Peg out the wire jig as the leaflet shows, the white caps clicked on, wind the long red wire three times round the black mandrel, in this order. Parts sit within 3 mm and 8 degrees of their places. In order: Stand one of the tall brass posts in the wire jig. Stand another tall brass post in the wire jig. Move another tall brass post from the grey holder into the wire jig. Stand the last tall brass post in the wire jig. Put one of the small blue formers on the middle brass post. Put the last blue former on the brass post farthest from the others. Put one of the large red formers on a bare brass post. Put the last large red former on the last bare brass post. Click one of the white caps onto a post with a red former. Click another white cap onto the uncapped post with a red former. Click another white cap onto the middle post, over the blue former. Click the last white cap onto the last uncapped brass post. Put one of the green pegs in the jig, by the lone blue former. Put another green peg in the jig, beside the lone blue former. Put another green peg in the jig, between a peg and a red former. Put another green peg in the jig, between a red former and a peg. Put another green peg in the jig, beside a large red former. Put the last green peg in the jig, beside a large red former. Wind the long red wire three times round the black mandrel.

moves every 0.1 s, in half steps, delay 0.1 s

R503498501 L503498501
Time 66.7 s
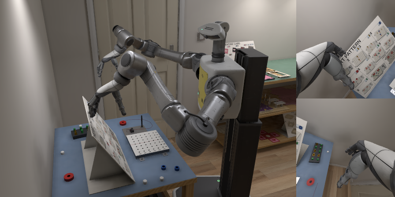C523 R440609599500600500400500502104t509490633i525612635m507613635r489613631e501587673 L458609471500600500600500499104t509510633i525388635m507387635r489387631e537604415

Li499500500m500502500
Li497500500m499521498r499511501
Li494500500m498547484r499545493
Li493500500m500559458r500563468
Lm501542454r501554443
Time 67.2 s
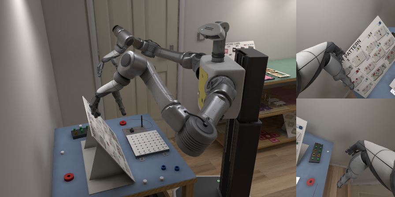C523 R440609599500600500400500501104t509490633i525612635m507613635r489613631e501587673 L458609471500600500600500499089t509510633i520388635m505423627r487417630e537604415

Li497500500m502518466r502525449
hold
Lm500501493
Lt500498501i500503501m500500495r500500498
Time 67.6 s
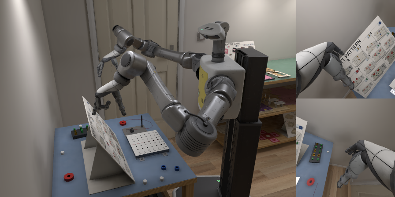C523 R440609599500600500400500501104t509490633i525612635m507613635r489613631e501587673 L458609471500600500600500499074t509510633i516388634m507453584r489456573e537604415

R504496514 L500500511498500501500t501494501i500507501
R507492530500502500500 L497506523496502502500t501491501i500510501
R511486550499506503500 L493512540496504502500t502490500i500510500
R513482569499508503500 L490516552494506501500t501493500i500510500
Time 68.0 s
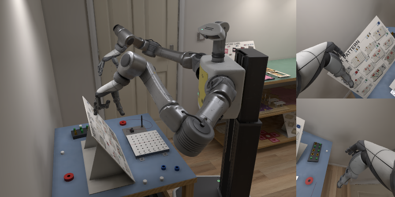C523 R441608603500600500400500503104t509490633i525612635m507613635r489613631e503587675 L457611474500600499600500498063t510504634i516397636m507453580r489456572e535604416

R516480581501508502500 L487520565492506501500i500510500
R516478587501508502500 L485524574491506504500t501498499i500511500
R516476591501508502500 L482526580491508504500t501494500i500511500
R516476591500508500500 L482528580490508502500t502491500i500511500
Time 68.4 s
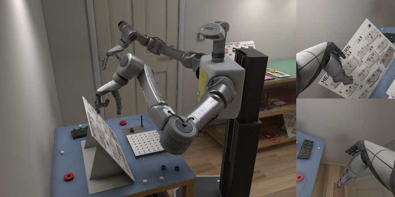C523 R444603621498600500400498509104t509490633i525612635m507613635r489613631e512585686 L454616489498600492600502493050t511497634i516410636m507453580r489456572e524608423

R515476585501508502500 L482528580490508502500t502490500i500511500e445496544
R515480574501508502500 L482528578491508504500t502490500i500511500e449490544
R514482557 L483526577491508504500t502490500i500511500
R509486540500504500500 L482528578493508503500t502491500i500506500
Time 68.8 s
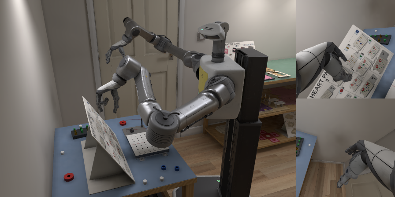C523 R447599639497600500401497515104t509490633i525612635m507613635r489613631e524583696 L449622506495599485599503487031t513485634i517424636m507453580r489456572e511608433

R503492523 L482530578493508503500t501492500i499505500e452500556
L481530576491508504500t501491500e456486554
R504498500 L483528575491508504500t502490500i500502500e457498560
L483528577492508501500t500495499i501507498r500500499e457512567
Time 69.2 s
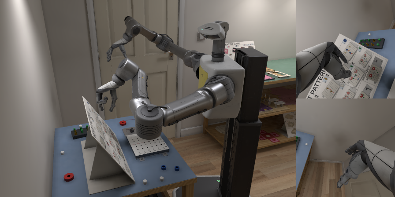C523 R448598643497600500401497516104t509490633i525612635m507613635r489613631e528582698 L445629523492597478598503481017t514475634i516430636m507453580r489456572e500608446

L483528577491508504500t501485496i503517494m500500497r500500497e461514570
R501498497e491510495 L481528576491508504500t500499500i500499500m500500501r501500500e464512572
L477530573493510503500t500498500i500499500m500500501e469510568
L469534568495512502500t500492498i501504499m500500498r500500498
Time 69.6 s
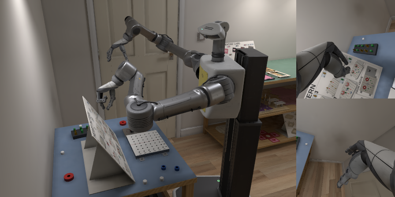C523 R448598643497600500401497516104t509490633i525612635m507613635r489613631e528582698 L440636541489595471597503474004t516465633i518437634m507453579r489457570e491610462

L461536561497514503500t500502501i499495501m500501500r500500501
L455538552501518502500m500500501
L450538546504520500500m500500502r500500502
L446540541506520499500e496534535
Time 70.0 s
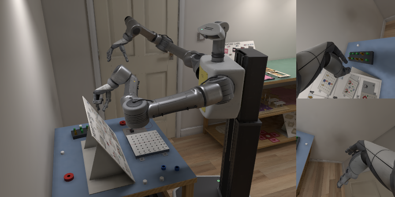C523 R448598643497600500401497516104t509490633i525612635m507613635r489613631e528583698 L431644555486594470593502463008t516467634i517432635m507453580r490457571e487612475

L445538539505518502500
L447538538505518502500
L455538533504516500500
L467536523504514500500
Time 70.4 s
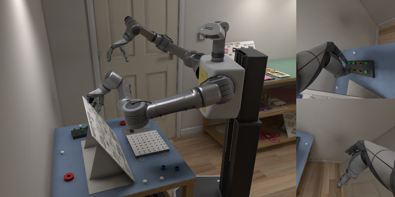C523 R448598643497600500401497516104t509490633i525612635m507613635r489613631e528583698 L419653564483595474587502451011t515468634i517431635m507453580r489457572e486618483

L479538511503510503500
L490540502
L497538499
L501532497
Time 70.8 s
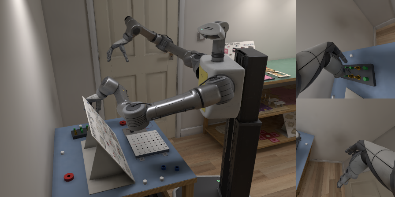C523 R448598643497600500401497516104t509490633i525612635m507613635r489613631e528583698 L414662568481595476584503446011t515468634i517431635m507453580r489457572e486622487

L501522497
hold
L503500497
hold
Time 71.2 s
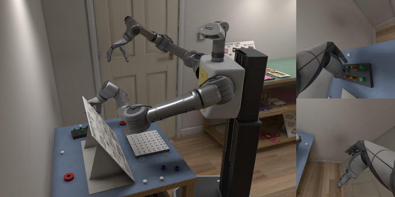C523 R448598643497600500401497516104t509490633i525612635m507613635r489613631e528583698 L414666568481595477584504446011t515468634i517431635m507453580r489457572e487625487

hold
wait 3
R505496496 L503496497
L505496496
hold
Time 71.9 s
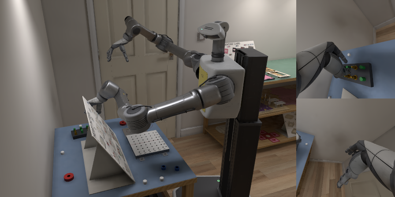C523 R448598643497600500401497516104t509490633i525612635m507613635r489613631e528583698 L414666567481595477584504446011t515468634i517431635m507453580r489457572e487625487

hold
L501500497
L501510497
L501522497501500497500
L501528497
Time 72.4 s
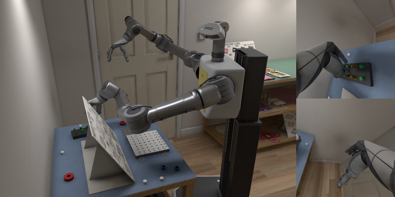C523 R448597643497600500401497516104t509490633i525612635m507613635r489613631e528583698 L414667567481595477584504446011t515468634i517431635m507453580r489457572e487626486

L501526497
L504524498
L504522498
L502512499
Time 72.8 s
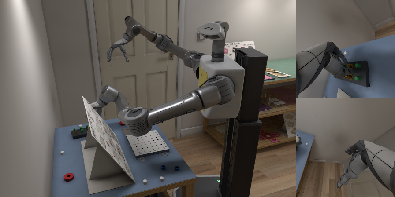C523 R448597643497600500401497516104t509490633i525612635m507613635r489613631e528583698 L414673567482596477584503447011t515468634i517431635m507453580r489457572e488629487

L502502499
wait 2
Lt501498500i500501500
Lt501495500i500504500
hold
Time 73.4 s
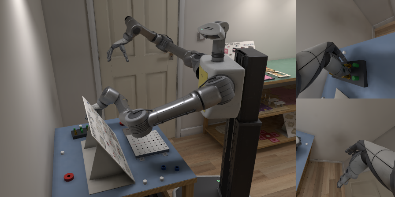C523 R448597643497600500401497516104t509490633i525612635m507613635r489613631e528583698 L415675567482596477584503447010t515468634i517431635m507453580r489457572e488631487

Lt501496500i500504500
Lt500496500i500504500
Lt501496500i501504500
Lt501496500i501504500
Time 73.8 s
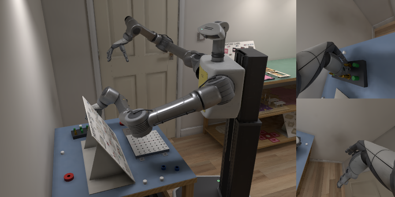C523 R448597643497600500401497516104t509490633i525612635m507613635r489613631e528583698 L415675567482596477584503447003t516463634i517435635m507453580r489457572e488631487

Lt500499500i500501500
Lt500495498i500505498m500500499r500500499
Lt501491497i501508497m500500496r500500497
Lt501491497
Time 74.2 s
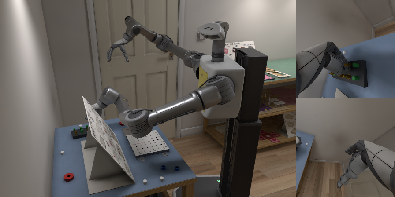C523 R448597643497600500401497516104t509490633i525612635m507613635r489613631e528583698 L415675567482596477584503447000t517462634i517437635m507453580r489456571e488631487

Lt501491498i501508498m500500496r500500497
Lt500492498m500500497r500500497
Lm500500497r500500497
Lm500500497r500500497
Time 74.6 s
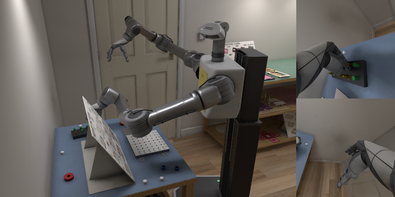C523 R448597643497600500401497516104t509490633i525612635m507613635r489613631e528583698 L415675567482596477584503447000t517461634i517438636m507453575r489456567e488631487

L501496497
L501486497m500500497r500499497e495488502
L502476499e494482501
L504468498t501492497m500500497r500499497
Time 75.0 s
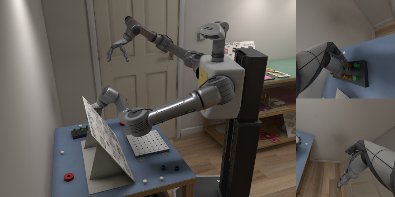C523 R448598643497600500401497516104t509490633i525612635m507613635r489613631e528583698 L414673567482596477584503447000t517461634i517438636m507452572r489456564e488630487

L503462497
L509448496500502500500t500492497m500499497r500499498
L519440494500506500500
L544454490500518500500
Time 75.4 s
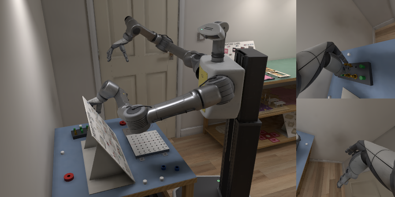C523 R448598643497600500401497516104t509490633i525612635m507613635r489613631e528583698 L416664567482596477584503445000t517461634i517438636m507452569r489455561e487625486

L563472485500530500500
L574482481500536500500e517490434
L576486480499538498500
L579488481501538497500
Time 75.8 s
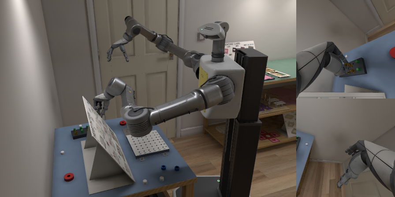C523 R448597643497600500401497516104t509490633i525612635m507613635r489613631e528583698 L429658564476595482569504428000t517461634i517438636m507451568r489454561e489622474

L580488483501538497500
L579488481499538498500
L577488482499538498500
L577488482501538497500
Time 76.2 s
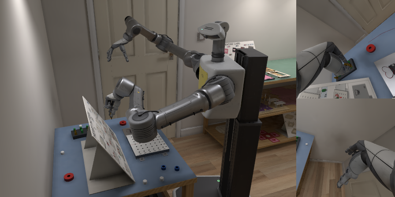C523 R448597643497600500401497516104t509490633i525612635m507613635r489613631e528583698 L446655560471595489546504411000t517461634i517438636m507451568r489454561e494620460

L578488479500538496500
L578488479498538496500
L575488478499538498500
L569492474501538497500
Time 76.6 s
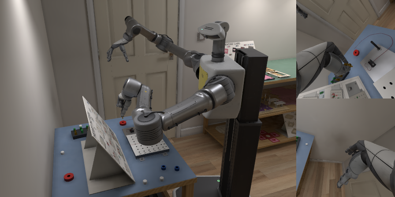C523 R448597643497600500401497516104t509490633i525612635m507613635r489613631e528583698 L462653556470595497518503402000t517461634i517438636m507451568r489454561e499616449

L561496469501538497500
L547498468501538497500
L537502469501538497500
L529504467499538498500
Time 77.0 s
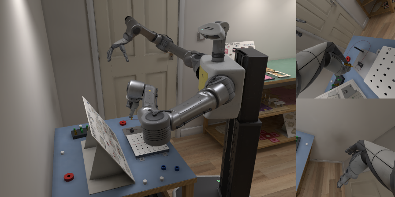C523 R448597643497600500401497516104t509490633i525612635m507613635r489613631e528583698 L474652550470595506490503401000t517461634i517438636m507451568r489454561e506610439

L526506465499538498500
L523506464499536498500
L523506462499536498500
L522508460499538498500
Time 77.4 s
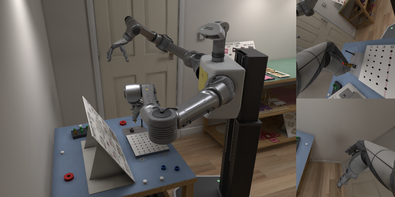C523 R448597643497600500401497516104t509490633i525612635m507613635r489613631e528583698 L479653543473595514462503407000t517461634i517438636m507451568r489454561e512605433

L524510459498538496500
L522508460498538496500
L523508462499538498500
L521508463499538498500e504498494
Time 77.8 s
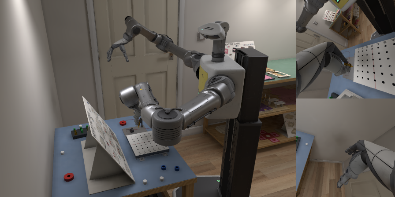C523 R448597643497600500401497516104t509490633i525612635m507613635r489613631e528583698 L484655534479596521437503422000t517461634i517438636m507451568r489454561e515604429

L521508463499538498500
L519508463499538498500
L519512468499536498500
L515516474499528498500
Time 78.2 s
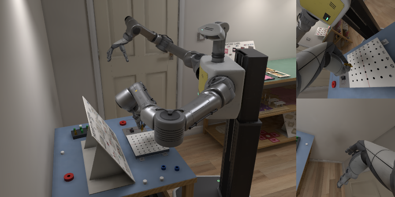C523 R448597643497600500401497516104t509490633i525612635m507613635r489613631e528583698 L489657527486595526418503443000t517461634i517438636m507451568r489454561e517604428

L512520482497520499500
L508530488
L506538493
L505540496
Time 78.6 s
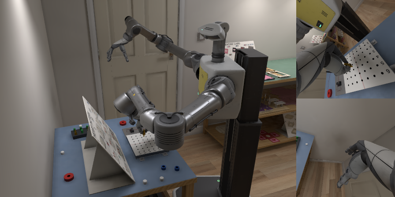C523 R448597643497600500401497516104t509490633i525612635m507613635r489613631e528583698 L491663523490596527412503453000t517461634i517438636m507451568r489454561e517607428

L504536498
L502520499t500493498i501509497r499499500
hold
hold
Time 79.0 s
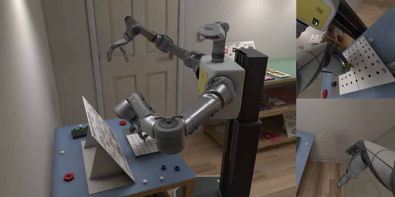C523 R448597643497600500401497516104t509490633i525612635m507613635r489613631e528583698 L491670523490596527412503453000t517461634i517438636m507451568r489454560e518611428

hold
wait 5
L501500502
hold
hold
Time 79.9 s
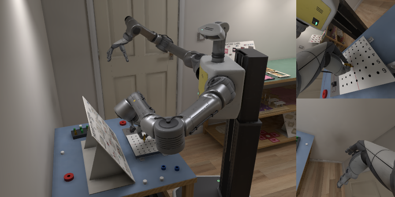C523 R448597643497600500401497516104t509490633i525612635m507613635r489613631e528583698 L491670523490596527412503453000t517461634i517438635m507451568r488453561e517611428

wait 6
L503502503
L506508504
L505510502
L502508499
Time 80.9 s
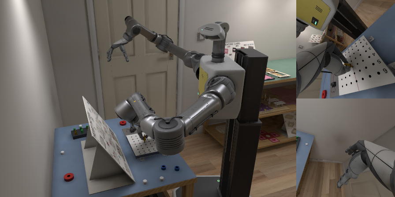C523 R448597643497600500401497516104t509490633i525612635m507613635r489613631e528583698 L492671524490596527412503453000t517461634i517438635m507451568r488453561e517612428

hold
hold
hold
L502504499
L502510499
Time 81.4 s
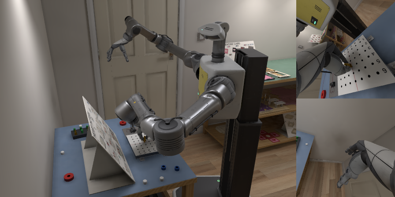C523 R448597643497600500401497516104t509490633i525612635m507613635r489613631e528583698 L491672524489596527412503453000t517461634i517438635m507451568r488453561e517613429

L500512500
L500512500
Le497502503
hold
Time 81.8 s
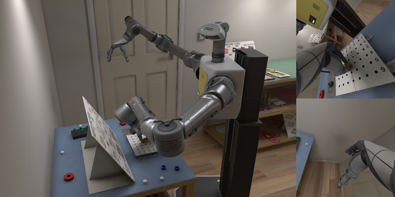C523 R448597643497600500401497516104t509490633i525612635m507613635r489613631e528583698 L491675524490596527412503453000t517461634i517438635m507451568r488453561e517614429

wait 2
L502500499t500494499i501506498
Lt500498499i500502499
Lt500501500i500499500
hold
Lt500501500i500499500
Lt500501500i500499500
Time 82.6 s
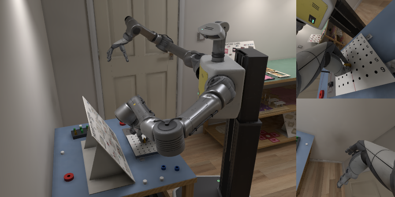C523 R448597643497600500401497516104t509490633i525612635m507613635r489613631e528583698 L491675524490596527412503453003t516463634i517437635m507451568r488453561e517614429

Lt499503500i499497500
Lt499505500i499494500m500501503r500501503
Li499494500m500502505r500501506
Lm500501508
Lm500500505r501501506
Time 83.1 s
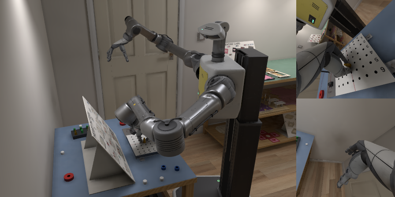C523 R448597643497600500401497516104t509490633i525612635m507613635r489613631e528583698 L491675524490596527412503453009t516468634i516432635m507453571r488454563e517614429

Lm500500503r501501505
Lm500500502r501502504
Lm499500502
L502498499m499500502
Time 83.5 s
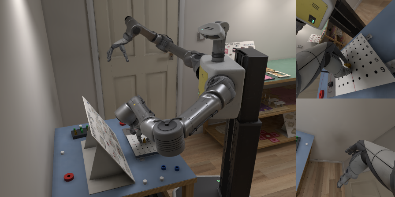C523 R448597643497600500401497516104t509490633i525612635m507613635r489613631e528583698 L491675524490596527412503453011t515469634i516430635m507453576r490456571e517614429

L502494499m500500502
L502488499m500500502
L502476499m500500503
L501462502
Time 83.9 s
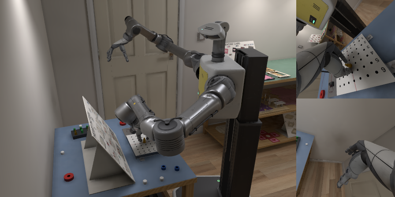C523 R448597643497600500401497516104t509490633i525612635m507613635r489613631e528583698 L491673524490596527412503453011t515469634i516430635m507453578r490457571e517613429

L497450508500498500500
L491448515500492500500
L485462526502480499500e487480510
L478478536502470499500
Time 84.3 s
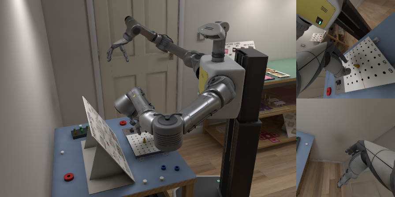C523 R448597643497600500401497516104t509490633i525612635m507613635r489613631e528583698 L489663526488596526414503449011t515469634i516430635m507454580r490457571e516609429

L475488542501466502500
L473494547501464502500
L471496550501464502500
L471494550503464501500
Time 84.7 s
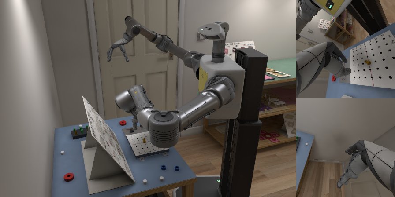C523 R448597643497600500401497516104t509490633i525612635m507613635r489613631e528583698 L483661536482596522430503428011t515469634i516430635m507454580r490457571e513607432

L471494548503464501500
L471494548501464502500
L471494548501462502500
L471494550502462504500
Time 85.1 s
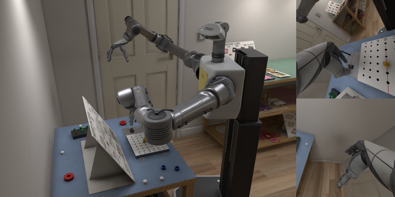C523 R448597643497600500401497516104t509490633i525612635m507613635r489613631e528583698 L476660546477596516452503412011t515469634i516430635m507454580r490457571e508608437

L471496550502464504500
L471494550501464502500
L471494548501464502500
L471496548502464504500
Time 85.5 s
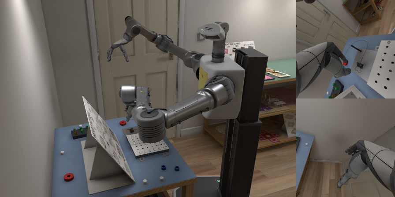C523 R448597643497600500401497516104t509490633i525612635m507613635r489613631e528583698 L469659557473596509478503402011t515469634i516430635m507454580r490457571e502610444

L471496548502462504500
L474496544501466502500
L484496529501478502500
hold
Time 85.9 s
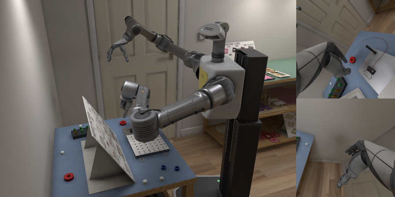C523 R448598643497600500401497516104t509490633i525612635m507613635r489613631e528583698 L463658567472596502503503400011t515469634i516430635m507454580r490457571e496616455

hold
hold
hold
L487498521501486502500
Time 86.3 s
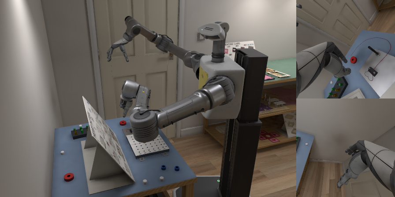C523 R448597643497600500401497516104t509490633i525612635m507613635r489613631e528583698 L462658567471596501505503400011t515469634i516430635m507454580r490457571e495617456

L474496540501470502500
L468494547500464500500
L469494544500462500500
L468494536501462502500
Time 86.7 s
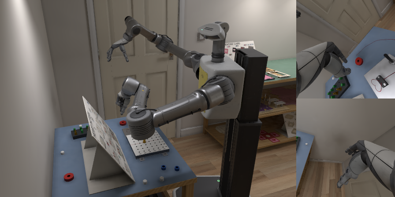C523 R448598643497600500401497516104t509490633i525612635m507613635r489613631e528583698 L457657575472596495526503404011t515469634i516430635m507454580r490457571e491620465

L466494526502464504500
L464494512499464503500
L461496500499464503500
L455496487501464502500
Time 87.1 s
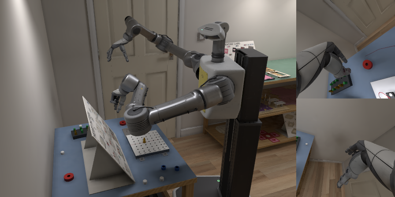C523 R448597643497600500401497516104t509490633i525612635m507613635r489613631e528583698 L448657580474596487552503415011t515469634i516430635m507454580r490457571e488623477

L454496474501462502500
L452498466499462503500e497494512
L452498464498464501500
L453496462498464501500
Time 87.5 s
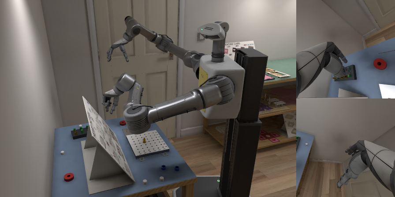C523 R448597643497600500401497516104t509490633i525612635m507613635r489613631e528583698 L438657574478596480574503432011t515469634i516430635m507454580r490457571e487623481

L453498462499464503500
L450498461499464503500
L452498460500464500500
L459500466500466500500
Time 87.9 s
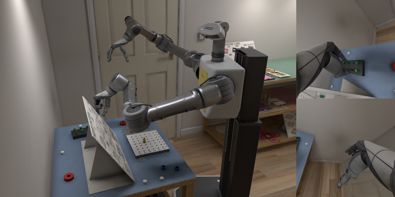C523 R448598643497600500401497516104t509490633i525612635m507613635r489613631e528583698 L427657566484596475589503455011t515469634i516430635m507454580r490457571e487622483

L466506471499470503500
L475520478499480503500
L485534485498490501500
L494540492
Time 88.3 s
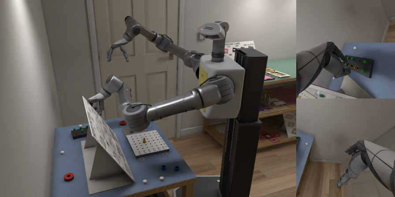C523 R448597643497600500401497516104t509490633i525612635m507613635r489613631e528583698 L420660561489595472596503473011t515469634i516430635m507454580r490457571e486623486

L501536497e504516500
L503520497501500502500
L503506497
hold
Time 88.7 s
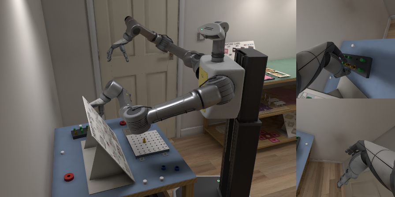C523 R448598643497600500401497516104t509490633i525612635m507613635r489613631e528583698 L419666560489595472596503473011t515469634i516430635m507454580r490457571e487626486

L502498499
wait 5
L503496497
hold
hold
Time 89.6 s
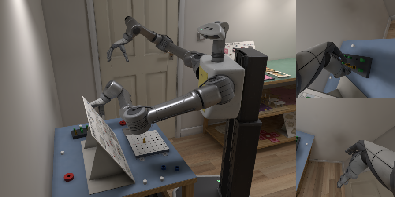C523 R448597643497600500401497516104t509490633i525612635m507613635r489613631e528583698 L419666560489595472596503473011t515469634i516430635m507454580r490457571e487626486

hold
L497512493
L493524490500498500500
L494526492
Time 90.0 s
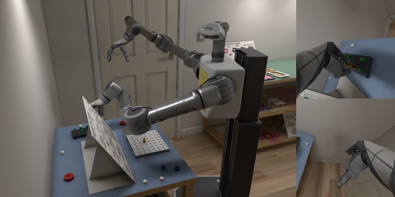C523 R448597643497600500401497516104t509490633i525612635m507613635r489613631e528583698 L419668559489595472596503474011t515469634i516430635m507454580r490457571e487627486

L498524495
L501526497
L504524498
L504512498
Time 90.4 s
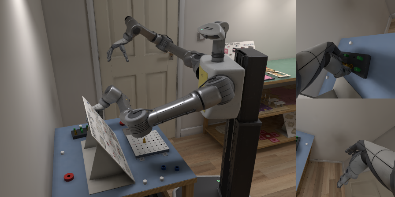C523 R448597643497600500401497516104t509490633i525612635m507613635r489613631e528583698 L418674559490595472597503474011t515469634i516430635m507454580r490457571e488630486

L501502497
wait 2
Lt500498500i500502500
Lt501495500i501505500
hold
Lt501496500i501505500
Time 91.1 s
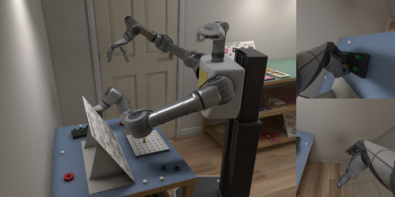C523 R448597643497600500401497516104t509490633i525612635m507613635r489613631e528583698 L418676558489595472597503474008t516467634i517431636m507454580r490457571e489631486

Lt501496500i500505500
Lt501496500i500505500
Lt500501500i500505500
Li501505500
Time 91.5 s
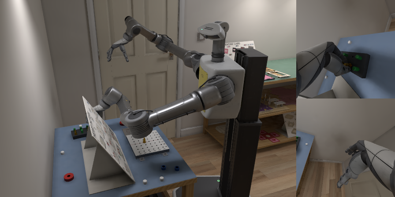C523 R448597643497600500401497516104t509490633i525612635m507613635r489613631e528583698 L418675558489595472597503474001t516463635i517438636m507453580r490457571e489631486

Lt500496499i500503499
Lt501492498i501503498m500500497r500499498
Lr500500497
Li501503499m500500496r500500497
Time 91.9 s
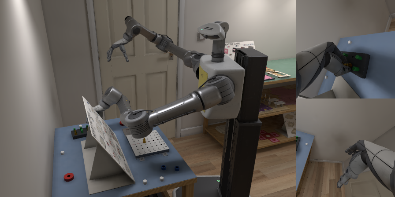C523 R448598643497600500401497516104t509490633i525612635m507613635r489613631e528583698 L418676558489595472597503474000t516463634i517440635m507453580r490457570e489631486

Li500504499m500500497r500500497
Lm500500497
hold
L502496499
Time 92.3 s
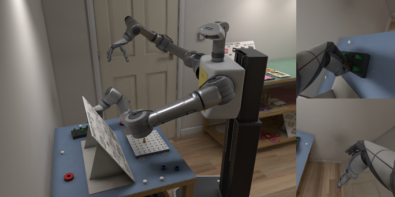C523 R448597643497600500401497516104t509490633i525612635m507613635r489613631e528583698 L418675558489595472597503474000t517462634i517440635m507453575r490456567e489631486

L502486499m500499498r500499499
L502476499
L502468499t501494499i501504499r500499498
L504460500t501493499i501504499m500500499
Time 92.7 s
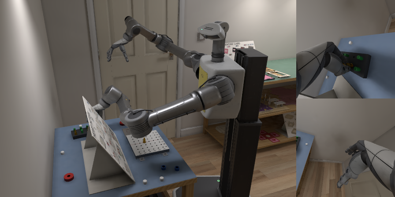C523 R448598643497600500401497516104t509490633i525612635m507613635r489613631e528583698 L418673558489595472597503474000t517461634i518441635m507452573r490455566e488630486

L509450500500502500500t500497499m500500498e492472497
L514446503500506500500t500499500m500500499e492468492
L524460509500520500500t500498499i500503499
L534480513502532499500t500500501i499500501m500501509r500502507
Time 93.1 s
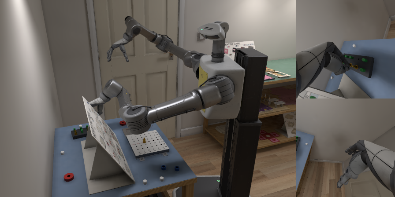C523 R448598643497600500401497516104t509490633i525612635m507613635r489613631e528583698 L419663559488595472596504472000t517457633i518444635m507452572r490455564e487625485

L539492514502536499500t500498501i500501501
L542498517500536500500
L543500518500538500500
L540500515502536499500t501495498i501506498m500500499
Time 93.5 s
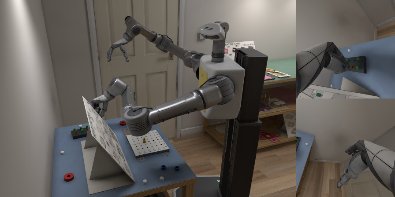C523 R448597643497600500401497516104t509490633i525612635m507613635r489613631e528583698 L427661563481595476585504448000t517457635i518443636m507453580r490457571e488624478

L526498508501520497500t501490497i502511497m500500496r500500497
Lt501493497i501508497
Lt500496499i500505499m500500496r500500497
L501498497500500500500m500500497r500500497
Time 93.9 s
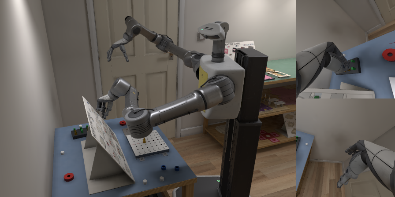C523 R448597643497600500401497516104t509490633i525612635m507613635r489613631e528583698 L432661566478595480576503435000t517456634i519445636m507453577r490457569e489624475

L493494494500494500500t500499499i500501500m500500499r500500499
L482492488500488500500t499506499i499493500m500500502r500500502
L468488481500480500500t498511499i498486500m500500505r500500504
L457484477501474502500t498511500i498483501m500500505r500500504
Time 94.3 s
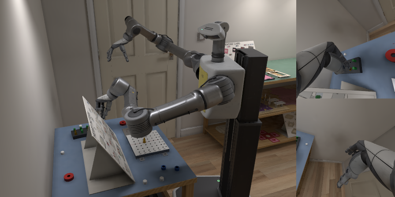C523 R448597643497600500401497516104t509490633i525612635m507613635r489613631e528583698 L430660564480595478579503438000t517458634i518444636m507453576r490457567e489624476

L457486477501472502500i499490500m500500502
L463492479500472500500m500500501
L471508484500480500500
L483526490499490503500
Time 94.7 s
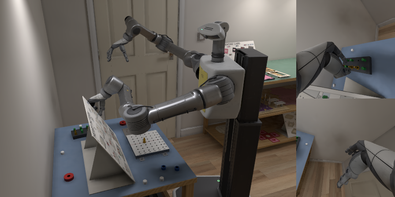C523 R448598643497600500401497516104t509490633i525612635m507613635r489613631e528583698 L420658560485596475590503456012t515469634i516430636m507453580r490457571e487622480

L492538492
L500538496
L503524497
hold
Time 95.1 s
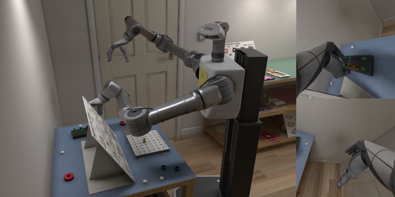C523 R448597643497600500401497516104t509490633i525612635m507613635r489613631e528583698 L418665559485595474592503460012t515469634i516430636m507453580r490457571e488626482

hold
hold
hold
L503510501502500499500
L503524503e501508506
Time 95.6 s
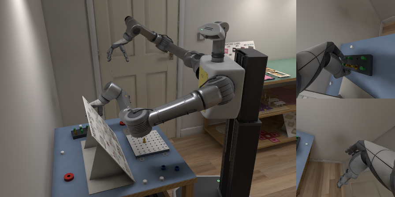C523 R448597643497600500401497516104t509490633i525612635m507613635r489613631e528583698 L418666559485595474592504460012t515469634i516430636m507453580r490457571e488627481

L503528503
L503524501
L502522499
L501520497
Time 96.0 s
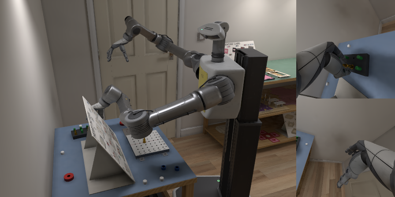C523 R448598643497600500401497516104t509490633i525612635m507613635r489613631e528583698 L418672559485596475592503460012t515469634i516430636m507453580r490457571e489630482

L503512497
L504504498
hold
hold
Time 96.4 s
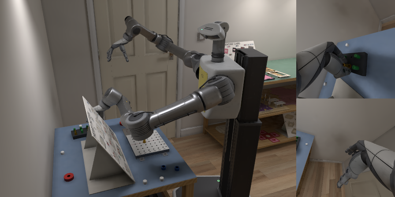C523 R448597643497600500401497516104t509490633i525612635m507613635r489613631e528583698 L418675559485596475592503460012t515469634i516430636m507453580r490457571e489631482

Lt500498500i500502500
Lt501495500i500505500
hold
Lt501496500i501505500
Lt501496500i501505500
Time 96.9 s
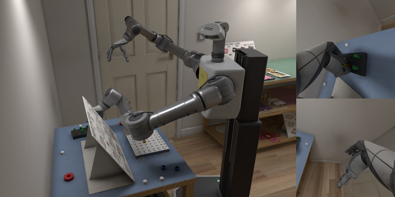C523 R448597643497600500401497516104t509490633i525612635m507613635r489613631e528583698 L418675559485596475592503460006t516465634i517434636m507453580r490457571e489631482

Li501505500
Lt500501500i500506500
Lt500499500i500502500
Lt501494498i501505498m500500499r500499499
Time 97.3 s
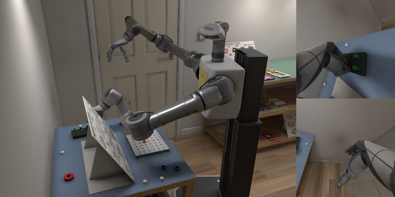C523 R448597643497600500401497516104t509490633i525612635m507613635r489613631e528583698 L418675559485596475592503460003t516465634i517439636m507453580r490457571e489631482

Lt501489497i501507497m500500496r500500497
Lt501490497
Lt501491497i501508497m500500496r500500497
Lt501491498m500500497r500500497
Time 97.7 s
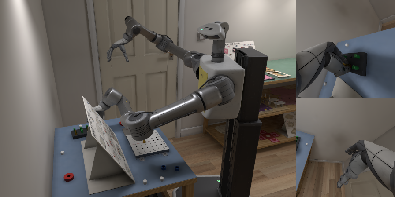C523 R448597643497600500401497516104t509490633i525612635m507613635r489613631e528583698 L418675559485596475592503460000t516463634i517439636m507453577r490457568e489631482

Lt501491498m500500497r500500497
Lt500491498m500500497r500500497
L501496497
L501486497t500491497m500500497r500499497
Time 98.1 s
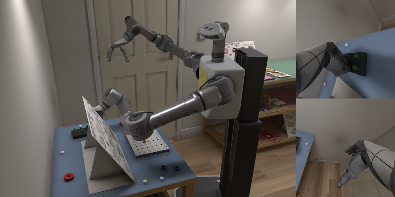C523 R448597643497600500401497516104t509490633i525612635m507613635r489613631e528583698 L418675559485596475592503460000t516463634i517439635m507453573r490457565e489631482

L502474499
L502468499t500491497m500500497r500499497
L504462498
L510448498500502500500t500491498m500499497r499499498
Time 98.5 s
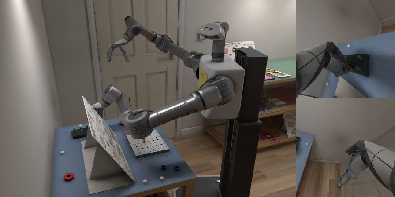C523 R448597643497600500401497516104t509490633i525612635m507613635r489613631e528583698 L418670559485596475592503460000t516462634i517439635m507453570r490455562e489629482

L517440499500506500500t500492498r499498499
L532452499500518500500t500491498
L548470499500530500500t500491497e507482460
L556480497499536498500t500491497
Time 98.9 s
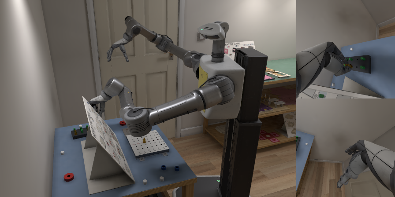C523 R448598643497600500401497516104t509490633i525612635m507613635r489613631e528583698 L423660560482596476587504451001t516462634i517439635m507452568r489454560e488625479

L558482499499538498500t500491497
L561484500500538500500t500491497
L561484500501538497500t500491497
L560484498501538497500t500491498
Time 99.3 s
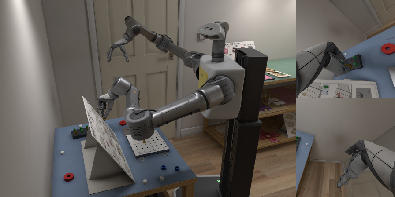C523 R448597643497600500401497516104t509490633i525612635m507613635r489613631e528583698 L435656560476595482570504428001t516462634i517439635m507452568r489453560e491622468

L560484498501538497500t500492498
L560486498501538497500t500491498
L559486496501538497500t500491497
L560488491501538497500t500491497e516476462
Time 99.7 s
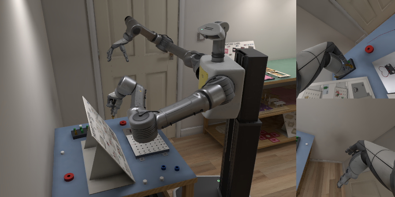C523 R448597643497600500401497516104t509490633i525612635m507613635r489613631e528583698 L448653560472595489546503411001t516462634i517439635m507452568r489453560e494619459

L558492488500538500500t500491497
L551494486500538500500t500491497
L544496485501538497500t500491497
L540500482501538497500t500491497
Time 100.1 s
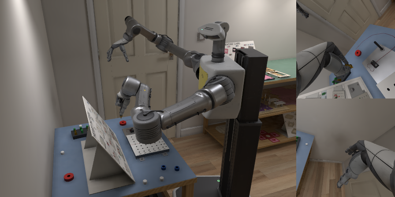C523 R448597643497600500401497516104t509490633i525612635m507613635r489613631e528583698 L460651558470595497519503402001t516462634i517439635m507452568r489453560e498615450

L540502481501538497500t500491498
L541504478501538497500t500491498
L540504476499536498500t500491498
L539504474499538498500t500491497
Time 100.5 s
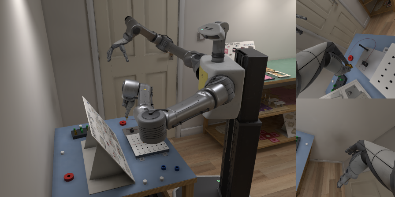C523 R448597643497600500401497516104t509490633i525612635m507613635r489613631e528583698 L468652554471595506491503401001t516462634i517439635m507452568r489453560e503610443

L539504474499538498500t500491497
L540506476501538497500t500491497
L536504478501536497500t500491497
L522502486499522498500t500491497
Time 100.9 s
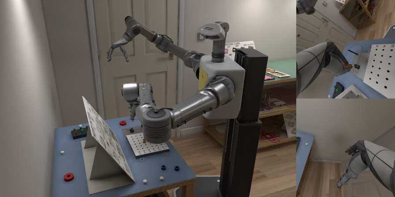C523 R448597643497600500401497516104t509490633i525612635m507613635r489613631e528583698 L477654549474596514463503407001t516462634i517439635m507452568r489453560e507607438

Lt500491497
Lt500491497
Lt500491498
Lt500491498
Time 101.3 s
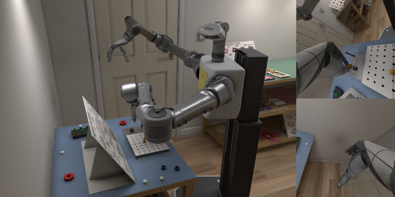C523 R448597643497600500401497516104t509490633i525612635m507613635r489613631e528583698 L478654548475596515457503410001t516462634i517439635m507452568r489453560e508606437

Lt499491498
L510500493500508500500t499491497
L526502484500524500500t499491497
L536504478500534500500t499491497
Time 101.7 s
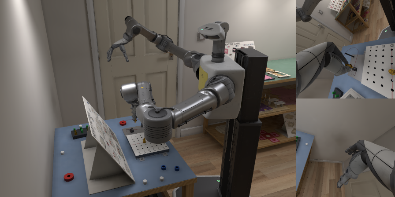C523 R448597643497600500401497516104t509490633i525612635m507613635r489613631e528583698 L480654547476596516452503412001t516462634i517439635m507452568r489453560e508606437

L537504475500538500500t499491497
L537506475500538500500t499491497
L540506476499538498500t499491497
L540506476499538498500t499491497
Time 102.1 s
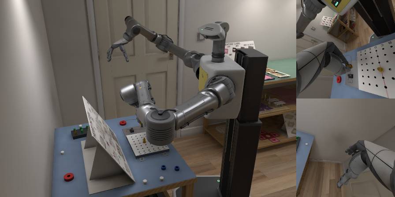C523 R448597643497600500401497516104t509490633i525612635m507613635r489613631e528583698 L488655542481596523430503429001t516462634i517439635m507452568r489453560e510607435

L538504477499538498500t499491497e498500501
L538504477499538498500t499491497
L538506477499538498500t499491498
L540506476497538499500t499491498
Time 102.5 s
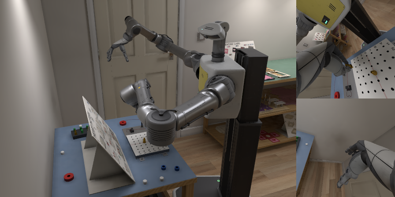C523 R448597643497600500401497516104t509490633i525612635m507613635r489613631e528583698 L496657537489596527412503452001t516462634i517439635m507452568r489453560e510607434

L540506476497538499500t499491498
L537506480500538500500t499491497
L535508480500538500500t499491497
L531510482497532499500t499491497
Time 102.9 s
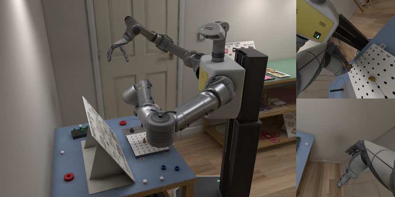C523 R448597643497600500401497516104t509490633i525612635m507613635r489613631e528583698 L504658532497595530402503479001t516462634i517439635m507452568r489453560e510609435

L522514486497524499500t499491497
L516522491499518498500t499491497
L512534493t499491497e499516503
L509540496t499491497
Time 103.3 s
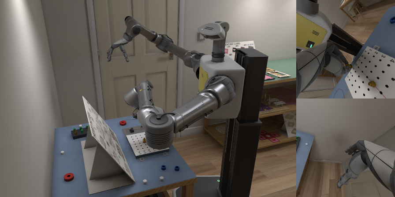C523 R448597643497600500401497516104t509490633i525612635m507613635r489613631e528583698 L509663530503596529400504495001t516462634i517439635m507452568r489453560e509611436

L504538498t499491497
L502528499t499491497
L502512499t499491497
Lt499491498
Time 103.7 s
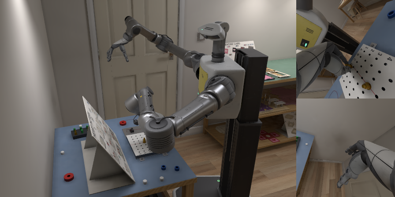C523 R448597643497600500401497516104t509490633i525612635m507613635r489613631e528583698 L509670530503596529400504495001t516462634i517439635m507452568r489453560e510616436

Lt499491498
Lt499491498
Lt499491497
Lt499491497
Lt499491497
L502500499501500502500t499491497
Lt499491497
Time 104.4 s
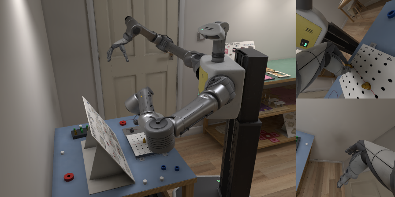C523 R448597643497600500401497516104t509490633i525612635m507613635r489613631e528583698 L509670529503596529400504495001t516462634i517439635m507452568r489453560e510616436

Lt499491497
L504502498t499491497
L506506499t499491497
L507508501t498491498
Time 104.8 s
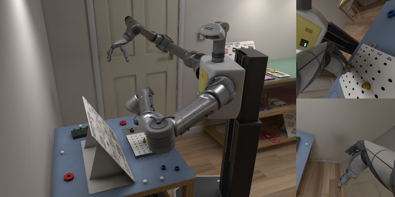C523 R448597643497600500401497516104t509490633i525612635m507613635r489613631e528583698 L509670529502596529400503495001t516462634i517439635m507452568r489453560e510616436

L504510500t498491498
L502508499t498491498
Lt498491497
Lt498491497
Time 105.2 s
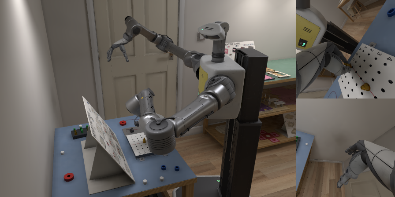C523 R448597643497600500401497516104t509490633i525612635m507613635r489613631e528583698 L510672530502596529400503495001t516462634i517439635m507452568r489453560e510617436

Lt498491497
Lt498491497
Lt498491498
Lt498491498
Lt498491498
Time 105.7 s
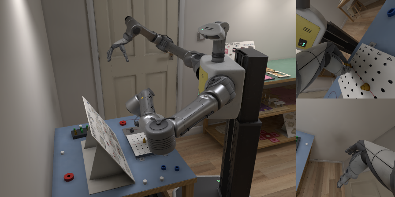C523 R448597643497600500401497516104t509490633i525612635m507613635r489613631e528583698 L510672529502596529400503495001t516462634i517439635m507452568r489453560e510617436

Lt498491497
Lt498491497
Lt498491497
Lt498491497
L502500499t498491497
L502496499t498491497
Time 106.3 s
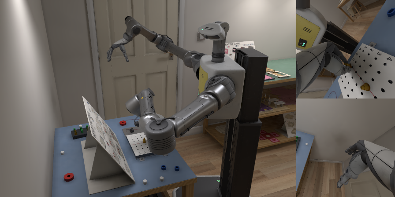C523 R448597643497600500401497516104t509490633i525612635m507613635r489613631e528583698 L510672529502596529400503495001t516462634i517439635m507452568r489453560e510617436

L502492499t498491497
L501492497t498493498i501505499m500500501
L500496496t499495499i501503499m500501502r500501502
L499502494t499495499i501504499m500501503r500501503
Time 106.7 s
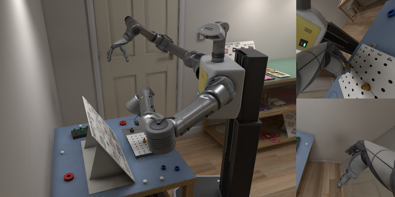C523 R448597643497600500401497516104t509490633i525612635m507613635r489613631e528583698 L510671529502596529400503495001t516463634i517439636m507452568r489453560e510616436

L500504496t499496499m500501504r500501504
L501506497t499495499
L502506499t499495499
Lt499495499
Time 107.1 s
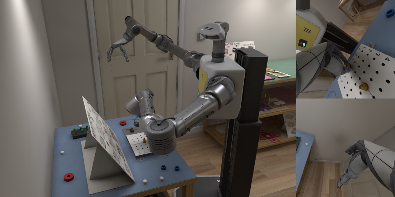C523 R448597643497600500401497516104t509490633i525612635m507613635r489613631e528583698 L510672529502596529400503495001t516463634i518438636m507453572r489455564e511617435

Lt499495499m500500501
Lt499495499
Lt499495498r500501501
Lt499495498
Lt499495498
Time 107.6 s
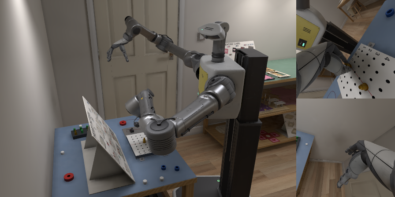C523 R448597643497600500401497516104t509490633i525612635m507613635r489613631e528583698 L510672529502596529400503495001t516462634i518438636m507453573r489455565e511617435

Lt499496499
L503500501t499496499
Lt499496499
Lt499495499
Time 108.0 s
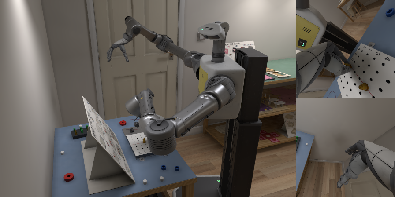C523 R448597643497600500401497516104t509490633i525612635m507613635r489613631e528583698 L510672529502596529400503495001t516463634i518439636m507453573r489456565e511617436

Lt499495499
Lt499495499
L500504500t499495498
L499510503t499495498
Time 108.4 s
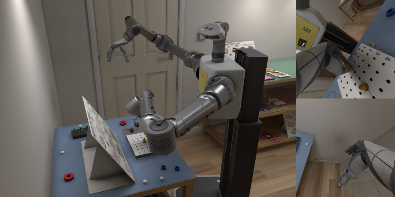C523 R448597643497600500401497516104t509490633i525612635m507613635r489613631e528583698 L510673529502596529400503495001t516463635i518439636m507453573r489456565e511617436

L500514504t499495499
L500512504t499495499
L499506503t499495499
Lt499496499
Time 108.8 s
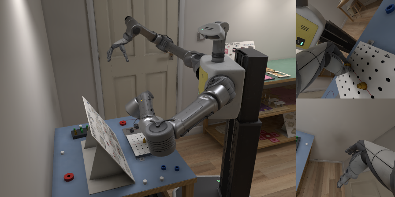C523 R448597643497600500401497516104t509490633i525612635m507613635r489613631e528583698 L509675530502596529400504495000t516462634i518439636m507453573r489456565e510619437

Lt499495498i500505498
Lt499494498i500506498m500500499r500499499
Lt500495499i501505499
Lt500499500i501502500r500500499
Lt500501500i501500500m500500501r500501501
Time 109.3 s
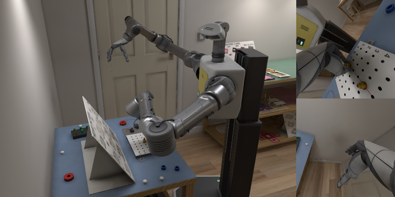C523 R448597643497600500401497516104t509490633i525612635m507613635r489613631e528583698 L509675530502596529400503495000t517462634i517438636m507453573r489455565e510619437

L503502501i500499500m500500501
Lt500502500
Li500498500
Lt499504501i499496500
Lt499508500i499491499m500500502r500500502
Lt498509500i498490499r500501503
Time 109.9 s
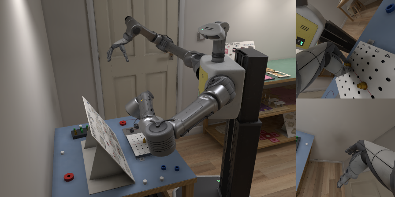C523 R448597643497600500401497516104t509490633i525612635m507613635r489613631e528583698 L509675530502596529400503495003t516463634i517436636m507453574r489456566e510619437

Lt498510500i499495500m500500502r500501504
Lt499508501m499500502r501500503
Lt499506501i500502501m499500502r501500502
L502498499t499505501i500502500m500500502r500500502
L500496500m500500502
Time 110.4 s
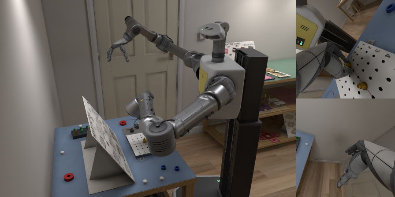C523 R448597643497600500401497516104t509490633i525612635m507613635r489613631e528583698 L509675530502596529400503495014t515471634i516429636m507453577r489456570e510619437

L500490500m500500502
L502476499t501497500m500500502
L502462499t501495500m500500502
L497450503500496500500t501495500
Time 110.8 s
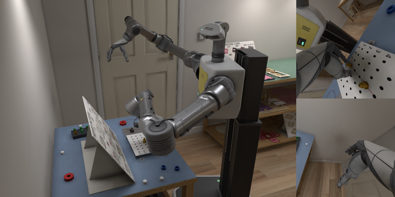C523 R448598643497600500401497516104t509490633i525612635m507613635r489613631e528583698 L509673530502596529400503495017t514474634i516430636m507453579r489457571e510618437

L489446509500492500500e489464505
L482460514499480498500
L479478518499470498500t500499500
L476488519500466500500
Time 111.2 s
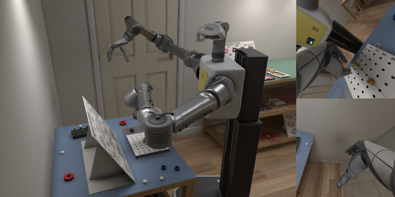C523 R448597643497600500401497516104t509490633i525612635m507613635r489613631e528583698 L506663532500596529401503487012t515469634i516430636m507453580r489457571e508611437

L470492522501464502500
L469494524503462501500
L470494526503462501500
L472492525501464502500
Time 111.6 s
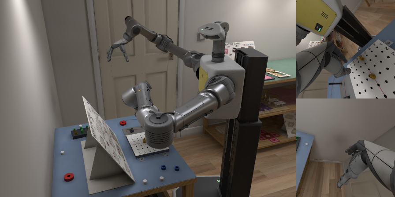C523 R448597643497600500401497516104t509490633i525612635m507613635r489613631e528583698 L500661537492596527408504461011t515469634i516430636m507453580r489457571e509611436

L471492524501464502500
L469494524501464502500e498496501
L470494526501462502500e495494504
L470494526503462501500e495494504
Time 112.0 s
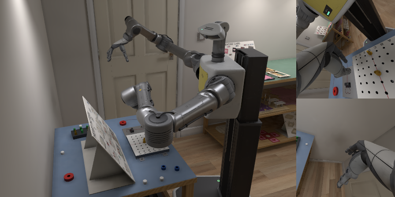C523 R448597643497600500401497516104t509490633i525612635m507613635r489613631e528583698 L492660543485596524422503437011t515469634i516430636m507453580r489457571e508610437

L470494526503464501500e494502507
L470492526501464502500
L470494526501464502500
L470494526502462504500
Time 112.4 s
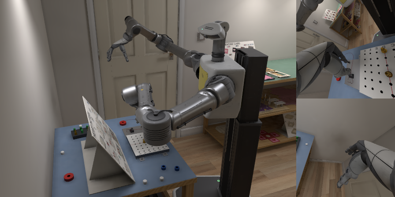C523 R448597643497600500401497516104t509490633i525612635m507613635r489613631e528582698 L485658549479596518443503418011t515469634i516430636m507453580r489457571e507609438

L470494526502462504500
L470492526501464502500
L470494526501464502500
L470494526501462502500
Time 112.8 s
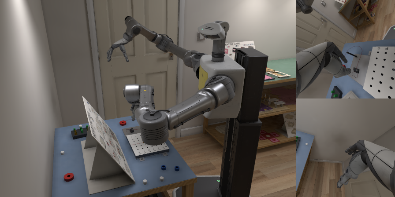C523 R448597643497600500401497516104t509490633i525612635m507613635r489613631e528583698 L477657555474596512468503405011t515469634i516430636m507453580r489457571e504611442

L470494526501462502500
L468494527501464502500
L471494524501466502500
L484496514500478504500
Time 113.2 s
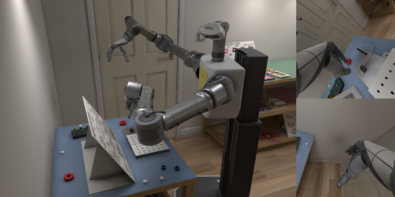C523 R448597643497600500401497516104t509490633i525612635m507613635r489613631e528583698 L470656561472596504496503400011t515469634i516430636m507453580r489457571e500616449

hold
L502500499501500502500
hold
hold
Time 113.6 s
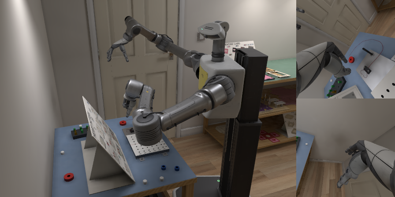C523 R448597643497600500401497516104t509490633i525612635m507613635r489613631e528583698 L468656563471596501506503400011t515469634i516430636m507453580r489457572e499618451

L488496512500484500500
L473494523500468500500
L467494525500464500500
L468494521501464502500
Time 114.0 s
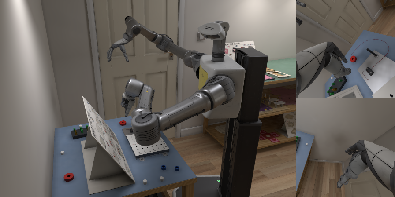C523 R448597643497600500401497516104t509490633i525612635m507613635r489613631e528583698 L464655565471596498517503402011t515469634i516430636m507453580r489457572e496620455

L466494517499462503500
L466494513499462503500
L462496508501464502500
L455498502501464502500
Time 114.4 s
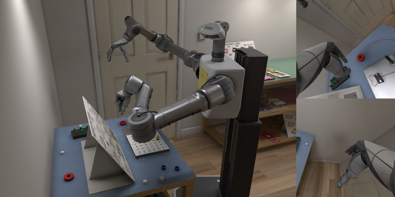C523 R448597643497600500401497516104t509490633i525612635m507613635r489613631e528583698 L457654569473596490544503410011t515469634i516430636m507453580r489457572e492623465

L452498495499462503500
L451500489498462501500e487496530
L450500485498464501500
L448500481499464503500
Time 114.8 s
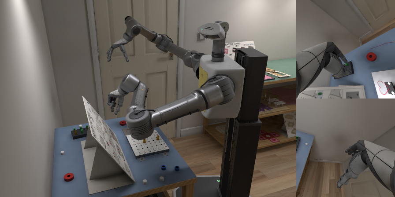C523 R448598643497600500401497516104t509490633i525612635m507613635r489613631e528583698 L446655569477596483567503426011t515469634i516430636m507453580r489457571e490623472

L450500480499464503500
L449500479501462502500
L447500479501462502500
L447502479499464503500
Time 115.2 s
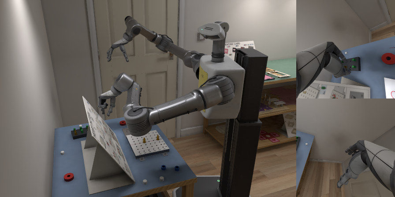C523 R448597643497600500401497516104t509490633i525612635m507613635r489613631e528583698 L434655564483596477585503448011t515469634i516430636m507453580r489457572e488623478

L449502479499464503500
L449502479499462503500
L447500479499462503500
L449500479498464501500e491488543
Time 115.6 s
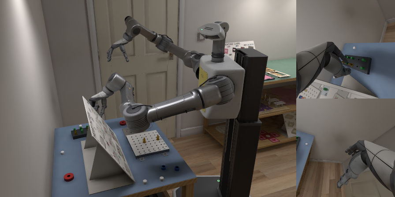C523 R448597643497600500401497516104t509490633i525612635m507613635r489613631e528583698 L423656560490596473596503473011t515469634i516430636m507453580r489457571e486623486

L454504481500466500500e492486541
L462508484501470502500e494498542
L472522486499480503500e498508531
L483534490499490503500
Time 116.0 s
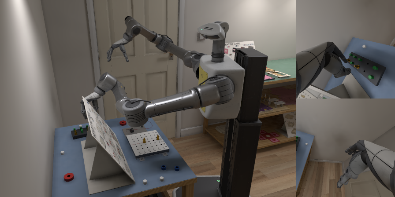C523 R448598643497600500401497516104t509490633i525612635m507613635r489613631e528583698 L412658557498596471600502499011t515469634i516430636m507453580r489457572e485621494

L493540494
L501538497
L504522498
hold
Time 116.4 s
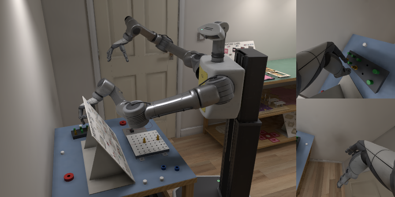C523 R448597643497600500401497516104t509490633i525612635m507613635r489613631e528583698 L410666556498595470600503504011t515469634i516430636m507453580r489457572e485625496

hold
L501498497
hold
hold
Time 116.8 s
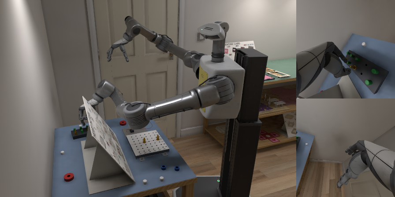C523 R448597643497600500401497516104t509490633i525612635m507613635r489613631e528583698 L410667556498595470600503503011t515469634i516430636m507453580r489457572e486626496

hold
L502508495500498500500
L501520493
L500526496
L501524497
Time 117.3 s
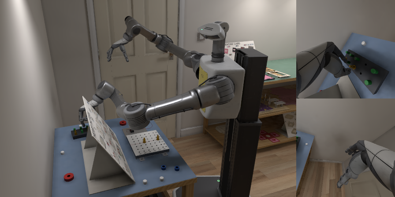C523 R448597643497600500401497516104t509490633i525612635m507613635r489613631e528583698 L410669555498595470600503504011t515469634i516430636m507453580r489457572e486627496

L504522498
L504520498
hold
L501502497
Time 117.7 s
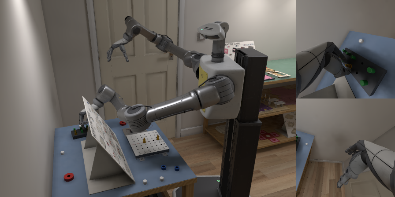C523 R448597643497600500401497516104t509490633i525612635m507613635r489613631e528583698 L410675555498595470600503504011t515469634i516430636m507453580r489457572e487630497

hold
L504498498
Lt500498500i500502500
Lt501495500i500505500
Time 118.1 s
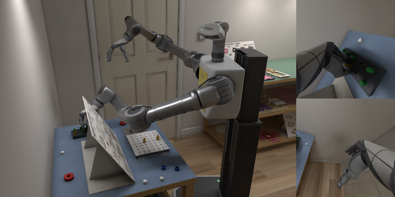C523 R448597643497600500401497516104t509490633i525612635m507613635r489613631e528583698 L410675555498595470600503504011t515469634i516430636m507453580r489457572e487630497

Lt501495500i500505500
Lt501495500i501506500
Lt501495500i501506500
Lt500500499i501506500
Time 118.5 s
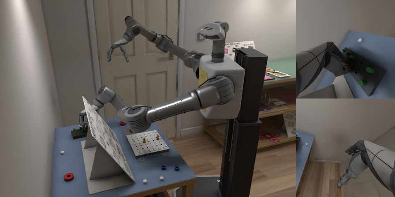C523 R448597643497600500401497516104t509490633i525612635m507613635r489613631e528583698 L410675555498595470600503504003t516464635i517436636m507453580r489457572e487630497

Lt500501500i501506500
Lt500495499i500504499r500500499
Lt501489497i501506497m500500497r500500497
Lt502487497i501506497
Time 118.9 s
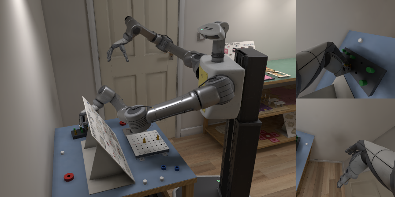C523 R448598643497600500401497516104t509490633i525612635m507613635r489613631e528583698 L410675555498595470600503504001t516464635i517440636m507453580r489457571e487630497

Lt501488497i501509497m500500496r500500497
Lt501490497m500500497r500500497
Lt501491498m500500497r500500497
Lt501491498m500500497r500500497
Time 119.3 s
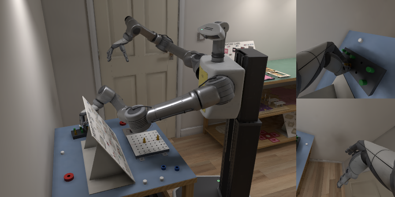C523 R448597643497600500401497516104t509490633i525612635m507613635r489613631e528583698 L410675555498595470600503504000t517461634i517439636m507453576r489457567e487630497

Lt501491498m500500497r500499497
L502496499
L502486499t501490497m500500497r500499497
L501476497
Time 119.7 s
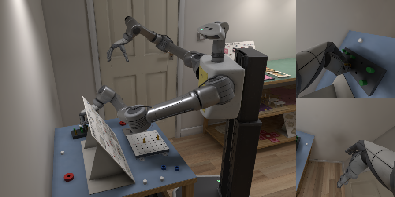C523 R448598643497600500401497516104t509490633i525612635m507613635r489613631e528583698 L410675555498595470600503504000t516462635i517439636m507453573r489456564e487630497

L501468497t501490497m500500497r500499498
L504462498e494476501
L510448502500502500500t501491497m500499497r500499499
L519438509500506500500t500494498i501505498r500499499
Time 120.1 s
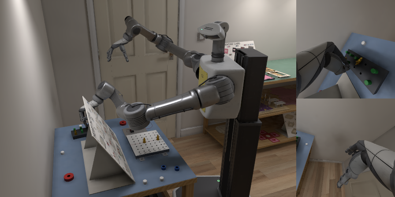C523 R448597643497600500401497516104t509490633i525612635m507613635r489613631e528583698 L410668555498595470600503504000t517457633i518444634m507453569r489455561e486627496

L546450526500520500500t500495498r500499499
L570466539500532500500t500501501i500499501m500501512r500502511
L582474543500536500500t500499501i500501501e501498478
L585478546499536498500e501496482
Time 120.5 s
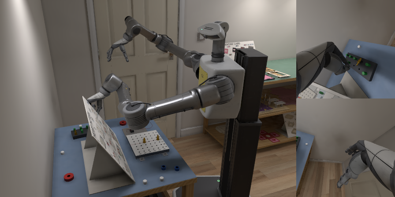C523 R448597643497600500401497516104t509490633i525612635m507613635r489613631e528583698 L421658562492595471599504486000t517457634i518443635m507453574r489456566e485624492

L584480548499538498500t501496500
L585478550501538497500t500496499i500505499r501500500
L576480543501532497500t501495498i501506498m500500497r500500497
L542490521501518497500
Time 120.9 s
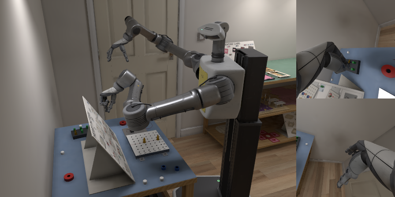C523 R448597643497600500401497516104t509490633i525612635m507613635r489613631e528583698 L439653573484595474591505459000t517457635i518444636m507453580r489456571e486623489

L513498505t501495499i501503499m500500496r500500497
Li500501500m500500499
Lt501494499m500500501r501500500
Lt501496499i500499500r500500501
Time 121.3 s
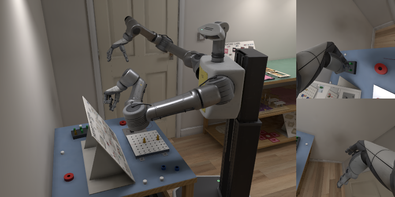C523 R448598643497600500401497516104t509490633i525612635m507613635r489613631e528583698 L442653574484596475589504455000t517458635i518446635m507453576r489456568e486624489

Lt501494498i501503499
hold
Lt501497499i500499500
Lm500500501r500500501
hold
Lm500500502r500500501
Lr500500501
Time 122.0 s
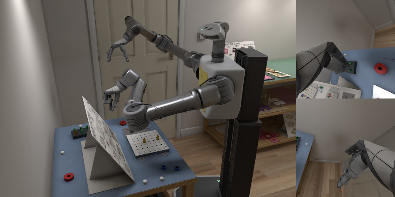C523 R448597643497600500401497516104t509490633i525612635m507613635r489613631e528583698 L442653574484596475589503455000t517458635i519446635m507453579r489456570e486624489

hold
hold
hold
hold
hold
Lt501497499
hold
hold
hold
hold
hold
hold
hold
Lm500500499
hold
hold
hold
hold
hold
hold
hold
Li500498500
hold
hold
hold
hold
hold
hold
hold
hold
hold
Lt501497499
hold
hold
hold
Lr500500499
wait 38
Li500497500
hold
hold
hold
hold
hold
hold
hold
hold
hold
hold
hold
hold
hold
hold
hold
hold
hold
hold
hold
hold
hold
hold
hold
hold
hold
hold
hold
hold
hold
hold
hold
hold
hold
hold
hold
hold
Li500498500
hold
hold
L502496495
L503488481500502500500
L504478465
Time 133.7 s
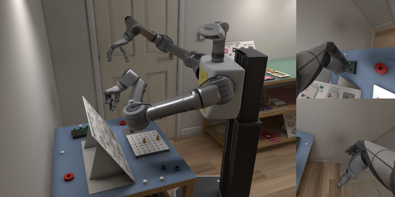C523 R448598643497600500401497516104t509490633i525612635m507613635r489613631e528583698 L442652574484596475589503455000t517459635i519446635m507453579r489456570e486623489

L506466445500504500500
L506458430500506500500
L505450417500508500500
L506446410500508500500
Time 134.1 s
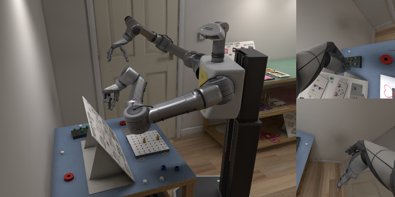C523 R448597643497600500401497516104t509490633i525612635m507613635r489613631e528583698 L443645561482596476587504451000t517459635i519446635m507453579r489456570e487621478

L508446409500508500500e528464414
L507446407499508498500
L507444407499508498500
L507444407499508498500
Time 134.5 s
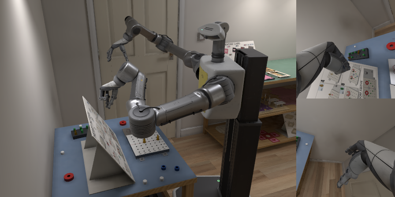C523 R448597643497600500401497516104t509490633i525612635m507613635r489613631e528583698 L443633541481595477584504446000t517459635i519446635m507453579r489456570e493614459

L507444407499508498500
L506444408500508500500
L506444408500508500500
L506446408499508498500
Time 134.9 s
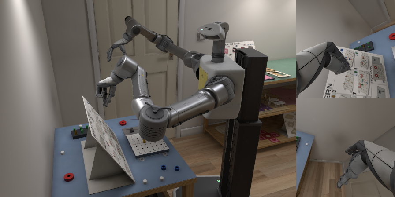C523 R448597643497600500401497516104t509490633i525612635m507613635r489613631e528583698 L444621521479595479580504440000t517459635i519446635m507453579r489456570e504606441

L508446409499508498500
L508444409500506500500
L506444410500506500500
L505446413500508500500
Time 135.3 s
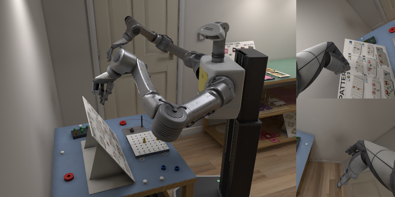C523 R448597643497600500401497516104t509490633i525612635m507613635r489613631e528583698 L445609501478595480576504436000t517459635i519446635m507453579r489456570e517599428

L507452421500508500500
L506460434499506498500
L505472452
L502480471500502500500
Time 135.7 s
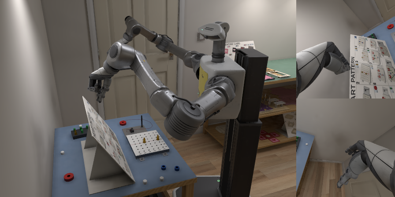C523 R448597643497600500401497516104t509490633i525612635m507613635r489613631e528583698 L446599485477596481573504431000t517459635i519446635m507453579r489456570e528593421

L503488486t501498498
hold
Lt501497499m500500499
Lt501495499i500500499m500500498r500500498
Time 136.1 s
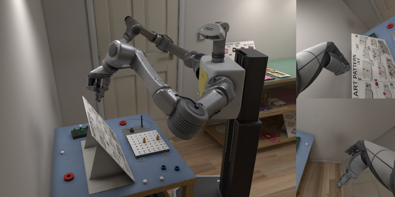C523 R448597643497600500401497516104t509490633i525612635m507613635r489613631e528583698 L446598482477596481572504431000t517459634i519446635m507453579r489456570e530591419

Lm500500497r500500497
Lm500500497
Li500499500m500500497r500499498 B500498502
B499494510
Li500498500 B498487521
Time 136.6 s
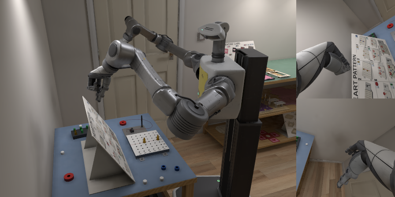C523 R448597642497600500401497516104t509490633i525612635m507613635r489613631e527583698 L446598482477596481572504431000t517459634i519447635m507453575r489456567e531591419

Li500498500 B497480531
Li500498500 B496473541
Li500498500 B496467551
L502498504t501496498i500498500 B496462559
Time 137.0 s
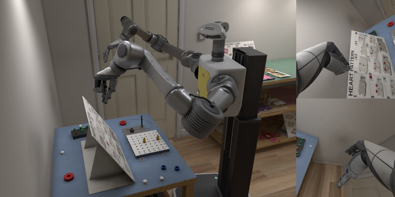C523 R442597636497600500400497507104t509490633i525612635m507613635r489613631e516583699 L455598476479596479578504438000t517459634i519447635m507453574r489455566e545591422

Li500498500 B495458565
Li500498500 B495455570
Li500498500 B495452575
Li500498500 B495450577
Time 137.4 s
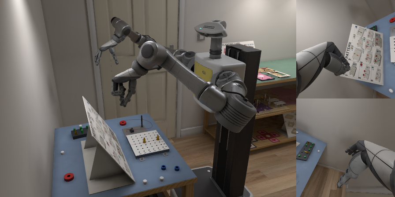C523 R432597622497600500401497487104t509490633i525612635m507613635r489613631e492583698 L476598467484596476589504455000t517459634i519447635m507453574r489455566e575591432

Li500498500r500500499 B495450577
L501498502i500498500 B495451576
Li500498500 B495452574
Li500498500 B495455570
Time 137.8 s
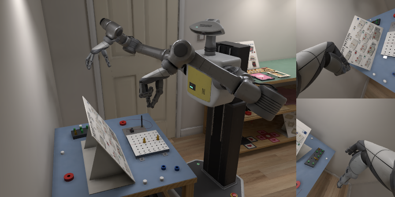C523 R423597602497600499407497464104t509490633i525612635m507613635r489613631e464583690 L503598463490596472597504477000t517459634i520447635m507453574r489455565e607591451

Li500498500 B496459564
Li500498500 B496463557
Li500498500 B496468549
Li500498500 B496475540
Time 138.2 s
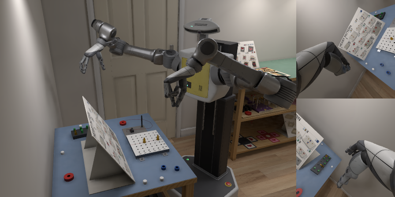C523 R420597585498600498416497446104t509490633i525612635m507613635r489613631e443583679 L526598464495596471600504497000t517459634i520447635m507453574r489455565e630591473

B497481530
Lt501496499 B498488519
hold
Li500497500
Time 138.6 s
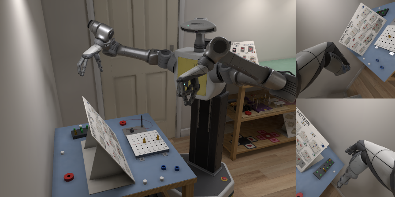C523 R420597576498600498421497438104t509490633i525612635m507613635r489613631e433583672 L537598466498596471600504506000t517459634i520447635m507453574r489455565e640591485

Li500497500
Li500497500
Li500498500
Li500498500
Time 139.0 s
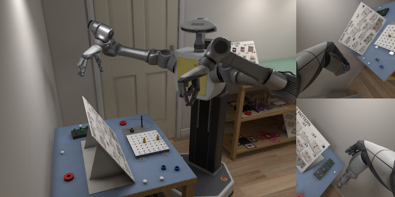C523 R420597575498600498422497438104t509490633i525612635m507613635r489613631e433583672 L537598465498596471600504507000t517459634i520446635m507453574r489455565e640591485

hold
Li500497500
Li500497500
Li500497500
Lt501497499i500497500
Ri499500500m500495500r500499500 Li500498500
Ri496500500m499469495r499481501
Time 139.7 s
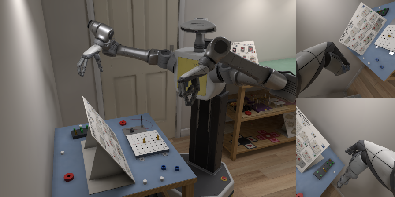C523 R420597576498600498421497438104t509490633i525612635m507613635r489613631e433583672 L537598465498596471600504506000t517459634i520446635m507453574r489455565e640591485

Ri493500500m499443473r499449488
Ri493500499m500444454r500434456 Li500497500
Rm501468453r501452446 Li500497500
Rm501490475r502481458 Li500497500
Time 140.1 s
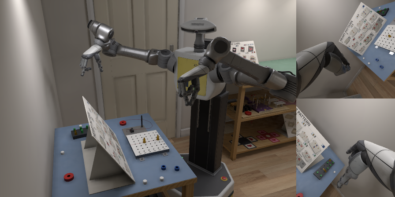C523 R420597576498600498421497438074t509490633i518609635m505551600r488550604e433583672 L537598465498596471600504506000t517459634i520446635m507453574r489455565e640591485

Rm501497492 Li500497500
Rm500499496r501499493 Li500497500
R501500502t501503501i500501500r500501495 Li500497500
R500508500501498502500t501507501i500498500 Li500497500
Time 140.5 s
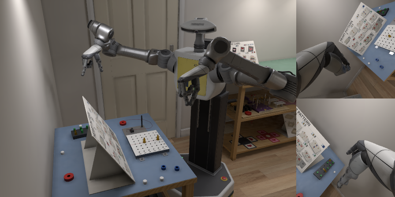C523 R420597576498600498421497438071t509490633i517608636m507547582r490542574e433583672 L537598465498596471600504506000t517459634i520446635m507453574r489455565e640591485

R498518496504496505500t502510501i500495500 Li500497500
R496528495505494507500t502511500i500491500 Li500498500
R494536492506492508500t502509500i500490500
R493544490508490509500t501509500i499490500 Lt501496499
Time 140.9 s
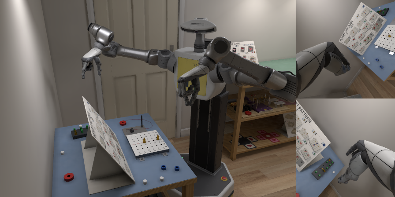C523 R419602575494600501424496435055t511502634i517600636m507547581r489543572e433584672 L537598465498596471600504506000t517459634i520447635m507453574r489455565e640591485

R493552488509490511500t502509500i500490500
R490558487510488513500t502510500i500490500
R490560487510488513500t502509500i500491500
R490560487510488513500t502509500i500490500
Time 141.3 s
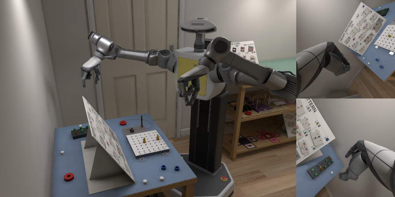C523 R416615572485599508430495429038t512513634i517587636m507547581r489543572e432588670 L537598465498596471600504506000t517459634i520447635m507453574r489455565e640591485

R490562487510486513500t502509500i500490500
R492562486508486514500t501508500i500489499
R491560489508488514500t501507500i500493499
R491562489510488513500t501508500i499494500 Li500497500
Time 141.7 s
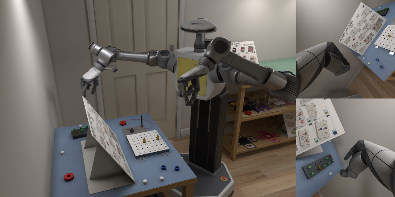C523 R413629569474596514438495422021t514523634i517575636m507547581r489543572e431593668 L537598465498596471600504506000t517459634i520447635m507453574r489455565e640591485

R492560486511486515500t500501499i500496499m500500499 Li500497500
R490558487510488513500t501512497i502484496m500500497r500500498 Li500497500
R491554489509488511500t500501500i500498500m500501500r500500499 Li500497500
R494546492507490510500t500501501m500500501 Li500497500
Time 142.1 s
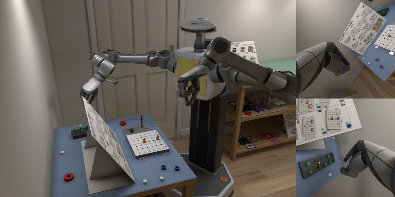C523 R410642566464591519446496416008t516532633i517564633m507547579r489543571e431599665 L537598465498596471600504506000t517459634i520446635m507453574r489455565e640591485

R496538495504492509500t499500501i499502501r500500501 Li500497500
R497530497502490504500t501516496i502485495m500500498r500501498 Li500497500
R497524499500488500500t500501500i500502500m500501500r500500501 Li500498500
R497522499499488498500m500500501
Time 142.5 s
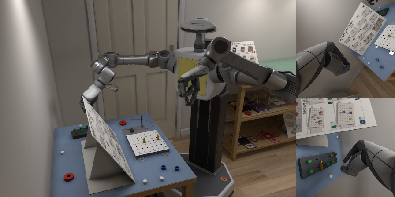C523 R409650564458589519453497412000t517538632i518560633m507547579r489544570e431602664 L537598465498596471600504506000t517459634i520446635m507453574r489455565e640591485

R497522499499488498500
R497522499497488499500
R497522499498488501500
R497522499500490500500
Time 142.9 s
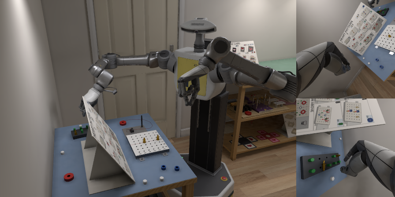C523 R408656563457589515461497408010t515532634i517570635m507547581r489543572e431605666 L537598465498596471600504506000t517459634i520446635m507453574r489455565e640591485

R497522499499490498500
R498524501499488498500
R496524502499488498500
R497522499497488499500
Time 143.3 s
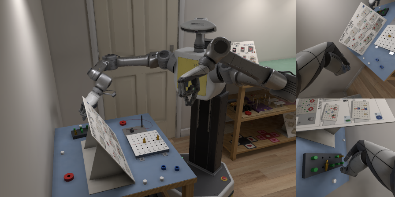C523 R407661563457590511469497405011t515531634i517570635m507547581r489543572e431607668 L537598465498596471600504506000t517459634i520446635m507453574r489455565e640591485

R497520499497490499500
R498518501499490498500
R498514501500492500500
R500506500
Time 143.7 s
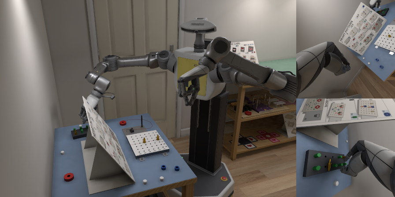C523 R406666562457590507477497403011t515531634i517570635m507547581r489543572e432609669 L537598465498596471600504506000t517459634i520446635m507453574r489455565e640591485

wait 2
R501498502
Li500497500
Li500497500
Li500497500
Li500497500
Li500497500
Li500497500
Li500497500
R501500502 Li500497500
Li500498500
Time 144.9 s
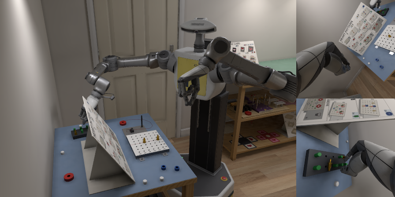C523 R406667562457590507478497403011t515531634i517570635m507547581r489543572e432609669 L537598465498596471600504506000t517459634i520446635m507453574r489455565e640591485

R501498502
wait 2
R502510505499498498500
R504524509
R503528507
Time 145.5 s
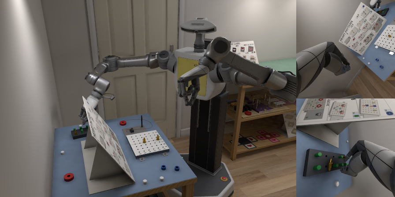C523 R406668562457590506478497402011t515531634i517570635m507547581r489543572e432610670 L537598465498596471600504506000t517459634i520446635m507453574r489455565e640591485

R503526503
R503524503e499502494
R503522503e499496492
R501512502
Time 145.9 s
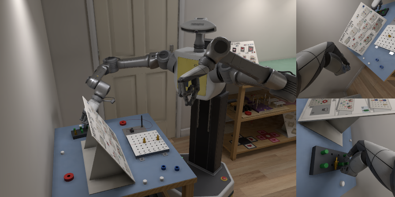C523 R407674563457590506479497402011t515531634i517570635m507547581r489543572e432612670 L537598465498596471600504506000t517459634i520446635m507453574r489455565e640591485

hold
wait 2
Rt501503500i500498500
Rt501504500i500497500 Lt501497499
Rt501504500i500496500
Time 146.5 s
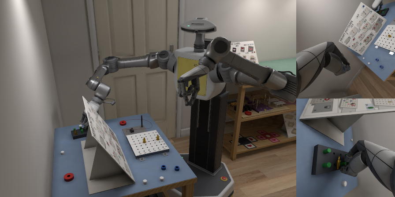C523 R406676563457590506479496402010t515532634i517570635m507547581r489543572e432611670 L537598465498596471600504506000t517459634i520446635m507453574r489455565e640591485

Rt501504500i500496500
Ri500496500
Rt500503500i500496500
Rt500503500i500496500
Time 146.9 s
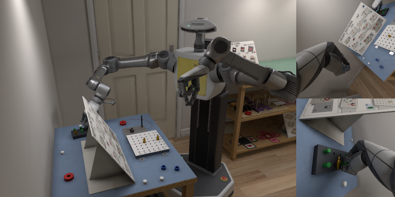C523 R406676563457590506479496402003t516537634i517565635m507547581r489543572e432611670 L537598465498596471600504506000t517459634i520446635m507453574r489455565e640591485

Rt501504500i501496500
Rt500502499i500498499m500500499
Rt500506498i501494498m500500497r500500498
Rt500508497i501492497m500500496r500500497
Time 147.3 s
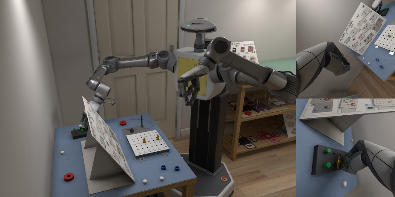C523 R406676563457590506479496402001t516538634i517563635m507547580r489543572e432611670 L537598465498596471600504506000t517459634i520446635m507453574r489455565e640591485

Rt500508498r500500497
Rt500508498m500500497r500500497
Rt500507498m500500497r500500497
Rt500507498m500500497r500500497
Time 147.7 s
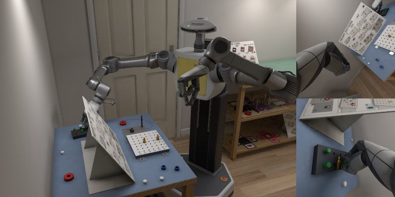C523 R406676563457590506479496402000t517539634i517562635m507547576r489543568e432611670 L537598465498596471600504506000t517459634i520446635m507453574r489455565e640591485

Rt500507498m500500497r500500497
hold
Rt500507498m500500497r500501497
R501494502
R501490502t500507498m500500497r500501497
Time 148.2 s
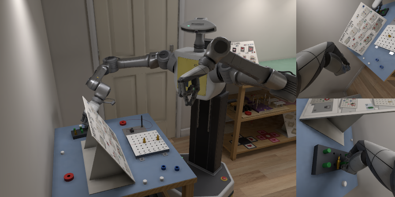C523 R406676563457590506479497402000t517539634i517562635m507547572r489544563e432611670 L537598465498596471600504506000t517459634i520446635m507453574r489455565e640591485

R503486501
R503488501t500507498m500501497r500501498
R501492502
hold
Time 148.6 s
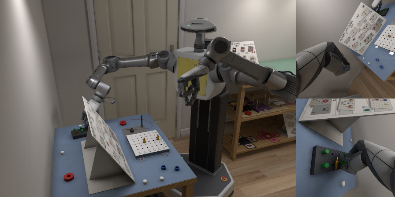C523 R407674563457590506479496402000t517539634i517562635m507548569r489545561e432610670 L537598465498596471600504506000t517459634i520446635m507453574r489455565e640591485

Rt500507498r499502500
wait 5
R503492501
R503486501
R502484499
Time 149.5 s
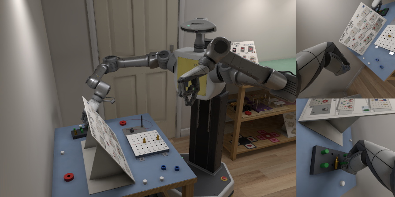C523 R407673563457590506479496402000t517539634i517562635m507548568r488547560e432610670 L537598465498596471600504506000t517459634i520446635m507453574r489455565e640591485

R503488497 Li499498500
R508492488 Li499498500
R511494480
R513496475 Li500498500
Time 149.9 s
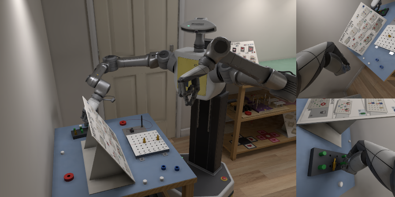C523 R407671562457590506479496402000t517539634i517562635m507548568r488547560e431609669 L537598466498596471600504506000t517459634i520446635m507453574r489455565e640591485

R515498474
R513498479
R509500485
R506502493
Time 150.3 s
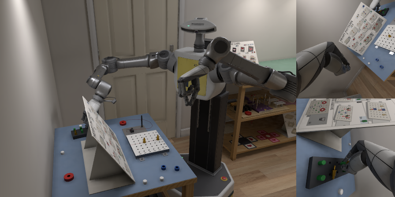C523 R410671556457590506479497402000t517539634i517562635m507548568r488547560e431610663 L537598465498596471600504506000t517459634i520447635m507453574r489455565e640591485

R502506499
R503508501 Li500497500
R503508501 Li500497500
R501504502 Li500497500
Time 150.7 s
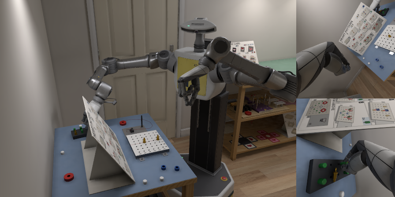C523 R410672555457590506478497402000t517539634i517562635m507548568r488547560e431612662 L537598465498596471600504506000t517459634i520447635m507453574r489455565e640591485

Li500497500
Li500497500
Li500498500
hold
hold
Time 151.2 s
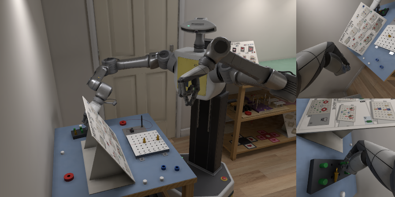C523 R410673555457590506479497402000t517539634i517562635m507548568r488547560e431612662 L537598465498596471600504506000t517459634i520446635m507453574r489455565e640591485

Li500497500
Li500497500
Li500497500
Li500497500
Li500497500
Li500498500
R503500501
R503504501
R501510502
R501512502
R501510502
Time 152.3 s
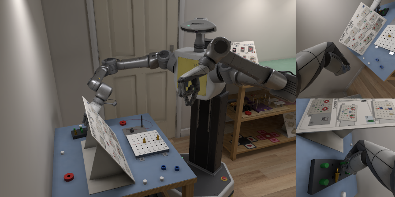C523 R410674555457590506479496402000t517539634i517562635m507548568r488547560e431613662 L537598465498596471600504506000t517459634i520447635m507453574r489455565e640591485

hold
Li500497500
Li500497500
Li500497500
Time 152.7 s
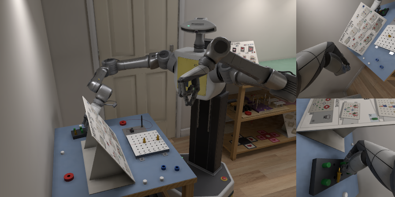C523 R410676555457590506479497402000t517539634i517562635m507548568r488547560e431613662 L537598465498596471600504506000t517459634i520447635m507453574r489455565e640591485

Li500497500
Li500497500
Li500498500
hold
Rt500508498
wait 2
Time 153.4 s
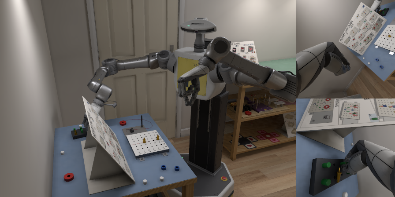C523 R410676555457590506479497402000t517539634i517562635m507548568r488547560e431613662 L537598465498596471600504506000t517459634i520447635m507453574r489455565e640591485

Rt500504499i500496499
Rt500500499i500499500
Rt500499500i500501500
Rt500499500
Rt500499500i500501500
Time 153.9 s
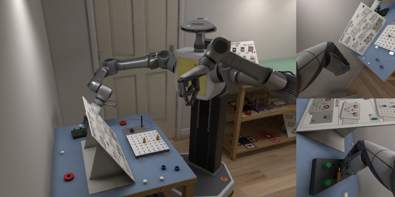C523 R410676555457590506479496402002t516537634i517563636m507548568r488547560e431613662 L537598465498596471600504506000t517459634i520447635m507453574r489455565e640591485

Rt500499500i500502500
Rt500498500i500503500
hold
Rm500500502r500498503
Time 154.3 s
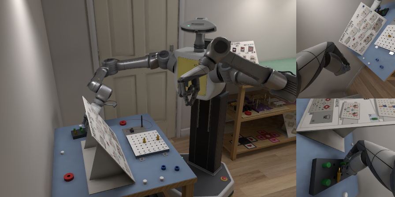C523 R410676555457590506479496402004t516536634i517565635m507548568r488547560e431613662 L537598465498596471600504506000t517459634i520447635m507453574r489455565e640591485

Rt500499500i499501500m500499508r500499505
Rm500500506r501499506
Rm500500503r501499506
R503496501m500498504r500499505
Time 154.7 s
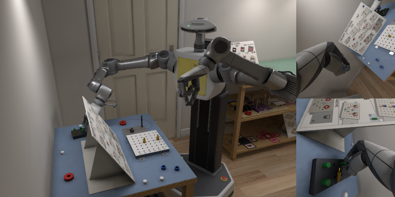C523 R410676555457590506479496402006t516535634i517567635m507547574r489546565e431613662 L537598465498596471600504506000t517459634i520447635m507453574r489455565e640591485

R503492501m500498505r500498504
R501484502
R501472502 Li500497500
R500460504500502500500m499501501r500500501 Li500497500
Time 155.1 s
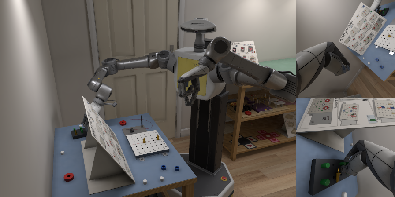C523 R410674555457590506479496402006t516534634i517567635m507546578r489544571e431612662 L537598465498596471600504506000t517459634i520447635m507453574r489455565e640591485

R500452511499504498500m499501501 Li500497500
R498452520497508493500 Li500497500
R497460532495516485500 Li500497500
R496468541494520481500 Li500497500
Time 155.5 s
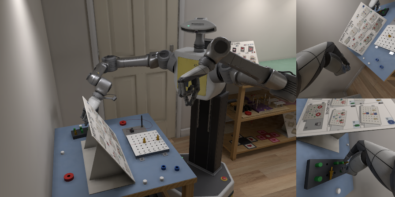C523 R410665557460591506475496403006t516534634i517567635m507547580r489544571e431608665 L537598465498596471600504506000t517459634i520446635m507453574r489455565e640591485

R494472542495520483500 Li500497500
R494474537495516485500 Li500497500
R497482528497512488500 Li500497500
R498488516499508494500 Li500498500
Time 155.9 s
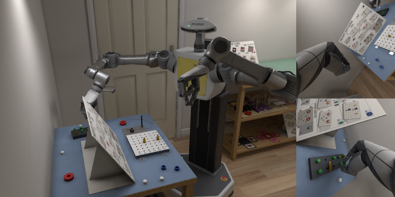C523 R410659566473596507461496408006t516534634i517567635m506547580r489544571e432604672 L537598466498596471600504506000t517459634i520446635m507453574r489455565e640591485

hold
hold
R503498501500500500500
hold
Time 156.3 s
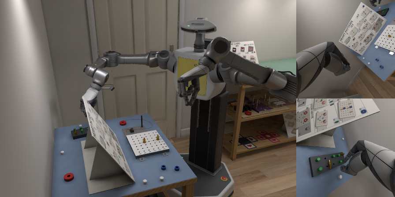C523 R409658567476597508458497409006t516534634i517567635m506547580r489544571e432603674 L537598465498596471600504506000t517459634i520447635m507453574r489455565e640591485

Rt500498501i500503501
Rt498489502i499514502
Rt496474502i499529502
Rt494464499i499535499
Rt495466497i501531497
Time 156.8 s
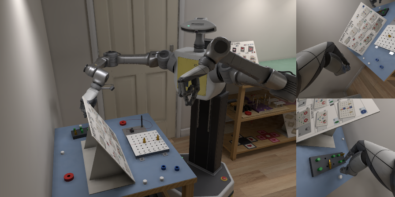C523 R409658568476597508458497409024t514524636i516581638m506547580r489544571e432603674 L537598465498596471600504506000t517459634i520447635m507453574r489455565e640591485

hold
Ri501508498
hold
hold
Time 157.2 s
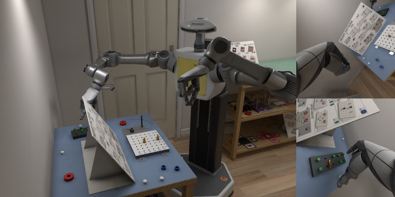C523 R409658568476597508458497409073t509490633i517612634m506547580r489544571e432603674 L537598465498596471600504506000t517459634i520447635m507453574r489455565e640591485

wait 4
R501498502497502497500t501506501i500492501
R500498504493504494500t501509501i499489501
R499498507492506491500t502511501i500487501
R499498507489508490500t502510500i500489499
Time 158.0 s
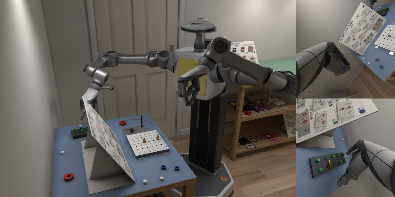C523 R409658568478597506456495410064t510495634i517605635m506547580r489544571e432603675 L537598465498596471600504506000t517459634i520447635m507453574r489455565e640591485

R498500505485510487500t502510499i500489496
R499500507485512485500t502509495i500489492
R497500508484512483500t502509493i500490490
R499498507484512483500t502509490i500491492
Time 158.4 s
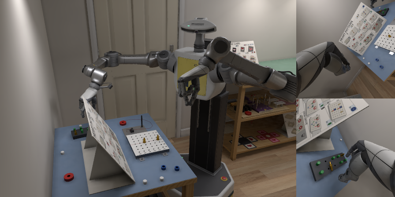C523 R409658568488599497449491414043t512508633i516589631m506547580r489544571e433604679 L537598465498596471600504506000t517459634i520447635m507453574r489455565e640591485

R499498507484512483500t502510492i500491496
R499500507482512484500t502510495i501490499
R497500508482514484500t501509498i501489500
R497500508484514483500i501495500
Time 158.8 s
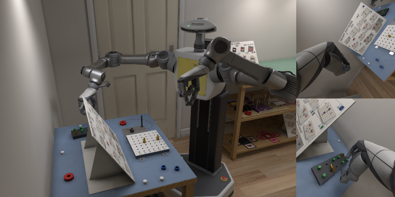C523 R409658569500599485440488421025t515521623i517577624m506547580r489544571e434606684 L537598465498596471600504506000t517459634i520447635m507453574r489455565e640591485

R500500509484512483500t501504500i501496500
R500500509482512484500t500503500i500498500
R499500507482512484500t501503500
R499502507483512481500t501504500
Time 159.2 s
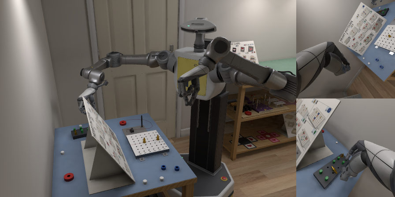C523 R409658570510595472431486429015t516527622i518571624m506547580r489544571e436607688 L537598465498596471600504506000t517459634i520447635m507453574r489455565e640591485

R499502507484512483500t500502500i500497499
R499500507482512484500t501508498i502491496m500500498r500500498
R501500506482512484500t500502500i500499500m500500501r500499500
R501502508484512483500r500499500
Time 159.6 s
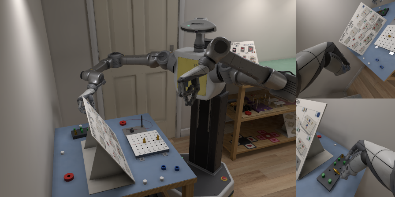C523 R409658571519589458423487438010t516531622i518568623m506546579r489544571e437609693 L537598465498596471600504506000t517459634i520447635m507453574r489455565e640591485

R501502506484512483500r500500501
R501502506484514483500
R501502506484514483500i500501500
R501502506482512484500
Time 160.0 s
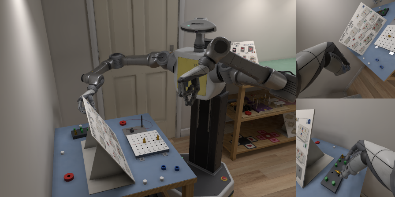C523 R408659572525580445416491447009t517532622i518569624m506547580r489543571e439611696 L537598466498596471600504506000t517459634i520447635m507453574r489455565e640591485

R501504506482512484500
R502504505485510485500
R502508505489508490500
R501516506493506494500
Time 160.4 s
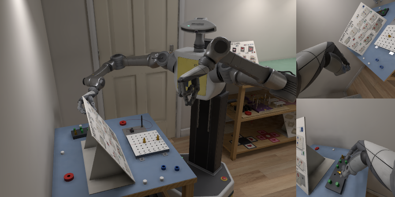C523 R408659572529569434411495456010t517532622i518570624m506547580r489543571e441614700 L537598466498596471600504506000t517459634i520447635m507453574r489455565e640591485

R502526504497502497500
R503534501
R503532501
R501528502
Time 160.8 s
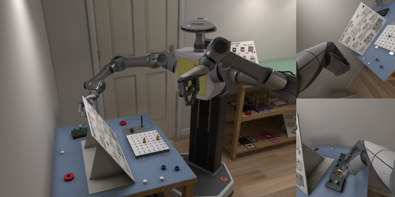C523 R408665573530566431409497458010t517532622i518570624m506547580r489543571e442618700 L537598466498596471600504506000t517459634i520447635m507453574r489455565e640591485

R501516502
R503502501
hold
hold
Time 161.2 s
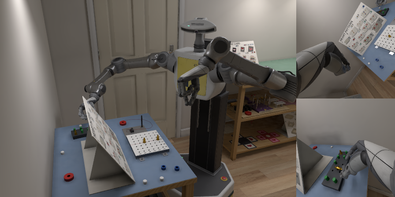C523 R408669573530566431409497458010t517532622i518570624m506547580r489543571e442621700 L537598466498596471600504506000t517459634i520447635m507453574r489455565e640591485

hold
R509506485500502500500t500501500i500499500
R516512471500504500500t500505499i500495498m500500499r500500499
R519516468500506500500t500501500i500498500m500501500r501500500
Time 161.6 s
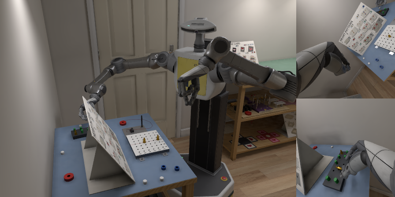C523 R409670571529566430409497459009t517532622i518569624m506547580r489543571e442621699 L537598466498596471600504507000t517459634i520447635m507453574r489455565e640591485

R517516473t500503499i500496499m500501499r500500499
R511516484t500499501i500501501m500501501r500500501
R505516496
R504516498m500500501
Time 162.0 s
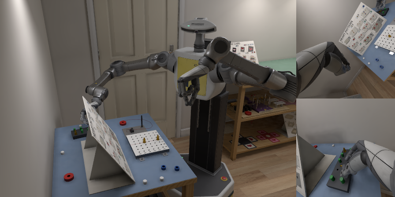C523 R412674566528566430408497461006t517535622i518567624m507547580r489543571e441625694 L537598465498596471600504506000t517459634i520447635m507453574r489455565e640591485

R503516501
R501518502
R503518501
R503510501500502500500
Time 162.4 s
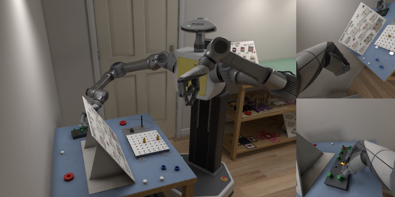C523 R412678566528566430408497461007t517534623i518568624m507547580r489543572e441628693 L537598466498596471600504506000t517459634i520447635m507453574r489455565e640591485

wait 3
Rt500499500
hold
hold
R500502500
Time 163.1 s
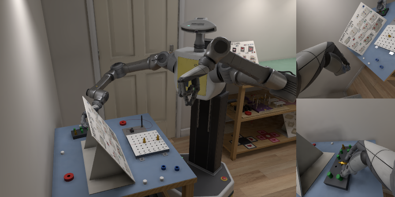C523 R412679566527566430408497461007t517534622i518568624m507547580r489543572e441629693 L537598466498596471600504506000t517459634i520447635m507453574r489455565e640591485

R498502501
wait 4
Rt500501500
hold
hold
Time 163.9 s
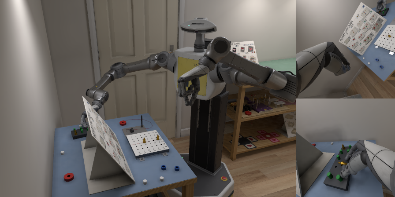C523 R412679565527566430408497461008t517533622i518568624m507547580r489543572e441629693 L537598466498596471600504506000t517459634i520447635m507453574r489455565e640591485

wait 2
Rt500502500
hold
Rt500501500i500499500
Rt500504500i500496500
R501500502t501505500i500495500 Li500497500
Ri501494500 Li500497500
Rt501505500i501494500 Li500497500
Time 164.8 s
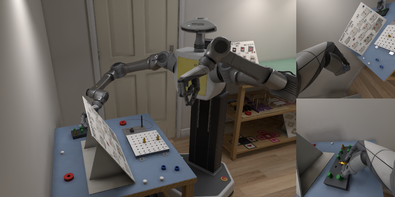C523 R412679566527566430408497462005t517535622i518565624m507547580r489543572e441629693 L537598466498596471600504506000t517459634i520447635m507453574r489455565e640591485

Rt501505500i501494500 Li500497500
Rt500502499i500498498r500500499 Li500497500
Rt500505498i500496497m500500497r500500497 Li500497500
Ri500495497 Li500497500
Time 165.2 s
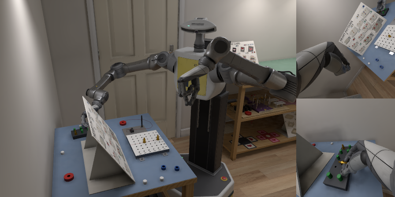C523 R412679566527566430408497462000t518538623i519562625m507547580r489543572e441629693 L537598466498596471600504506000t517459634i520446635m507453574r489455565e640591485

Rt500504499i500496498m500500496r500500497 Li500497500
Rt500503499m500500497r500500497 Li499497500
Rm500500497r500500497 Li499497500
Rm500500497r500501498 Li500497500
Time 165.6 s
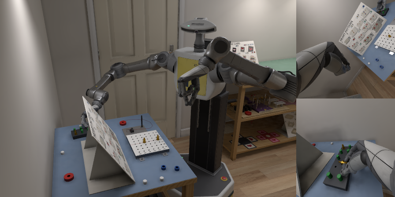C523 R412679565527566430408497462000t518538622i519562624m507547576r489543568e441629693 L537598466498596471600504506000t517459634i520446635m507453574r489455565e640591485

Li500497500
Li500497500
Li500498500
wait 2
R503494501 Li500497500
R503488501 Li500497500
R503484501 Li500497500
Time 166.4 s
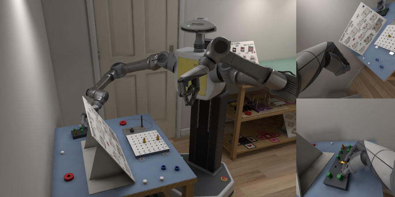C523 R412679566527566430408497462000t518538622i519562624m507547573r489544566e441629693 L537598466498596471600504506000t517459634i520446635m507453574r489455565e640591485

R503480501 Li500497500
R502484499 Li500497500
Li500497500
Ri500499500 Li500497500
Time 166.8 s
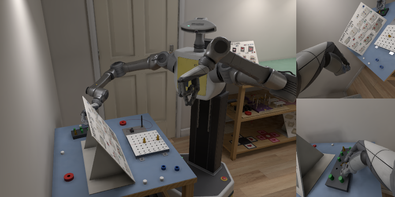C523 R412676565527566430408497462000t518540622i519560623m507547573r489544566e441627694 L537598466498596471600504506000t517459634i520446635m507453574r489455565e640591485

Rt500501500 Li500497500
Rt500499501i500501501m500500507r500499506 Li500498500
Rt500503501i500497501
hold
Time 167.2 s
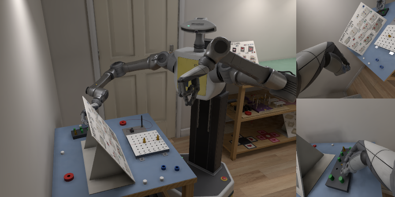C523 R412676565527566430408497462000t518541621i519559623m507547574r489544567e441627694 L537598466498596471600504506000t517459634i520446635m507453574r489455565e640591485

Rt500504500i500496500r500500501
Rt500501500i500499500
R503498501t500503499i501496498m500500499r500500498
Rm500500497r500500497
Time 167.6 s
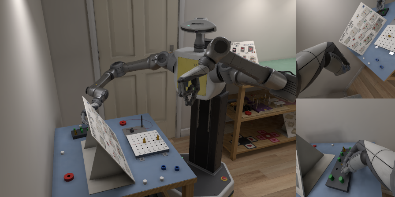C523 R412675565527566430408497462000t518543622i519557624m507547580r489543572e441627694 L537598466498596471600504506000t517459634i520447635m507453574r489455565e640591485

Rm500500496r500500497
Rr500500497
Rm500500498
R501498502t500501499i500499499
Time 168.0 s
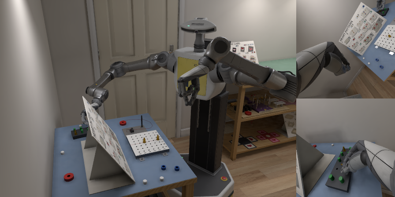C523 R412675565527566430408497462000t518543622i520556623m507547576r489543568e441627694 L537598466498596471600504506000t517459634i520447635m507453574r489455565e640591485

R498498501t499496500i499505500m500500501r500500501
R497498499t498491500i498510500m500499503r500500504
Rt498491500i498511500m500499504
Rm500500502r500500503
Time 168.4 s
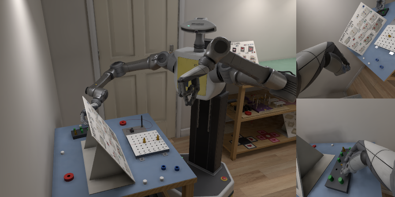C523 R411676565527566430408497462001t518538622i519563623m507546577r489543569e441627693 L537598466498596471600504506000t517459634i520447635m507453574r489455565e640591485

Rm499501502
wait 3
Li500497500
Li500497500
Li500497500
Li500497500
Li500497500
Li500497500
Li500497500
R502500504497502499500 Li500497500
R502500505 Li500497500
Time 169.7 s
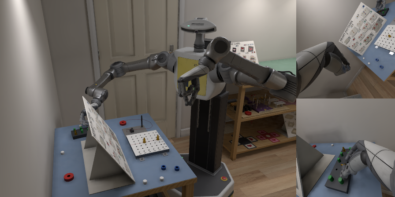C523 R411676565527566430408497462008t517534622i518568623m506547580r489543571e441627693 L537598466498596471600504506000t517459634i520446635m507453574r489455565e640591485

R502500505496502500500 Li500497500
R502502504496504500500 Li500497500
R503506503 Li500497500
R503506503499502498500 Li500497500
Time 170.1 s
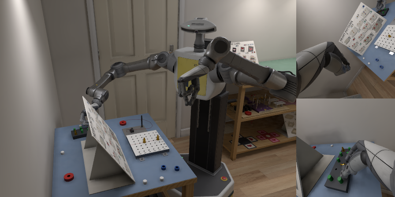C523 R411676566526564427407496464008t517534622i518568623m506547580r489543571e442629695 L537598466498596471600504506000t517459634i520446635m507453574r489455565e640591485

R501508502 Li499498500
R501510502
R503512501
R503508501 Li500497500
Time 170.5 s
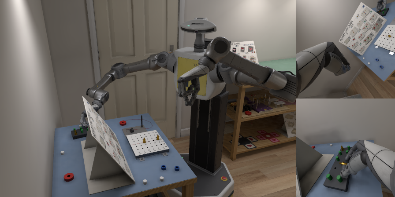C523 R411678566526563427407497464008t517534622i518568623m506547580r489543571e442630695 L537598466498596471600504506000t517459634i520446635m507453574r489455565e640591485

Li500497500
Rt500499501 Li500497500
Li500497500
Li500497500
Li500497500
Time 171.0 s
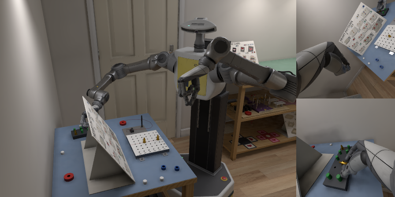C523 R411679566526563427407497464008t517534622i518568623m506547580r489543571e442631694 L537598466498596471600504506000t517459634i520446635m507453574r489455565e640591485

Rt500498501 Li500497500
Li500497500
Li500497500
Li500497500
Li500497500
Li500497500
Li500498500
hold
Rt500502501i500497500
Rt501504500i501495500 Li500497500
Li500497500
Rt501505500i501495500 Li500497500
Ri500495500 Li500497500
Rt501505500i500495500 Li500497500
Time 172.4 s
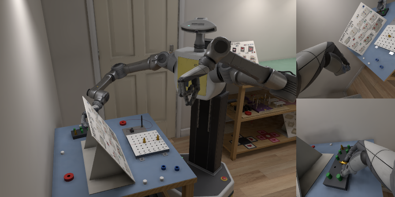C523 R411679566526563427407497464003t517536622i519564624m506547580r489543571e442631694 L537598466498596471600504506000t517459634i520446635m507453574r489455565e640591485

R501502502t500501500i500499499 Li500497500
Rt500504499i500497498m500500499r500500498 Li500497500
Rt501505498i501496497m501500496r500500497 Li500497500
Rr500500497 Li500498500
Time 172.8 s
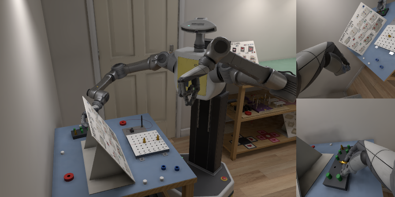C523 R411679566526563427407497464001t518538622i519562624m506547580r489543571e442631694 L537598466498596471600504506000t517459634i520446635m507453574r489455565e640591485

Rt500505499i501495498m500500497r500500497
Rt500505499m500500497r500500497
Rt500505499m500500497r500500497
Rt500505499m500500497r500500497
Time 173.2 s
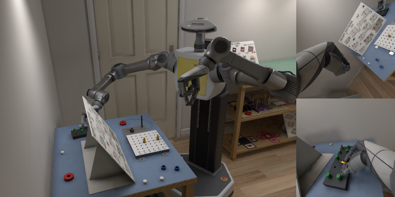C523 R411679566526563427407497464001t518538622i519562623m507547575r489543567e442631694 L537598466498596471600504506000t517459634i520446635m507453574r489455565e640591485

Rt500505499m500500497r500501497
hold
R500504504m500501498
Rm500501498r500501499
R499506507
hold
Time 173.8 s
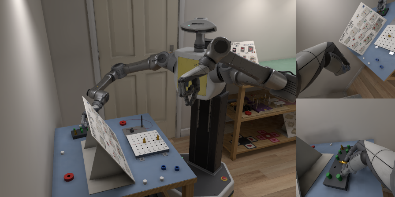C523 R411679566526563427407497464001t518538622i519562624m507548570r489545563e442631694 L537598465498596471600504506000t517459634i520446635m507453574r489455565e640591485

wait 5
R500502504
R500498504
R498498505
R499498507 Li500497500
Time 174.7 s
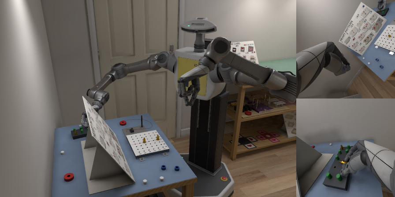C523 R411679566526563427407497465001t518538623i519562624m507548569r489545562e442631695 L537598465498596471600504506000t517459634i520446635m507453574r489455565e640591485

R501500506 Li500497500
R500502504 Li500497500
R500504504 Li500497500
R500506504 Li500497500
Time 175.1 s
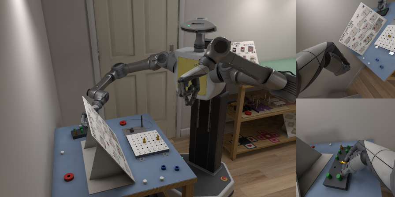C523 R411679567526563427407497465001t518538622i519562624m507548569r489545562e442630695 L537598466498596471600504506000t517459634i520446635m507453574r489455565e640591485

Li500497500
Li500497500
Li500497500
Li500497500
Li500497500
Li500497500
Li499497500
Li499497500
Li500498500
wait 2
R501502502 Li500497500
R503498501 Li500497500
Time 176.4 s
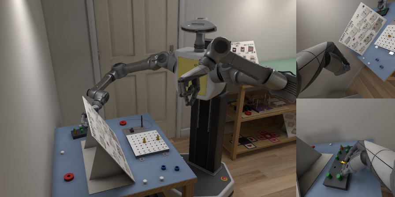C523 R411679567526563427407497465001t518538622i519562624m507548569r489545562e442630695 L537598465498596471600504506000t517459634i520446635m507453574r489455565e640591485

Rt500505498r500501499 Li500497500
R503496501 Li500497500
R503494501t500504498i501496498 Li500497500
Rt499503499i500498499m500500501r500499501 Li500497500
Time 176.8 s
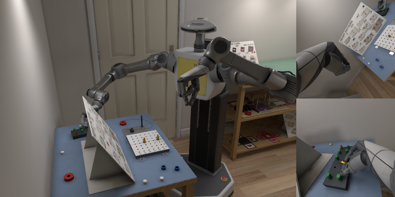C523 R411679567526563427407497465001t518538622i519562624m507548569r489546561e442630695 L537598465498596471600504506000t517459634i520446635m507453574r489455565e640591485

Rt499503499m500499502r500499502 Li500497500
R501496502t499503499m500499503r500499503 Li500498500
Rt499503499
hold
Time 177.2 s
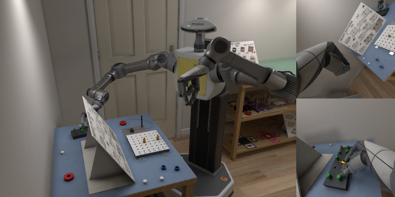C523 R411678567526563427407497464001t518538622i519562624m507547572r489545564e442630695 L537598466498596471600504506000t517459634i520446635m507453574r489455565e640591485

hold
R503496501t500503499i501496499
R503494501t500504499i501496498
Rt500504499
Rt499504499m500501499r500500499
Rt499504499
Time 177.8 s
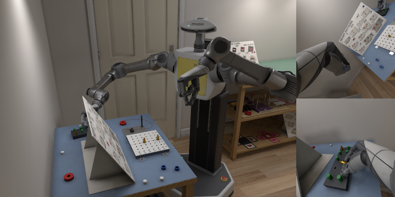C523 R411678567526563427407497464000t518538622i519562624m507547572r489545564e442630695 L537598466498596471600504506000t517459634i520446635m507453574r489455565e640591485

Rt499504499
Rt499504499
Rt499504499
Rt499504498
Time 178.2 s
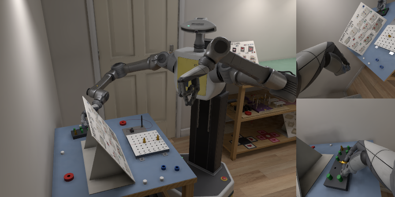C523 R411678567526563427407497464001t518538622i519562624m507548571r489545564e442630695 L537598466498596471600504506000t517459634i520446635m507453574r489455565e640591485

Rt499504498
Rt499504498
Rt499504499
Rt499504499
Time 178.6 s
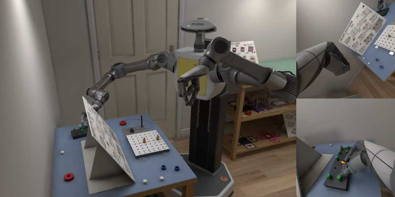C523 R411678567526563427407497464001t518538622i519562624m507548571r489545564e442630695 L537598466498596471600504506000t517459634i520446635m507453574r489455565e640591485

R503492501t499504499
R503486501t499504499
R503482501t499504499
R503482501t499504499
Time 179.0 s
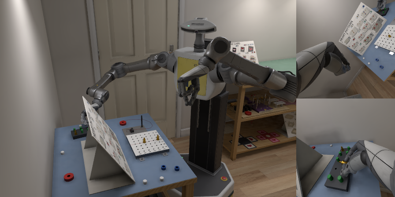C523 R411676567526563427407497464001t518538622i519562624m507548571r489545564e442629695 L537598466498596471600504506000t517459634i520446635m507453574r489455565e640591485

R503482501t499504499
R503476501t499504499
R503460501t499504499
R506444499499498503500t499504498
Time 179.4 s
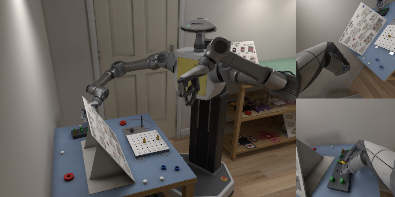C523 R411672567526563427407497465001t518538622i519562624m507548571r489545564e442627696 L537598466498596471600504506000t517459634i520446635m507453574r489455565e640591485

R526434500502490505500t499504498
R548428501508482508500t499505498 Li500497500
R568426501511476510500t499505498i501495498m500500499r500501499 Li500497500
R581426502512472512500t499506498i501494497m500500498r500501498 Li500497500
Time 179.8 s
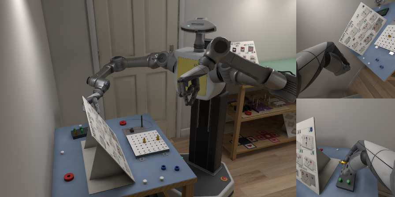C523 R418657567529567432410494456001t518538622i519562624m507548571r489545564e440618698 L537598466498596471600504506000t517459634i520446635m507453574r489455565e640591485

R587426499513470514500t499507498i501493497m500500497 Li500497500
R587426499513468514500t499508497i501492496r500501498 Li500497500
R588426501515468513500t499509497i501491496 Li499497500
R588426501515468513500t500509497m500501499 Li499497500
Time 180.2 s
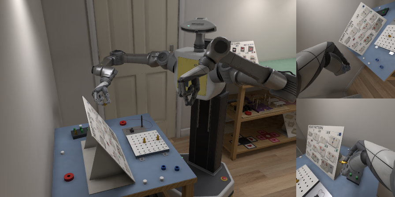C523 R436642567535576446423490437001t518538622i519562624m507548568r489546561e439606698 L537598466498596471600504506000t517459634i520446635m507453574r489455565e640591485

R587424499513468514500t500509497 Li500497500
R589424498513468514500t500509497 Li500497500
R589426498515468513500t500509497 Li500497500
R589426498515468513500t500509497 Li500497500
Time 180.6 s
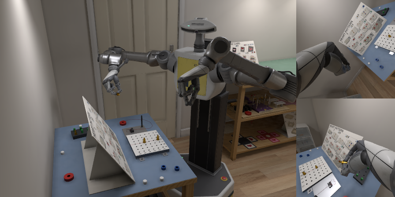C523 R455626567536585462441490420001t518538622i519562624m507549568r489547561e437599693 L537598466498596471600504506000t517459634i520446635m507453574r489455565e640591485

R587424499515468513500t499509497 Li500497500
R588426496515470513500t499509497 Li500497500
R587438484515474513500t499509497 Li500497500
R582452468513482514500t499509497 Li500497500
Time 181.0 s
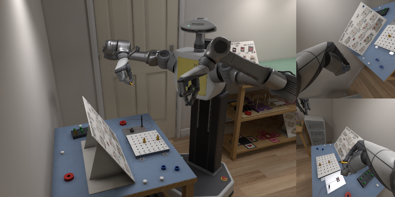C523 R474611567533592480460494408001t518538622i519562624m507549568r489547561e433592679 L537598466498596471600504506000t517459634i520446635m507453574r489455565e640591485

R574472444513504514500t499509497 Li500498500
R567492423512522517500t499509497
R562504412512530519500t499509497
R556506414510530518500t499508497 Li500497500
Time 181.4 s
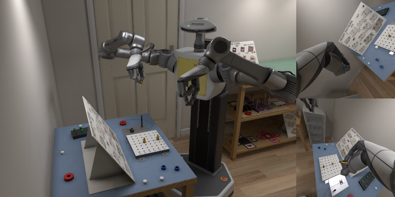C523 R489607553522597488455499411001t518539622i519562624m507549568r489547561e432583649 L537598465499596471600503507000t517459634i520446635m507453574r489455565e640591485

R536504447505518511500t499508497 Li500497500
R511500484500506504500t499508497 Li500497500
Rt499509497 Li500497500
Rt498506498i501493497 Li500497500
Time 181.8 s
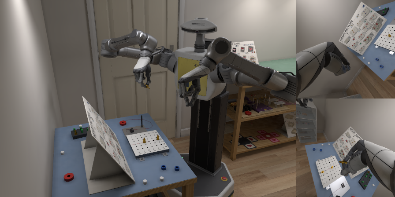C523 R495608543514599490446500416001t518539622i519562624m507549568r489547561e438575628 L537598465498596471600504506000t517459634i520446635m507453574r489455565e640591485

R501500502498500501500t498503498i501496498m500499501 Li500497500
Rt498503498m500499502r500499501 Li500497500
R515502478502508504500t498504498r500499502 Li500497500
R535508441507520510500t499504499m500500502 Li500498500
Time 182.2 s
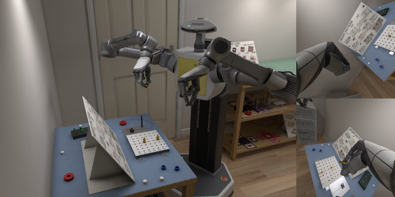C523 R495608542513599490445499417001t518538622i519562624m507548569r489546561e438575628 L537598465498596471600504507000t517459634i520446635m507453574r489455565e640591485

R550512415512528517500t499505498
R552516410512532519500t499506498i501495498
R540526428511526521500t499506498i501494497m500500499r500500499e590468395
R518538457513516525500t499507498i501493497m500500498e574466430
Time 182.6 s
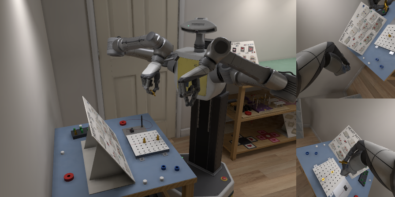C523 R504612525501600498429499429001t518538622i519562624m507548570r489546563e452569603 L537598465498596471600504507000t517459634i520446635m507453574r489455565e640591485

R495550485518506525500t499508497i501492496r500501498e552478455
R477560503520498526500t499509497i502491496e531496471
R469568514523492527500t499509497e526492480
R465572520525492528500t499509497m500501499e523498479
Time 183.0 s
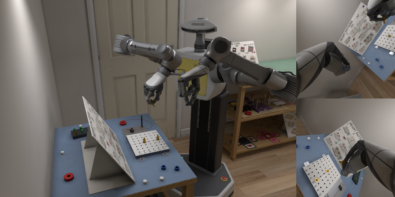C523 R501624522481597513428495431001t518538622i519562624m507548569r489547561e464564592 L537598465498596471600504506000t517459634i520446635m507453574r489455565e640591485

R465572520524492529500t499509497i501491496
R466574522523492527500t499509497
R464574522525492526500t499509497e531510471
R464574522525492528500t499509497e537508469
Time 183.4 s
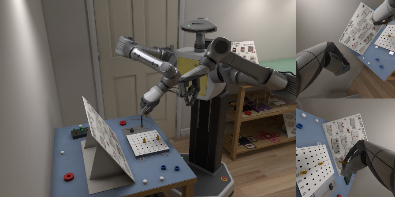C523 R492641527460587529434495425001t518538622i519562624m507549568r489547561e468566587 L537598465498596471600504507000t517459634i520446635m507453574r489455565e640591485

R466572522523494527500t499509496
R468572521522494525500t499509496
R473564518520494522500t499509496
R481552512514494516500t499509497
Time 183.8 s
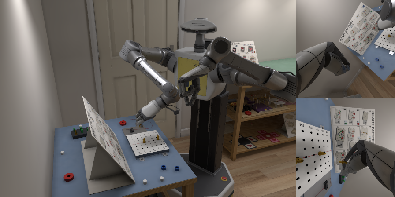C523 R484657532443571541438496421001t518538622i519562624m507549568r489547561e475571580 L537598465498596471600504506000t517459634i520446635m507453574r489455565e640591485

R489546509508496509500t499509497
R496544506t498508497i501492496
R498542505t498505498i501495497
R500540504t499504499i501496498m500499501r500499501
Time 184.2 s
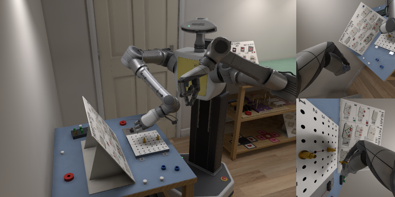C523 R482667533438565544440497420001t518538622i519562624m507549568r489547561e478578576 L537598465498596471600504506000t517459634i520446635m507453574r489455565e640591485

R501528502t498504499m500499502
R501512502t498504498m500499503r500499502
Rt498504498 Li500497500
Rt498504498 Li500497500
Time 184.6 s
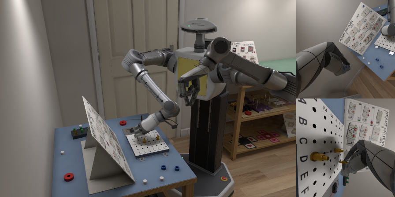C523 R481673533438565544440497420001t518538622i519562624m507548570r489546562e478583575 L537598465498596471600504506000t517459634i520446635m507453574r489455565e640591485

Rt498504499 Li500497500
Rt498504499r500500501 Li500497500
Rt498504499m500500501 Li500497500
Rt498504498 Li500497500
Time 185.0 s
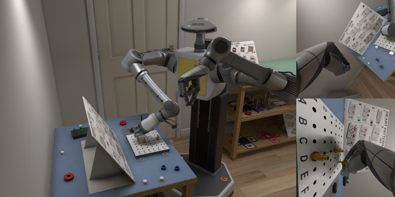C523 R481672533438565544440497420001t518538622i519562624m507548571r489546563e478583575 L537598465498596471600504506000t517459634i520446635m507453574r489455565e640591485

Rt498504498 Li500497500
Rt498504498 Li500497500
Rt498504499 Li499497500
Rt498504499 Li499497500
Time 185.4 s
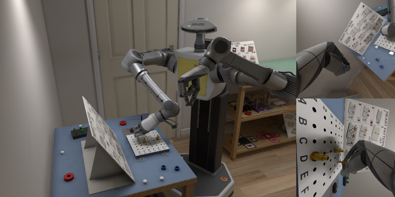C523 R481672533438565544440497420001t518538622i519562624m507548571r489546563e478583575 L537598465498596471600504506000t517459634i520446635m507453574r489455565e640591485

Rt498504499 Li500497500
R500498504t498504498 Li500497500
Rt498504498 Li500497500
R499498503t498504498 Li500497500
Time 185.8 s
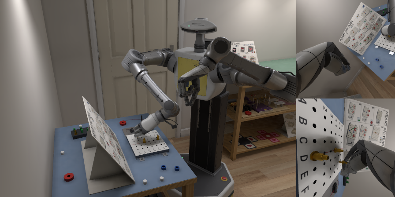C523 R481672533438565544440497420001t518538622i519562624m507548571r489546563e478583575 L537598465498596471600504506000t517459634i520446635m507453574r489455565e640591485

R499498503t498504499 Li500498500
Rt498504499
Rt498504499
Rt498504499 Li500497500
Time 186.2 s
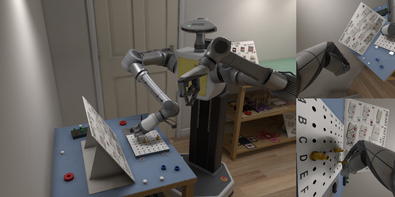C523 R481672533438565544440497420001t518538622i519562624m507548571r489546563e478583575 L537598465498596471600504506000t517459634i520446635m507453574r489455565e640591485

R499500503501500502500t498504499 Li500497500
R500500504502500504500t498504498 Li500497500
R500500504502500504500t498504498 Li500497500
R499498503502500504500t498504498 Li500497500
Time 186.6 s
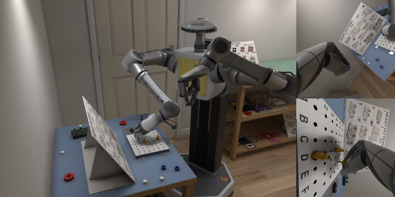C523 R481673533437563545440497420001t518538622i519562624m507548571r489546563e479583575 L537598465498596471600504506000t517459634i520446635m507453574r489455565e640591485

R497498503502502504500t498504499 Li500497500
R498500505t498504499 Li500497500
R500500504501500502500t498504499 Li500497500
R499502503t498504499 Li500497500
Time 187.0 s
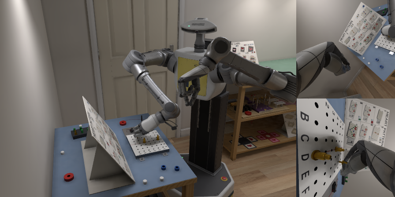C523 R481673534436561546440497420001t518538622i519562624m507548571r489546563e480583574 L537598465498596471600504506000t517459634i520446635m507453574r489455565e640591485

R499504503501500502500t498504499 Li500498500
R501506502t498504498
R501504502t498504498
R502502504t498504498
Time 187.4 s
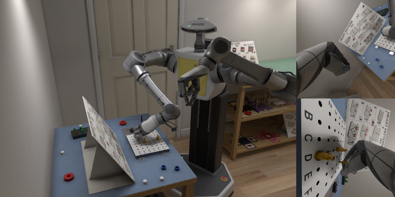C523 R481674534435560546440497420001t518538622i519562624m507548571r489546563e480584573 L537598465498596471600504506000t517459634i520446635m507453574r489455565e640591485

R500500504t498504499
Rt498504499
Rt498504499
Rt498504499
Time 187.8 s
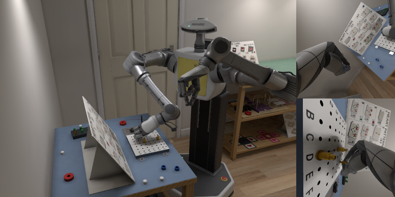C523 R481674534435560546440497420001t518538622i519562624m507548571r489546563e480585573 L537598465498596471600504506000t517459634i520446635m507453574r489455565e640591485

Rt498504499
Rt498504499
Rt498504498
Rt498504498
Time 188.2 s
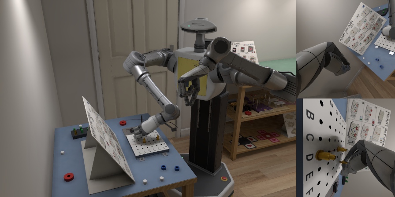C523 R481674534435560546440497420001t518538622i519562624m507548571r489546563e480585573 L537598465498596471600504506000t517459634i520446635m507453574r489455565e640591485

R501504502t498504498
R501508502t498504499
R501510502t498504499
R501510502t498504499
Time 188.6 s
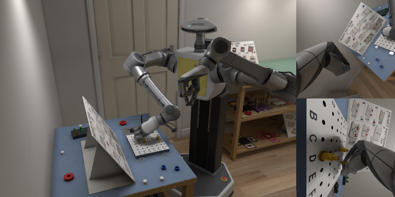C523 R481676534435560546440497420001t518538622i519562624m507548571r489546563e481586573 L537598465498596471600504506000t517459634i520446635m507453574r489455565e640591485

R500506504t498504499
R500502504t498504499
Rt498504499
Rt498504499 Li500497500
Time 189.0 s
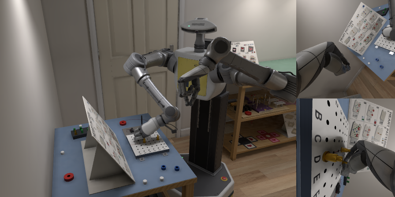C523 R481677534435560546440497420001t518538622i519562624m507548571r489546563e481587573 L537598465498596471600504506000t517459634i520446635m507453574r489455565e640591485

Rt498505498i500495497m500500499 Li500497500
Rt499506498i501494497r500500499 Li500497500
Rt499507498i501493497m500500498r500501498 Li500497500
Rt498504499i501496499 Li500497500
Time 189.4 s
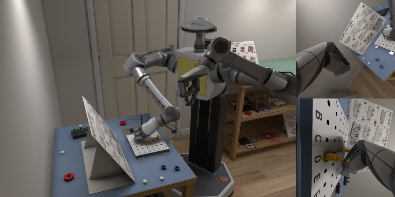C523 R481677534435560546440497420001t518538622i519562624m507548571r489546563e481587573 L537598465498596471600504506000t517459634i520446635m507453574r489455565e640591485

Rt499503499r500500499 Li500497500
Rt499501499i500499499m500500501r500499501 Li500497500
Rt500499500i500500499 Li500497500
Ri500501500 Li500497500
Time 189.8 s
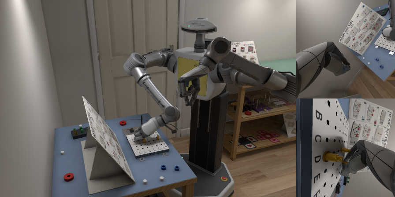C523 R481677534435560546440497420001t518538622i519562624m507548570r489546562e481587573 L537598465498596471600504506000t517459634i520446635m507453574r489455565e640591485

Rt500499500i500501500 Li499497500
Rt500498500i500501500 Li499497500
Rt499497500i499503500 Li500497500
Li500498500
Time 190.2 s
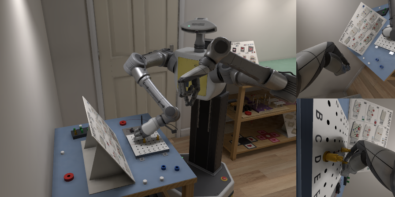C523 R481677534435560546440497420003t517536622i519564624m507548571r489545563e481587573 L537598465498596471600504506000t517459634i520446635m507453574r489455565e640591485

Rt500499500r500500501
Ri500501500m500499505r500499504
Rm500500506r500499506 Li500497500
Rm500500507r500499506 Li500497500
R501496502m500500502r500499504 Li500497500
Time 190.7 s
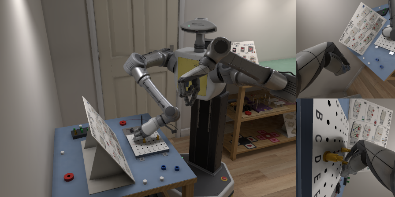C523 R481677534435560546440497420006t517535622i518567624m507547575r489544566e481587573 L537598465498596471600504506000t517459634i520446635m507453574r489455565e640591485

R501494502m499500502r500499503 Li500497500
R499490503m499500502 Li500497500
R499480503 Li500497500
R499470503m500500502 Li500497500
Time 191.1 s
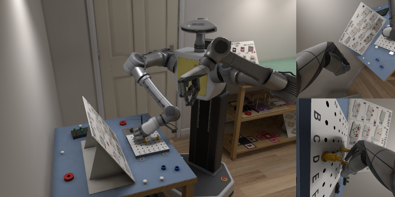C523 R481676534435560546440497420006t517535622i518567624m507547578r489543571e481586573 L537598465498596471600504506000t517459634i520446635m507453574r489455565e640591485

R501456502 Li500497500
R501446502 Li500497500
R502452504 Li500497500
R500464504e512462503 Li500498500
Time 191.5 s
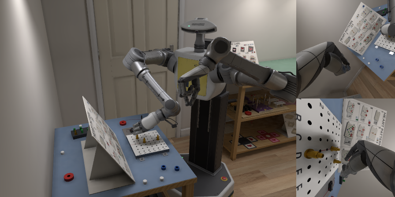C523 R481667534435561546440496420006t517535622i518567624m507547580r489543571e480579575 L537598465498596471600504506000t517459634i520446635m507453574r489455565e640591485

R499480503e515470500
Re509494496
hold
R499498503
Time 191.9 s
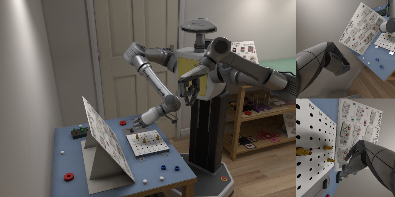C523 R481663534435560546440497420006t517535622i518567624m507547580r489543571e482573575 L537598465498596471600504506000t517459634i520446635m507453574r489455565e640591485

hold
Rt499497503i499505504
Rt497485510i498519511
Rt494468512i498535511
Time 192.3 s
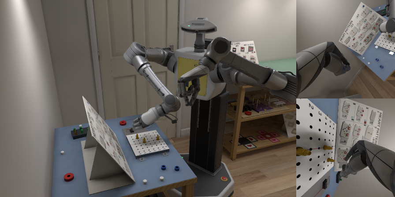C523 R481663534435560546440497420007t517534623i518568625m507547580r489543571e482573575 L537598465498596471600504506000t517459634i520446635m507453574r489455565e640591485

Rt493463508i499537505
Rt495470501
Ri500511498 Li500497500
Rt499493498 Li500497500
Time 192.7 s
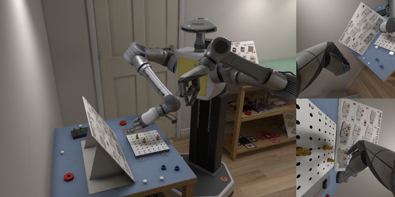C523 R481663534435560546440497420065t510496635i516609635m507547580r489543571e482573575 L537598465498596471600504506000t517459634i520446635m507453574r489455565e640591485

Li500497500
Li500497500
Li500497500
Li500497500
Li500497500
Li500497500
Li500497500
Li500497500
Li500497500
Li500498500
R498498505t501505501i500494501 Li499498500
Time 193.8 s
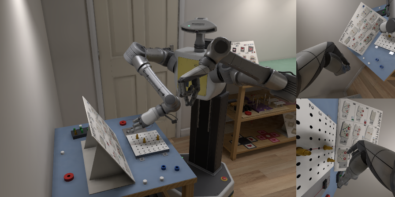C523 R481663534435560546440497420074t509489633i516612634m507547580r489543571e482573575 L537598465498596471600504506000t517459634i520446635m507453574r489455565e640591485

R489498514497500499500t501508501i500490501
R475496522497500497500t502511501i500488501
R463494531496500495500t502511500i500489500 Li500497500
R456494539495500493500t502510500i500490500 Li500497500
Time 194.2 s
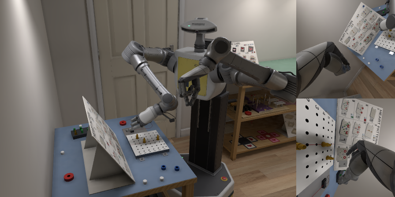C523 R477662537436562545440496420058t510499634i516600635m507547580r489543571e479572577 L537598465498596471600504506000t517459634i519446635m507453574r489455565e640591485

R448494547494500492500t502510500i500489500 Li500497500
R443492549493500490500t502510500i500489500 Li500497500
R440492552493502490500t502511500i500489500 Li500497500
R438492553493502490500t502510500i500489500 Li500497500
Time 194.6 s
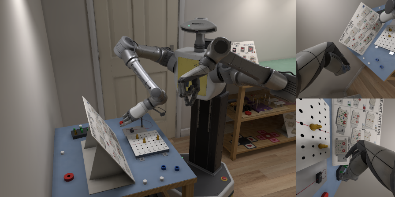C523 R466661546440568542440496420039t512512634i516586635m507547580r489543571e467567588 L537598465498596471600504506000t517459634i520446635m507453574r489455565e640591485

R438492553494500492500t501509500i500489500 Li500497500
R438492553494500492500t501508500i500489500 Li500497500
R438492553493502490500t501507500i500495500 Li500497500
R438492553492500491500t501508500i500495500 Li500497500
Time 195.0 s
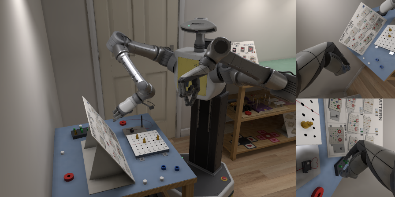C523 R452660558445574538440496420021t514523634i516573636m507547580r489543571e455562604 L537598465498596471600504506000t517459634i520446635m507453574r489455565e640591485

R438494553492500492500t500500499i500496500 Li500497500
R437494551494502492500t501510497i502485496m500500498r500500498 Li500497500
R436492548493500490500t500501500i500499500m500500501r499500500 Li500497500
R433492540491500489500t500502501m500500501r500500501 Li500498500
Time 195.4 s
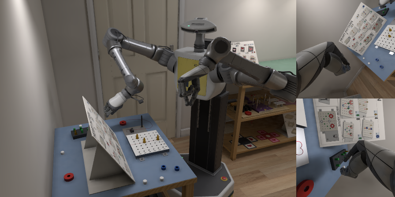C523 R439659569451580534439496421009t515530633i518564634m507547579r489543570e446559623 L537598465498596471600504506000t517459634i520446635m507453574r489455565e640591485

R426492521491498489500t500499502r500500501
R425492498493494488500t500505499i500495498m500500499
R430492474492492486500t500502500i499501500m500500499 Li500497500
R434492459490492487500 Li500497500
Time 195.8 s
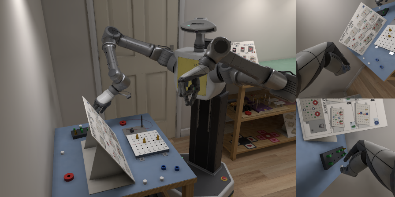C523 R423658571458586528441497419008t516532634i517566634m507547580r489543571e440559642 L537598466498596471600504506000t517459634i520446635m507453574r489455565e640591485

R436492454491490489500m500500501 Li500497500
R438492453491490489500i500502500 Li500497500
R440492452491492489500 Li500497500
R440494452491492489500 Li500497500
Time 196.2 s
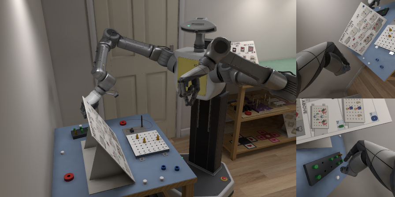C523 R409657560464591521446498416011t515531634i516569635m507547581r489543571e438563645 L537598465498596471600504506000t517459634i520446635m507453574r489455565e640591485

R442494453491490489500 Li500497500
R448496457489492490500 Li500497500
R459504466490494493500 Li500498500
R471518478493494494500
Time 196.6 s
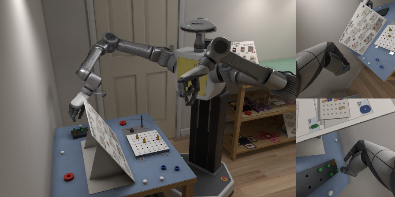C523 R396657551471595514451497413011t515531634i517570635m507547581r489543571e437568643 L537598465498596471600504506000t517459633i520446635m507453574r489455565e640591485

R485530487
R498534495
R502532499
R503526501
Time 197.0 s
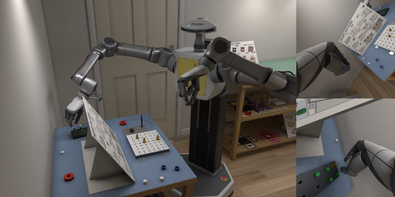C523 R393664548473596511452497412011t515531634i517570635m507547581r489543571e435575640 L537598465498596471600504506000t517459634i520446635m507453574r489455565e640591485

R503512501
hold
hold
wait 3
R503512501
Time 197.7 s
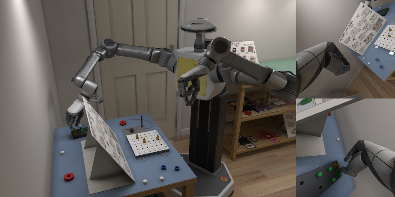C523 R393666548473596511452496412011t515531634i517570635m507547581r489543571e435576639 L537598465498596471600504506000t517459634i520446635m507453574r489455565e640591485

R504524500e502510480
R504528498e502514480
R502524499
R503524503
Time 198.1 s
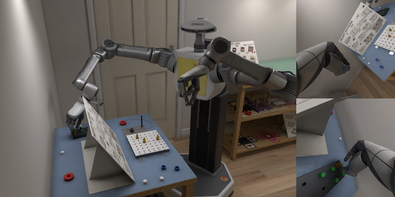C523 R394671547473596511453496412011t515531634i517570635m507547581r489543571e435578637 L537598465498596471600504506000t517459634i520446635m507453574r489455565e640591485

R503522503
R501512502
R501502502
hold
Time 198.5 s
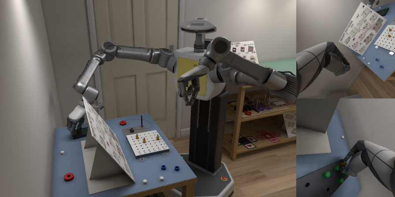C523 R394675547473596511452496412011t515531634i517570635m507547581r489543571e435580636 L537598465498596471600504506000t517459634i520446635m507453574r489455565e640591485

hold
Rt500502500i500499500
Rt501505500i500496500 Li500497500
Li500497500
Rt501504500i500496500 Li500497500
Rt500504500i500496500 Li500497500
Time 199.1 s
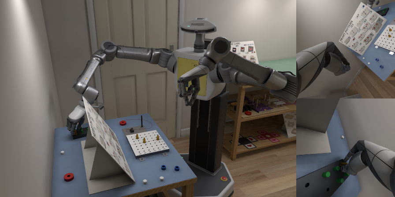C523 R394675547473596511452496412005t516536634i517566635m507547581r489543571e435580636 L537598465498596471600504506000t517459633i520446635m507453574r489455565e640591485

Ri500496500 Li500497500
Rt500499500i501496500 Li500497500
Ri501495500 Li499497500
Rt500504499i500498499m500500499 Li499497500
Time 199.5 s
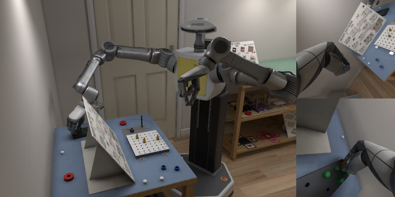C523 R394675547473596511452496412002t516536634i517563636m507547581r489543571e435580636 L537598465498596471600504506000t517459633i520446635m507453574r489455565e640591485

Rt501510498i500495498m500500497r500501498 Li500497500
Rt502512497i501495498m500500496r500500497 Li500497500
Rt501510498i501493498r500500497 Li500497500
Rt501509497m500500497r500500497 Li500497500
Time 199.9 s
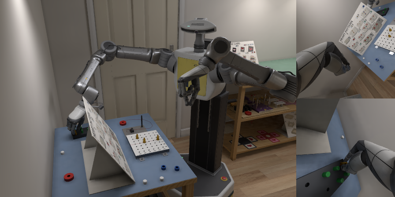C523 R394675547473596511452496412000t517539634i517562635m507547578r489544569e435580636 L537598465498596471600504506000t517459633i520446635m507453574r489455565e640591485

Rt501508497i501492497m500500497r500500497 Li500497500
Rt501508497m500500497r500500497 Li500497500
Rt500508498m500500497r500500497 Li500498500
hold
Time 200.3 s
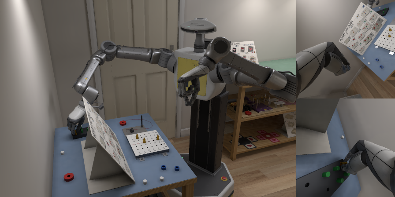C523 R394676547473596511452496412000t517538634i517562635m507548574r489544565e435580636 L537598465498596471600504506000t517459633i520446635m507453574r489455565e640591485

R503498501t501509498i501493498m500500497r500501497
Li500497500
Rt501509497m500500497r500501498 Li500497500
Li500497500
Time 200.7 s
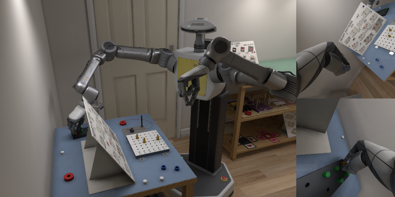C523 R394675547473596511452496412000t517538634i517562635m507548571r489545562e435580636 L537598465498596471600504506000t517459633i520446635m507453574r489455565e640591485

Rt501509497m500500497r500501498 Li500497500
Li500497500
R503496501t501512496i502489496m500501498r500502499 Li500497500
R503490501t501512496 Li500497500
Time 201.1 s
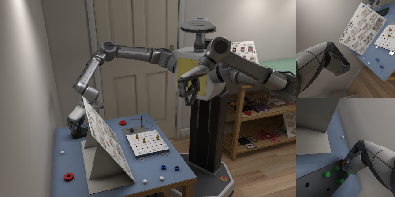C523 R394675547473596511452496412000t517539634i517562635m507548568r489546560e435580636 L537598465498596471600504506000t517459633i520446635m507453574r489455565e640591485

R503484501t501513496i502488496 Li500497500
R503482501t501513496 Li500498500
R501480502t501512496
R501480502
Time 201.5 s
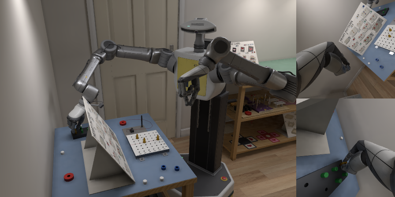C523 R394673547473596511452496412000t517539634i517562635m507549568r489547560e435579636 L537598465498596471600504506000t517459633i520446635m507453574r489455565e640591485

R502470504
R502454505
R515446515
R540448531498500496500
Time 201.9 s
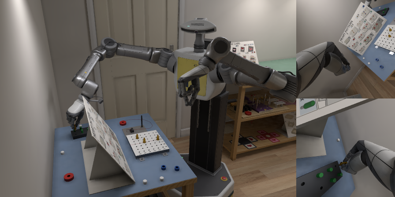C523 R394665548472596511452496412000t517539634i517562635m507549568r489547560e435576639 L537598465498596471600504506000t517459633i520446635m507453574r489455565e640591485

R561456550497500493500
R575464561497502493500
R584470563498502490500e509462560
R591472558497502488500
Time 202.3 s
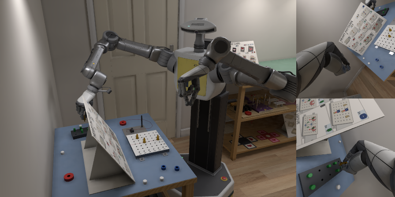C523 R408656558476597508452495413000t517539634i517562635m507549568r489547560e436567651 L537598466498596471600504506000t517459633i520446635m507453574r489455565e640591485

R597480536499506492500
R602490503501512497500
R604498472504514500500
R601504451505516502500
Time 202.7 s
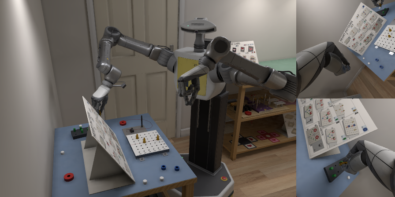C523 R430652562480598507446496416000t517539634i517562635m507549568r489547560e438561657 L537598466498596471600504506000t517459633i520446635m507453574r489455565e640591485

R599506446503516503500e522488381
R599506446503516503500
R598504444503516503500
R594506441503516503500
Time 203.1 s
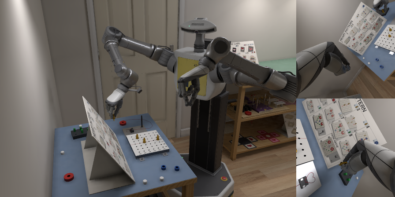C523 R451654550480597512436497423000t517539634i517562635m507549568r489547560e443558633 L537598465498596471600504506000t517459633i520446635m507453574r489455565e640591485

R588508436502508504500
R580510428502492504500
R574508424502482504500
R570508421501480502500e548516425
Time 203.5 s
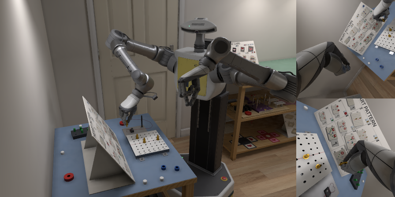C523 R470656534477596515436497423000t517539634i517562635m507549568r489547560e453560609 L537598465498596471600504507000t517459633i520446635m507453574r489455565e640591485

R568508420501480502500 Li500497500
R565508419501480502500 Li500497500
R556512429498482501500 Li500497500
R542518447498484501500 Li500497500
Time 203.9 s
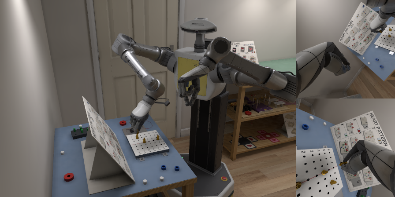C523 R484658516474596513447497415000t517539634i517562635m507549568r489547560e464564592 L537598465498596471600504507000t517459633i520446635m507453574r489455565e640591485

R527524466498488501500t501512496i502487495 Li500497500
R512534484t501512496 Li500497500
R503538497t501512496 Li499497500
R498538501t501512497 Li499497500
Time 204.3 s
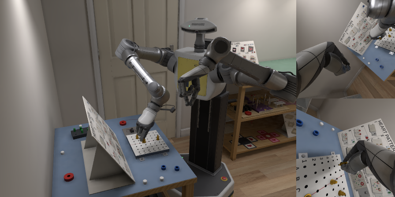C523 R490665509472595512453497412000t517539634i517562635m507549568r489547560e469570585 L537598465498596471600504506000t517459633i520446635m507453574r489455565e640591485

R499528503t501512497i502488496 Li500497500
Rt501512496 Li500497500
R500502504t501513496 Li500497500
Rt501512496 Li500497500
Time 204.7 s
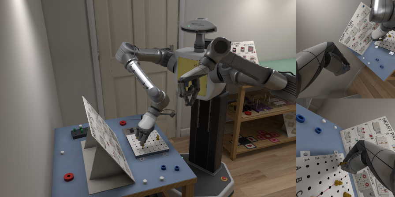C523 R490670509473596511453497412000t517539634i517562635m507549568r489547560e469574583 L537598465498596471600504506000t517459633i520446635m507453574r489455565e640591485

Li500497500
Li500497500
Li500498500
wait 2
Li500497500
Rt501512496 Li500497500
R499498503 Li500497500
Li500497500
Rt501512496 Li500497500
Rt501512496 Li500497500
Rt501512496 Li500497500
R500498504t501512496 Li500498500
R501502506t501512496
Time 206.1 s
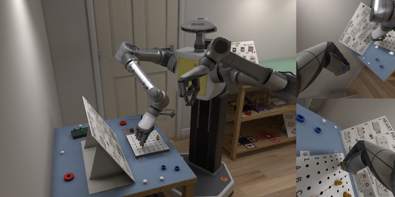C523 R489670509473596511453497412000t517539634i517562635m507549568r489547560e469574583 L537598465498596471600504506000t517459633i520446635m507453574r489455565e640591485

R499506507t501512496
R500508504t501512496
R499506503t501512496
Rt501512496
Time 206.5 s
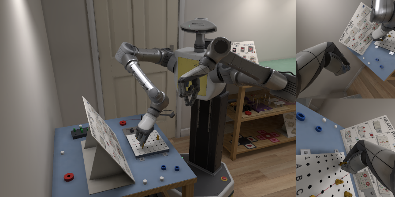C523 R489672510473596511453497412000t517539634i517562635m507549568r489547560e469575583 L537598465498596471600504506000t517459633i520446635m507453574r489455565e640591485

Rt501512496
R502498504t501512496
Rt501512496
Rt501512496
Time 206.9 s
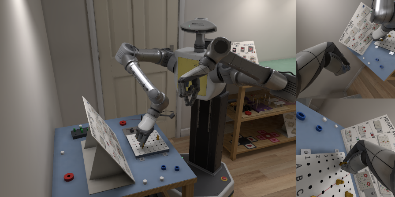C523 R489672510473596511453497412000t517539634i517562635m507549568r489547560e469575583 L537598465498596471600504506000t517459633i520446635m507453574r489455565e640591485

R499504503t501512496
R499508503t501512496
R499510503t501512496
R500510504t501512496
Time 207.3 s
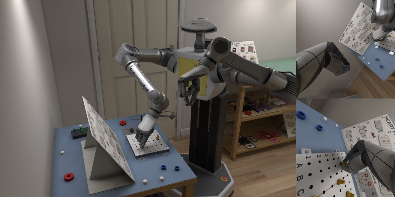C523 R489673510473596511453497412000t517539634i517562635m507549568r489547560e469576583 L537598465498596471600504506000t517459633i520446635m507453574r489455565e640591485

R500506504t501512496
Rt501512496
Rt501512496
Rt501512496
Rt501509497i502490496
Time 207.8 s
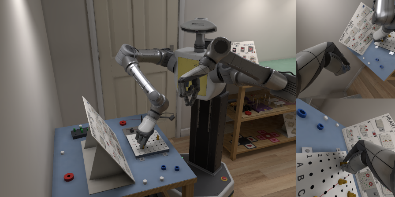C523 R489675510472596511453496412000t517539634i517562635m507549568r489547560e469577583 L537598465498596471600504506000t517459633i520446635m507453574r489455565e640591485

Rt500503499i500497499
Rt500499500i500501500 Li500497500
Li500497500
Rt500499500i500501500 Li500497500
Ri500501500 Li500497500
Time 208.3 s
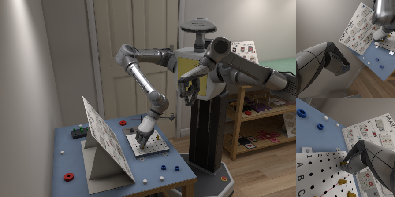C523 R489675510473596511453496412003t516537634i517564635m507549568r489547560e469577583 L537598465498596471600504506000t517459633i520446635m507453574r489455565e640591485

Rt499497500i499503500 Li500497500
Rt499494500i499507500m500499503r500499503 Li500497500
Rt498491500i499509500m500499505r500497506 Li499497500
Rt498489500i499511500m500499509r500497507 Li499497500
Ri500508500m500500505r500498507 Li500497500
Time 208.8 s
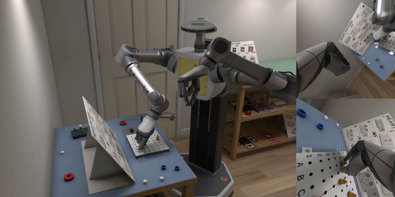C523 R489675510473596511453497412013t515530634i516571635m507548571r489545565e469577583 L537598465498596471600504506000t517459633i520446635m507453574r489455565e640591485

Rm500501504r500499505 Li500497500
Ri500501500m500500502 Li500497500
Li500497500
Rm499500502r500500501 Li500498500
Rm499500502
hold
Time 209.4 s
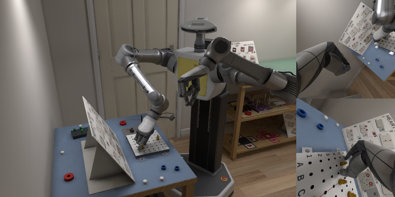C523 R489675510473596511453497412023t514524634i516578636m507548578r489543571e469577583 L537598465498596471600504506000t517459633i520446635m507453574r489455565e640591485

R501494502m500500502 Li500497500
R501488502m500500502 Li500497500
R500474504 Li500497500
R501460502 Li500497500
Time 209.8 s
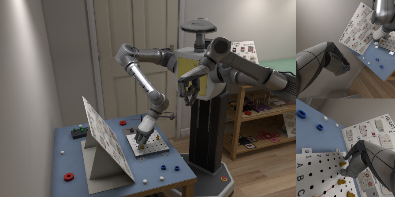C523 R489673510473596511453497412022t514524634i516578636m507547580r489543571e469576583 L537598465498596471600504506000t517459633i520446635m507453574r489455565e640591485

R506448493500496500500 Li500497500
R513448485500490500500 Li500497500
R525462472500480500500 Li500497500
R534482459500470500500 Li500497500
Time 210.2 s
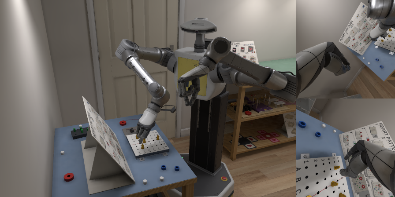C523 R491663507472596509458496409022t514524634i516578636m506547580r489543571e469570585 L537598465498596471600504506000t517459633i520446635m507453574r489455565e640591485

R539494450500464500500 Li500497500
R542498447500462500500 Li500498500
R542498447497462499500
R542498447497464499500
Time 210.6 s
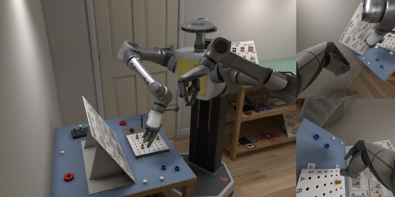C523 R500662495470595503484497401022t514524634i516578636m506547580r489543571e473572582 L537598465498596471600504506000t517459633i520446635m507453574r489455565e640591485

R542498447497464499500
R543498448497462499500
R536500454497464499500
R533506460497468499500
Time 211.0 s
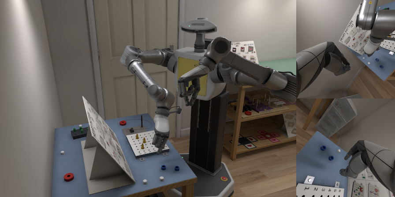C523 R509662482470595494511497401022t514524634i516578636m506547580r489543571e476578577 L537598465498596471600504506000t517459633i520446635m507453574r489455565e640591485

R524520470499478498500
R514534483499488498500
R507540495
R501538502
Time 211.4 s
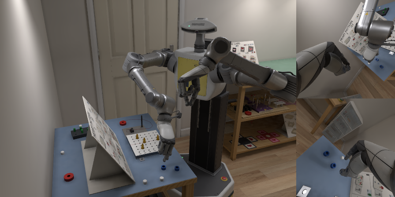C523 R513667476472596490525498403022t514524634i516578636m506547580r489543571e479586574 L537598465498596471600504506000t517459633i520446635m507453574r489455565e640591485

R500524504
hold
R502498504
hold
hold
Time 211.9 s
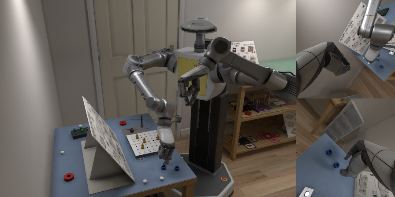C523 R513672476472596490525497403022t514524634i516578636m506547580r489543571e479589574 L537598465498596471600504506000t517459633i520446635m507453574r489455565e640591485

hold
R502510504
R503522503498500501500
R503526503
R502526504
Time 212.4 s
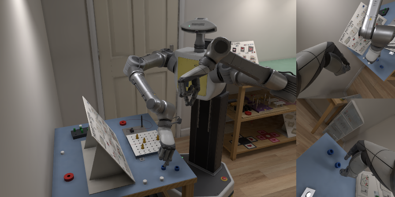C523 R514674476472595489525497403022t514524634i516578636m506547580r489543571e480591573 L537598465498596471600504506000t517459633i520446635m507453574r489455565e640591485

R500524504 Li500497500
R500520504 Li500497500
R502512504 Li500497500
Li500497500
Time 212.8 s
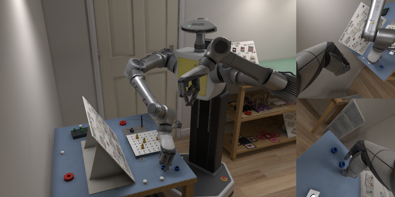C523 R514680476472595489525496403022t514524634i516578636m506547580r489543571e480594572 L537598465498596471600504506000t517459633i520446635m507453574r489455565e640591485

Li500497500
Li500497500
Rt500502500i500498500 Li499497500
R499498503t501506500i500495500 Li499497500
Ri500494500 Li500497500
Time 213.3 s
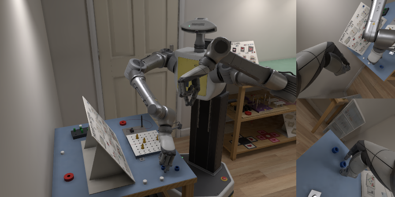C523 R514681476472595489525496403021t514525634i516577636m506547580r489543571e481594572 L537598465498596471600504506000t517459633i520446635m507453574r489455565e640591485

Rt501505500i500494500 Li500497500
Rt501505500i500494500 Li500497500
Ri500494500 Li500498500
Rt500504500i500494500
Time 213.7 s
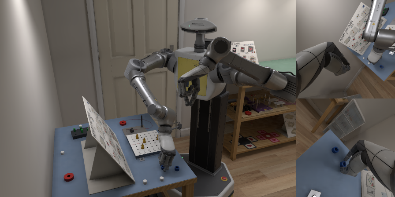C523 R514681476472595489525496403011t515531634i517570636m506547580r489543571e481595572 L537598465498596471600504506000t517459633i520446635m507453574r489455565e640591485

Rt501504500i501494500
Rt500501499i500498499 Li500497500
Rt501505498i501494498m500500499r500500499 Li500497500
Rt501509497i501491497m500500496r500500497 Li500497500
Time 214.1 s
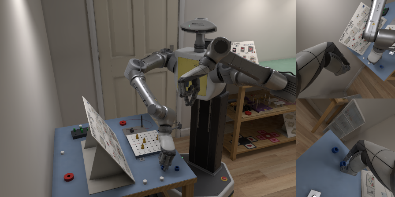C523 R514681476472595489525496403008t516532634i517566636m506547581r489543571e481594572 L537598465498596471600504506000t517459633i520446635m507453574r489455565e640591485

Rt501510498 Li500497500
Rt501509498r500500497 Li500497500
Rt500509498m500500497r500500497 Li500497500
Rt500508498m500500497r500500497 Li500497500
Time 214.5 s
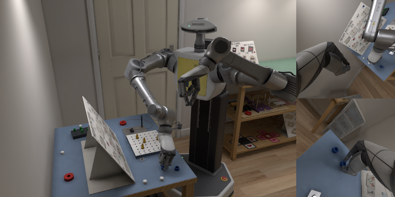C523 R514681476472595489525496403007t516534634i517566636m507548577r489543568e481595572 L537598465498596471600504506000t517459633i520446635m507453574r489455565e640591485

Rt500508498m500500497r500500497 Li500497500
Rt500508498m500500497r500501497 Li500498500
R500496504t501510497i502491497m500500497r500501497
R500488504t501511497i502489497m500500497r500501497
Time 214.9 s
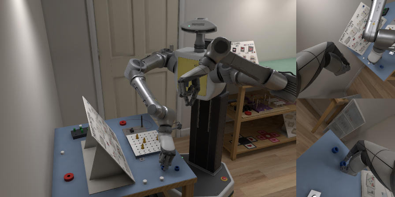C523 R514681476472595489525496403007t516533634i517566636m507548573r489544564e481595572 L537598465498596471600504506000t517459633i520446635m507453574r489455565e640591485

R502478504t501512497m500500497
R502464504t501512497m500500497r500501498
R497454508t501511497i501488496m500500497
R485450531
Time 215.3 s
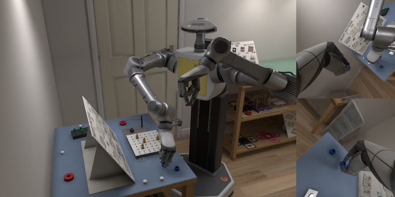C523 R514675476472595489525496403006t516534634i517566636m507548569r489545561e480592573 L537598465498596471600504506000t517459633i520446635m507453574r489455565e640591485

R474454555t501511497m500501499r500502499
R463464575
R456474589
R454478594
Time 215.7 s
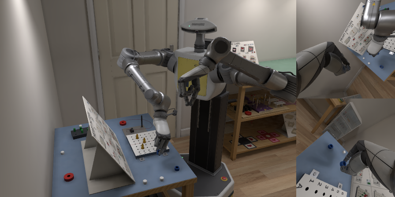C523 R508666488472595488525495403007t516534634i517565636m507549568r489547560e471581580 L537598465498596471600504506000t517459633i520446635m507453574r489455565e640591485

R455480596
R456480594
R455480592
R459484586
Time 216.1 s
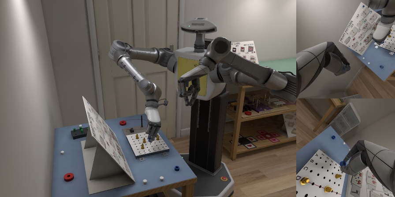C523 R498662508472595488525495403007t516534634i517565636m507549568r489547560e458573595 L537598465498596471600504506000t517459633i520446635m507453574r489455565e640591485

R466488576
R476504554
R486522532
R493532514
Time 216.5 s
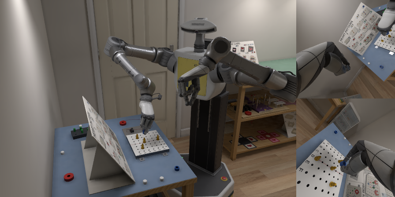C523 R492662522472595488525495403007t516534634i517565636m507549568r489547560e449570608 L537598466498596471600504506000t517459633i520446635m507453574r489455565e640591485

R498532505
R500520504 Li500497500
Li500497500
Li500497500
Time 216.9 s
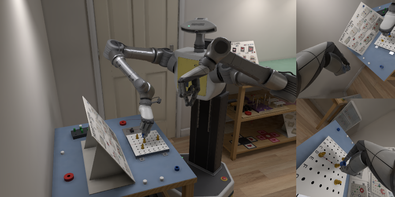C523 R491667523472595489525496403007t516534634i517565636m507549568r489547560e448574608 L537598465498596471600504506000t517459633i520446635m507453574r489455565e640591485

Li500497500
Li500497500
Li500497500
Li499497500
Li499497500
Li500497500
Li500497500
R501500502 Li500497500
R500508500t501511497 Li500498500
R498516501t501511497
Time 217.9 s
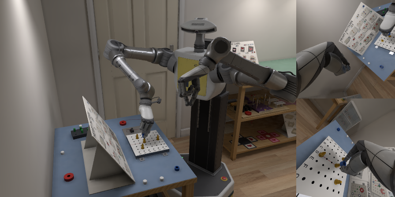C523 R491667523472595489525496403007t516534634i517565636m507549568r489547560e448574608 L537598465498596471600504506000t517459633i520446635m507453574r489455565e640591485

R499520503t501511497
R501522502t501511497 Li500497500
R501524502t501511497 Li500497500
R500522504t501511497 Li500497500
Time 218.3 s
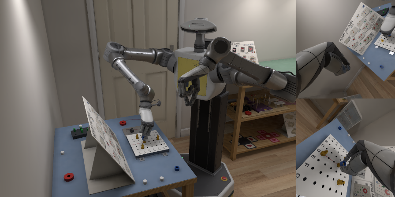C523 R491672523472595489525496403007t516534634i517565636m507549568r489547560e448577606 L537598465498596471600504506000t517459633i520446635m507453574r489455565e640591485

R500512504t501511497 Li500497500
Rt501511497 Li500497500
Rt501511497 Li500497500
Rt501511497 Li500497500
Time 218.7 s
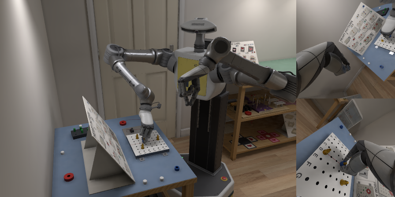C523 R491675523472595489525496403007t516534634i517565635m507549568r489547560e447580606 L537598465498596471600504506000t517459633i520446635m507453574r489455565e640591485

Rt501511497 Li500497500
Rt500508498i501491497 Li500498500
Rt500503499i500497499
Rt500499500i500501500
hold
Rt500499500i500501500
Rt500499500
Rt500497500i500503500
Rt499496500i499504500
Rm500500501r500499501
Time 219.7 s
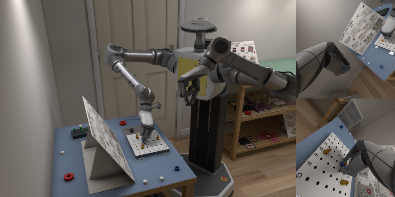C523 R491675523472595489525496403012t515531634i517569636m507549568r489547560e447580606 L537598465498596471600504506000t517459633i520446635m507453574r489455565e640591485

Rt500499500i500503500m500498504r500498505
Rm500497506
Rm500499505r500499506
Rm500500503r500499506
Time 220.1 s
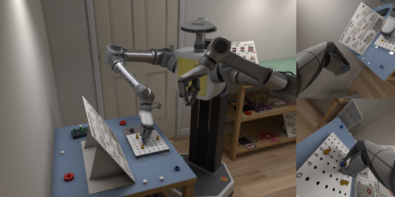C523 R491675523472595489525496403015t515529634i517573636m507546572r489545564e447580606 L537598465498596471600504506000t517459633i520446635m507453574r489455565e640591485

Rm500500502r500499505
Rm500500502r500499504
R501494502m500500502 L500500504i500497500
R501476502m500500502 L498510505500506500500t499503500i499491502m500500501r500501502
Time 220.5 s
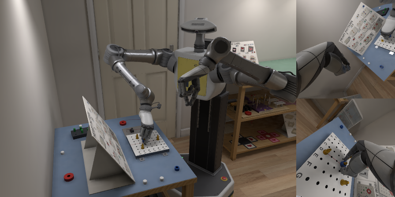C523 R491675523472595489525496403015t515529634i517573636m507547575r489544570e447580606 L537598465498596471600504506000t517459633i520446635m507453574r489455565e640591485

R497454503m500500502 L498524505500514500500t498515500i498480502m500500504r500501504
R492438508500502500500m500500502e506448515 L497540508500520500500t497522500i498472502m500500506r500501506
R483430516500506500500m500500502 L494552511500526500500t497518500i497477500
R463428529500518500500m500500502 L492562512500532500500t498509500i498489498
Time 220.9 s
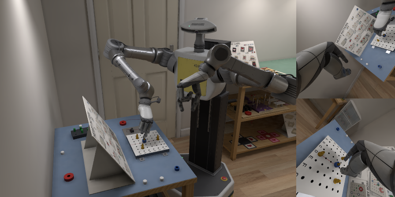C523 R490664524472595489524496403015t515529634i517573636m507546577r489544571e448573608 L536605466495596471600503494020t514475634i518425638m507453579r489457570e642594485

R444434542500528500500m500500502 L492566512500534500500t500501500i499498498
R433436547500532500500m500501502 L492570512500534500500i499502499
R430436550502532499500 L492570512500534500500t500498500
R431436552502534499500 L491570510500536500500i500502500
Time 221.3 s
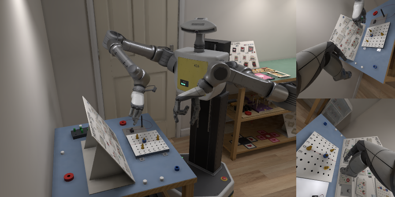C523 R477650533470595495504495400015t515529634i517573636m507547580r489544571e445562621 L534621468488596473595504469027t514479634i516420636m507453580r489456571e644602486

R430436550501534502500 L491568510500536500500
R430436550501534502500 L491568510500534500500t500499501
R428438551503532501500e500468561 L493570510500534500500i500501500
R428436551502532499500e504470559 L492570512500534500500t500499500
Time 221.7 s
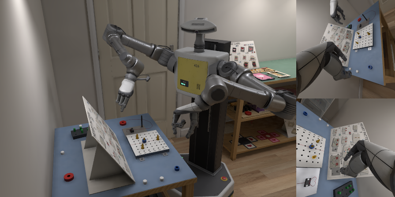C523 R462636544470595502479495402015t515529634i517573636m507547580r489544571e444555636 L532636470481595477583504444025t514478634i517421636m507453580r489456571e643611486

R430436550500534500500 L491568510500534500500
R428436551501534502500 L491568510500534500500t500499500i499501500
R428436549503534501500 L491568510500534500500t500499500
R428436549503534501500 L493562510499532498500i500501500
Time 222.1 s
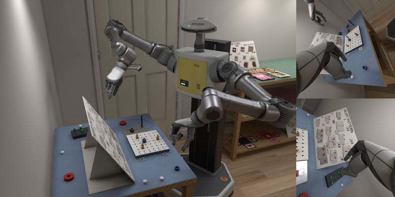C523 R447622555472596509455496411015t515529634i517573636m507547580r489544571e444549651 L530652472475595484565504424024t514477634i516422636m507453580r489456571e638620486

R428436551503534501500 L494556507499526498500
R428436551501532502500 L496550506500516500500
R430438550501532502500e509488531 L500548504
R439442544500530500500e510488522 L502544504
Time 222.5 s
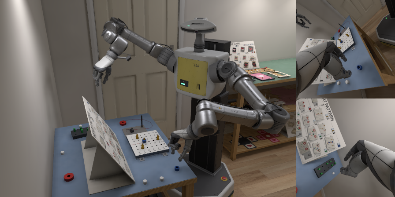C523 R431608566475596516435496424015t515529634i517573636m507547580r489544571e446547662 L529665474473595488552504415023t514476634i516422636m507453580r489456571e633627486

R449450538501526502500e507492512 L501536502
R460466528503518501500e504496505 L500520500
R475478518503512501500
R489488509 L501498502
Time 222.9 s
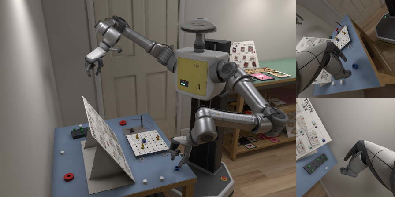C523 R421599574479596520423497436015t515529634i517573636m507547580r489544571e448545667 L528672474473596488552504415023t514476634i516422636m507453580r489456571e633632487

R498494505
hold
hold
hold
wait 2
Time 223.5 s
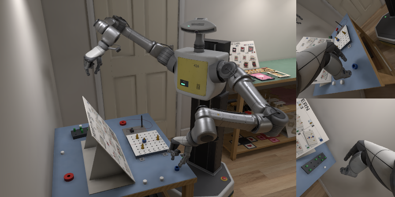C523 R420598574479595521422497438015t515529634i517573636m507547580r489544571e448545667 L528672474473596488552504415023t514476634i516422636m507453580r489456571e633631487

R503500501
hold
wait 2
L501510506497500499500
L502522510
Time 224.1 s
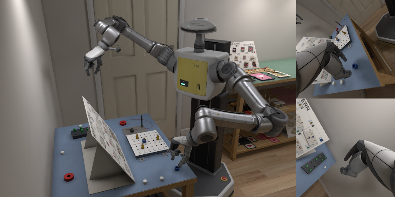C523 R421598574479595521422496438015t515529634i517573636m507547580r489544571e448545667 L528672474473595488552504415023t514476634i516422636m507453580r489456571e633631487

L503526507
L502524504
L501524502
L501522502e496506502
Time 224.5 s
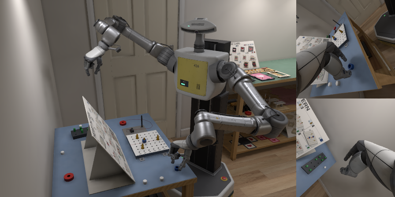C523 R421598574479595521422496438015t515529634i517573636m507547580r489544571e448545667 L529678475473596487552503415023t514476634i516422636m507453580r489456571e633634488

L501512502
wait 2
Lt500499500i500503500
Lt501495500i500506500
Li500506500
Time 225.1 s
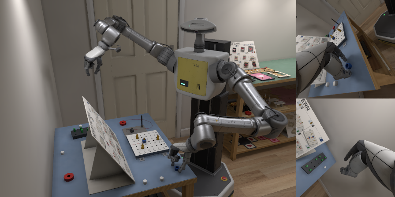C523 R421598574479595521422496438015t515529634i517573636m507547580r489544571e448545667 L529681475473596487552503415022t514476634i516423636m507453580r489456571e634635488

Lt501496500i500507499
Lt501496500i500507499
Li500506500
Lt501496500
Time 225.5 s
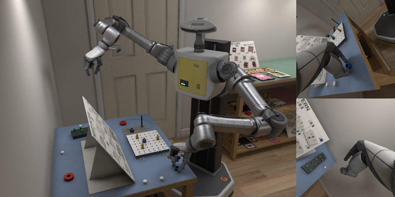C523 R421598574479595521422496438015t515529634i517573636m507547580r489544571e448545667 L529681475473596487552503415013t515471634i517431635m507453580r489456571e634635488

Lt500496500i500504500
Lt500501500i500502500
Lt500497499i501506498m500500499r500500499
Lt501492498i502510497m500500496r500500497
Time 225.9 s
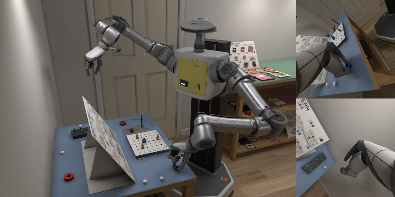C523 R421598574479595521422496438015t515529634i517573636m507547580r489544571e448545667 L529680475473596487552503415009t515469634i517434636m507453580r489456571e634635488

Lt501491497i502508497
Lt501490498i501507498m500500497r500500497
Lt501491498m500500497r500500497
Lt501491498m500500497r500500497
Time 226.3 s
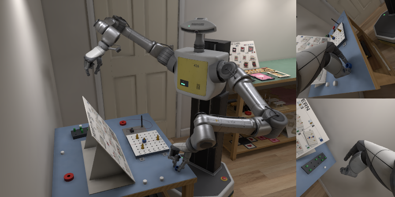C523 R421598574479595521422496438015t515529634i517573636m507547580r489544571e448545667 L529681475473596487552503415008t516468634i518436635m507453576r489456568e634635488

Lt501492498i501509497m500500497r500500497
Lt500492498m500500497r500499497
L501496502t501491498i502510497m500500497r500499497
L501488502t501489497i502511497m500500497r500499497
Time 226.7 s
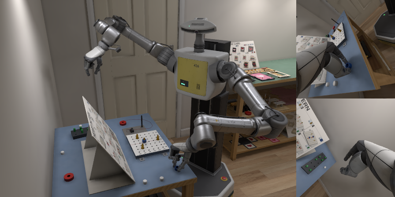C523 R421598574479595521422496438015t515529634i517573636m507547580r489544571e448545667 L529681475473596487552503415008t516468634i517436635m507452573r489456564e634635488

L501476502t501489497m500500497
L501462502t501489497m500499497r500499498
L498450510t501489497
L488450538500506500500
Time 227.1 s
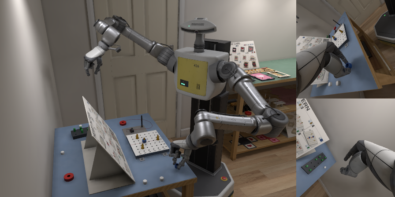C523 R421598574479595521422497438015t515529634i517573636m507547580r489544571e448545667 L529676475473595487552503415008t516468634i517436636m507452569r489455561e634633488

L476458570500510500500
L467468589500514500500
L464476598500516500500
L463480601503516501500
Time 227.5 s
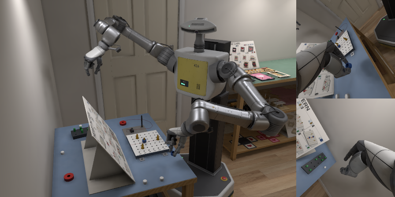C523 R421598574479595521422496438015t515529634i517573636m507547580r489544571e448544667 L524667488473595488546502411008t516468634i517436636m507451568r489454561e631631486

L465480600503516501500
L465480600500516500500
L464480598500516500500
L467480595503514501500
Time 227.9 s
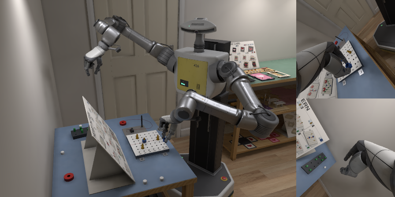C523 R420598574479595521422497438015t515529634i517573636m507547580r489544571e448544667 L516663510472595491535502407008t516468634i517436636m507451568r489454561e621633486

L471484585503512501500
L479502562501510502500
L488518538501508502500
L497530519
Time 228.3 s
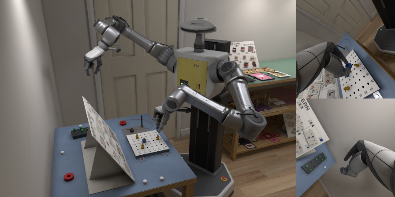C523 R420598574479595521422497438015t515529634i517573636m507547580r489544571e448544667 L509660528471595494526503404008t516468634i517436636m507451568r489454561e609635486

L501532506
L501520502
L502506499
hold
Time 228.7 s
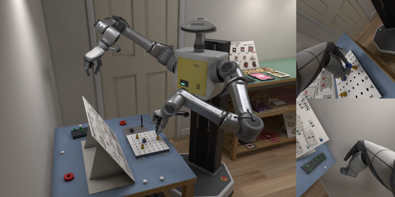C523 R420598574479595521422497438015t515529634i517573636m507547580r489544571e448545667 L509667530470595496525503403008t516468634i517436636m507451568r489454561e609639488

hold
hold
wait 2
L501508502
L501516502
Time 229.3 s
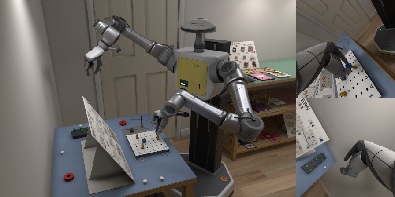C523 R420598574479595521422496438015t515529634i517573636m507547580r489544571e448545667 L509667530470595496525503403008t516468634i517436636m507451568r489454561e609639488

L503520501
L503522501
L503524501
L503522501
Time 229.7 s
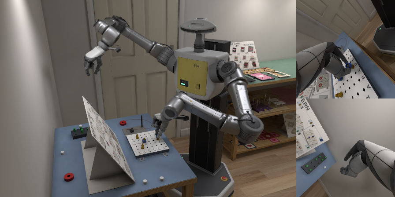C523 R420598574479595521422496438015t515529634i517573636m507547580r489544571e448545667 L509672530470595496525503403008t516468634i517436636m507451568r489454561e609641489

L501512502
hold
L503500501
hold
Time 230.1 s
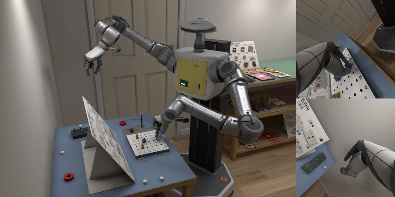C523 R420598574479595521422496438015t515529634i517573636m507547580r489544571e448544667 L509674530470595496525503403008t516468634i517436636m507451568r489454561e610643489

Lt502492498i501508497r500499500
Lt500497499i500503499
Lt500501500i500499500r500501500
Lr500501500
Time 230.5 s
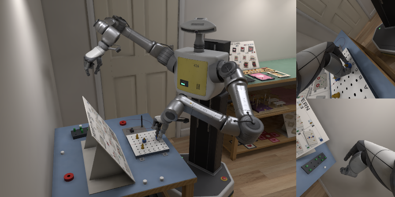C523 R420598574479595521422496438015t515529634i517573636m507547580r489544571e448545667 L509674530470595496525503403009t516468634i517435635m507451568r489454561e610643489

Lt500501500i500499500
Lt500501500i500499500
Lt500503500i500497500
Lt499506500i500492500m500501503r500501503
Lt498509500i499489500m500502505r500501506
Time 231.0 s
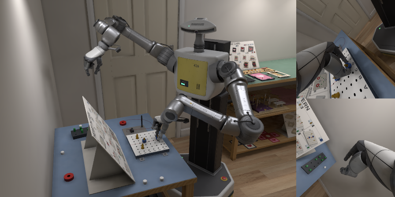C523 R420598574479595521422497438015t515529634i517573636m507547580r489544571e448545667 L509675530470595496525503403012t515470634i517433636m507451568r489455561e610643489

Lt498511500i499487500m499501508r500501506
Lt498511500i499488500m499501508r500501506
Lt499510500i500490500m500500506r500501505
Lt499505500m500500504
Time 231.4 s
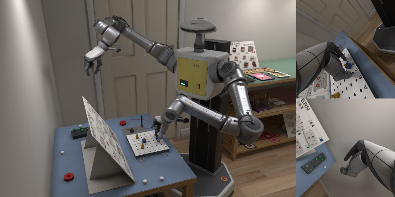C523 R420598574479595521422496438015t515529634i517573636m507547580r489544571e448545667 L509675530470595496525503403030t513482634i516418636m507453576r489456567e610643489

Lt500501500r500500502
hold
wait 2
L500498500
hold
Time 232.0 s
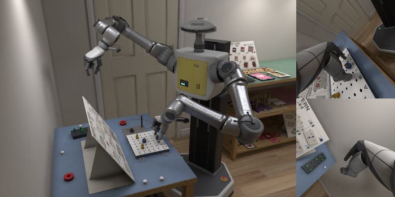C523 R420598574479595521422496438015t515529634i517573636m507547580r489544571e448545667 L509675530470595496525503403037t513486634i516413636m507453580r489457571e610643489

L501494502
L503488501
L503474501
L499460503
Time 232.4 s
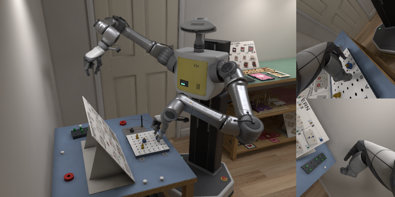C523 R420598574479595521422497438015t515529634i517573636m507547580r489544571e448545667 L509673530470595496525503403037t513486634i516413636m507453580r489457571e610642489

L490450513500496500500
L478450525500488500500
L457466547500478500500
L438486568500468500500
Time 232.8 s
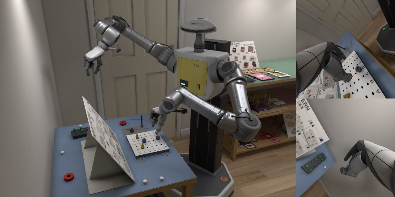C523 R420598574479595521422496438015t515529634i517573636m507547580r489544571e448544667 L505663534471595493531503405037t513486634i516413636m507453580r489457571e606638488

L427496578500464500500
L424496581501464502500
L426496580501462502500
L426498580499462503500
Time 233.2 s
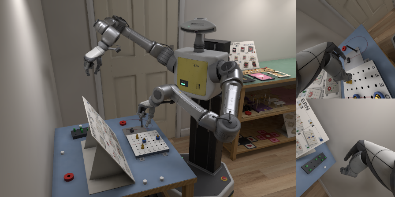C523 R420598574479595521422497438015t515529634i517573636m507547580r489544571e448544667 L489662550475596487556503417037t513486634i516413636m507453580r489457571e587643493

L426498580499464503500
L426498580499464503500
L426498580499462503500
L426498580499462503500e405498577
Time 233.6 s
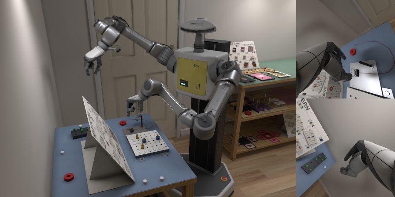C523 R420598574479595521422497438015t515529634i517573636m507547580r489544571e448544667 L472662567480596480577503436037t513486634i516413636m507453580r489457571e565647506

L430500574499464503500e413480566
L439506566499468503500e428484564
L459520546499480503500
L479534527499490503500
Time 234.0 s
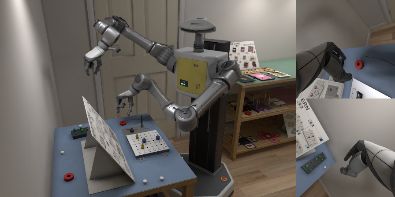C523 R420598574479595521422497438015t515529634i517573636m507547580r489544571e448544667 L458663583486596475590502457037t513486634i516413636m507453580r489457571e545645522

L493542510
L501540502
L502524499
hold
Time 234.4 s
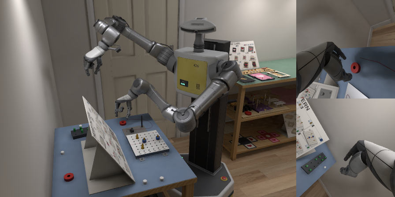C523 R420598574479595521422497438015t515529634i517573636m507547580r489544571e448544667 L456671585486596474591503460037t513486634i516413636m507453580r489457571e544649527

hold
hold
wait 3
L504498498
hold
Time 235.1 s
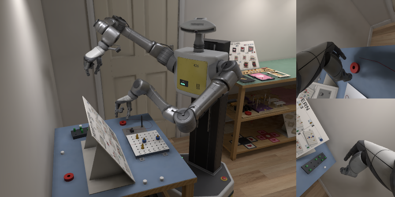C523 R420598574479595521422497438015t515529634i517573636m507547580r489544571e448544667 L456672585485596474591503459037t513486634i516413636m507453580r489457571e545649527

hold
hold
L504512500
L505524498499498503500
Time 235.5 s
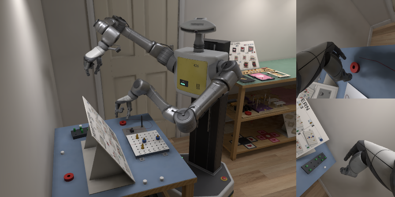C523 R420598574479595521422497438015t515529634i517573636m507547580r489544571e448544667 L456672584485596474591503459037t513486634i516413636m507453580r489457571e545649527

L505526498
L504524500
L503524501
L502522499
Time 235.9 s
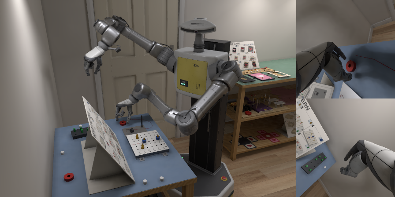C523 R420598574479595521422497438015t515529634i517573636m507547580r489544571e448544667 L456678584485595474592504460037t513486634i516413636m507453580r489457571e547653527

L502512499
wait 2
Lt500499500i500502500
Lt501495500i500505500
Lt501496500
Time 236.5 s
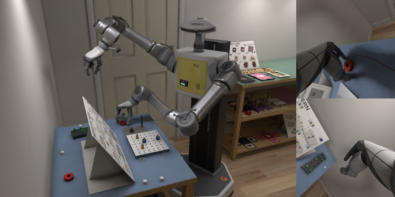C523 R420598574479595521422497438015t515529634i517573636m507547580r489544571e448544667 L456681584485595474592504460036t513485634i516413636m507453580r489457571e548654528

Li500505500
Lt501498500i500506500
Li500506500
Lt501497500i500506500
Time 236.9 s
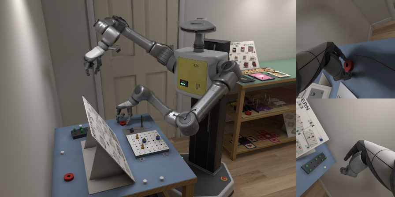C523 R420598574479595521422497438015t515529634i517573636m507547580r489544571e448544667 L456681584485595474592504460029t513481634i517420636m507453580r489457571e548654528

Lt501496500i500506499
Li500506499
Lt500501500i500501500
Lt500496499i500505499m500500499
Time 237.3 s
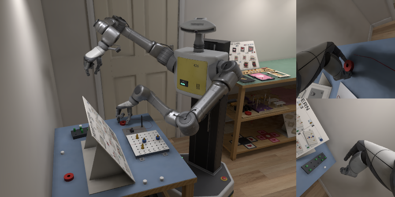C523 R420598574479595521422497438015t515529634i517573636m507547580r489544571e448544667 L456681584485595474592504460024t514479634i517425635m507453580r489457571e548654528

Lt501492499i501508499m500500497r500500497
Lt501492499m500500496
Lt501492499i501508498r500500497
Lt500491499i500509498m500500497r500500497
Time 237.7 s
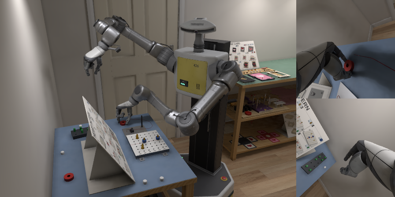C523 R420598574479595521422497438015t515529634i517573636m507547580r489544571e448544667 L456681584485595474592504460023t514478634i517426636m507453576r489457568e548654528

Lt500491499m500500497r500500497
Lt501491499m500500497r500500497
Lt501489498i502510498m500500497r500499497
L503490501t501488498i502511497m500500497r500499497
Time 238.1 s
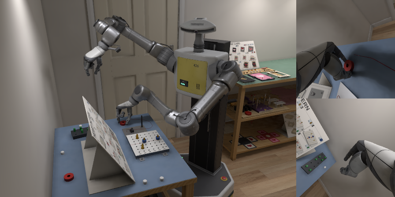C523 R420598574479595521422497438015t515529634i517573636m507547580r489544571e448544667 L456681584485595474592504460022t514478634i516427635m507453573r489457565e548654528

L503478501t501488498m500500497r500499497
L504462498t500488498i501512497m500499497r500499498
L506450493t500488498r500499498
L519450468t500488498m500499498r500499499
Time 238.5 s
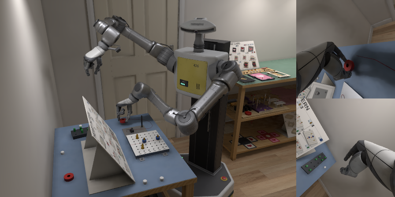C523 R420598574479595521422497438015t515529634i517573636m507547580r489544571e448544667 L456675584485595474592504460022t514478634i516427635m507453569r489455561e547653527

L533456440t500488498m500499499r500498499
L542466421t500488498
L548474409t500488498
L549478407t500488498e564484433
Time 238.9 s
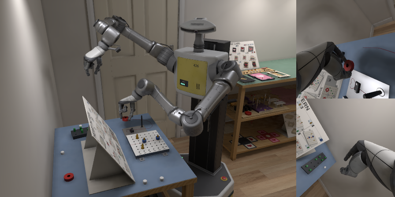C523 R420598574479595521422497438015t515529634i517573636m507547580r489544571e448544667 L463667570484595474592504460023t514478634i516427635m507451568r489453560e552649518

L549480407t500488498
L551480406t500488498
L549480409t500488498
L546482415t499488498
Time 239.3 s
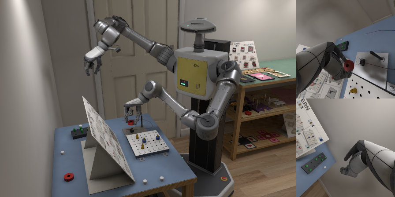C523 R420598574479595521422496438015t515529634i517573636m507547580r489544571e448544667 L473662549484595474592504460023t514478634i516427635m507451568r489453560e568646504

L541486423t499488498
L531502445t499488498
L519520468t499488498
L509530485t499488498
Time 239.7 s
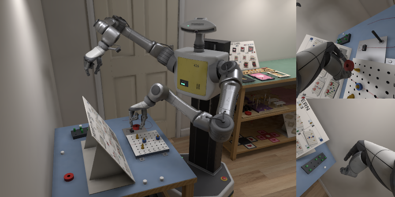C523 R420598574479595521422496438015t515529634i517573636m507547580r489544571e448544667 L481662535484595474592504460023t514478634i516427635m507451568r489453560e581643496

L505532496t499488498
L503520501t499488498
Lt499488498
L503498501t499488498
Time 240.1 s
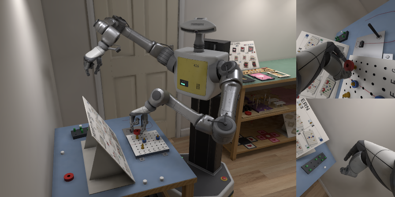C523 R420598574479595521422497438015t515529634i517573636m507547580r489544571e448544667 L481667534485595474592504460023t514478634i516427635m507451568r489453560e584647496

Lt499488498
Lt498488498
L502498499t498488498
Lt498488498
Lt498488498
Lt498488498
Lt498488498i502511498
Lt498488498
L499504498t498488498
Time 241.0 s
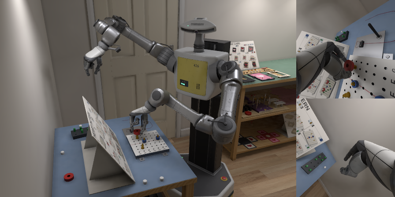C523 R420598574479595521422497438015t515529634i517573636m507547580r489544571e448544667 L481667533485595474592504460023t514478634i516427635m507451568r489453560e584647496

L497512497t498488498i502512497
L497520499t498488498
L503524501t498488498
L504524500t498488497
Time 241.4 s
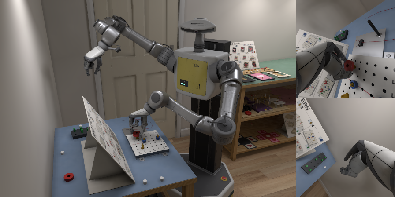C523 R420598574479595521422497438015t515529634i517573636m507547580r489544571e448544667 L480671533485595474592504460023t514478634i517427635m507451568r489453560e585648497

L503522501t498488497
L501512502t498488498
Lt498488498
L503500501t498488498
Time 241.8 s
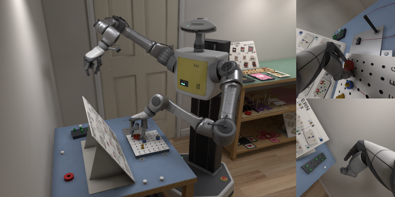C523 R420598574479595521422496438015t515529634i517573636m507547580r489544571e448544667 L480674533485595474592504460023t514478634i517427635m507451568r489453560e586651498

Lt498487498i501511498
Lt498491498i501508498
Lt499497500i500503500
Lt500501500i501500500
hold
Lt500501500i500499500
Lt500501500
Lt500503500i500497500
Lt499504500i500496500
Lt500503500i500495500m500501502r500501502
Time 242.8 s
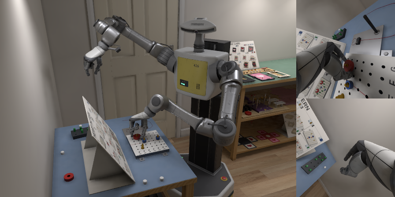C523 R420598574479595521422497438015t515529634i517573636m507547580r489544571e448544667 L480675533485595474592504460027t513481634i517425636m507451568r489453560e586651498

Lt500501500i500495500m500501506r500502505
Lt500498500m500502508r500501506
Lt500497500m500501508r500501506
Li499499500m500500506r500501505
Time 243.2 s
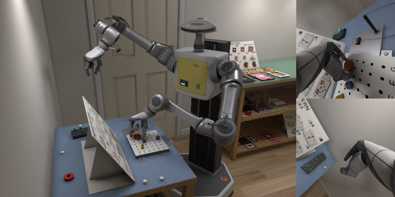C523 R420598574479595521422497438015t515529634i517573636m507547580r489544571e448544667 L480675533485595474592504460031t513483634i517419636m507453573r489455565e586651498

Lr500502504
L502496499m500500502r500501503
L502494499r500501502
L503490501m500500501
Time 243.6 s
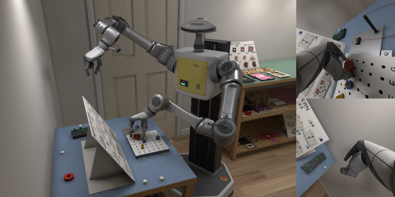C523 R420598574479595521422497438015t515529634i517573636m507547580r489544571e448544667 L480675533485595474592504460029t513481634i516418636m507453579r489456570e586651498

L503476501
L504462498
L508450492500498500500
L514444483499494498500
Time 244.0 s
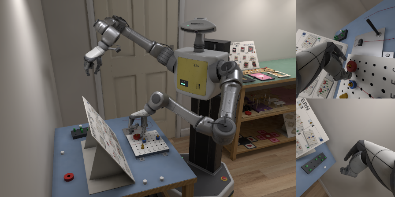C523 R420598574479595521422497438015t515529634i517573636m507547580r489544571e448544667 L480670533485595474592504460029t513481634i516418636m507453580r489457571e585648497

L530452463500484500500
L545466443500472500500
L552474429500468500500
L554478424500466500500
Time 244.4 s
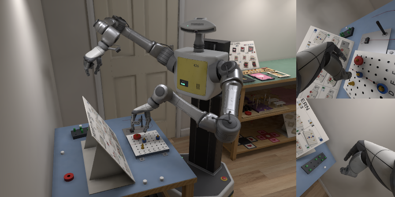C523 R420598574479595521422497438015t515529634i517573636m507547580r489544571e448544667 L486660525488595472596504472029t513481634i516418636m507453580r489457571e589643493

L556480423499466498500
L557480425499466498500
L557478425500466500500
L555478426500466500500
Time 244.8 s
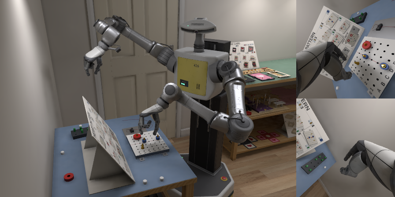C523 R420598574479595521422497438015t515529634i517573636m507547580r489544571e448544667 L498655508495595470600504497029t513481634i516418636m507453580r489457571e601640489

L549480433499470498500
L542484442499474498500
L531488456499480498500
L522492471499486498500
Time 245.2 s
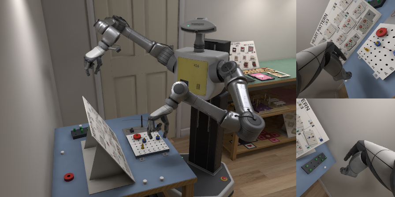C523 R420598574479595521422496438015t515529634i517573636m507547580r489544571e448544667 L509651492502596471598504520029t513481634i516418636m507453580r489457571e610637487

L511494486497492499500
hold
L501498502500500500500
hold
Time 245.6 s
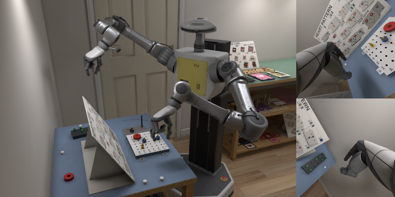C523 R420598574479595521422497438015t515529634i517573636m507547580r489544571e448544667 L512650488505595470596503527029t513481634i516418636m507453580r489457571e612636487

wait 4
L502498504
hold
L501498502
hold
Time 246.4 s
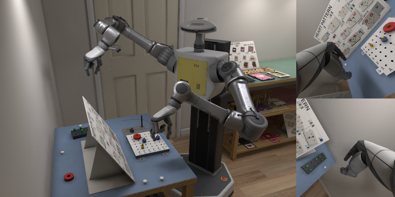C523 R420598574479595521422496438015t515529634i517573636m507547580r489544571e448544667 L512650489505595471596503527029t513481634i516418636m507453580r489457571e612636487

hold
B500501498
B499505494
B497511488
B496517480
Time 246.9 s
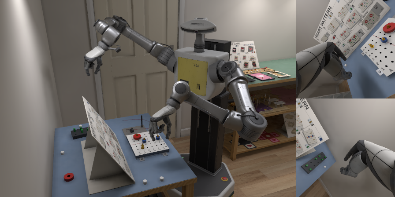C523 R420599576479595522421497439015t515529634i517573636m507547580r489544571e449544668 L511650489505595470597503525029t513481634i516418636m507453580r489457571e611636486

B495523473
B494529467
B492534461
B491538455
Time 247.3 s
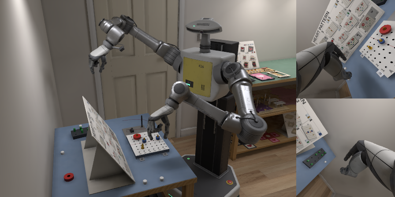C523 R426598585481595523416497446015t515529634i517573636m507547580r489544571e461544673 L508650490502595470599503517029t513481634i516418636m507453580r489457571e608636479

B491543450
B491549444
B490553439
B489556435
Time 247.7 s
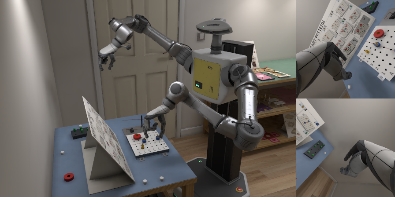C523 R437598600485595526408496460015t515529634i517573636m507547580r489544571e484544681 L503650493497595470600503500029t513481634i516418636m507453580r489457571e601636467

B489560430
B489563427
B488565424
B488567422
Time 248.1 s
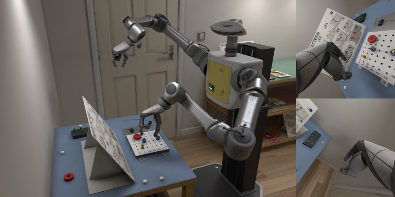C523 R456598617491595529402496481015t515529634i517573636m507547580r489544571e518544686 L497650498491595472598503479029t513481634i516418636m507453580r489457571e587636451

B488570420
B487571418
B487571418
B488571417
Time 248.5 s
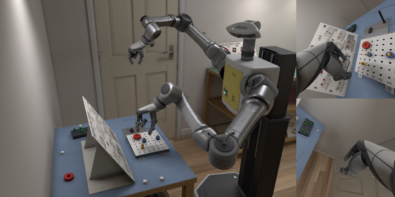C523 R481598630498595530400496506015t515529634i517573636m507547580r489544571e558544682 L491650505484595475589503455029t513481634i516418636m507453580r489457571e567636438

B488571418
B488570419
B488569421
B488568422
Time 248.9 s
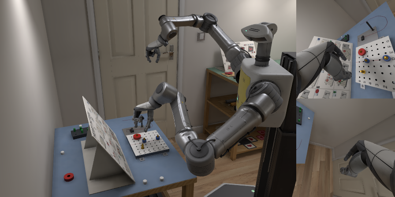C523 R509598637506595530405496531015t515529634i517573636m507547580r489544571e597545668 L488650514478595480575503434029t513481634i516418636m507453580r489457571e544636430

B488564425
B489562428
B489559431
B489555436
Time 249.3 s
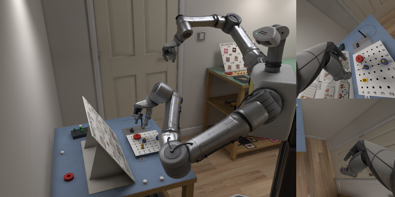C523 R535598637512595527414496551015t515529634i517573636m507547580r489544571e628544647 L487650522474595485558503419029t513481634i516418636m507453580r489457571e522636427

B490551441
B491547445
B491542451
B492537457
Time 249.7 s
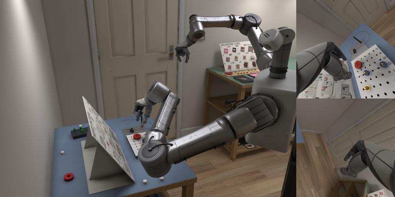C523 R555598633517595525425496566015t515529634i517573636m507547580r489544571e649544625 L487650529472595490543503410029t513481634i516418636m507453580r489457571e504636429

B493532463
B494527469
B496521475
B497515482
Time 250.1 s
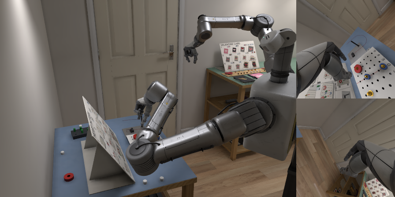C523 R567598629520595523432496574015t515529634i517573636m507547580r489544571e661544610 L488650532471595493533503406029t513481634i516418636m507453580r489457571e494636432

B498509489
hold
hold
hold
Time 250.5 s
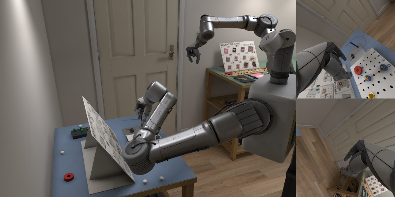C523 R570598628521595522435496575015t515529634i517573636m507547580r489544571e664544605 L488650534471595494530503405029t513481634i516418636m507453580r489457571e490636434

L489482494501502502500t499503500i500497500
L472466486499506503500t499505500i500495500
L454450481499508503500
L445436478500510504500
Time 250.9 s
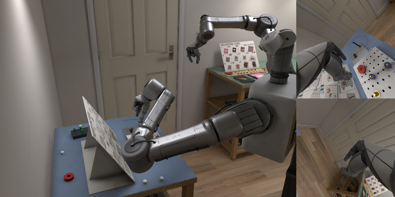C523 R570598628520595522434496575015t515529634i517573636m507547580r489544571e664544605 L484646532470595494527503404034t513484634i516414636m507453580r489457571e489633432

L437428475501512506500
L433426472498512505500
L431426471498512505500
L430428470501512506500
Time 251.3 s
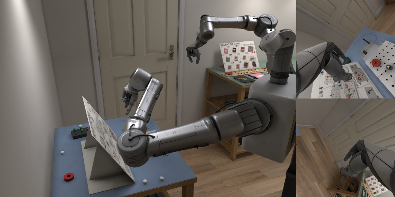C523 R570598628520595522434496575015t515529634i517573636m507547580r489544571e664544605 L469630527465594496519503402037t513485634i516413636m507453580r489457571e487622426

L427432462501512506500
L422440457500512504500
L421448454501512502500
L422452451501512502500
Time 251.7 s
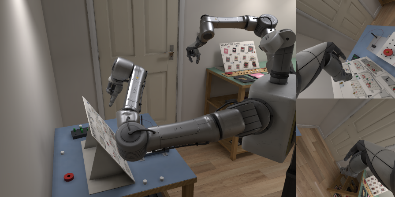C523 R570598628520595522434496575015t515529634i517573636m507547580r489544571e664544605 L452616519462593500509503400037t513486634i516413636m507453580r489457571e486612420

L419452450502512504500
L419454450500512504500
L421454449500512504500
L422452451500512504500
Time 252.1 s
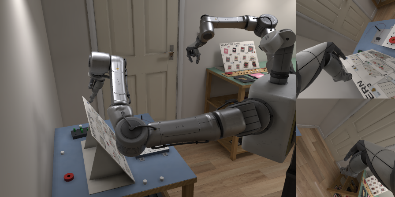C523 R570598628520595522434496575015t515529634i517573636m507547580r489544571e664544605 L433607509461592504499504400037t513486634i516413636m507453580r489457571e486605416

L421452449499512503500
L421458449499512503500
L428482444501514506500
L440512439501516508500
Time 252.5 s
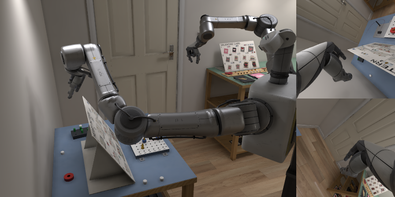C523 R570598628520595522434496575015t515529634i517573636m507547580r489544571e664544605 L415598498460591508488504401037t513486634i516413636m507453580r489457571e485597420

L465548441501514508500
L492578447501510508500
L505594452500510509500
L509596455501512506500
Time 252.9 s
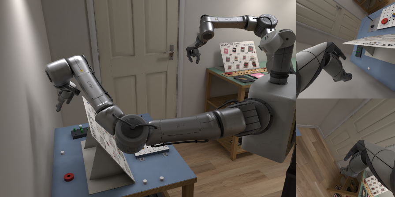C523 R570598628521595522434496575015t515529634i517573636m507547580r489544571e664544605 L408611486456589514478504403037t513486634i516413636m507453580r489457571e486602414

L508594457502512505500
L507594456501510506500
L509596455501510506500e521544458
L509596455502512505500e523540462
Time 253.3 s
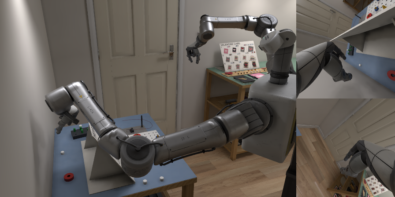C523 R570598628521595522434497575015t515529634i517573636m507547580r489544571e664544605 L409632477453586519470504405037t513486634i516413636m507453580r489457571e491613401

L507594456502512505500
L508592457501510506500
L507586462501510506500
L507578466502510505500
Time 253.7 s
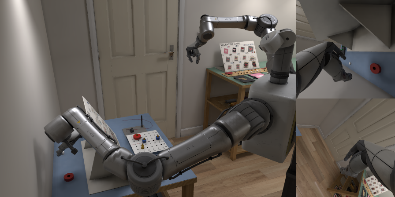C523 R570598628521595522434496575015t515529634i517573636m507547580r489544571e664544605 L410653467451584524461504408037t513486634i516413636m507453580r489457571e497622393

L506566478
L504556489
L503546497
L502538499498500501500
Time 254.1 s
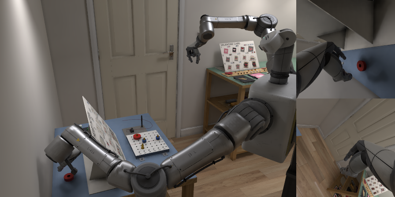C523 R570598628521595522434496575015t515529634i517573636m507547580r489544571e664544605 L410668463450582527458504409037t513486634i516413636m507453580r489457571e500630391

L503520501
hold
L504496500
hold
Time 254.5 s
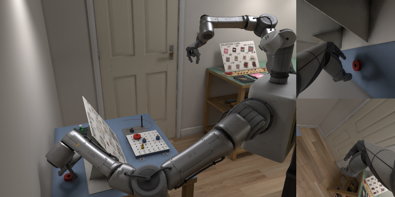C523 R570598628521595522434496575015t515529634i517573636m507547580r489544571e664544605 L410672463450582526458504409037t513486634i516413636m507453580r489457571e500633392

hold
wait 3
L503494503
hold
hold
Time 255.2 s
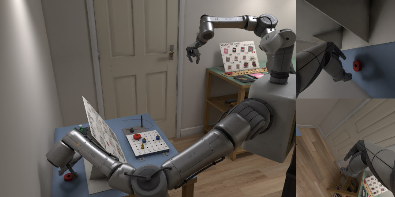C523 R570598628521595522434496575015t515529634i517573636m507547580r489544571e664544605 L410672463450582526458504409037t513486634i516413636m507453580r489457571e500633392

hold
L504510498
L504524498
L502528499500502500500
L502526499
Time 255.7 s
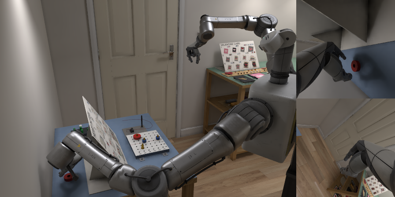C523 R570598628521595522434496575015t515529634i517573636m507547580r489544571e664544605 L410674463450582526458503409037t513486634i516413636m507453580r489457571e501634392

L504522500
L504520500
hold
L502502499
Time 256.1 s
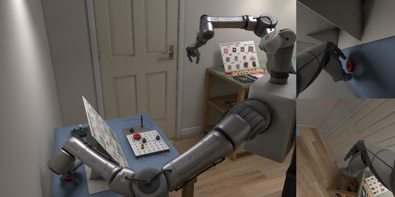C523 R570598628521595522434496575015t515529634i517573636m507547580r489544571e664544605 L410680463450583527457504410037t513486634i516413636m507453580r489457571e501637393

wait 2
Lt500497500i500502500
Lt501494500i500505500
hold
Li500506500
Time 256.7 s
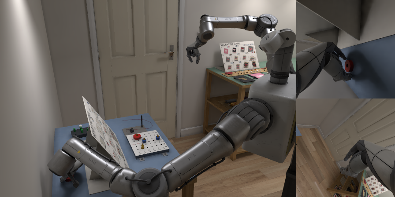C523 R570598628521595522434496575015t515529634i517573636m507547580r489544571e664544605 L410681463450583527457504410033t513483634i516415636m507453580r489457571e501637393

Lt500498500i500506500
Lt500498500i500507499
Lt500497500i500507499
Lt501496500i500506500
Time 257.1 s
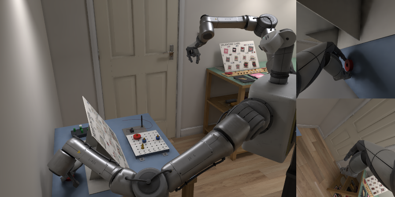C523 R570598628521595522434496575015t515529634i517573636m507547580r489544571e664544605 L410681463450583527457504410026t514479634i516422636m507453580r489457571e501637393

Lt500499500i500499500
Lt500496499i501503499r500500499
Lt500493499i501507498m500500497r500500497
Lt500493499
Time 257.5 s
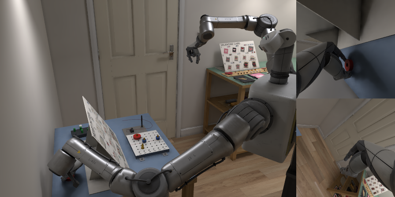C523 R570598628521595522434496575015t515529634i517573636m507547580r489544571e664544605 L410681463450583527457504410024t514478634i516424635m507453580r489457571e501637393

Lt500493499i500508499m500500496r500500497
Lt500493499m500500497r500500497
Lt500492499i501508499m500500497r500500497
Lt500492499m500500497r500500497
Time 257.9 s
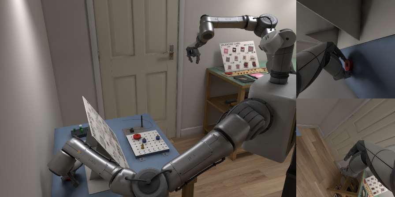C523 R570598628521595522434496575015t515529634i517573636m507547580r489544571e664544605 L410681463450583527457504410022t514477634i516425635m507453576r489457567e501637393

Lt500492499m500500497r500499497
L503496501t500490499i501509498m500500497r500499497
L503486501t500489498i501511497m500500497r500499497e496490500
L504476500t501488498i502512497m500500497
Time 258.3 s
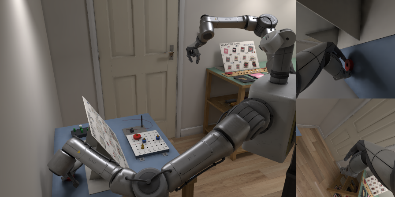C523 R570598628521595522434496575015t515529634i517573636m507547580r489544571e664544605 L410681463450583527457504410022t514477634i516425635m507453572r489456563e501637393

L504460498t501488497m500499497r500499498
L508448492t501488498
L524456470504506505500t501488498r499498499
L542472440506514508500t501488498m500499499
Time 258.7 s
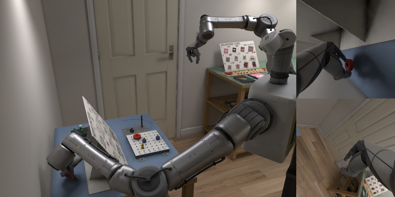C523 R570598628521595522434497575015t515529634i517573636m507547580r489544571e664545605 L410673463450582527457503410022t514477634i517426635m507452568r489455561e501633391

L554486420507520512500t501488498
L561494410510522513500t501488498
L565500408510522513500t501488498e558502433
L566502410510522513500t501488498e559502439
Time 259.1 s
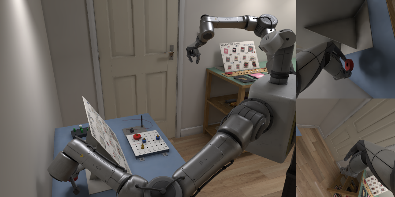C523 R570598628521595522434496575015t515529634i517573636m507547580r489544571e664545605 L421669447447576538446504416022t514477634i517426635m507451567r488453560e511632375

L571498417510524513500
L578494429507524510500
L588482462499522503500
L597472497492522492500e538470462
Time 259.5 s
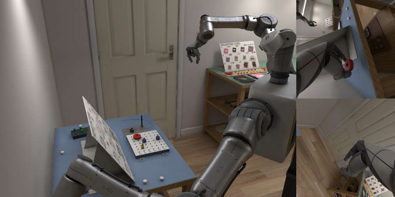C523 R570598628521595522435497575015t515529634i517573636m507547580r489544571e664544605 L436669429448568551432503427022t514477634i517426635m507451567r488453560e526633362

L600466519489520490500e529458466
L600464528489518490500
L599464531488518488500
L599464531488518488500
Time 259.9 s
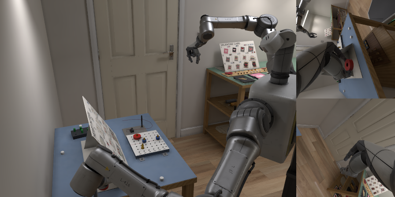C523 R570598628521595522435497575015t515529634i517573636m507547580r489544571e663545605 L457662431458574553423502436022t514477634i517426635m507451567r488453560e534626353

L598464534489518490500e511466486
L595466542491518489500e501464493
L577476562493514490500e483470505
L557488584495512493500e460474519
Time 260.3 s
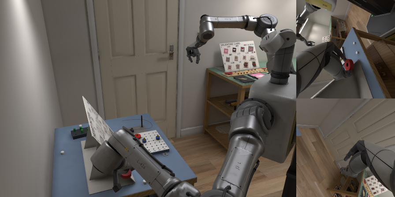C523 R570598628521595522434496575015t515529634i517573636m507547580r489544571e663544605 L479655439470581550416502446022t514477634i517426635m507451567r488453560e537619349

L532496599e442466532
L515502605502504499500e434462540
L509506605e430468550
L507506606503502501500e429486557
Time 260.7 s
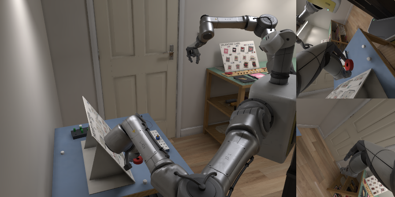C523 R570598628521595522435497575015t515529634i517573636m507547580r489544571e663545605 L487655459476584549413503451022t514477634i517426635m507451567r488453560e526611356

L507506606503504501500
L505506607
L506506609505502502500
L508504608505502502500
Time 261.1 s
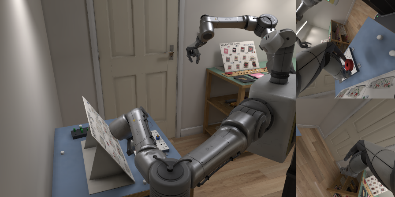C523 R570598628521595522434496575015t515529634i517573636m507547580r489544571e663544605 L488657483477584549412503453022t514477634i517426635m507451567r488453560e511612370

L507504602
L506506589503502501500
L506516563
L505528537
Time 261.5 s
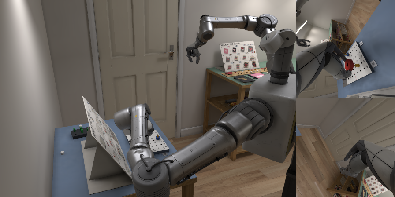C523 R570598628521595522434496575015t515529634i517573636m507547580r489544571e663544605 L489659504478583551411504455022t514477634i517426635m507451567r488453560e500624387

L503534516
L502532504
L502520499
hold
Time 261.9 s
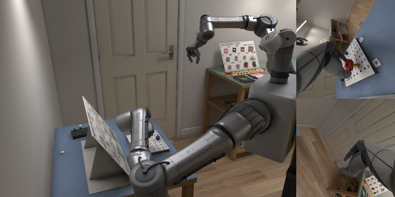C523 R570598628521595522434496575015t515529634i517573636m507547580r489544571e664544605 L489666509478583551411504455022t514477634i517426635m507451567r488453560e500630391

hold
L503498501
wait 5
L501500497
hold
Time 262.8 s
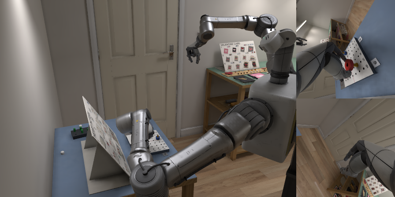C523 R570598628521595522434496575015t515529634i517573636m507547580r489544571e664544605 L489667510477583551411504455022t514477634i517426635m507451567r488453560e500631391

hold
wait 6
L503504503
L503510507t503488498i500512498
L502518505
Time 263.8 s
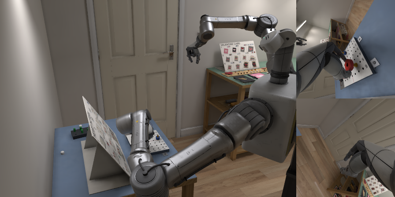C523 R570598628521595522434496575015t515529634i517573636m507547580r489544571e664544605 L489668510477583551411504455022t514477634i517426635m507451567r488453560e500631392

L503522501
L504524498
L504522498
L502512499
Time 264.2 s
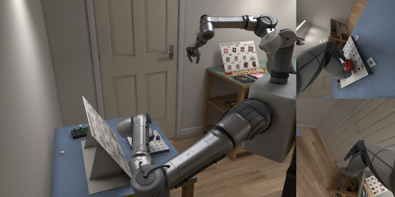C523 R570598628521595522434496575015t515529634i517573636m507547580r489544571e664544605 L490674510477583551411504455022t514477634i516426636m507451567r488453560e501634392

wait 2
Lt502491499i501509498
Lt501497500i501503500
Lt500501500i500499500
hold
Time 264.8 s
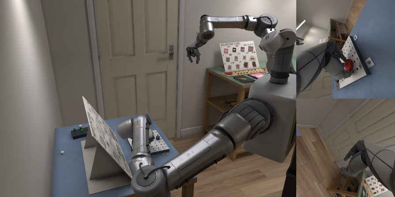C523 R570598628521595522434496575015t515529634i517573636m507547580r489544571e664544605 L490675510477583551411504455023t514477634i516426636m507451567r488453560e501635392

Lt500501500i500499500
Lt500501500i500499500
Lt500503500i500497500
Lt499505500i500493500m500501504r500501503
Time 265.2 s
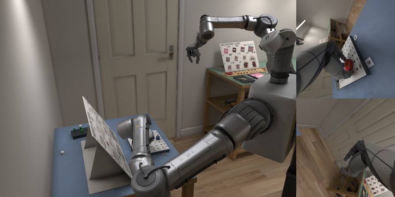C523 R570598628521595522434497575015t515529634i517573636m507547580r489544571e664544605 L489675511477583551411504455025t514479634i516423636m507451567r488453560e501635392

Lt499504500m500502507r500501506
Lt500501500m500502508
Lt500499500i500500499m500501508r500501506
Lt500498500r501501505
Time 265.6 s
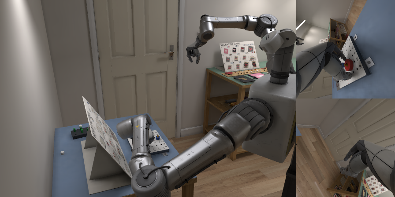C523 R570598628521595522434496575015t515529634i517573636m507547580r489544571e664544605 L489675511477583551411504455031t513482634i516417636m507453575r489454566e501635392

Lm500499504r501502504
hold
Li501500500r500501501
L502494499
L502488499
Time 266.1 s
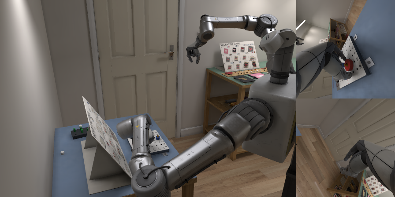C523 R570598628521595522434496575015t515529634i517573636m507547580r489544571e664544605 L489675511477583551411504455029t513481634i516418635m507453580r489457571e501635392

L502476499
L502464499
L502448499
L502436499
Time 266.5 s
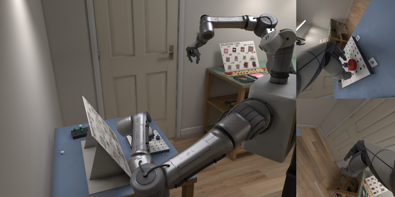C523 R570598628521595522434496575015t515529634i517573636m507547580r489544571e664544605 L489670510477583551411504455029t513481634i517418635m507453580r489457571e500633392

L502428499e485460505
L502428499
L502440499
L503458501
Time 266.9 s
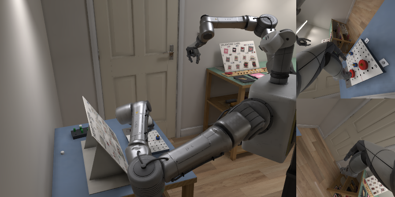C523 R570598628521595522434497575015t515529634i517573636m507547580r489544571e664545605 L489655510477583551411503454029t513481634i517418635m507453580r489457571e498625392

L502478499
L502492499
hold
hold
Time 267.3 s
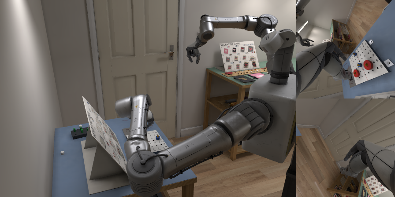C523 R570598628521595522434496575015t515529634i517573636m507547580r489544571e664545605 L489650510477583551411504455029t513481634i517418635m507453580r489457571e497622393

hold
B500498503
B501494508
B502489515
B503484521
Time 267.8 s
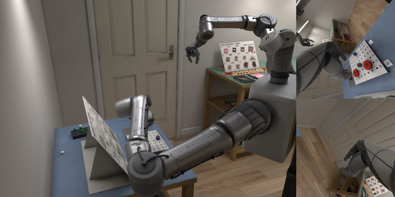C523 R568598628520595523434496575015t515529634i517573636m507547580r489544571e663545606 L489650510477583551411504454029t513481634i517418635m507453580r489457571e498622392

B504479528
B505475534
B506470539
B507466544
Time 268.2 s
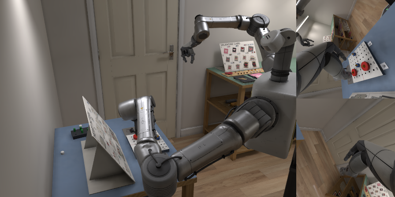C523 R560598630518595524428496569015t515529634i517573636m507547580r489544571e655545616 L491650505473583549416504446029t513481634i517418635m507453580r489457571e509622389

B508463550
B509459555
B510456560
B511453564
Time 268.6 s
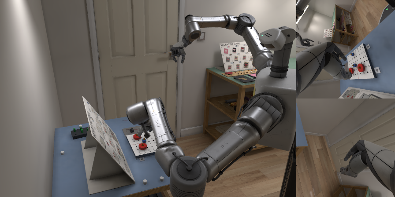C523 R543598632515595527418496557015t515529634i517573636m507547580r489544571e640545632 L494650498465583544425504434029t513481634i517418635m507453580r489457571e530622386

B512450568
B513447572
B513444575
B514442577
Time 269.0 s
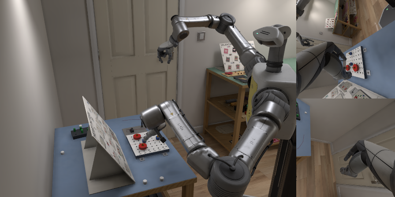C523 R521598629509595529408496539015t515529634i517573636m507547580r489544571e615545650 L501650488457583536440504420029t513481634i517418635m507453580r489457571e559622386

B515441579
B515441581
B515439583
B515438583
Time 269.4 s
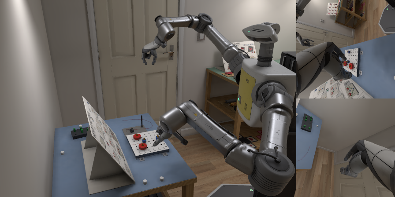C523 R496598621501595530401497515015t515529634i517573636m507547580r489544571e583545664 L510650480449583525461504408029t513481634i517418635m507453580r489457571e592622394

B515439583
B515439583
B515439582
B515439582
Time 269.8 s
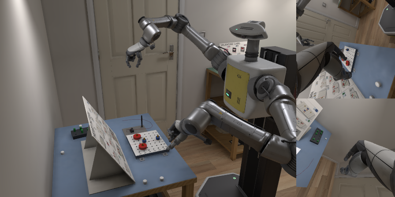C523 R473598606494595530401497490015t515529634i517573636m507547580r489544571e546545669 L523650473445583511486504401029t513481634i517418635m507453580r489457571e623622411

B515441580
B514442578
B514444575
B513447572
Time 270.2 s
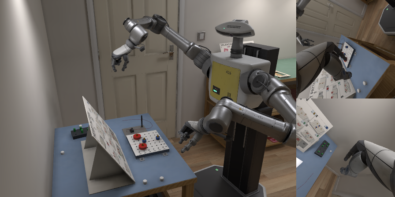C523 R454598587487595527406497466015t515529634i517573636m507547580r489544571e509545666 L535650470444583497511504401029t513481634i517418635m507453580r489457571e648622434

B512449569
B511452565
B511455562
B509458556
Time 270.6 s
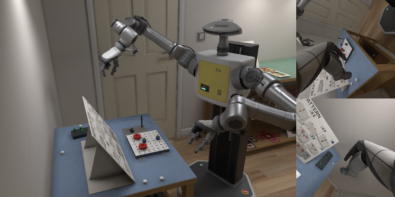C523 R443598566481595524416497446015t515529634i517573636m507547580r489544571e480545655 L547650469446583485532504405029t513481634i517418635m507453580r489457571e665622459

B508461551
B508465547
B507470541
B505474535
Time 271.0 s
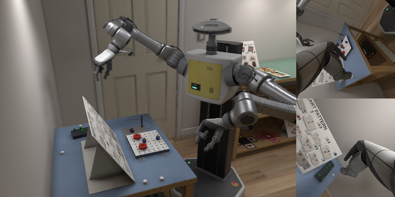C523 R437598550478595520425497433015t515529634i517573636m507547580r489544571e459545644 L556650471449583476547504412029t513481634i517418635m507453580r489457571e674622480

B504478529
B503483524
B502488517
B502492511
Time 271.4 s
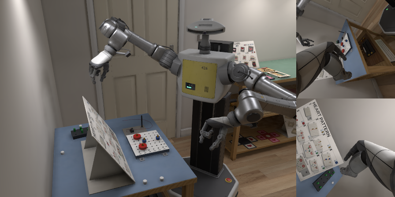C523 R435598540476595518432497427015t515529634i517573636m507547580r489544571e449544635 L561650473451583472555504416029t513481634i517418635m507453580r489457571e677622492

hold
hold
hold
hold
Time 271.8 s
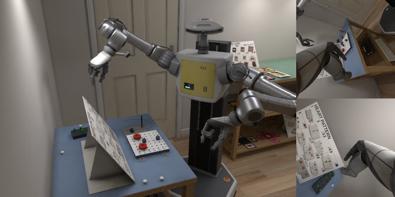C523 R435598537475595518433497425015t515529634i517573636m507547580r489544571e446545633 L562650473452583471556504417029t513481634i517418635m507453580r489457571e678622495

hold
hold
R491514508500502500500t500498500i500501500
R481530517500504500500
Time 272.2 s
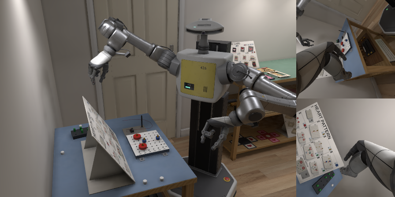C523 R435599537475595518433496426015t515529634i517573636m507547580r489544571e446545633 L562650473452583471556504417029t513481634i517418635m507453580r489457571e678622495

R468548527500508500500
R460562533500510500500
R454572535500510500500
R451576539498510501500
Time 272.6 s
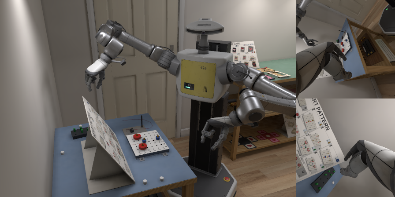C523 R427611543477595519429497430017t515527634i517574636m507547580r489544571e444549637 L562650473452583471556504417029t513481634i517418635m507453580r489457571e678622495

R450578541498512501500
R450578541500512500500e487526515
R450578539500512500500e489524509
R450578539500512500500
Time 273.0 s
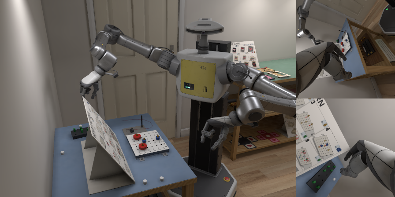C523 R416628552478595521423497436017t515527634i517574636m507547580r489544571e440556641 L562650473452583471556504417029t513481634i517418635m507453580r489457571e678622495

R451578539498512501500
R451578539498510501500
R450578539500510500500
R451576539500512500500
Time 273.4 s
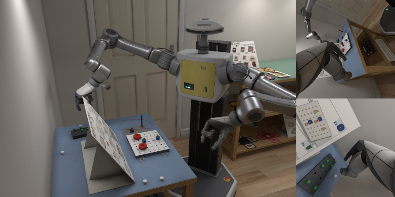C523 R405646560481595523418497443017t515527634i517574636m507547580r489544571e437562644 L562650473452583471556504417029t513481634i517418635m507453580r489457571e678622495

R456572534498512501500
R464566529498508501500e492522486
R479556518498504501500
R491550510
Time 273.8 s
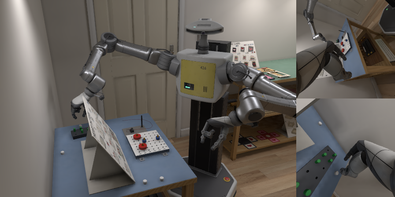C523 R396662567483596524414497450017t515527634i517574636m507547580r489544571e435568643 L562650473452583471556504417029t513481634i517418635m507453580r489457571e678622495

R498544505
R501536502
R501520502
hold
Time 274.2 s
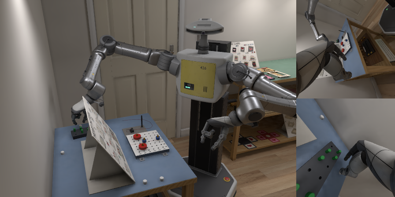C523 R395672568483596524414497450017t515527634i517574636m507547580r489544571e434572640 L562650473452583471556504417029t513481634i517418635m507453580r489457571e678622495

hold
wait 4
R502496499
hold
hold
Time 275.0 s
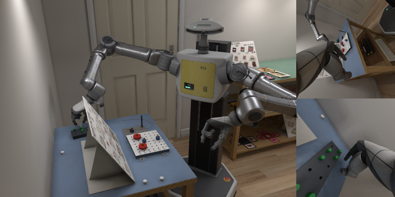C523 R395672568482596523414496450017t515527634i517574636m507547580r489544571e434573640 L562650473452583471556504417029t513481634i517418635m507453580r489457571e678622495

hold
R497498512500502500500
R493498525500504500500
R491500530
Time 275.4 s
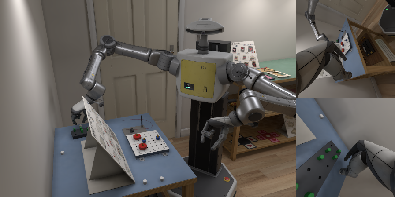C523 R395672569483596524413496451017t515527634i517574636m507547580r489544571e434573641 L562650473452583471556504417029t513481634i517418635m507453580r489457571e678622495

R491500530500502500500
R492500527502504499500
R493498525
R497498514
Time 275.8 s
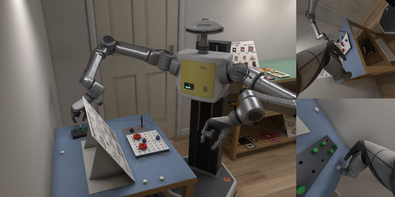C523 R393672575484596525412497453017t515527634i517574636m507547580r489544571e434573645 L562650473452583471556504417029t513481634i517418635m507453580r489457571e678622495

R501498506
hold
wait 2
R500510504499500503500
R501524506
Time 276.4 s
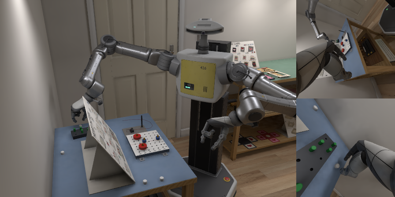C523 R392672576484595525412497453017t515527634i517574636m507547580r489544571e434573647 L562650473452583471556504417029t513481634i517418635m507453580r489457571e678622495

R500528504
R501524502
R503524501
R503520501
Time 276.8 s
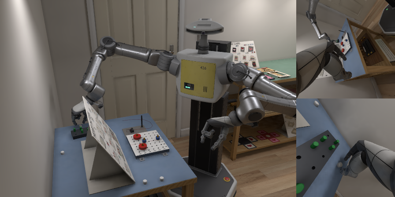C523 R392678577483595525412496453017t515527634i517574636m507547580r489544571e433575645 L562650473452583471556504417029t513481634i517418635m507453580r489457571e678622495

R501512502
hold
hold
Rt500502500i499497500
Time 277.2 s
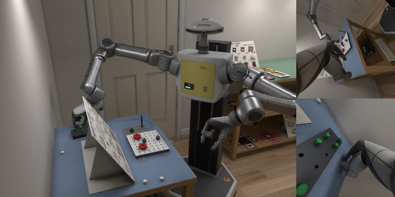C523 R392681577483595525412496453017t515527634i517574636m507547580r489544571e433577644 L562650473452583471556504417029t513481634i517418635m507453580r489457571e678622495

Rt501505500i500494500
Ri500494500
Rt501505500i501493500
Rt501504500i501494500
Rt501504500i501494500
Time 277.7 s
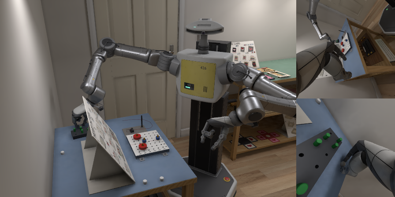C523 R392681577483595525412496453010t515531634i517567636m507547580r489544571e433577644 L562650473452583471556504417029t513481634i517418635m507453580r489457571e678622495

Rt501504500i501494500
Rt500501500i500498500
Rt500505499i500494498m500500499
Rt501510497i501491496m500500496r500500497
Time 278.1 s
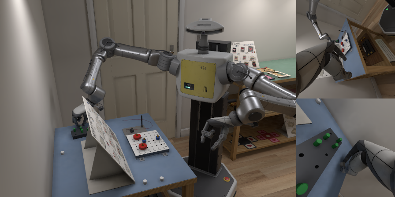C523 R392681577483595525412496453007t515532635i518563637m507547580r489544571e433577644 L562650473452583471556504417029t513481634i517418635m507453580r489457571e678622495

Rt501510497
Rt501511497i501491497m500500496r500500497
Rt501510498m500500497r500500497
Rt501510498m500500497r500500497
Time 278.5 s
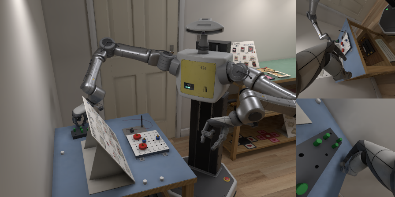C523 R392681577483595525412496453005t516533634i517562635m507547576r489544568e433577644 L562650473452583471556504417029t513481634i517418635m507453580r489457571e678622495

Rt501510498m500500497r500500497
R501498502t501511497i502489496m500500497r500501497
R501490502t501512497i502488496m500500497r500501497
R501478502t501513497m500500497r500501497
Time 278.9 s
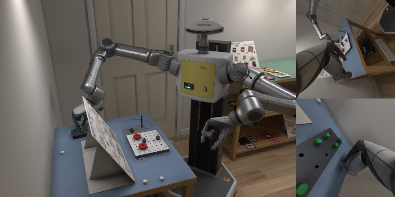C523 R392681577483595525412496453005t516533634i517562636m507548573r489544564e433577644 L562650473452583471556504417029t513481634i517418635m507453580r489457571e678622495

R503464501t501513496i502488496m500500497e505482507
R508452499500502500500t501512497m500501497r500501498
R531452491497510499500t500512497i502487496
R560458482496518500500t500512497r500501499
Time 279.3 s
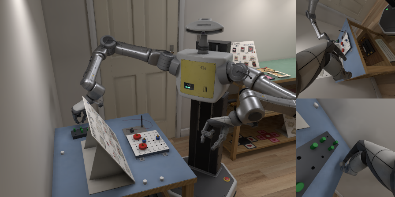C523 R393674577483595524412496453004t516534634i517562636m507548569r489545561e434573646 L562650473452583471556504417029t513481634i517418635m507453580r489457571e678622495

R581468476495522498500t500512497
R594478470495526498500t500512496
R598482470495528498500t500512496e502488434
R598482470495528498500t500512496e504484430
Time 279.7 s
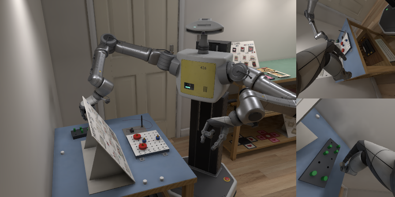C523 R409667572487597522405495468005t516534634i517561636m507549568r489546560e434570642 L562650473452583471556504417029t513481634i517418635m507453580r489457571e678622495

R598484470495528498500t500512497
R599484468496526495500t500512497
R598486464498518496500t500512497
R594486461t500512497
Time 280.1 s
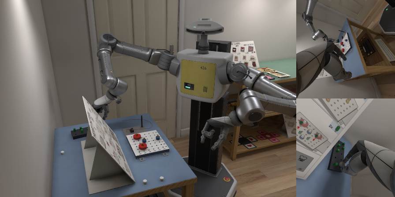C523 R430663564493598519401495489005t516534634i517561636m507549568r489546560e436568627 L562650473452583471556504417029t513481634i517418635m507453580r489457571e678622495

R593488453503494501500t500512496
R592490447504480500500t500512496e528492409
R590490446507474501500t500512496e533490411
R590490446509474500500t500512497e538496411
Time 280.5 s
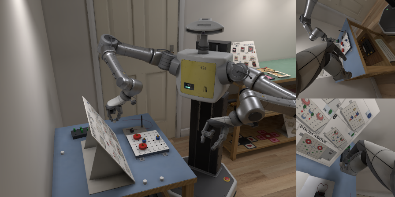C523 R451661553492598520401495485005t516534634i517561636m507549568r489546560e440566609 L562650473452583471556504417029t513481634i517418635m507453580r489457571e678622495

R590488446507474501500t500512497e542496416
R586488447507472501500t500512497e546494421
R579492452506474499500t500512497e546496430
R567494458504480500500t500512497
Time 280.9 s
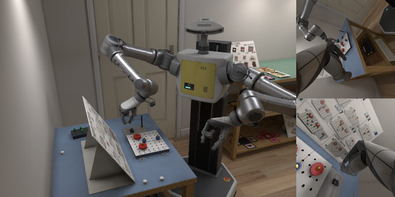C523 R470658541485596524407495464005t516534634i517561636m507549568r489546560e449565590 L562650472452583471556504417029t513481634i517418635m507453580r489457571e678622495

R547510473502486499500t500512497
R527524486502492499500t500512497
R511532495500496500500t500512497
R503532501t499512496
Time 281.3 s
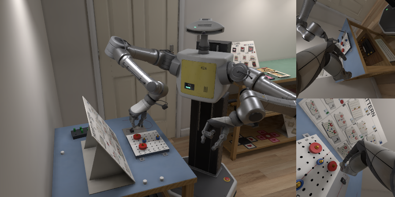C523 R481660534482595526411496454005t516534634i517561636m507549568r489546560e456566579 L562650472452583471556504417029t513481634i517418635m507453580r489457571e678622495

R499520503t499512496
Rt499512496
Rt499512497
Rt499512497
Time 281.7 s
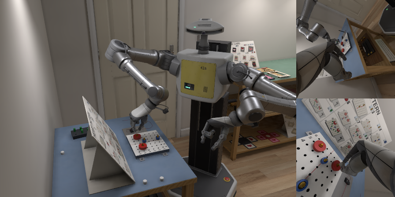C523 R481665533482595525412496453005t516534634i517561636m507549568r489546560e456569577 L562650473452583471556504417029t513481634i517418635m507453580r489457571e678622495

Rt499512497
Rt499512497
Rt499512497
Rt499512497
Rt499512496
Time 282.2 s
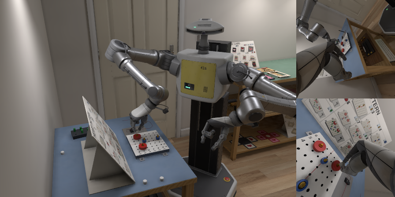C523 R481665533482595525412496453005t516534634i517561636m507549568r489546560e456569577 L562650472452583471556504417029t513481634i517418635m507453580r489457571e678622495

Rt499512496
Rt499512496
Rt499512497
R499500503t499512497
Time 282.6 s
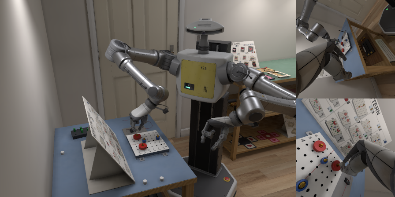C523 R481665533482595525412496453005t516534634i517561636m507549568r489546560e456569577 L562650472452583471556504417029t513481634i517418635m507453580r489457571e678622495

R498500505t499512497
Rt499512497
Rt499512497
Rt499512497
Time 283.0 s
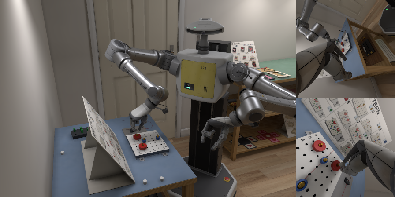C523 R481665534482595525412496453005t516533634i517561636m507549568r489546560e456569577 L562650473452583471556504417029t513481634i517418635m507453580r489457571e678622495

Rt499512496
Rt499512496
Rt499512496
Rt499512497
Rt499512497
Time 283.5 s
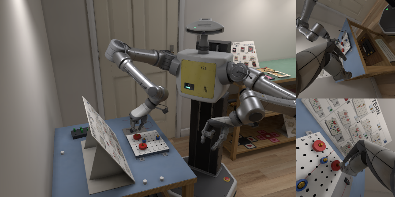C523 R481665534482595525412496453005t516534634i517561636m507549568r489546560e456569577 L562650472452583471556504417029t513481634i517418635m507453580r489457571e678622495

Rt498512497
R499502503t498512497
R497508503t498512497
R495512504501500497500t498512497
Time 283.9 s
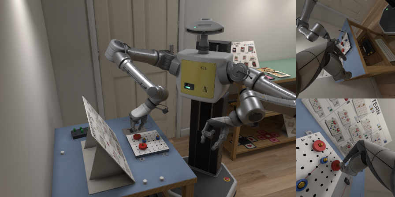C523 R481665534482595525412496453005t516533634i517561636m507549568r489546560e456569577 L562650473452583471556504417029t513481634i517418635m507453580r489457571e678622495

R495512504t498512496
R495510504t498512496
R499510503t498512496
R501510502t498512497
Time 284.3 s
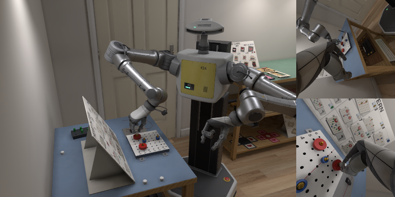C523 R480668534483595526412497453005t516534634i517561636m507549568r489546560e455571577 L562650472452583471556504417029t513481634i517418635m507453580r489457571e678622495

R499512503t498512497
R499510503t498512497
Rt498512497
Rt498512497
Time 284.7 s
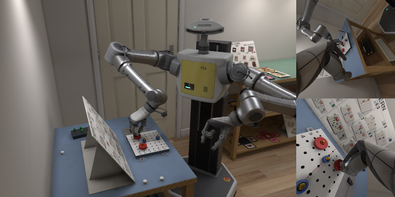C523 R480670534483595526412497453005t516533634i517561636m507549568r489546560e455573576 L562650472452583471556504417029t513481634i517418635m507453580r489457571e678622495

Rt498512497
Rt498512497i502487495
Rt499507499i501493498
Rt500501500i500499500
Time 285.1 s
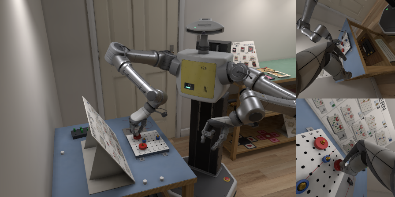C523 R480671534483595525412497453005t516534634i517561636m507549568r489546560e455573576 L562650473452583471556504417029t513481634i517418635m507453580r489457571e678622495

Rt500500499i500501500
Rt500499500i500501500
Ri500501500
Rt500499500i500502500
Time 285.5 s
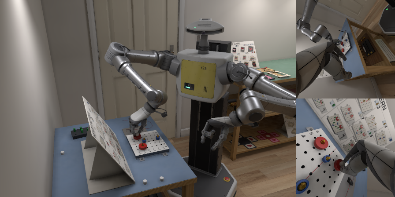C523 R480671534483595526412497453007t516532634i517562636m507549568r489546560e455573576 L562650472452583471556504417029t513481634i517418635m507453580r489457571e678622495

Rt499496500i499505500
Rt499494500i499509500m500498504r500498505
Rt499496500m500499504r500497507
Rt500499500m499499508r500498508
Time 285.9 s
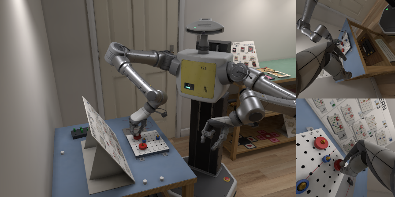C523 R480671534483595526412497453012t515529634i517567636m507548569r489546561e455573576 L562650473452583471556504417029t513481634i517418635m507453580r489457571e678622495

Rt500502500r500499506
Ri500500499m500500503r500500504
R501494502495500498500t500502500m500500502
R503488501483498492500m500500502
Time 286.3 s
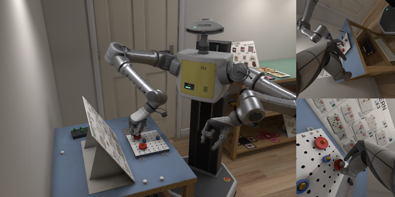C523 R480671534483595525412497453015t515528634i516572636m507547576r489543570e455573576 L562650472452583471556504417029t513481634i517418635m507453580r489457571e678622495

R503484503477498486500
R501480506474500485500m500500502
R505482511474500485500m500500502
R511486515474500485500m500500502
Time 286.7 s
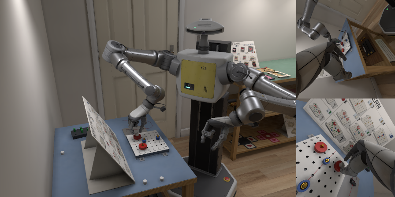C523 R481668533491599510412497453013t515529634i516572635m507547578r489543571e450571584 L562650473452583471556504417029t513481634i517418635m507453580r489457571e678622495

R516492517480500489500
R518498516489500494500
R516504511
R507508506
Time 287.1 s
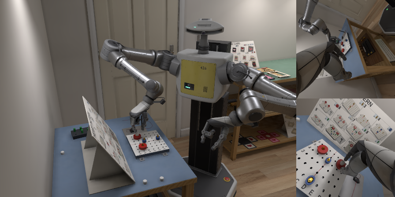C523 R485666535499600495412497453013t515529634i516572635m507547580r489543571e447571590 L562650473452583471556504417029t513481634i517418635m507453580r489457571e678622495

R500510504
R498508505
R498510505
R498514505i499500501
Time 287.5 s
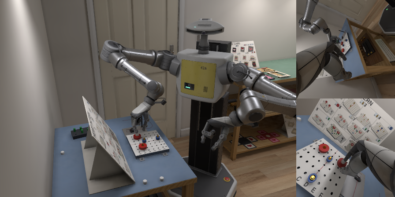C523 R486667536499600495412496453013t515529634i517571635m507547580r489543571e447572589 L562650473452583471556504417029t513481634i517418635m507453580r489457571e678622495

R498516505
R499516507
R499520507504500498500i499501501
hold
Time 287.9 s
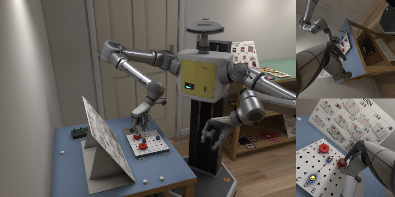C523 R486668536498600494412495453013t515529634i517571635m507547580r489543571e447573588 L562650473452583471556504417029t513481634i517418635m507453580r489457571e678622495

R498522510
Ri499502501
hold
hold
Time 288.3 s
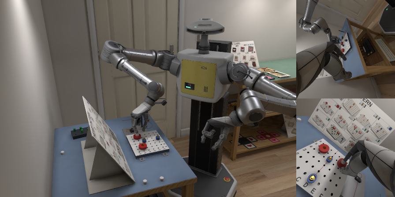C523 R485668536497600493412494453013t515529634i517571635m507547580r489543571e447573588 L562650473452583471556504417029t513481634i517418635m507453580r489457571e678622495

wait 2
R499518507i498503501
R501508506
R498500505
R495494502
R490490498507500501500
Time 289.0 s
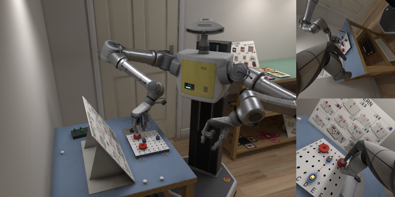C523 R485667536498600495412496453014t515529634i516572636m507547580r489543571e447572589 L562650472452583471556504417029t513481634i517418635m507453580r489457571e678622495

R484492489517500508500
R483500486525502513500i500499499
R485510487528502514500i501498499
R492516491526500515500
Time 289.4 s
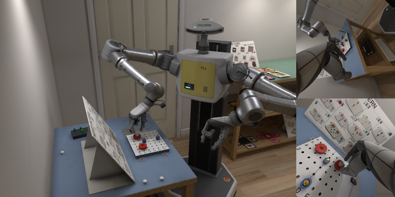C523 R482667534492599509412497453014t515529634i516573636m507547580r489543571e449571586 L562650473452583471556504417029t513481634i517418635m507453580r489457571e678622495

R498520496523500514500
R502518499517502510500
R500508500509500505500
hold
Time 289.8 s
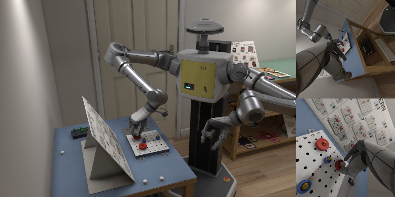C523 R481671533484595525412497453013t515529634i517572635m507547580r489543571e455573576 L562650472452583471556504417029t513481634i517418635m507453580r489457571e678622495

R500498504500500500500
hold
hold
hold
Rt501503500i500497500
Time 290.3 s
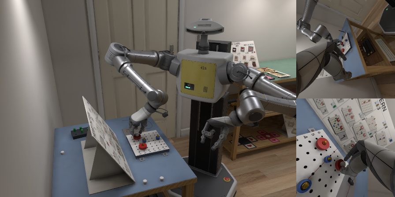C523 R481671533483595525412497453013t515529634i517572635m507547580r489543571e456573576 L562650472452583471556504417029t513481634i517418635m507453580r489457571e678622495

R499500503t501505500i500495500
Rt501505500
Rt501505500i500495500
Rt501505500i500495500
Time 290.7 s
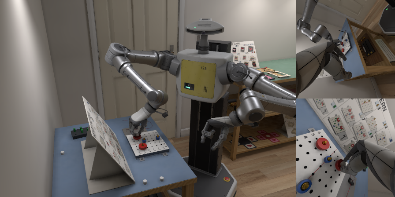C523 R481671533483595525412497453007t516534634i517567636m507547580r489543571e456574576 L562650473452583471556504417029t513481634i517418635m507453580r489457571e678622495

Rt500500499i500495500
Rt500504499i500496499
Rt501509497i502493497m500500498r500500498
Rt501514496i502490496m500500496r500500497
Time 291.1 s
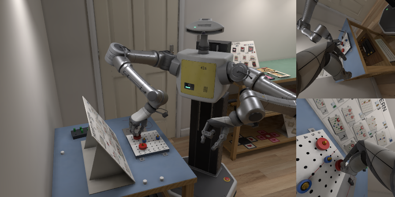C523 R481671533483595525412497453005t516534634i517565636m507547580r489543571e456574576 L562650472452583471556504417029t513481634i517418635m507453580r489457571e678622495

Rt501513496r500500497
R499498503t501512497i501489497m500500497r500500497
R499496503t501508498i501493498m500500497r500500497
R499494503t500504499i500495499m500500497r500500497
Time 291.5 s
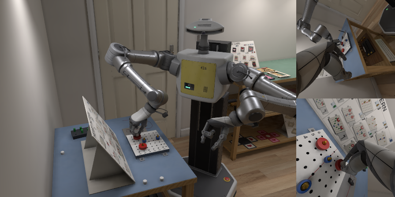C523 R481671533483595525412497453003t516536634i517565636m507547576r489543567e456574576 L562650472452583471556504417029t513481634i517418635m507453580r489457571e678622495

R499492503t500504499m500500497r500501497
R501492502t500504499m500501497
Rt500505499m500501498r500502499
hold
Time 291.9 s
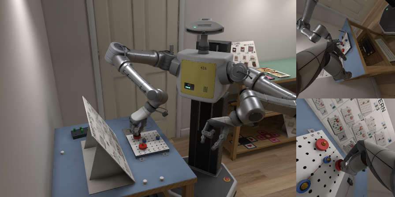C523 R481670533483595525412497453005t516535634i517565636m507548572r489544564e456573576 L562650473452583471556504417029t513481634i517418635m507453580r489457571e678622495

R499498503
hold
hold
R499502503
R499506503
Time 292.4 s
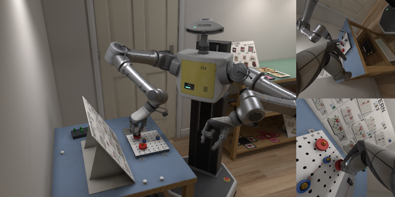C523 R481670533483595525412497453005t516535634i517565636m507548571r489546564e456573576 L562650473452583471556504417029t513481634i517418635m507453580r489457571e678622495

R499506503
R501504502
hold
hold
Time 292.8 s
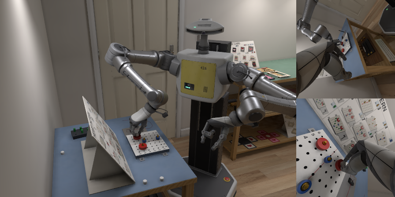C523 R481671533483595525412497453005t516535634i517565636m507548571r489546564e456574576 L562650473452583471556504417029t513481634i517418635m507453580r489457571e678622495

R499500503
hold
Rt500504499i501496499m500500501
Rt500501500i500499500m500500501
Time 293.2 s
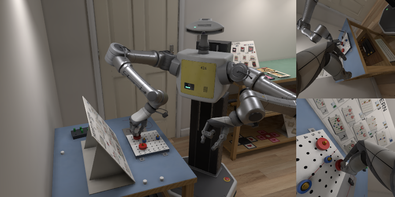C523 R481671533483595525412497453005t516535634i517565636m507548571r489546564e456574576 L562650473452583471556504417029t513481634i517418635m507453580r489457571e678622495

Rt500499500i500501500m500500499
Rm500500499
Rt500499500i500501500
Rt500499500i500501500
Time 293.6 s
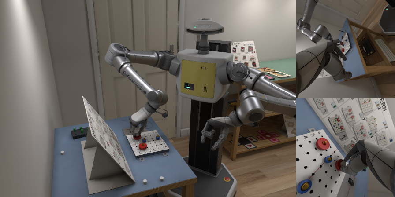C523 R481671533483595525412497453007t516534635i517566636m507548571r489546564e456574576 L562650472452583471556504417029t513481634i517418635m507453580r489457571e678622495

Rt499497500i499503500
Rt499493500i499507500m500500502r500499502
Rt499493500i500508500m500498504r500498505
Rt499496500m500499505r500499505
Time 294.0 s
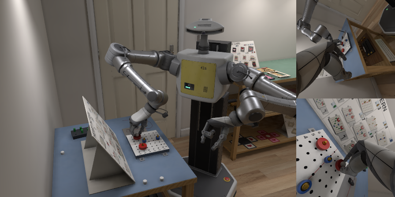C523 R481671533483595525412497453014t515529635i516571636m507548572r489545565e456574576 L562650472452583471556504417029t513481634i517418635m507453580r489457571e678622495

Rm500500502r500499505
Rm500500502
Ri499499500m499499503
Rr500500501
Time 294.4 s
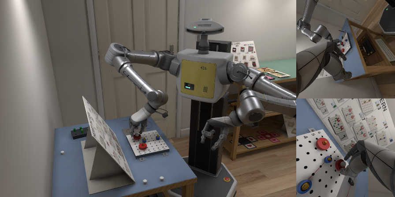C523 R481671533483595525412497453018t515526635i517575636m507547576r489543570e456574576 L562650472452583471556504417029t513481634i517418635m507453580r489457571e678622495

R499498503m500500502
R499494503m500501502
R499488503
R499476503
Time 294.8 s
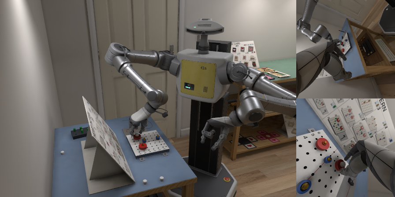C523 R481670533483595525412497453018t515526635i516574636m507546579r489544571e456573576 L562650472452583471556504417029t513481634i517418635m507453580r489457571e678622495

R502464499
R511464480500490500500e514474496
R521470454500480500500
R529482433500472500500
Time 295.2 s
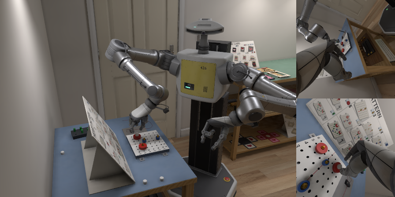C523 R482664529482595524414497449018t515526635i516574636m507547580r489544571e457569577 L562650473452583471556504417029t513481634i517418635m507453580r489457571e678622495

R535494419500468500500
R537498414497464499500
R537498414497464499500
R537498416497464499500
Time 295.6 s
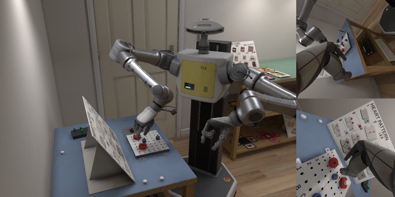C523 R490662511476595520430498429018t515526635i516574636m507547580r489544571e463568570 L562650472452583471556504417029t513481634i517418635m507453580r489457571e678622495

R537498416497464499500
R535498415497464499500
R535498415497464497500
R537498414497462497500
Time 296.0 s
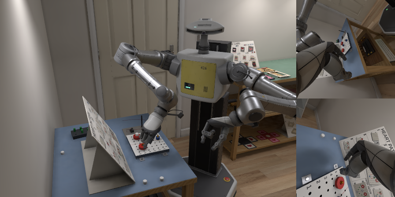C523 R497662491472595514451498413018t515526635i516574636m507547580r489544571e470571563 L562650472452583471556504417029t513481634i517418635m507453580r489457571e678622495

R536500417496462500500
R536500417496464500500
R536498417497464497500
R532500423497466497500
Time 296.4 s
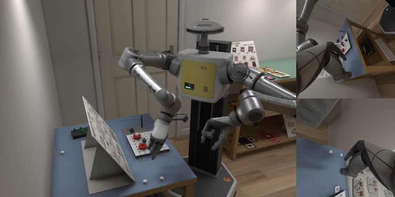C523 R505662471470595505477498403018t515526635i516574636m507547580r489544571e476576557 L562650472452583471556504417029t513481634i517418635m507453580r489457571e678622495

R526506434497470499500
R518522455497480499500
R509536476497490497500
R504542494
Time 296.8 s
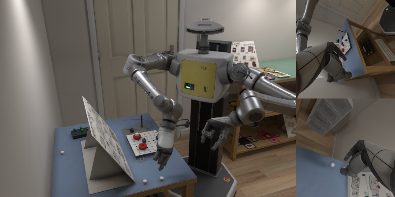C523 R510666458470595500495498400018t515526635i516574636m507547580r489544571e482584552 L562650472452583471556504417029t513481634i517418635m507453580r489457571e678622495

R501538502
R499522503
R499506503498500501500
hold
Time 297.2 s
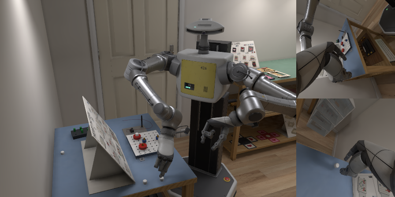C523 R511672457471596499496497400018t515526635i516574636m507547580r489544571e483589551 L562650472452583471556504417029t513481634i517418635m507453580r489457571e678622495

hold
hold
R502510504
R502522505498500501500
R502526504
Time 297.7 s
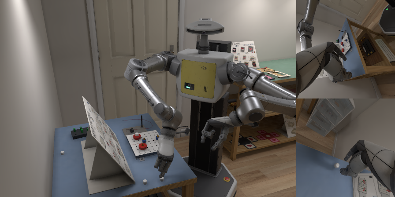C523 R511673457471596498496497400018t515526635i516574636m507547580r489544571e483590551 L562650473452583471556504417029t513481634i517418635m507453580r489457571e678622495

R502524504
R500524504
R499522503
R499512503
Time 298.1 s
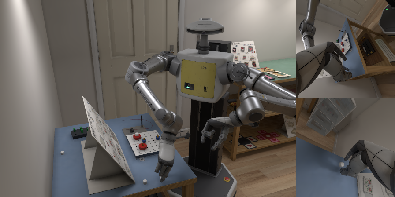C523 R511679457470595498496496400018t515526635i516574636m507547580r489544571e484593550 L562650472452583471556504417029t513481634i517418635m507453580r489457571e678622495

hold
Rt500501499
hold
Rt500503500i500496500
Rt501504500i501493499
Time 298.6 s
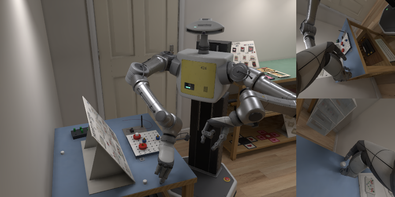C523 R511681457470595498496497400018t515527634i516574636m507547580r489544571e484594550 L562650473452583471556504417029t513481634i517418635m507453580r489457571e678622495

Ri501492499
Rt501506500i501493500
Ri500496500
Rt501505500i500495500
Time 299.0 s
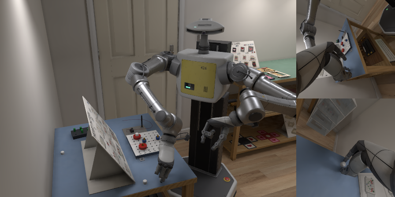C523 R511681457470595498496497400011t515529635i517566636m507547580r489544571e484594550 L562650473452583471556504417029t513481634i517418635m507453580r489457571e678622495

Rt501506500i500494500
Rt501506500
Rt500504499i500498499
Rt501508498i501495498m500500499r500500499
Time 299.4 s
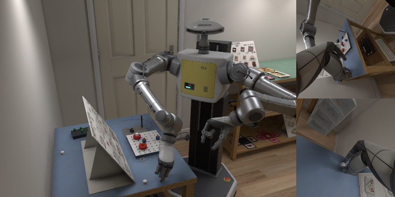C523 R511681457470595498496497400007t515531635i517562636m507547580r489544571e484594550 L562650473452583471556504417029t513481634i517418635m507453580r489457571e678622495

Rt501511496i501491496m500500496r500500497
Rt501511497
Rt501511497i502491497r500500497
Rt501511498m500500497r500500497
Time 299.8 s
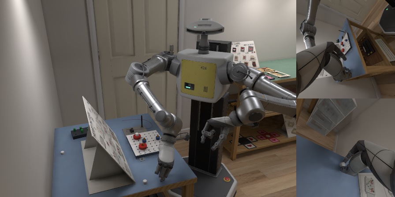C523 R511681457470595498496497400005t516532634i517561635m507547576r489544568e484594550 L562650473452583471556504417029t513481634i517418635m507453580r489457571e678622495

Rt501511498m500500497r500500497
R499498503t501512497i501490497m500500497r500500497
R499490503t501513496i501489496m500500497r500501497
R499480503t501513496i501488496m500500497r500501497
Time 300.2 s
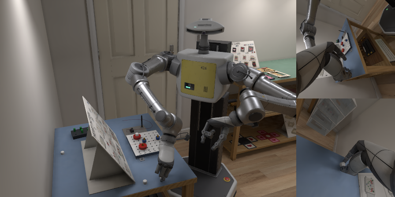C523 R511681457470595498496497400005t516533635i517562636m507547573r489544565e484594550 L562650472452583471556504417029t513481634i517418635m507453580r489457571e678622495

R500462504t501513497m500500497r500501497
R498448510t501513497i502488496m500500497
R485448535t501512497m500501497r500501498
R472456565t501513497
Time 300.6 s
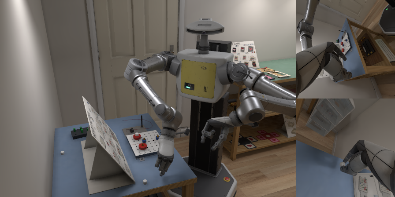C523 R511672459470595497496496400005t516534635i517562636m507548570r489545561e482589551 L562650472452583471556504417029t513481634i517418635m507453580r489457571e678622495

R463466586t501512497r499502499
R458474595t501512497
R457478597t501513496
R458480599t501513496
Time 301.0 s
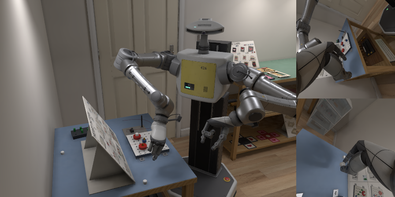C523 R502665477470595496496495400005t516533635i517562636m507548568r489547560e469578561 L562650473452583471556504417029t513481634i517418635m507453580r489457571e678622495

R458480599t501513496
R456480600t501512497
R459482592t501512497
R464486581t501512497
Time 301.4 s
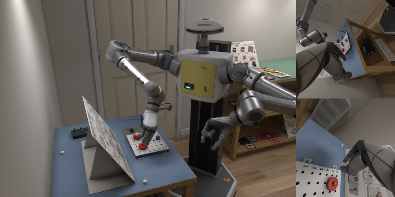C523 R494661498470595496496495400005t516534634i517562636m507548568r488547560e456570576 L562650473452583471556504417029t513481634i517418635m507453580r489457571e678622495

R474504561t501512497
R484520538t501512497
R493532518t501513497
R499534507t501513497
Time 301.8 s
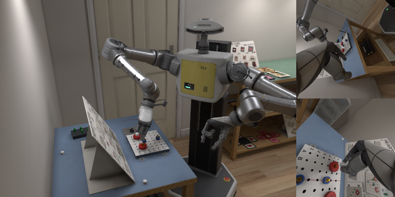C523 R489663509470595497496496400005t516533635i517562636m507548568r488547560e450569586 L562650473452583471556504417029t513481634i517418635m507453580r489457571e678622495

R499520503t501513497
Rt501513496
Rt501513496
Rt501512496
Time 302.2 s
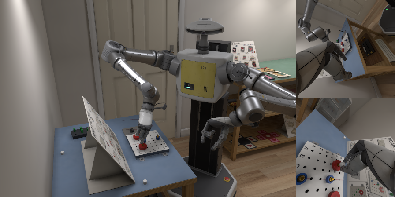C523 R489667510470595498496496400005t516534635i517562636m507548568r488547560e449572585 L562650472452583471556504417029t513481634i517418635m507453580r489457571e678622495

Rt500512497
Rt500512497
Rt500512497
Rt500513497
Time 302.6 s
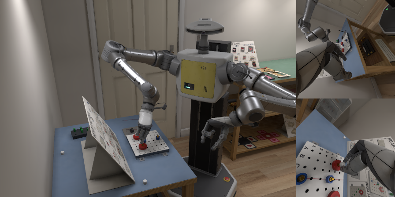C523 R489667510470595498496496400005t516533635i517562636m507548568r488547560e449572585 L562650472452583471556504417029t513481634i517418635m507453580r489457571e678622495

Rt500513496
Rt500513496
R501500502t500512497
R500504500t500512497
R501508497t500512497
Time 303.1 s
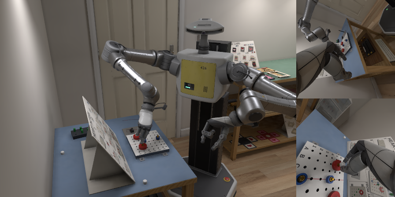C523 R489667509470595498496496400005t516533635i517562636m507548568r488547560e449572585 L562650473452583471556504417029t513481634i517418635m507453580r489457571e678622495

R502508499t500513496
R501508502t500513496
R499508503t500513496
R499508503t500512497
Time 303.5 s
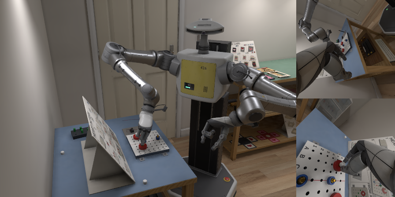C523 R489669509470595498496496400005t516534634i517562636m507548568r488547560e450573584 L562650472452583471556504417029t513481634i517418635m507453580r489457571e678622495

Rt500512497
Rt500512497
Rt500513497
Rt500513497
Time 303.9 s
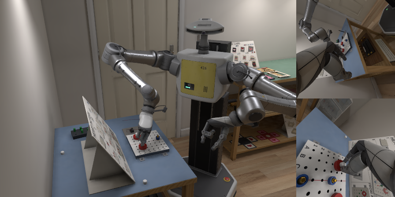C523 R489670509470595498496496400005t516533635i517561636m507548568r488547560e450574583 L562650473452583471556504417029t513481634i517418635m507453580r489457571e678622495

Rt500510498i501491497
Rt500503499i500497499
Rt500499500i500501500
hold
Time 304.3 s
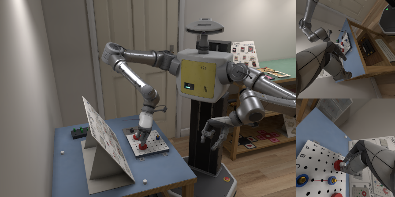C523 R489670509470595498496496400006t516532635i517562636m507548568r488547560e450574584 L562650473452583471556504417029t513481634i517418635m507453580r489457571e678622495

Rt500499500i500501500
Ri500501500
Rt500497500i500503500
Rt499494499i499509499m500499503r500499503
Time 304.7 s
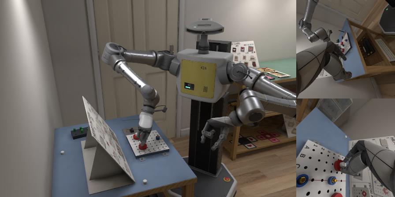C523 R489670509470595498496496400009t515531635i517564636m507548568r488547560e450574583 L562650472452583471556504417029t513481634i517418635m507453580r489457571e678622495

Rt499496499m500498505r501497507
Rt500499500i499505500m500499508r501497507
R500498504499500498500t500502500m500500505r501498507
R500494504499500487500t501503500m500500503
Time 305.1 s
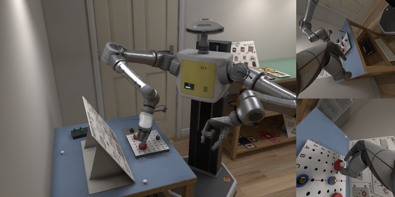C523 R489670509470595498496496400016t515527634i516572635m507547574r489544567e450574583 L562650472452583471556504417029t513481634i517418635m507453580r489457571e678622495

R498488505499500477500m500500502r500500503
R494484507501498471500m500500502
R493482510500498470500m500500502
R494482516498500470500m500500502r500500501
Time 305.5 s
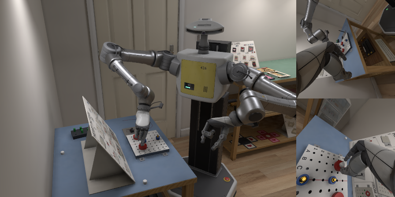C523 R489668510487599498496497400013t515529634i516572636m507547577r489544571e445574590 L562650473452583471556504417029t513481634i517418635m507453580r489457571e678622495

R494486522499500472500m500500502
R498494525498500481500m500500502
R499502522
R499506513
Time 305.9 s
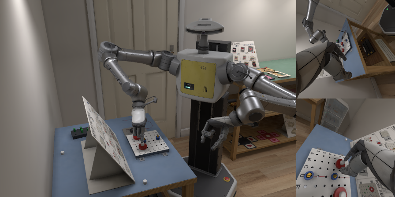C523 R489666514503600496495496400013t515529634i516572636m507546579r489544571e440575600 L562650473452583471556504417029t513481634i517418635m507453580r489457571e678622495

R501508506
R499508503e502498495
R499510503e503502492
R500512504
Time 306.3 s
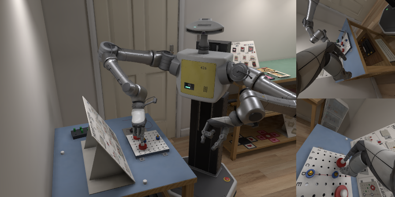C523 R489667514503600495495496400013t515530634i516571635m507546580r489544571e440576601 L562650473452583471556504417029t513481634i517418635m507453580r489457571e678622495

R498516505i500501500
R495518504
R495518504
R496520506
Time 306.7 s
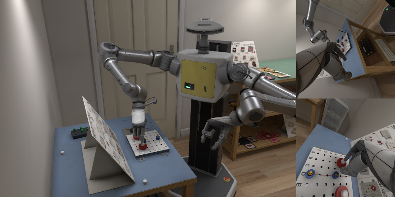C523 R489668514503600494496495400013t515530634i517571635m507546580r489544571e439576601 L562650473452583471556504417029t513481634i517418635m507453580r489457571e678622495

R496520506
R496520506504500500500i499502501
hold
Ri499502502
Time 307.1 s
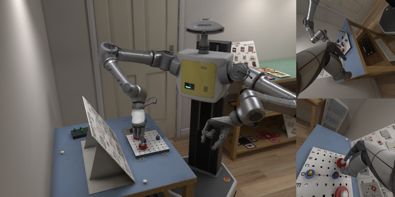C523 R489668514503600494496494400013t515530634i517570634m507546580r489544571e439577601 L562650473452583471556504417029t513481634i517418635m507453580r489457571e678622495

Ri499503502
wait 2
R496512506
R498502505i499504501
R499496503
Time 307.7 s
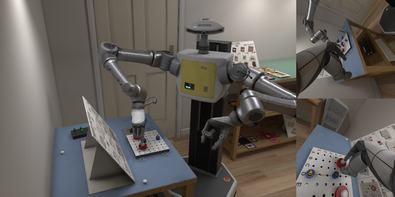C523 R489668514504600494496495400013t515530634i516571636m507546580r490544571e439577601 L562650473452583471556504417029t513481634i517418635m507453580r489457571e678622495

R501490497503500503500i499503501
R503490486502500514500
R506496478502502525500i500499499
R508506479502502530500i500498499
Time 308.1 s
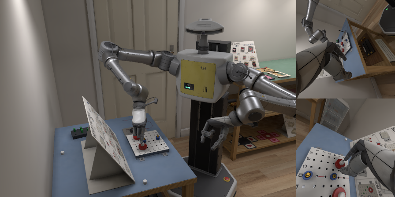C523 R489666512497600496496496400014t515530634i516574637m507546580r490544571e441575599 L562650473452583471556504417029t513481634i517418635m507453580r489457571e678622495

R507514486500500530500i500498499
R505518496500500530500i500499500
R503520501500502526500
R503512501499502518500
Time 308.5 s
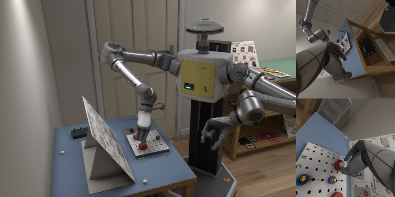C523 R489670509475597498496497400013t515530634i516572636m507546580r490544571e447574587 L562650472452583471556504417029t513481634i517418635m507453580r489457571e678622495

hold
hold
hold
hold
hold
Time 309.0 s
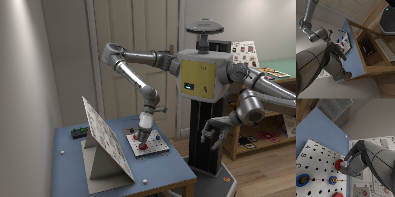C523 R489671509470595498496496400013t515530634i516572636m507546580r489544571e450575583 L562650473452583471556504417029t513481634i517418635m507453580r489457571e678622495

Rt500503500i500495500
Rt501504500i501494500
Rt501504500i501494500
Rt501504500i501493500
Rt500504500i500494500
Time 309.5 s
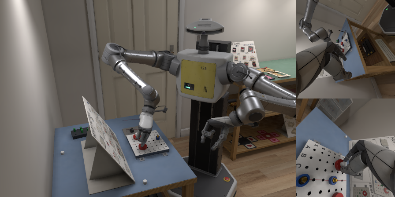C523 R489671509470595498496496400007t516533634i517566636m507546580r490544571e450575583 L562650473452583471556504417029t513481634i517418635m507453580r489457571e678622495

Rt500501500i500497499
Rt500505498i501494497m500501499r500500499
Rt501510497i502490496m500500497r500500497
Rt501512496i502489496m500500496
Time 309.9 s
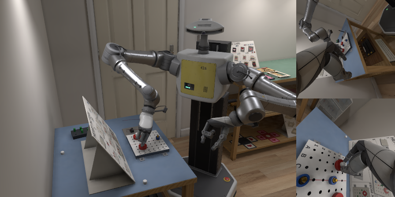C523 R489671509470595498496496400005t516533634i517563635m507547579r490544571e450575583 L562650472452583471556504417029t513481634i517418635m507453580r489457571e678622495

Rt501512497r500500497
R500498504t501511497m500500497r500500497
R500496504t501511497m500500497r500500497
R499492503t501511497m500500497r500500497
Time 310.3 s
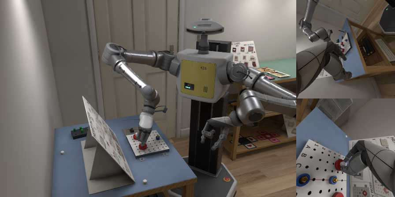C523 R489671509470595498496496400004t516534634i517563635m507547575r490544567e450575583 L562650472452583471556504417029t513481634i517418635m507453580r489457571e678622495

R501490502t501511497m500500497r500500497
R501492502t501511497m500500497r500501497
Rt501511497m500500497r500501497
Rt501511497m500500497
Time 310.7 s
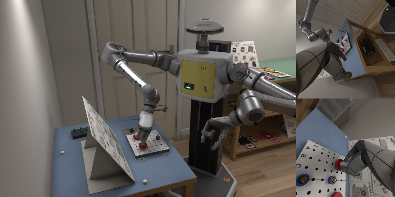C523 R489669509470595498496496400004t516534634i517563635m507547571r490544563e450574584 L562650472452583471556504417029t513481634i517418635m507453580r489457571e678622495

R499498503t501511497m500501497r500501498
Rt501511497
Rt501511497m500501499r499501499
Rt501511497r499501499
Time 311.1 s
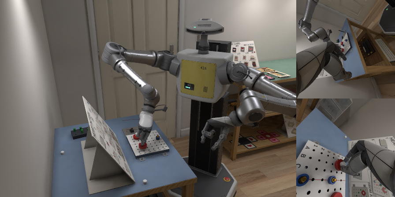C523 R489669509470595498496496400005t516534634i517563635m507548568r489546560e450574584 L562650472452583471556504417029t513481634i517418635m507453580r489457571e678622495

Rt501511497
Rt501511497
R499500503t501511497
R499504503t501511497
R499506503t501511497
R501506502t501511497
Rt501511497
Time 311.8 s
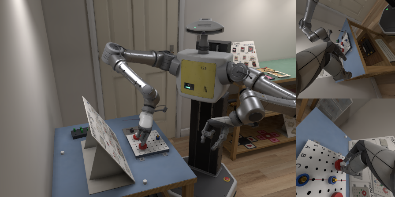C523 R489670509470595498496496400005t516534634i517563635m507548568r489546560e450574583 L562650472452583471556504417029t513481634i517418635m507453580r489457571e678622495

R500500504t501511497
Rt501511497
Rt501511497
Rt501511497
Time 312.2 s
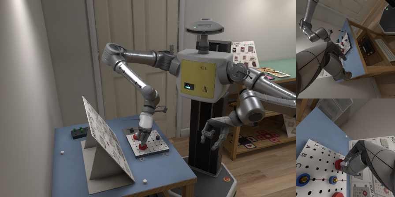C523 R489671509470595498496496400005t516534634i517563635m507548568r489546560e450575583 L562650473452583471556504417029t513481634i517418635m507453580r489457571e678622495

Rt500506499i500495499
Rt500499500i500499500
Ri500501500
Rt500499500
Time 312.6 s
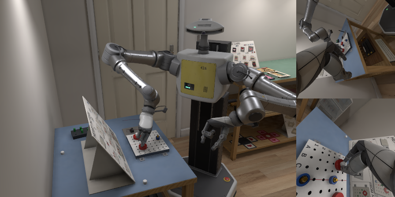C523 R489671509470595498496496400006t516533634i517564636m507548568r489546560e450575583 L562650472452583471556504417029t513481634i517418635m507453580r489457571e678622495

Rt500499500i500501500
hold
Rt499495500i499505500m500500501r500500501
Rt499494500i499509500m500501504r500498505
Rm500499505r501497507
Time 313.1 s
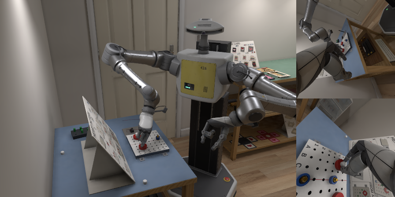C523 R489671509470595498496496400009t515531634i517566636m507548568r489546560e450575583 L562650472452583471556504417029t513481634i517418635m507453580r489457571e678622495

Rt500498500m499499508r501497507
Rr500499506
Rm499501504r500500504
Rm500500502
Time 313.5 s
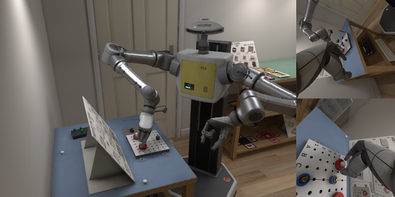C523 R489671509470595498496496400018t515527634i516575636m507547576r489543568e450575583 L562650472452583471556504417029t513481634i517418635m507453580r489457571e678622495

Rm500500502
R499496503m500500502r500500501
R499492503m500500502
R501482502m500500502
R501468502
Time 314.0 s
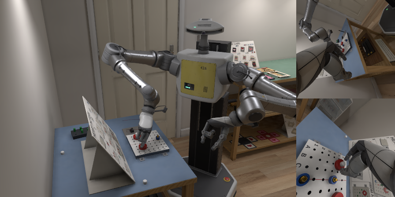C523 R489670509470595498496496400018t515527634i516575636m507547579r489543571e450574584 L562650472452583471556504417029t513481634i517418635m507453580r489457571e678622495

R502462484
R503466453
R506476423
R507488405e538506448
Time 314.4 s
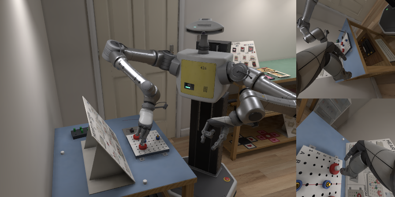C523 R490664504470595498496496400018t515527634i516575636m507547580r489543571e452571583 L562650473452583471556504417029t513481634i517418635m507453580r489457571e678622495

R506496399
R508496398
R508498398
R508498398
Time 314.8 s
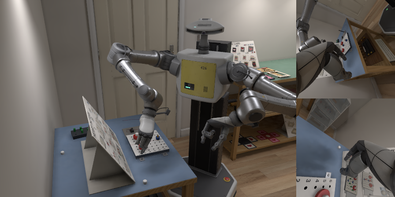C523 R491662482470595499495497400018t515527634i516575636m507547580r489543571e461573570 L562650472452583471556504417029t513481634i517418635m507453580r489457571e678622495

R507498401
R506500408
R503512427
R502530455
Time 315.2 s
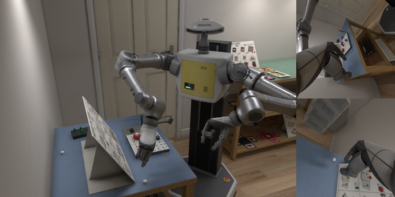C523 R492662460470595499495498400018t515527634i516575636m507547580r489543571e472582558 L562650472452583471556504417029t513481634i517418635m507453580r489457571e678622495

R500540480
R499540494
R499532503497500499500
R498514505
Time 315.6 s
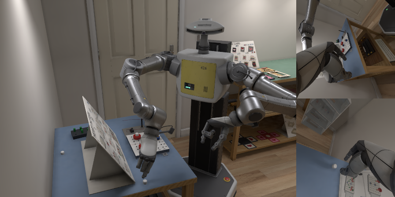C523 R493670452470595498496497400018t515527634i516575636m507547580r489543571e477590554 L562650473452583471556504417029t513481634i517418635m507453580r489457571e678622495

R500502504
hold
hold
hold
R502512504
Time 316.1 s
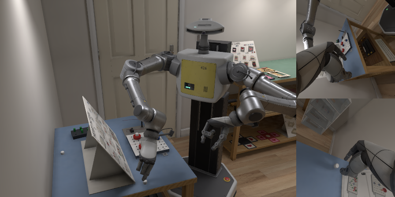C523 R493672453471596498495496400018t515527634i516575636m507547580r489543571e477591554 L562650472452583471556504417029t513481634i517418635m507453580r489457571e678622495

R502524505500498500500
R502528505
R502524504
R502522504
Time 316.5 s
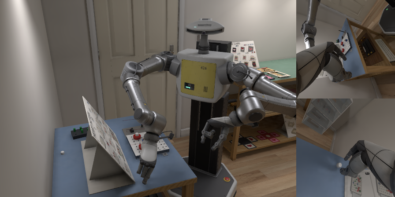C523 R493677453470596498496497400018t515527634i516575636m507547580r489543571e477594553 L562650472452583471556504417029t513481634i517418635m507453580r489457571e678622495

R500522504
hold
R499502503
hold
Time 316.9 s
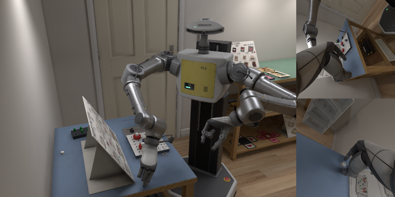C523 R493681453471596498496496400018t515527634i516575636m507547580r489543571e478597553 L562650473452583471556504417029t513481634i517418635m507453580r489457571e678622495

hold
Rt500503500i500495500
Rt501504500i500494500
Ri500493500
Rt501505500i501493500
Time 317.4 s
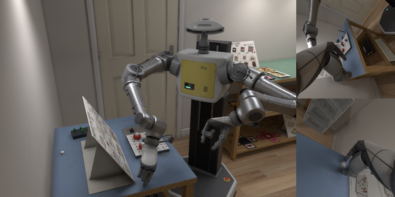C523 R493681453471596498496497400015t515527634i516570636m507547580r489543571e478597553 L562650473452583471556504417029t513481634i517418635m507453580r489457571e678622495

R499502503t501505500i501493500
Rt501506500i501493500
Rt501507500i500493500
Rt501508500i500493500
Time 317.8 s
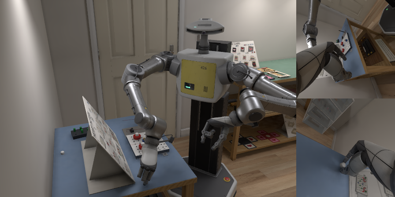C523 R493681453471596498496497400010t515529635i517562636m507547580r489543571e478597553 L562650473452583471556504417029t513481634i517418635m507453580r489457571e678622495

Rt502509499
Rt501508498i501494498m500500499
Rt502512496i502490496m500500497r500500497
Rt502513496m500500496
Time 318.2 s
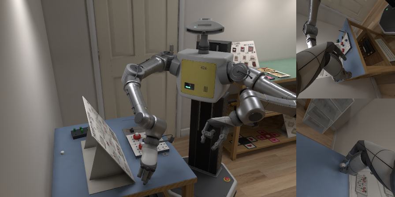C523 R493681453470596498496497400007t515529635i517559636m507547580r489543571e478597553 L562650473452583471556504417029t513481634i517418635m507453580r489457571e678622495

Rt502515497i502490497r500500497
Rt501515497m500500497r500500497
Rt502514497m500500497r500500497
hold
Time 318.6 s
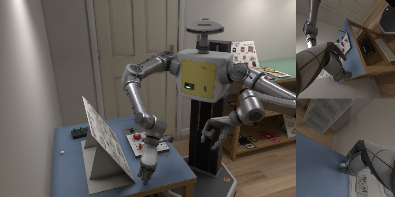C523 R493681453470596498496497400007t515530635i518559636m507547575r489543567e478597553 L562650473452583471556504417029t513481634i517418635m507453580r489457571e678622495

Rt502514497m500500497r500501497
R499498503t502516496i501488495m500500497r500501497
R499488503t502517496i501487495m500500497r500501497
R499470503t502517496m500500497r500501497
R500452504t502513497i502490497m500500497
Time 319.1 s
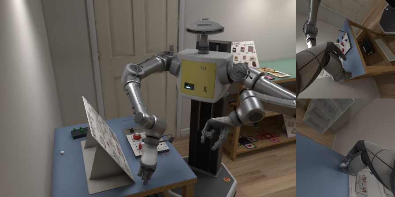C523 R493680453471596498496497400006t515531635i517559636m507547571r489544563e478596553 L562650472452583471556504417029t513481634i517418635m507453580r489457571e678622495

R500448526t501509498i501492498m500501498r500501499
R498452560m500500501r500501501
R495464587t501509498i501490497m500500502r500500502
R495474603t501510497i502489496
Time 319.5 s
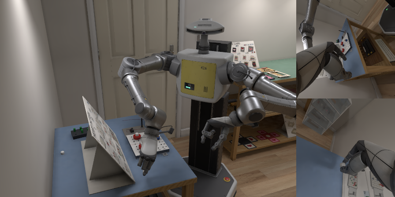C523 R493670459470595497496496400006t515531635i517560637m507548569r489546561e473587557 L562650472452583471556504417029t513481634i517418635m507453580r489457571e678622495

R495480609t501512497i502488495
R495482609t501513497i502487496m500501499r500501499
R495484609t502515496i502487495m500501498r500501498
R496484611t502516496i503485495
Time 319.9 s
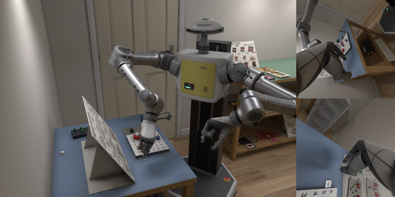C523 R492665481471595496497495400006t515531635i517560636m507548571r489545563e461575569 L562650473452583471556504417029t513481634i517418635m507453580r489457571e678622495

R494484612t502515496m500500498
R494484612t502516496
R496484606t502515496
R495486598
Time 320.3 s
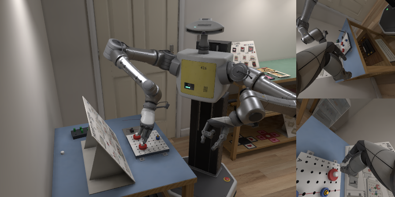C523 R492662505471595496497495400006t515531635i519559637m507549568r489546561e452568583 L562650473452583471556504417029t513481634i517418635m507453580r489457571e678622495

R496496580
R498514555
R498530531
R499536513t502513497i501487495r500501499e501520487
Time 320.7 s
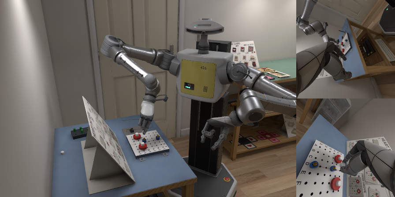C523 R491661522471596496497495400006t515531635i519559637m507549568r489546561e447566592 L562650473452583471556504417029t513481634i517418635m507453580r489457571e678622495

R500528504t502510498i500491497
R499512503t502509498i500492497m500500502r500499501
Rm500499503r500498503
Rm500499503
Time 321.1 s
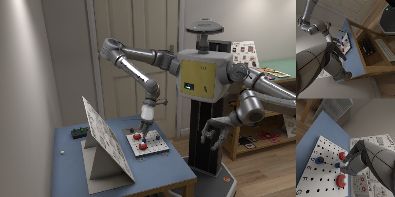C523 R491667523471596498496496400007t515531635i518560636m507548568r489547560e447569590 L562650472452583471556504417029t513481634i517418635m507453580r489457571e678622495

Rt502509498
hold
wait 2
R500502500
R500506496
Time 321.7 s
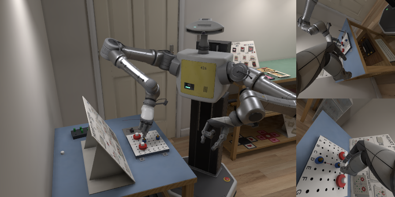C523 R491667523471596498496496400006t515531635i517560636m507547571r489545563e447569590 L562650472452583471556504417029t513481634i517418635m507453580r489457571e678622495

R500508496
R500508500
R499508503
R500508504
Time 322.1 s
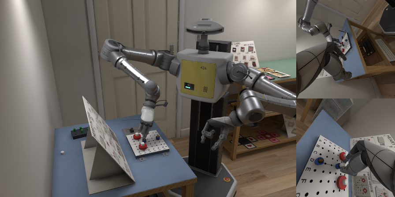C523 R491669522471596498496496400006t515531635i517560636m507548571r489545563e447571589 L562650472452583471556504417029t513481634i517418635m507453580r489457571e678622495

hold
hold
R501500502
hold
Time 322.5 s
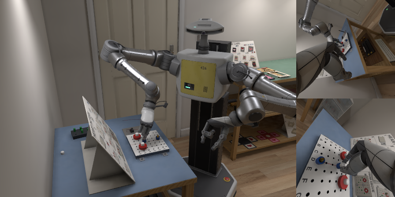C523 R491670522471596498496496400006t515531635i517560636m507548571r489545563e447572589 L562650473452583471556504417029t513481634i517418635m507453580r489457571e678622495

Rt501507499i501493498m500500501r500500501
Rt500502500i500498500
Rt500499500i500501500m500500499r500500499
Rm500500499r500500499
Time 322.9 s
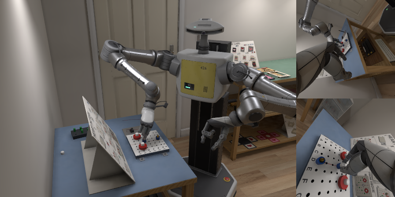C523 R491670522471596498496496400007t515531635i517560637m507547572r489545564e447572588 L562650473452583471556504417029t513481634i517418635m507453580r489457571e678622495

Ri500501499
Rt500499500i500501500
R499498503t500497500i500504500
Rt499494499i499509499m500500502r500499503
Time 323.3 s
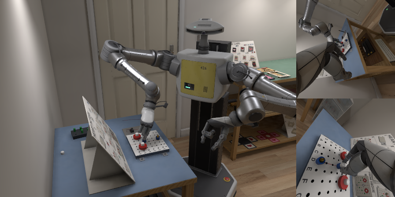C523 R491670522471596498496496400009t515529635i517562636m507548571r489545563e447572588 L562650472452583471556504417029t513481634i517418635m507453580r489457571e678622495

Rt500496499i499510499m500501504r500499505
Rt500499499m500500505r500499506
Rt500502500m500501504r500499505
Rt501503500i500501500m500500502
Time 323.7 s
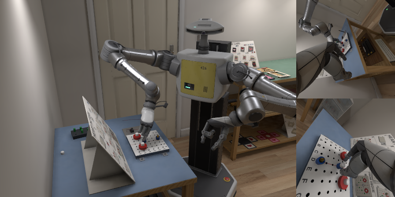C523 R491670522471596498496496400019t514525634i517571635m507548574r489544567e447572588 L562650473452583471556504417029t513481634i517418635m507453580r489457571e678622495

R499498503501500497500t501504500m500500502r500500502
R498494505501500488500m500500502
R495488509499500478500
R494484511499500472500m500500502
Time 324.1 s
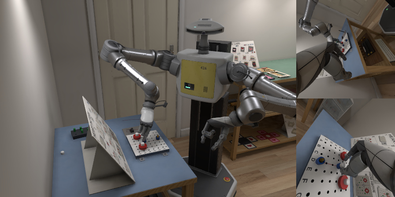C523 R491670522474597498496497400015t515529634i517572635m507548577r489543571e446571590 L562650472452583471556504417029t513481634i517418635m507453580r489457571e678622495

R494482511498498470500
R494484516498498470500
R494488522499500472500m500499501
R495494524498500481500
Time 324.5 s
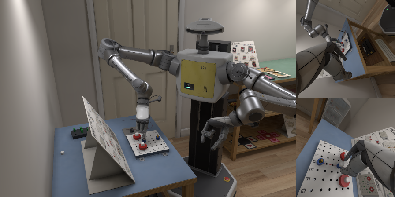C523 R491667525495600497496497400014t515529634i517572635m507548579r489544571e440571603 L562650473452583471556504417029t513481634i517418635m507453580r489457571e678622495

R499500522
R502506514
R501508506
R499508503
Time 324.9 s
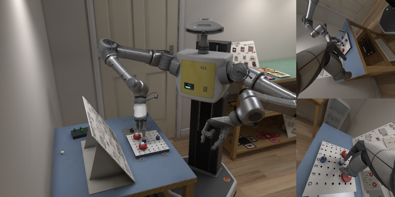C523 R491667529503600496496496400014t515529634i517572635m507547580r489544571e438572609 L562650473452583471556504417029t513481634i517418635m507453580r489457571e678622495

R499508503
R499512503i499500500
R497514503
R497516503
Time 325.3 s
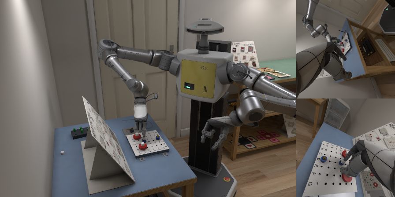C523 R491668528503600495496496400014t515529634i517572635m507547580r489544571e437573609 L562650473452583471556504417029t513481634i517418635m507453580r489457571e678622495

R495518504i499500501
hold
R496520506
hold
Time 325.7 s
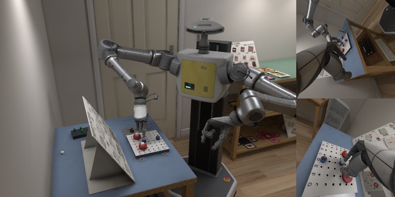C523 R491668528503600494497494400013t515529634i516570635m507547580r489544571e437574609 L562650473452583471556504417029t513481634i517418635m507453580r489457571e678622495

hold
Ri499502501
Ri499503501
Ri499503502
Ri499504502
R496510506
R498502505
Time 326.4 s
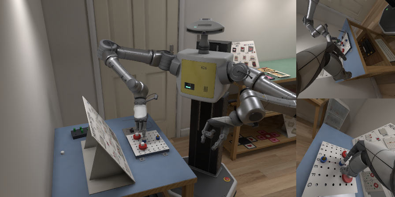C523 R491668528503600494497494400013t515529634i516570636m507547580r489544571e437574610 L562650473452583471556504417029t513481634i517418635m507453580r489457571e678622495

R500496500
R500490496503500503500i500504500
R503492486504500514500e517480464
R506496478502502525500i500499499
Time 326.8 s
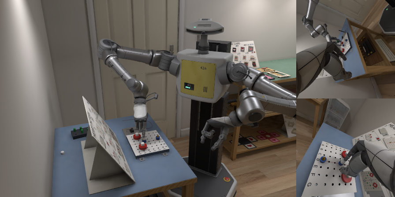C523 R491667528502600496496496400015t515529634i516573637m507547580r489544571e438573609 L562650472452583471556504417029t513481634i517418635m507453580r489457571e678622495

R506506480502502530500i500498499
R507514486500502530500
R507518495499500529500i500499500
R504518500500500526500
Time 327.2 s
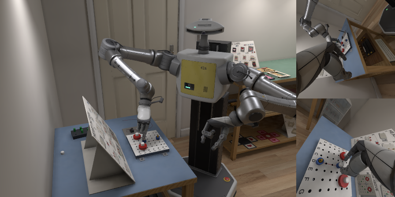C523 R491668523483598498496497400014t515529634i516572635m507547580r489544571e443571596 L562650472452583471556504417029t513481634i517418635m507453580r489457571e678622495

R502512504501502517500
R502504504
hold
hold
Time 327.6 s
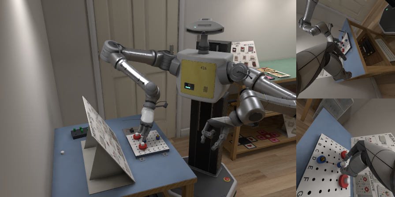C523 R491671523471596499496497400014t515529634i516572636m507547580r489544571e447572589 L562650472452583471556504417029t513481634i517418635m507453580r489457571e678622495

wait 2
Rt500503500i500495500
Rt501504500i501494500
Rt501504500i501493499
Rt501504500i501493499
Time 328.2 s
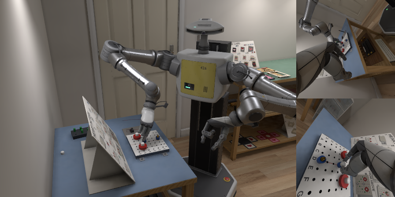C523 R491671523470596499496497400010t515531634i516569636m507547580r489544571e447572588 L562650472452583471556504417029t513481634i517418635m507453580r489457571e678622495

Rt500504500i500495500
Rt500499500i499500500
Rt500504499i500496499
Rt500508498i501492497m500500497r500500497
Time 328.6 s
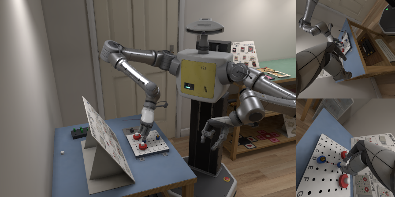C523 R491671523470596499496497400006t516534634i517565636m507547580r489544571e447572588 L562650472452583471556504417029t513481634i517418635m507453580r489457571e678622495

Rt501511496i502490496
Rt501511497m500500496r500500497
R499498503t501512497i502490497m500500497r500500497
R499496503t501512497m500500497r500500497
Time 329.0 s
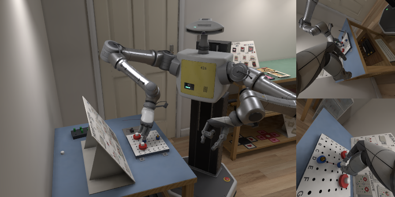C523 R491671523470596499496497400004t516535634i517563635m507547577r489544568e447572588 L562650472452583471556504417029t513481634i517418635m507453580r489457571e678622495

R501492502t500511497m500500497r500500497
R501490502t500511497i501488496m500500497r500501497
Rt500511497m500500497r500501497
Rt501511497m500500497r500501497
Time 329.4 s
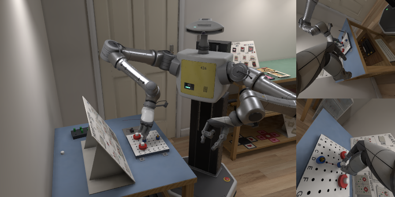C523 R491670523470596499496497400004t516535634i517564635m507547573r489544564e447571589 L562650472452583471556504417029t513481634i517418635m507453580r489457571e678622495

R499498503t501511497m500500497
Rt501511497m500500497r500501498
Rt501511497m500501498
Rt501511497r500502499
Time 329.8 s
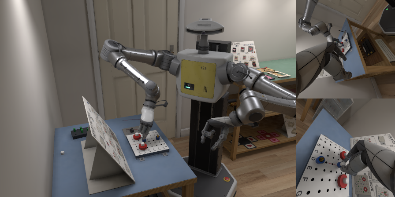C523 R491669523470596499496497400004t516535634i517564635m507547569r489545561e447571589 L562650472452583471556504417029t513481634i517418635m507453580r489457571e678622495

Rt501511497m500501499
Rt500511497
Rt500511497
R500500504t500511497
R500504504t500511497
R501506502t500511497
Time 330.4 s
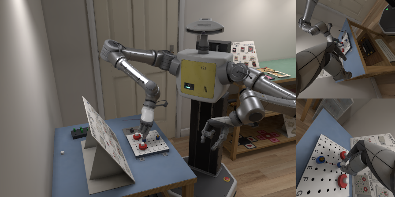C523 R491670523470596499496497400005t516535634i517564635m507549568r489547560e447571589 L562650472452583471556504417029t513481634i517418635m507453580r489457571e678622495

R501506502t500511497
Rt500511497
R499500503t500511497
Rt500511497
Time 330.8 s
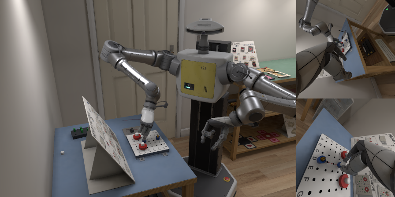C523 R491671523470596499496497400005t516535634i517563635m508549568r489547560e447572588 L562650472452583471556504417029t513481634i517418635m507453580r489457571e678622495

Rt500511497
Rt500511497
Rt500506499i501494499
Rt500501500i500500501
Rt500499500i500501500
hold
Rt500499500i500501499
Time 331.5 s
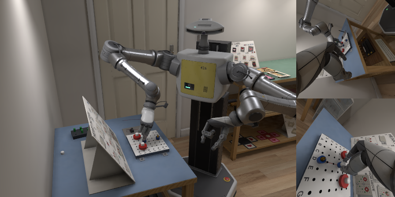C523 R491671523470596499496497400007t516533634i517565636m508548568r489547560e447572588 L562650473452583471556504417029t513481634i517418635m507453580r489457571e678622495

Rt500499500
Rt499495500i499505500m500500501
Rt499493500i499508500m500500502r500498505
Rt499495500m499499508
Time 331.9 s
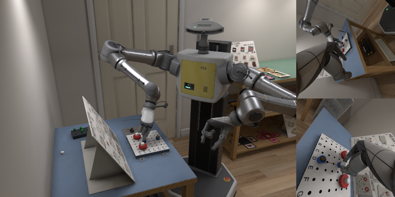C523 R491671523470596499496497400011t515530634i517568635m508548568r489547560e447572588 L562650472452583471556504417029t513481634i517418635m507453580r489457571e678622495

Rm499499505r500499506
Ri500502500m500497505r500499506
Rm500498504r500499505
Rm500499504r500499504
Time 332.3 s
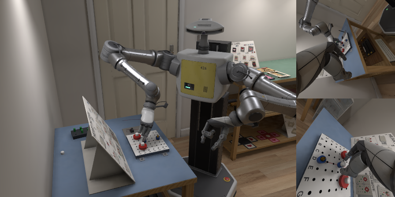C523 R491671523470596499496497400017t515527634i516574635m507546575r489545568e447572588 L562650472452583471556504417029t513481634i517418635m507453580r489457571e678622495

Rr500499502
R499496503m500501502
R499492503
R499482503m500501502
R500466504
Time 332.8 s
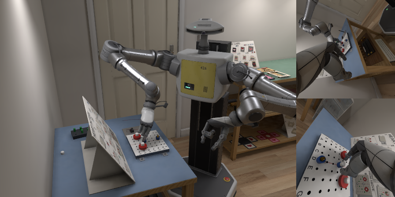C523 R491670523470596499496497400017t515527634i516575635m507546578r489543571e447572589 L562650472452583471556504417029t513481634i517418635m507453580r489457571e678622495

R496462511500506500500
R489466520500516500500
R484478529500526500500
R480490535501534502500
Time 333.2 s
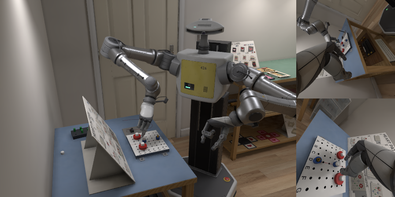C523 R490663525470596500490497401018t515527634i516575635m507546580r489543571e447567592 L562650473452583471556504417029t513481634i517418635m507453580r489457571e678622495

R477498538501538502500e507496490
R477500538501538502500e507498490
R477500538503538503500
R478500540503538503500
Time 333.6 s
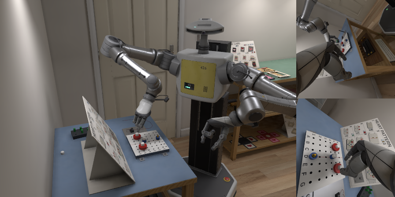C523 R485662533471595508464497407018t515527634i516575635m507546580r489543571e447566592 L562650472452583471556504417029t513481634i517418635m507453580r489457571e678622495

R476500541501538502500
R476500539501538502500
R476500539503538503500
R476500539503538503500
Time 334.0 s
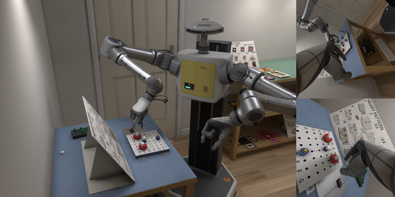C523 R481662542474595517439498421018t515527634i516575635m507546580r489543571e447567592 L562650473452583471556504417029t513481634i517418635m507453580r489457571e678622495

R476500539503538501500
R476500541503538501500
R476500541503538503500
R476498539502538504500
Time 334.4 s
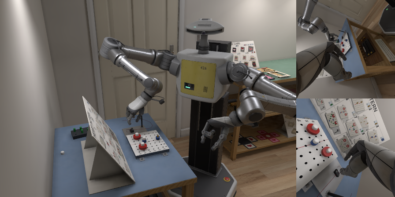C523 R476662550480595525419498442018t515527634i516575635m507546580r489543571e445569594 L562650472452583471556504417029t513481634i517418635m507453580r489457571e678622495

R476498539501538502500
R475500542503538501500
R475500542503538501500
R476500541503538501500
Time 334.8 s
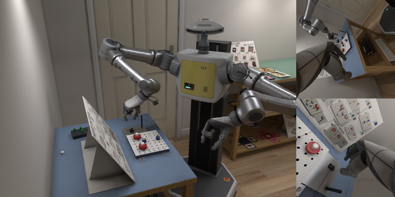C523 R471662559487594531405498468018t515527634i516575635m507546580r489543571e443570597 L562650472452583471556504417029t513481634i517418635m507453580r489457571e678622495

R476500539503538501500e494494516
R474500540501536502500e500480515
R476498541501536502500e494488522
R476498541503538501500e488504527
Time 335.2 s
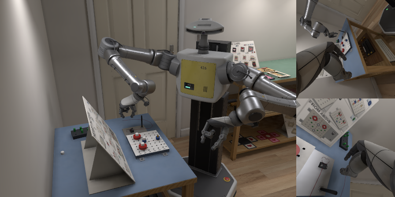C523 R466662568496594534400497496018t515527634i516575635m507546580r489543571e441569602 L562650472452583471556504417029t513481634i517418635m507453580r489457571e678622495

R475500542504538498500e486508532
R475500542502538499500
R475500542502536499500
R475498542502536499500
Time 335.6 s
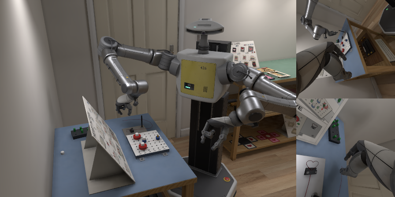C523 R461662577506593535403497525018t515527634i516575635m507546580r489543571e438570610 L562650473452583471556504417029t513481634i517418635m507453580r489457571e678622495

R475498542502538499500
R477500543502538499500
R476500541502536499500
R476498541501536497500
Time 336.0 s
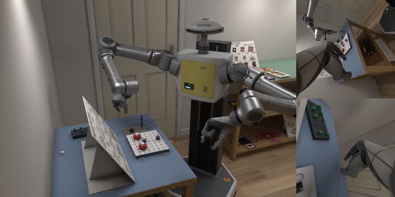C523 R456662586517593533415498552018t515527634i516575635m507546580r489543571e435572620 L562650473452583471556504417029t513481634i517418635m507453580r489457571e678622495

R475498544501538497500
R475500544502538499500
R477500543502538499500
R477500543502536499500
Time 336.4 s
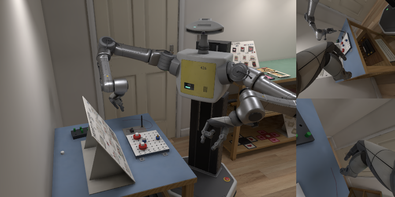C523 R451662595527592527433498574018t515527634i516575635m507546580r489543571e434573632 L562650473452583471556504417029t513481634i517418635m507453580r489457571e678622495

R477498543502536499500
R477498543502538499500e501500548
R482500534500528500500e503498531
R492500517500512500500
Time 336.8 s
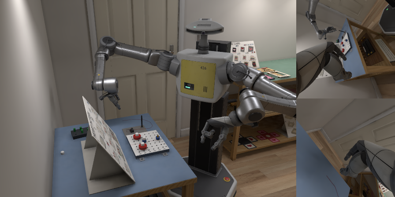C523 R446662604534592519457498590018t515527634i516575635m507546580r489543571e434574644 L562650473452583471556504417029t513481634i517418635m507453580r489457571e678622495

R499498503
hold
hold
hold
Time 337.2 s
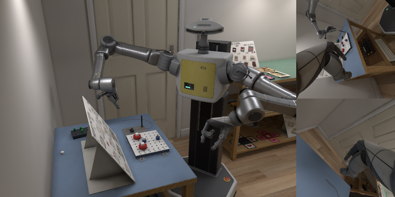C523 R445662605536592517462498592018t515527634i516575635m507546580r489543571e434574646 L562650473452583471556504417029t513481634i517418635m507453580r489457571e678622495

hold
R503498501
hold
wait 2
R493500518500516500500
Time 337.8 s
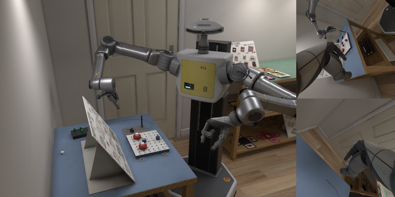C523 R445662605535592517462497592018t515527634i516575635m507546580r489543571e434574646 L562650473452583471556504417029t513481634i517418635m507453580r489457571e678622495

R482500534502532499500
R478498534501538497500
R476498526499538498500
R479500516500538500500
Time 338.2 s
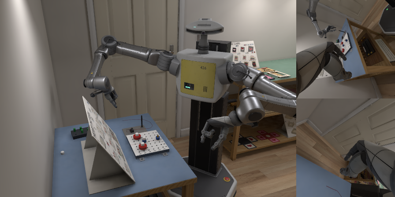C523 R441662611539591509484497599018t515527634i516575635m507546580r489543571e434575652 L562650473452583471556504417029t513481634i517418635m507453580r489457571e678622495

R478500505500538500500
R475498489499536498500
R473498477497536499500
R472498462496536500500
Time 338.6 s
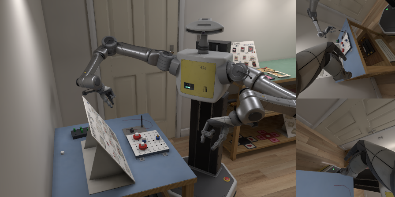C523 R436662609541591497513497599018t515527634i516575635m507546580r489543571e435576656 L562650473452583471556504417029t513481634i517418635m507453580r489457571e678622495

R474498450495538498500
R477500447495538498500e491512465
R476498445496536500500e493508464
R476498445496536500500
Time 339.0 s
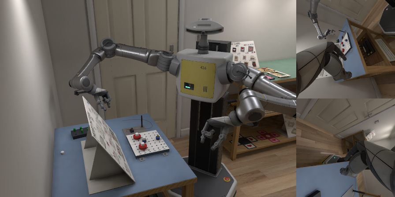C523 R430662598539590483540500591018t515527634i516575635m507546580r489543571e433579651 L562650473452583471556504417029t513481634i517418635m507453580r489457571e678622495

R476498445496538500500
R476498445496538500500
R478498444496538500500
R478498444496538500500
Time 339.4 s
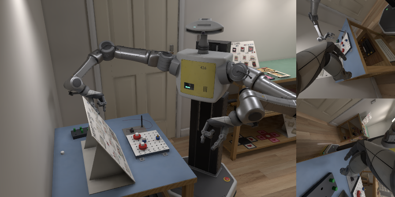C523 R423662585533590471565501576018t515527634i516575635m507546580r489543571e432582645 L562650473452583471556504417029t513481634i517418635m507453580r489457571e678622495

R478498444496538500500
R478498444496538500500
R478500444493538499500
R478498444494536501500e499510477
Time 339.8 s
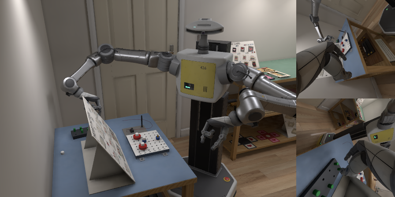C523 R417662572524589460584502554018t515527634i516575635m507546580r489543571e431586640 L562650473452583471556504417029t513481634i517418635m507453580r489457571e678622495

R478498444496536500500
R478498444496538500500
R480498443496538500500
R478498444494538501500
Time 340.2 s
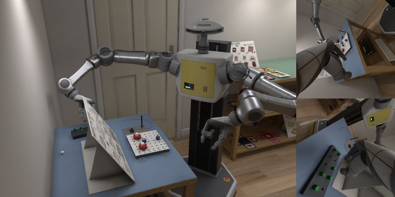C523 R411662559512587453596502529018t515527634i516575635m507546580r489543571e430588635 L562650473452583471556504417029t513481634i517418635m507453580r489457571e678622495

R478498444494538501500
R480498443496538500500
R480498443496538500500
R479498442494538501500
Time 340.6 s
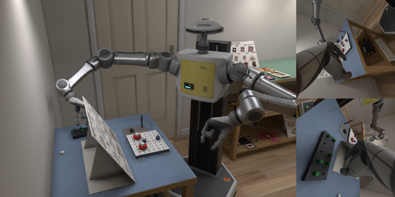C523 R405662546499586449600502500018t515527634i516575635m507546580r489543571e430591632 L562650473452583471556504417029t513481634i517418635m507453580r489457571e678622495

R481496441494538501500
R479496442496538500500e503502477
R479498442496538500500
R481498441496538500500
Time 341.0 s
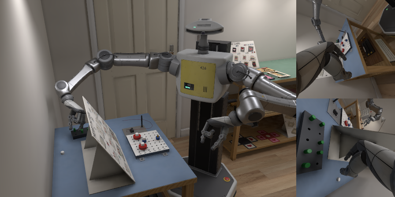C523 R399662532485585449596500471018t515527634i516575635m507546580r489543571e430593628 L562650473452583471556504417029t513481634i517418635m507453580r489457571e678622495

R479498442494538501500
R479498442494538501500
R479498442496538500500
R482498444496536502500
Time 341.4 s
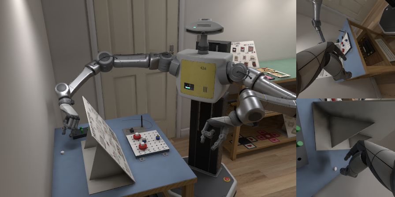C523 R392662519471584453584498445018t515527634i516575635m507546580r489543571e431594623 L562650473452583471556504417029t513481634i517418635m507453580r489457571e678622495

R485504450496532502500
R490518463496524502500
R495532478496514502500
R499540492
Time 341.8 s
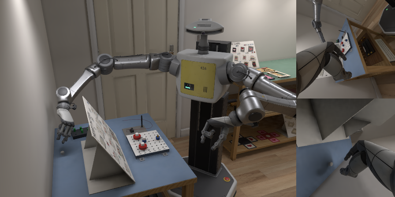C523 R388665510462583459570497429018t515527634i516575635m507546580r489543571e432597617 L562650473452583471556504417029t513481634i517418635m507453580r489457571e678622495

R502538499
R503524501
hold
hold
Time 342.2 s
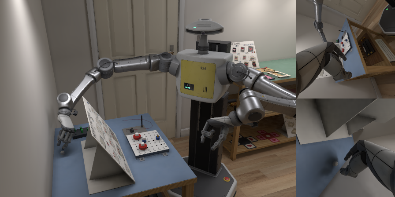C523 R388672509461583459569496428018t515527634i516575635m507546580r489543571e432602615 L562650473452583471556504417029t513481634i517418635m507453580r489457571e678622495

hold
hold
R502510499
R503524497
R504528498
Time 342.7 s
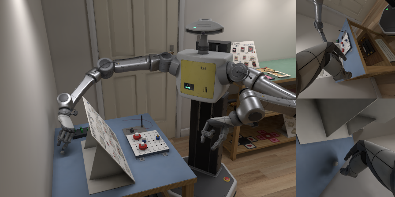C523 R388673509461582459569497428018t515527634i516575635m507546580r489543571e432603615 L562650473452583471556504417029t513481634i517418635m507453580r489457571e678622495

R503528501
R501524502
R501522502
hold
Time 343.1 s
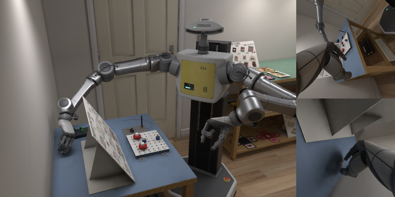C523 R388679508461582459570496428018t515527634i516575635m507546580r489543571e433608613 L562650473452583471556504417029t513481634i517418635m507453580r489457571e678622495

R503502501
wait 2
Rt500503500i500498500
Rt501506500i500495500
hold
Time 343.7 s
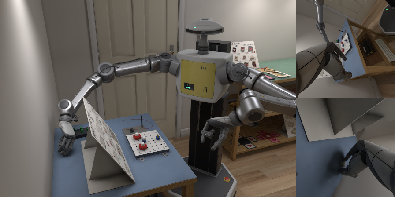C523 R388681508461582459569497428017t515527635i516574635m507546580r489543571e433609613 L562650473452583471556504417029t513481634i517418635m507453580r489457571e678622495

Rt501506500i500495500
Rt501506500i500495500
Rt501506500i500495500
Rt501507499i500495500
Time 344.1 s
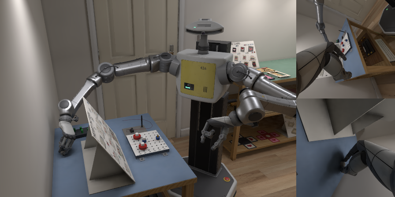C523 R388681508461582459569497428009t515532635i516568636m507547580r489543571e433609613 L562650473452583471556504417029t513481634i517418635m507453580r489457571e678622495

Rt501507499i500495500
Rt501505499
Rt501506498i501495498
Rt501510497i502491497m500500497r500500497
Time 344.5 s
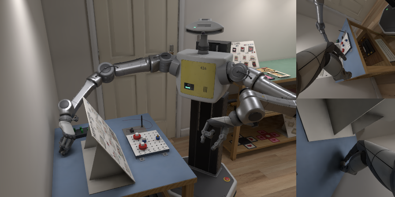C523 R388681508461582459569497428005t516534635i517565636m507547580r489543571e433609613 L562650473452583471556504417029t513481634i517418635m507453580r489457571e678622495

Rt501511497
Rt501511497m500500496r500500497
Rt501511497m500500497r500500497
Rt501510497m500500497r500500497
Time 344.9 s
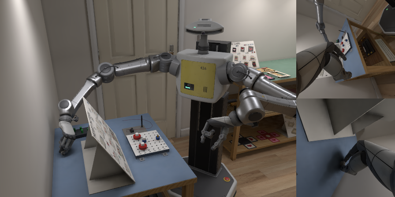C523 R388681508461582459569497428004t516535634i518564636m507547576r489543568e433609613 L562650473452583471556504417029t513481634i517418635m507453580r489457571e678622495

Rt501510497m500500497r500500497
Rt501510497m500500497r500501497
Rt501507498i501494498r500500498
Rt500502499i500498499m500500501r500500501
R501498502t500499500i500501500m500500502
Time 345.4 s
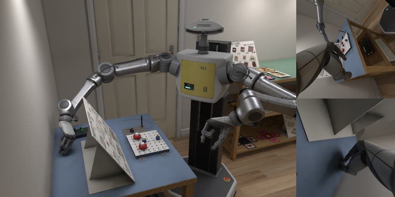C523 R388681508461582459570497428004t516535634i518564636m507547572r489544564e433609613 L562650473452583471556504417029t513481634i517418635m507453580r489457571e678622495

hold
R502498504t500499500i500501500
R504498505t500499500
R504498505t500497500i500503500
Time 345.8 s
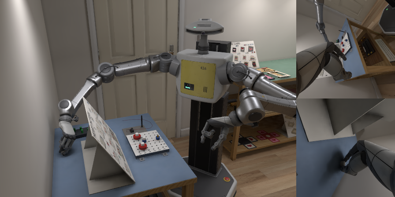C523 R388681508461582459570497428006t516534634i518566636m507547574r489544565e433609613 L562650473452583471556504417029t513481634i517418635m507453580r489457571e678622495

R504498505t499496500i499504500
Rt499495500
Ri500501500
hold
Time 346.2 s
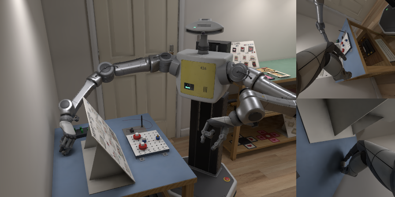C523 R389681509461582459570497428012t515530634i517570636m507547574r489544565e433609614 L562650473452583471556504417029t513481634i517418635m507453580r489457571e678622495

R501498502t500501500i500501500m500500501r500500502
Rt500502500i499501500m500500502r500500504
Ri499498500m499500506r500500506
Rt501505500i500495500r500500504
Rt501505500i500494500
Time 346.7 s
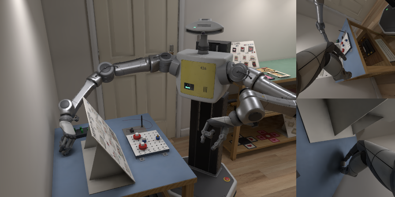C523 R389681509461582459569497428012t515530634i517569636m507547578r489543570e433609614 L562650473452583471556504417029t513481634i517418635m507453580r489457571e678622495

Rt501505500i501494500
Rt501505500i501494500
Rt500501499i500498499
Rt500506498i500494498m500500499r500500499
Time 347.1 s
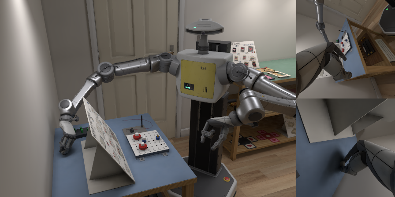C523 R389681509461582459569497428006t516534635i517564636m506547580r489544571e433609614 L562650473452583471556504417029t513481634i517418635m507453580r489457571e678622495

Rt501510497i501491496m501500496r500500497
Rt501509498i501493498
Rt501508498r500500497
Rt500505499i500497499m500500497r500500497
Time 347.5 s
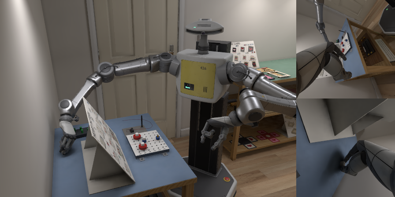C523 R389681509461582459570497428004t516534634i517563635m507547577r489544569e433609614 L562650473452583471556504417029t513481634i517418635m507453580r489457571e678622495

Rm500500497r500500497
Rm500500497r500501498
Rt500503499i500497499
Rt500501500i500499500m500500501r500500501
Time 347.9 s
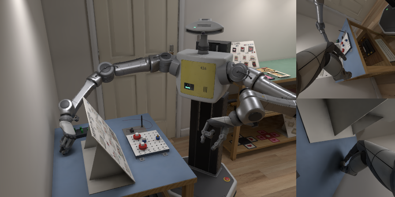C523 R389681509461582459570497428005t516534634i517563635m507547574r489544565e433609614 L562650473452583471556504417029t513481634i517418635m507453580r489457571e678622495

Rt500499500i500501500
hold
Rt500499500i500501500
Rt500499500
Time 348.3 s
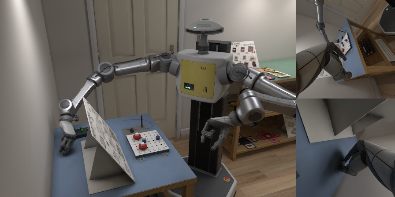C523 R389681509461582459570497428007t516533634i517565636m507547575r489544566e433609614 L562650473452583471556504417029t513481634i517418635m507453580r489457571e678622495

Rt499496500i499503500
Rt499494500i499504500
Rt499494500
Ri500502500
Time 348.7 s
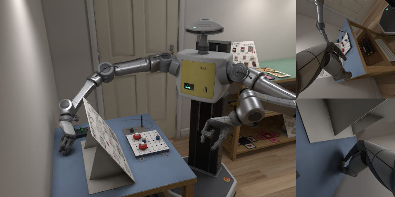C523 R389681509461582459570497428012t515529634i516568636m507547575r489544566e433609614 L562650473452583471556504417029t513481634i517418635m507453580r489457571e678622495

Rt500499500
Rt500501500
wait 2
R502498505t500501500
R503498507
hold
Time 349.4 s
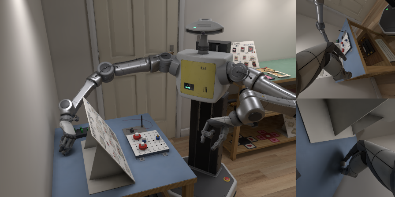C523 R389681509461582459569497428014t515528634i517569636m507547575r489544566e432609614 L562650473452583471556504417029t513481634i517418635m507453580r489457571e678622495

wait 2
Rt500504500i500496500m499500505r500500505
Rt501505500i500495500
Rt501505500i501494500
Rt501505500i501494500r500500501
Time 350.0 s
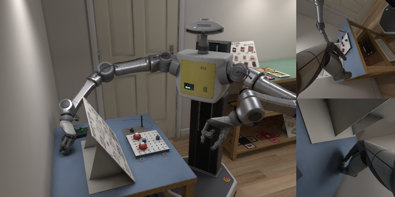C523 R389681509461582459569497428010t515530634i517566636m507547579r489544570e432609615 L562650473452583471556504417029t513481634i517418635m507453580r489457571e678622495

Rt501505500
Rt500504499i500496499
Rt501508498i501492497m500500497r500500497
Rt501507498i501493497
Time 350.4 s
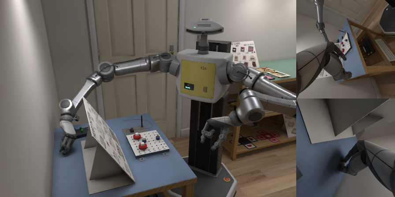C523 R389681510461582459569497428007t515532635i517563636m506547580r489544571e432609615 L562650473452583471556504417029t513481634i517418635m507453580r489457571e678622495

Rt500505498i500497498m500500497r500500497
Ri500497499m500500497r500500497
Rm500500497
Rm500500497r500501498
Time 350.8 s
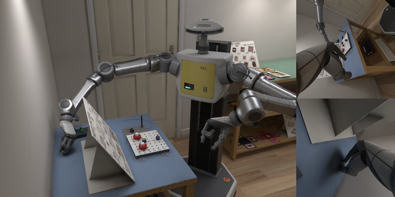C523 R389681509461582459570497428006t516532634i517563635m506548577r489544568e432609615 L562650473452583471556504417029t513481634i517418635m507453580r489457571e678622495

hold
R503494503
R502488504
R501476502
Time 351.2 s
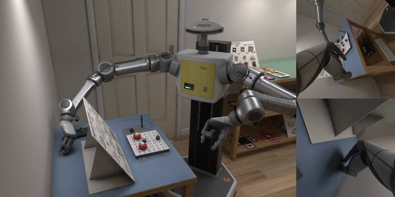C523 R389681510461582459570497428006t516533634i517563636m506548574r489545566e432608615 L562650473452583471556504417029t513481634i517418635m507453580r489457571e678622495

R503466501
R507458512500498500500
R515450530498494501500
R528456553495486502500i501495498
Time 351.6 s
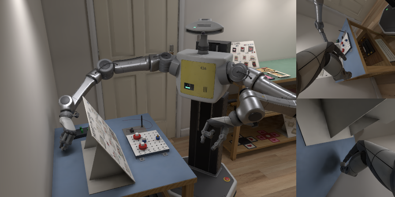C523 R389675510461582458570497429006t516533634i517563636m506548574r489545566e432604617 L562650473452583471556504417029t513481634i517418635m507453580r489457571e678622495

R541474578491480504500e489476590
R549486592489476505500t500506499i501494498m500500498r500500499e493484599
R551488596489474505500t500507499i501494498r500501498
R551490598489474505500t500508499i501493498m500500497r500501497
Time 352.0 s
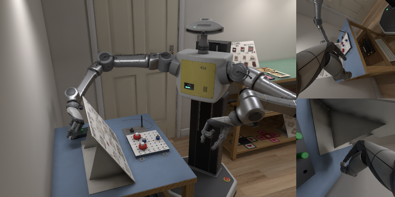C523 R398668525464578449579496438006t516532634i517562635m507548574r489545565e430597637 L562650473452583471556504417029t513481634i517418635m507453580r489457571e678622495

R551490596489474505500t500509498i501492498m500500497r500501497
R551490596489474505500t501510497i502491497m500500497
R551488596491474504500t501510497m500500497r500501498
R553488592489474505500t500509497
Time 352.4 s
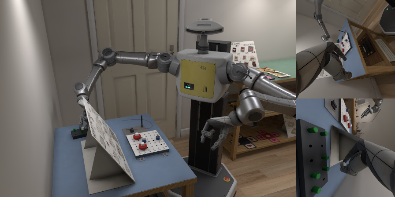C523 R409665545471572437589496455006t516533634i517562636m507548570r489546562e432594659 L562650473452583471556504417029t513481634i517418635m507453580r489457571e678622495

R560490587489472505500t501509498
R571490563493472503500
R587492525500476500500
R599494492506482499500
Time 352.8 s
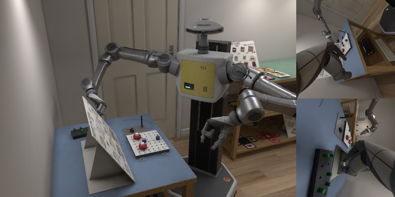C523 R423662563482566427596497473006t516533634i518562635m507548568r489547561e438589674 L562650473452583471556504417029t513481634i517418635m507453580r489457571e678622495

R599494472508484499500e491496475
R600494463510484498500
R598494459510486498500
R598494459508486499500
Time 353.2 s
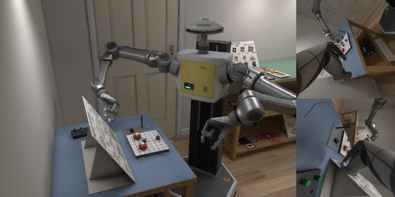C523 R445662557491570429599498485006t516533634i518562635m507548568r489547561e437587671 L562650473452583471556504417029t513481634i517418635m507453580r489457571e678622495

R597494462508486499500
R597494462508486499500
R598494459508486499500
R596494460508486499500
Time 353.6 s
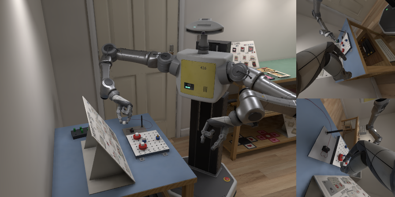C523 R467661548498574433600498495006t516533634i518562635m507548568r489547561e433589659 L562650473452583471556504417029t513481634i517418635m507453580r489457571e678622495

R599492461508486499500e490492408
R596492460508486499500
R597494462508486499500
R593496464509486500500
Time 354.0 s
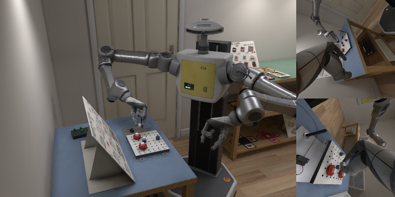C523 R488660539505579438600497505006t516533634i518562635m507548568r489547561e430588639 L562650473452583471556504417029t513481634i517418635m507453580r489457571e678622495

R588494466508486499500
R569502472506490499500
R543518483502494499500
R521528493
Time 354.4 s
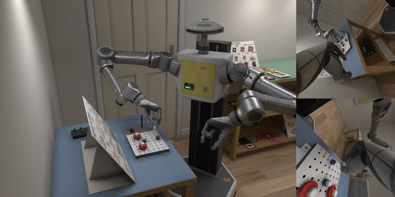C523 R507661531511582444599497514006t516533634i518562635m507548568r489547561e432586618 L562650472452583471556504417029t513481634i517418635m507453580r489457571e678622495

R507534501500500500500t502508498i500493498
R502526504t502505499i499496499
Rt502504499i499497499m500500502r500499502
Rt502504499m500500503r500498503
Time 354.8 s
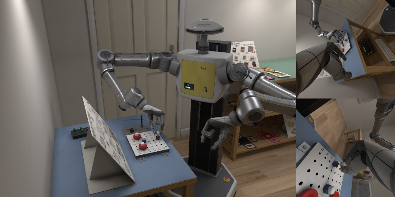C523 R510667530511583445599497515006t516533634i517563636m507548568r489547561e433590614 L562650473452583471556504417029t513481634i517418635m507453580r489457571e678622495

R499498503t502504499m500499504
Rt502504499r500499502
Rt502503499m500500502
Rt502503499r500500501
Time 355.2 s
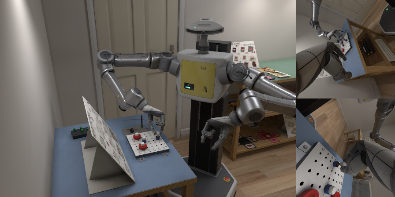C523 R510668530511583445599497515006t516533634i517564636m507547572r489545564e433590614 L562650473452583471556504417029t513481634i517418635m507453580r489457571e678622495

Rt502504500
Rt502504500
Rt502504500
Rt502504499
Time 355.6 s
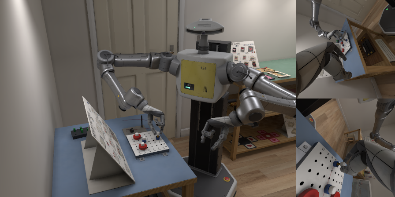C523 R509668530511583445599497515006t516533634i517563636m507548573r489545565e433590614 L562650473452583471556504417029t513481634i517418635m507453580r489457571e678622495

hold
hold
hold
hold
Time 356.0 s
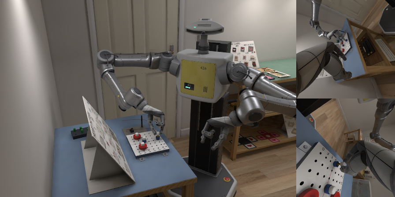C523 R509668530511583445599497515006t516533634i517563636m507548573r489545565e433590614 L562650473452583471556504417029t513481634i517418635m507453580r489457571e678622495

hold
R501504502
R500508504
R500508504
R499508503
R501508502
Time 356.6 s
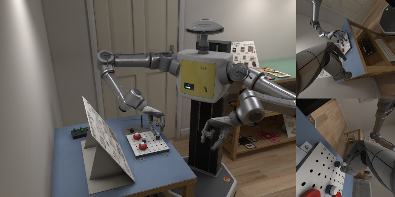C523 R509669530511583445599497515006t516533634i517563636m507548573r489545565e433591614 L562650473452583471556504417029t513481634i517418635m507453580r489457571e678622495

R501508502
hold
hold
hold
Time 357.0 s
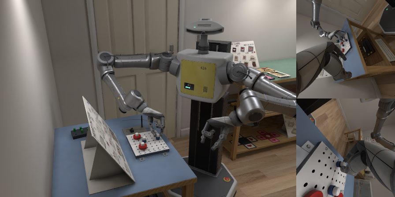C523 R509671530511583445599497515006t516533634i517563636m507548573r489545565e433593613 L562650473452583471556504417029t513481634i517418635m507453580r489457571e678622495

Rt501503499i500496499
Rt500501500i500499500
Rt500499500i500501500
hold
Rt500499500i500501500
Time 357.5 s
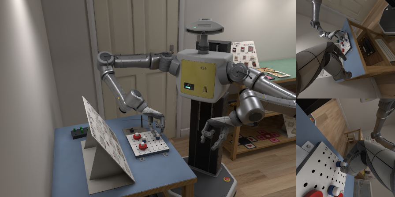C523 R509671530511583445599497515008t516532634i517564636m507548573r489545565e433593613 L562650473452583471556504417029t513481634i517418635m507453580r489457571e678622495

Rt500499500i500501500
Rt499497500i499503500
Rt499496500i499507500m500500502r500499502
Rm500499504r500499504
Rt500499500m500498504r500499505
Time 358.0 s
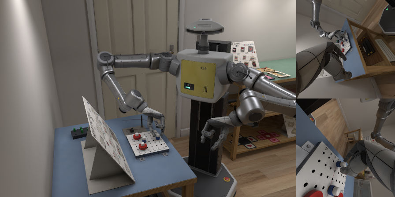C523 R509671530511583445599497515013t515529634i516569636m507548574r489544566e433593613 L562650473452583471556504417029t513481634i517418635m507453580r489457571e678622495

Rt500501500m500499504r500500504
Rt500502500r500500503
R499498503502498499500m500501502
R500494500512498501500m500501502
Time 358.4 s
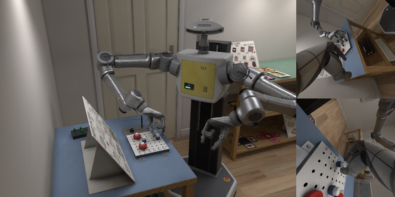C523 R509671530511583445599497515014t515529634i516572636m507546579r489544571e433593613 L562650473452583471556504417029t513481634i517418635m507453580r489457571e678622495

R499490498521500504500
R501490497526500504500
R500488496526500504500
R500488496527498506500
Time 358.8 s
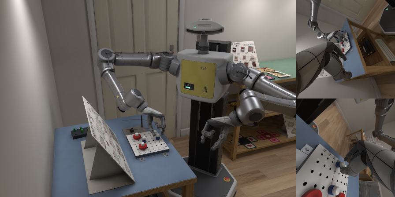C523 R509669530510590459599496515014t515530634i516572636m507547580r489544571e435587607 L562650472452583471556504417029t513481634i517418635m507453580r489457571e678622495

R499488498528498505500
R498488496528500505500
R498488495527500506500
R496490495527500506500e528474455
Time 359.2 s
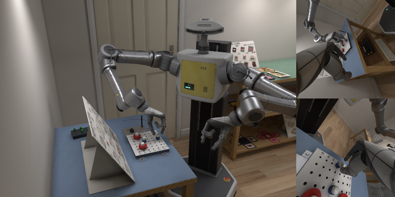C523 R509667529507597479599496515014t515530634i516572636m507547580r489544571e440579598 L562650473452583471556504417029t513481634i517418635m507453580r489457571e678622495

R491492495526498504500e530480454
R489494496526498504500e527490458
R487496495524500505500
R483498496517500504500
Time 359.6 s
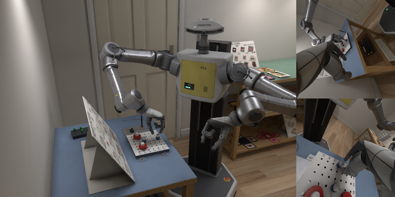C523 R507666529504600499599496516014t515530634i516572636m507547580r489544571e446575589 L562650472452583471556504417029t513481634i517418635m507453580r489457571e678622495

R482502499
R487506501
R496508502
R501508502
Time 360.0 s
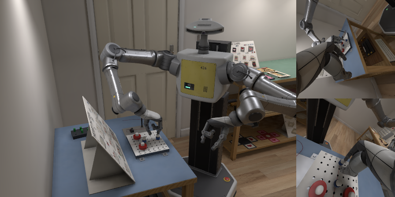C523 R504667528504600504599496515014t515530634i516572636m507547580r489544571e447575586 L562650473452583471556504417029t513481634i517418635m507453580r489457571e678622495

R501510502
R498512501
R498514501
R498516501
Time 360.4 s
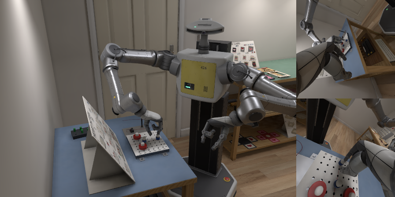C523 R504668528504600504599495516013t515530634i516571635m507547580r489544571e447576586 L562650473452583471556504417029t513481634i517418635m507453580r489457571e678622495

R497518499
R496520500
hold
R496522502
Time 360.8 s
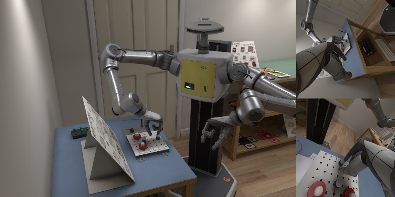C523 R505668528505600504599495516013t515530634i517571635m507547580r489544571e447577585 L562650473452583471556504417029t513481634i517418635m507453580r489457571e678622495

hold
Ri498502501
R496520500
hold
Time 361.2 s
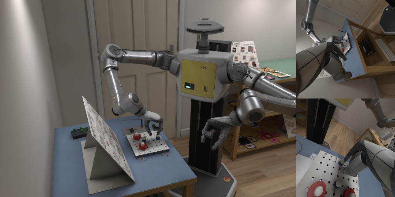C523 R505668528505600505599494516013t515530634i517570635m507547580r489544571e447577585 L562650473452583471556504417029t513481634i517418635m507453580r489457571e678622495

Ri498503501
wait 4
Ri498503501
R496510502
R497500503
R502494505
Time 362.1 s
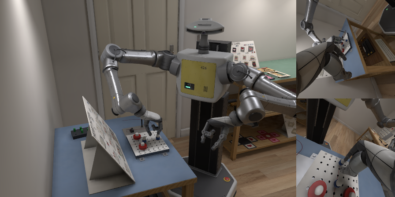C523 R504668528505600505599495516014t515530634i516572635m507547580r489544571e447577586 L562650473452583471556504417029t513481634i517418635m507453580r489457571e678622495

R507490506496500502500
R510490509487502499500i499500500
R514494511475502498500i500498500
R514498511472500495500i501498499
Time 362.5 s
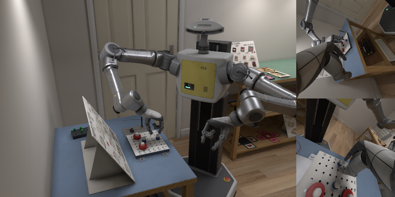C523 R506666528504600498599496515014t515530634i516574636m507547580r489544571e446575588 L562650472452583471556504417029t513481634i517418635m507453580r489457571e678622495

R513500510472500495500
R508504509472502495500
R507506510472502495500
R504510509472500495500
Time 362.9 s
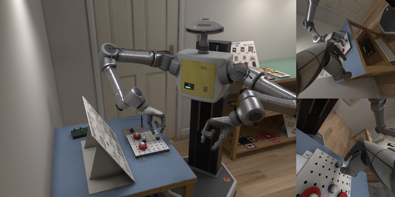C523 R508667529507597476599496515013t515530634i517572635m507547580r489544571e441577597 L562650472452583471556504417029t513481634i517418635m507453580r489457571e678622495

R504510509472500495500
R501512508472500495500
R499512507473502494500
R499512507476502495500
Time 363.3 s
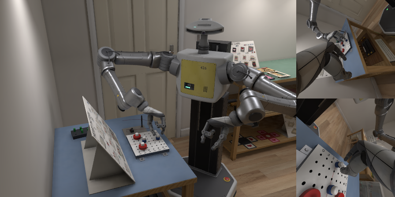C523 R509669530510589456599497516013t515530634i517572635m507547580r489544571e436584606 L562650473452583471556504417029t513481634i517418635m507453580r489457571e678622495

R499512507479500496500
R500506504486500497500
hold
hold
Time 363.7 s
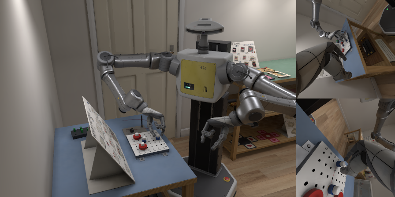C523 R509671530511583445599497515013t515530634i517572635m507547580r489544571e433592613 L562650473452583471556504417029t513481634i517418635m507453580r489457571e678622495

R501500502
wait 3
Rt501504500i500498500
Rt501505500i500496500
Rt501505500
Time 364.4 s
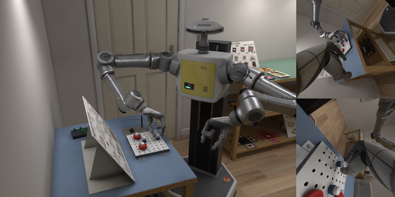C523 R509671530512583445599496515013t515530634i517571635m507547580r489544571e433593613 L562650473452583471556504417029t513481634i517418635m507453580r489457571e678622495

Rt501505500i500496500
Rt501504500i500496500
Rt500502500i500496500
Rt500502499i500498499
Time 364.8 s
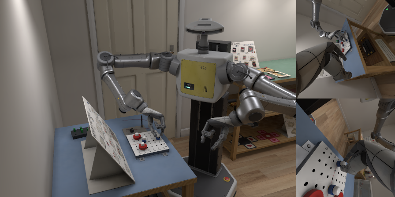C523 R509671530511583445599496515005t516536635i517567635m507547580r489544571e433593613 L562650473452583471556504417029t513481634i517418635m507453580r489457571e678622495

Rt501507498i501495498m500500498r500500499
Rt501512496i501491497m500500496r500500497
Rt501512496i502490497
Rt501511496m500500497r500500497
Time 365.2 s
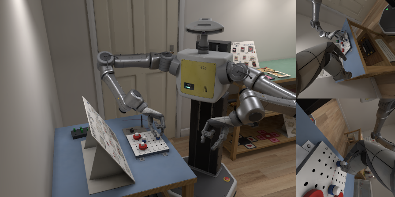C523 R509671530511583445599496515004t516537634i517566635m507548579r489544570e433593613 L562650473452583471556504417029t513481634i517418635m507453580r489457571e678622495

R501496502t501510497m500500497r500500497
R501494502t500510497i501490497m500500497r500500497
R501490502t501510497m500500497r500500497
Rt500510497m500500497r500501497
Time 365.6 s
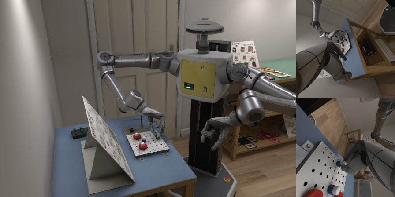C523 R509670530512583445599496515003t516538634i517566635m507548574r489544566e433592613 L562650473452583471556504417029t513481634i517418635m507453580r489457571e678622495

Rt500510497m500500497r500501497
Rt501510497m500500497r500501497
Rt501510497m500500497
Rt500510497m500500497r500501498
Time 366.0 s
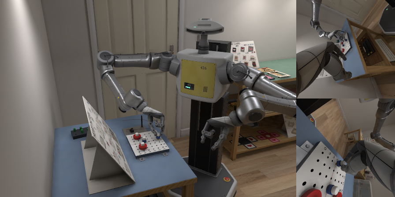C523 R509670530511583445599497515003t516537634i517566635m507548571r489545562e433592613 L562650473452583471556504417029t513481634i517418635m507453580r489457571e678622495

Rt500510497m500501498
Rt500510497r500502499
Rt500510497
Rt500510497
Rt500510497
R502504504t500510497
R502506504t500510497
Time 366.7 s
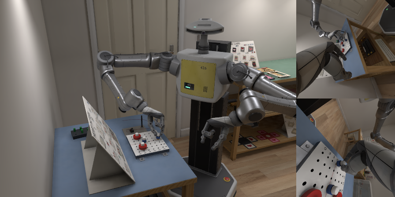C523 R509670530511583445599496515003t516537634i517566635m507549568r489547560e433592613 L562650473452583471556504417029t513481634i517418635m507453580r489457571e678622495

R499504503t500510497
R499502503t500510497
Rt500510497
R501500502t500510497
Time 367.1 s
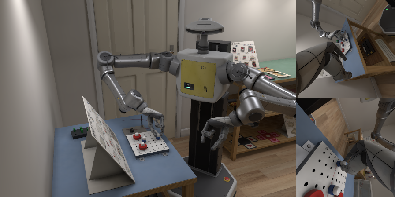C523 R509671530511583445599496515003t516537634i517566635m507549568r489547560e433593613 L562650473452583471556504417029t513481634i517418635m507453580r489457571e678622495

Rt500510497
Rt500510497
Rt500510497
Rt500505499i501495499
Rt500501500i500499500
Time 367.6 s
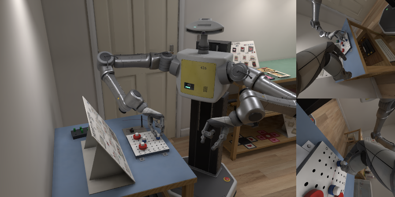C523 R509671530511583445599496515003t516537634i517566635m507549568r489547560e433593613 L562650473452583471556504417029t513481634i517418635m507453580r489457571e678622495

Rt500499500i500501500
hold
Rt500499500i500501500
Ri500501500
Rt500499500i500502500
hold
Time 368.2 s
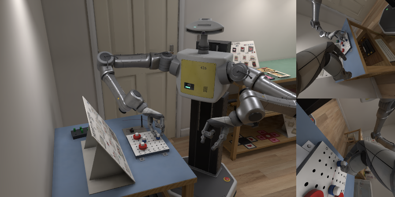C523 R509671530512583445599496515007t516535634i517568635m507549568r489547560e433593613 L562650473452583471556504417029t513481634i517418635m507453580r489457571e678622495

Ri500500499
Ri500499500
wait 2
R501496502
R501492502
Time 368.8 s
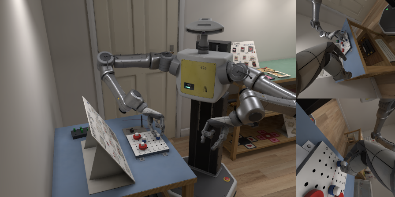C523 R509671530512583445599496515008t516534634i517568635m507549568r489547560e433593613 L562650473452583471556504417029t513481634i517418635m507453580r489457571e678622495

R499482503
R499468503
R484462509t500498500m500500502r500499502
R458462518504500500500i500501500m500498504r500497506
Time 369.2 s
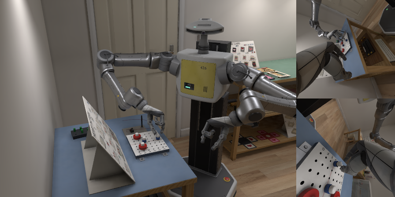C523 R509666530511583445599497515008t516535634i517568635m507549568r489547560e433590614 L562650473452583471556504417029t513481634i517418635m507453580r489457571e678622495

R434470529506502499500t500497500m499499508r500497507
R415482535509504500500m499500505r500498507
R405492537509504500500m500500503r500499505
R403494538511504500500m500500502r500500504
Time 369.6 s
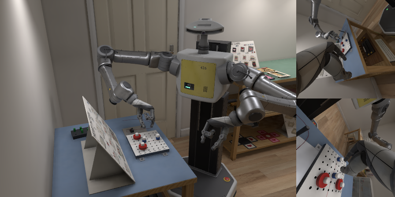C523 R493661537510585449599496513011t515532634i517570635m507548575r489544568e431585626 L562650473452583471556504417029t513481634i517418635m507453580r489457571e678622495

R403494538512504501500i499500500e501480548
R405492537512504501500m500500502
R405492537512504501500m500500502
R403494538512502503500m500500502
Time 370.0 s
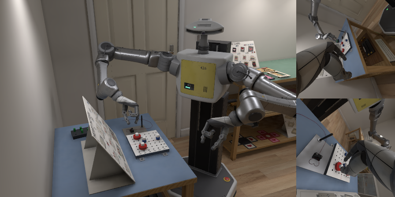C523 R472659545509589455599495510011t515531634i516570635m507547577r489544571e431582639 L562650473452583471556504417029t513481634i517418635m507453580r489457571e678622495

R403494538511502504500m500500502
R405492537510504502500m500500502
R405492537512504501500m500500502
R405494537512504501500
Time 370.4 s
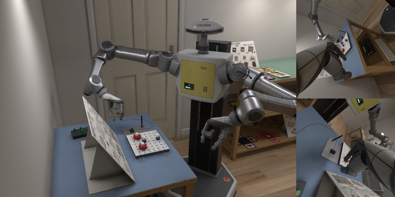C523 R451658554507592462600495508011t515531634i516570635m507547579r489544571e432581646 L562650473452583471556504417029t513481634i517418635m507453580r489457571e678622495

R409496536512504503500e500496496
R414496533511504504500e500496489
R433506527508502503500
R458528518505502502500
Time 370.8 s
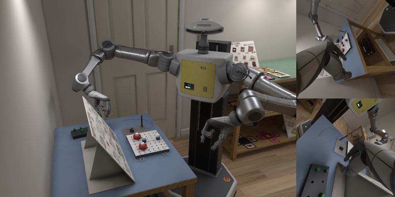C523 R431657562506595468600496505011t515531634i516570635m507547580r489544571e432581647 L562650473452583471556504417029t513481634i517418635m507453580r489457571e678622495

R480540509
R493542503
R501530502
R503512501
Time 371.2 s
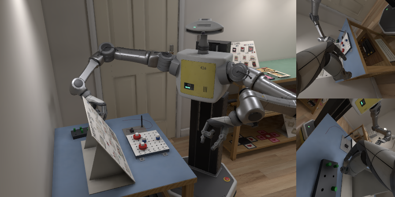C523 R427666564505595470600496504011t515531634i516570635m507547580r489544571e431584645 L562650473452583471556504417029t513481634i517418635m507453580r489457571e678622495

hold
hold
hold
hold
R498510501502500499500
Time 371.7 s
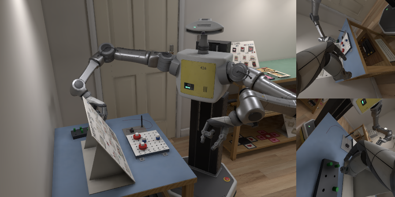C523 R427667564505595470600496504011t515531634i516570635m507547580r489544571e431585645 L562650473452583471556504417029t513481634i517418635m507453580r489457571e678622495

R496522502503500501500
R499526503
R501522502
R503522501
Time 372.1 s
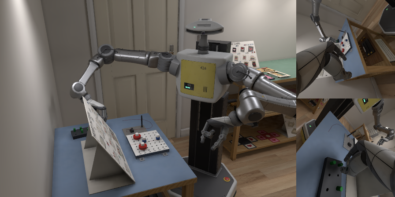C523 R426672564505596471600496504011t515531634i516570635m507547580r489544571e431587643 L562650473452583471556504417029t513481634i517418635m507453580r489457571e678622495

R503520501
R501512502
R501502502
hold
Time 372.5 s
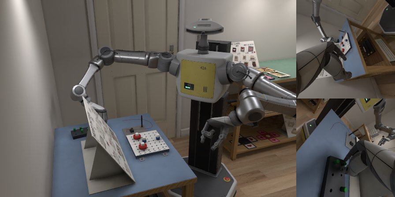C523 R426676564505596471600496504011t515531634i516570635m507547580r489544571e430589642 L562650473452583471556504417029t513481634i517418635m507453580r489457571e678622495

hold
Rt500501500i500499500
Rt501504500i501495500
hold
Ri501495500
Rt500503500i500495500
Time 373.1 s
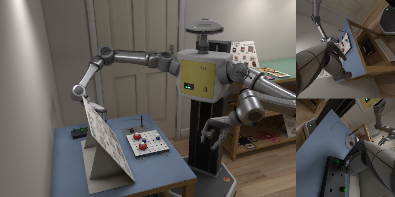C523 R426675564504596471600496504006t516534634i517566635m507547580r489544571e430589642 L562650473452583471556504417029t513481634i517418635m507453580r489457571e678622495

Rt500503500i500495500
Ri500495500
Rt500499500i500499500
Rt500503499i501495498m500500499r500500499
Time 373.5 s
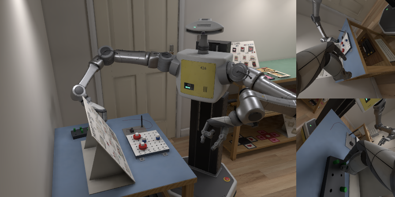C523 R426675564504596471600496504002t516537634i517562636m507547580r489544571e430589642 L562650473452583471556504417029t513481634i517418635m507453580r489457571e678622495

Rt501508498i502491497m500500497r500500497
Rt501509498m500500496
Rt501509498r500500497
Rt501508498m500500497r500500497
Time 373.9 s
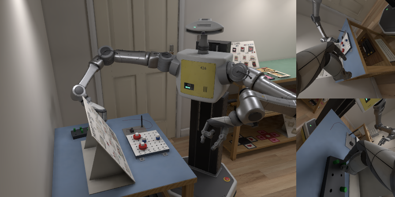C523 R426675564504596471600496504000t516537634i518561636m507547577r489544569e430589642 L562650473452583471556504417029t513481634i517418635m507453580r489457571e678622495

Rt501508498m500500497r500500497
Rt501507498m500500497r500500497
Rt501509497i501490496m500500497r500501497
R501492502t501511496i501488495m500500497r500501497
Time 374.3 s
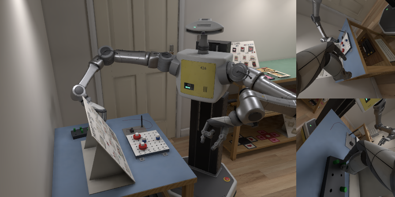C523 R426675564504596471600496504000t516538634i518561636m507547574r489544565e430589642 L562650473452583471556504417029t513481634i517418635m507453580r489457571e678622495

R501486502t501512496m500500497r500501497
R503484501t501513496i502488496m500500497
R503484501t501512496m500501497r500501498
R503484501
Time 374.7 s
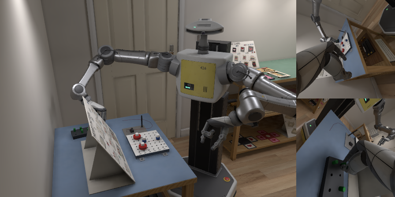C523 R426673564504596471600497504000t516538634i517561635m507547570r489545562e431588643 L562650473452583471556504417029t513481634i517418635m507453580r489457571e678622495

R503480501
R503468501
R504458500
R523454492500498500500e504476498
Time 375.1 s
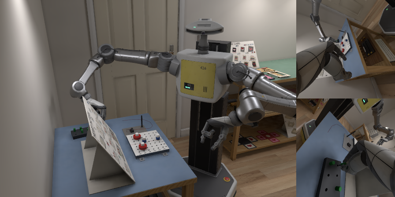C523 R426669564504596471600497504000t517538634i517561636m507548568r489546560e431586644 L562650473452583471556504417029t513481634i517418635m507453580r489457571e678622495

R549458483500494500500e503476492
R573474472500492500500e502484484
R590488465500490500500e500492476
R597496462499490498500e500494465
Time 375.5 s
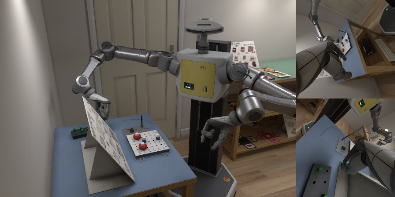C523 R436661560505596471600497507000t517538634i517561636m507548568r489546560e432581644 L562650473452583471556504417029t513481634i517418635m507453580r489457571e678622495

R598496464499490498500e499498459
R598496464500490500500
R598494464500490500500
R598496464499488498500
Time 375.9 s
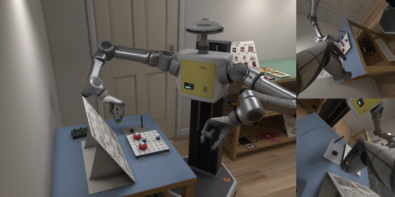C523 R457660551507596472599497515000t517538634i517561636m507548568r489546560e432580636 L562650473452583471556504417029t513481634i517418635m507453580r489457571e678622495

R600496463499488498500
R598496464499490498500e509498431
R598496464499490498500
R594496465499490498500
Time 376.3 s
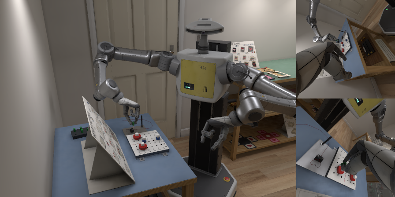C523 R479660542509596473597497523000t517538634i517561636m507548568r489546560e433579623 L562650473452583471556504417029t513481634i517418635m507453580r489457571e678622495

R587496469499490498500
R569506474500492500500
R551518482500494500500
R529528492
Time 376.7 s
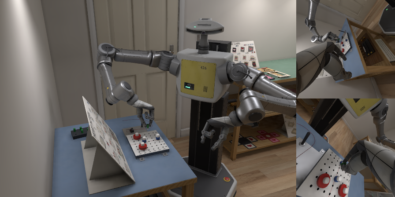C523 R497660535511596475595497530000t517538634i517561636m507548568r489546560e436580608 L562650472452583471556504417029t513481634i517418635m507453580r489457571e678622495

R510536498
R501538502
R499532503497500499500
R499518503t501511497i502487495r499501500
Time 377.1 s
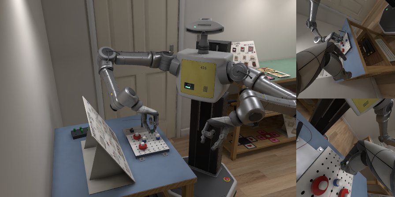C523 R501668533512596475595496531000t517538634i517561636m507548568r489546560e437585603 L562650473452583471556504417029t513481634i517418635m507453580r489457571e678622495

R499504503t501511497
Rt501511497
Rt501512496
hold
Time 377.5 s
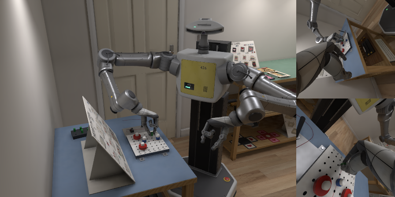C523 R501670533512596474595496531000t516538634i517560635m507548568r488547560e436586603 L562650473452583471556504417029t513481634i517418635m507453580r489457571e678622495

hold
hold
hold
R501504506
R501508506
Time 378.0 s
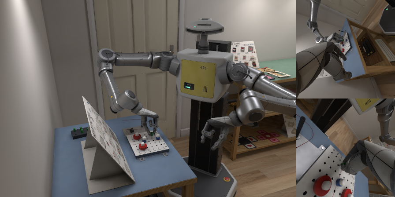C523 R501670533512596474595496531000t516538634i517560635m507548568r488547560e436586603 L562650473452583471556504417029t513481634i517418635m507453580r489457571e678622495

R500508504
R500508504
hold
R501500502
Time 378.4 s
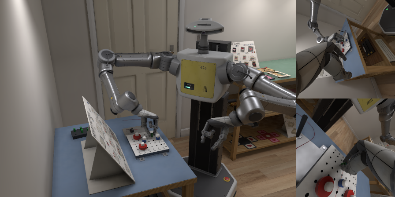C523 R501673534512596474595496531000t516538634i517560635m507548568r488547560e436588603 L562650473452583471556504417029t513481634i517418635m507453580r489457571e678622495

hold
hold
R501504502
R501510502
R501512502
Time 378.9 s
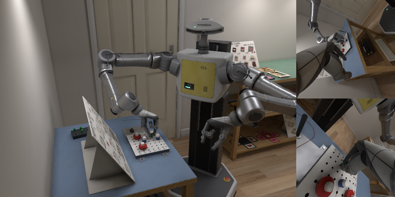C523 R501673534512596474595496531000t516538634i517560635m507548568r488547560e436588603 L562650473452583471556504417029t513481634i517418635m507453580r489457571e678622495

R501510502
R501506502
hold
hold
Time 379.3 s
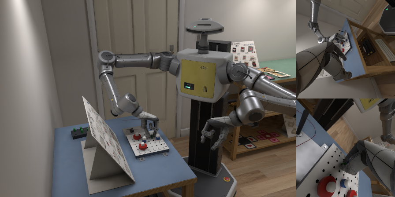C523 R501675534512596474595496531000t516538634i517560635m507548568r488547560e436589603 L562650473452583471556504417029t513481634i517418635m507453580r489457571e678622495

Rt501506498i501494498
Rt500501500i500500501
Rt500499500i500501500
hold
Rt500499500i500501499
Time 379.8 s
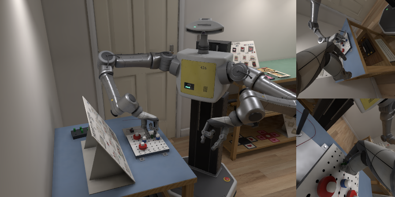C523 R501675534512596474595496531002t516536634i517562636m507548568r488547560e436590603 L562650473452583471556504417029t513481634i517418635m507453580r489457571e678622495

Rt500499500
Rt499495500i499505500m500500501
Rt499493500i499507500m500498504r500498505
Rt499492500m500499508r500499506
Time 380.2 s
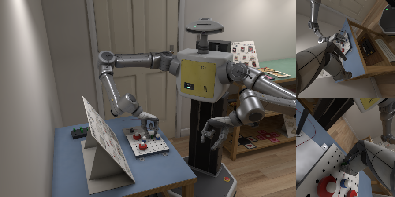C523 R501675534512596474595496531006t516534634i517565635m507548569r488547561e436590603 L562650473452583471556504417029t513481634i517418635m507453580r489457571e678622495

Rt499493500m500500505r501499506
Rm500500503r501499505
R499498503t500500501m499500502r501498504
R499496503t501504501r500498504
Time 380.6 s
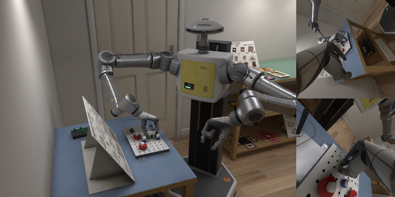C523 R501676534512596474595496531015t515527634i516570635m507547575r489545568e436590603 L562650473452583471556504417029t513481634i517418635m507453580r489457571e678622495

R501492502m500500502r500499502
R501482502m500500502e502484499
R499468503m500500502
R493452505m500500502
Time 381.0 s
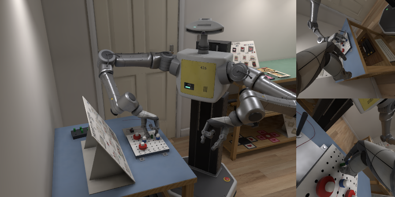C523 R501673534512596474595496531011t515531635i516570635m507547577r489543571e436588603 L562650473452583471556504417029t513481634i517418635m507453580r489457571e678622495

R481442511500502500500m500500502
R458448523500504500500m500501502
R431470537500508500500
R413486545500510500500
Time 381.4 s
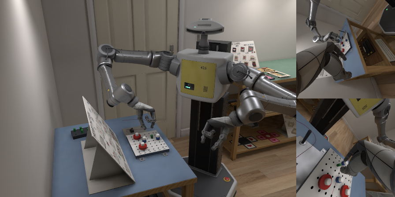C523 R495662537511596473596497529011t515531635i516570635m507547579r489543571e435581610 L562650472452583471556504417029t513481634i517418635m507453580r489457571e678622495

R405492548500510500500
R403494547500510500500
R405494548500510500500e495494563
R405494548501510502500
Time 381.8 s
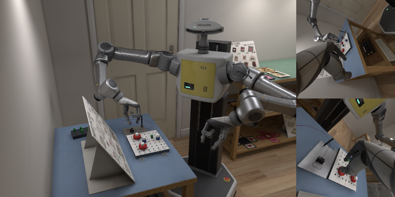C523 R474660547510595472598496521011t515531635i516570635m507547580r489543571e432580628 L562650473452583471556504417029t513481634i517418635m507453580r489457571e678622495

R404494546501508502500
R404494546500510500500
R404494546502510499500
R404492546501510502500
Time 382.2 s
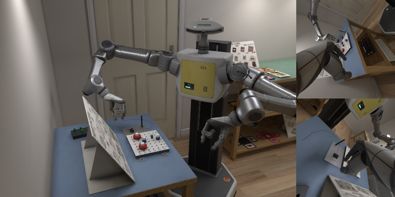C523 R453659558508595471599496514011t515531635i516570635m507547580r489543571e432580642 L562650473452583471556504417029t513481634i517418635m507453580r489457571e678622495

R404494546501510502500
R409494546501510502500
R412496543501510502500e502500514
R430506535501508502500
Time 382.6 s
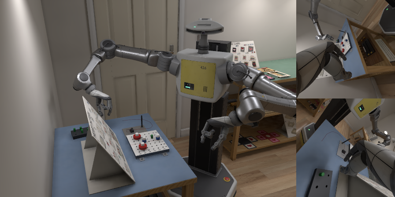C523 R432658568506595470600496506011t515531635i516570635m507547580r489543571e433580651 L562650473452583471556504417029t513481634i517418635m507453580r489457571e678622495

R457526521
R478540510
R491542504
R501530502
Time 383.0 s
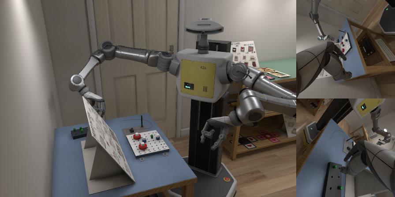C523 R423664572505595470600496504011t515531635i516570635m507547580r489543571e432583651 L562650473452583471556504417029t513481634i517418635m507453580r489457571e678622495

R503514501
hold
hold
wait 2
R502510499500502500500
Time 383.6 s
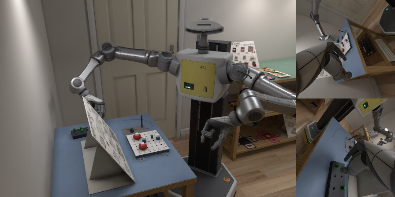C523 R423667572504595471600497504011t515531635i516570635m507547580r489543571e432584650 L562650473452583471556504417029t513481634i517418635m507453580r489457571e678622495

R501522497
R501526497
R502524499
R503522501
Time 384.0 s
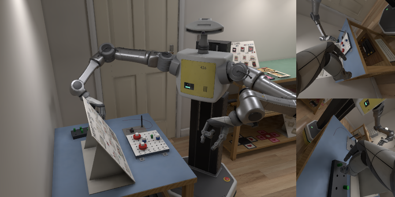C523 R423671572504596471600496503011t515531635i516570635m507547580r489543571e431586649 L562650473452583471556504417029t513481634i517418635m507453580r489457571e678622495

R503520503
R503512501
hold
hold
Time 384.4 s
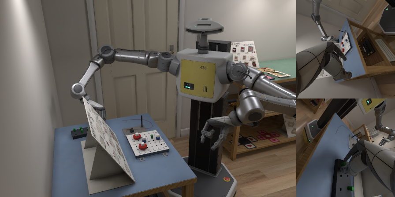C523 R423676572504596471600496503011t515531635i516570635m507547580r489543571e431588648 L562650473452583471556504417029t513481634i517418635m507453580r489457571e678622495

Rt501503500i500499500
Rt501506500i500495500
hold
Rt501506500i500495500
Rt501506499i501495500
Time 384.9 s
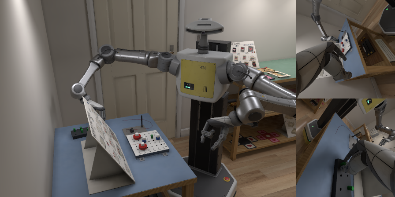C523 R423676572504596471600497503005t516535635i517566635m507547580r489543571e431588648 L562650473452583471556504417029t513481634i517418635m507453580r489457571e678622495

Rt501506499i501495500
Rt501506499i501495500
Rt500503499i500497499
Rt501508497i501494497m500500498r500501498
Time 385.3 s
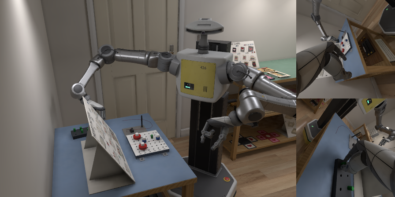C523 R423676572504596471600497503001t516538635i517562636m507547580r489543571e431588648 L562650473452583471556504417029t513481634i517418635m507453580r489457571e678622495

Rt501510497i501492497m500500496r500500497
Rt501510497r500500497
Rt501509498m500500497r500500497
Rt501509497m500500497r500500497
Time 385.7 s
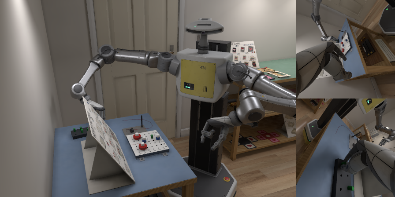C523 R423676572504596471600497503000t517538634i517562635m507548576r489543568e431588648 L562650473452583471556504417029t513481634i517418635m507453580r489457571e678622495

Rt501509497m500500497r500500497
hold
Rt501511497i502491497m500500497r500501497
R501492502t501513496i502488496m500500497r500501497
R501486502t501513496m500500497
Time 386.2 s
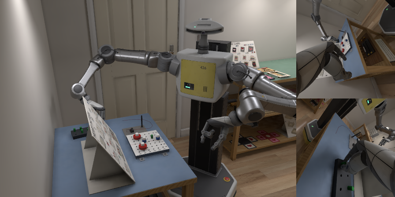C523 R423676572504596471600497503000t517538634i517562635m507548573r489544564e431588648 L562650473452583471556504417029t513481634i517418635m507453580r489457571e678622495

R503482501t501513496m500500497r500501498
R503482501t501513496m500500497
R503482501t501513496m500501498r500501499
R503480501t501513496r499502499
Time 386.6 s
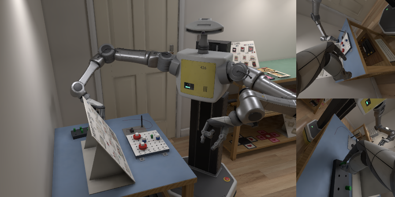C523 R423673572504595471600497503000t517539634i517561635m507548569r489545561e431587649 L562650473452583471556504417029t513481634i517418635m507453580r489457571e678622495

R503466501t501513496i502488495
R505452498t501512496e504476500
R527452486496496500500t501513496
R552462473488492499500t501513496i502488496
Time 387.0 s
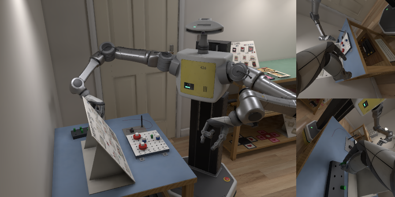C523 R423666571504595471600497503000t517539634i517561635m507549568r488547560e432584650 L562650473452583471556504417029t513481634i517418635m507453580r489457571e678622495

R573478462483490496500t501513496
R587488453479490496500t501513496
R592494451479490496500t501512496
R592494451479488496500t501512496
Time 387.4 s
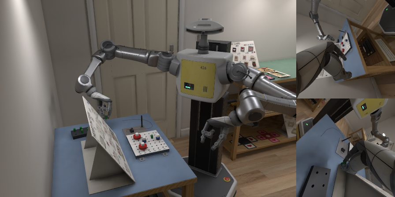C523 R438660562508591460599496510000t517539634i517561635m507549568r488547560e432582651 L562650473452583471556504417029t513481634i517418635m507453580r489457571e678622495

R594494450479488496500t501512496e496506476
R594496450481490495500t501512496
R593496448490496498500t501512496
R594496446502502499500t501512496
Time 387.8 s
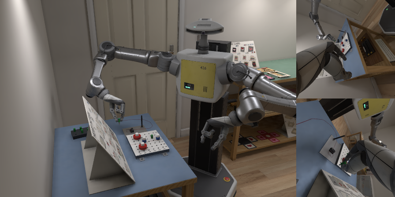C523 R458659550513585448598496519000t517539634i517561635m507549568r488547560e432583647 L562650473452583471556504417029t513481634i517418635m507453580r489457571e678622495

R596496445511506500500t501512496
R596496445516510502500t501512496e506484408
R595496443519510503500t501512496e512476399
R595496443519510503500t501512496e519478394
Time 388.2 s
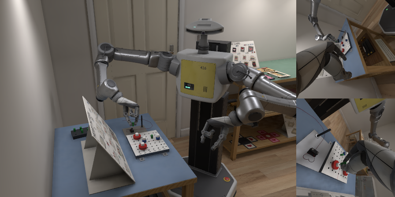C523 R479659538511588454599496515000t517539634i517561635m507549568r488547560e431582631 L562650473452583471556504417029t513481634i517418635m507453580r489457571e678622495

R592498445516510502500t501512496e526478395
R587498449516510502500t501512496e533478396
R570506461514508503500t501512496
R551516471510506502500t501512496
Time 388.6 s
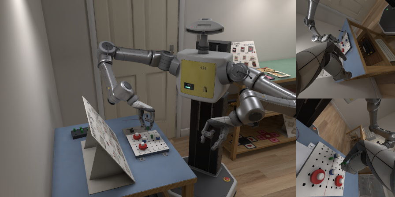C523 R498659526506594466600496507000t517539634i517561635m507549568r488547560e437576608 L562650472452583471556504417029t513481634i517418635m507453580r489457571e678622495

R528528484504504500500t501512496
R511536495t501512496
R503538501t501512496
R502534504t501512496
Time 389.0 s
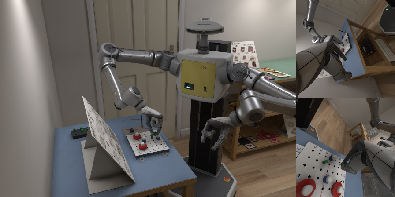C523 R505665521504596471600497503000t517539634i517561635m507549568r488547560e440578598 L562650472452583471556504417029t513481634i517418635m507453580r489457571e678622495

R499520503t500512496
Rt500512496
Rt500512496
Rt500512496
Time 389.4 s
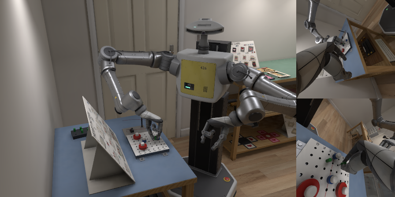C523 R505670521504596471600497504000t517539634i517561635m507549568r488547560e440582597 L562650473452583471556504417029t513481634i517418635m507453580r489457571e678622495

Rt500512496
Rt500512496
Rt500512496
Rt500512496
Rt500512496
Rt500512496
Rt500512496
Rt500512496
Rt500512496
Rt500512496
Rt500512496
Rt500512496
Rt500512496
Rt500512496
R497502503t500512496
R496506506t500512496
R498508505t500512496
R499508503t500512496
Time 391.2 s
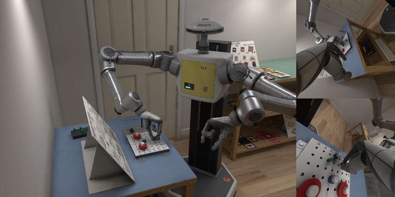C523 R505671522504596471600497504000t517539634i517561635m507549568r488547560e440582597 L562650473452583471556504417029t513481634i517418635m507453580r489457571e678622495

R499506503t500512496
Rt500512496
Rt500512496i502487495
Rt500512496
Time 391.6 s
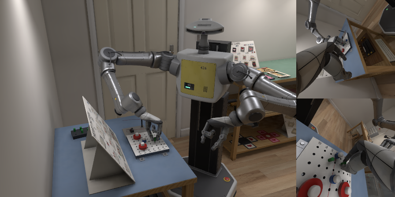C523 R505673522504596471600497504000t517539634i517561635m507549568r488547560e440583597 L562650472452583471556504417029t513481634i517418635m507453580r489457571e678622495

Rt500512496
R501502502t500512496
R501508502t500512496
R499512503t500513496
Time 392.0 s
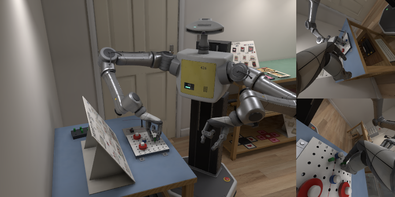C523 R505673522504596471600497504000t517539634i517561635m507549568r488547560e440583597 L562650473452583471556504417029t513481634i517418635m507453580r489457571e678622495

R498512501t500513496i502488496
R498508501t500513496
Rt500513496
Rt500512496
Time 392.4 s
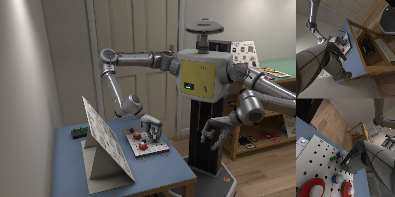C523 R505675521504596471600497504000t517539634i517561635m507549568r488547560e440585596 L562650473452583471556504417029t513481634i517418635m507453580r489457571e678622495

Rt500512496
Rt500512496
Rt500506498i501493498
Rt500500501i500499500
Rt500499500i500501500
Rt500499500
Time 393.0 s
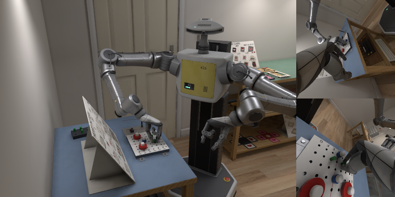C523 R505675522504596471600497504001t517539635i517563636m507549568r488547560e440585596 L562650473452583471556504417029t513481634i517418635m507453580r489457571e678622495

Rt500498499i500500499
Ri500501500
Rt499494500i499505500m500500501
Rt499491501i499507500m500501504r500498505
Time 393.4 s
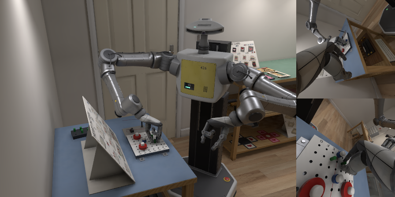C523 R505675521504596471600497504003t516538634i517564636m507549568r488547560e440585596 L562650472452583471556504417029t513481634i517418635m507453580r489457571e678622495

Rt498491501m500498507r500499505
Rt499492501i500502500m500496506r500499506
Rm499499506r501499506
Rt499496500m499500505
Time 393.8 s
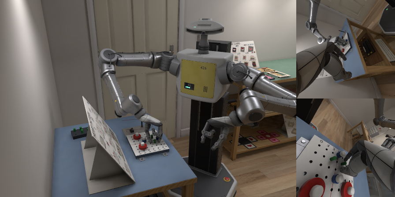C523 R505675522504596471600497504012t515530634i516570635m507546575r489546566e440585596 L562650473452583471556504417029t513481634i517418635m507453580r489457571e678622495

Rr501498504
Rr500499502
R501498502t500499501m500500501
R501494502t500500501
R499484503t500501500
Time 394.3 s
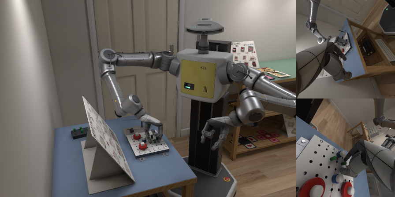C523 R505675521504596471600497503014t515528634i517570636m506547579r489544571e440585596 L562650473452583471556504417029t513481634i517418635m507453580r489457571e678622495

R499468503t501503500
R496454506t501503500
R485442511500502500500
R464448522
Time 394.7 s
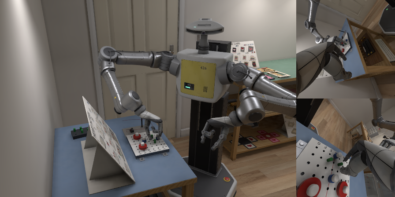C523 R504669522504596471600497504012t515530635i517570636m507547580r489544571e440581598 L562650472452583471556504417029t513481634i517418635m507453580r489457571e678622495

R435468537500504500500
R415486546500506500500
R410492548499506498500
R411492550500506500500
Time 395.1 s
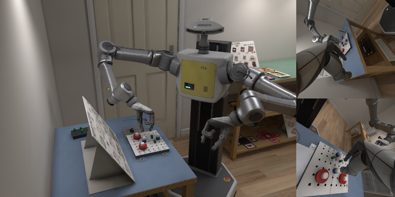C523 R492661529503595470600497500011t515531635i517570636m507547580r489544571e436577612 L562650473452583471556504417029t513481634i517418635m507453580r489457571e678622495

R409492551500506500500
R410494548500506500500e492496567
R410494548501506502500
R410492548501506502500
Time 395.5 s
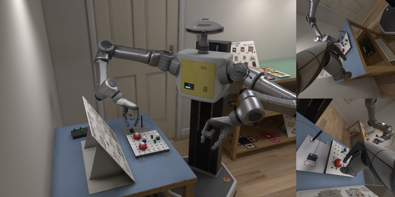C523 R472660539503595469600496496011t515531635i517570636m507547580r489544571e433577629 L562650473452583471556504417029t513481634i517418635m507453580r489457571e678622495

R408492549500506500500
R410494548500506500500
R410494548501506502500
R408492545501506502500
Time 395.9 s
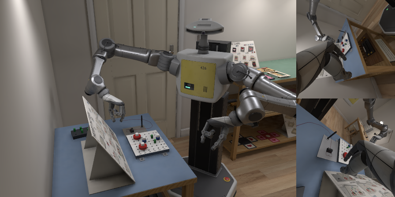C523 R452658550501595468600496491011t515531635i517570636m507547580r489544571e433577643 L562650473452583471556504417029t513481634i517418635m507453580r489457571e678622495

R407494541501506502500
R405496528501508502500e499504503
R402498510503514501500e496506482
R405498493503516501500e494512466
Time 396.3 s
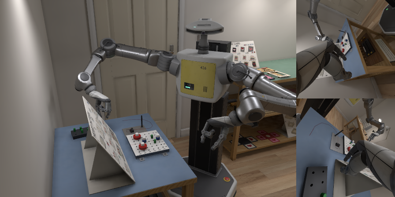C523 R431657559499595468599496486011t515531635i517570636m507547580r489544571e433578649 L562650473452583471556504417029t513481634i517418635m507453580r489457571e678622495

R412502484503516501500
R434514483503512501500
R460532489502508504500
R482540493
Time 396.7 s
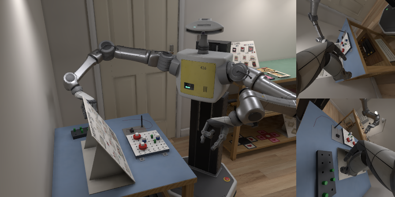C523 R412658557497595470597495475011t515531635i517570636m507547580r489544571e432582642 L562650473452583471556504417029t513481634i517418635m507453580r489457571e678622495

R495540498501502502500
R500530500
hold
hold
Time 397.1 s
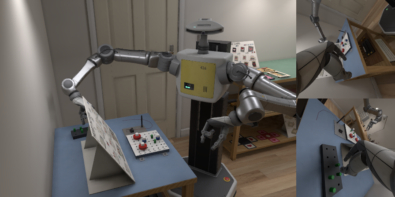C523 R409667556496596471596496474011t515531635i517570636m507547580r489544571e431587639 L562650473452583471556504417029t513481634i517418635m507453580r489457571e678622495

R503498501
hold
hold
hold
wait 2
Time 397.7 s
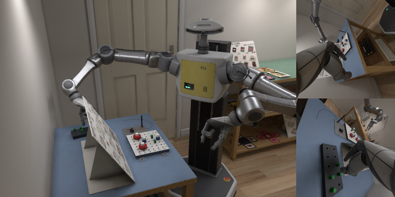C523 R409667556495596471596496473011t515531635i517570636m507547580r489544571e431587639 L562650473452583471556504417029t513481634i517418635m507453580r489457571e678622495

R503496501
hold
R503498501
hold
R503498501
R503500501
R506510499
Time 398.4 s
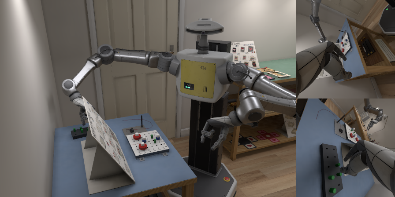C523 R410667556495596471596496473011t515531635i517570636m507547580r489544571e431587639 L562650473452583471556504417029t513481634i517418635m507453580r489457571e678622495

R508520499500498500500
R505526498
R502526499
R503524501498500501500
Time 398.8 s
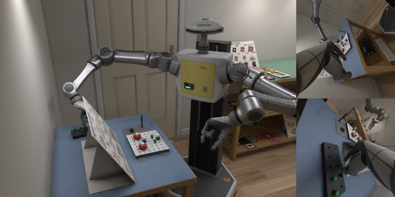C523 R410672555496596471597496474011t515531635i517570636m507547580r489544571e430589638 L562650473452583471556504417029t513481634i517418635m507453580r489457571e678622495

R503520503
R503510501
hold
hold
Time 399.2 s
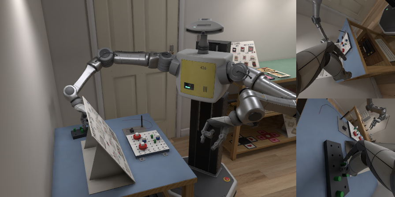C523 R411676555496595470597496474011t515531635i517570636m507547580r489544571e430591637 L562650473452583471556504417029t513481634i517418635m507453580r489457571e678622495

Rt501503500i500498500
Rt501506500i500495500
Ri500495500
Rt501507500i500494500
Rt501507499i500494500
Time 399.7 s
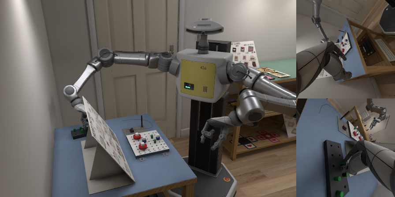C523 R410676555496595470597497474005t516534635i517565636m507547580r489544571e430591637 L562650473452583471556504417029t513481634i517418635m507453580r489457571e678622495

Rt501508499i500494500
Rt501504499i501494500
Rt501506498i501495498
Rt501510496i502491496m500500497r500500497
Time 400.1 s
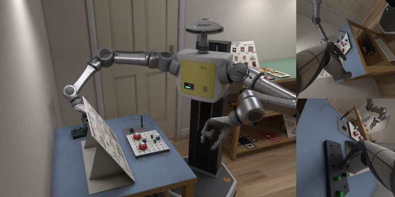C523 R410676555496595470597497474001t516537635i517562637m506547580r489544571e430591637 L562650473452583471556504417029t513481634i517418635m507453580r489457571e678622495

Rt501512496
Rt501512497i501491497m500500496r500500497
Rt501511497m500500497r500500497
Rt501510497m500500497r500500497
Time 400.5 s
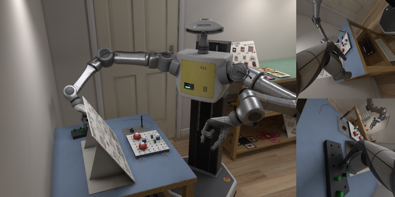C523 R410676555496595470597496474000t517538634i517561636m507547576r489544568e430591637 L562650473452583471556504417029t513481634i517418635m507453580r489457571e678622495

Rt501510497m500500497r500500497
Rt501510497m500500497r500501497
Rt501512497i502489496m500500497r500501497
R503492501t501514496i502487495m500500497r500501497
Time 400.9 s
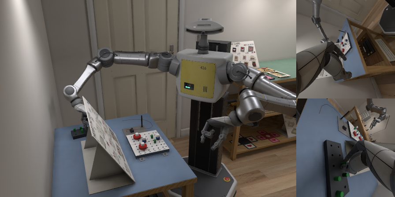C523 R410676555496595470597496474000t516538634i517561636m507547573r489544564e430591637 L562650473452583471556504417029t513481634i517418635m507453580r489457571e678622495

R503486501t501515496i502486495m500500497
R501484502t501515495m500500497r500501498
R501482502t501515495m500501498
R503480501t501514495m500501498r500502499
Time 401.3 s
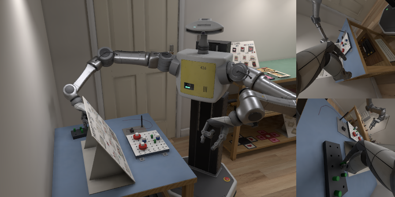C523 R410674556496595470597496474000t517539635i517561636m507547569r489545561e430590638 L562650473452583471556504417029t513481634i517418635m507453580r489457571e678622495

R503478501t501514496
R503464501t501514496
R508452503t501514496e503472503
R534454509496492500500t501514496
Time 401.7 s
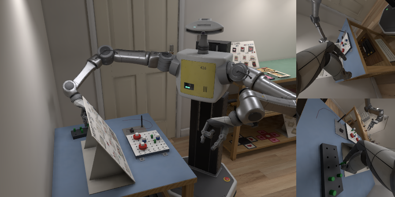C523 R411667555496595470597496474000t517539635i517561636m507548568r489547560e430588639 L562650473452583471556504417029t513481634i517418635m507453580r489457571e678622495

R563466514490484502500t501514496
R587482519486480502500t501514496
R601494517485480500500t501514495
R607498506489486500500t501514495
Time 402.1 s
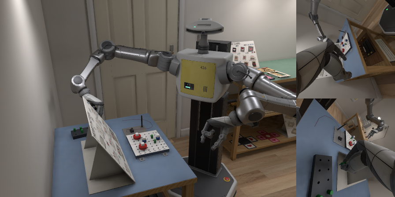C523 R426661558498593462599497486000t517539635i517561636m507548568r489547560e432581647 L562650473452583471556504417029t513481634i517418635m507453580r489457571e678622495

R607496490t501514495
R607494475502502499500t501513496
R606494467505506498500t501513496e499488468
R606494462505508498500t501513496e499486457
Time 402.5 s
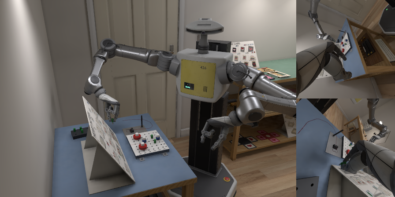C523 R449661554498592461599497488000t517539635i517561636m507548568r489547560e433579651 L562650473452583471556504417029t513481634i517418635m507453580r489457571e678622495

R606494462505508498500t501514496e498488451
R604494463505510498500t501514496e499488444
R604494463505510498500t501514496e502486434
R603494461505508498500t501514496e505484426
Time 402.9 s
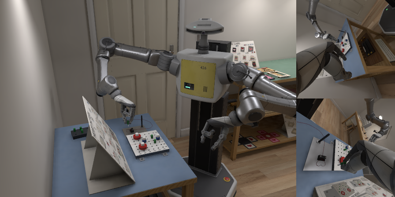C523 R471660545496594466598497481000t517539635i517561636m507548568r489547560e433576641 L562650473452583471556504417029t513481634i517418635m507453580r489457571e678622495

R598496464505508498500t501513495e509480422
R579504472504508498500t501513495
R559512481504506498500t501513495
R536526488t501513496
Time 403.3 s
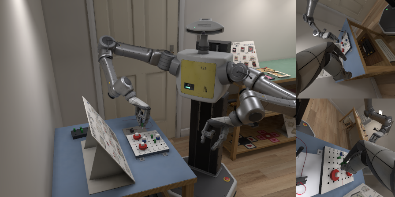C523 R490661538495595470597497475000t517539634i517561636m507548568r489547560e435571625 L562650472452583471556504417029t513481634i517418635m507453580r489457571e678622495

R515538495t501513496
R504540500t501513496
R501534502t501514496
R502520504t501514496
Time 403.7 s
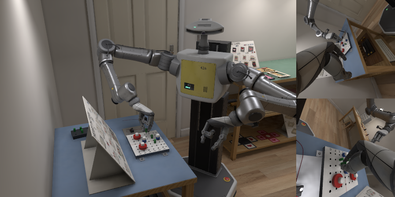C523 R494669536495595471597497474000t517539634i517561636m507548568r489547560e435575618 L562650473452583471556504417029t513481634i517418635m507453580r489457571e678622495

Rt501514496
Rt501513496
Rt501513496
Rt501513496
Rt501514496
Rt501514496
Rt501514496
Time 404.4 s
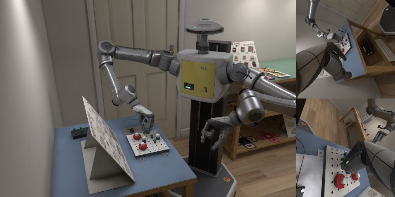C523 R494670537495595470597497475000t517539635i517561636m507548568r489547560e434577618 L562650473452583471556504417029t513481634i517418635m507453580r489457571e678622495

Rt501513495
Rt501513495
Rt501513495
Rt501513496
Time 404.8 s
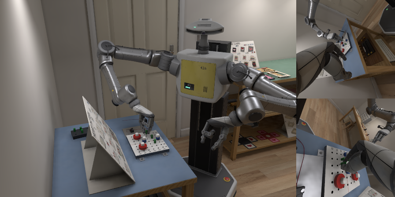C523 R494670537495595470597497475000t517539634i517561636m507548568r489547560e434577618 L562650473452583471556504417029t513481634i517418635m507453580r489457571e678622495

R499500503t501513496
Rt501513496
Rt501513496
R499498503t501513496
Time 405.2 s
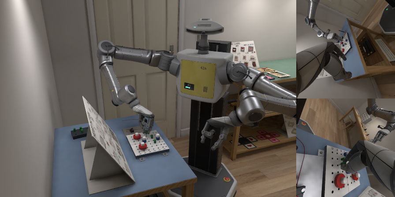C523 R494670537495595470597497475000t517539634i517561636m507548568r489547560e434577618 L562650473452583471556504417029t513481634i517418635m507453580r489457571e678622495

Rt501513496i503485494
Rt501513496
Rt500514496
Rt501514496i502487495
Rt501514495
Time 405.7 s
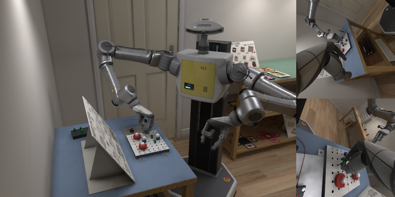C523 R493670537495595470597497475000t516538635i518560635m507548568r489547560e434577618 L562650473452583471556504417029t513481634i517418635m507453580r489457571e678622495

Rt501515495
Rt501514495
R501500502t501514496
R499504503t501514496
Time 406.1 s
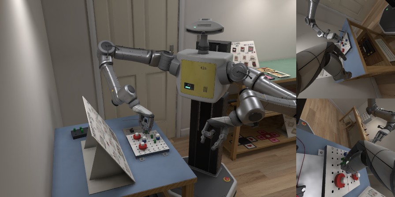C523 R493670537495595470597497475000t517539634i518560635m507548568r489547560e434577618 L562650473452583471556504417029t513481634i517418635m507453580r489457571e678622495

R497508503499500498500t501514496
R499508503t501514496
R499506503t501514496
Rt501514496
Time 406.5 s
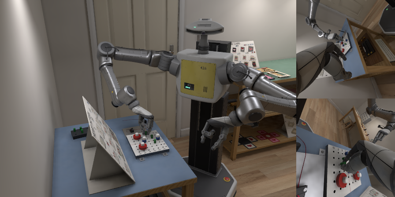C523 R493672537496595470597496475000t517539635i518560635m507548568r489547560e434579618 L562650473452583471556504417029t513481634i517418635m507453580r489457571e678622495

R501498502t501514495
Rt501514495
Rt501514495
R501502502t501514496
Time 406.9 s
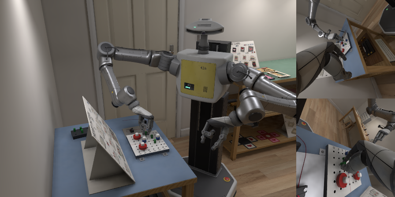C523 R493672537496595470597496475000t517539635i518560635m507548568r489547560e434579618 L562650473452583471556504417029t513481634i517418635m507453580r489457571e678622495

R501506502t501514496
R501510502
R501512502
R501510502
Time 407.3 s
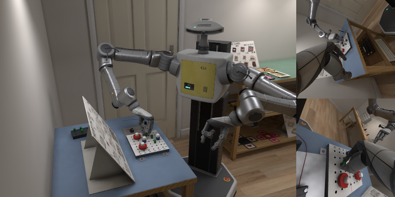C523 R493674537496595470597496475000t517539635i518560635m507548568r489547560e434580618 L562650473452583471556504417029t513481634i517418635m507453580r489457571e678622495

hold
hold
Rt501508498i501493498
Rt500501500i500499500
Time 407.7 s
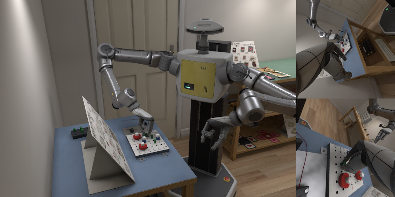C523 R493675537496595470597496474000t517539635i518560635m507548568r489547560e433581618 L562650473452583471556504417029t513481634i517418635m507453580r489457571e678622495

Rt500499500i500501500
hold
Rt500499500i500500499
Rt500498500i500500499
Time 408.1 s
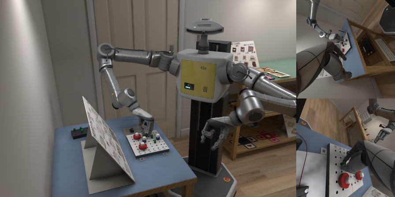C523 R493675537496595470597496475001t516538635i518563636m507548568r489547560e433581617 L562650473452583471556504417029t513481634i517418635m507453580r489457571e678622495

Rt499494500i499504500
Rt499491500i499508500m500499505r500498505
Rt498491500r500497507
Rt499492500i499504500m500499509r500497507
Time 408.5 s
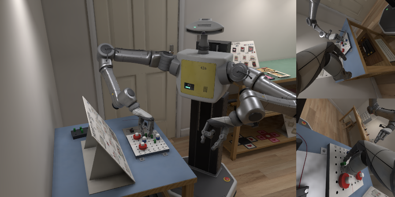C523 R493675537496595470597496475008t516533634i517568635m507548570r489546563e433581617 L562650473452583471556504417029t513481634i517418635m507453580r489457571e678622495

Rt499495499r500499506
Rm500501504
Rm500500502r500500503
Rt500500501m500500502
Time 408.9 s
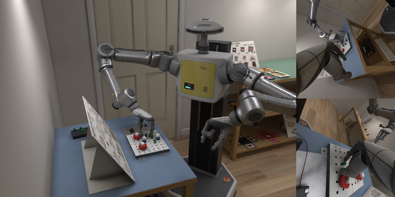C523 R493675537496595470597496475016t515527633i517570636m507547577r489544570e433581617 L562650473452583471556504417029t513481634i517418635m507453580r489457571e678622495

R501496502t501503501m500500502
R501492502t501504501m500500502
R501484502
R501470502
R495456504
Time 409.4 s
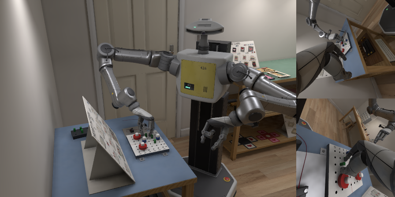C523 R493674537496595470597496475012t515531634i517570636m507547580r489544571e434580618 L562650473452583471556504417029t513481634i517418635m507453580r489457571e678622495

R482442508498500501500
R459446516496498502500
R429468527494498501500
R409486536492496501500
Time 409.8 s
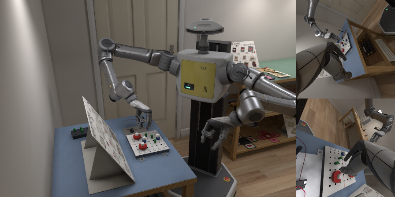C523 R489663538495595469597496475011t515531634i517570636m507547580r489544571e434574625 L562650472452583471556504417029t513481634i517418635m507453580r489457571e678622495

R399494538490496502500
R399494538490496502500
R400494537492498501500
R400494537493498503500
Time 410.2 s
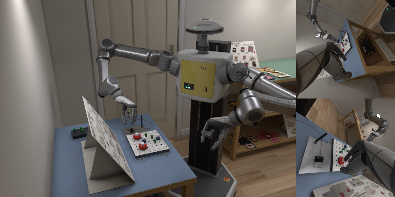C523 R467660546496592461597495478011t515531634i517570636m507547580r489544571e433578644 L562650473452583471556504417029t513481634i517418635m507453580r489457571e678622495

R400494535491496504500
R401494532e503504527
R399496529498502501500e502498510
R397494523503508501500e499502498
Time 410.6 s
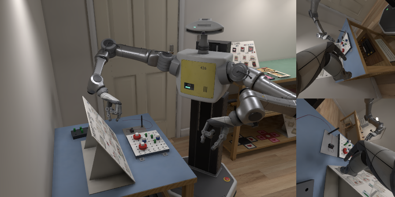C523 R445659554495590456598495481011t515531634i517570636m507547580r489544571e434580655 L562650473452583471556504417029t513481634i517418635m507453580r489457571e678622495

R396494517508514499500e496506486
R396494513513516499500
R397494510514516498500
R400496511514516498500
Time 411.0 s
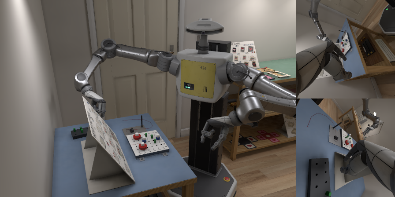C523 R422658558494592460596495473011t515531634i517570636m507547580r489544571e433581654 L562650473452583471556504417029t513481634i517418635m507453580r489457571e678622495

R406496510513516499500
R424506507511514500500
R450526505507510501500
R474538500
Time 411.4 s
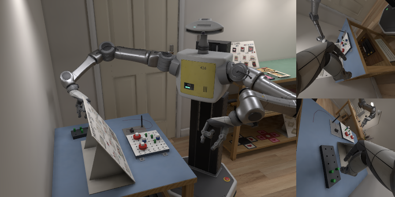C523 R402658561493595469592495462011t515531634i517570636m507547580r489544571e431584646 L562650473452583471556504417029t513481634i517418635m507453580r489457571e678622495

R492542501503502501500
R500534500
hold
hold
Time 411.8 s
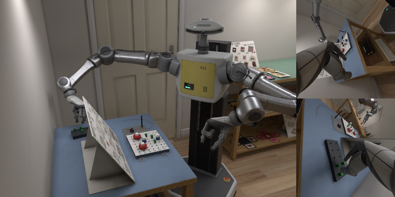C523 R398667562492595471591496460011t515531634i517570636m507547580r489544571e430589642 L562650473452583471556504417029t513481634i517418635m507453580r489457571e678622495

hold
R503498501
hold
hold
hold
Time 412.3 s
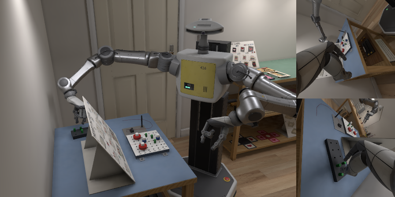C523 R398667562492595471591496460011t515531634i517570636m507547580r489544571e430589642 L562650473452583471556504417029t513481634i517418635m507453580r489457571e678622495

hold
R504498500
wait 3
R503508497
R505520491
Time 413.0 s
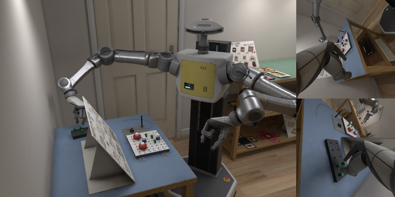C523 R398667561492595471591496460011t515531634i517570636m507547580r489544571e430589643 L562650473452583471556504417029t513481634i517418635m507453580r489457571e678622495

R505526491501500502500
R505526496e498508481
R503524501e498512486
R501520502e499516494
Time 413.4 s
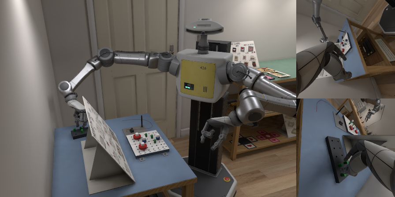C523 R399673560491596472591497460011t515531634i517570636m507547580r489544571e430591640 L562650473452583471556504417029t513481634i517418635m507453580r489457571e678622495

R501512502e499512494
R503502501e499506494
Re499504492
hold
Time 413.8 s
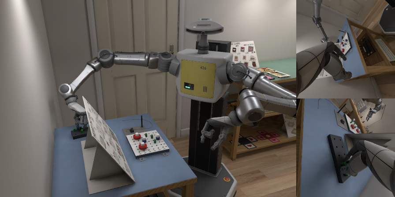C523 R399676560491596472591497460011t515531634i517570636m507547580r489544571e430593640 L562650473452583471556504417029t513481634i517418635m507453580r489457571e678622495

Rt500502500i500498500
Rt501505500i500495500
Rt501505500i500495500
Rt501505500i501494500
Rt501505500i501494500
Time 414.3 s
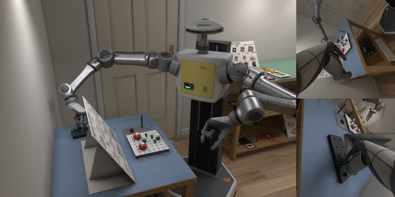C523 R399676560491596472591497460005t516535635i517566636m507547580r489544571e430593639 L562650473452583471556504417029t513481634i517418635m507453580r489457571e678622495

Rt501505500i501494500
Rt500500499i500494500
Rt500504498i500496498
Rt501509497i501492497m500500497r500500497
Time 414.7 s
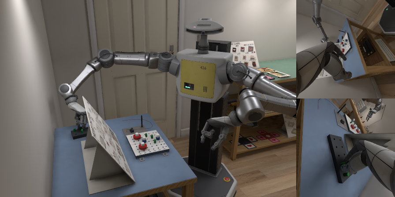C523 R399676560491596472591497460001t516537635i517562637m507547580r489544571e430593639 L562650473452583471556504417029t513481634i517418635m507453580r489457571e678622495

Rt501512497
Rt501510497i501492497m500500496r500500497
Rt501509498m500500497r500500497
Rt501508498m500500497r500500497
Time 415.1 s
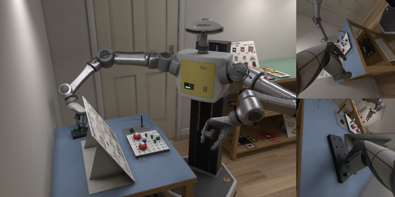C523 R399676560491596472591497460000t517538634i517561636m507547576r489544568e430593639 L562650473452583471556504417029t513481634i517418635m507453580r489457571e678622495

Rt500509498m500500497r500500497
Rt500509497m500500497r500501497
Rt501511497i502490497m500500497r500501497
R503492501t501513496i502488496m500500497r500501497
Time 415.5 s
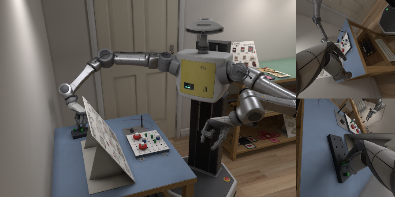C523 R399676560491596472591497460000t516538634i517561635m507547573r489544564e430593639 L562650473452583471556504417029t513481634i517418635m507453580r489457571e678622495

R503486501t501513496m500500497r500501497
R503482501t501513495m500500497
R503482501t501513495m500501497r500501499
R501482502t501513496r500501499
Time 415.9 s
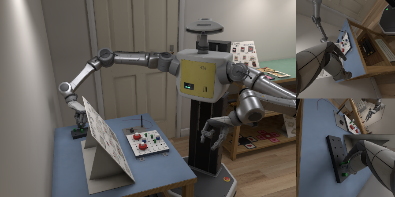C523 R399673560491595472591497460000t517539634i517561636m507547569r489545561e430592640 L562650473452583471556504417029t513481634i517418635m507453580r489457571e678622495

R501480502t501513496
R503468501t500513496i502487495
R507456501t500513496
R527452501496498502500t500513496
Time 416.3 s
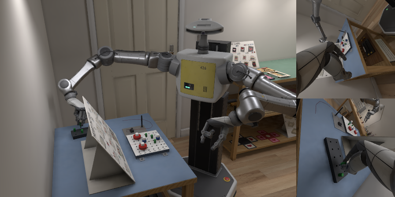C523 R399668560491595472591497460000t517539634i517561636m507548568r489546560e430589641 L562650473452583471556504417029t513481634i517418635m507453580r489457571e678622495

R552454499492498501500t500513496
R580468498490496502500t501513496
R599480496486494504500t500513496e512470547
R606486497486494504500t500513496e511480545
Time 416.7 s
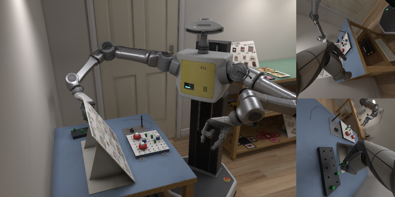C523 R412660559489593466592497462000t517538634i517561635m507548568r489546560e432583650 L562650473452583471556504417029t513481634i517418635m507453580r489457571e678622495

R608488497486492504500t500513496e510490544
R607490495486492504500t500513496e509490531
R607490490486492502500t500513496
R604492478492492501500t500513496
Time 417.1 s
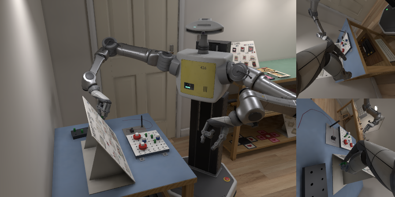C523 R435657556487589456594497467000t517538634i517561635m507548568r489546560e435579660 L562650473452583471556504417029t513481634i517418635m507453580r489457571e678622495

R598496466498492501500t500513496
R592498451504490498500t500513496
R588500442507490497500t500513496
R586502438509490496500t500513496
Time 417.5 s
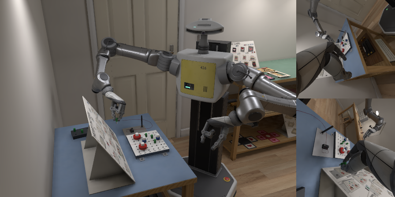C523 R456657547490589456596498473000t517538634i517561635m507548568r489546560e434578654 L562650473452583471556504417029t513481634i517418635m507453580r489457571e678622495

R586500438507492497500t500513496e496490401
R585500441507492497500t500513496
R585500441507490497500t500513496
R585500439508490499500t500513496
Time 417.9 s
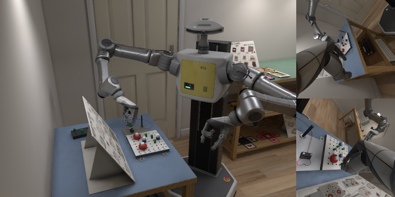C523 R475658533494592461598497479000t517538634i517561635m507548568r489546560e433576633 L562650473452583471556504417029t513481634i517418635m507453580r489457571e678622495

R585500439508492499500t500513496
R582500442507492497500t500513496
R576502445507492497500t500513496
R562510458505494498500t500513496
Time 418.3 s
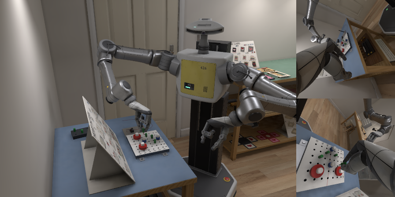C523 R493659520498595468599497486000t517538634i517561635m507548568r489546560e437574610 L562650472452583471556504417029t513481634i517418635m507453580r489457571e678622495

R544518472504496498500t500513496
R522528486t500513496
R507536497t500513496
R501538502t500513496
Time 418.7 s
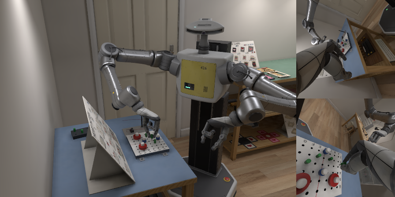C523 R501664513500596471599496488000t517538634i517561635m507548568r489546560e441577597 L562650472452583471556504417029t513481634i517418635m507453580r489457571e678622495

R499534503t500513496
R499520503t500513496
Rt500513496
Rt500513496
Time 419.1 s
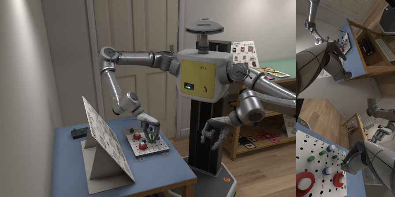C523 R501670513500596471599496488000t517538634i517561635m507548568r489546560e441582595 L562650472452583471556504417029t513481634i517418635m507453580r489457571e678622495

Rt500513496
Rt500513496
Rt500513496
Rt500513496
Rt500513496
Rt500513496
Rt500513496
Rt500513496
Rt500513496
Rt500513496
R499500503t500513496
Rt500513496
Rt500513496
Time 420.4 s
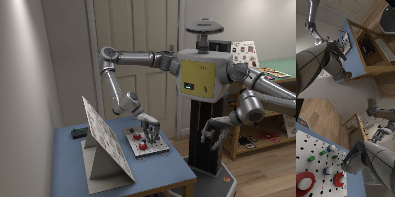C523 R501670513500596470599496488000t517538634i517561635m507548568r489546560e441582595 L562650473452583471556504417029t513481634i517418635m507453580r489457571e678622495

R500498504t500513496
Rt500513496
R500500504t500513496
R500506504t499513496
R502510504t499513496
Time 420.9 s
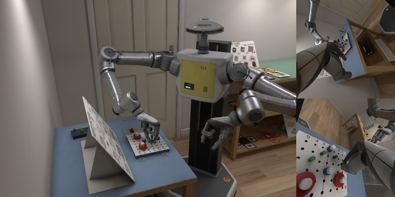C523 R501670514500596470599496488000t517538634i517561635m507548568r489546560e440582596 L562650473452583471556504417029t513481634i517418635m507453580r489457571e678622495

R502508504t499513496
R499506503t499513496
R499502503t499513496
Rt499513496
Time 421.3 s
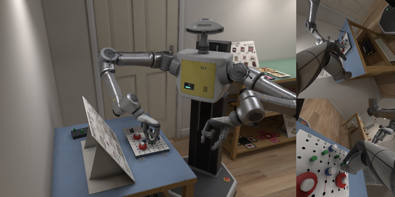C523 R501673514500596470599496488000t516538634i517561635m507548568r489546560e440584595 L562650472452583471556504417029t513481634i517418635m507453580r489457571e678622495

Rt499513496
Rt499513496
R499502503t499513496
R499506503t499513496
R501510502t499513496
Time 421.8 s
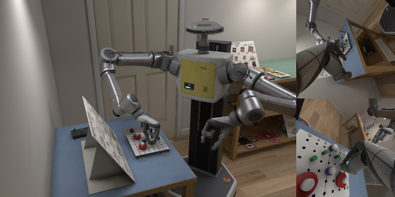C523 R501673514500596470599496488000t516538634i517561635m507548568r489546560e440584595 L562650473452583471556504417029t513481634i517418635m507453580r489457571e678622495

R501512502t499513496
R499510503t499513496
Rt499513496
Rt499513496
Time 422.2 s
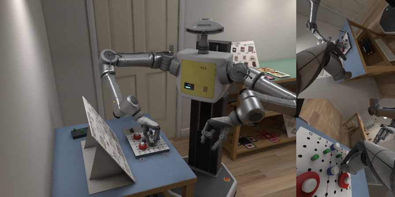C523 R501675514500596470599496488000t517538634i517561635m507548568r489546560e440586595 L562650472452583471556504417029t513481634i517418635m507453580r489457571e678622495

Rt499513496
Rt499513496
Rt499506498i501494498
Rt500499500i500499500
Ri500501500
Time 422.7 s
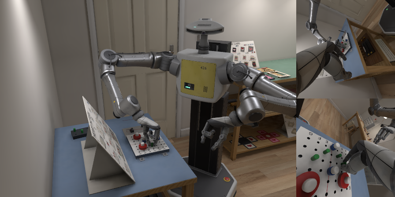C523 R501675514500596470599496488000t517538634i517561635m507548568r489546560e440586595 L562650473452583471556504417029t513481634i517418635m507453580r489457571e678622495

Rt500499500
Rt500499500i500501499
Rt500498500
Rt499494500i499505500m500500501r500500501
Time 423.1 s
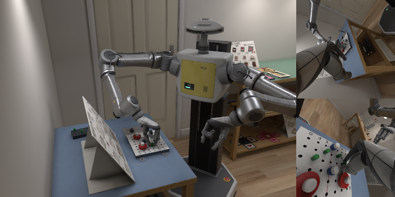C523 R501675514500596470599496488002t516537634i517563635m507548568r489546560e440586595 L562650473452583471556504417029t513481634i517418635m507453580r489457571e678622495

Rt499491500i499508500m500500502r500498505
Rt498490500i499506500m500499508r500497507
Rm500499505r500497507
Rt499495501m499499508r500499506
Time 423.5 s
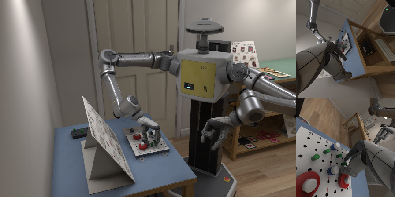C523 R501675514500596470599496488013t515530634i516570635m507547573r489544566e440586595 L562650473452583471556504417029t513481634i517418635m507453580r489457571e678622495

Rm499500506r500500504
R499496503
R498494501r500500501
R500482500t500501500m500500501r500500501
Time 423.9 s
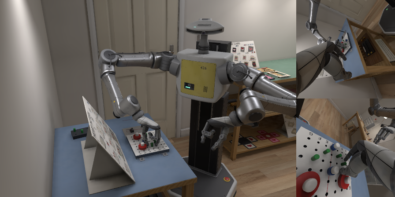C523 R501675514500596471599496488015t515527634i516571635m506547579r489543570e440586595 L562650473452583471556504417029t513481634i517418635m507453580r489457571e678622495

R501466502t500503500m500500501
R492450508498500501500
R481438517t501503500
R458444529496502502500
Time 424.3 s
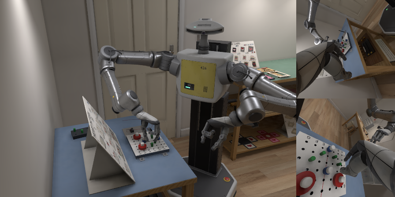C523 R500667514499595470599497488013t515529634i516571635m507547580r489543571e440581597 L562650472452583471556504417029t513481634i517418635m507453580r489457571e678622495

R432462545492506501500
R414476557492506501500e473490593
R408482560492506501500
R409482557492506501500
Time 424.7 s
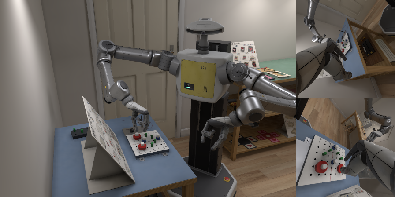C523 R484659524497593464599497484012t515531634i516571635m507547580r489543571e436576614 L562650473452583471556504417029t513481634i517418635m507453580r489457571e678622495

R409482557492508501500
R407482558492508501500
R408482560493506503500
R407482558491506504500
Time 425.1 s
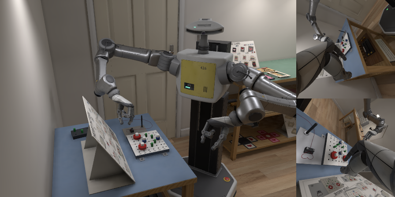C523 R464655537494591458598497479012t515531634i516571635m507547580r489543571e433577636 L562650473452583471556504417029t513481634i517418635m507453580r489457571e678622495

R409482557490508502500
R409482557492508501500
R409482557493506503500e511496556
R409486551495506502500
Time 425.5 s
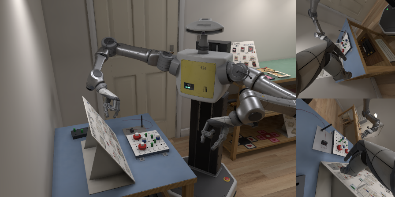C523 R443651550490587452597497474012t515531634i516571635m507547580r489543571e434578655 L562650473452583471556504417029t513481634i517418635m507453580r489457571e678622495

R404492540496508502500
R400506520505510498500
R398518497519512494500
R402526480527512492500
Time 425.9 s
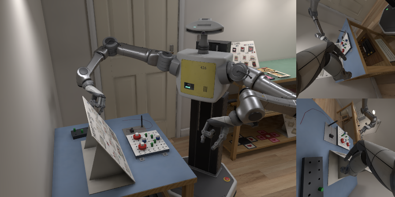C523 R421651557488588454595496468012t515531634i516571635m507547580r489543571e435578661 L562649473452583471556504417029t513481634i517418635m507453580r489457571e678622495

R410530474527512492500
R430534480520510496500
R459540487513506499500e492526436
R482546495e495524459
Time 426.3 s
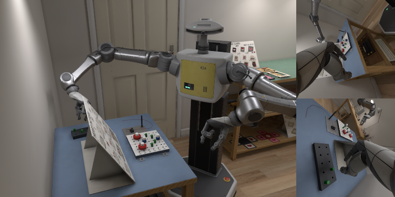C523 R403658554491595470592496461012t515531634i516571635m507547580r489543571e431584643 L561650472452583471556504417029t513481634i517418635m507453580r489457571e678622495

R496544495e495526474
R502534499e496518482
R503514501e498510490
Re499502494
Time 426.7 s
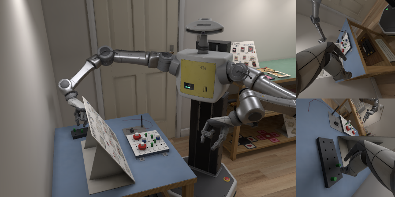C523 R402667553491595471592497460012t515531634i516571635m507547580r489543571e430588637 L562650473452583471556504417029t513481634i517418635m507453580r489457571e678622495

hold
hold
hold
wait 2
R502498499
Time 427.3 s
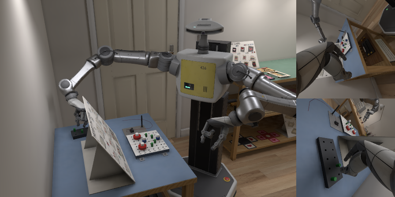C523 R402667553491595471592497460012t515531634i516571635m507547580r489543571e430588637 L562650473452583471556504417029t513481634i517418635m507453580r489457571e678622495

R504498498
hold
hold
hold
R503510497502500499500
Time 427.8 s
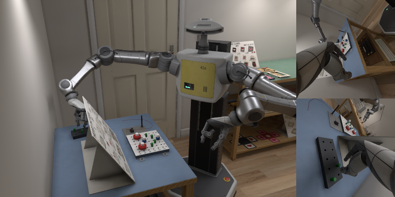C523 R402667553491595471592497460012t515531634i516571635m507547580r489543571e430588637 L562650473452583471556504417029t513481634i517418635m507453580r489457571e678622495

R506522493501502497500
R504526494
R502524499
R503524501
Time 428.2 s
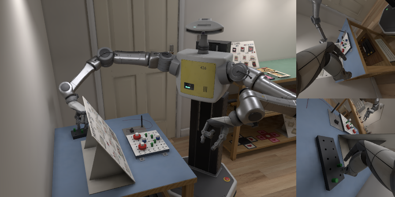C523 R403671552492596472591496459012t515531634i516571635m507547580r489543571e430591635 L562650473452583471556504417029t513481634i517418635m507453580r489457571e678622495

R503522501
R503512501
hold
hold
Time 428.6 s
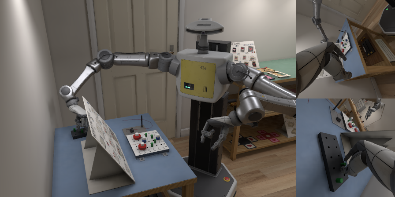C523 R403676551492596472591496459011t515531634i516571635m507547580r489543571e430593635 L562650473452583471556504417029t513481634i517418635m507453580r489457571e678622495

Rt500503500i500497500
Rt501505500i501496500
Ri500496500
Rt501506500i500496500
Rt501506500i500496500
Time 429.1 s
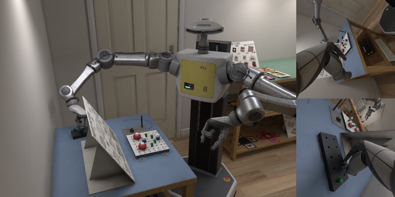C523 R403676551491596472591496459007t516533635i517567635m507547580r489543571e430593635 L562650473452583471556504417029t513481634i517418635m507453580r489457571e678622495

Rt501506499i500496500
Rt501507499i500495500
Rt500502499i500495500
Ri500498500
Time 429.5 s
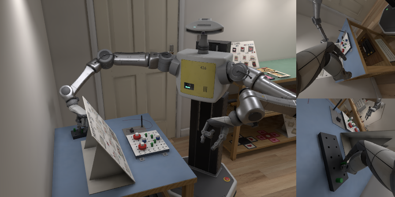C523 R403676551491596472591496459002t516537635i517563636m507547580r489543571e430593635 L562650473452583471556504417029t513481634i517418635m507453580r489457571e678622495

Rt501506498i501496498m500500499r500500499
Rt501511497i501492497m500500496r500500497
Rt501511497i501493497
Rt501511497r500500497
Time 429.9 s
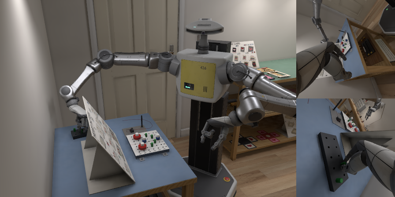C523 R403676551491596472591496459001t516537634i517561635m507547579r489543570e430593635 L562650473452583471556504417029t513481634i517418635m507453580r489457571e678622495

Rt501510497m500500497r500500497
Rt501510497m500500497r500500497
Rt501510497m500500497r500500497
Rt501509497m500500497r500501497
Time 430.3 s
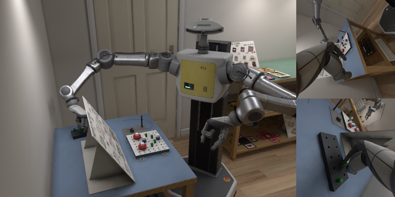C523 R403676551491596472591496459000t516538634i517561635m507547574r489543566e430593635 L562650473452583471556504417029t513481634i517418635m507453580r489457571e678622495

R503496501t501513496i501490497m500500497r500501497
R503490501t502514496m500500497r500501497
R503484501t501514496i502489496m500500497
R503480501t501513496m500500497r500501498
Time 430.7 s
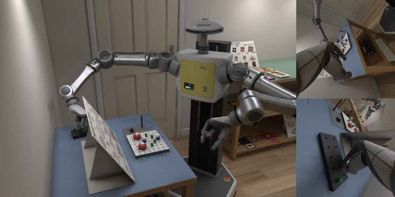C523 R403675551492596472591496459000t517539634i517561635m507548571r489545562e430593635 L562650473452583471556504417029t513481634i517418635m507453580r489457571e678622495

R503480501
R501480502t501513496m500501498r500502499
R501472502
R503456501
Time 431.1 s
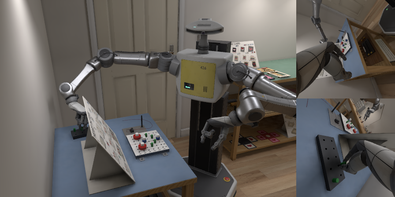C523 R403671551492596472591496459000t517539634i517561635m507548568r489546560e430591636 L562650473452583471556504417029t513481634i517418635m507453580r489457571e678622495

R519448509496498502500
R546452521491494504500
R573464532486490504500
R592474536483488505500
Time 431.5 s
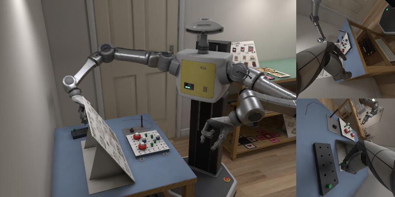C523 R409661554490594467593497462000t517539634i517561635m507549568r489547560e431585643 L562650473452583471556504417029t513481634i517418635m507453580r489457571e678622495

R604484529485488505500
R609490514492490501500
R609496494499492498500e505484507
R608498477503496497500
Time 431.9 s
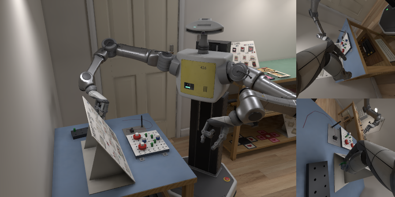C523 R432658558489591459595497469000t517539634i517561635m507549568r489547560e434580658 L562650473452583471556504417029t513481634i517418635m507453580r489457571e678622495

R606500469507496497500
R606500469509496496500
R606500469507496497500
R605498470507498497500
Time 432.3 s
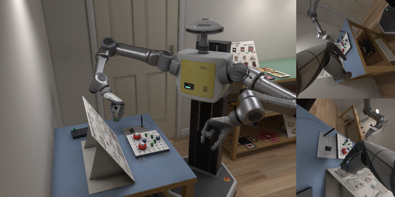C523 R455658551492593464596497472000t517539634i517561635m507549568r489547560e434577652 L562650473452583471556504417029t513481634i517418635m507453580r489457571e678622495

R604498468507498497500
R602500469507496497500e499486424
R589504474507496495500e503488427
R570512480505498496500
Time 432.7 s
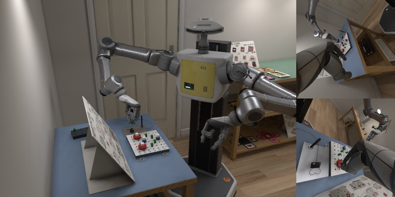C523 R477659543495595470596497473000t517539634i517561635m507549568r489547560e433574638 L562650473452583471556504417029t513481634i517418635m507453580r489457571e678622495

R545524489
R522534495500500500500
R506538499
R503538501
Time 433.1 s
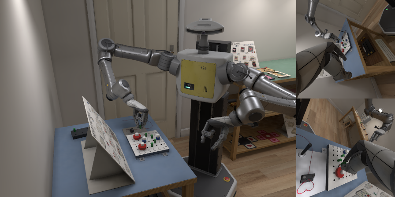C523 R486665540495596472596497474000t517539634i517561635m507549568r489547560e433575628 L562650473452583471556504417029t513481634i517418635m507453580r489457571e678622495

R502528504
hold
R501500502
hold
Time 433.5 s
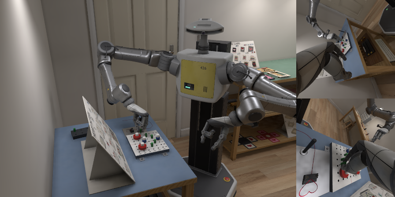C523 R486670541496596471596497474000t517539634i517561635m507549568r489547560e433579626 L562650473452583471556504417029t513481634i517418635m507453580r489457571e678622495

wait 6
R499500503
hold
R499498503
hold
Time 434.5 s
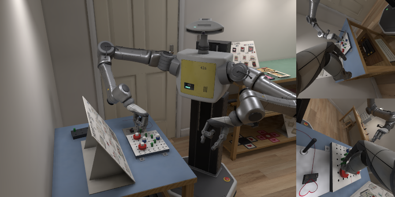C523 R486670541496596471596497474000t517539634i517561635m507549568r489547560e432579626 L562650473452583471556504417029t513481634i517418635m507453580r489457571e678622495

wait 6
R498502505
R497506508
R498508505
R499508503
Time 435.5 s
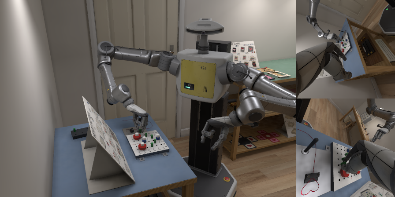C523 R485671541496596471596497474000t517539634i517561635m507549568r489547560e432580627 L562650473452583471556504417029t513481634i517418635m507453580r489457571e678622495

hold
hold
hold
R501504502
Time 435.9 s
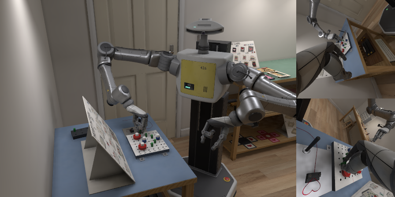C523 R485672541496596471596496474000t517539634i517561635m507549568r489547560e432581627 L562650473452583471556504417029t513481634i517418635m507453580r489457571e678622495

R501510502
R501512502
R501512502
hold
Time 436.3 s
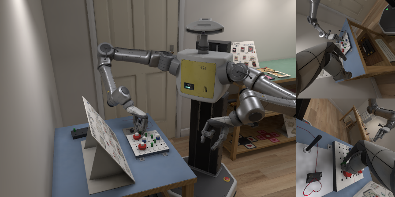C523 R485674541496596471596496474000t517539634i517561635m507549568r489547560e432582626 L562650473452583471556504417029t513481634i517418635m507453580r489457571e678622495

hold
hold
Rt501510497i501491497
Rt500503499i500497499
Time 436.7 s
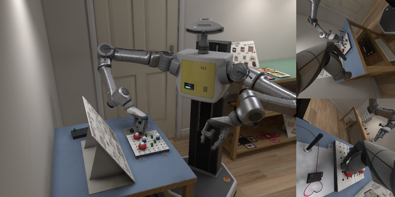C523 R485675541496596471596497474000t517539634i517561635m507549568r489547560e432583626 L562650473452583471556504417029t513481634i517418635m507453580r489457571e678622495

Rt500499500i500501500
hold
Rt500499500i500501500
Rt500499500
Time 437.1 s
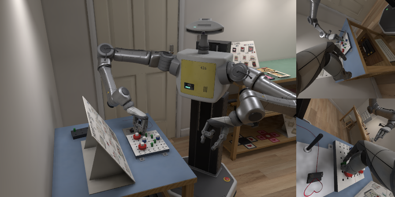C523 R485675541496596471596497474002t516537634i517563635m507549568r489547560e432583626 L562650473452583471556504417029t513481634i517418635m507453580r489457571e678622495

Rt500497500i500503500
Rt499493500i499507500m500499503r500499503
Rt499493500i499506500m500500505r500499506
Rt499496500m500499508r500499506
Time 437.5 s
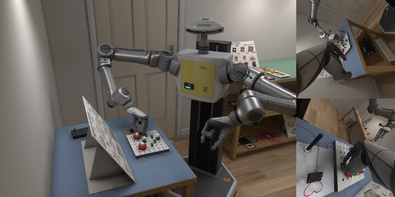C523 R485675541496596471596497474009t516533634i517568635m507548569r489546562e432583626 L562650473452583471556504417029t513481634i517418635m507453580r489457571e678622495

Rm500499507r500499506
Rt500501500m500501504r500498505
Rm500500502r500498504
Rm500500502
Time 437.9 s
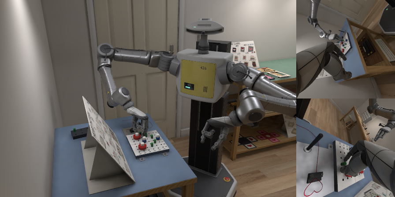C523 R485675541496596471596497474012t515531634i516570635m507548576r489544570e432583626 L562650473452583471556504417029t513481634i517418635m507453580r489457571e678622495

Rm500500502
R501494502m500500502
R501490502m500500502
R501476502
R499460503
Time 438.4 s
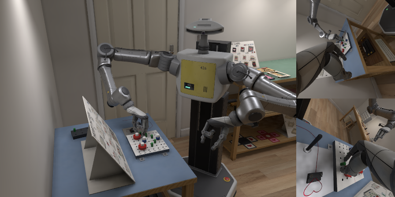C523 R485674541496596471596497474011t515531634i516570635m507547579r489543571e432582626 L562650473452583471556504417029t513481634i517418635m507453580r489457571e678622495

R487446506498500501500
R470442511496502502500
R442458521492504501500
R417478530488504503500
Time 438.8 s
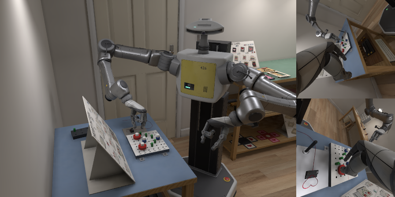C523 R482664542495595470596497473011t515531634i516570635m507547580r489543571e433576632 L562650473452583471556504417029t513481634i517418635m507453580r489457571e678622495

R402490536486506504500
R400494535486506504500
R402492534485506505500
R401492532485506506500
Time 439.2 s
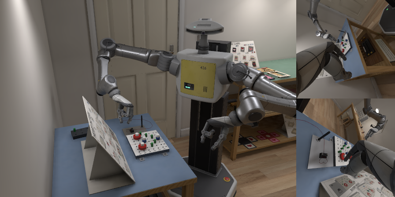C523 R462660549491592461595496470011t515531634i516570635m507547580r489543571e433579651 L562650473452583471556504417029t513481634i517418635m507453580r489457571e678622495

R401492532487506506500
R400492531489506505500
R400494522495512502500e505500515
R399494514502516499500e499500498
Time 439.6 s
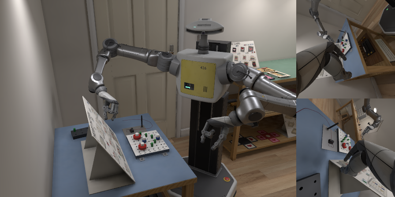C523 R439658556486587452594496466011t515531634i516570635m507547580r489543571e435581663 L562650473452583471556504417029t513481634i517418635m507453580r489457571e678622495

R397494504509520496500e493504479
R396494497514524492500e489504459
R398494492516526491500
R398496492516526493500
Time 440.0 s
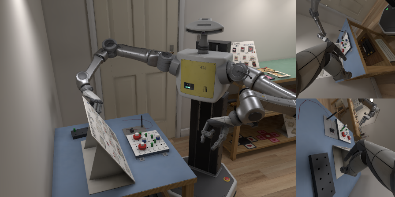C523 R416657558484590459588494453011t515531634i516570635m507547580r489543571e434581660 L562650473452583471556504417029t513481634i517418635m507453580r489457571e678622495

R405496492517524495500
R414500494515522495500
R441516495509514496500
R470534496506508499500
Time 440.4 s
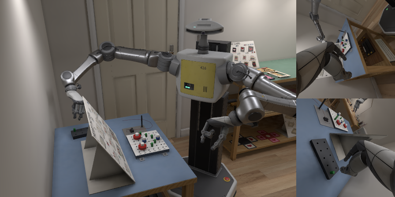C523 R394657557484595472578495438011t515531634i516570635m507547580r489543571e432584648 L562650473452583471556504417029t513481634i517418635m507453580r489457571e678622495

R488542499
R498538501501502502500
R504522500
hold
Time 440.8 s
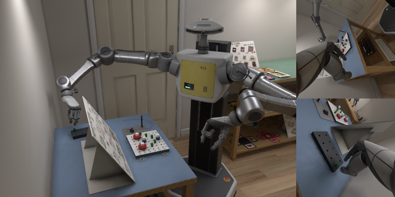C523 R390666557484596475576496435011t515531634i516570635m507547580r489543571e430590643 L562650473452583471556504417029t513481634i517418635m507453580r489457571e678622495

hold
hold
hold
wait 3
R502496499
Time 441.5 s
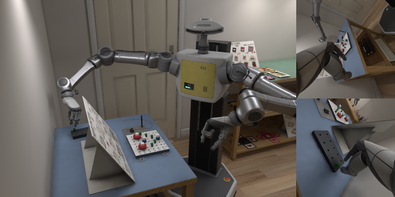C523 R390667557483595475576496435011t515531634i516570635m507547580r489543571e430590643 L562650473452583471556504417029t513481634i517418635m507453580r489457571e678622495

hold
R503498501
hold
hold
R504510498
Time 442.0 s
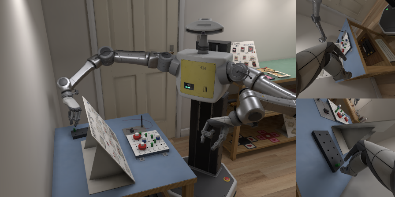C523 R390667557483595475576496435011t515531634i516570635m507547580r489543571e430590643 L562650473452583471556504417029t513481634i517418635m507453580r489457571e678622495

R507522495
R505526496
R504526500
R503524501
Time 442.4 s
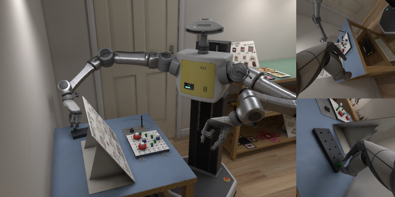C523 R390672556483595475576496435011t515531634i516570635m507547580r489543571e430592642 L562650473452583471556504417029t513481634i517418635m507453580r489457571e678622495

R503522501
R503512501
hold
hold
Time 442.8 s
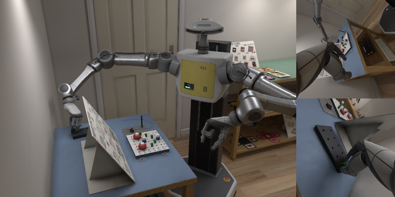C523 R391676556483595475576496435011t515531634i516570635m507547580r489543571e430595641 L562650473452583471556504417029t513481634i517418635m507453580r489457571e678622495

R501498502t500502500i500498500
Rt501505500i500495500
Rt500502500
Rt500500499i501495500
Ri501495500
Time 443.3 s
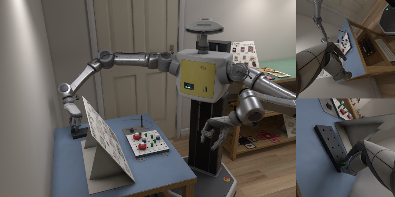C523 R390676556483595475576496435008t516533635i517566636m507547580r489543571e430595641 L562650473452583471556504417029t513481634i517418635m507453580r489457571e678622495

Ri501495500
Rt500499500i500495500
Ri500495500
Ri501494500
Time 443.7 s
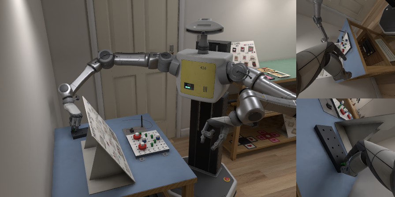C523 R390676556483595475576496435006t516532634i517561636m507547580r489543571e430595641 L562650473452583471556504417029t513481634i517418635m507453580r489457571e678622495

Rt500502500i501497499
Rt500506499i501494497m500500498r500500498
Rt500508498i501492496m500500496r500500497
Rt500507498i501492497r500500497
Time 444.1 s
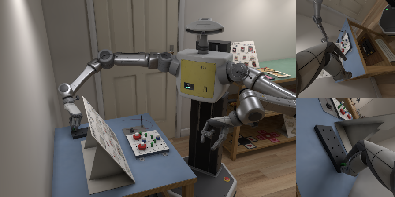C523 R390676556483595475576496435003t516533634i518558635m507547579r489543570e430595641 L562650473452583471556504417029t513481634i517418635m507453580r489457571e678622495

Rt500506499m500500497r500500497
Rt500506499m500500497r500500497
Rt500506499m500500497r500500497
Rt500506498i501492497m500500497r500501497
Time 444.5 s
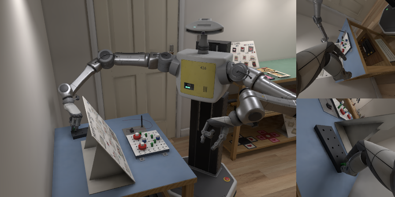C523 R390676556483595475576496435002t516534634i518558635m507547574r489543566e430595641 L562650473452583471556504417029t513481634i517418635m507453580r489457571e678622495

Rt500508498i502490497m500500497r500501497
R503492501t500510497i502487495m500500497r500501497
R503486501t500511497m500500497r500501498
R501482502t500512497i502487495m500501497r500501498e502486495
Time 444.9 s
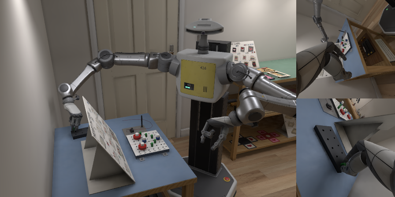C523 R390675556483595475576496435002t516534634i518557635m507547571r489545562e430595641 L562650473452583471556504417029t513481634i517418635m507453580r489457571e678622495

R501482502t500512497r500501499e501488493
R503482501t500512497r500501499
R503478501t500512497
R503466501t500512496
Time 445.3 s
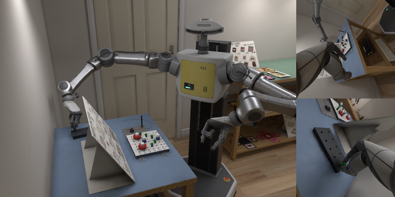C523 R390672556483595475576496435002t516534634i518557635m507548568r489546561e430592641 L562650473452583471556504417029t513481634i517418635m507453580r489457571e678622495

R507454501t500512496
R521448504500492500500t500512496m500500499
R542452506500482500500t500512497
R565462509500474500500t500512497
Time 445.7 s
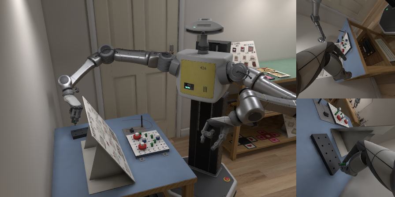C523 R394662556484595474578497438002t516534634i518557635m507549568r489546560e431587644 L562650473452583471556504417029t513481634i517418635m507453580r489457571e678622495

R580472513502468499500t500512497
R587476514502464499500t500512497
R591476513501462497500t500512496
R591476513501462497500t500512496
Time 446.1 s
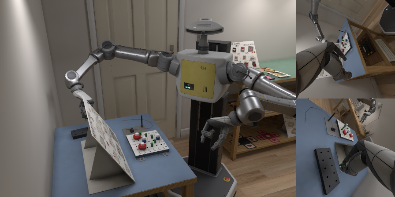C523 R411656558490595472591497459002t516534634i518557635m507549568r489546560e432582649 L562650473452583471556504417029t513481634i517418635m507453580r489457571e678622495

R589478514501462497500t500512496
R588478512499462498500t499512497e504482498
R589478514499462498500t499512497
R591476513501462497500t499512497
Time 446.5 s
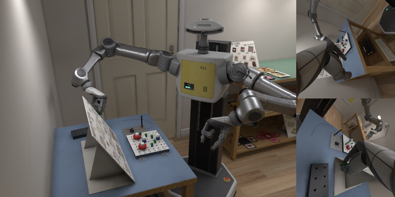C523 R430651560498595470599497486002t516534634i518557635m507549567r489546560e434578651 L562650473452583471556504417029t513481634i517418635m507453580r489457571e678622495

R591476513501462497500t499512496
R588476512502462499500t499512496
R587478510502464499500t499512496
R585482504501464497500t499512497
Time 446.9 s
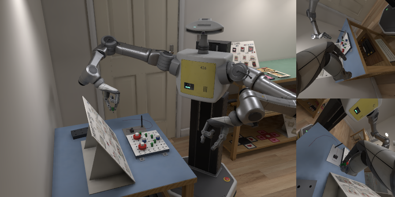C523 R450646563506595471599498514002t516534634i518557635m507549567r489546560e434575651 L562650473452583471556504417029t513481634i517418635m507453580r489457571e678622495

R577486497501464497500t499512497
R547492497502478499500t499512497
R517496499502492499500t499512496
R503498503t499512496e500496491
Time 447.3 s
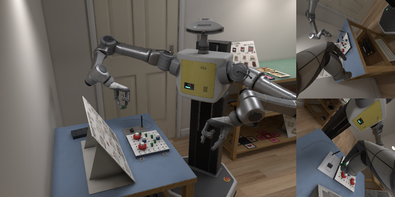C523 R463644562512596474594497533002t516534634i518557635m507549567r489546560e434573645 L562650472452583471556504417029t513481634i517418635m507453580r489457571e678622495

R502500504499500498500t499512496e501496493
R501498502t499512497
Rt499512497
Rt499512497
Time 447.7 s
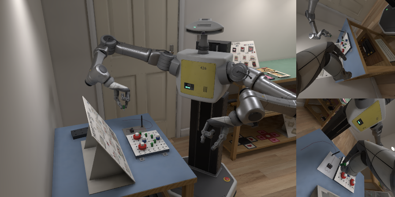C523 R463644562513596473594497533002t516534634i518557635m507549567r489546560e434573645 L562650473452583471556504417029t513481634i517418635m507453580r489457571e678622495

Rt499512496
R501500502t499512496
Rt499512496
R501500502t499512497
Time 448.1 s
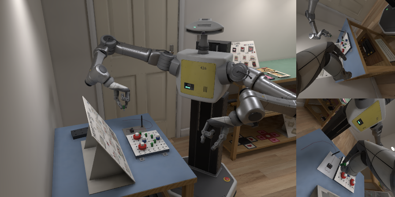C523 R463644562513596473594496533002t516534634i518557635m507549567r489546560e434573645 L562650473452583471556504417029t513481634i517418635m507453580r489457571e678622495

Rt498512497
Rt498512497
Rt498512496
R514500492500492500500t498512496
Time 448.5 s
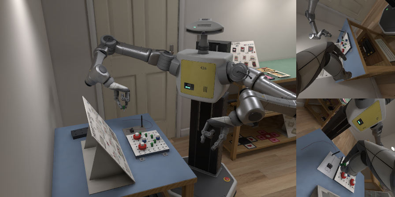C523 R463644562513596473594496533002t516534634i518557635m507549567r489546560e434573645 L562650473452583471556504417029t513481634i517418635m507453580r489457571e678622495

R536502473500476500500t498512496
R547508453500466500500t498512497
R547514438500464500500t498512497
R542516431500464500500t498512497
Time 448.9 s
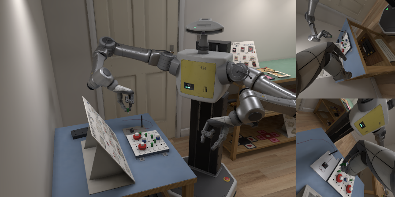C523 R471646555518596477586496551002t516534634i518557635m507549567r489546560e433574633 L562650473452583471556504417029t513481634i517418635m507453580r489457571e678622495

R539516430498464501500t498512496
R540518428498464501500t498512496e527516381
R540520428498464501500t498512496e536516382
R540518428498466501500t498512497e543518388
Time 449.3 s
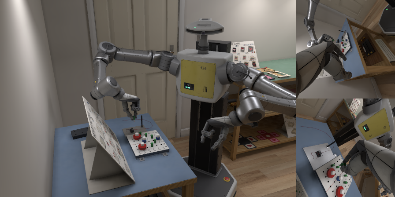C523 R479650538524595483569496573002t516534634i518557635m507549567r489546560e437577608 L562650473452583471556504417029t513481634i517418635m507453580r489457571e678622495

R540518428499466503500t498512497
R539518430499464503500t498512497
R539520430498464501500t498512496
R539520430498466501500t498512496
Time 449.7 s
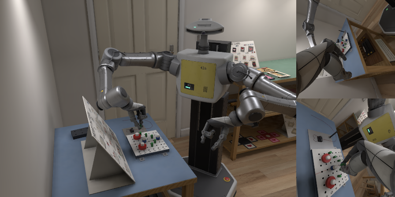C523 R488655522528595490546496589002t516534634i518557635m507549567r489546560e447582584 L562650472452583471556504417029t513481634i517418635m507453580r489457571e678622495

R536518432498466501500t498512496
R530520443498470501500t498512496
R523524462498478501500t498512497
R513530479497488503500t498512497
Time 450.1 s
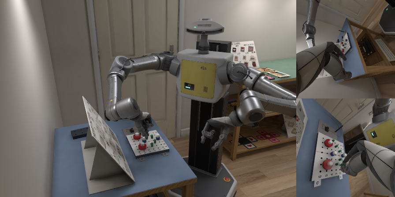C523 R496660508531595497523495597002t516534634i518557635m507549567r489546560e462589565 L562650472452583471556504417029t513481634i517418635m507453580r489457571e678622495

R503536492t498512497
R500538500498500501500t498512496
R499538503t498512496
R499528503t497512496
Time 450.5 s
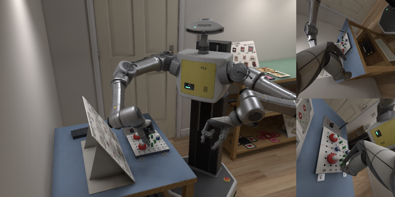C523 R497668506530595498520496598002t516534634i518557635m507549567r489546560e467595560 L562650473452583471556504417029t513481634i517418635m507453580r489457571e678622495

Rt497512496
Rt497512497
Rt497512497
Rt497512497
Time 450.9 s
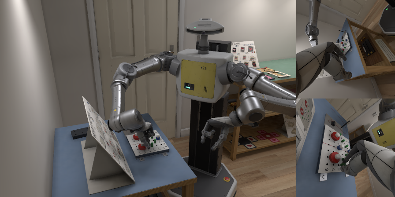C523 R497671506530595497520496598002t516534634i518557635m507549567r489546560e468597560 L562650473452583471556504417029t513481634i517418635m507453580r489457571e678622495

Rt497513496
Rt497513496
Rt497512496
Rt497512496
Rt497512496
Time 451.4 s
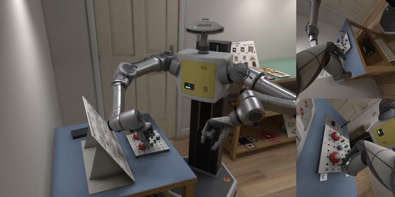C523 R497671506530595497520496598002t516534634i518557635m507549567r489546560e468597560 L562650472452583471556504417029t513481634i517418635m507453580r489457571e678622495

Rt497512496
Rt497512496
Rt497512497
R500498504t497512497
Rt497512497
Rt497513496
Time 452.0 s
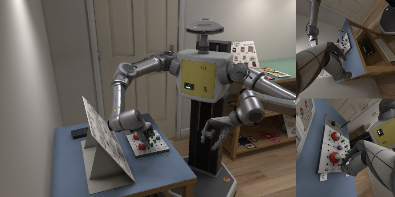C523 R497671506530595497520496598002t516534634i518557635m507549567r489546560e467597560 L562650472452583471556504417029t513481634i517418635m507453580r489457571e678622495

Rt497513496
Rt497513496
Rt497512496
Rt497512496
Rt496512496
Rt496512496
Rt496512496
Rt496513496
R501502506t496513497
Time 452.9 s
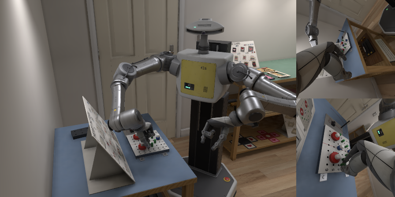C523 R497671506530595497520496598002t516534633i518557635m507549567r489546560e467597560 L562650472452583471556504417029t513481634i517418635m507453580r489457571e678622495

R501506508t496512497
R501508506t496512496
R500506504t496513496
Rt496513496
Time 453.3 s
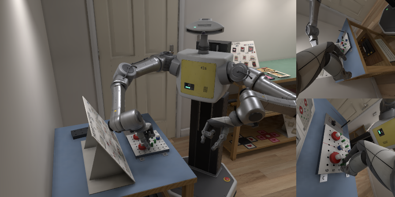C523 R497672506530595497520496598002t516534634i518557635m507549567r489546560e467597560 L562650473452583471556504417029t513481634i517418635m507453580r489457571e678622495

R500500504t496512496
Rt496512496
Rt496512496
R499498503t496513496
R499502503t496513496
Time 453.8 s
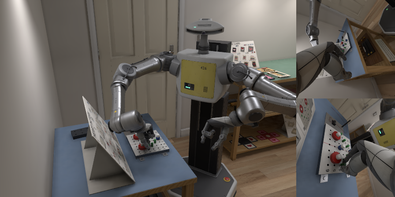C523 R497673507530595497520496598002t516534634i518557635m507549567r489546560e467598560 L562650472452583471556504417029t513481634i517418635m507453580r489457571e678622495

R500508504t496512496
R502512505t496512496
R502512505t496512496
Rt496512497
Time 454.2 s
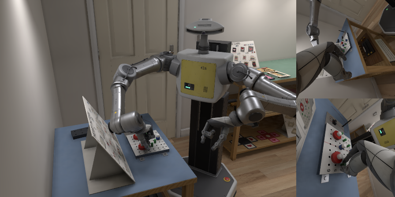C523 R497674507530595497520496598002t516534633i518557635m507549567r489546560e467599560 L562650472452583471556504417029t513481634i517418635m507453580r489457571e678622495

R500502504t496513497
Rt496513497i502488496
Rt496513496
Rt497510497i502491497
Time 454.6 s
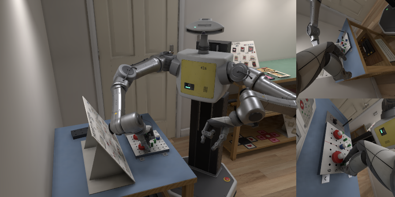C523 R497675507530595497520497598002t516534634i518557635m507549567r489546560e467599560 L562650473452583471556504417029t513481634i517418635m507453580r489457571e678622495

Rt499504499i501496499
Rt500499500i500500499
Ri500501500
Rt500499500
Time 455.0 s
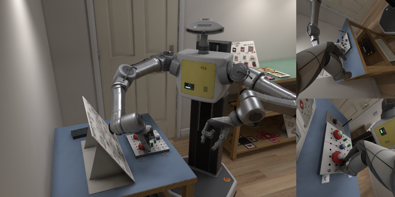C523 R497675507530595497520497598003t516533634i518557636m507548567r489546560e467599560 L562650472452583471556504417029t513481634i517418635m507453580r489457571e678622495

Rt500499500i500501500
Rt499497500i499503500
Rt500496500i499504499
Ri499504499
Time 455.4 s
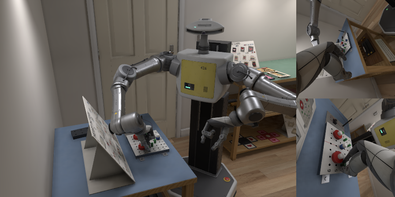C523 R497675507530595497520496598005t516532634i518559635m507548567r489546560e467599560 L562650472452583471556504417029t513481634i517418635m507453580r489457571e678622495

Rt499496500
Ri500501500
hold
R499498503i500499501
R499494503
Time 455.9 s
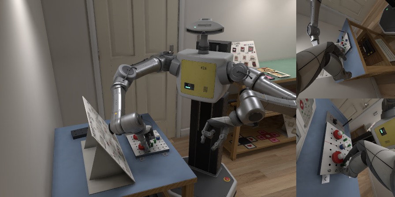C523 R497676507530595497520497598010t515529633i517562635m507548567r489546560e467599560 L562650473452583471556504417029t513481634i517418635m507453580r489457571e678622495

R501490502
R502476504t500502501i499503500m500498503r500499504
R500460504t500503501i499505500m500499508r500499506
R504448509500496500500t500504500m500499506r500499506e501466502
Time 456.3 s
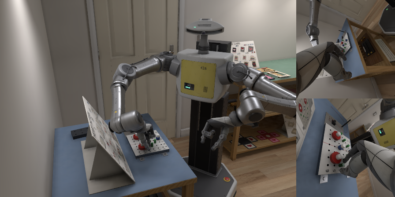C523 R497672507530595497520496598010t515528634i517563636m507547569r489545563e467598561 L562650472452583471556504417029t513481634i517418635m507453580r489457571e678622495

R509444516500492500500t501504500r500499506e503456501
R514456522500480500500i500501500m499500506r500499505e506464499
R518472527500470500500t500503500e509480496
R522484530502464499500e516484491
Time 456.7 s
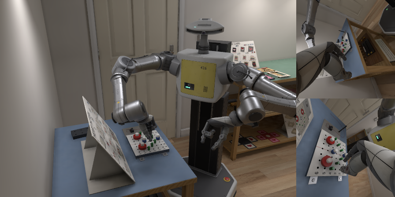C523 R500662510530595500509497600008t516533634i517567636m507547577r489544570e466589562 L562650473452583471556504417029t513481634i517418635m507453580r489457571e678622495

R523488533502462499500t500501500
R527490536500462500500m500500501
R527488536500464500500
R527488536500464500500
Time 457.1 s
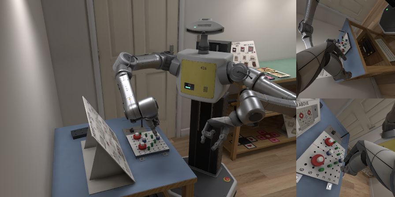C523 R505660518529595508481497598007t516534634i517567636m507547580r489544571e468584561 L562650472452583471556504417029t513481634i517418635m507453580r489457571e678622495

R527490536500464500500
R527490536502462499500
R527490536502462499500
R527488536500464500500
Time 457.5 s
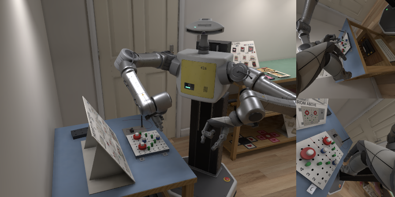C523 R511658525525595516454497589007t516534634i517567636m507547580r489544571e470579560 L562650472452583471556504417029t513481634i517418635m507453580r489457571e678622495

R527488536501464502500
R528490538501462502500e533462490
R528490538500462500500e538450492
R527488536502464499500
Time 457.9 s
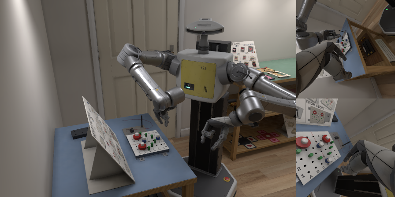C523 R517656533519596523430497572007t516534634i517567636m507547580r489544571e475572559 L562650472452583471556504417029t513481634i517418635m507453580r489457571e678622495

R526488534502466499500
R517492523500478500500
hold
hold
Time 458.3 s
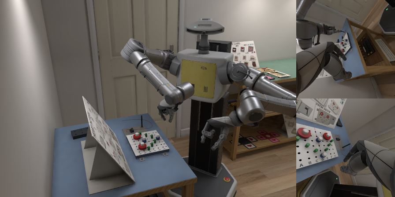C523 R522654539514596526417497556007t516534634i517567636m507547580r489544571e480566558 L562650473452583471556504417029t513481634i517418635m507453580r489457571e678622495

hold
R510496518500484500500
R523490533500468500500
R528486534500464500500
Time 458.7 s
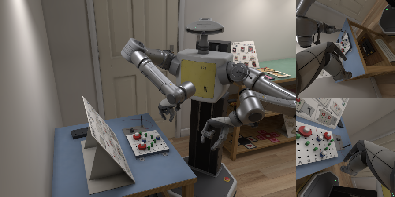C523 R523654541512595528413497549007t516534634i517567636m507547580r489544571e481565558 L562650472452583471556504417029t513481634i517418635m507453580r489457571e678622495

R525486528500462500500
R521482523500462500500
R516478517500464500500
R515470509500464500500e530460504
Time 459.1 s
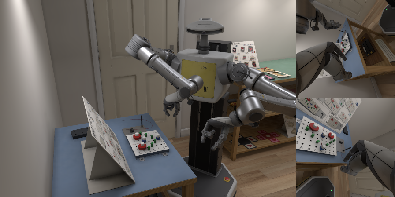C523 R528650547503596529402497522007t516534634i517567636m507547580r489544571e486561557 L562650472452583471556504417029t513481634i517418635m507453580r489457571e678622495

R513462501500464500500e541440513
R509456492500464500500e534442518
R505450482500462500500
R502448475500462500500
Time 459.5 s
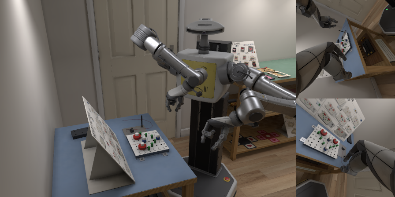C523 R531642545495595529400497493007t516534634i517567636m507547580r489544571e493549560 L562650473452583471556504417029t513481634i517418635m507453580r489457571e678622495

R499448472500464500500
R499446472500464500500
R501446473500464500500
R501446473498464501500
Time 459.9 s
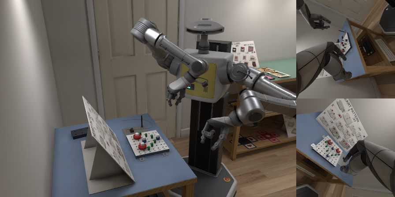C523 R530630538487595527406497465007t516534634i517567636m507547580r489544571e493542565 L562650472452583471556504417029t513481634i517418635m507453580r489457571e678622495

R501446473498462501500
R500446474497462499500e489472531
R500446474497464499500
R500446474500464500500
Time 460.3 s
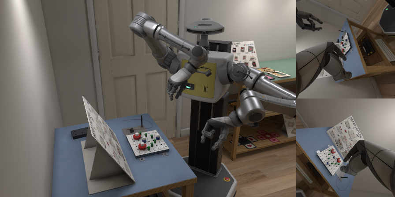C523 R530618531480595522420497440007t516534634i517567636m507547580r489544571e491536571 L562650472452583471556504417029t513481634i517418635m507453580r489457571e678622495

R499446472500462500500
R499448472498462501500
R500448476497464499500
R499452478499468498500
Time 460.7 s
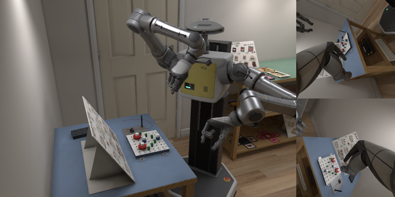C523 R530607524474595516440497420007t516534634i517567636m507547580r489544571e487532578 L562650472452583471556504417029t513481634i517418635m507453580r489457571e678622495

R498460481500472500500
R499470487498480501500
R499480494497488499500
R499490498499494498500
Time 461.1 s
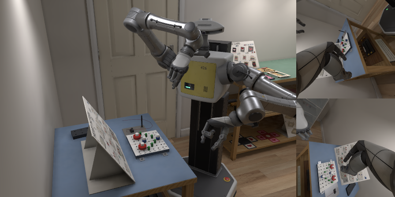C523 R530599520472595510456497410007t516534634i517567636m507547580r489544571e483531582 L562650472452583471556504417029t513481634i517418635m507453580r489457571e678622495

hold
hold
hold
B500502496
B501507488
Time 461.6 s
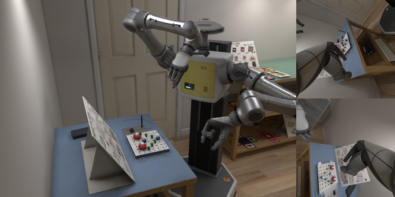C523 R530598519472596510458497410007t516534634i517567636m507547580r489544571e482531583 L562650472452583471556504417029t513481634i517418635m507453580r489457571e678622495

B502513478
B502517470
B502521462
B504526454
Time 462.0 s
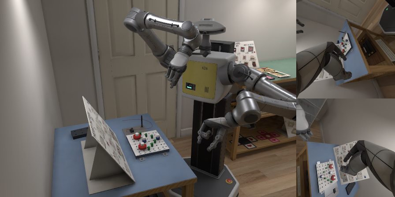C523 R527598520473596512452497412007t516534634i517567636m507547580r489544571e484531586 L556650471450583474551504414029t513481634i517418635m507453580r489457571e673622486

B505530447
B505534440
B505537434
B506539430
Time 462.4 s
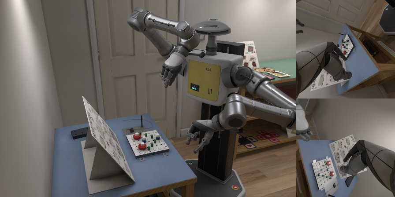C523 R521598522475596516439497421007t516534634i517567636m507547580r489544571e488531594 L542650469447583482537504407029t513481634i517418635m507453580r489457571e660622465

B507541426
B508543423
B508545420
B507545420
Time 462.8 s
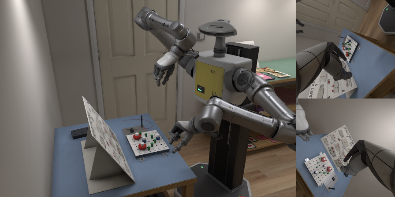C523 R513598526479596521422497437007t516534634i517567636m507547580r489544571e497531604 L521650470444583495515504401029t513481634i517418635m507453580r489457571e635622439

B507545419
B508545420
B508544423
B507541426
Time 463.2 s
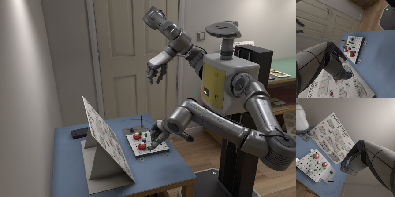C523 R505598533485596525409497458007t516534634i517567636m507547580r489544571e509531612 L500650476444583509490504401029t513481634i517418635m507453580r489457571e602622418

B506539429
B506537435
B505534441
R503498501 B504530447
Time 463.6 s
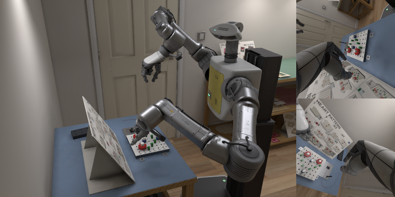C523 R500598540491596528402497479007t516534634i517567636m507547580r489544571e521531616 L482650486448583521469504405029t513481634i517418635m507453580r489457571e570622407

B504526454
B503521461
B502516470
B501512478
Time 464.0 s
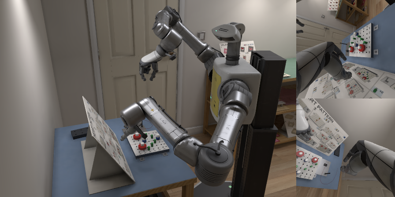C523 R497598545495596529400497493007t516534634i517567636m507547580r489544571e529531618 L472650494451583528455504411029t513481634i517418635m507453580r489457571e547622404

B501508487
hold
hold
hold
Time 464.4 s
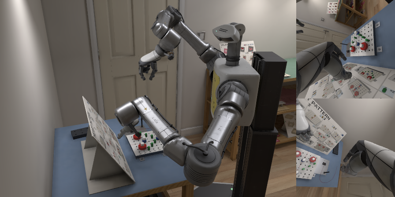C523 R497598547496596529400497498007t516534634i517567636m507547580r489544571e532531618 L469650497453583530451504413029t513481634i517418635m507453580r489457571e540622403

hold
hold
hold
Rt499498501i499504501
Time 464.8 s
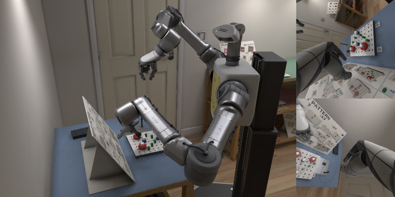C523 R497598547496596529400497498007t516534634i517567636m507547580r489544571e532531618 L469650497452583530451504413029t513481634i517418635m507453580r489457571e540622403

Rt498487502i499516502
Rt495471502i499532502
Rt494463499i499538498
Rt495468496i500529496
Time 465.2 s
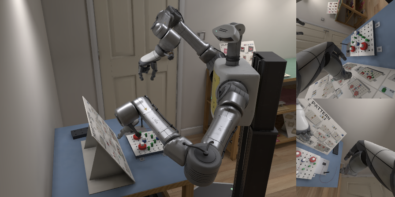C523 R497598547496596529400497498028t514521637i516584638m507547580r489544571e532531618 L469650497452583530451504413029t513481634i517418635m507453580r489457571e541622403

hold
hold
Ri501502499
Rt500503501i500499501
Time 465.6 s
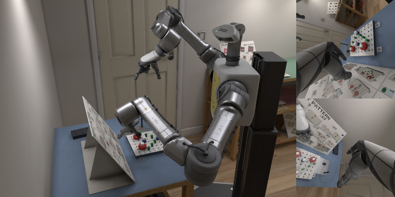C523 R497598547496596529400497498072t509490633i516611635m507547580r489544571e532531618 L469650497452583530451504413029t513481634i517418635m507453580r489457571e541622403

R503504503500508500500t501507501i500496501
R504512500499520503500t502510501i500494500
R507524497497536503500t502511500i500491500
R509532496497548503500t501510500i500490500
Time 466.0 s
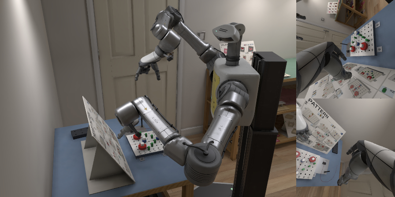C523 R497600547498596529400496505064t510497634i516606636m507547580r489544571e531531615 L469650497452583530451504413029t513481634i517418635m507453580r489457571e541622403

R510538498499556503500t502510498i500490498
R512542497500562504500t502510494i500489494e496502425
R512544497498566505500t502510491i500489491e507494421
R514544496498566505500t502510490i500490490e508496424
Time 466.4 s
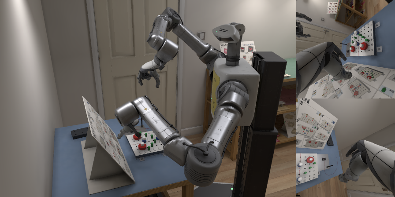C523 R499608545507596526411494545043t512510632i516592633m507547580r489544571e529532602 L469650497453583530451504413029t513481634i517418635m507453580r489457571e540622403

R512544497498564505500t502510494i500491494e494514437
R510544498498564505500t502509497i501491497e485526450
R511544500497564503500i501490500e490522452
R511544500497564503500i502489500e488526462
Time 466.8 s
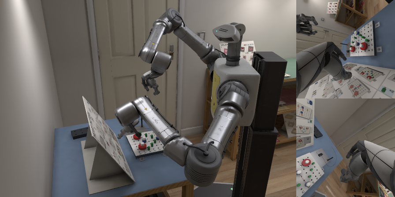C523 R502619544515597519445492583024t515522623i517579624m507547580r489544571e528534588 L469650497452583530451504413029t513481634i517418635m507453580r489457571e540622403

R513542499496566506500t501503500i501495500e477538477
R513544499495566504500t501504500i501495500e469544489
R511544500497564503500t501506500i500496500e470542496
R508540503497564503500t501505500e469540505
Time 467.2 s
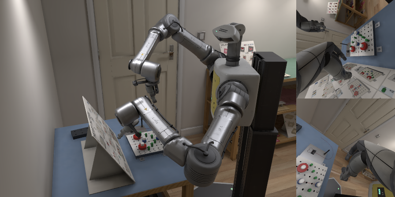C523 R504629543518598508492493599015t516527622i518570624m507547580r489544571e525540583 L469650497452583530451504413029t513481634i517418635m507453580r489457571e540622403

R505538507497564503500t501505500e470538517
R500534511497564503500t500501499i500498499e472536525
R495528513499564503500t500505498i501494497m500500499r500500499e471540534
R491524515501564502500t500502500i500499500m500501500r500499501e471542539
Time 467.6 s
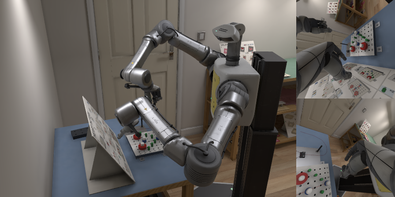C523 R504638543516599498541495591008t517532622i518567624m507547580r489544571e519548586 L469650497452583530451504413029t513481634i517418635m507453580r489457571e541622403

R489520516504566500500t500503500i500497499r500499500
R488518516504566500500t500500501i499503501r500500501
R485516520504564498500m500500501
R481514521504564498500
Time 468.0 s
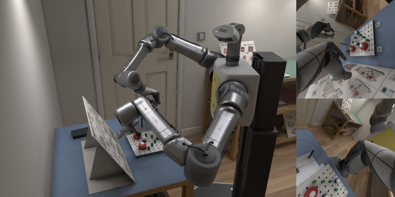C523 R501643546513599494580493559004t517535622i519564623m507547580r489543571e514554594 L469650497452583530451504413029t513481634i517418635m507453580r489457571e541622403

R480514524504564500500e492514547
R480514524504564500500e495510548
R479512522504564500500e495516559
R479512522504566500500e494526572
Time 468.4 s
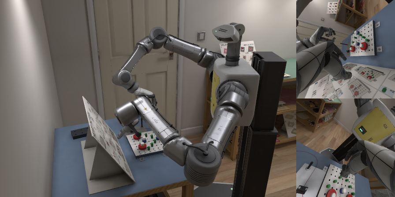C523 R496646550510599492599491513006t517535622i518566623m507547580r489544572e512557605 L469650497452583530451504413029t513481634i517418635m507453580r489457571e541622403

R480512524504566500500e499522572
R480512524503564501500e506510563
R479512522503564501500
R479512522504564500500
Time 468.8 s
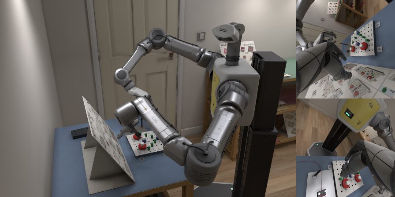C523 R491649555507600493593491463006t517535622i518566623m507547580r489544572e513560620 L469650497453583530451504413029t513481634i517418635m507453580r489457571e541622403

R481512521505564502500e514514568
R481512521505564502500
R483514521503564501500
R488516516503562503500
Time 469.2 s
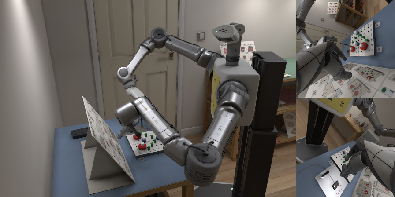C523 R486653559504600495564494423006t517535622i518566623m507547580r489544572e516562633 L469650497453583530451504413029t513481634i517418635m507453580r489457571e541622403

R489526514509546505500
R488538512515524509500
R491552504519508509500
R498560501522502510500
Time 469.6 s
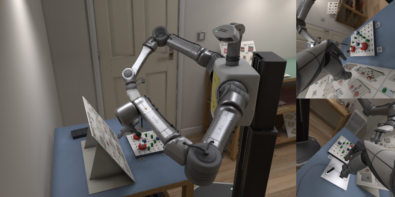C523 R482659563500600502533502406006t517535622i518566623m507547580r489544572e518560637 L469650497452583530451504413029t513481634i517418635m507453580r489457571e541622403

R502556499519500509500
R502544499517500508500e482514464
R503526501511500506500e487514480
R503510501e493508490
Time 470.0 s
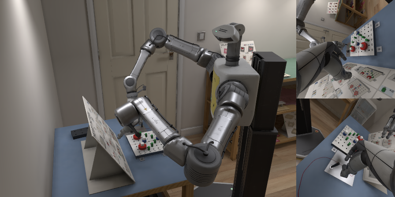C523 R481672563495598517531518407006t517535622i518566623m507547580r489544572e514562628 L469650497452583530451504413029t513481634i517418635m507453580r489457571e541622403

R503500501
hold
hold
hold
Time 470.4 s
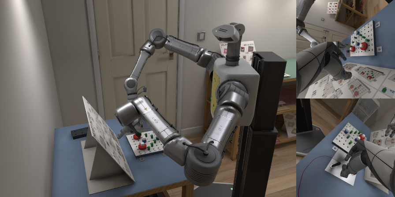C523 R481673563494598519531520407006t517535622i518566623m507547580r489544572e514562627 L469650497452583530451504413029t513481634i517418635m507453580r489457571e541622403

R503504501495500498500
R501510502489500496500
R501512502488500497500
R503514501488500497500
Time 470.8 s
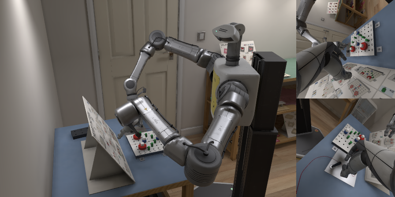C523 R481675563496599514532515406006t517535622i518566623m507547580r489544572e514565630 L469650497452583530451504413029t513481634i517418635m507453580r489457571e541622403

R502512499488500497500
R501512502488500497500
R501512502487500495500
R502512504488500497500
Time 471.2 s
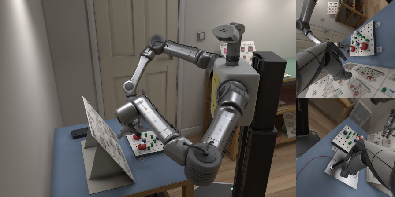C523 R481678562498600505532505405006t517535622i518566623m507547580r489544572e513572635 L469650497452583530451504413029t513481634i517418635m507453580r489457571e541622403

R503512501493500499500
R503514501
R502514499
R503512501
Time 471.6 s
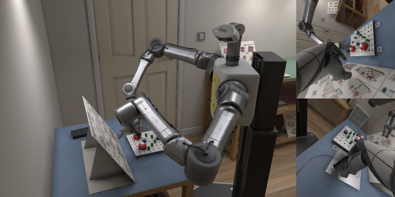C523 R481681562500600500532500405006t517535622i518566623m507547580r489544572e513578638 L469650497452583530451504413029t513481634i517418635m507453580r489457571e541622403

R503506501
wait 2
Rt500502500i500499500
Rt501505500i501496500
hold
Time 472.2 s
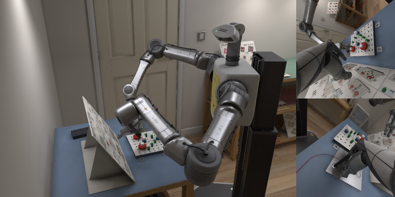C523 R482682562500600500532500405006t517535622i518566623m507547580r489544572e512579638 L469650497452583530451504413029t513481634i517418635m507453580r489457571e541622403

Rt501505500i501495500
Rt501505500i500495500
Rt501505500
Rt501505500i500495500
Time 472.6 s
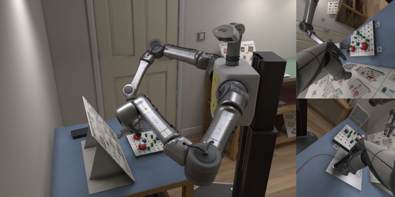C523 R481682562500600500532500405000t518541622i519561624m507547580r489544572e512579638 L469650497452583530451504413029t513481634i517418635m507453580r489457571e541622403

Rt501505500i501495500
Rt501505500i501495500
Rt501505500i501495499
Rt500502499i500498499
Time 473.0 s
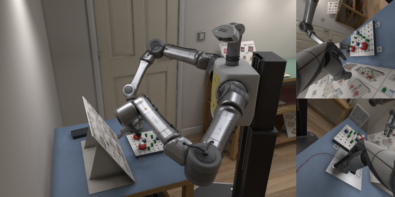C523 R481682562500600500532500405000t519545623i520557625m507547580r489544572e512579638 L469650497452583530451504413029t513481634i517418635m507453580r489457571e541622403

Rt501505498i501495497m500500499r500500499
Rt501509496i501492495m500500497r500500497
Rt501511496i501490495m500500496
R503494501t501510496r500500497
R503490501t501510496m500500497r500500497
R501486502t501510496m500500497r500500497
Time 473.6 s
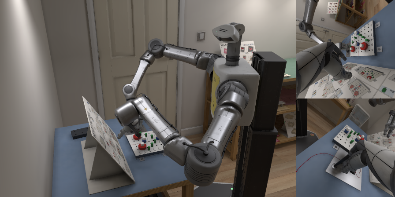C523 R482682562500600500532500405000t519545623i519556624m507547576r489544568e512579638 L469650497452583530451504413029t513481634i517418635m507453580r489457571e541622403

R501486502m500500497r500500497
R500486500m500500497r500500497
R498488501t501510495m500500497r500501497
R500492500t501510495m500500497r500501497
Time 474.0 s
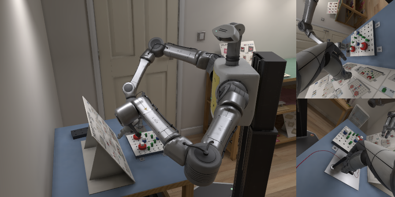C523 R481679562500600500532500405000t519545623i519556625m507547573r489544564e513577638 L469650497452583530451504413029t513481634i517418635m507453580r489457571e541622403

Rt501510496m500500497
Rt501510496m500500497r500501498
R501498502t501510496m500501498
Rt501510496i502491495
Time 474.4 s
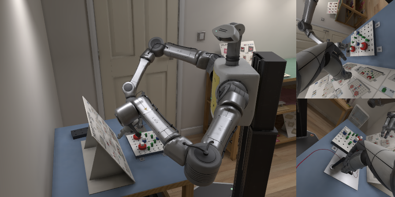C523 R481679562500600500532500405000t519545623i519556625m507547569r489545561e513577638 L469650497452583530451504413029t513481634i517418635m507453580r489457571e541622403

Rt500505497i501496496m500500502r500500502
Rt499496498i500505498m500497505r500499506
Rt499489499i499510499m500499510r500497508
Rt498488500i498511501r500498507
Ri499507501r500499505
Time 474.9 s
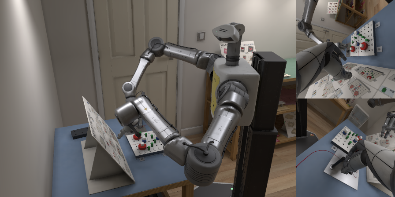C523 R481679562500600500532500405000t518542622i519560623m507546574r489544566e513577638 L469650497452583530451504413029t513481634i517418635m507453580r489457571e541622403

Rt499497500m500500502
Rm500500502
hold
R503502503
R505508502
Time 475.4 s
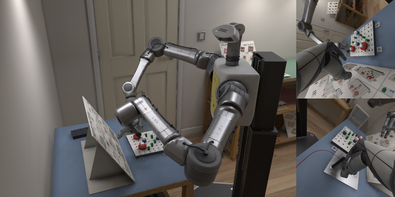C523 R481679562500600500532500405007t517534622i518567624m507547580r489543571e513577638 L469650497452583530451504413029t513481634i517418635m507453580r489457571e541622403

R505510502
R505510502
R505510502
R505508502
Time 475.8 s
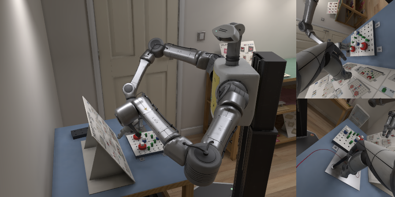C523 R482681562500600500532500405007t517534622i518567624m507547580r489543571e513578638 L469650497452583530451504413029t513481634i517418635m507453580r489457571e541622403

R503504503
hold
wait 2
Rt500503500i500497500
Rt501505500i501495500
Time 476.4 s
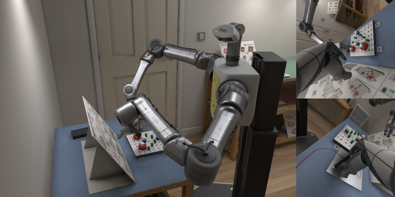C523 R482682562500600500532500405007t517534622i518567624m507547580r489543571e513579639 L469650497452583530451504413029t513481634i517418635m507453580r489457571e541622403

hold
Rt501505500i501495500
Rt501505500i500495500
Ri500495500
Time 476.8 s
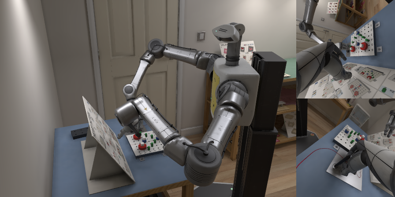C523 R482682562500600500532500405000t518540622i519562624m507547580r489543571e513579639 L469650497452583530451504413029t513481634i517418635m507453580r489457571e541622403

Rt501505500i500495500
Rt500501500i500499500
R504494498t500507497i501493496m499500499r500501499
R505486496t501516493i503484491m500500497r500500497
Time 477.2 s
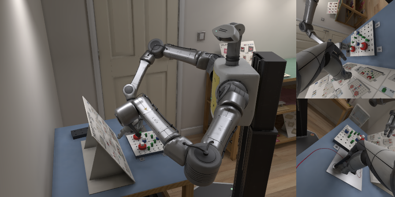C523 R482682562500600500532500405000t518544622i519558624m507547580r489543571e513579639 L469650497452583530451504413029t513481634i517418635m507453580r489457571e541622403

R509480490t503524488i505477485m500500496r500500497
R513478485t503524487i505478484r500500497
R523478483t503524488i505478484m500500497r500500497
R536476482503500501500t503524488m500500497r500500497
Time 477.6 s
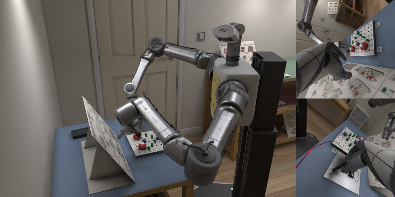C523 R484679560500600500532500405000t519546621i520555623m507547576r489543568e513576638 L469650497452583530451504413029t513481634i517418635m507453580r489457571e541622403

R548480490508500503500t503524487m500500497r500500497
R558490503511500504500t503524487i505478484m500500497r500501497
R555498515512504503500t503523487m500500497r500501497
R544498520510510502500t503523487m500500497r500501497
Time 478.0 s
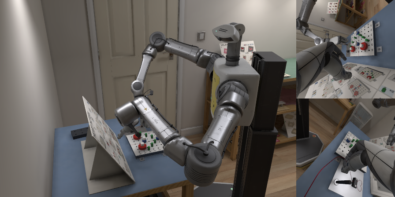C523 R494676558498600507532507405000t519546621i520555623m507547573r489544564e515568636 L469650497452583530451504413029t513481634i517418635m507453580r489457571e541622403

R533498521507516501500t503523487m500500497r500501498
R525500522507518501500t503523488m500501497
R523500523507520501500t503523488r500502499
R521498523506520499500t503523488m500501498
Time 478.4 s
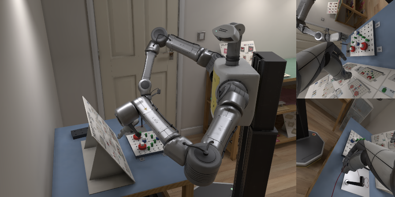C523 R501676563497599513520514403000t519546621i520555623m507548569r489545561e517561636 L469650497453583530451504413029t513481634i517418635m507453580r489457571e541622403

R522498525506520499500t503523487
R521500523505520502500t503523487
R519500522505518502500t503523487
R515498520504516500500t503523488
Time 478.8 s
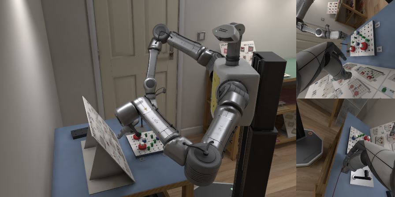C523 R505676568499598518504518402000t519546621i520555623m507548567r489547560e520556636 L469650497452583530451504413029t513481634i517418635m507453580r489457571e541622403

R512498512503510501500t503523488
R507500506503504501500t503523488
Rt503523487
R501498502500500500500t503523487
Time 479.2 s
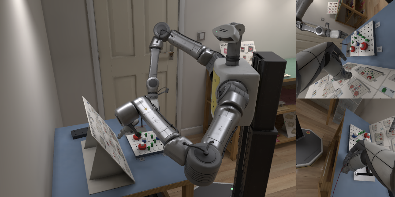C523 R507676570500598520498520402000t519546621i520555623m507548567r489547560e521554636 L469650497452583530451504413029t513481634i517418635m507453580r489457571e541622403

Rt503523487
Rt503523488
Rt503523488
Rt503523488
Rt503523487
R502500505500494500500t503523487
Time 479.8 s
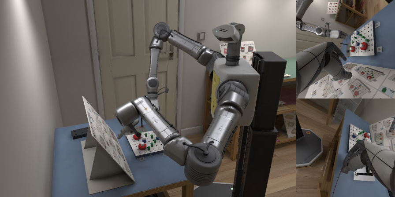C523 R507676570500598520498520402000t519546621i520555623m507548567r489547560e521554636 L469650497452583530451504413029t513481634i517418635m507453580r489457571e541622403

R502500514500484500500t503523487
R501498523500470500500t503523488
R498498531500458500500t503523488
R493498538500446500500t503523488
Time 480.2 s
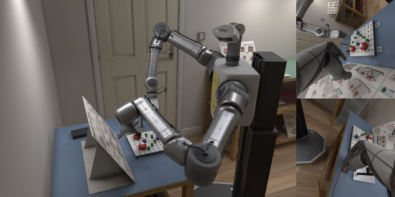C523 R507676573498598520510520403000t519546621i520555623m507548567r489547560e522555638 L469650497452583530451504413029t513481634i517418635m507453580r489457571e541622403

R488498542499434498500t503523487e498542540
R481500546499426498500t503523487e495564548
R471502548502426499500t503523487e492556532
R464500542503426501500t503523488
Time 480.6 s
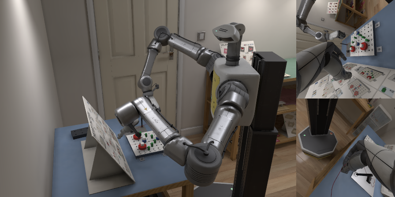C523 R503676582489598515555519419000t519546621i520555623m507548567r489547560e522563647 L469650497452583530451504413029t513481634i517418635m507453580r489457571e541622403

R461498535502426499500t503523488
R457498527502426499500t503523488
R454498520503426501500t503523487
R451500513503426501500t503523487
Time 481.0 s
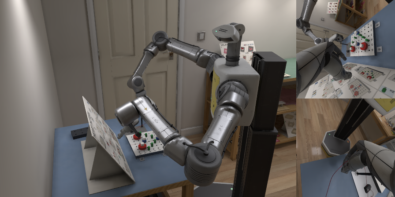C523 R494676590482598507590519461000t519546621i520555623m507548567r489547560e519569646 L469650497452583530451504413029t513481634i517418635m507453580r489457571e541622403

R450500505502426499500t503523487
R449498498503426501500t503523488e472510440
R450498491501426502500t503523488e475506437
R453498481501424502500t503523488
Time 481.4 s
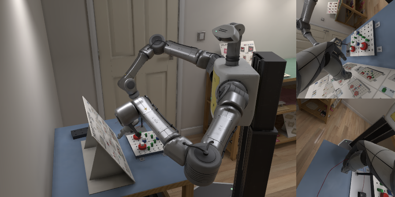C523 R483676591481598496597519515000t519546621i520555623m507548567r489547560e513572636 L469650497452583530451504413029t513481634i517418635m507453580r489457571e541622403

R455500476501424502500t503523487
R458498468501426502500t503523487
R464498463501426502500t503523487
R469498459502424504500t503523488
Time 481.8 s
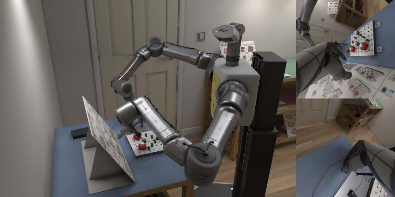C523 R473676586486598486573519565000t519546621i520555623m507548567r489547560e509574625 L469650497452583530451504413029t513481634i517418635m507453580r489457571e541622403

R475498452502424504500t503523488e493492444
R482498449501426502500t503523488e495492448
R488498448499426503500t503523487e497492458
R496500447499424503500t503523487e499490463
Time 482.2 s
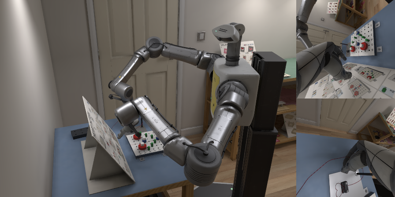C523 R467676576496598481526519595000t519546621i520555623m507548567r489547560e508572614 L469650497452583530451504413029t513481634i517418635m507453580r489457571e541622403

R505498446499424503500t503523488e502486469
R512498447498426501500t503523488
R520498450500426500500t503523488
R526498454501426502500t503523487
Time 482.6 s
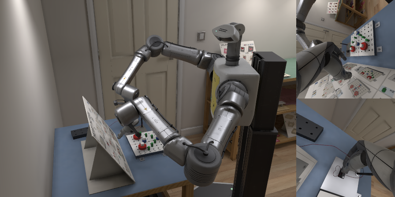C523 R467676564507598481470520593000t519546621i520555623m507548567r489547560e508569608 L469650497452583530451504413029t513481634i517418635m507453580r489457571e541622403

R532498458499428503500t503523487
R539498463498428501500t503523487
R544498470497426499500t503523488e507482506
R546498476498426501500t503523488
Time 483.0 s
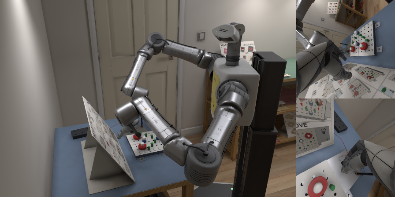C523 R474676555515598488424519562000t519546621i520555623m507548567r489547560e509565606 L469650497453583530451504413029t513481634i517418635m507453580r489457571e541622403

R550496480500428500500t503523488
R553498488500428500500t503523487
R553498496498426501500t503523487
R554498505499426498500t503523488
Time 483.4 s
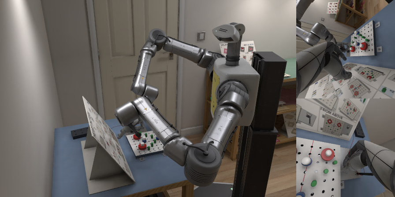C523 R484676550519598499403519511000t519546621i520555623m507548567r489547560e511560609 L469650497452583530451504413029t513481634i517418635m507453580r489457571e541622403

R555498511499428498500t503523488e510488537
R551500517499428498500t503523488e512486536
R548498525499426498500t503523487e513486540
R545500533499432498500t503523487e515484535
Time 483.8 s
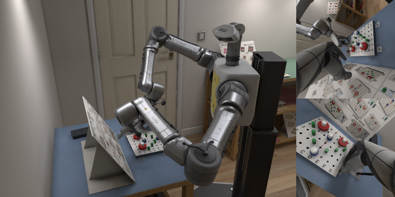C523 R496676552517598509412520457000t519546621i520555623m507548567r489547560e514557617 L469650497452583530451504413029t513481634i517418635m507453580r489457571e541622403

R540502537497444499500t503523487e516482526
R534502542497462499500t503523488e514486527
R530502548499482498500t503523488
R522504551t503523488
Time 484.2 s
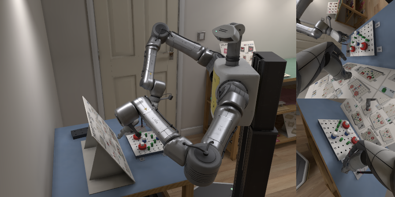C523 R504676560512598515439519423000t519546621i520555623m507548567r489547560e517553625 L469650497453583530451504413029t513481634i517418635m507453580r489457571e541622403

R515504550t503523487
R509502540t503523487
R505502531t503523487
R504502518t503523488
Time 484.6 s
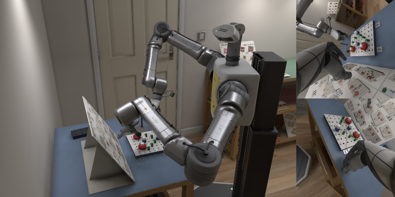C523 R507677570512598515440519422000t519546621i520555623m507548567r489547560e520553634 L469650497452583530451504413029t513481634i517418635m507453580r489457571e541622403

R503500507t503523488
Rt503523488
Rt503523487
Rt503523487
Rt503523487
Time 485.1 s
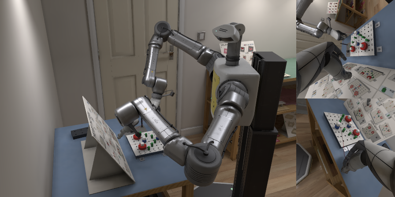C523 R507677572512598516440520422000t519546621i520555623m507548567r489547560e521553635 L469650497452583530451504413029t513481634i517418635m507453580r489457571e541622403

Rt503523488
Rt503523488
Rt503523488
Rt503523487
Rt503523487
Rt503523488
Rt502519490i504482487m500500501
Rt499502497i501498496m500500502r500498504
Rt496482501i497518500m500499507r500497507
Rt496474501i497524501m499499511r500498507
Rt496477502i497523502m499499511r500499506
Rm499500510r500500505
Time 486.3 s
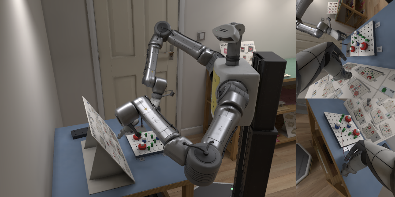C523 R507677572512598516440520422010t517532622i518570623m507547574r489544567e521553635 L469650497452583530451504413029t513481634i517418635m507453580r489457571e541622403

hold
Rm500501504
R502496495
R502492484m501501500
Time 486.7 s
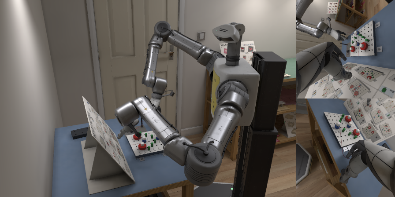C523 R507677572512598515440520422028t515520622i517581623m506547584r489544572e521553635 L469650497452583530451504413029t513481634i517418635m507453580r489457571e541622403

R502484480500506500500m500500498
R503476481500514500500m500500497
R504460489500526500500m500499497
R505442498500544500500
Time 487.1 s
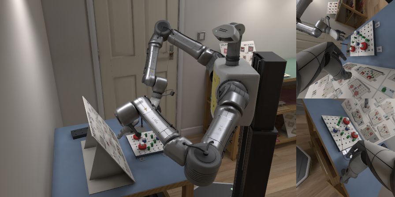C523 R507674568513598515436520426028t515520622i517581623m506548583r489544572e521551633 L469650497453583530451504413029t513481634i517418635m507453580r489457571e541622403

R505446502501560502500e518474507
R503472503500570500500e501492488
R501490502500578500500
R501496502502582499500
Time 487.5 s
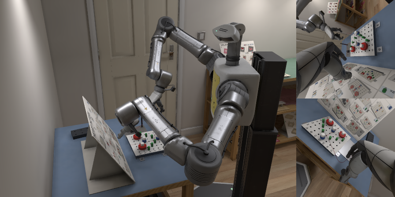C523 R508664568518598508411520459028t515520622i517581623m507547581r489544572e525547634 L469650497452583530451504413029t513481634i517418635m507453580r489457571e541622403

R503498503503584501500
R505498502501584502500e479506448
R505498502500584500500
R505498502502584499500
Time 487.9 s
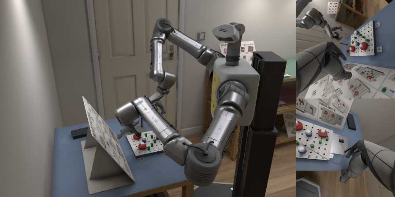C523 R507663568519598495404520520028t515520622i517581623m507547581r489544572e521548627 L469650497453583530451504413029t513481634i517418635m507453580r489457571e541622403

R505498502502584499500e484510454
R504498500502584499500
R504496500502586499500
R507498501500586500500e487516475
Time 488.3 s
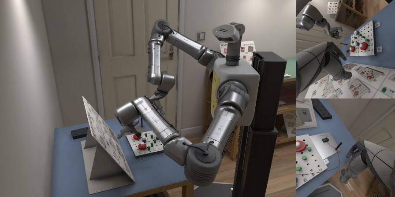C523 R508662567513598485436520574028t515520622i517581623m507547581r489544572e518550618 L469650497452583530451504413029t513481634i517418635m507453580r489457571e541622403

R507498501500584500500
R506496499500584500500
R506498499499584498500e490518498
R504498500499584498500
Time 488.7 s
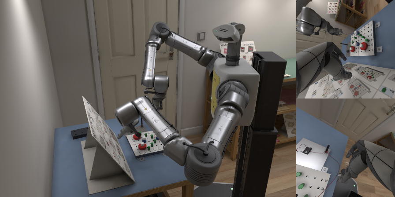C523 R508662567500598480494520598028t515520622i517581623m507547581r489544572e516553615 L469650497452583530451504413029t513481634i517418635m507453580r489457571e541622403

R504498498499584498500
R504498500499584498500
R504500500500584500500e496514517
R503502501498582501500
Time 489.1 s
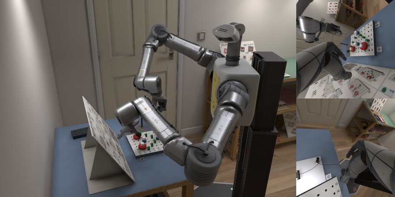C523 R509661567489598484555519581028t515520622i517581623m507547581r489544572e514556617 L469650497452583530451504413029t513481634i517418635m507453580r489457571e541622403

R501500502498584501500
R501500502497584499500
R501502502497584499500
R500502500498584501500e507506536
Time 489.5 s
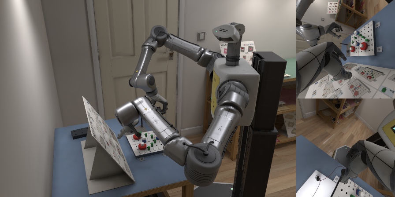C523 R508661567481598494593520531028t515520622i517581623m507547581r489544572e515558623 L469650497452583530451504413029t513481634i517418635m507453580r489457571e541622403

R500502500498584501500
R500500500498584501500
R499502503498582501500
R497502503498582501500e519490538
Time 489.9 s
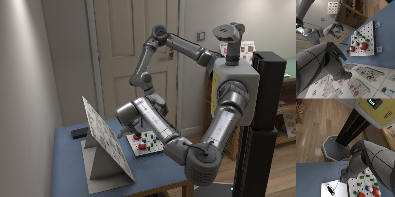C523 R508662567481598508593520468028t515520622i517581623m507547581r489544572e517558632 L469650497452583530451504413029t513481634i517418635m507453580r489457571e541622403

R499502503498584501500
R498500501498584501500
R499500503497584503500
R499500503497584503500
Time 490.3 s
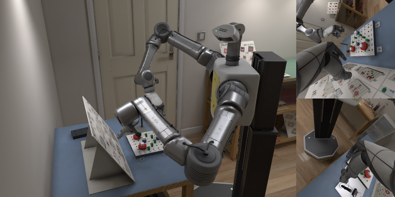C523 R507663567490598518555520419028t515520622i517581623m507547581r489544572e522554638 L469650497452583530451504413029t513481634i517418635m507453580r489457571e541622403

R497500503498578501500
R497500503498568501500
R499500503499554503500
R502500504499538503500
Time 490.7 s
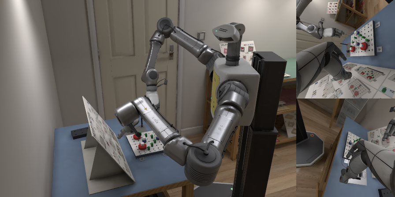C523 R507663567501598520500520402028t515520622i517581623m507547581r489544572e526547638 L469650497452583530451504413029t513481634i517418635m507453580r489457571e541622403

R503500503501522502500
R502500504501508502500
hold
hold
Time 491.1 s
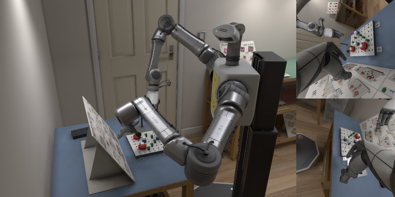C523 R507663568504598520480520404028t515520622i517581623m507547581r489544572e527543635 L469650497452583530451504413029t513481634i517418635m507453580r489457571e541622403

R503498501
hold
hold
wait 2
R494518501500498500500t501503500i500497500
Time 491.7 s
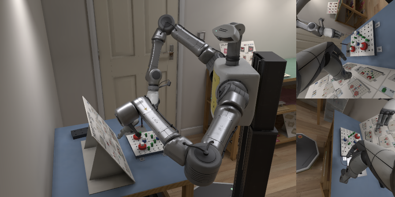C523 R507663568504598520481520404028t515520622i517581623m507547581r489544572e527543635 L469650497452583530451504413029t513481634i517418635m507453580r489457571e541622403

R487538501500496500500t501505500i500495500
R490548502i500495500
R496548502498498501500t501504500i501495500
R501544502i500498499m500500499
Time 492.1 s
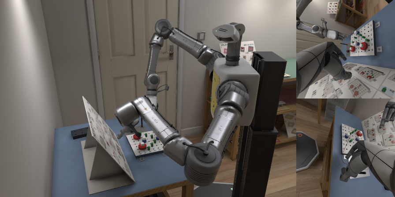C523 R504672568504598520483520404021t515525622i517577623m507547581r489544572e523549634 L469650497453583530451504413029t513481634i517418635m507453580r489457571e541622403

R503536501t501510498i502490497m500500497r500500498
R503522501t500502500i500499500m500500499r500499500
Rt500507499i501493499m500500499r500500499
Rt499496501i499504502m500500502r500500501
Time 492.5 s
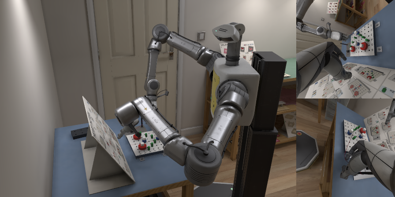C523 R504678568504598519483520403012t516531622i518571622m507547579r489543571e519556634 L469650497452583530451504413029t513481634i517418635m507453580r489457571e541622403

hold
Rt500500501i500500501
Rt501505500i501495500
Rt501505500
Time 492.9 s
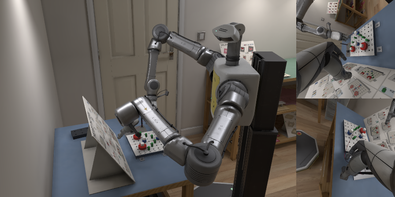C523 R504678568503598519483520403013t516529622i518572624m507547580r489544571e519556634 L469650497452583530451504413029t513481634i517418635m507453580r489457571e541622403

Rt501505500i500495500
Rt501505500i500495500
Rt501505500
Rt501505500i501495500
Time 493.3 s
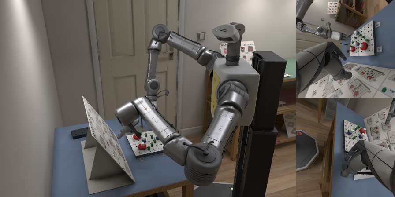C523 R504678568503598519483520403004t517536622i518565624m507547580r489544571e519556634 L469650497452583530451504413029t513481634i517418635m507453580r489457571e541622403

Rt501505500i501495500
Rt501505500
Rt501505500i500495500
R503498501t501505500i500495500
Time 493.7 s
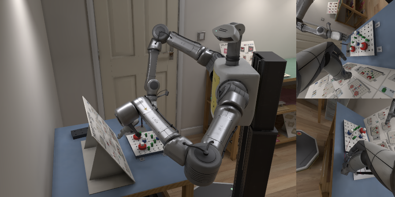C523 R504678568503598519483520403000t518542622i520560624m507547580r489544571e519556634 L469650497452583530451504413029t513481634i517418635m507453580r489457571e541622403

R503494501t501505500i500495500
R503490503500498500500t501505500i501495499
R505488511500488500500t501505500i501494498
R505490517500474500500t501504498i501495497
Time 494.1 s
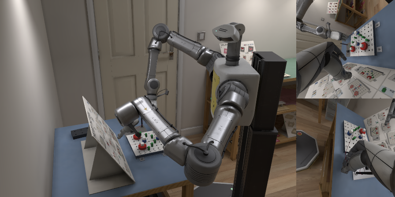C523 R504677568503598519485520403000t519545623i519558625m507547580r489544571e520555634 L469650497452583530451504413029t513481634i517418635m507453580r489457571e541622403

R506494528500460500500t501513494i502487493m500500497r500500498
R503498538500446500500t503522488i505479486m500500496r500500497
R498500546500432500500t501512494i502487493r500500497
R491498554500420500500t504527484i506474481m500500497r500500497
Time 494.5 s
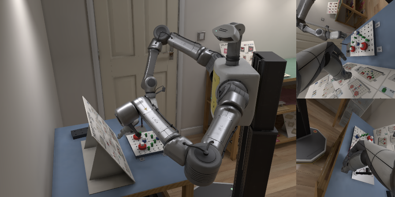C523 R505676575496598519519520404000t519547622i520557624m507547577r489544569e521559642 L469650497452583530451504413029t513481634i517418635m507453580r489457571e541622403

R483498556502416499500t504526485m500500497r500500497
R475498552502416499500t503526486i499477483m500500497r500500497
R465500544502416499500t503526485i503475481m500500497r500500497
R457500536502416499500t503527486m500500497r500501497
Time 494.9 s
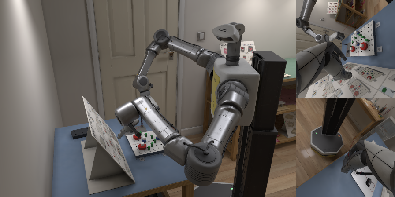C523 R500676586485598513573520434000t519547622i520556624m507547574r489544566e522567649 L469650497452583530451504413029t513481634i517418635m507453580r489457571e541622403

R451500528502416499500t503527485m500500497r500501497
R445500520502416499500t503527486m500500497r500501497
R443498510503416501500t503527485m500501497e468510437
R444498501503416501500t503527485r500501498
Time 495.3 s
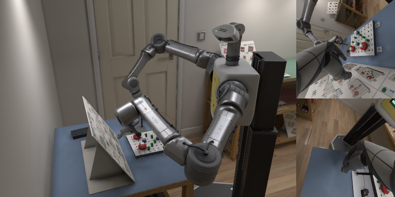C523 R488676591481598501598519491000t519547622i520556624m507547570r489545562e517572643 L469650497452583530451504413029t513481634i517418635m507453580r489457571e541622403

R443498490503416501500t503527485m500501498
R446498482501416502500t503527485m500501499r499501499
R449498472502416504500t503527485
R454498465502416504500t503527485
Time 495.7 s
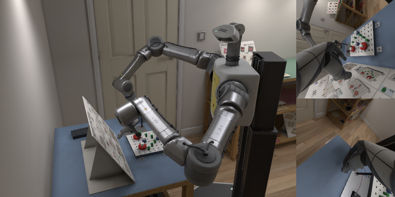C523 R476676588484598489584519551000t519547622i520556624m507548568r489546560e511574631 L469650497452583530451504413029t513481634i517418635m507453580r489457571e541622403

R461498456501416502500t503527485e486498432
R468498451501416502500t503527485e489494435
R477498447502416504500t503527485e493494444
R485498445501414502500t503527485e497490453
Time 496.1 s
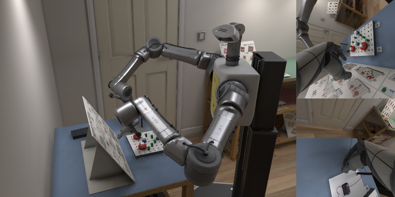C523 R467676578494598481537520591000t519547622i520556624m507549568r488546560e508574617 L469650497452583530451504413029t513481634i517418635m507453580r489457571e541622403

R494498441499414503500t503527485e499488459
R503498442499416503500t503527485e501486467
R515498443499418503500t503527485e502486475
R524498446498418501500t503527485e505482481
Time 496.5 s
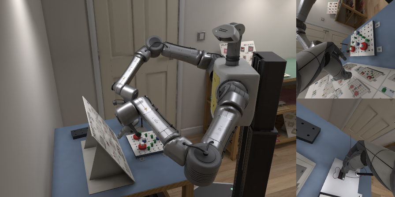C523 R467676565506598481473520594000t519547622i520556624m507549568r488546560e508570609 L469650497452583530451504413029t513481634i517418635m507453580r489457571e541622403

R533498451500418500500t503527485
R538498457500416500500t503527485
R545496463498418501500t503527485
R550498469498418501500t503527485
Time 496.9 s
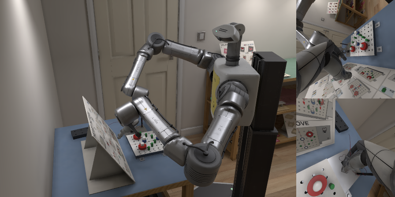C523 R474676554516598489422520560000t519547622i520556624m507549568r488546560e509565606 L469650497453583530451504413029t513481634i517418635m507453580r489457571e541622403

R556498478498418501500t503527485
R560498487498418501500t503527485e509482526
R560498498499418498500t503527485e510484533
R560498507499418498500t503527485e509488542
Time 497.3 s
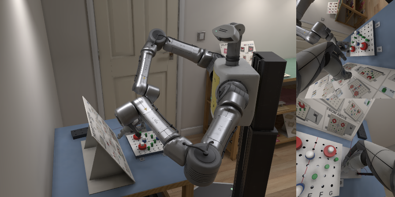C523 R486676550519598500402519501000t519547622i520556624m507549568r488546560e511561610 L469650497453583530451504413029t513481634i517418635m507453580r489457571e541622403

R559498516499418498500t503527485e512488547
R556498523500418500500t503527485e514488546
R551500532499418498500t503527485e516482541
R546502541499426498500t503527485e517476530
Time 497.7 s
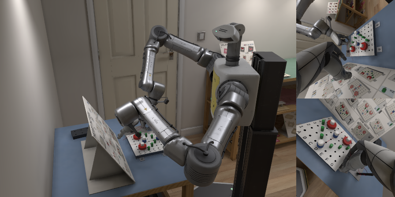C523 R498676554515598512421520442000t519547622i520556624m507549568r488546560e514557620 L469650497453583530451504413029t513481634i517418635m507453580r489457571e541622403

R539502549497456499500t503527485
R532502554t503527485
R524504555t503527485
R515504550t503527485
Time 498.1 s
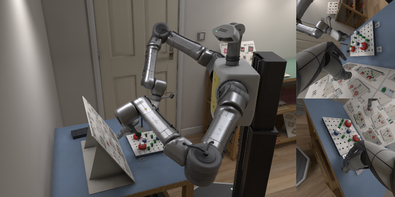C523 R506676565511598515440519422000t519547622i520556624m507549568r488546560e518554629 L469650497452583530451504413029t513481634i517418635m507453580r489457571e541622403

R509504540t503527485
R504502529t503527485
Rt503527485
R502500505t503527485
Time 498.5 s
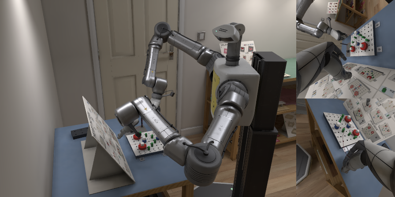C523 R507677572512598515440519423000t519547622i520556624m507549568r488546560e521554636 L469650497452583530451504413029t513481634i517418635m507453580r489457571e541622403

Rt503527485
Rt503527485
Rt503527485
Rt503527485
Rt503527485
Rt503527485
Rt503527485
Rt503527485
Rt503527485
Rt503527485
Rt503527485
Rt503527485
Rt503527485
Rt503527485
Rt503527485
Rt503527485
Rt503527485
Rt503527485
Rt503527485
Rt503527485
Rt503527485
Rt503527485
Rt503526487i505476482
Rt502516491i503485488m500499502r501500502
Rt498494498i499506497m500498507r501498506
Rt496476500i497522499m500499510r500498507
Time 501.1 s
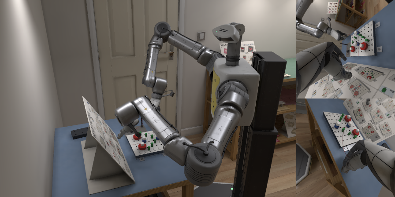C523 R507677572512598515440520423000t519546622i520556624m507548568r489546560e521554636 L469650497452583530451504413029t513481634i517418635m507453580r489457571e541622403

Rt496475501i497524501m500500506r500499506
Rt496480502i497520502m500500504r500499506
Rt499491500i499508500m499500506
Rm499500507
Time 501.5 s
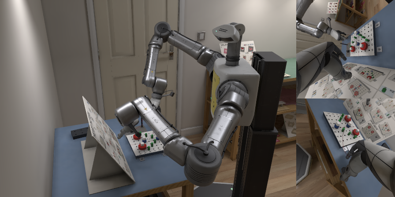C523 R507677573512598515440520423024t515523622i517579624m507547577r489544569e521554636 L469650497452583530451504413029t513481634i517418635m507453580r489457571e541622403

hold
R502494490m500501500
R502488480m501500498
R502480480500508500500m501500497
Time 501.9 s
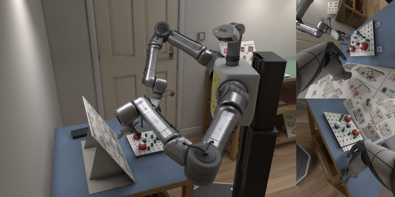C523 R507677572512598515440520423028t515520622i517581623m506547583r489543571e521554636 L469650497452583530451504413029t513481634i517418635m507453580r489457571e541622403

R503470486500518500500
R504452494500532500500m500500499
R504440500500550500500e523466507
R504454500500564500500e513476494
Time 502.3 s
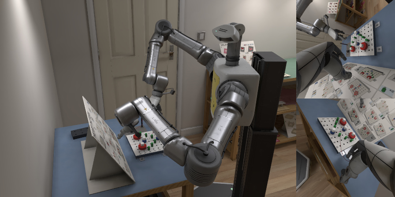C523 R507670568515598514429520432028t515520622i517581623m507547580r489543571e523550635 L469650497453583530451504413029t513481634i517418635m507453580r489457571e541622403

R503480501500574500500
R501494502503580501500
R501498502503582501500
R505498502500584500500e479506452
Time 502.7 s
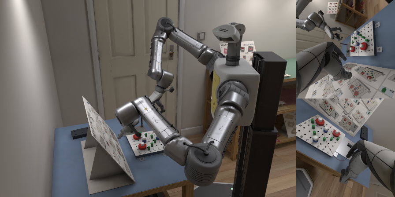C523 R507663568520598504404520479028t515520622i517581623m507547580r489543571e524548633 L469650497452583530451504413029t513481634i517418635m507453580r489457571e541622403

R505496502500584500500
R505496502503584501500
R505498502502584499500e483510451
R505500502502584499500
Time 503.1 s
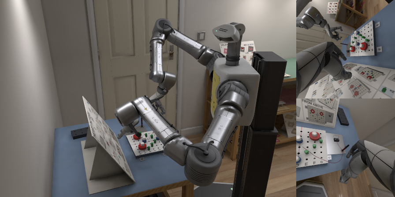C523 R508663567518598491411520541028t515520622i517581623m507547580r489543571e520549624 L469650497452583530451504413029t513481634i517418635m507453580r489457571e541622403

R505498502502584499500
R505498502500584500500e488516473
R505498502500586500500
R506498499501584497500
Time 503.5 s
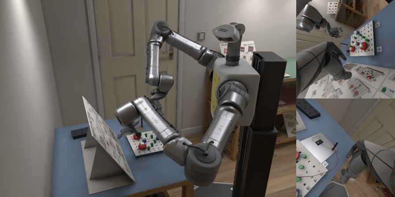C523 R508662567509598482454520587028t515520622i517581623m507547580r489543571e517551617 L469650497452583530451504413029t513481634i517418635m507453580r489457571e541622403

R506498499499584498500
R506498499500584500500e490516498
R506496499499584498500
R505496498499584498500
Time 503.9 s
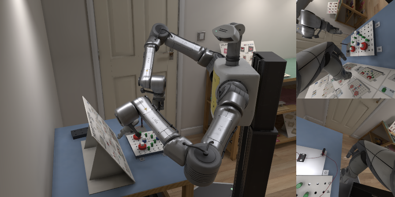C523 R508662567496598481517520597028t515520622i517581623m507547580r489543571e515554615 L469650497452583530451504413029t513481634i517418635m507453580r489457571e541622403

R504500500500584500500e496516515
R503502501500584500500
R503500501497584499500
R501500502497582499500
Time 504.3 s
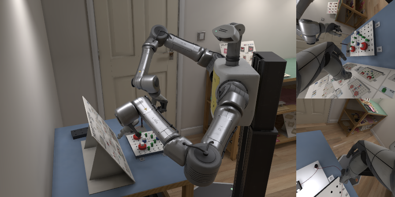C523 R509661566485598488572519567028t515520622i517581623m507547580r489543571e514557618 L469650497452583530451504413029t513481634i517418635m507453580r489457571e541622403

R501502502498584501500e504508533
R500502500498584501500
R500502500498584501500
R499502503498584501500
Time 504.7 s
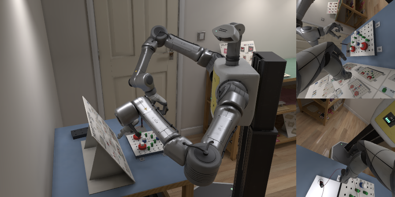C523 R508662567480598499598520510028t515520622i517581623m507547580r489543571e515558626 L469650497452583530451504413029t513481634i517418635m507453580r489457571e541622403

R499502503498584501500
R498502501498584501500
R498500501496584502500e520488535
R499500503496584502500
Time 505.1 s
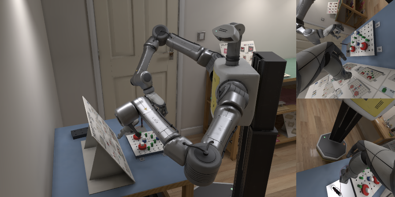C523 R508662567484598512583520449028t515520622i517581623m507547580r489543571e518558635 L469650497452583530451504413029t513481634i517418635m507453580r489457571e541622403

R499502503498584501500
R497502503498584501500
R497500503499582503500
R499500503499574503500
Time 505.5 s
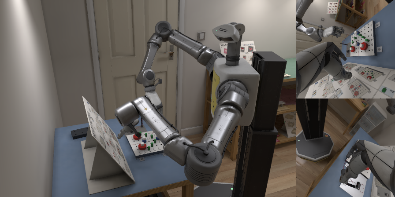C523 R507663567494598519535520409028t515520622i517581623m507547580r489543571e523552639 L469650497452583530451504413029t513481634i517418635m507453580r489457571e541622403

R499500503499564503500
R499500503499548503500
R501500502499532503500
R501500502499516503500
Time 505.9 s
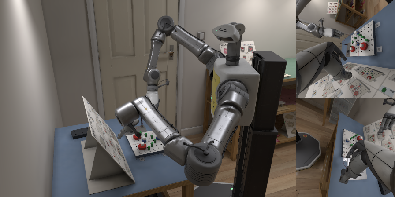C523 R507663568503598520487520403028t515520622i517581623m507547580r489543571e527545636 L469650497452583530451504413029t513481634i517418635m507453580r489457571e541622403

hold
hold
R503498503500500500500
hold
hold
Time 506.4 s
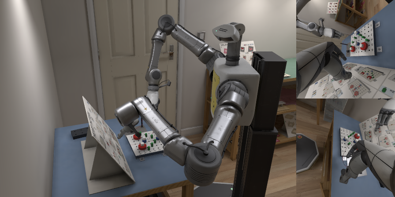C523 R507663568504598519480520404028t515520622i517581623m507547580r489543571e527543635 L469650497452583530451504413029t513481634i517418635m507453580r489457571e541622403

hold
R490512502t500503500i500497500
R478526501t501504500i501496500
R477534501t501504500i501496500
R479538503t501504500i501496500
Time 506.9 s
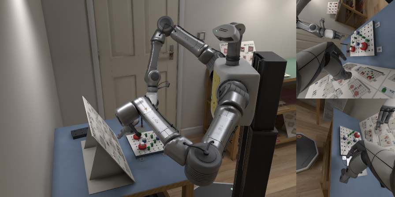C523 R504666568504598519480520404025t515522622i517579623m507547580r489543571e525546635 L469650497452583530451504413029t513481634i517418635m507453580r489457571e541622403

R488542503t501504500i500496500
R496542502t500501500i500498500
R501536502t500509498i501490497m500500498r500500498
R503530501t500501500i500499500m499500500r500500501
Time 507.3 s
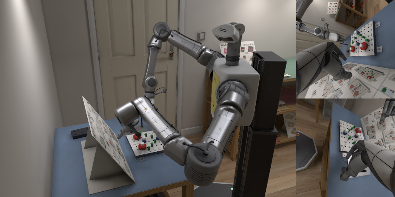C523 R501675568505598519480520404018t516526622i517575623m507547580r489543571e520554634 L469650497452583530451504413029t513481634i517418635m507453580r489457571e541622403

R503518501t500507499i501494499m500500499r500500499
Rt499497501i499504502m500500501r500500501
hold
hold
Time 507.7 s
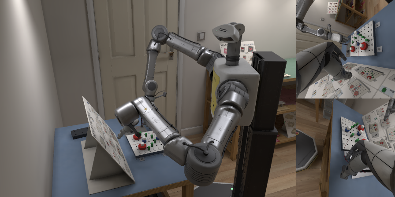C523 R501680568504598519480520404011t517531621i518570622m507547579r489543571e518558634 L469650497452583530451504413029t513481634i517418635m507453580r489457571e541622403

Rt500504500i500496500
hold
hold
Rt501504500i501495500
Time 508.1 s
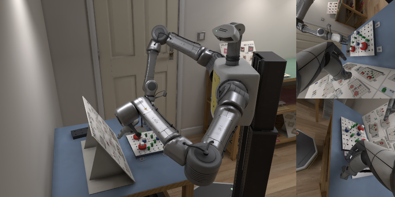C523 R501680568504598519480520404011t516531622i518570624m507547580r489543571e518558634 L469650497452583530451504413029t513481634i517418635m507453580r489457571e541622403

Rt501504500
Rt501504500i501495500
Rt500504500i500495500
Rt501504500i500495500
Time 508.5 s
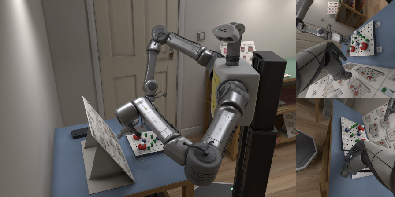C523 R501680568504598519480520404004t517536622i519565624m507547580r489543571e518558634 L469650497452583530451504413029t513481634i517418635m507453580r489457571e541622403

Rt500504500i500495500
Rt501504500i501495500
Rt501504500i501495500
Rt501504501i501495500
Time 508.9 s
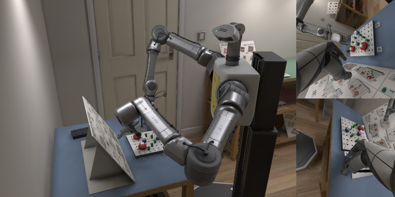C523 R501680568504598519480520404000t518540622i519560624m507547580r489543571e518558634 L469650497452583530451504413029t513481634i517418635m507453580r489457571e541622403

R503494503t500504500i500495499
R503486503t501505500i501495498
R504482505500494500500t501506500
R507484512500484500500
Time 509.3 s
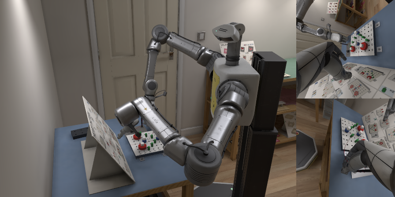C523 R501678568504598519480520404000t518543623i520556624m507547580r489543571e519557634 L469650497452583530451504413029t513481634i517418635m507453580r489457571e541622403

R511490521500468500500t501502499i500498499
R515494530500450500500t501509495i501491495m500500499r500500499
R511496541500432500500t502518491i503482489m500500497r500500497
R505498552500418500500t503526486i505475482m500500496
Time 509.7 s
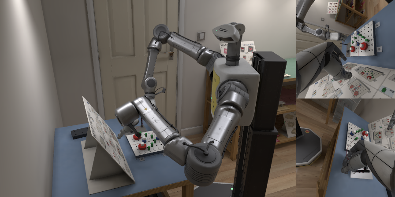C523 R503676572499598520504520402000t519545623i520557625m507547580r489543571e521558641 L469650497452583530451504413029t513481634i517418635m507453580r489457571e541622403

R496500561500410500500t504527485i506475481r500500497
R485500561501406497500t503526485m500500497r500500497
R471500554501406497500t503526486m500500497r500500497
R456500545502408499500t503526486m500500497r500500497
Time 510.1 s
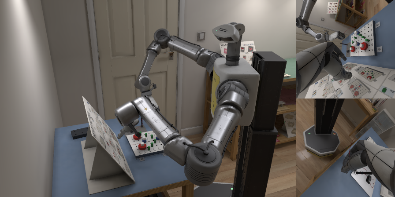C523 R501676584487598514563520425000t519546622i520556624m507547576r489543567e522566649 L469650497452583530451504413029t513481634i517418635m507453580r489457571e541622403

R446500532503408501500t503526486i506475482m500500497r500501497
R440500522503406501500t503526486m500500497r500501497
R437500510503406501500t503526486m500500497r500501497e464516433
R438500499503408501500t503526486m500500497r500501498e465512426
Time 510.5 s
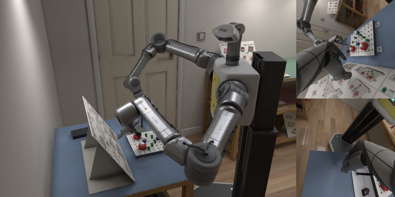C523 R489676591480598502597520484000t519547622i520556624m507547572r489544563e517572644 L469650497452583530451504413029t513481634i517418635m507453580r489457571e541622403

R439498485503408501500t503526486m500501497r500501498e468510422
R441498475503408501500t503526486r500501499
R448498466503406503500t503526486r500501499
R455498456502406504500t503526486
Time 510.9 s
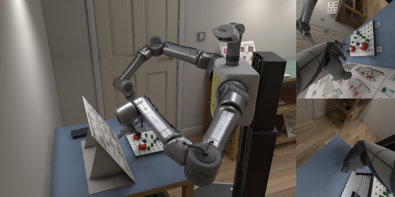C523 R476676588484598489584519551000t519547622i520556624m507548568r489546561e510574629 L469650497452583530451504413029t513481634i517418635m507453580r489457571e541622403

R462498449501406502500t503526486
R471498443501408502500t503526486e492492438
R482498438499408503500t503526486e497484443
R494498437499406503500t503526486e500484454
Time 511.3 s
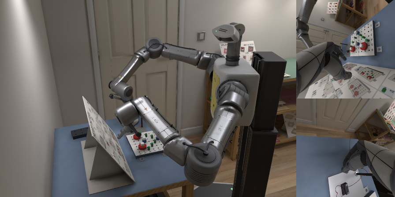C523 R467676577495598481530520593000t519547622i520556624m507548568r489546560e508573616 L469650497452583530451504413029t513481634i517418635m507453580r489457571e541622403

R505498437499408503500t503526486e503482466
R517498438499408503500t503526486e503484477
R527496442501408502500t503526486e504482485
R538498446501408502500t503526486e507480490
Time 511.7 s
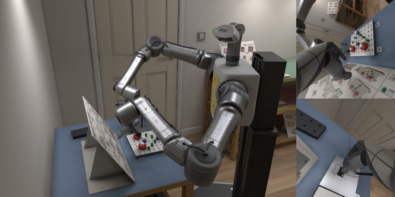C523 R468676563508598482462520590000t519547622i520556624m507548568r489546560e508569608 L469650497452583530451504413029t513481634i517418635m507453580r489457571e541622403

R548498455498410501500t503526486e508478503
R554498463498410501500t503526486e508478514
R560498474498408501500t503526486e509480520
R563498485499408498500t503526486e509482531
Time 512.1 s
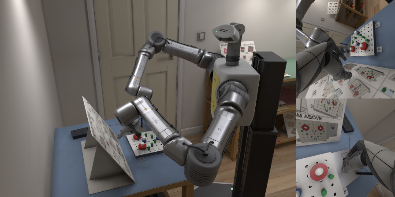C523 R478676553518598492412519543000t519547622i520556624m507548568r489546560e510563608 L469650497452583530451504413029t513481634i517418635m507453580r489457571e541622403

R566498495499410498500t503526486e509486540
R566498506498410501500t503526486e511488545
R564498518499410498500t503526486e514486551
R561498530499410498500t503526486e517484549
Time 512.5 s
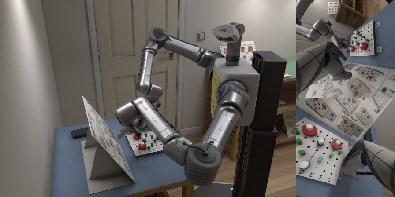C523 R492676551518598505405519475000t519547622i520556624m507548568r489546560e513559615 L469650497453583530451504413029t513481634i517418635m507453580r489457571e541622403

R554498540499420498500t503526486
R548500549499442498500t503526486
R537500556499466498500t503526486
R527500562t503526486
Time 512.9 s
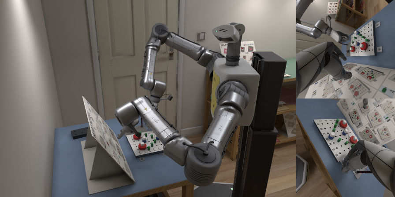C523 R503676560512598515435520426000t519547622i520556624m507548568r489546560e517554625 L469650497452583530451504413029t513481634i517418635m507453580r489457571e541622403

R516502567t503526486
R507506571t503526486
R498506564t503526486e518480516
R489504555t503526486e513472490
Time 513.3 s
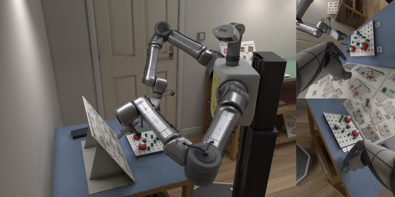C523 R507676574512598516439519423000t519547622i520556624m507548568r489546560e522553637 L469650497452583530451504413029t513481634i517418635m507453580r489457571e541622403

R484502544t503526486
R484502533t503526486
R489502520500500500500t503526486
R498500510t503526486
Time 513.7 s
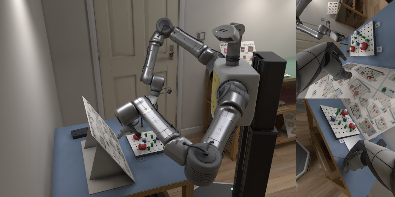C523 R503677584512598515439520423000t519547622i520556624m507548568r489546560e525547634 L469650497452583530451504413029t513481634i517418635m507453580r489457571e541622403

R503500503t503526486
Rt503526486
Rt503526486
Rt503526486
Rt503526486
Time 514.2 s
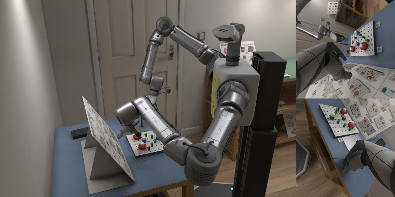C523 R503677585512598515439520423000t519547622i520556624m507548568r489546560e524545631 L469650497452583530451504413029t513481634i517418635m507453580r489457571e541622403

R506502499t503526486
Rt503526486
Rt503526486
Rt503525486
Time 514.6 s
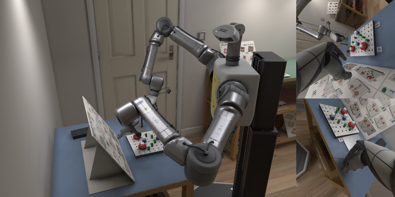C523 R503677585512598516439520423000t519547622i520556624m507548568r489546560e524546632 L469650497452583530451504413029t513481634i517418635m507453580r489457571e541622403

Rt503525486
Rt503526486
Rt503526486
Rt503526486
Rt503526486
Rt503526486
Rt503526486
Rt503526486
Rt503526486
Rt503526486
Rt503526486
Rt503526486
Rt503526486
Rt503526486
Rt503526486
Rt503526486
Rt503526486
Rt503526486
Rt503526486
Rt503526486
Rt503526486
Rt503525487
Rt502517491i504483488m500500502r500500502
Rt498495498i500504497m500500504r500499506
Rt496476501i497523500m500497508r500497508
Rt496476501i497528500m500499506r500499507
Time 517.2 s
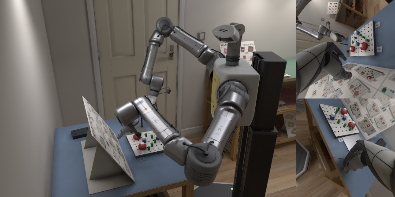C523 R503677585512598516439520423000t519546622i520556623m507548570r489546562e524546632 L469650497452583530451504413029t513481634i517418635m507453580r489457571e541622403

Rt496478501i496527501m500500504r500499505
Ri499511500m500501505r500500503
Rr500499502
hold
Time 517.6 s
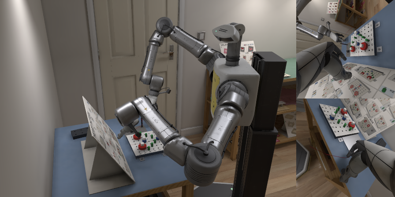C523 R503677585512598516439520423030t515520622i516586623m507547577r489544570e524546632 L469650497452583530451504413029t513481634i517418635m507453580r489457571e541622403

Ri500498500e496504500
Ri500498500e499516527
Ri500498500e503534557
Re509550575
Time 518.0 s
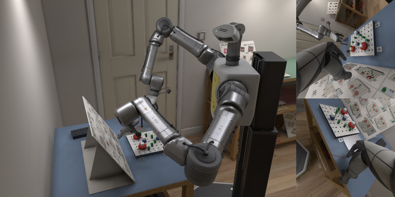C523 R503677585512598516439520423031t514519622i516584624m507547580r489543571e525548636 L469650497452583530451504413029t513481634i517418635m507453580r489457571e541622403

Ri500499500e511560580
Ri500499500e512566578
Re513570571
Ri500499500e514574568
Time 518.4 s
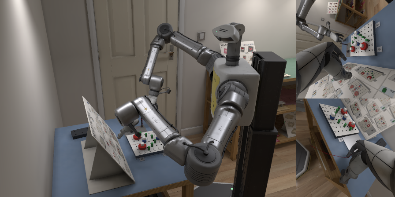C523 R503677585512598516439520423030t514519622i516583624m507547580r489543571e527559652 L469650497452583530451504413029t513481634i517418635m507453580r489457571e541622403

R503498501e514570557
R505490496e508538529
R508478488
R506462489500504500500
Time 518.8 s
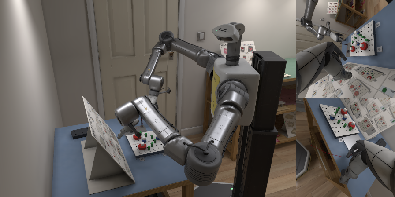C523 R503677584512598516439520423030t514518622i517583624m507547580r489543571e530571663 L469650497452583530451504413029t513481634i517418635m507453580r489457571e541622403

R505448496500508500500
R503436503500510500500
R501432508500512500500
R499442518500520500500
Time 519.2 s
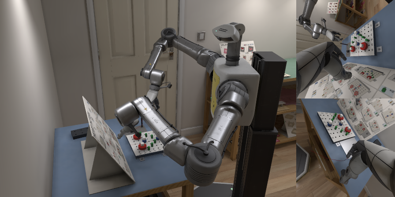C523 R504666583513598515435520426030t514518622i516582624m507547580r489543571e534565665 L469650497452583530451504413029t513481634i517418635m507453580r489457571e541622403

R494458531500526500500
R490472542500530500500e535480520
R489480551500534500500e535484520
R489484551500534500500e531490521
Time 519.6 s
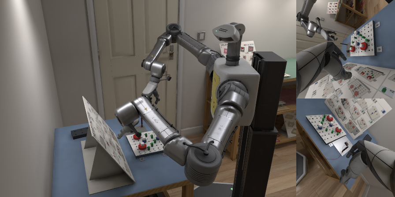C523 R502656589515598512423519439030t514518622i516582624m507547580r489543571e542559669 L469650497453583530451504413029t513481634i517418635m507453580r489457571e541622403

R490486546500530500500
R494490535502522499500
R497492523502514499500e512508512
R499494512500508500500
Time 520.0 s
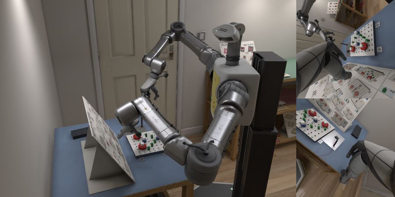C523 R500653599518598508411520458030t514518622i516582624m507547580r489543571e549558673 L469650497452583530451504413029t513481634i517418635m507453580r489457571e541622403

hold
hold
hold
hold
hold
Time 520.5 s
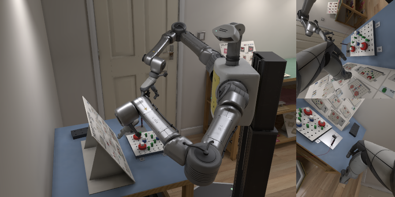C523 R500653600518598508410520461030t514518622i516582624m507547580r489543571e550559675 L469650497452583530451504413029t513481634i517418635m507453580r489457571e541622403

R500498500
hold
R501498502
hold
hold
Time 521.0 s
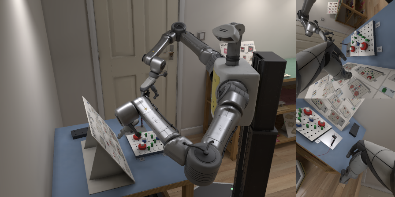C523 R499653600518598508410520461030t514518622i516582624m507547580r489543571e550559675 L469650497452583530451504413029t513481634i517418635m507453580r489457571e541622403

hold
hold
hold
hold
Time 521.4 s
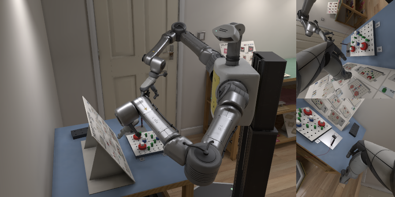C523 R499653600518598508410520461030t514518622i516582624m507547580r489543571e550559675 L469650497452583530451504413029t513481634i517418635m507453580r489457571e541622403

hold
hold
hold
hold
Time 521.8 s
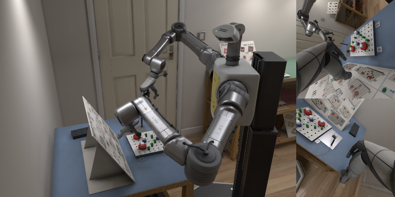C523 R499653600518598508410520461030t514518622i516582624m507547580r489543571e550559675 L469650497452583530451504413029t513481634i517418635m507453580r489457571e541622403

done
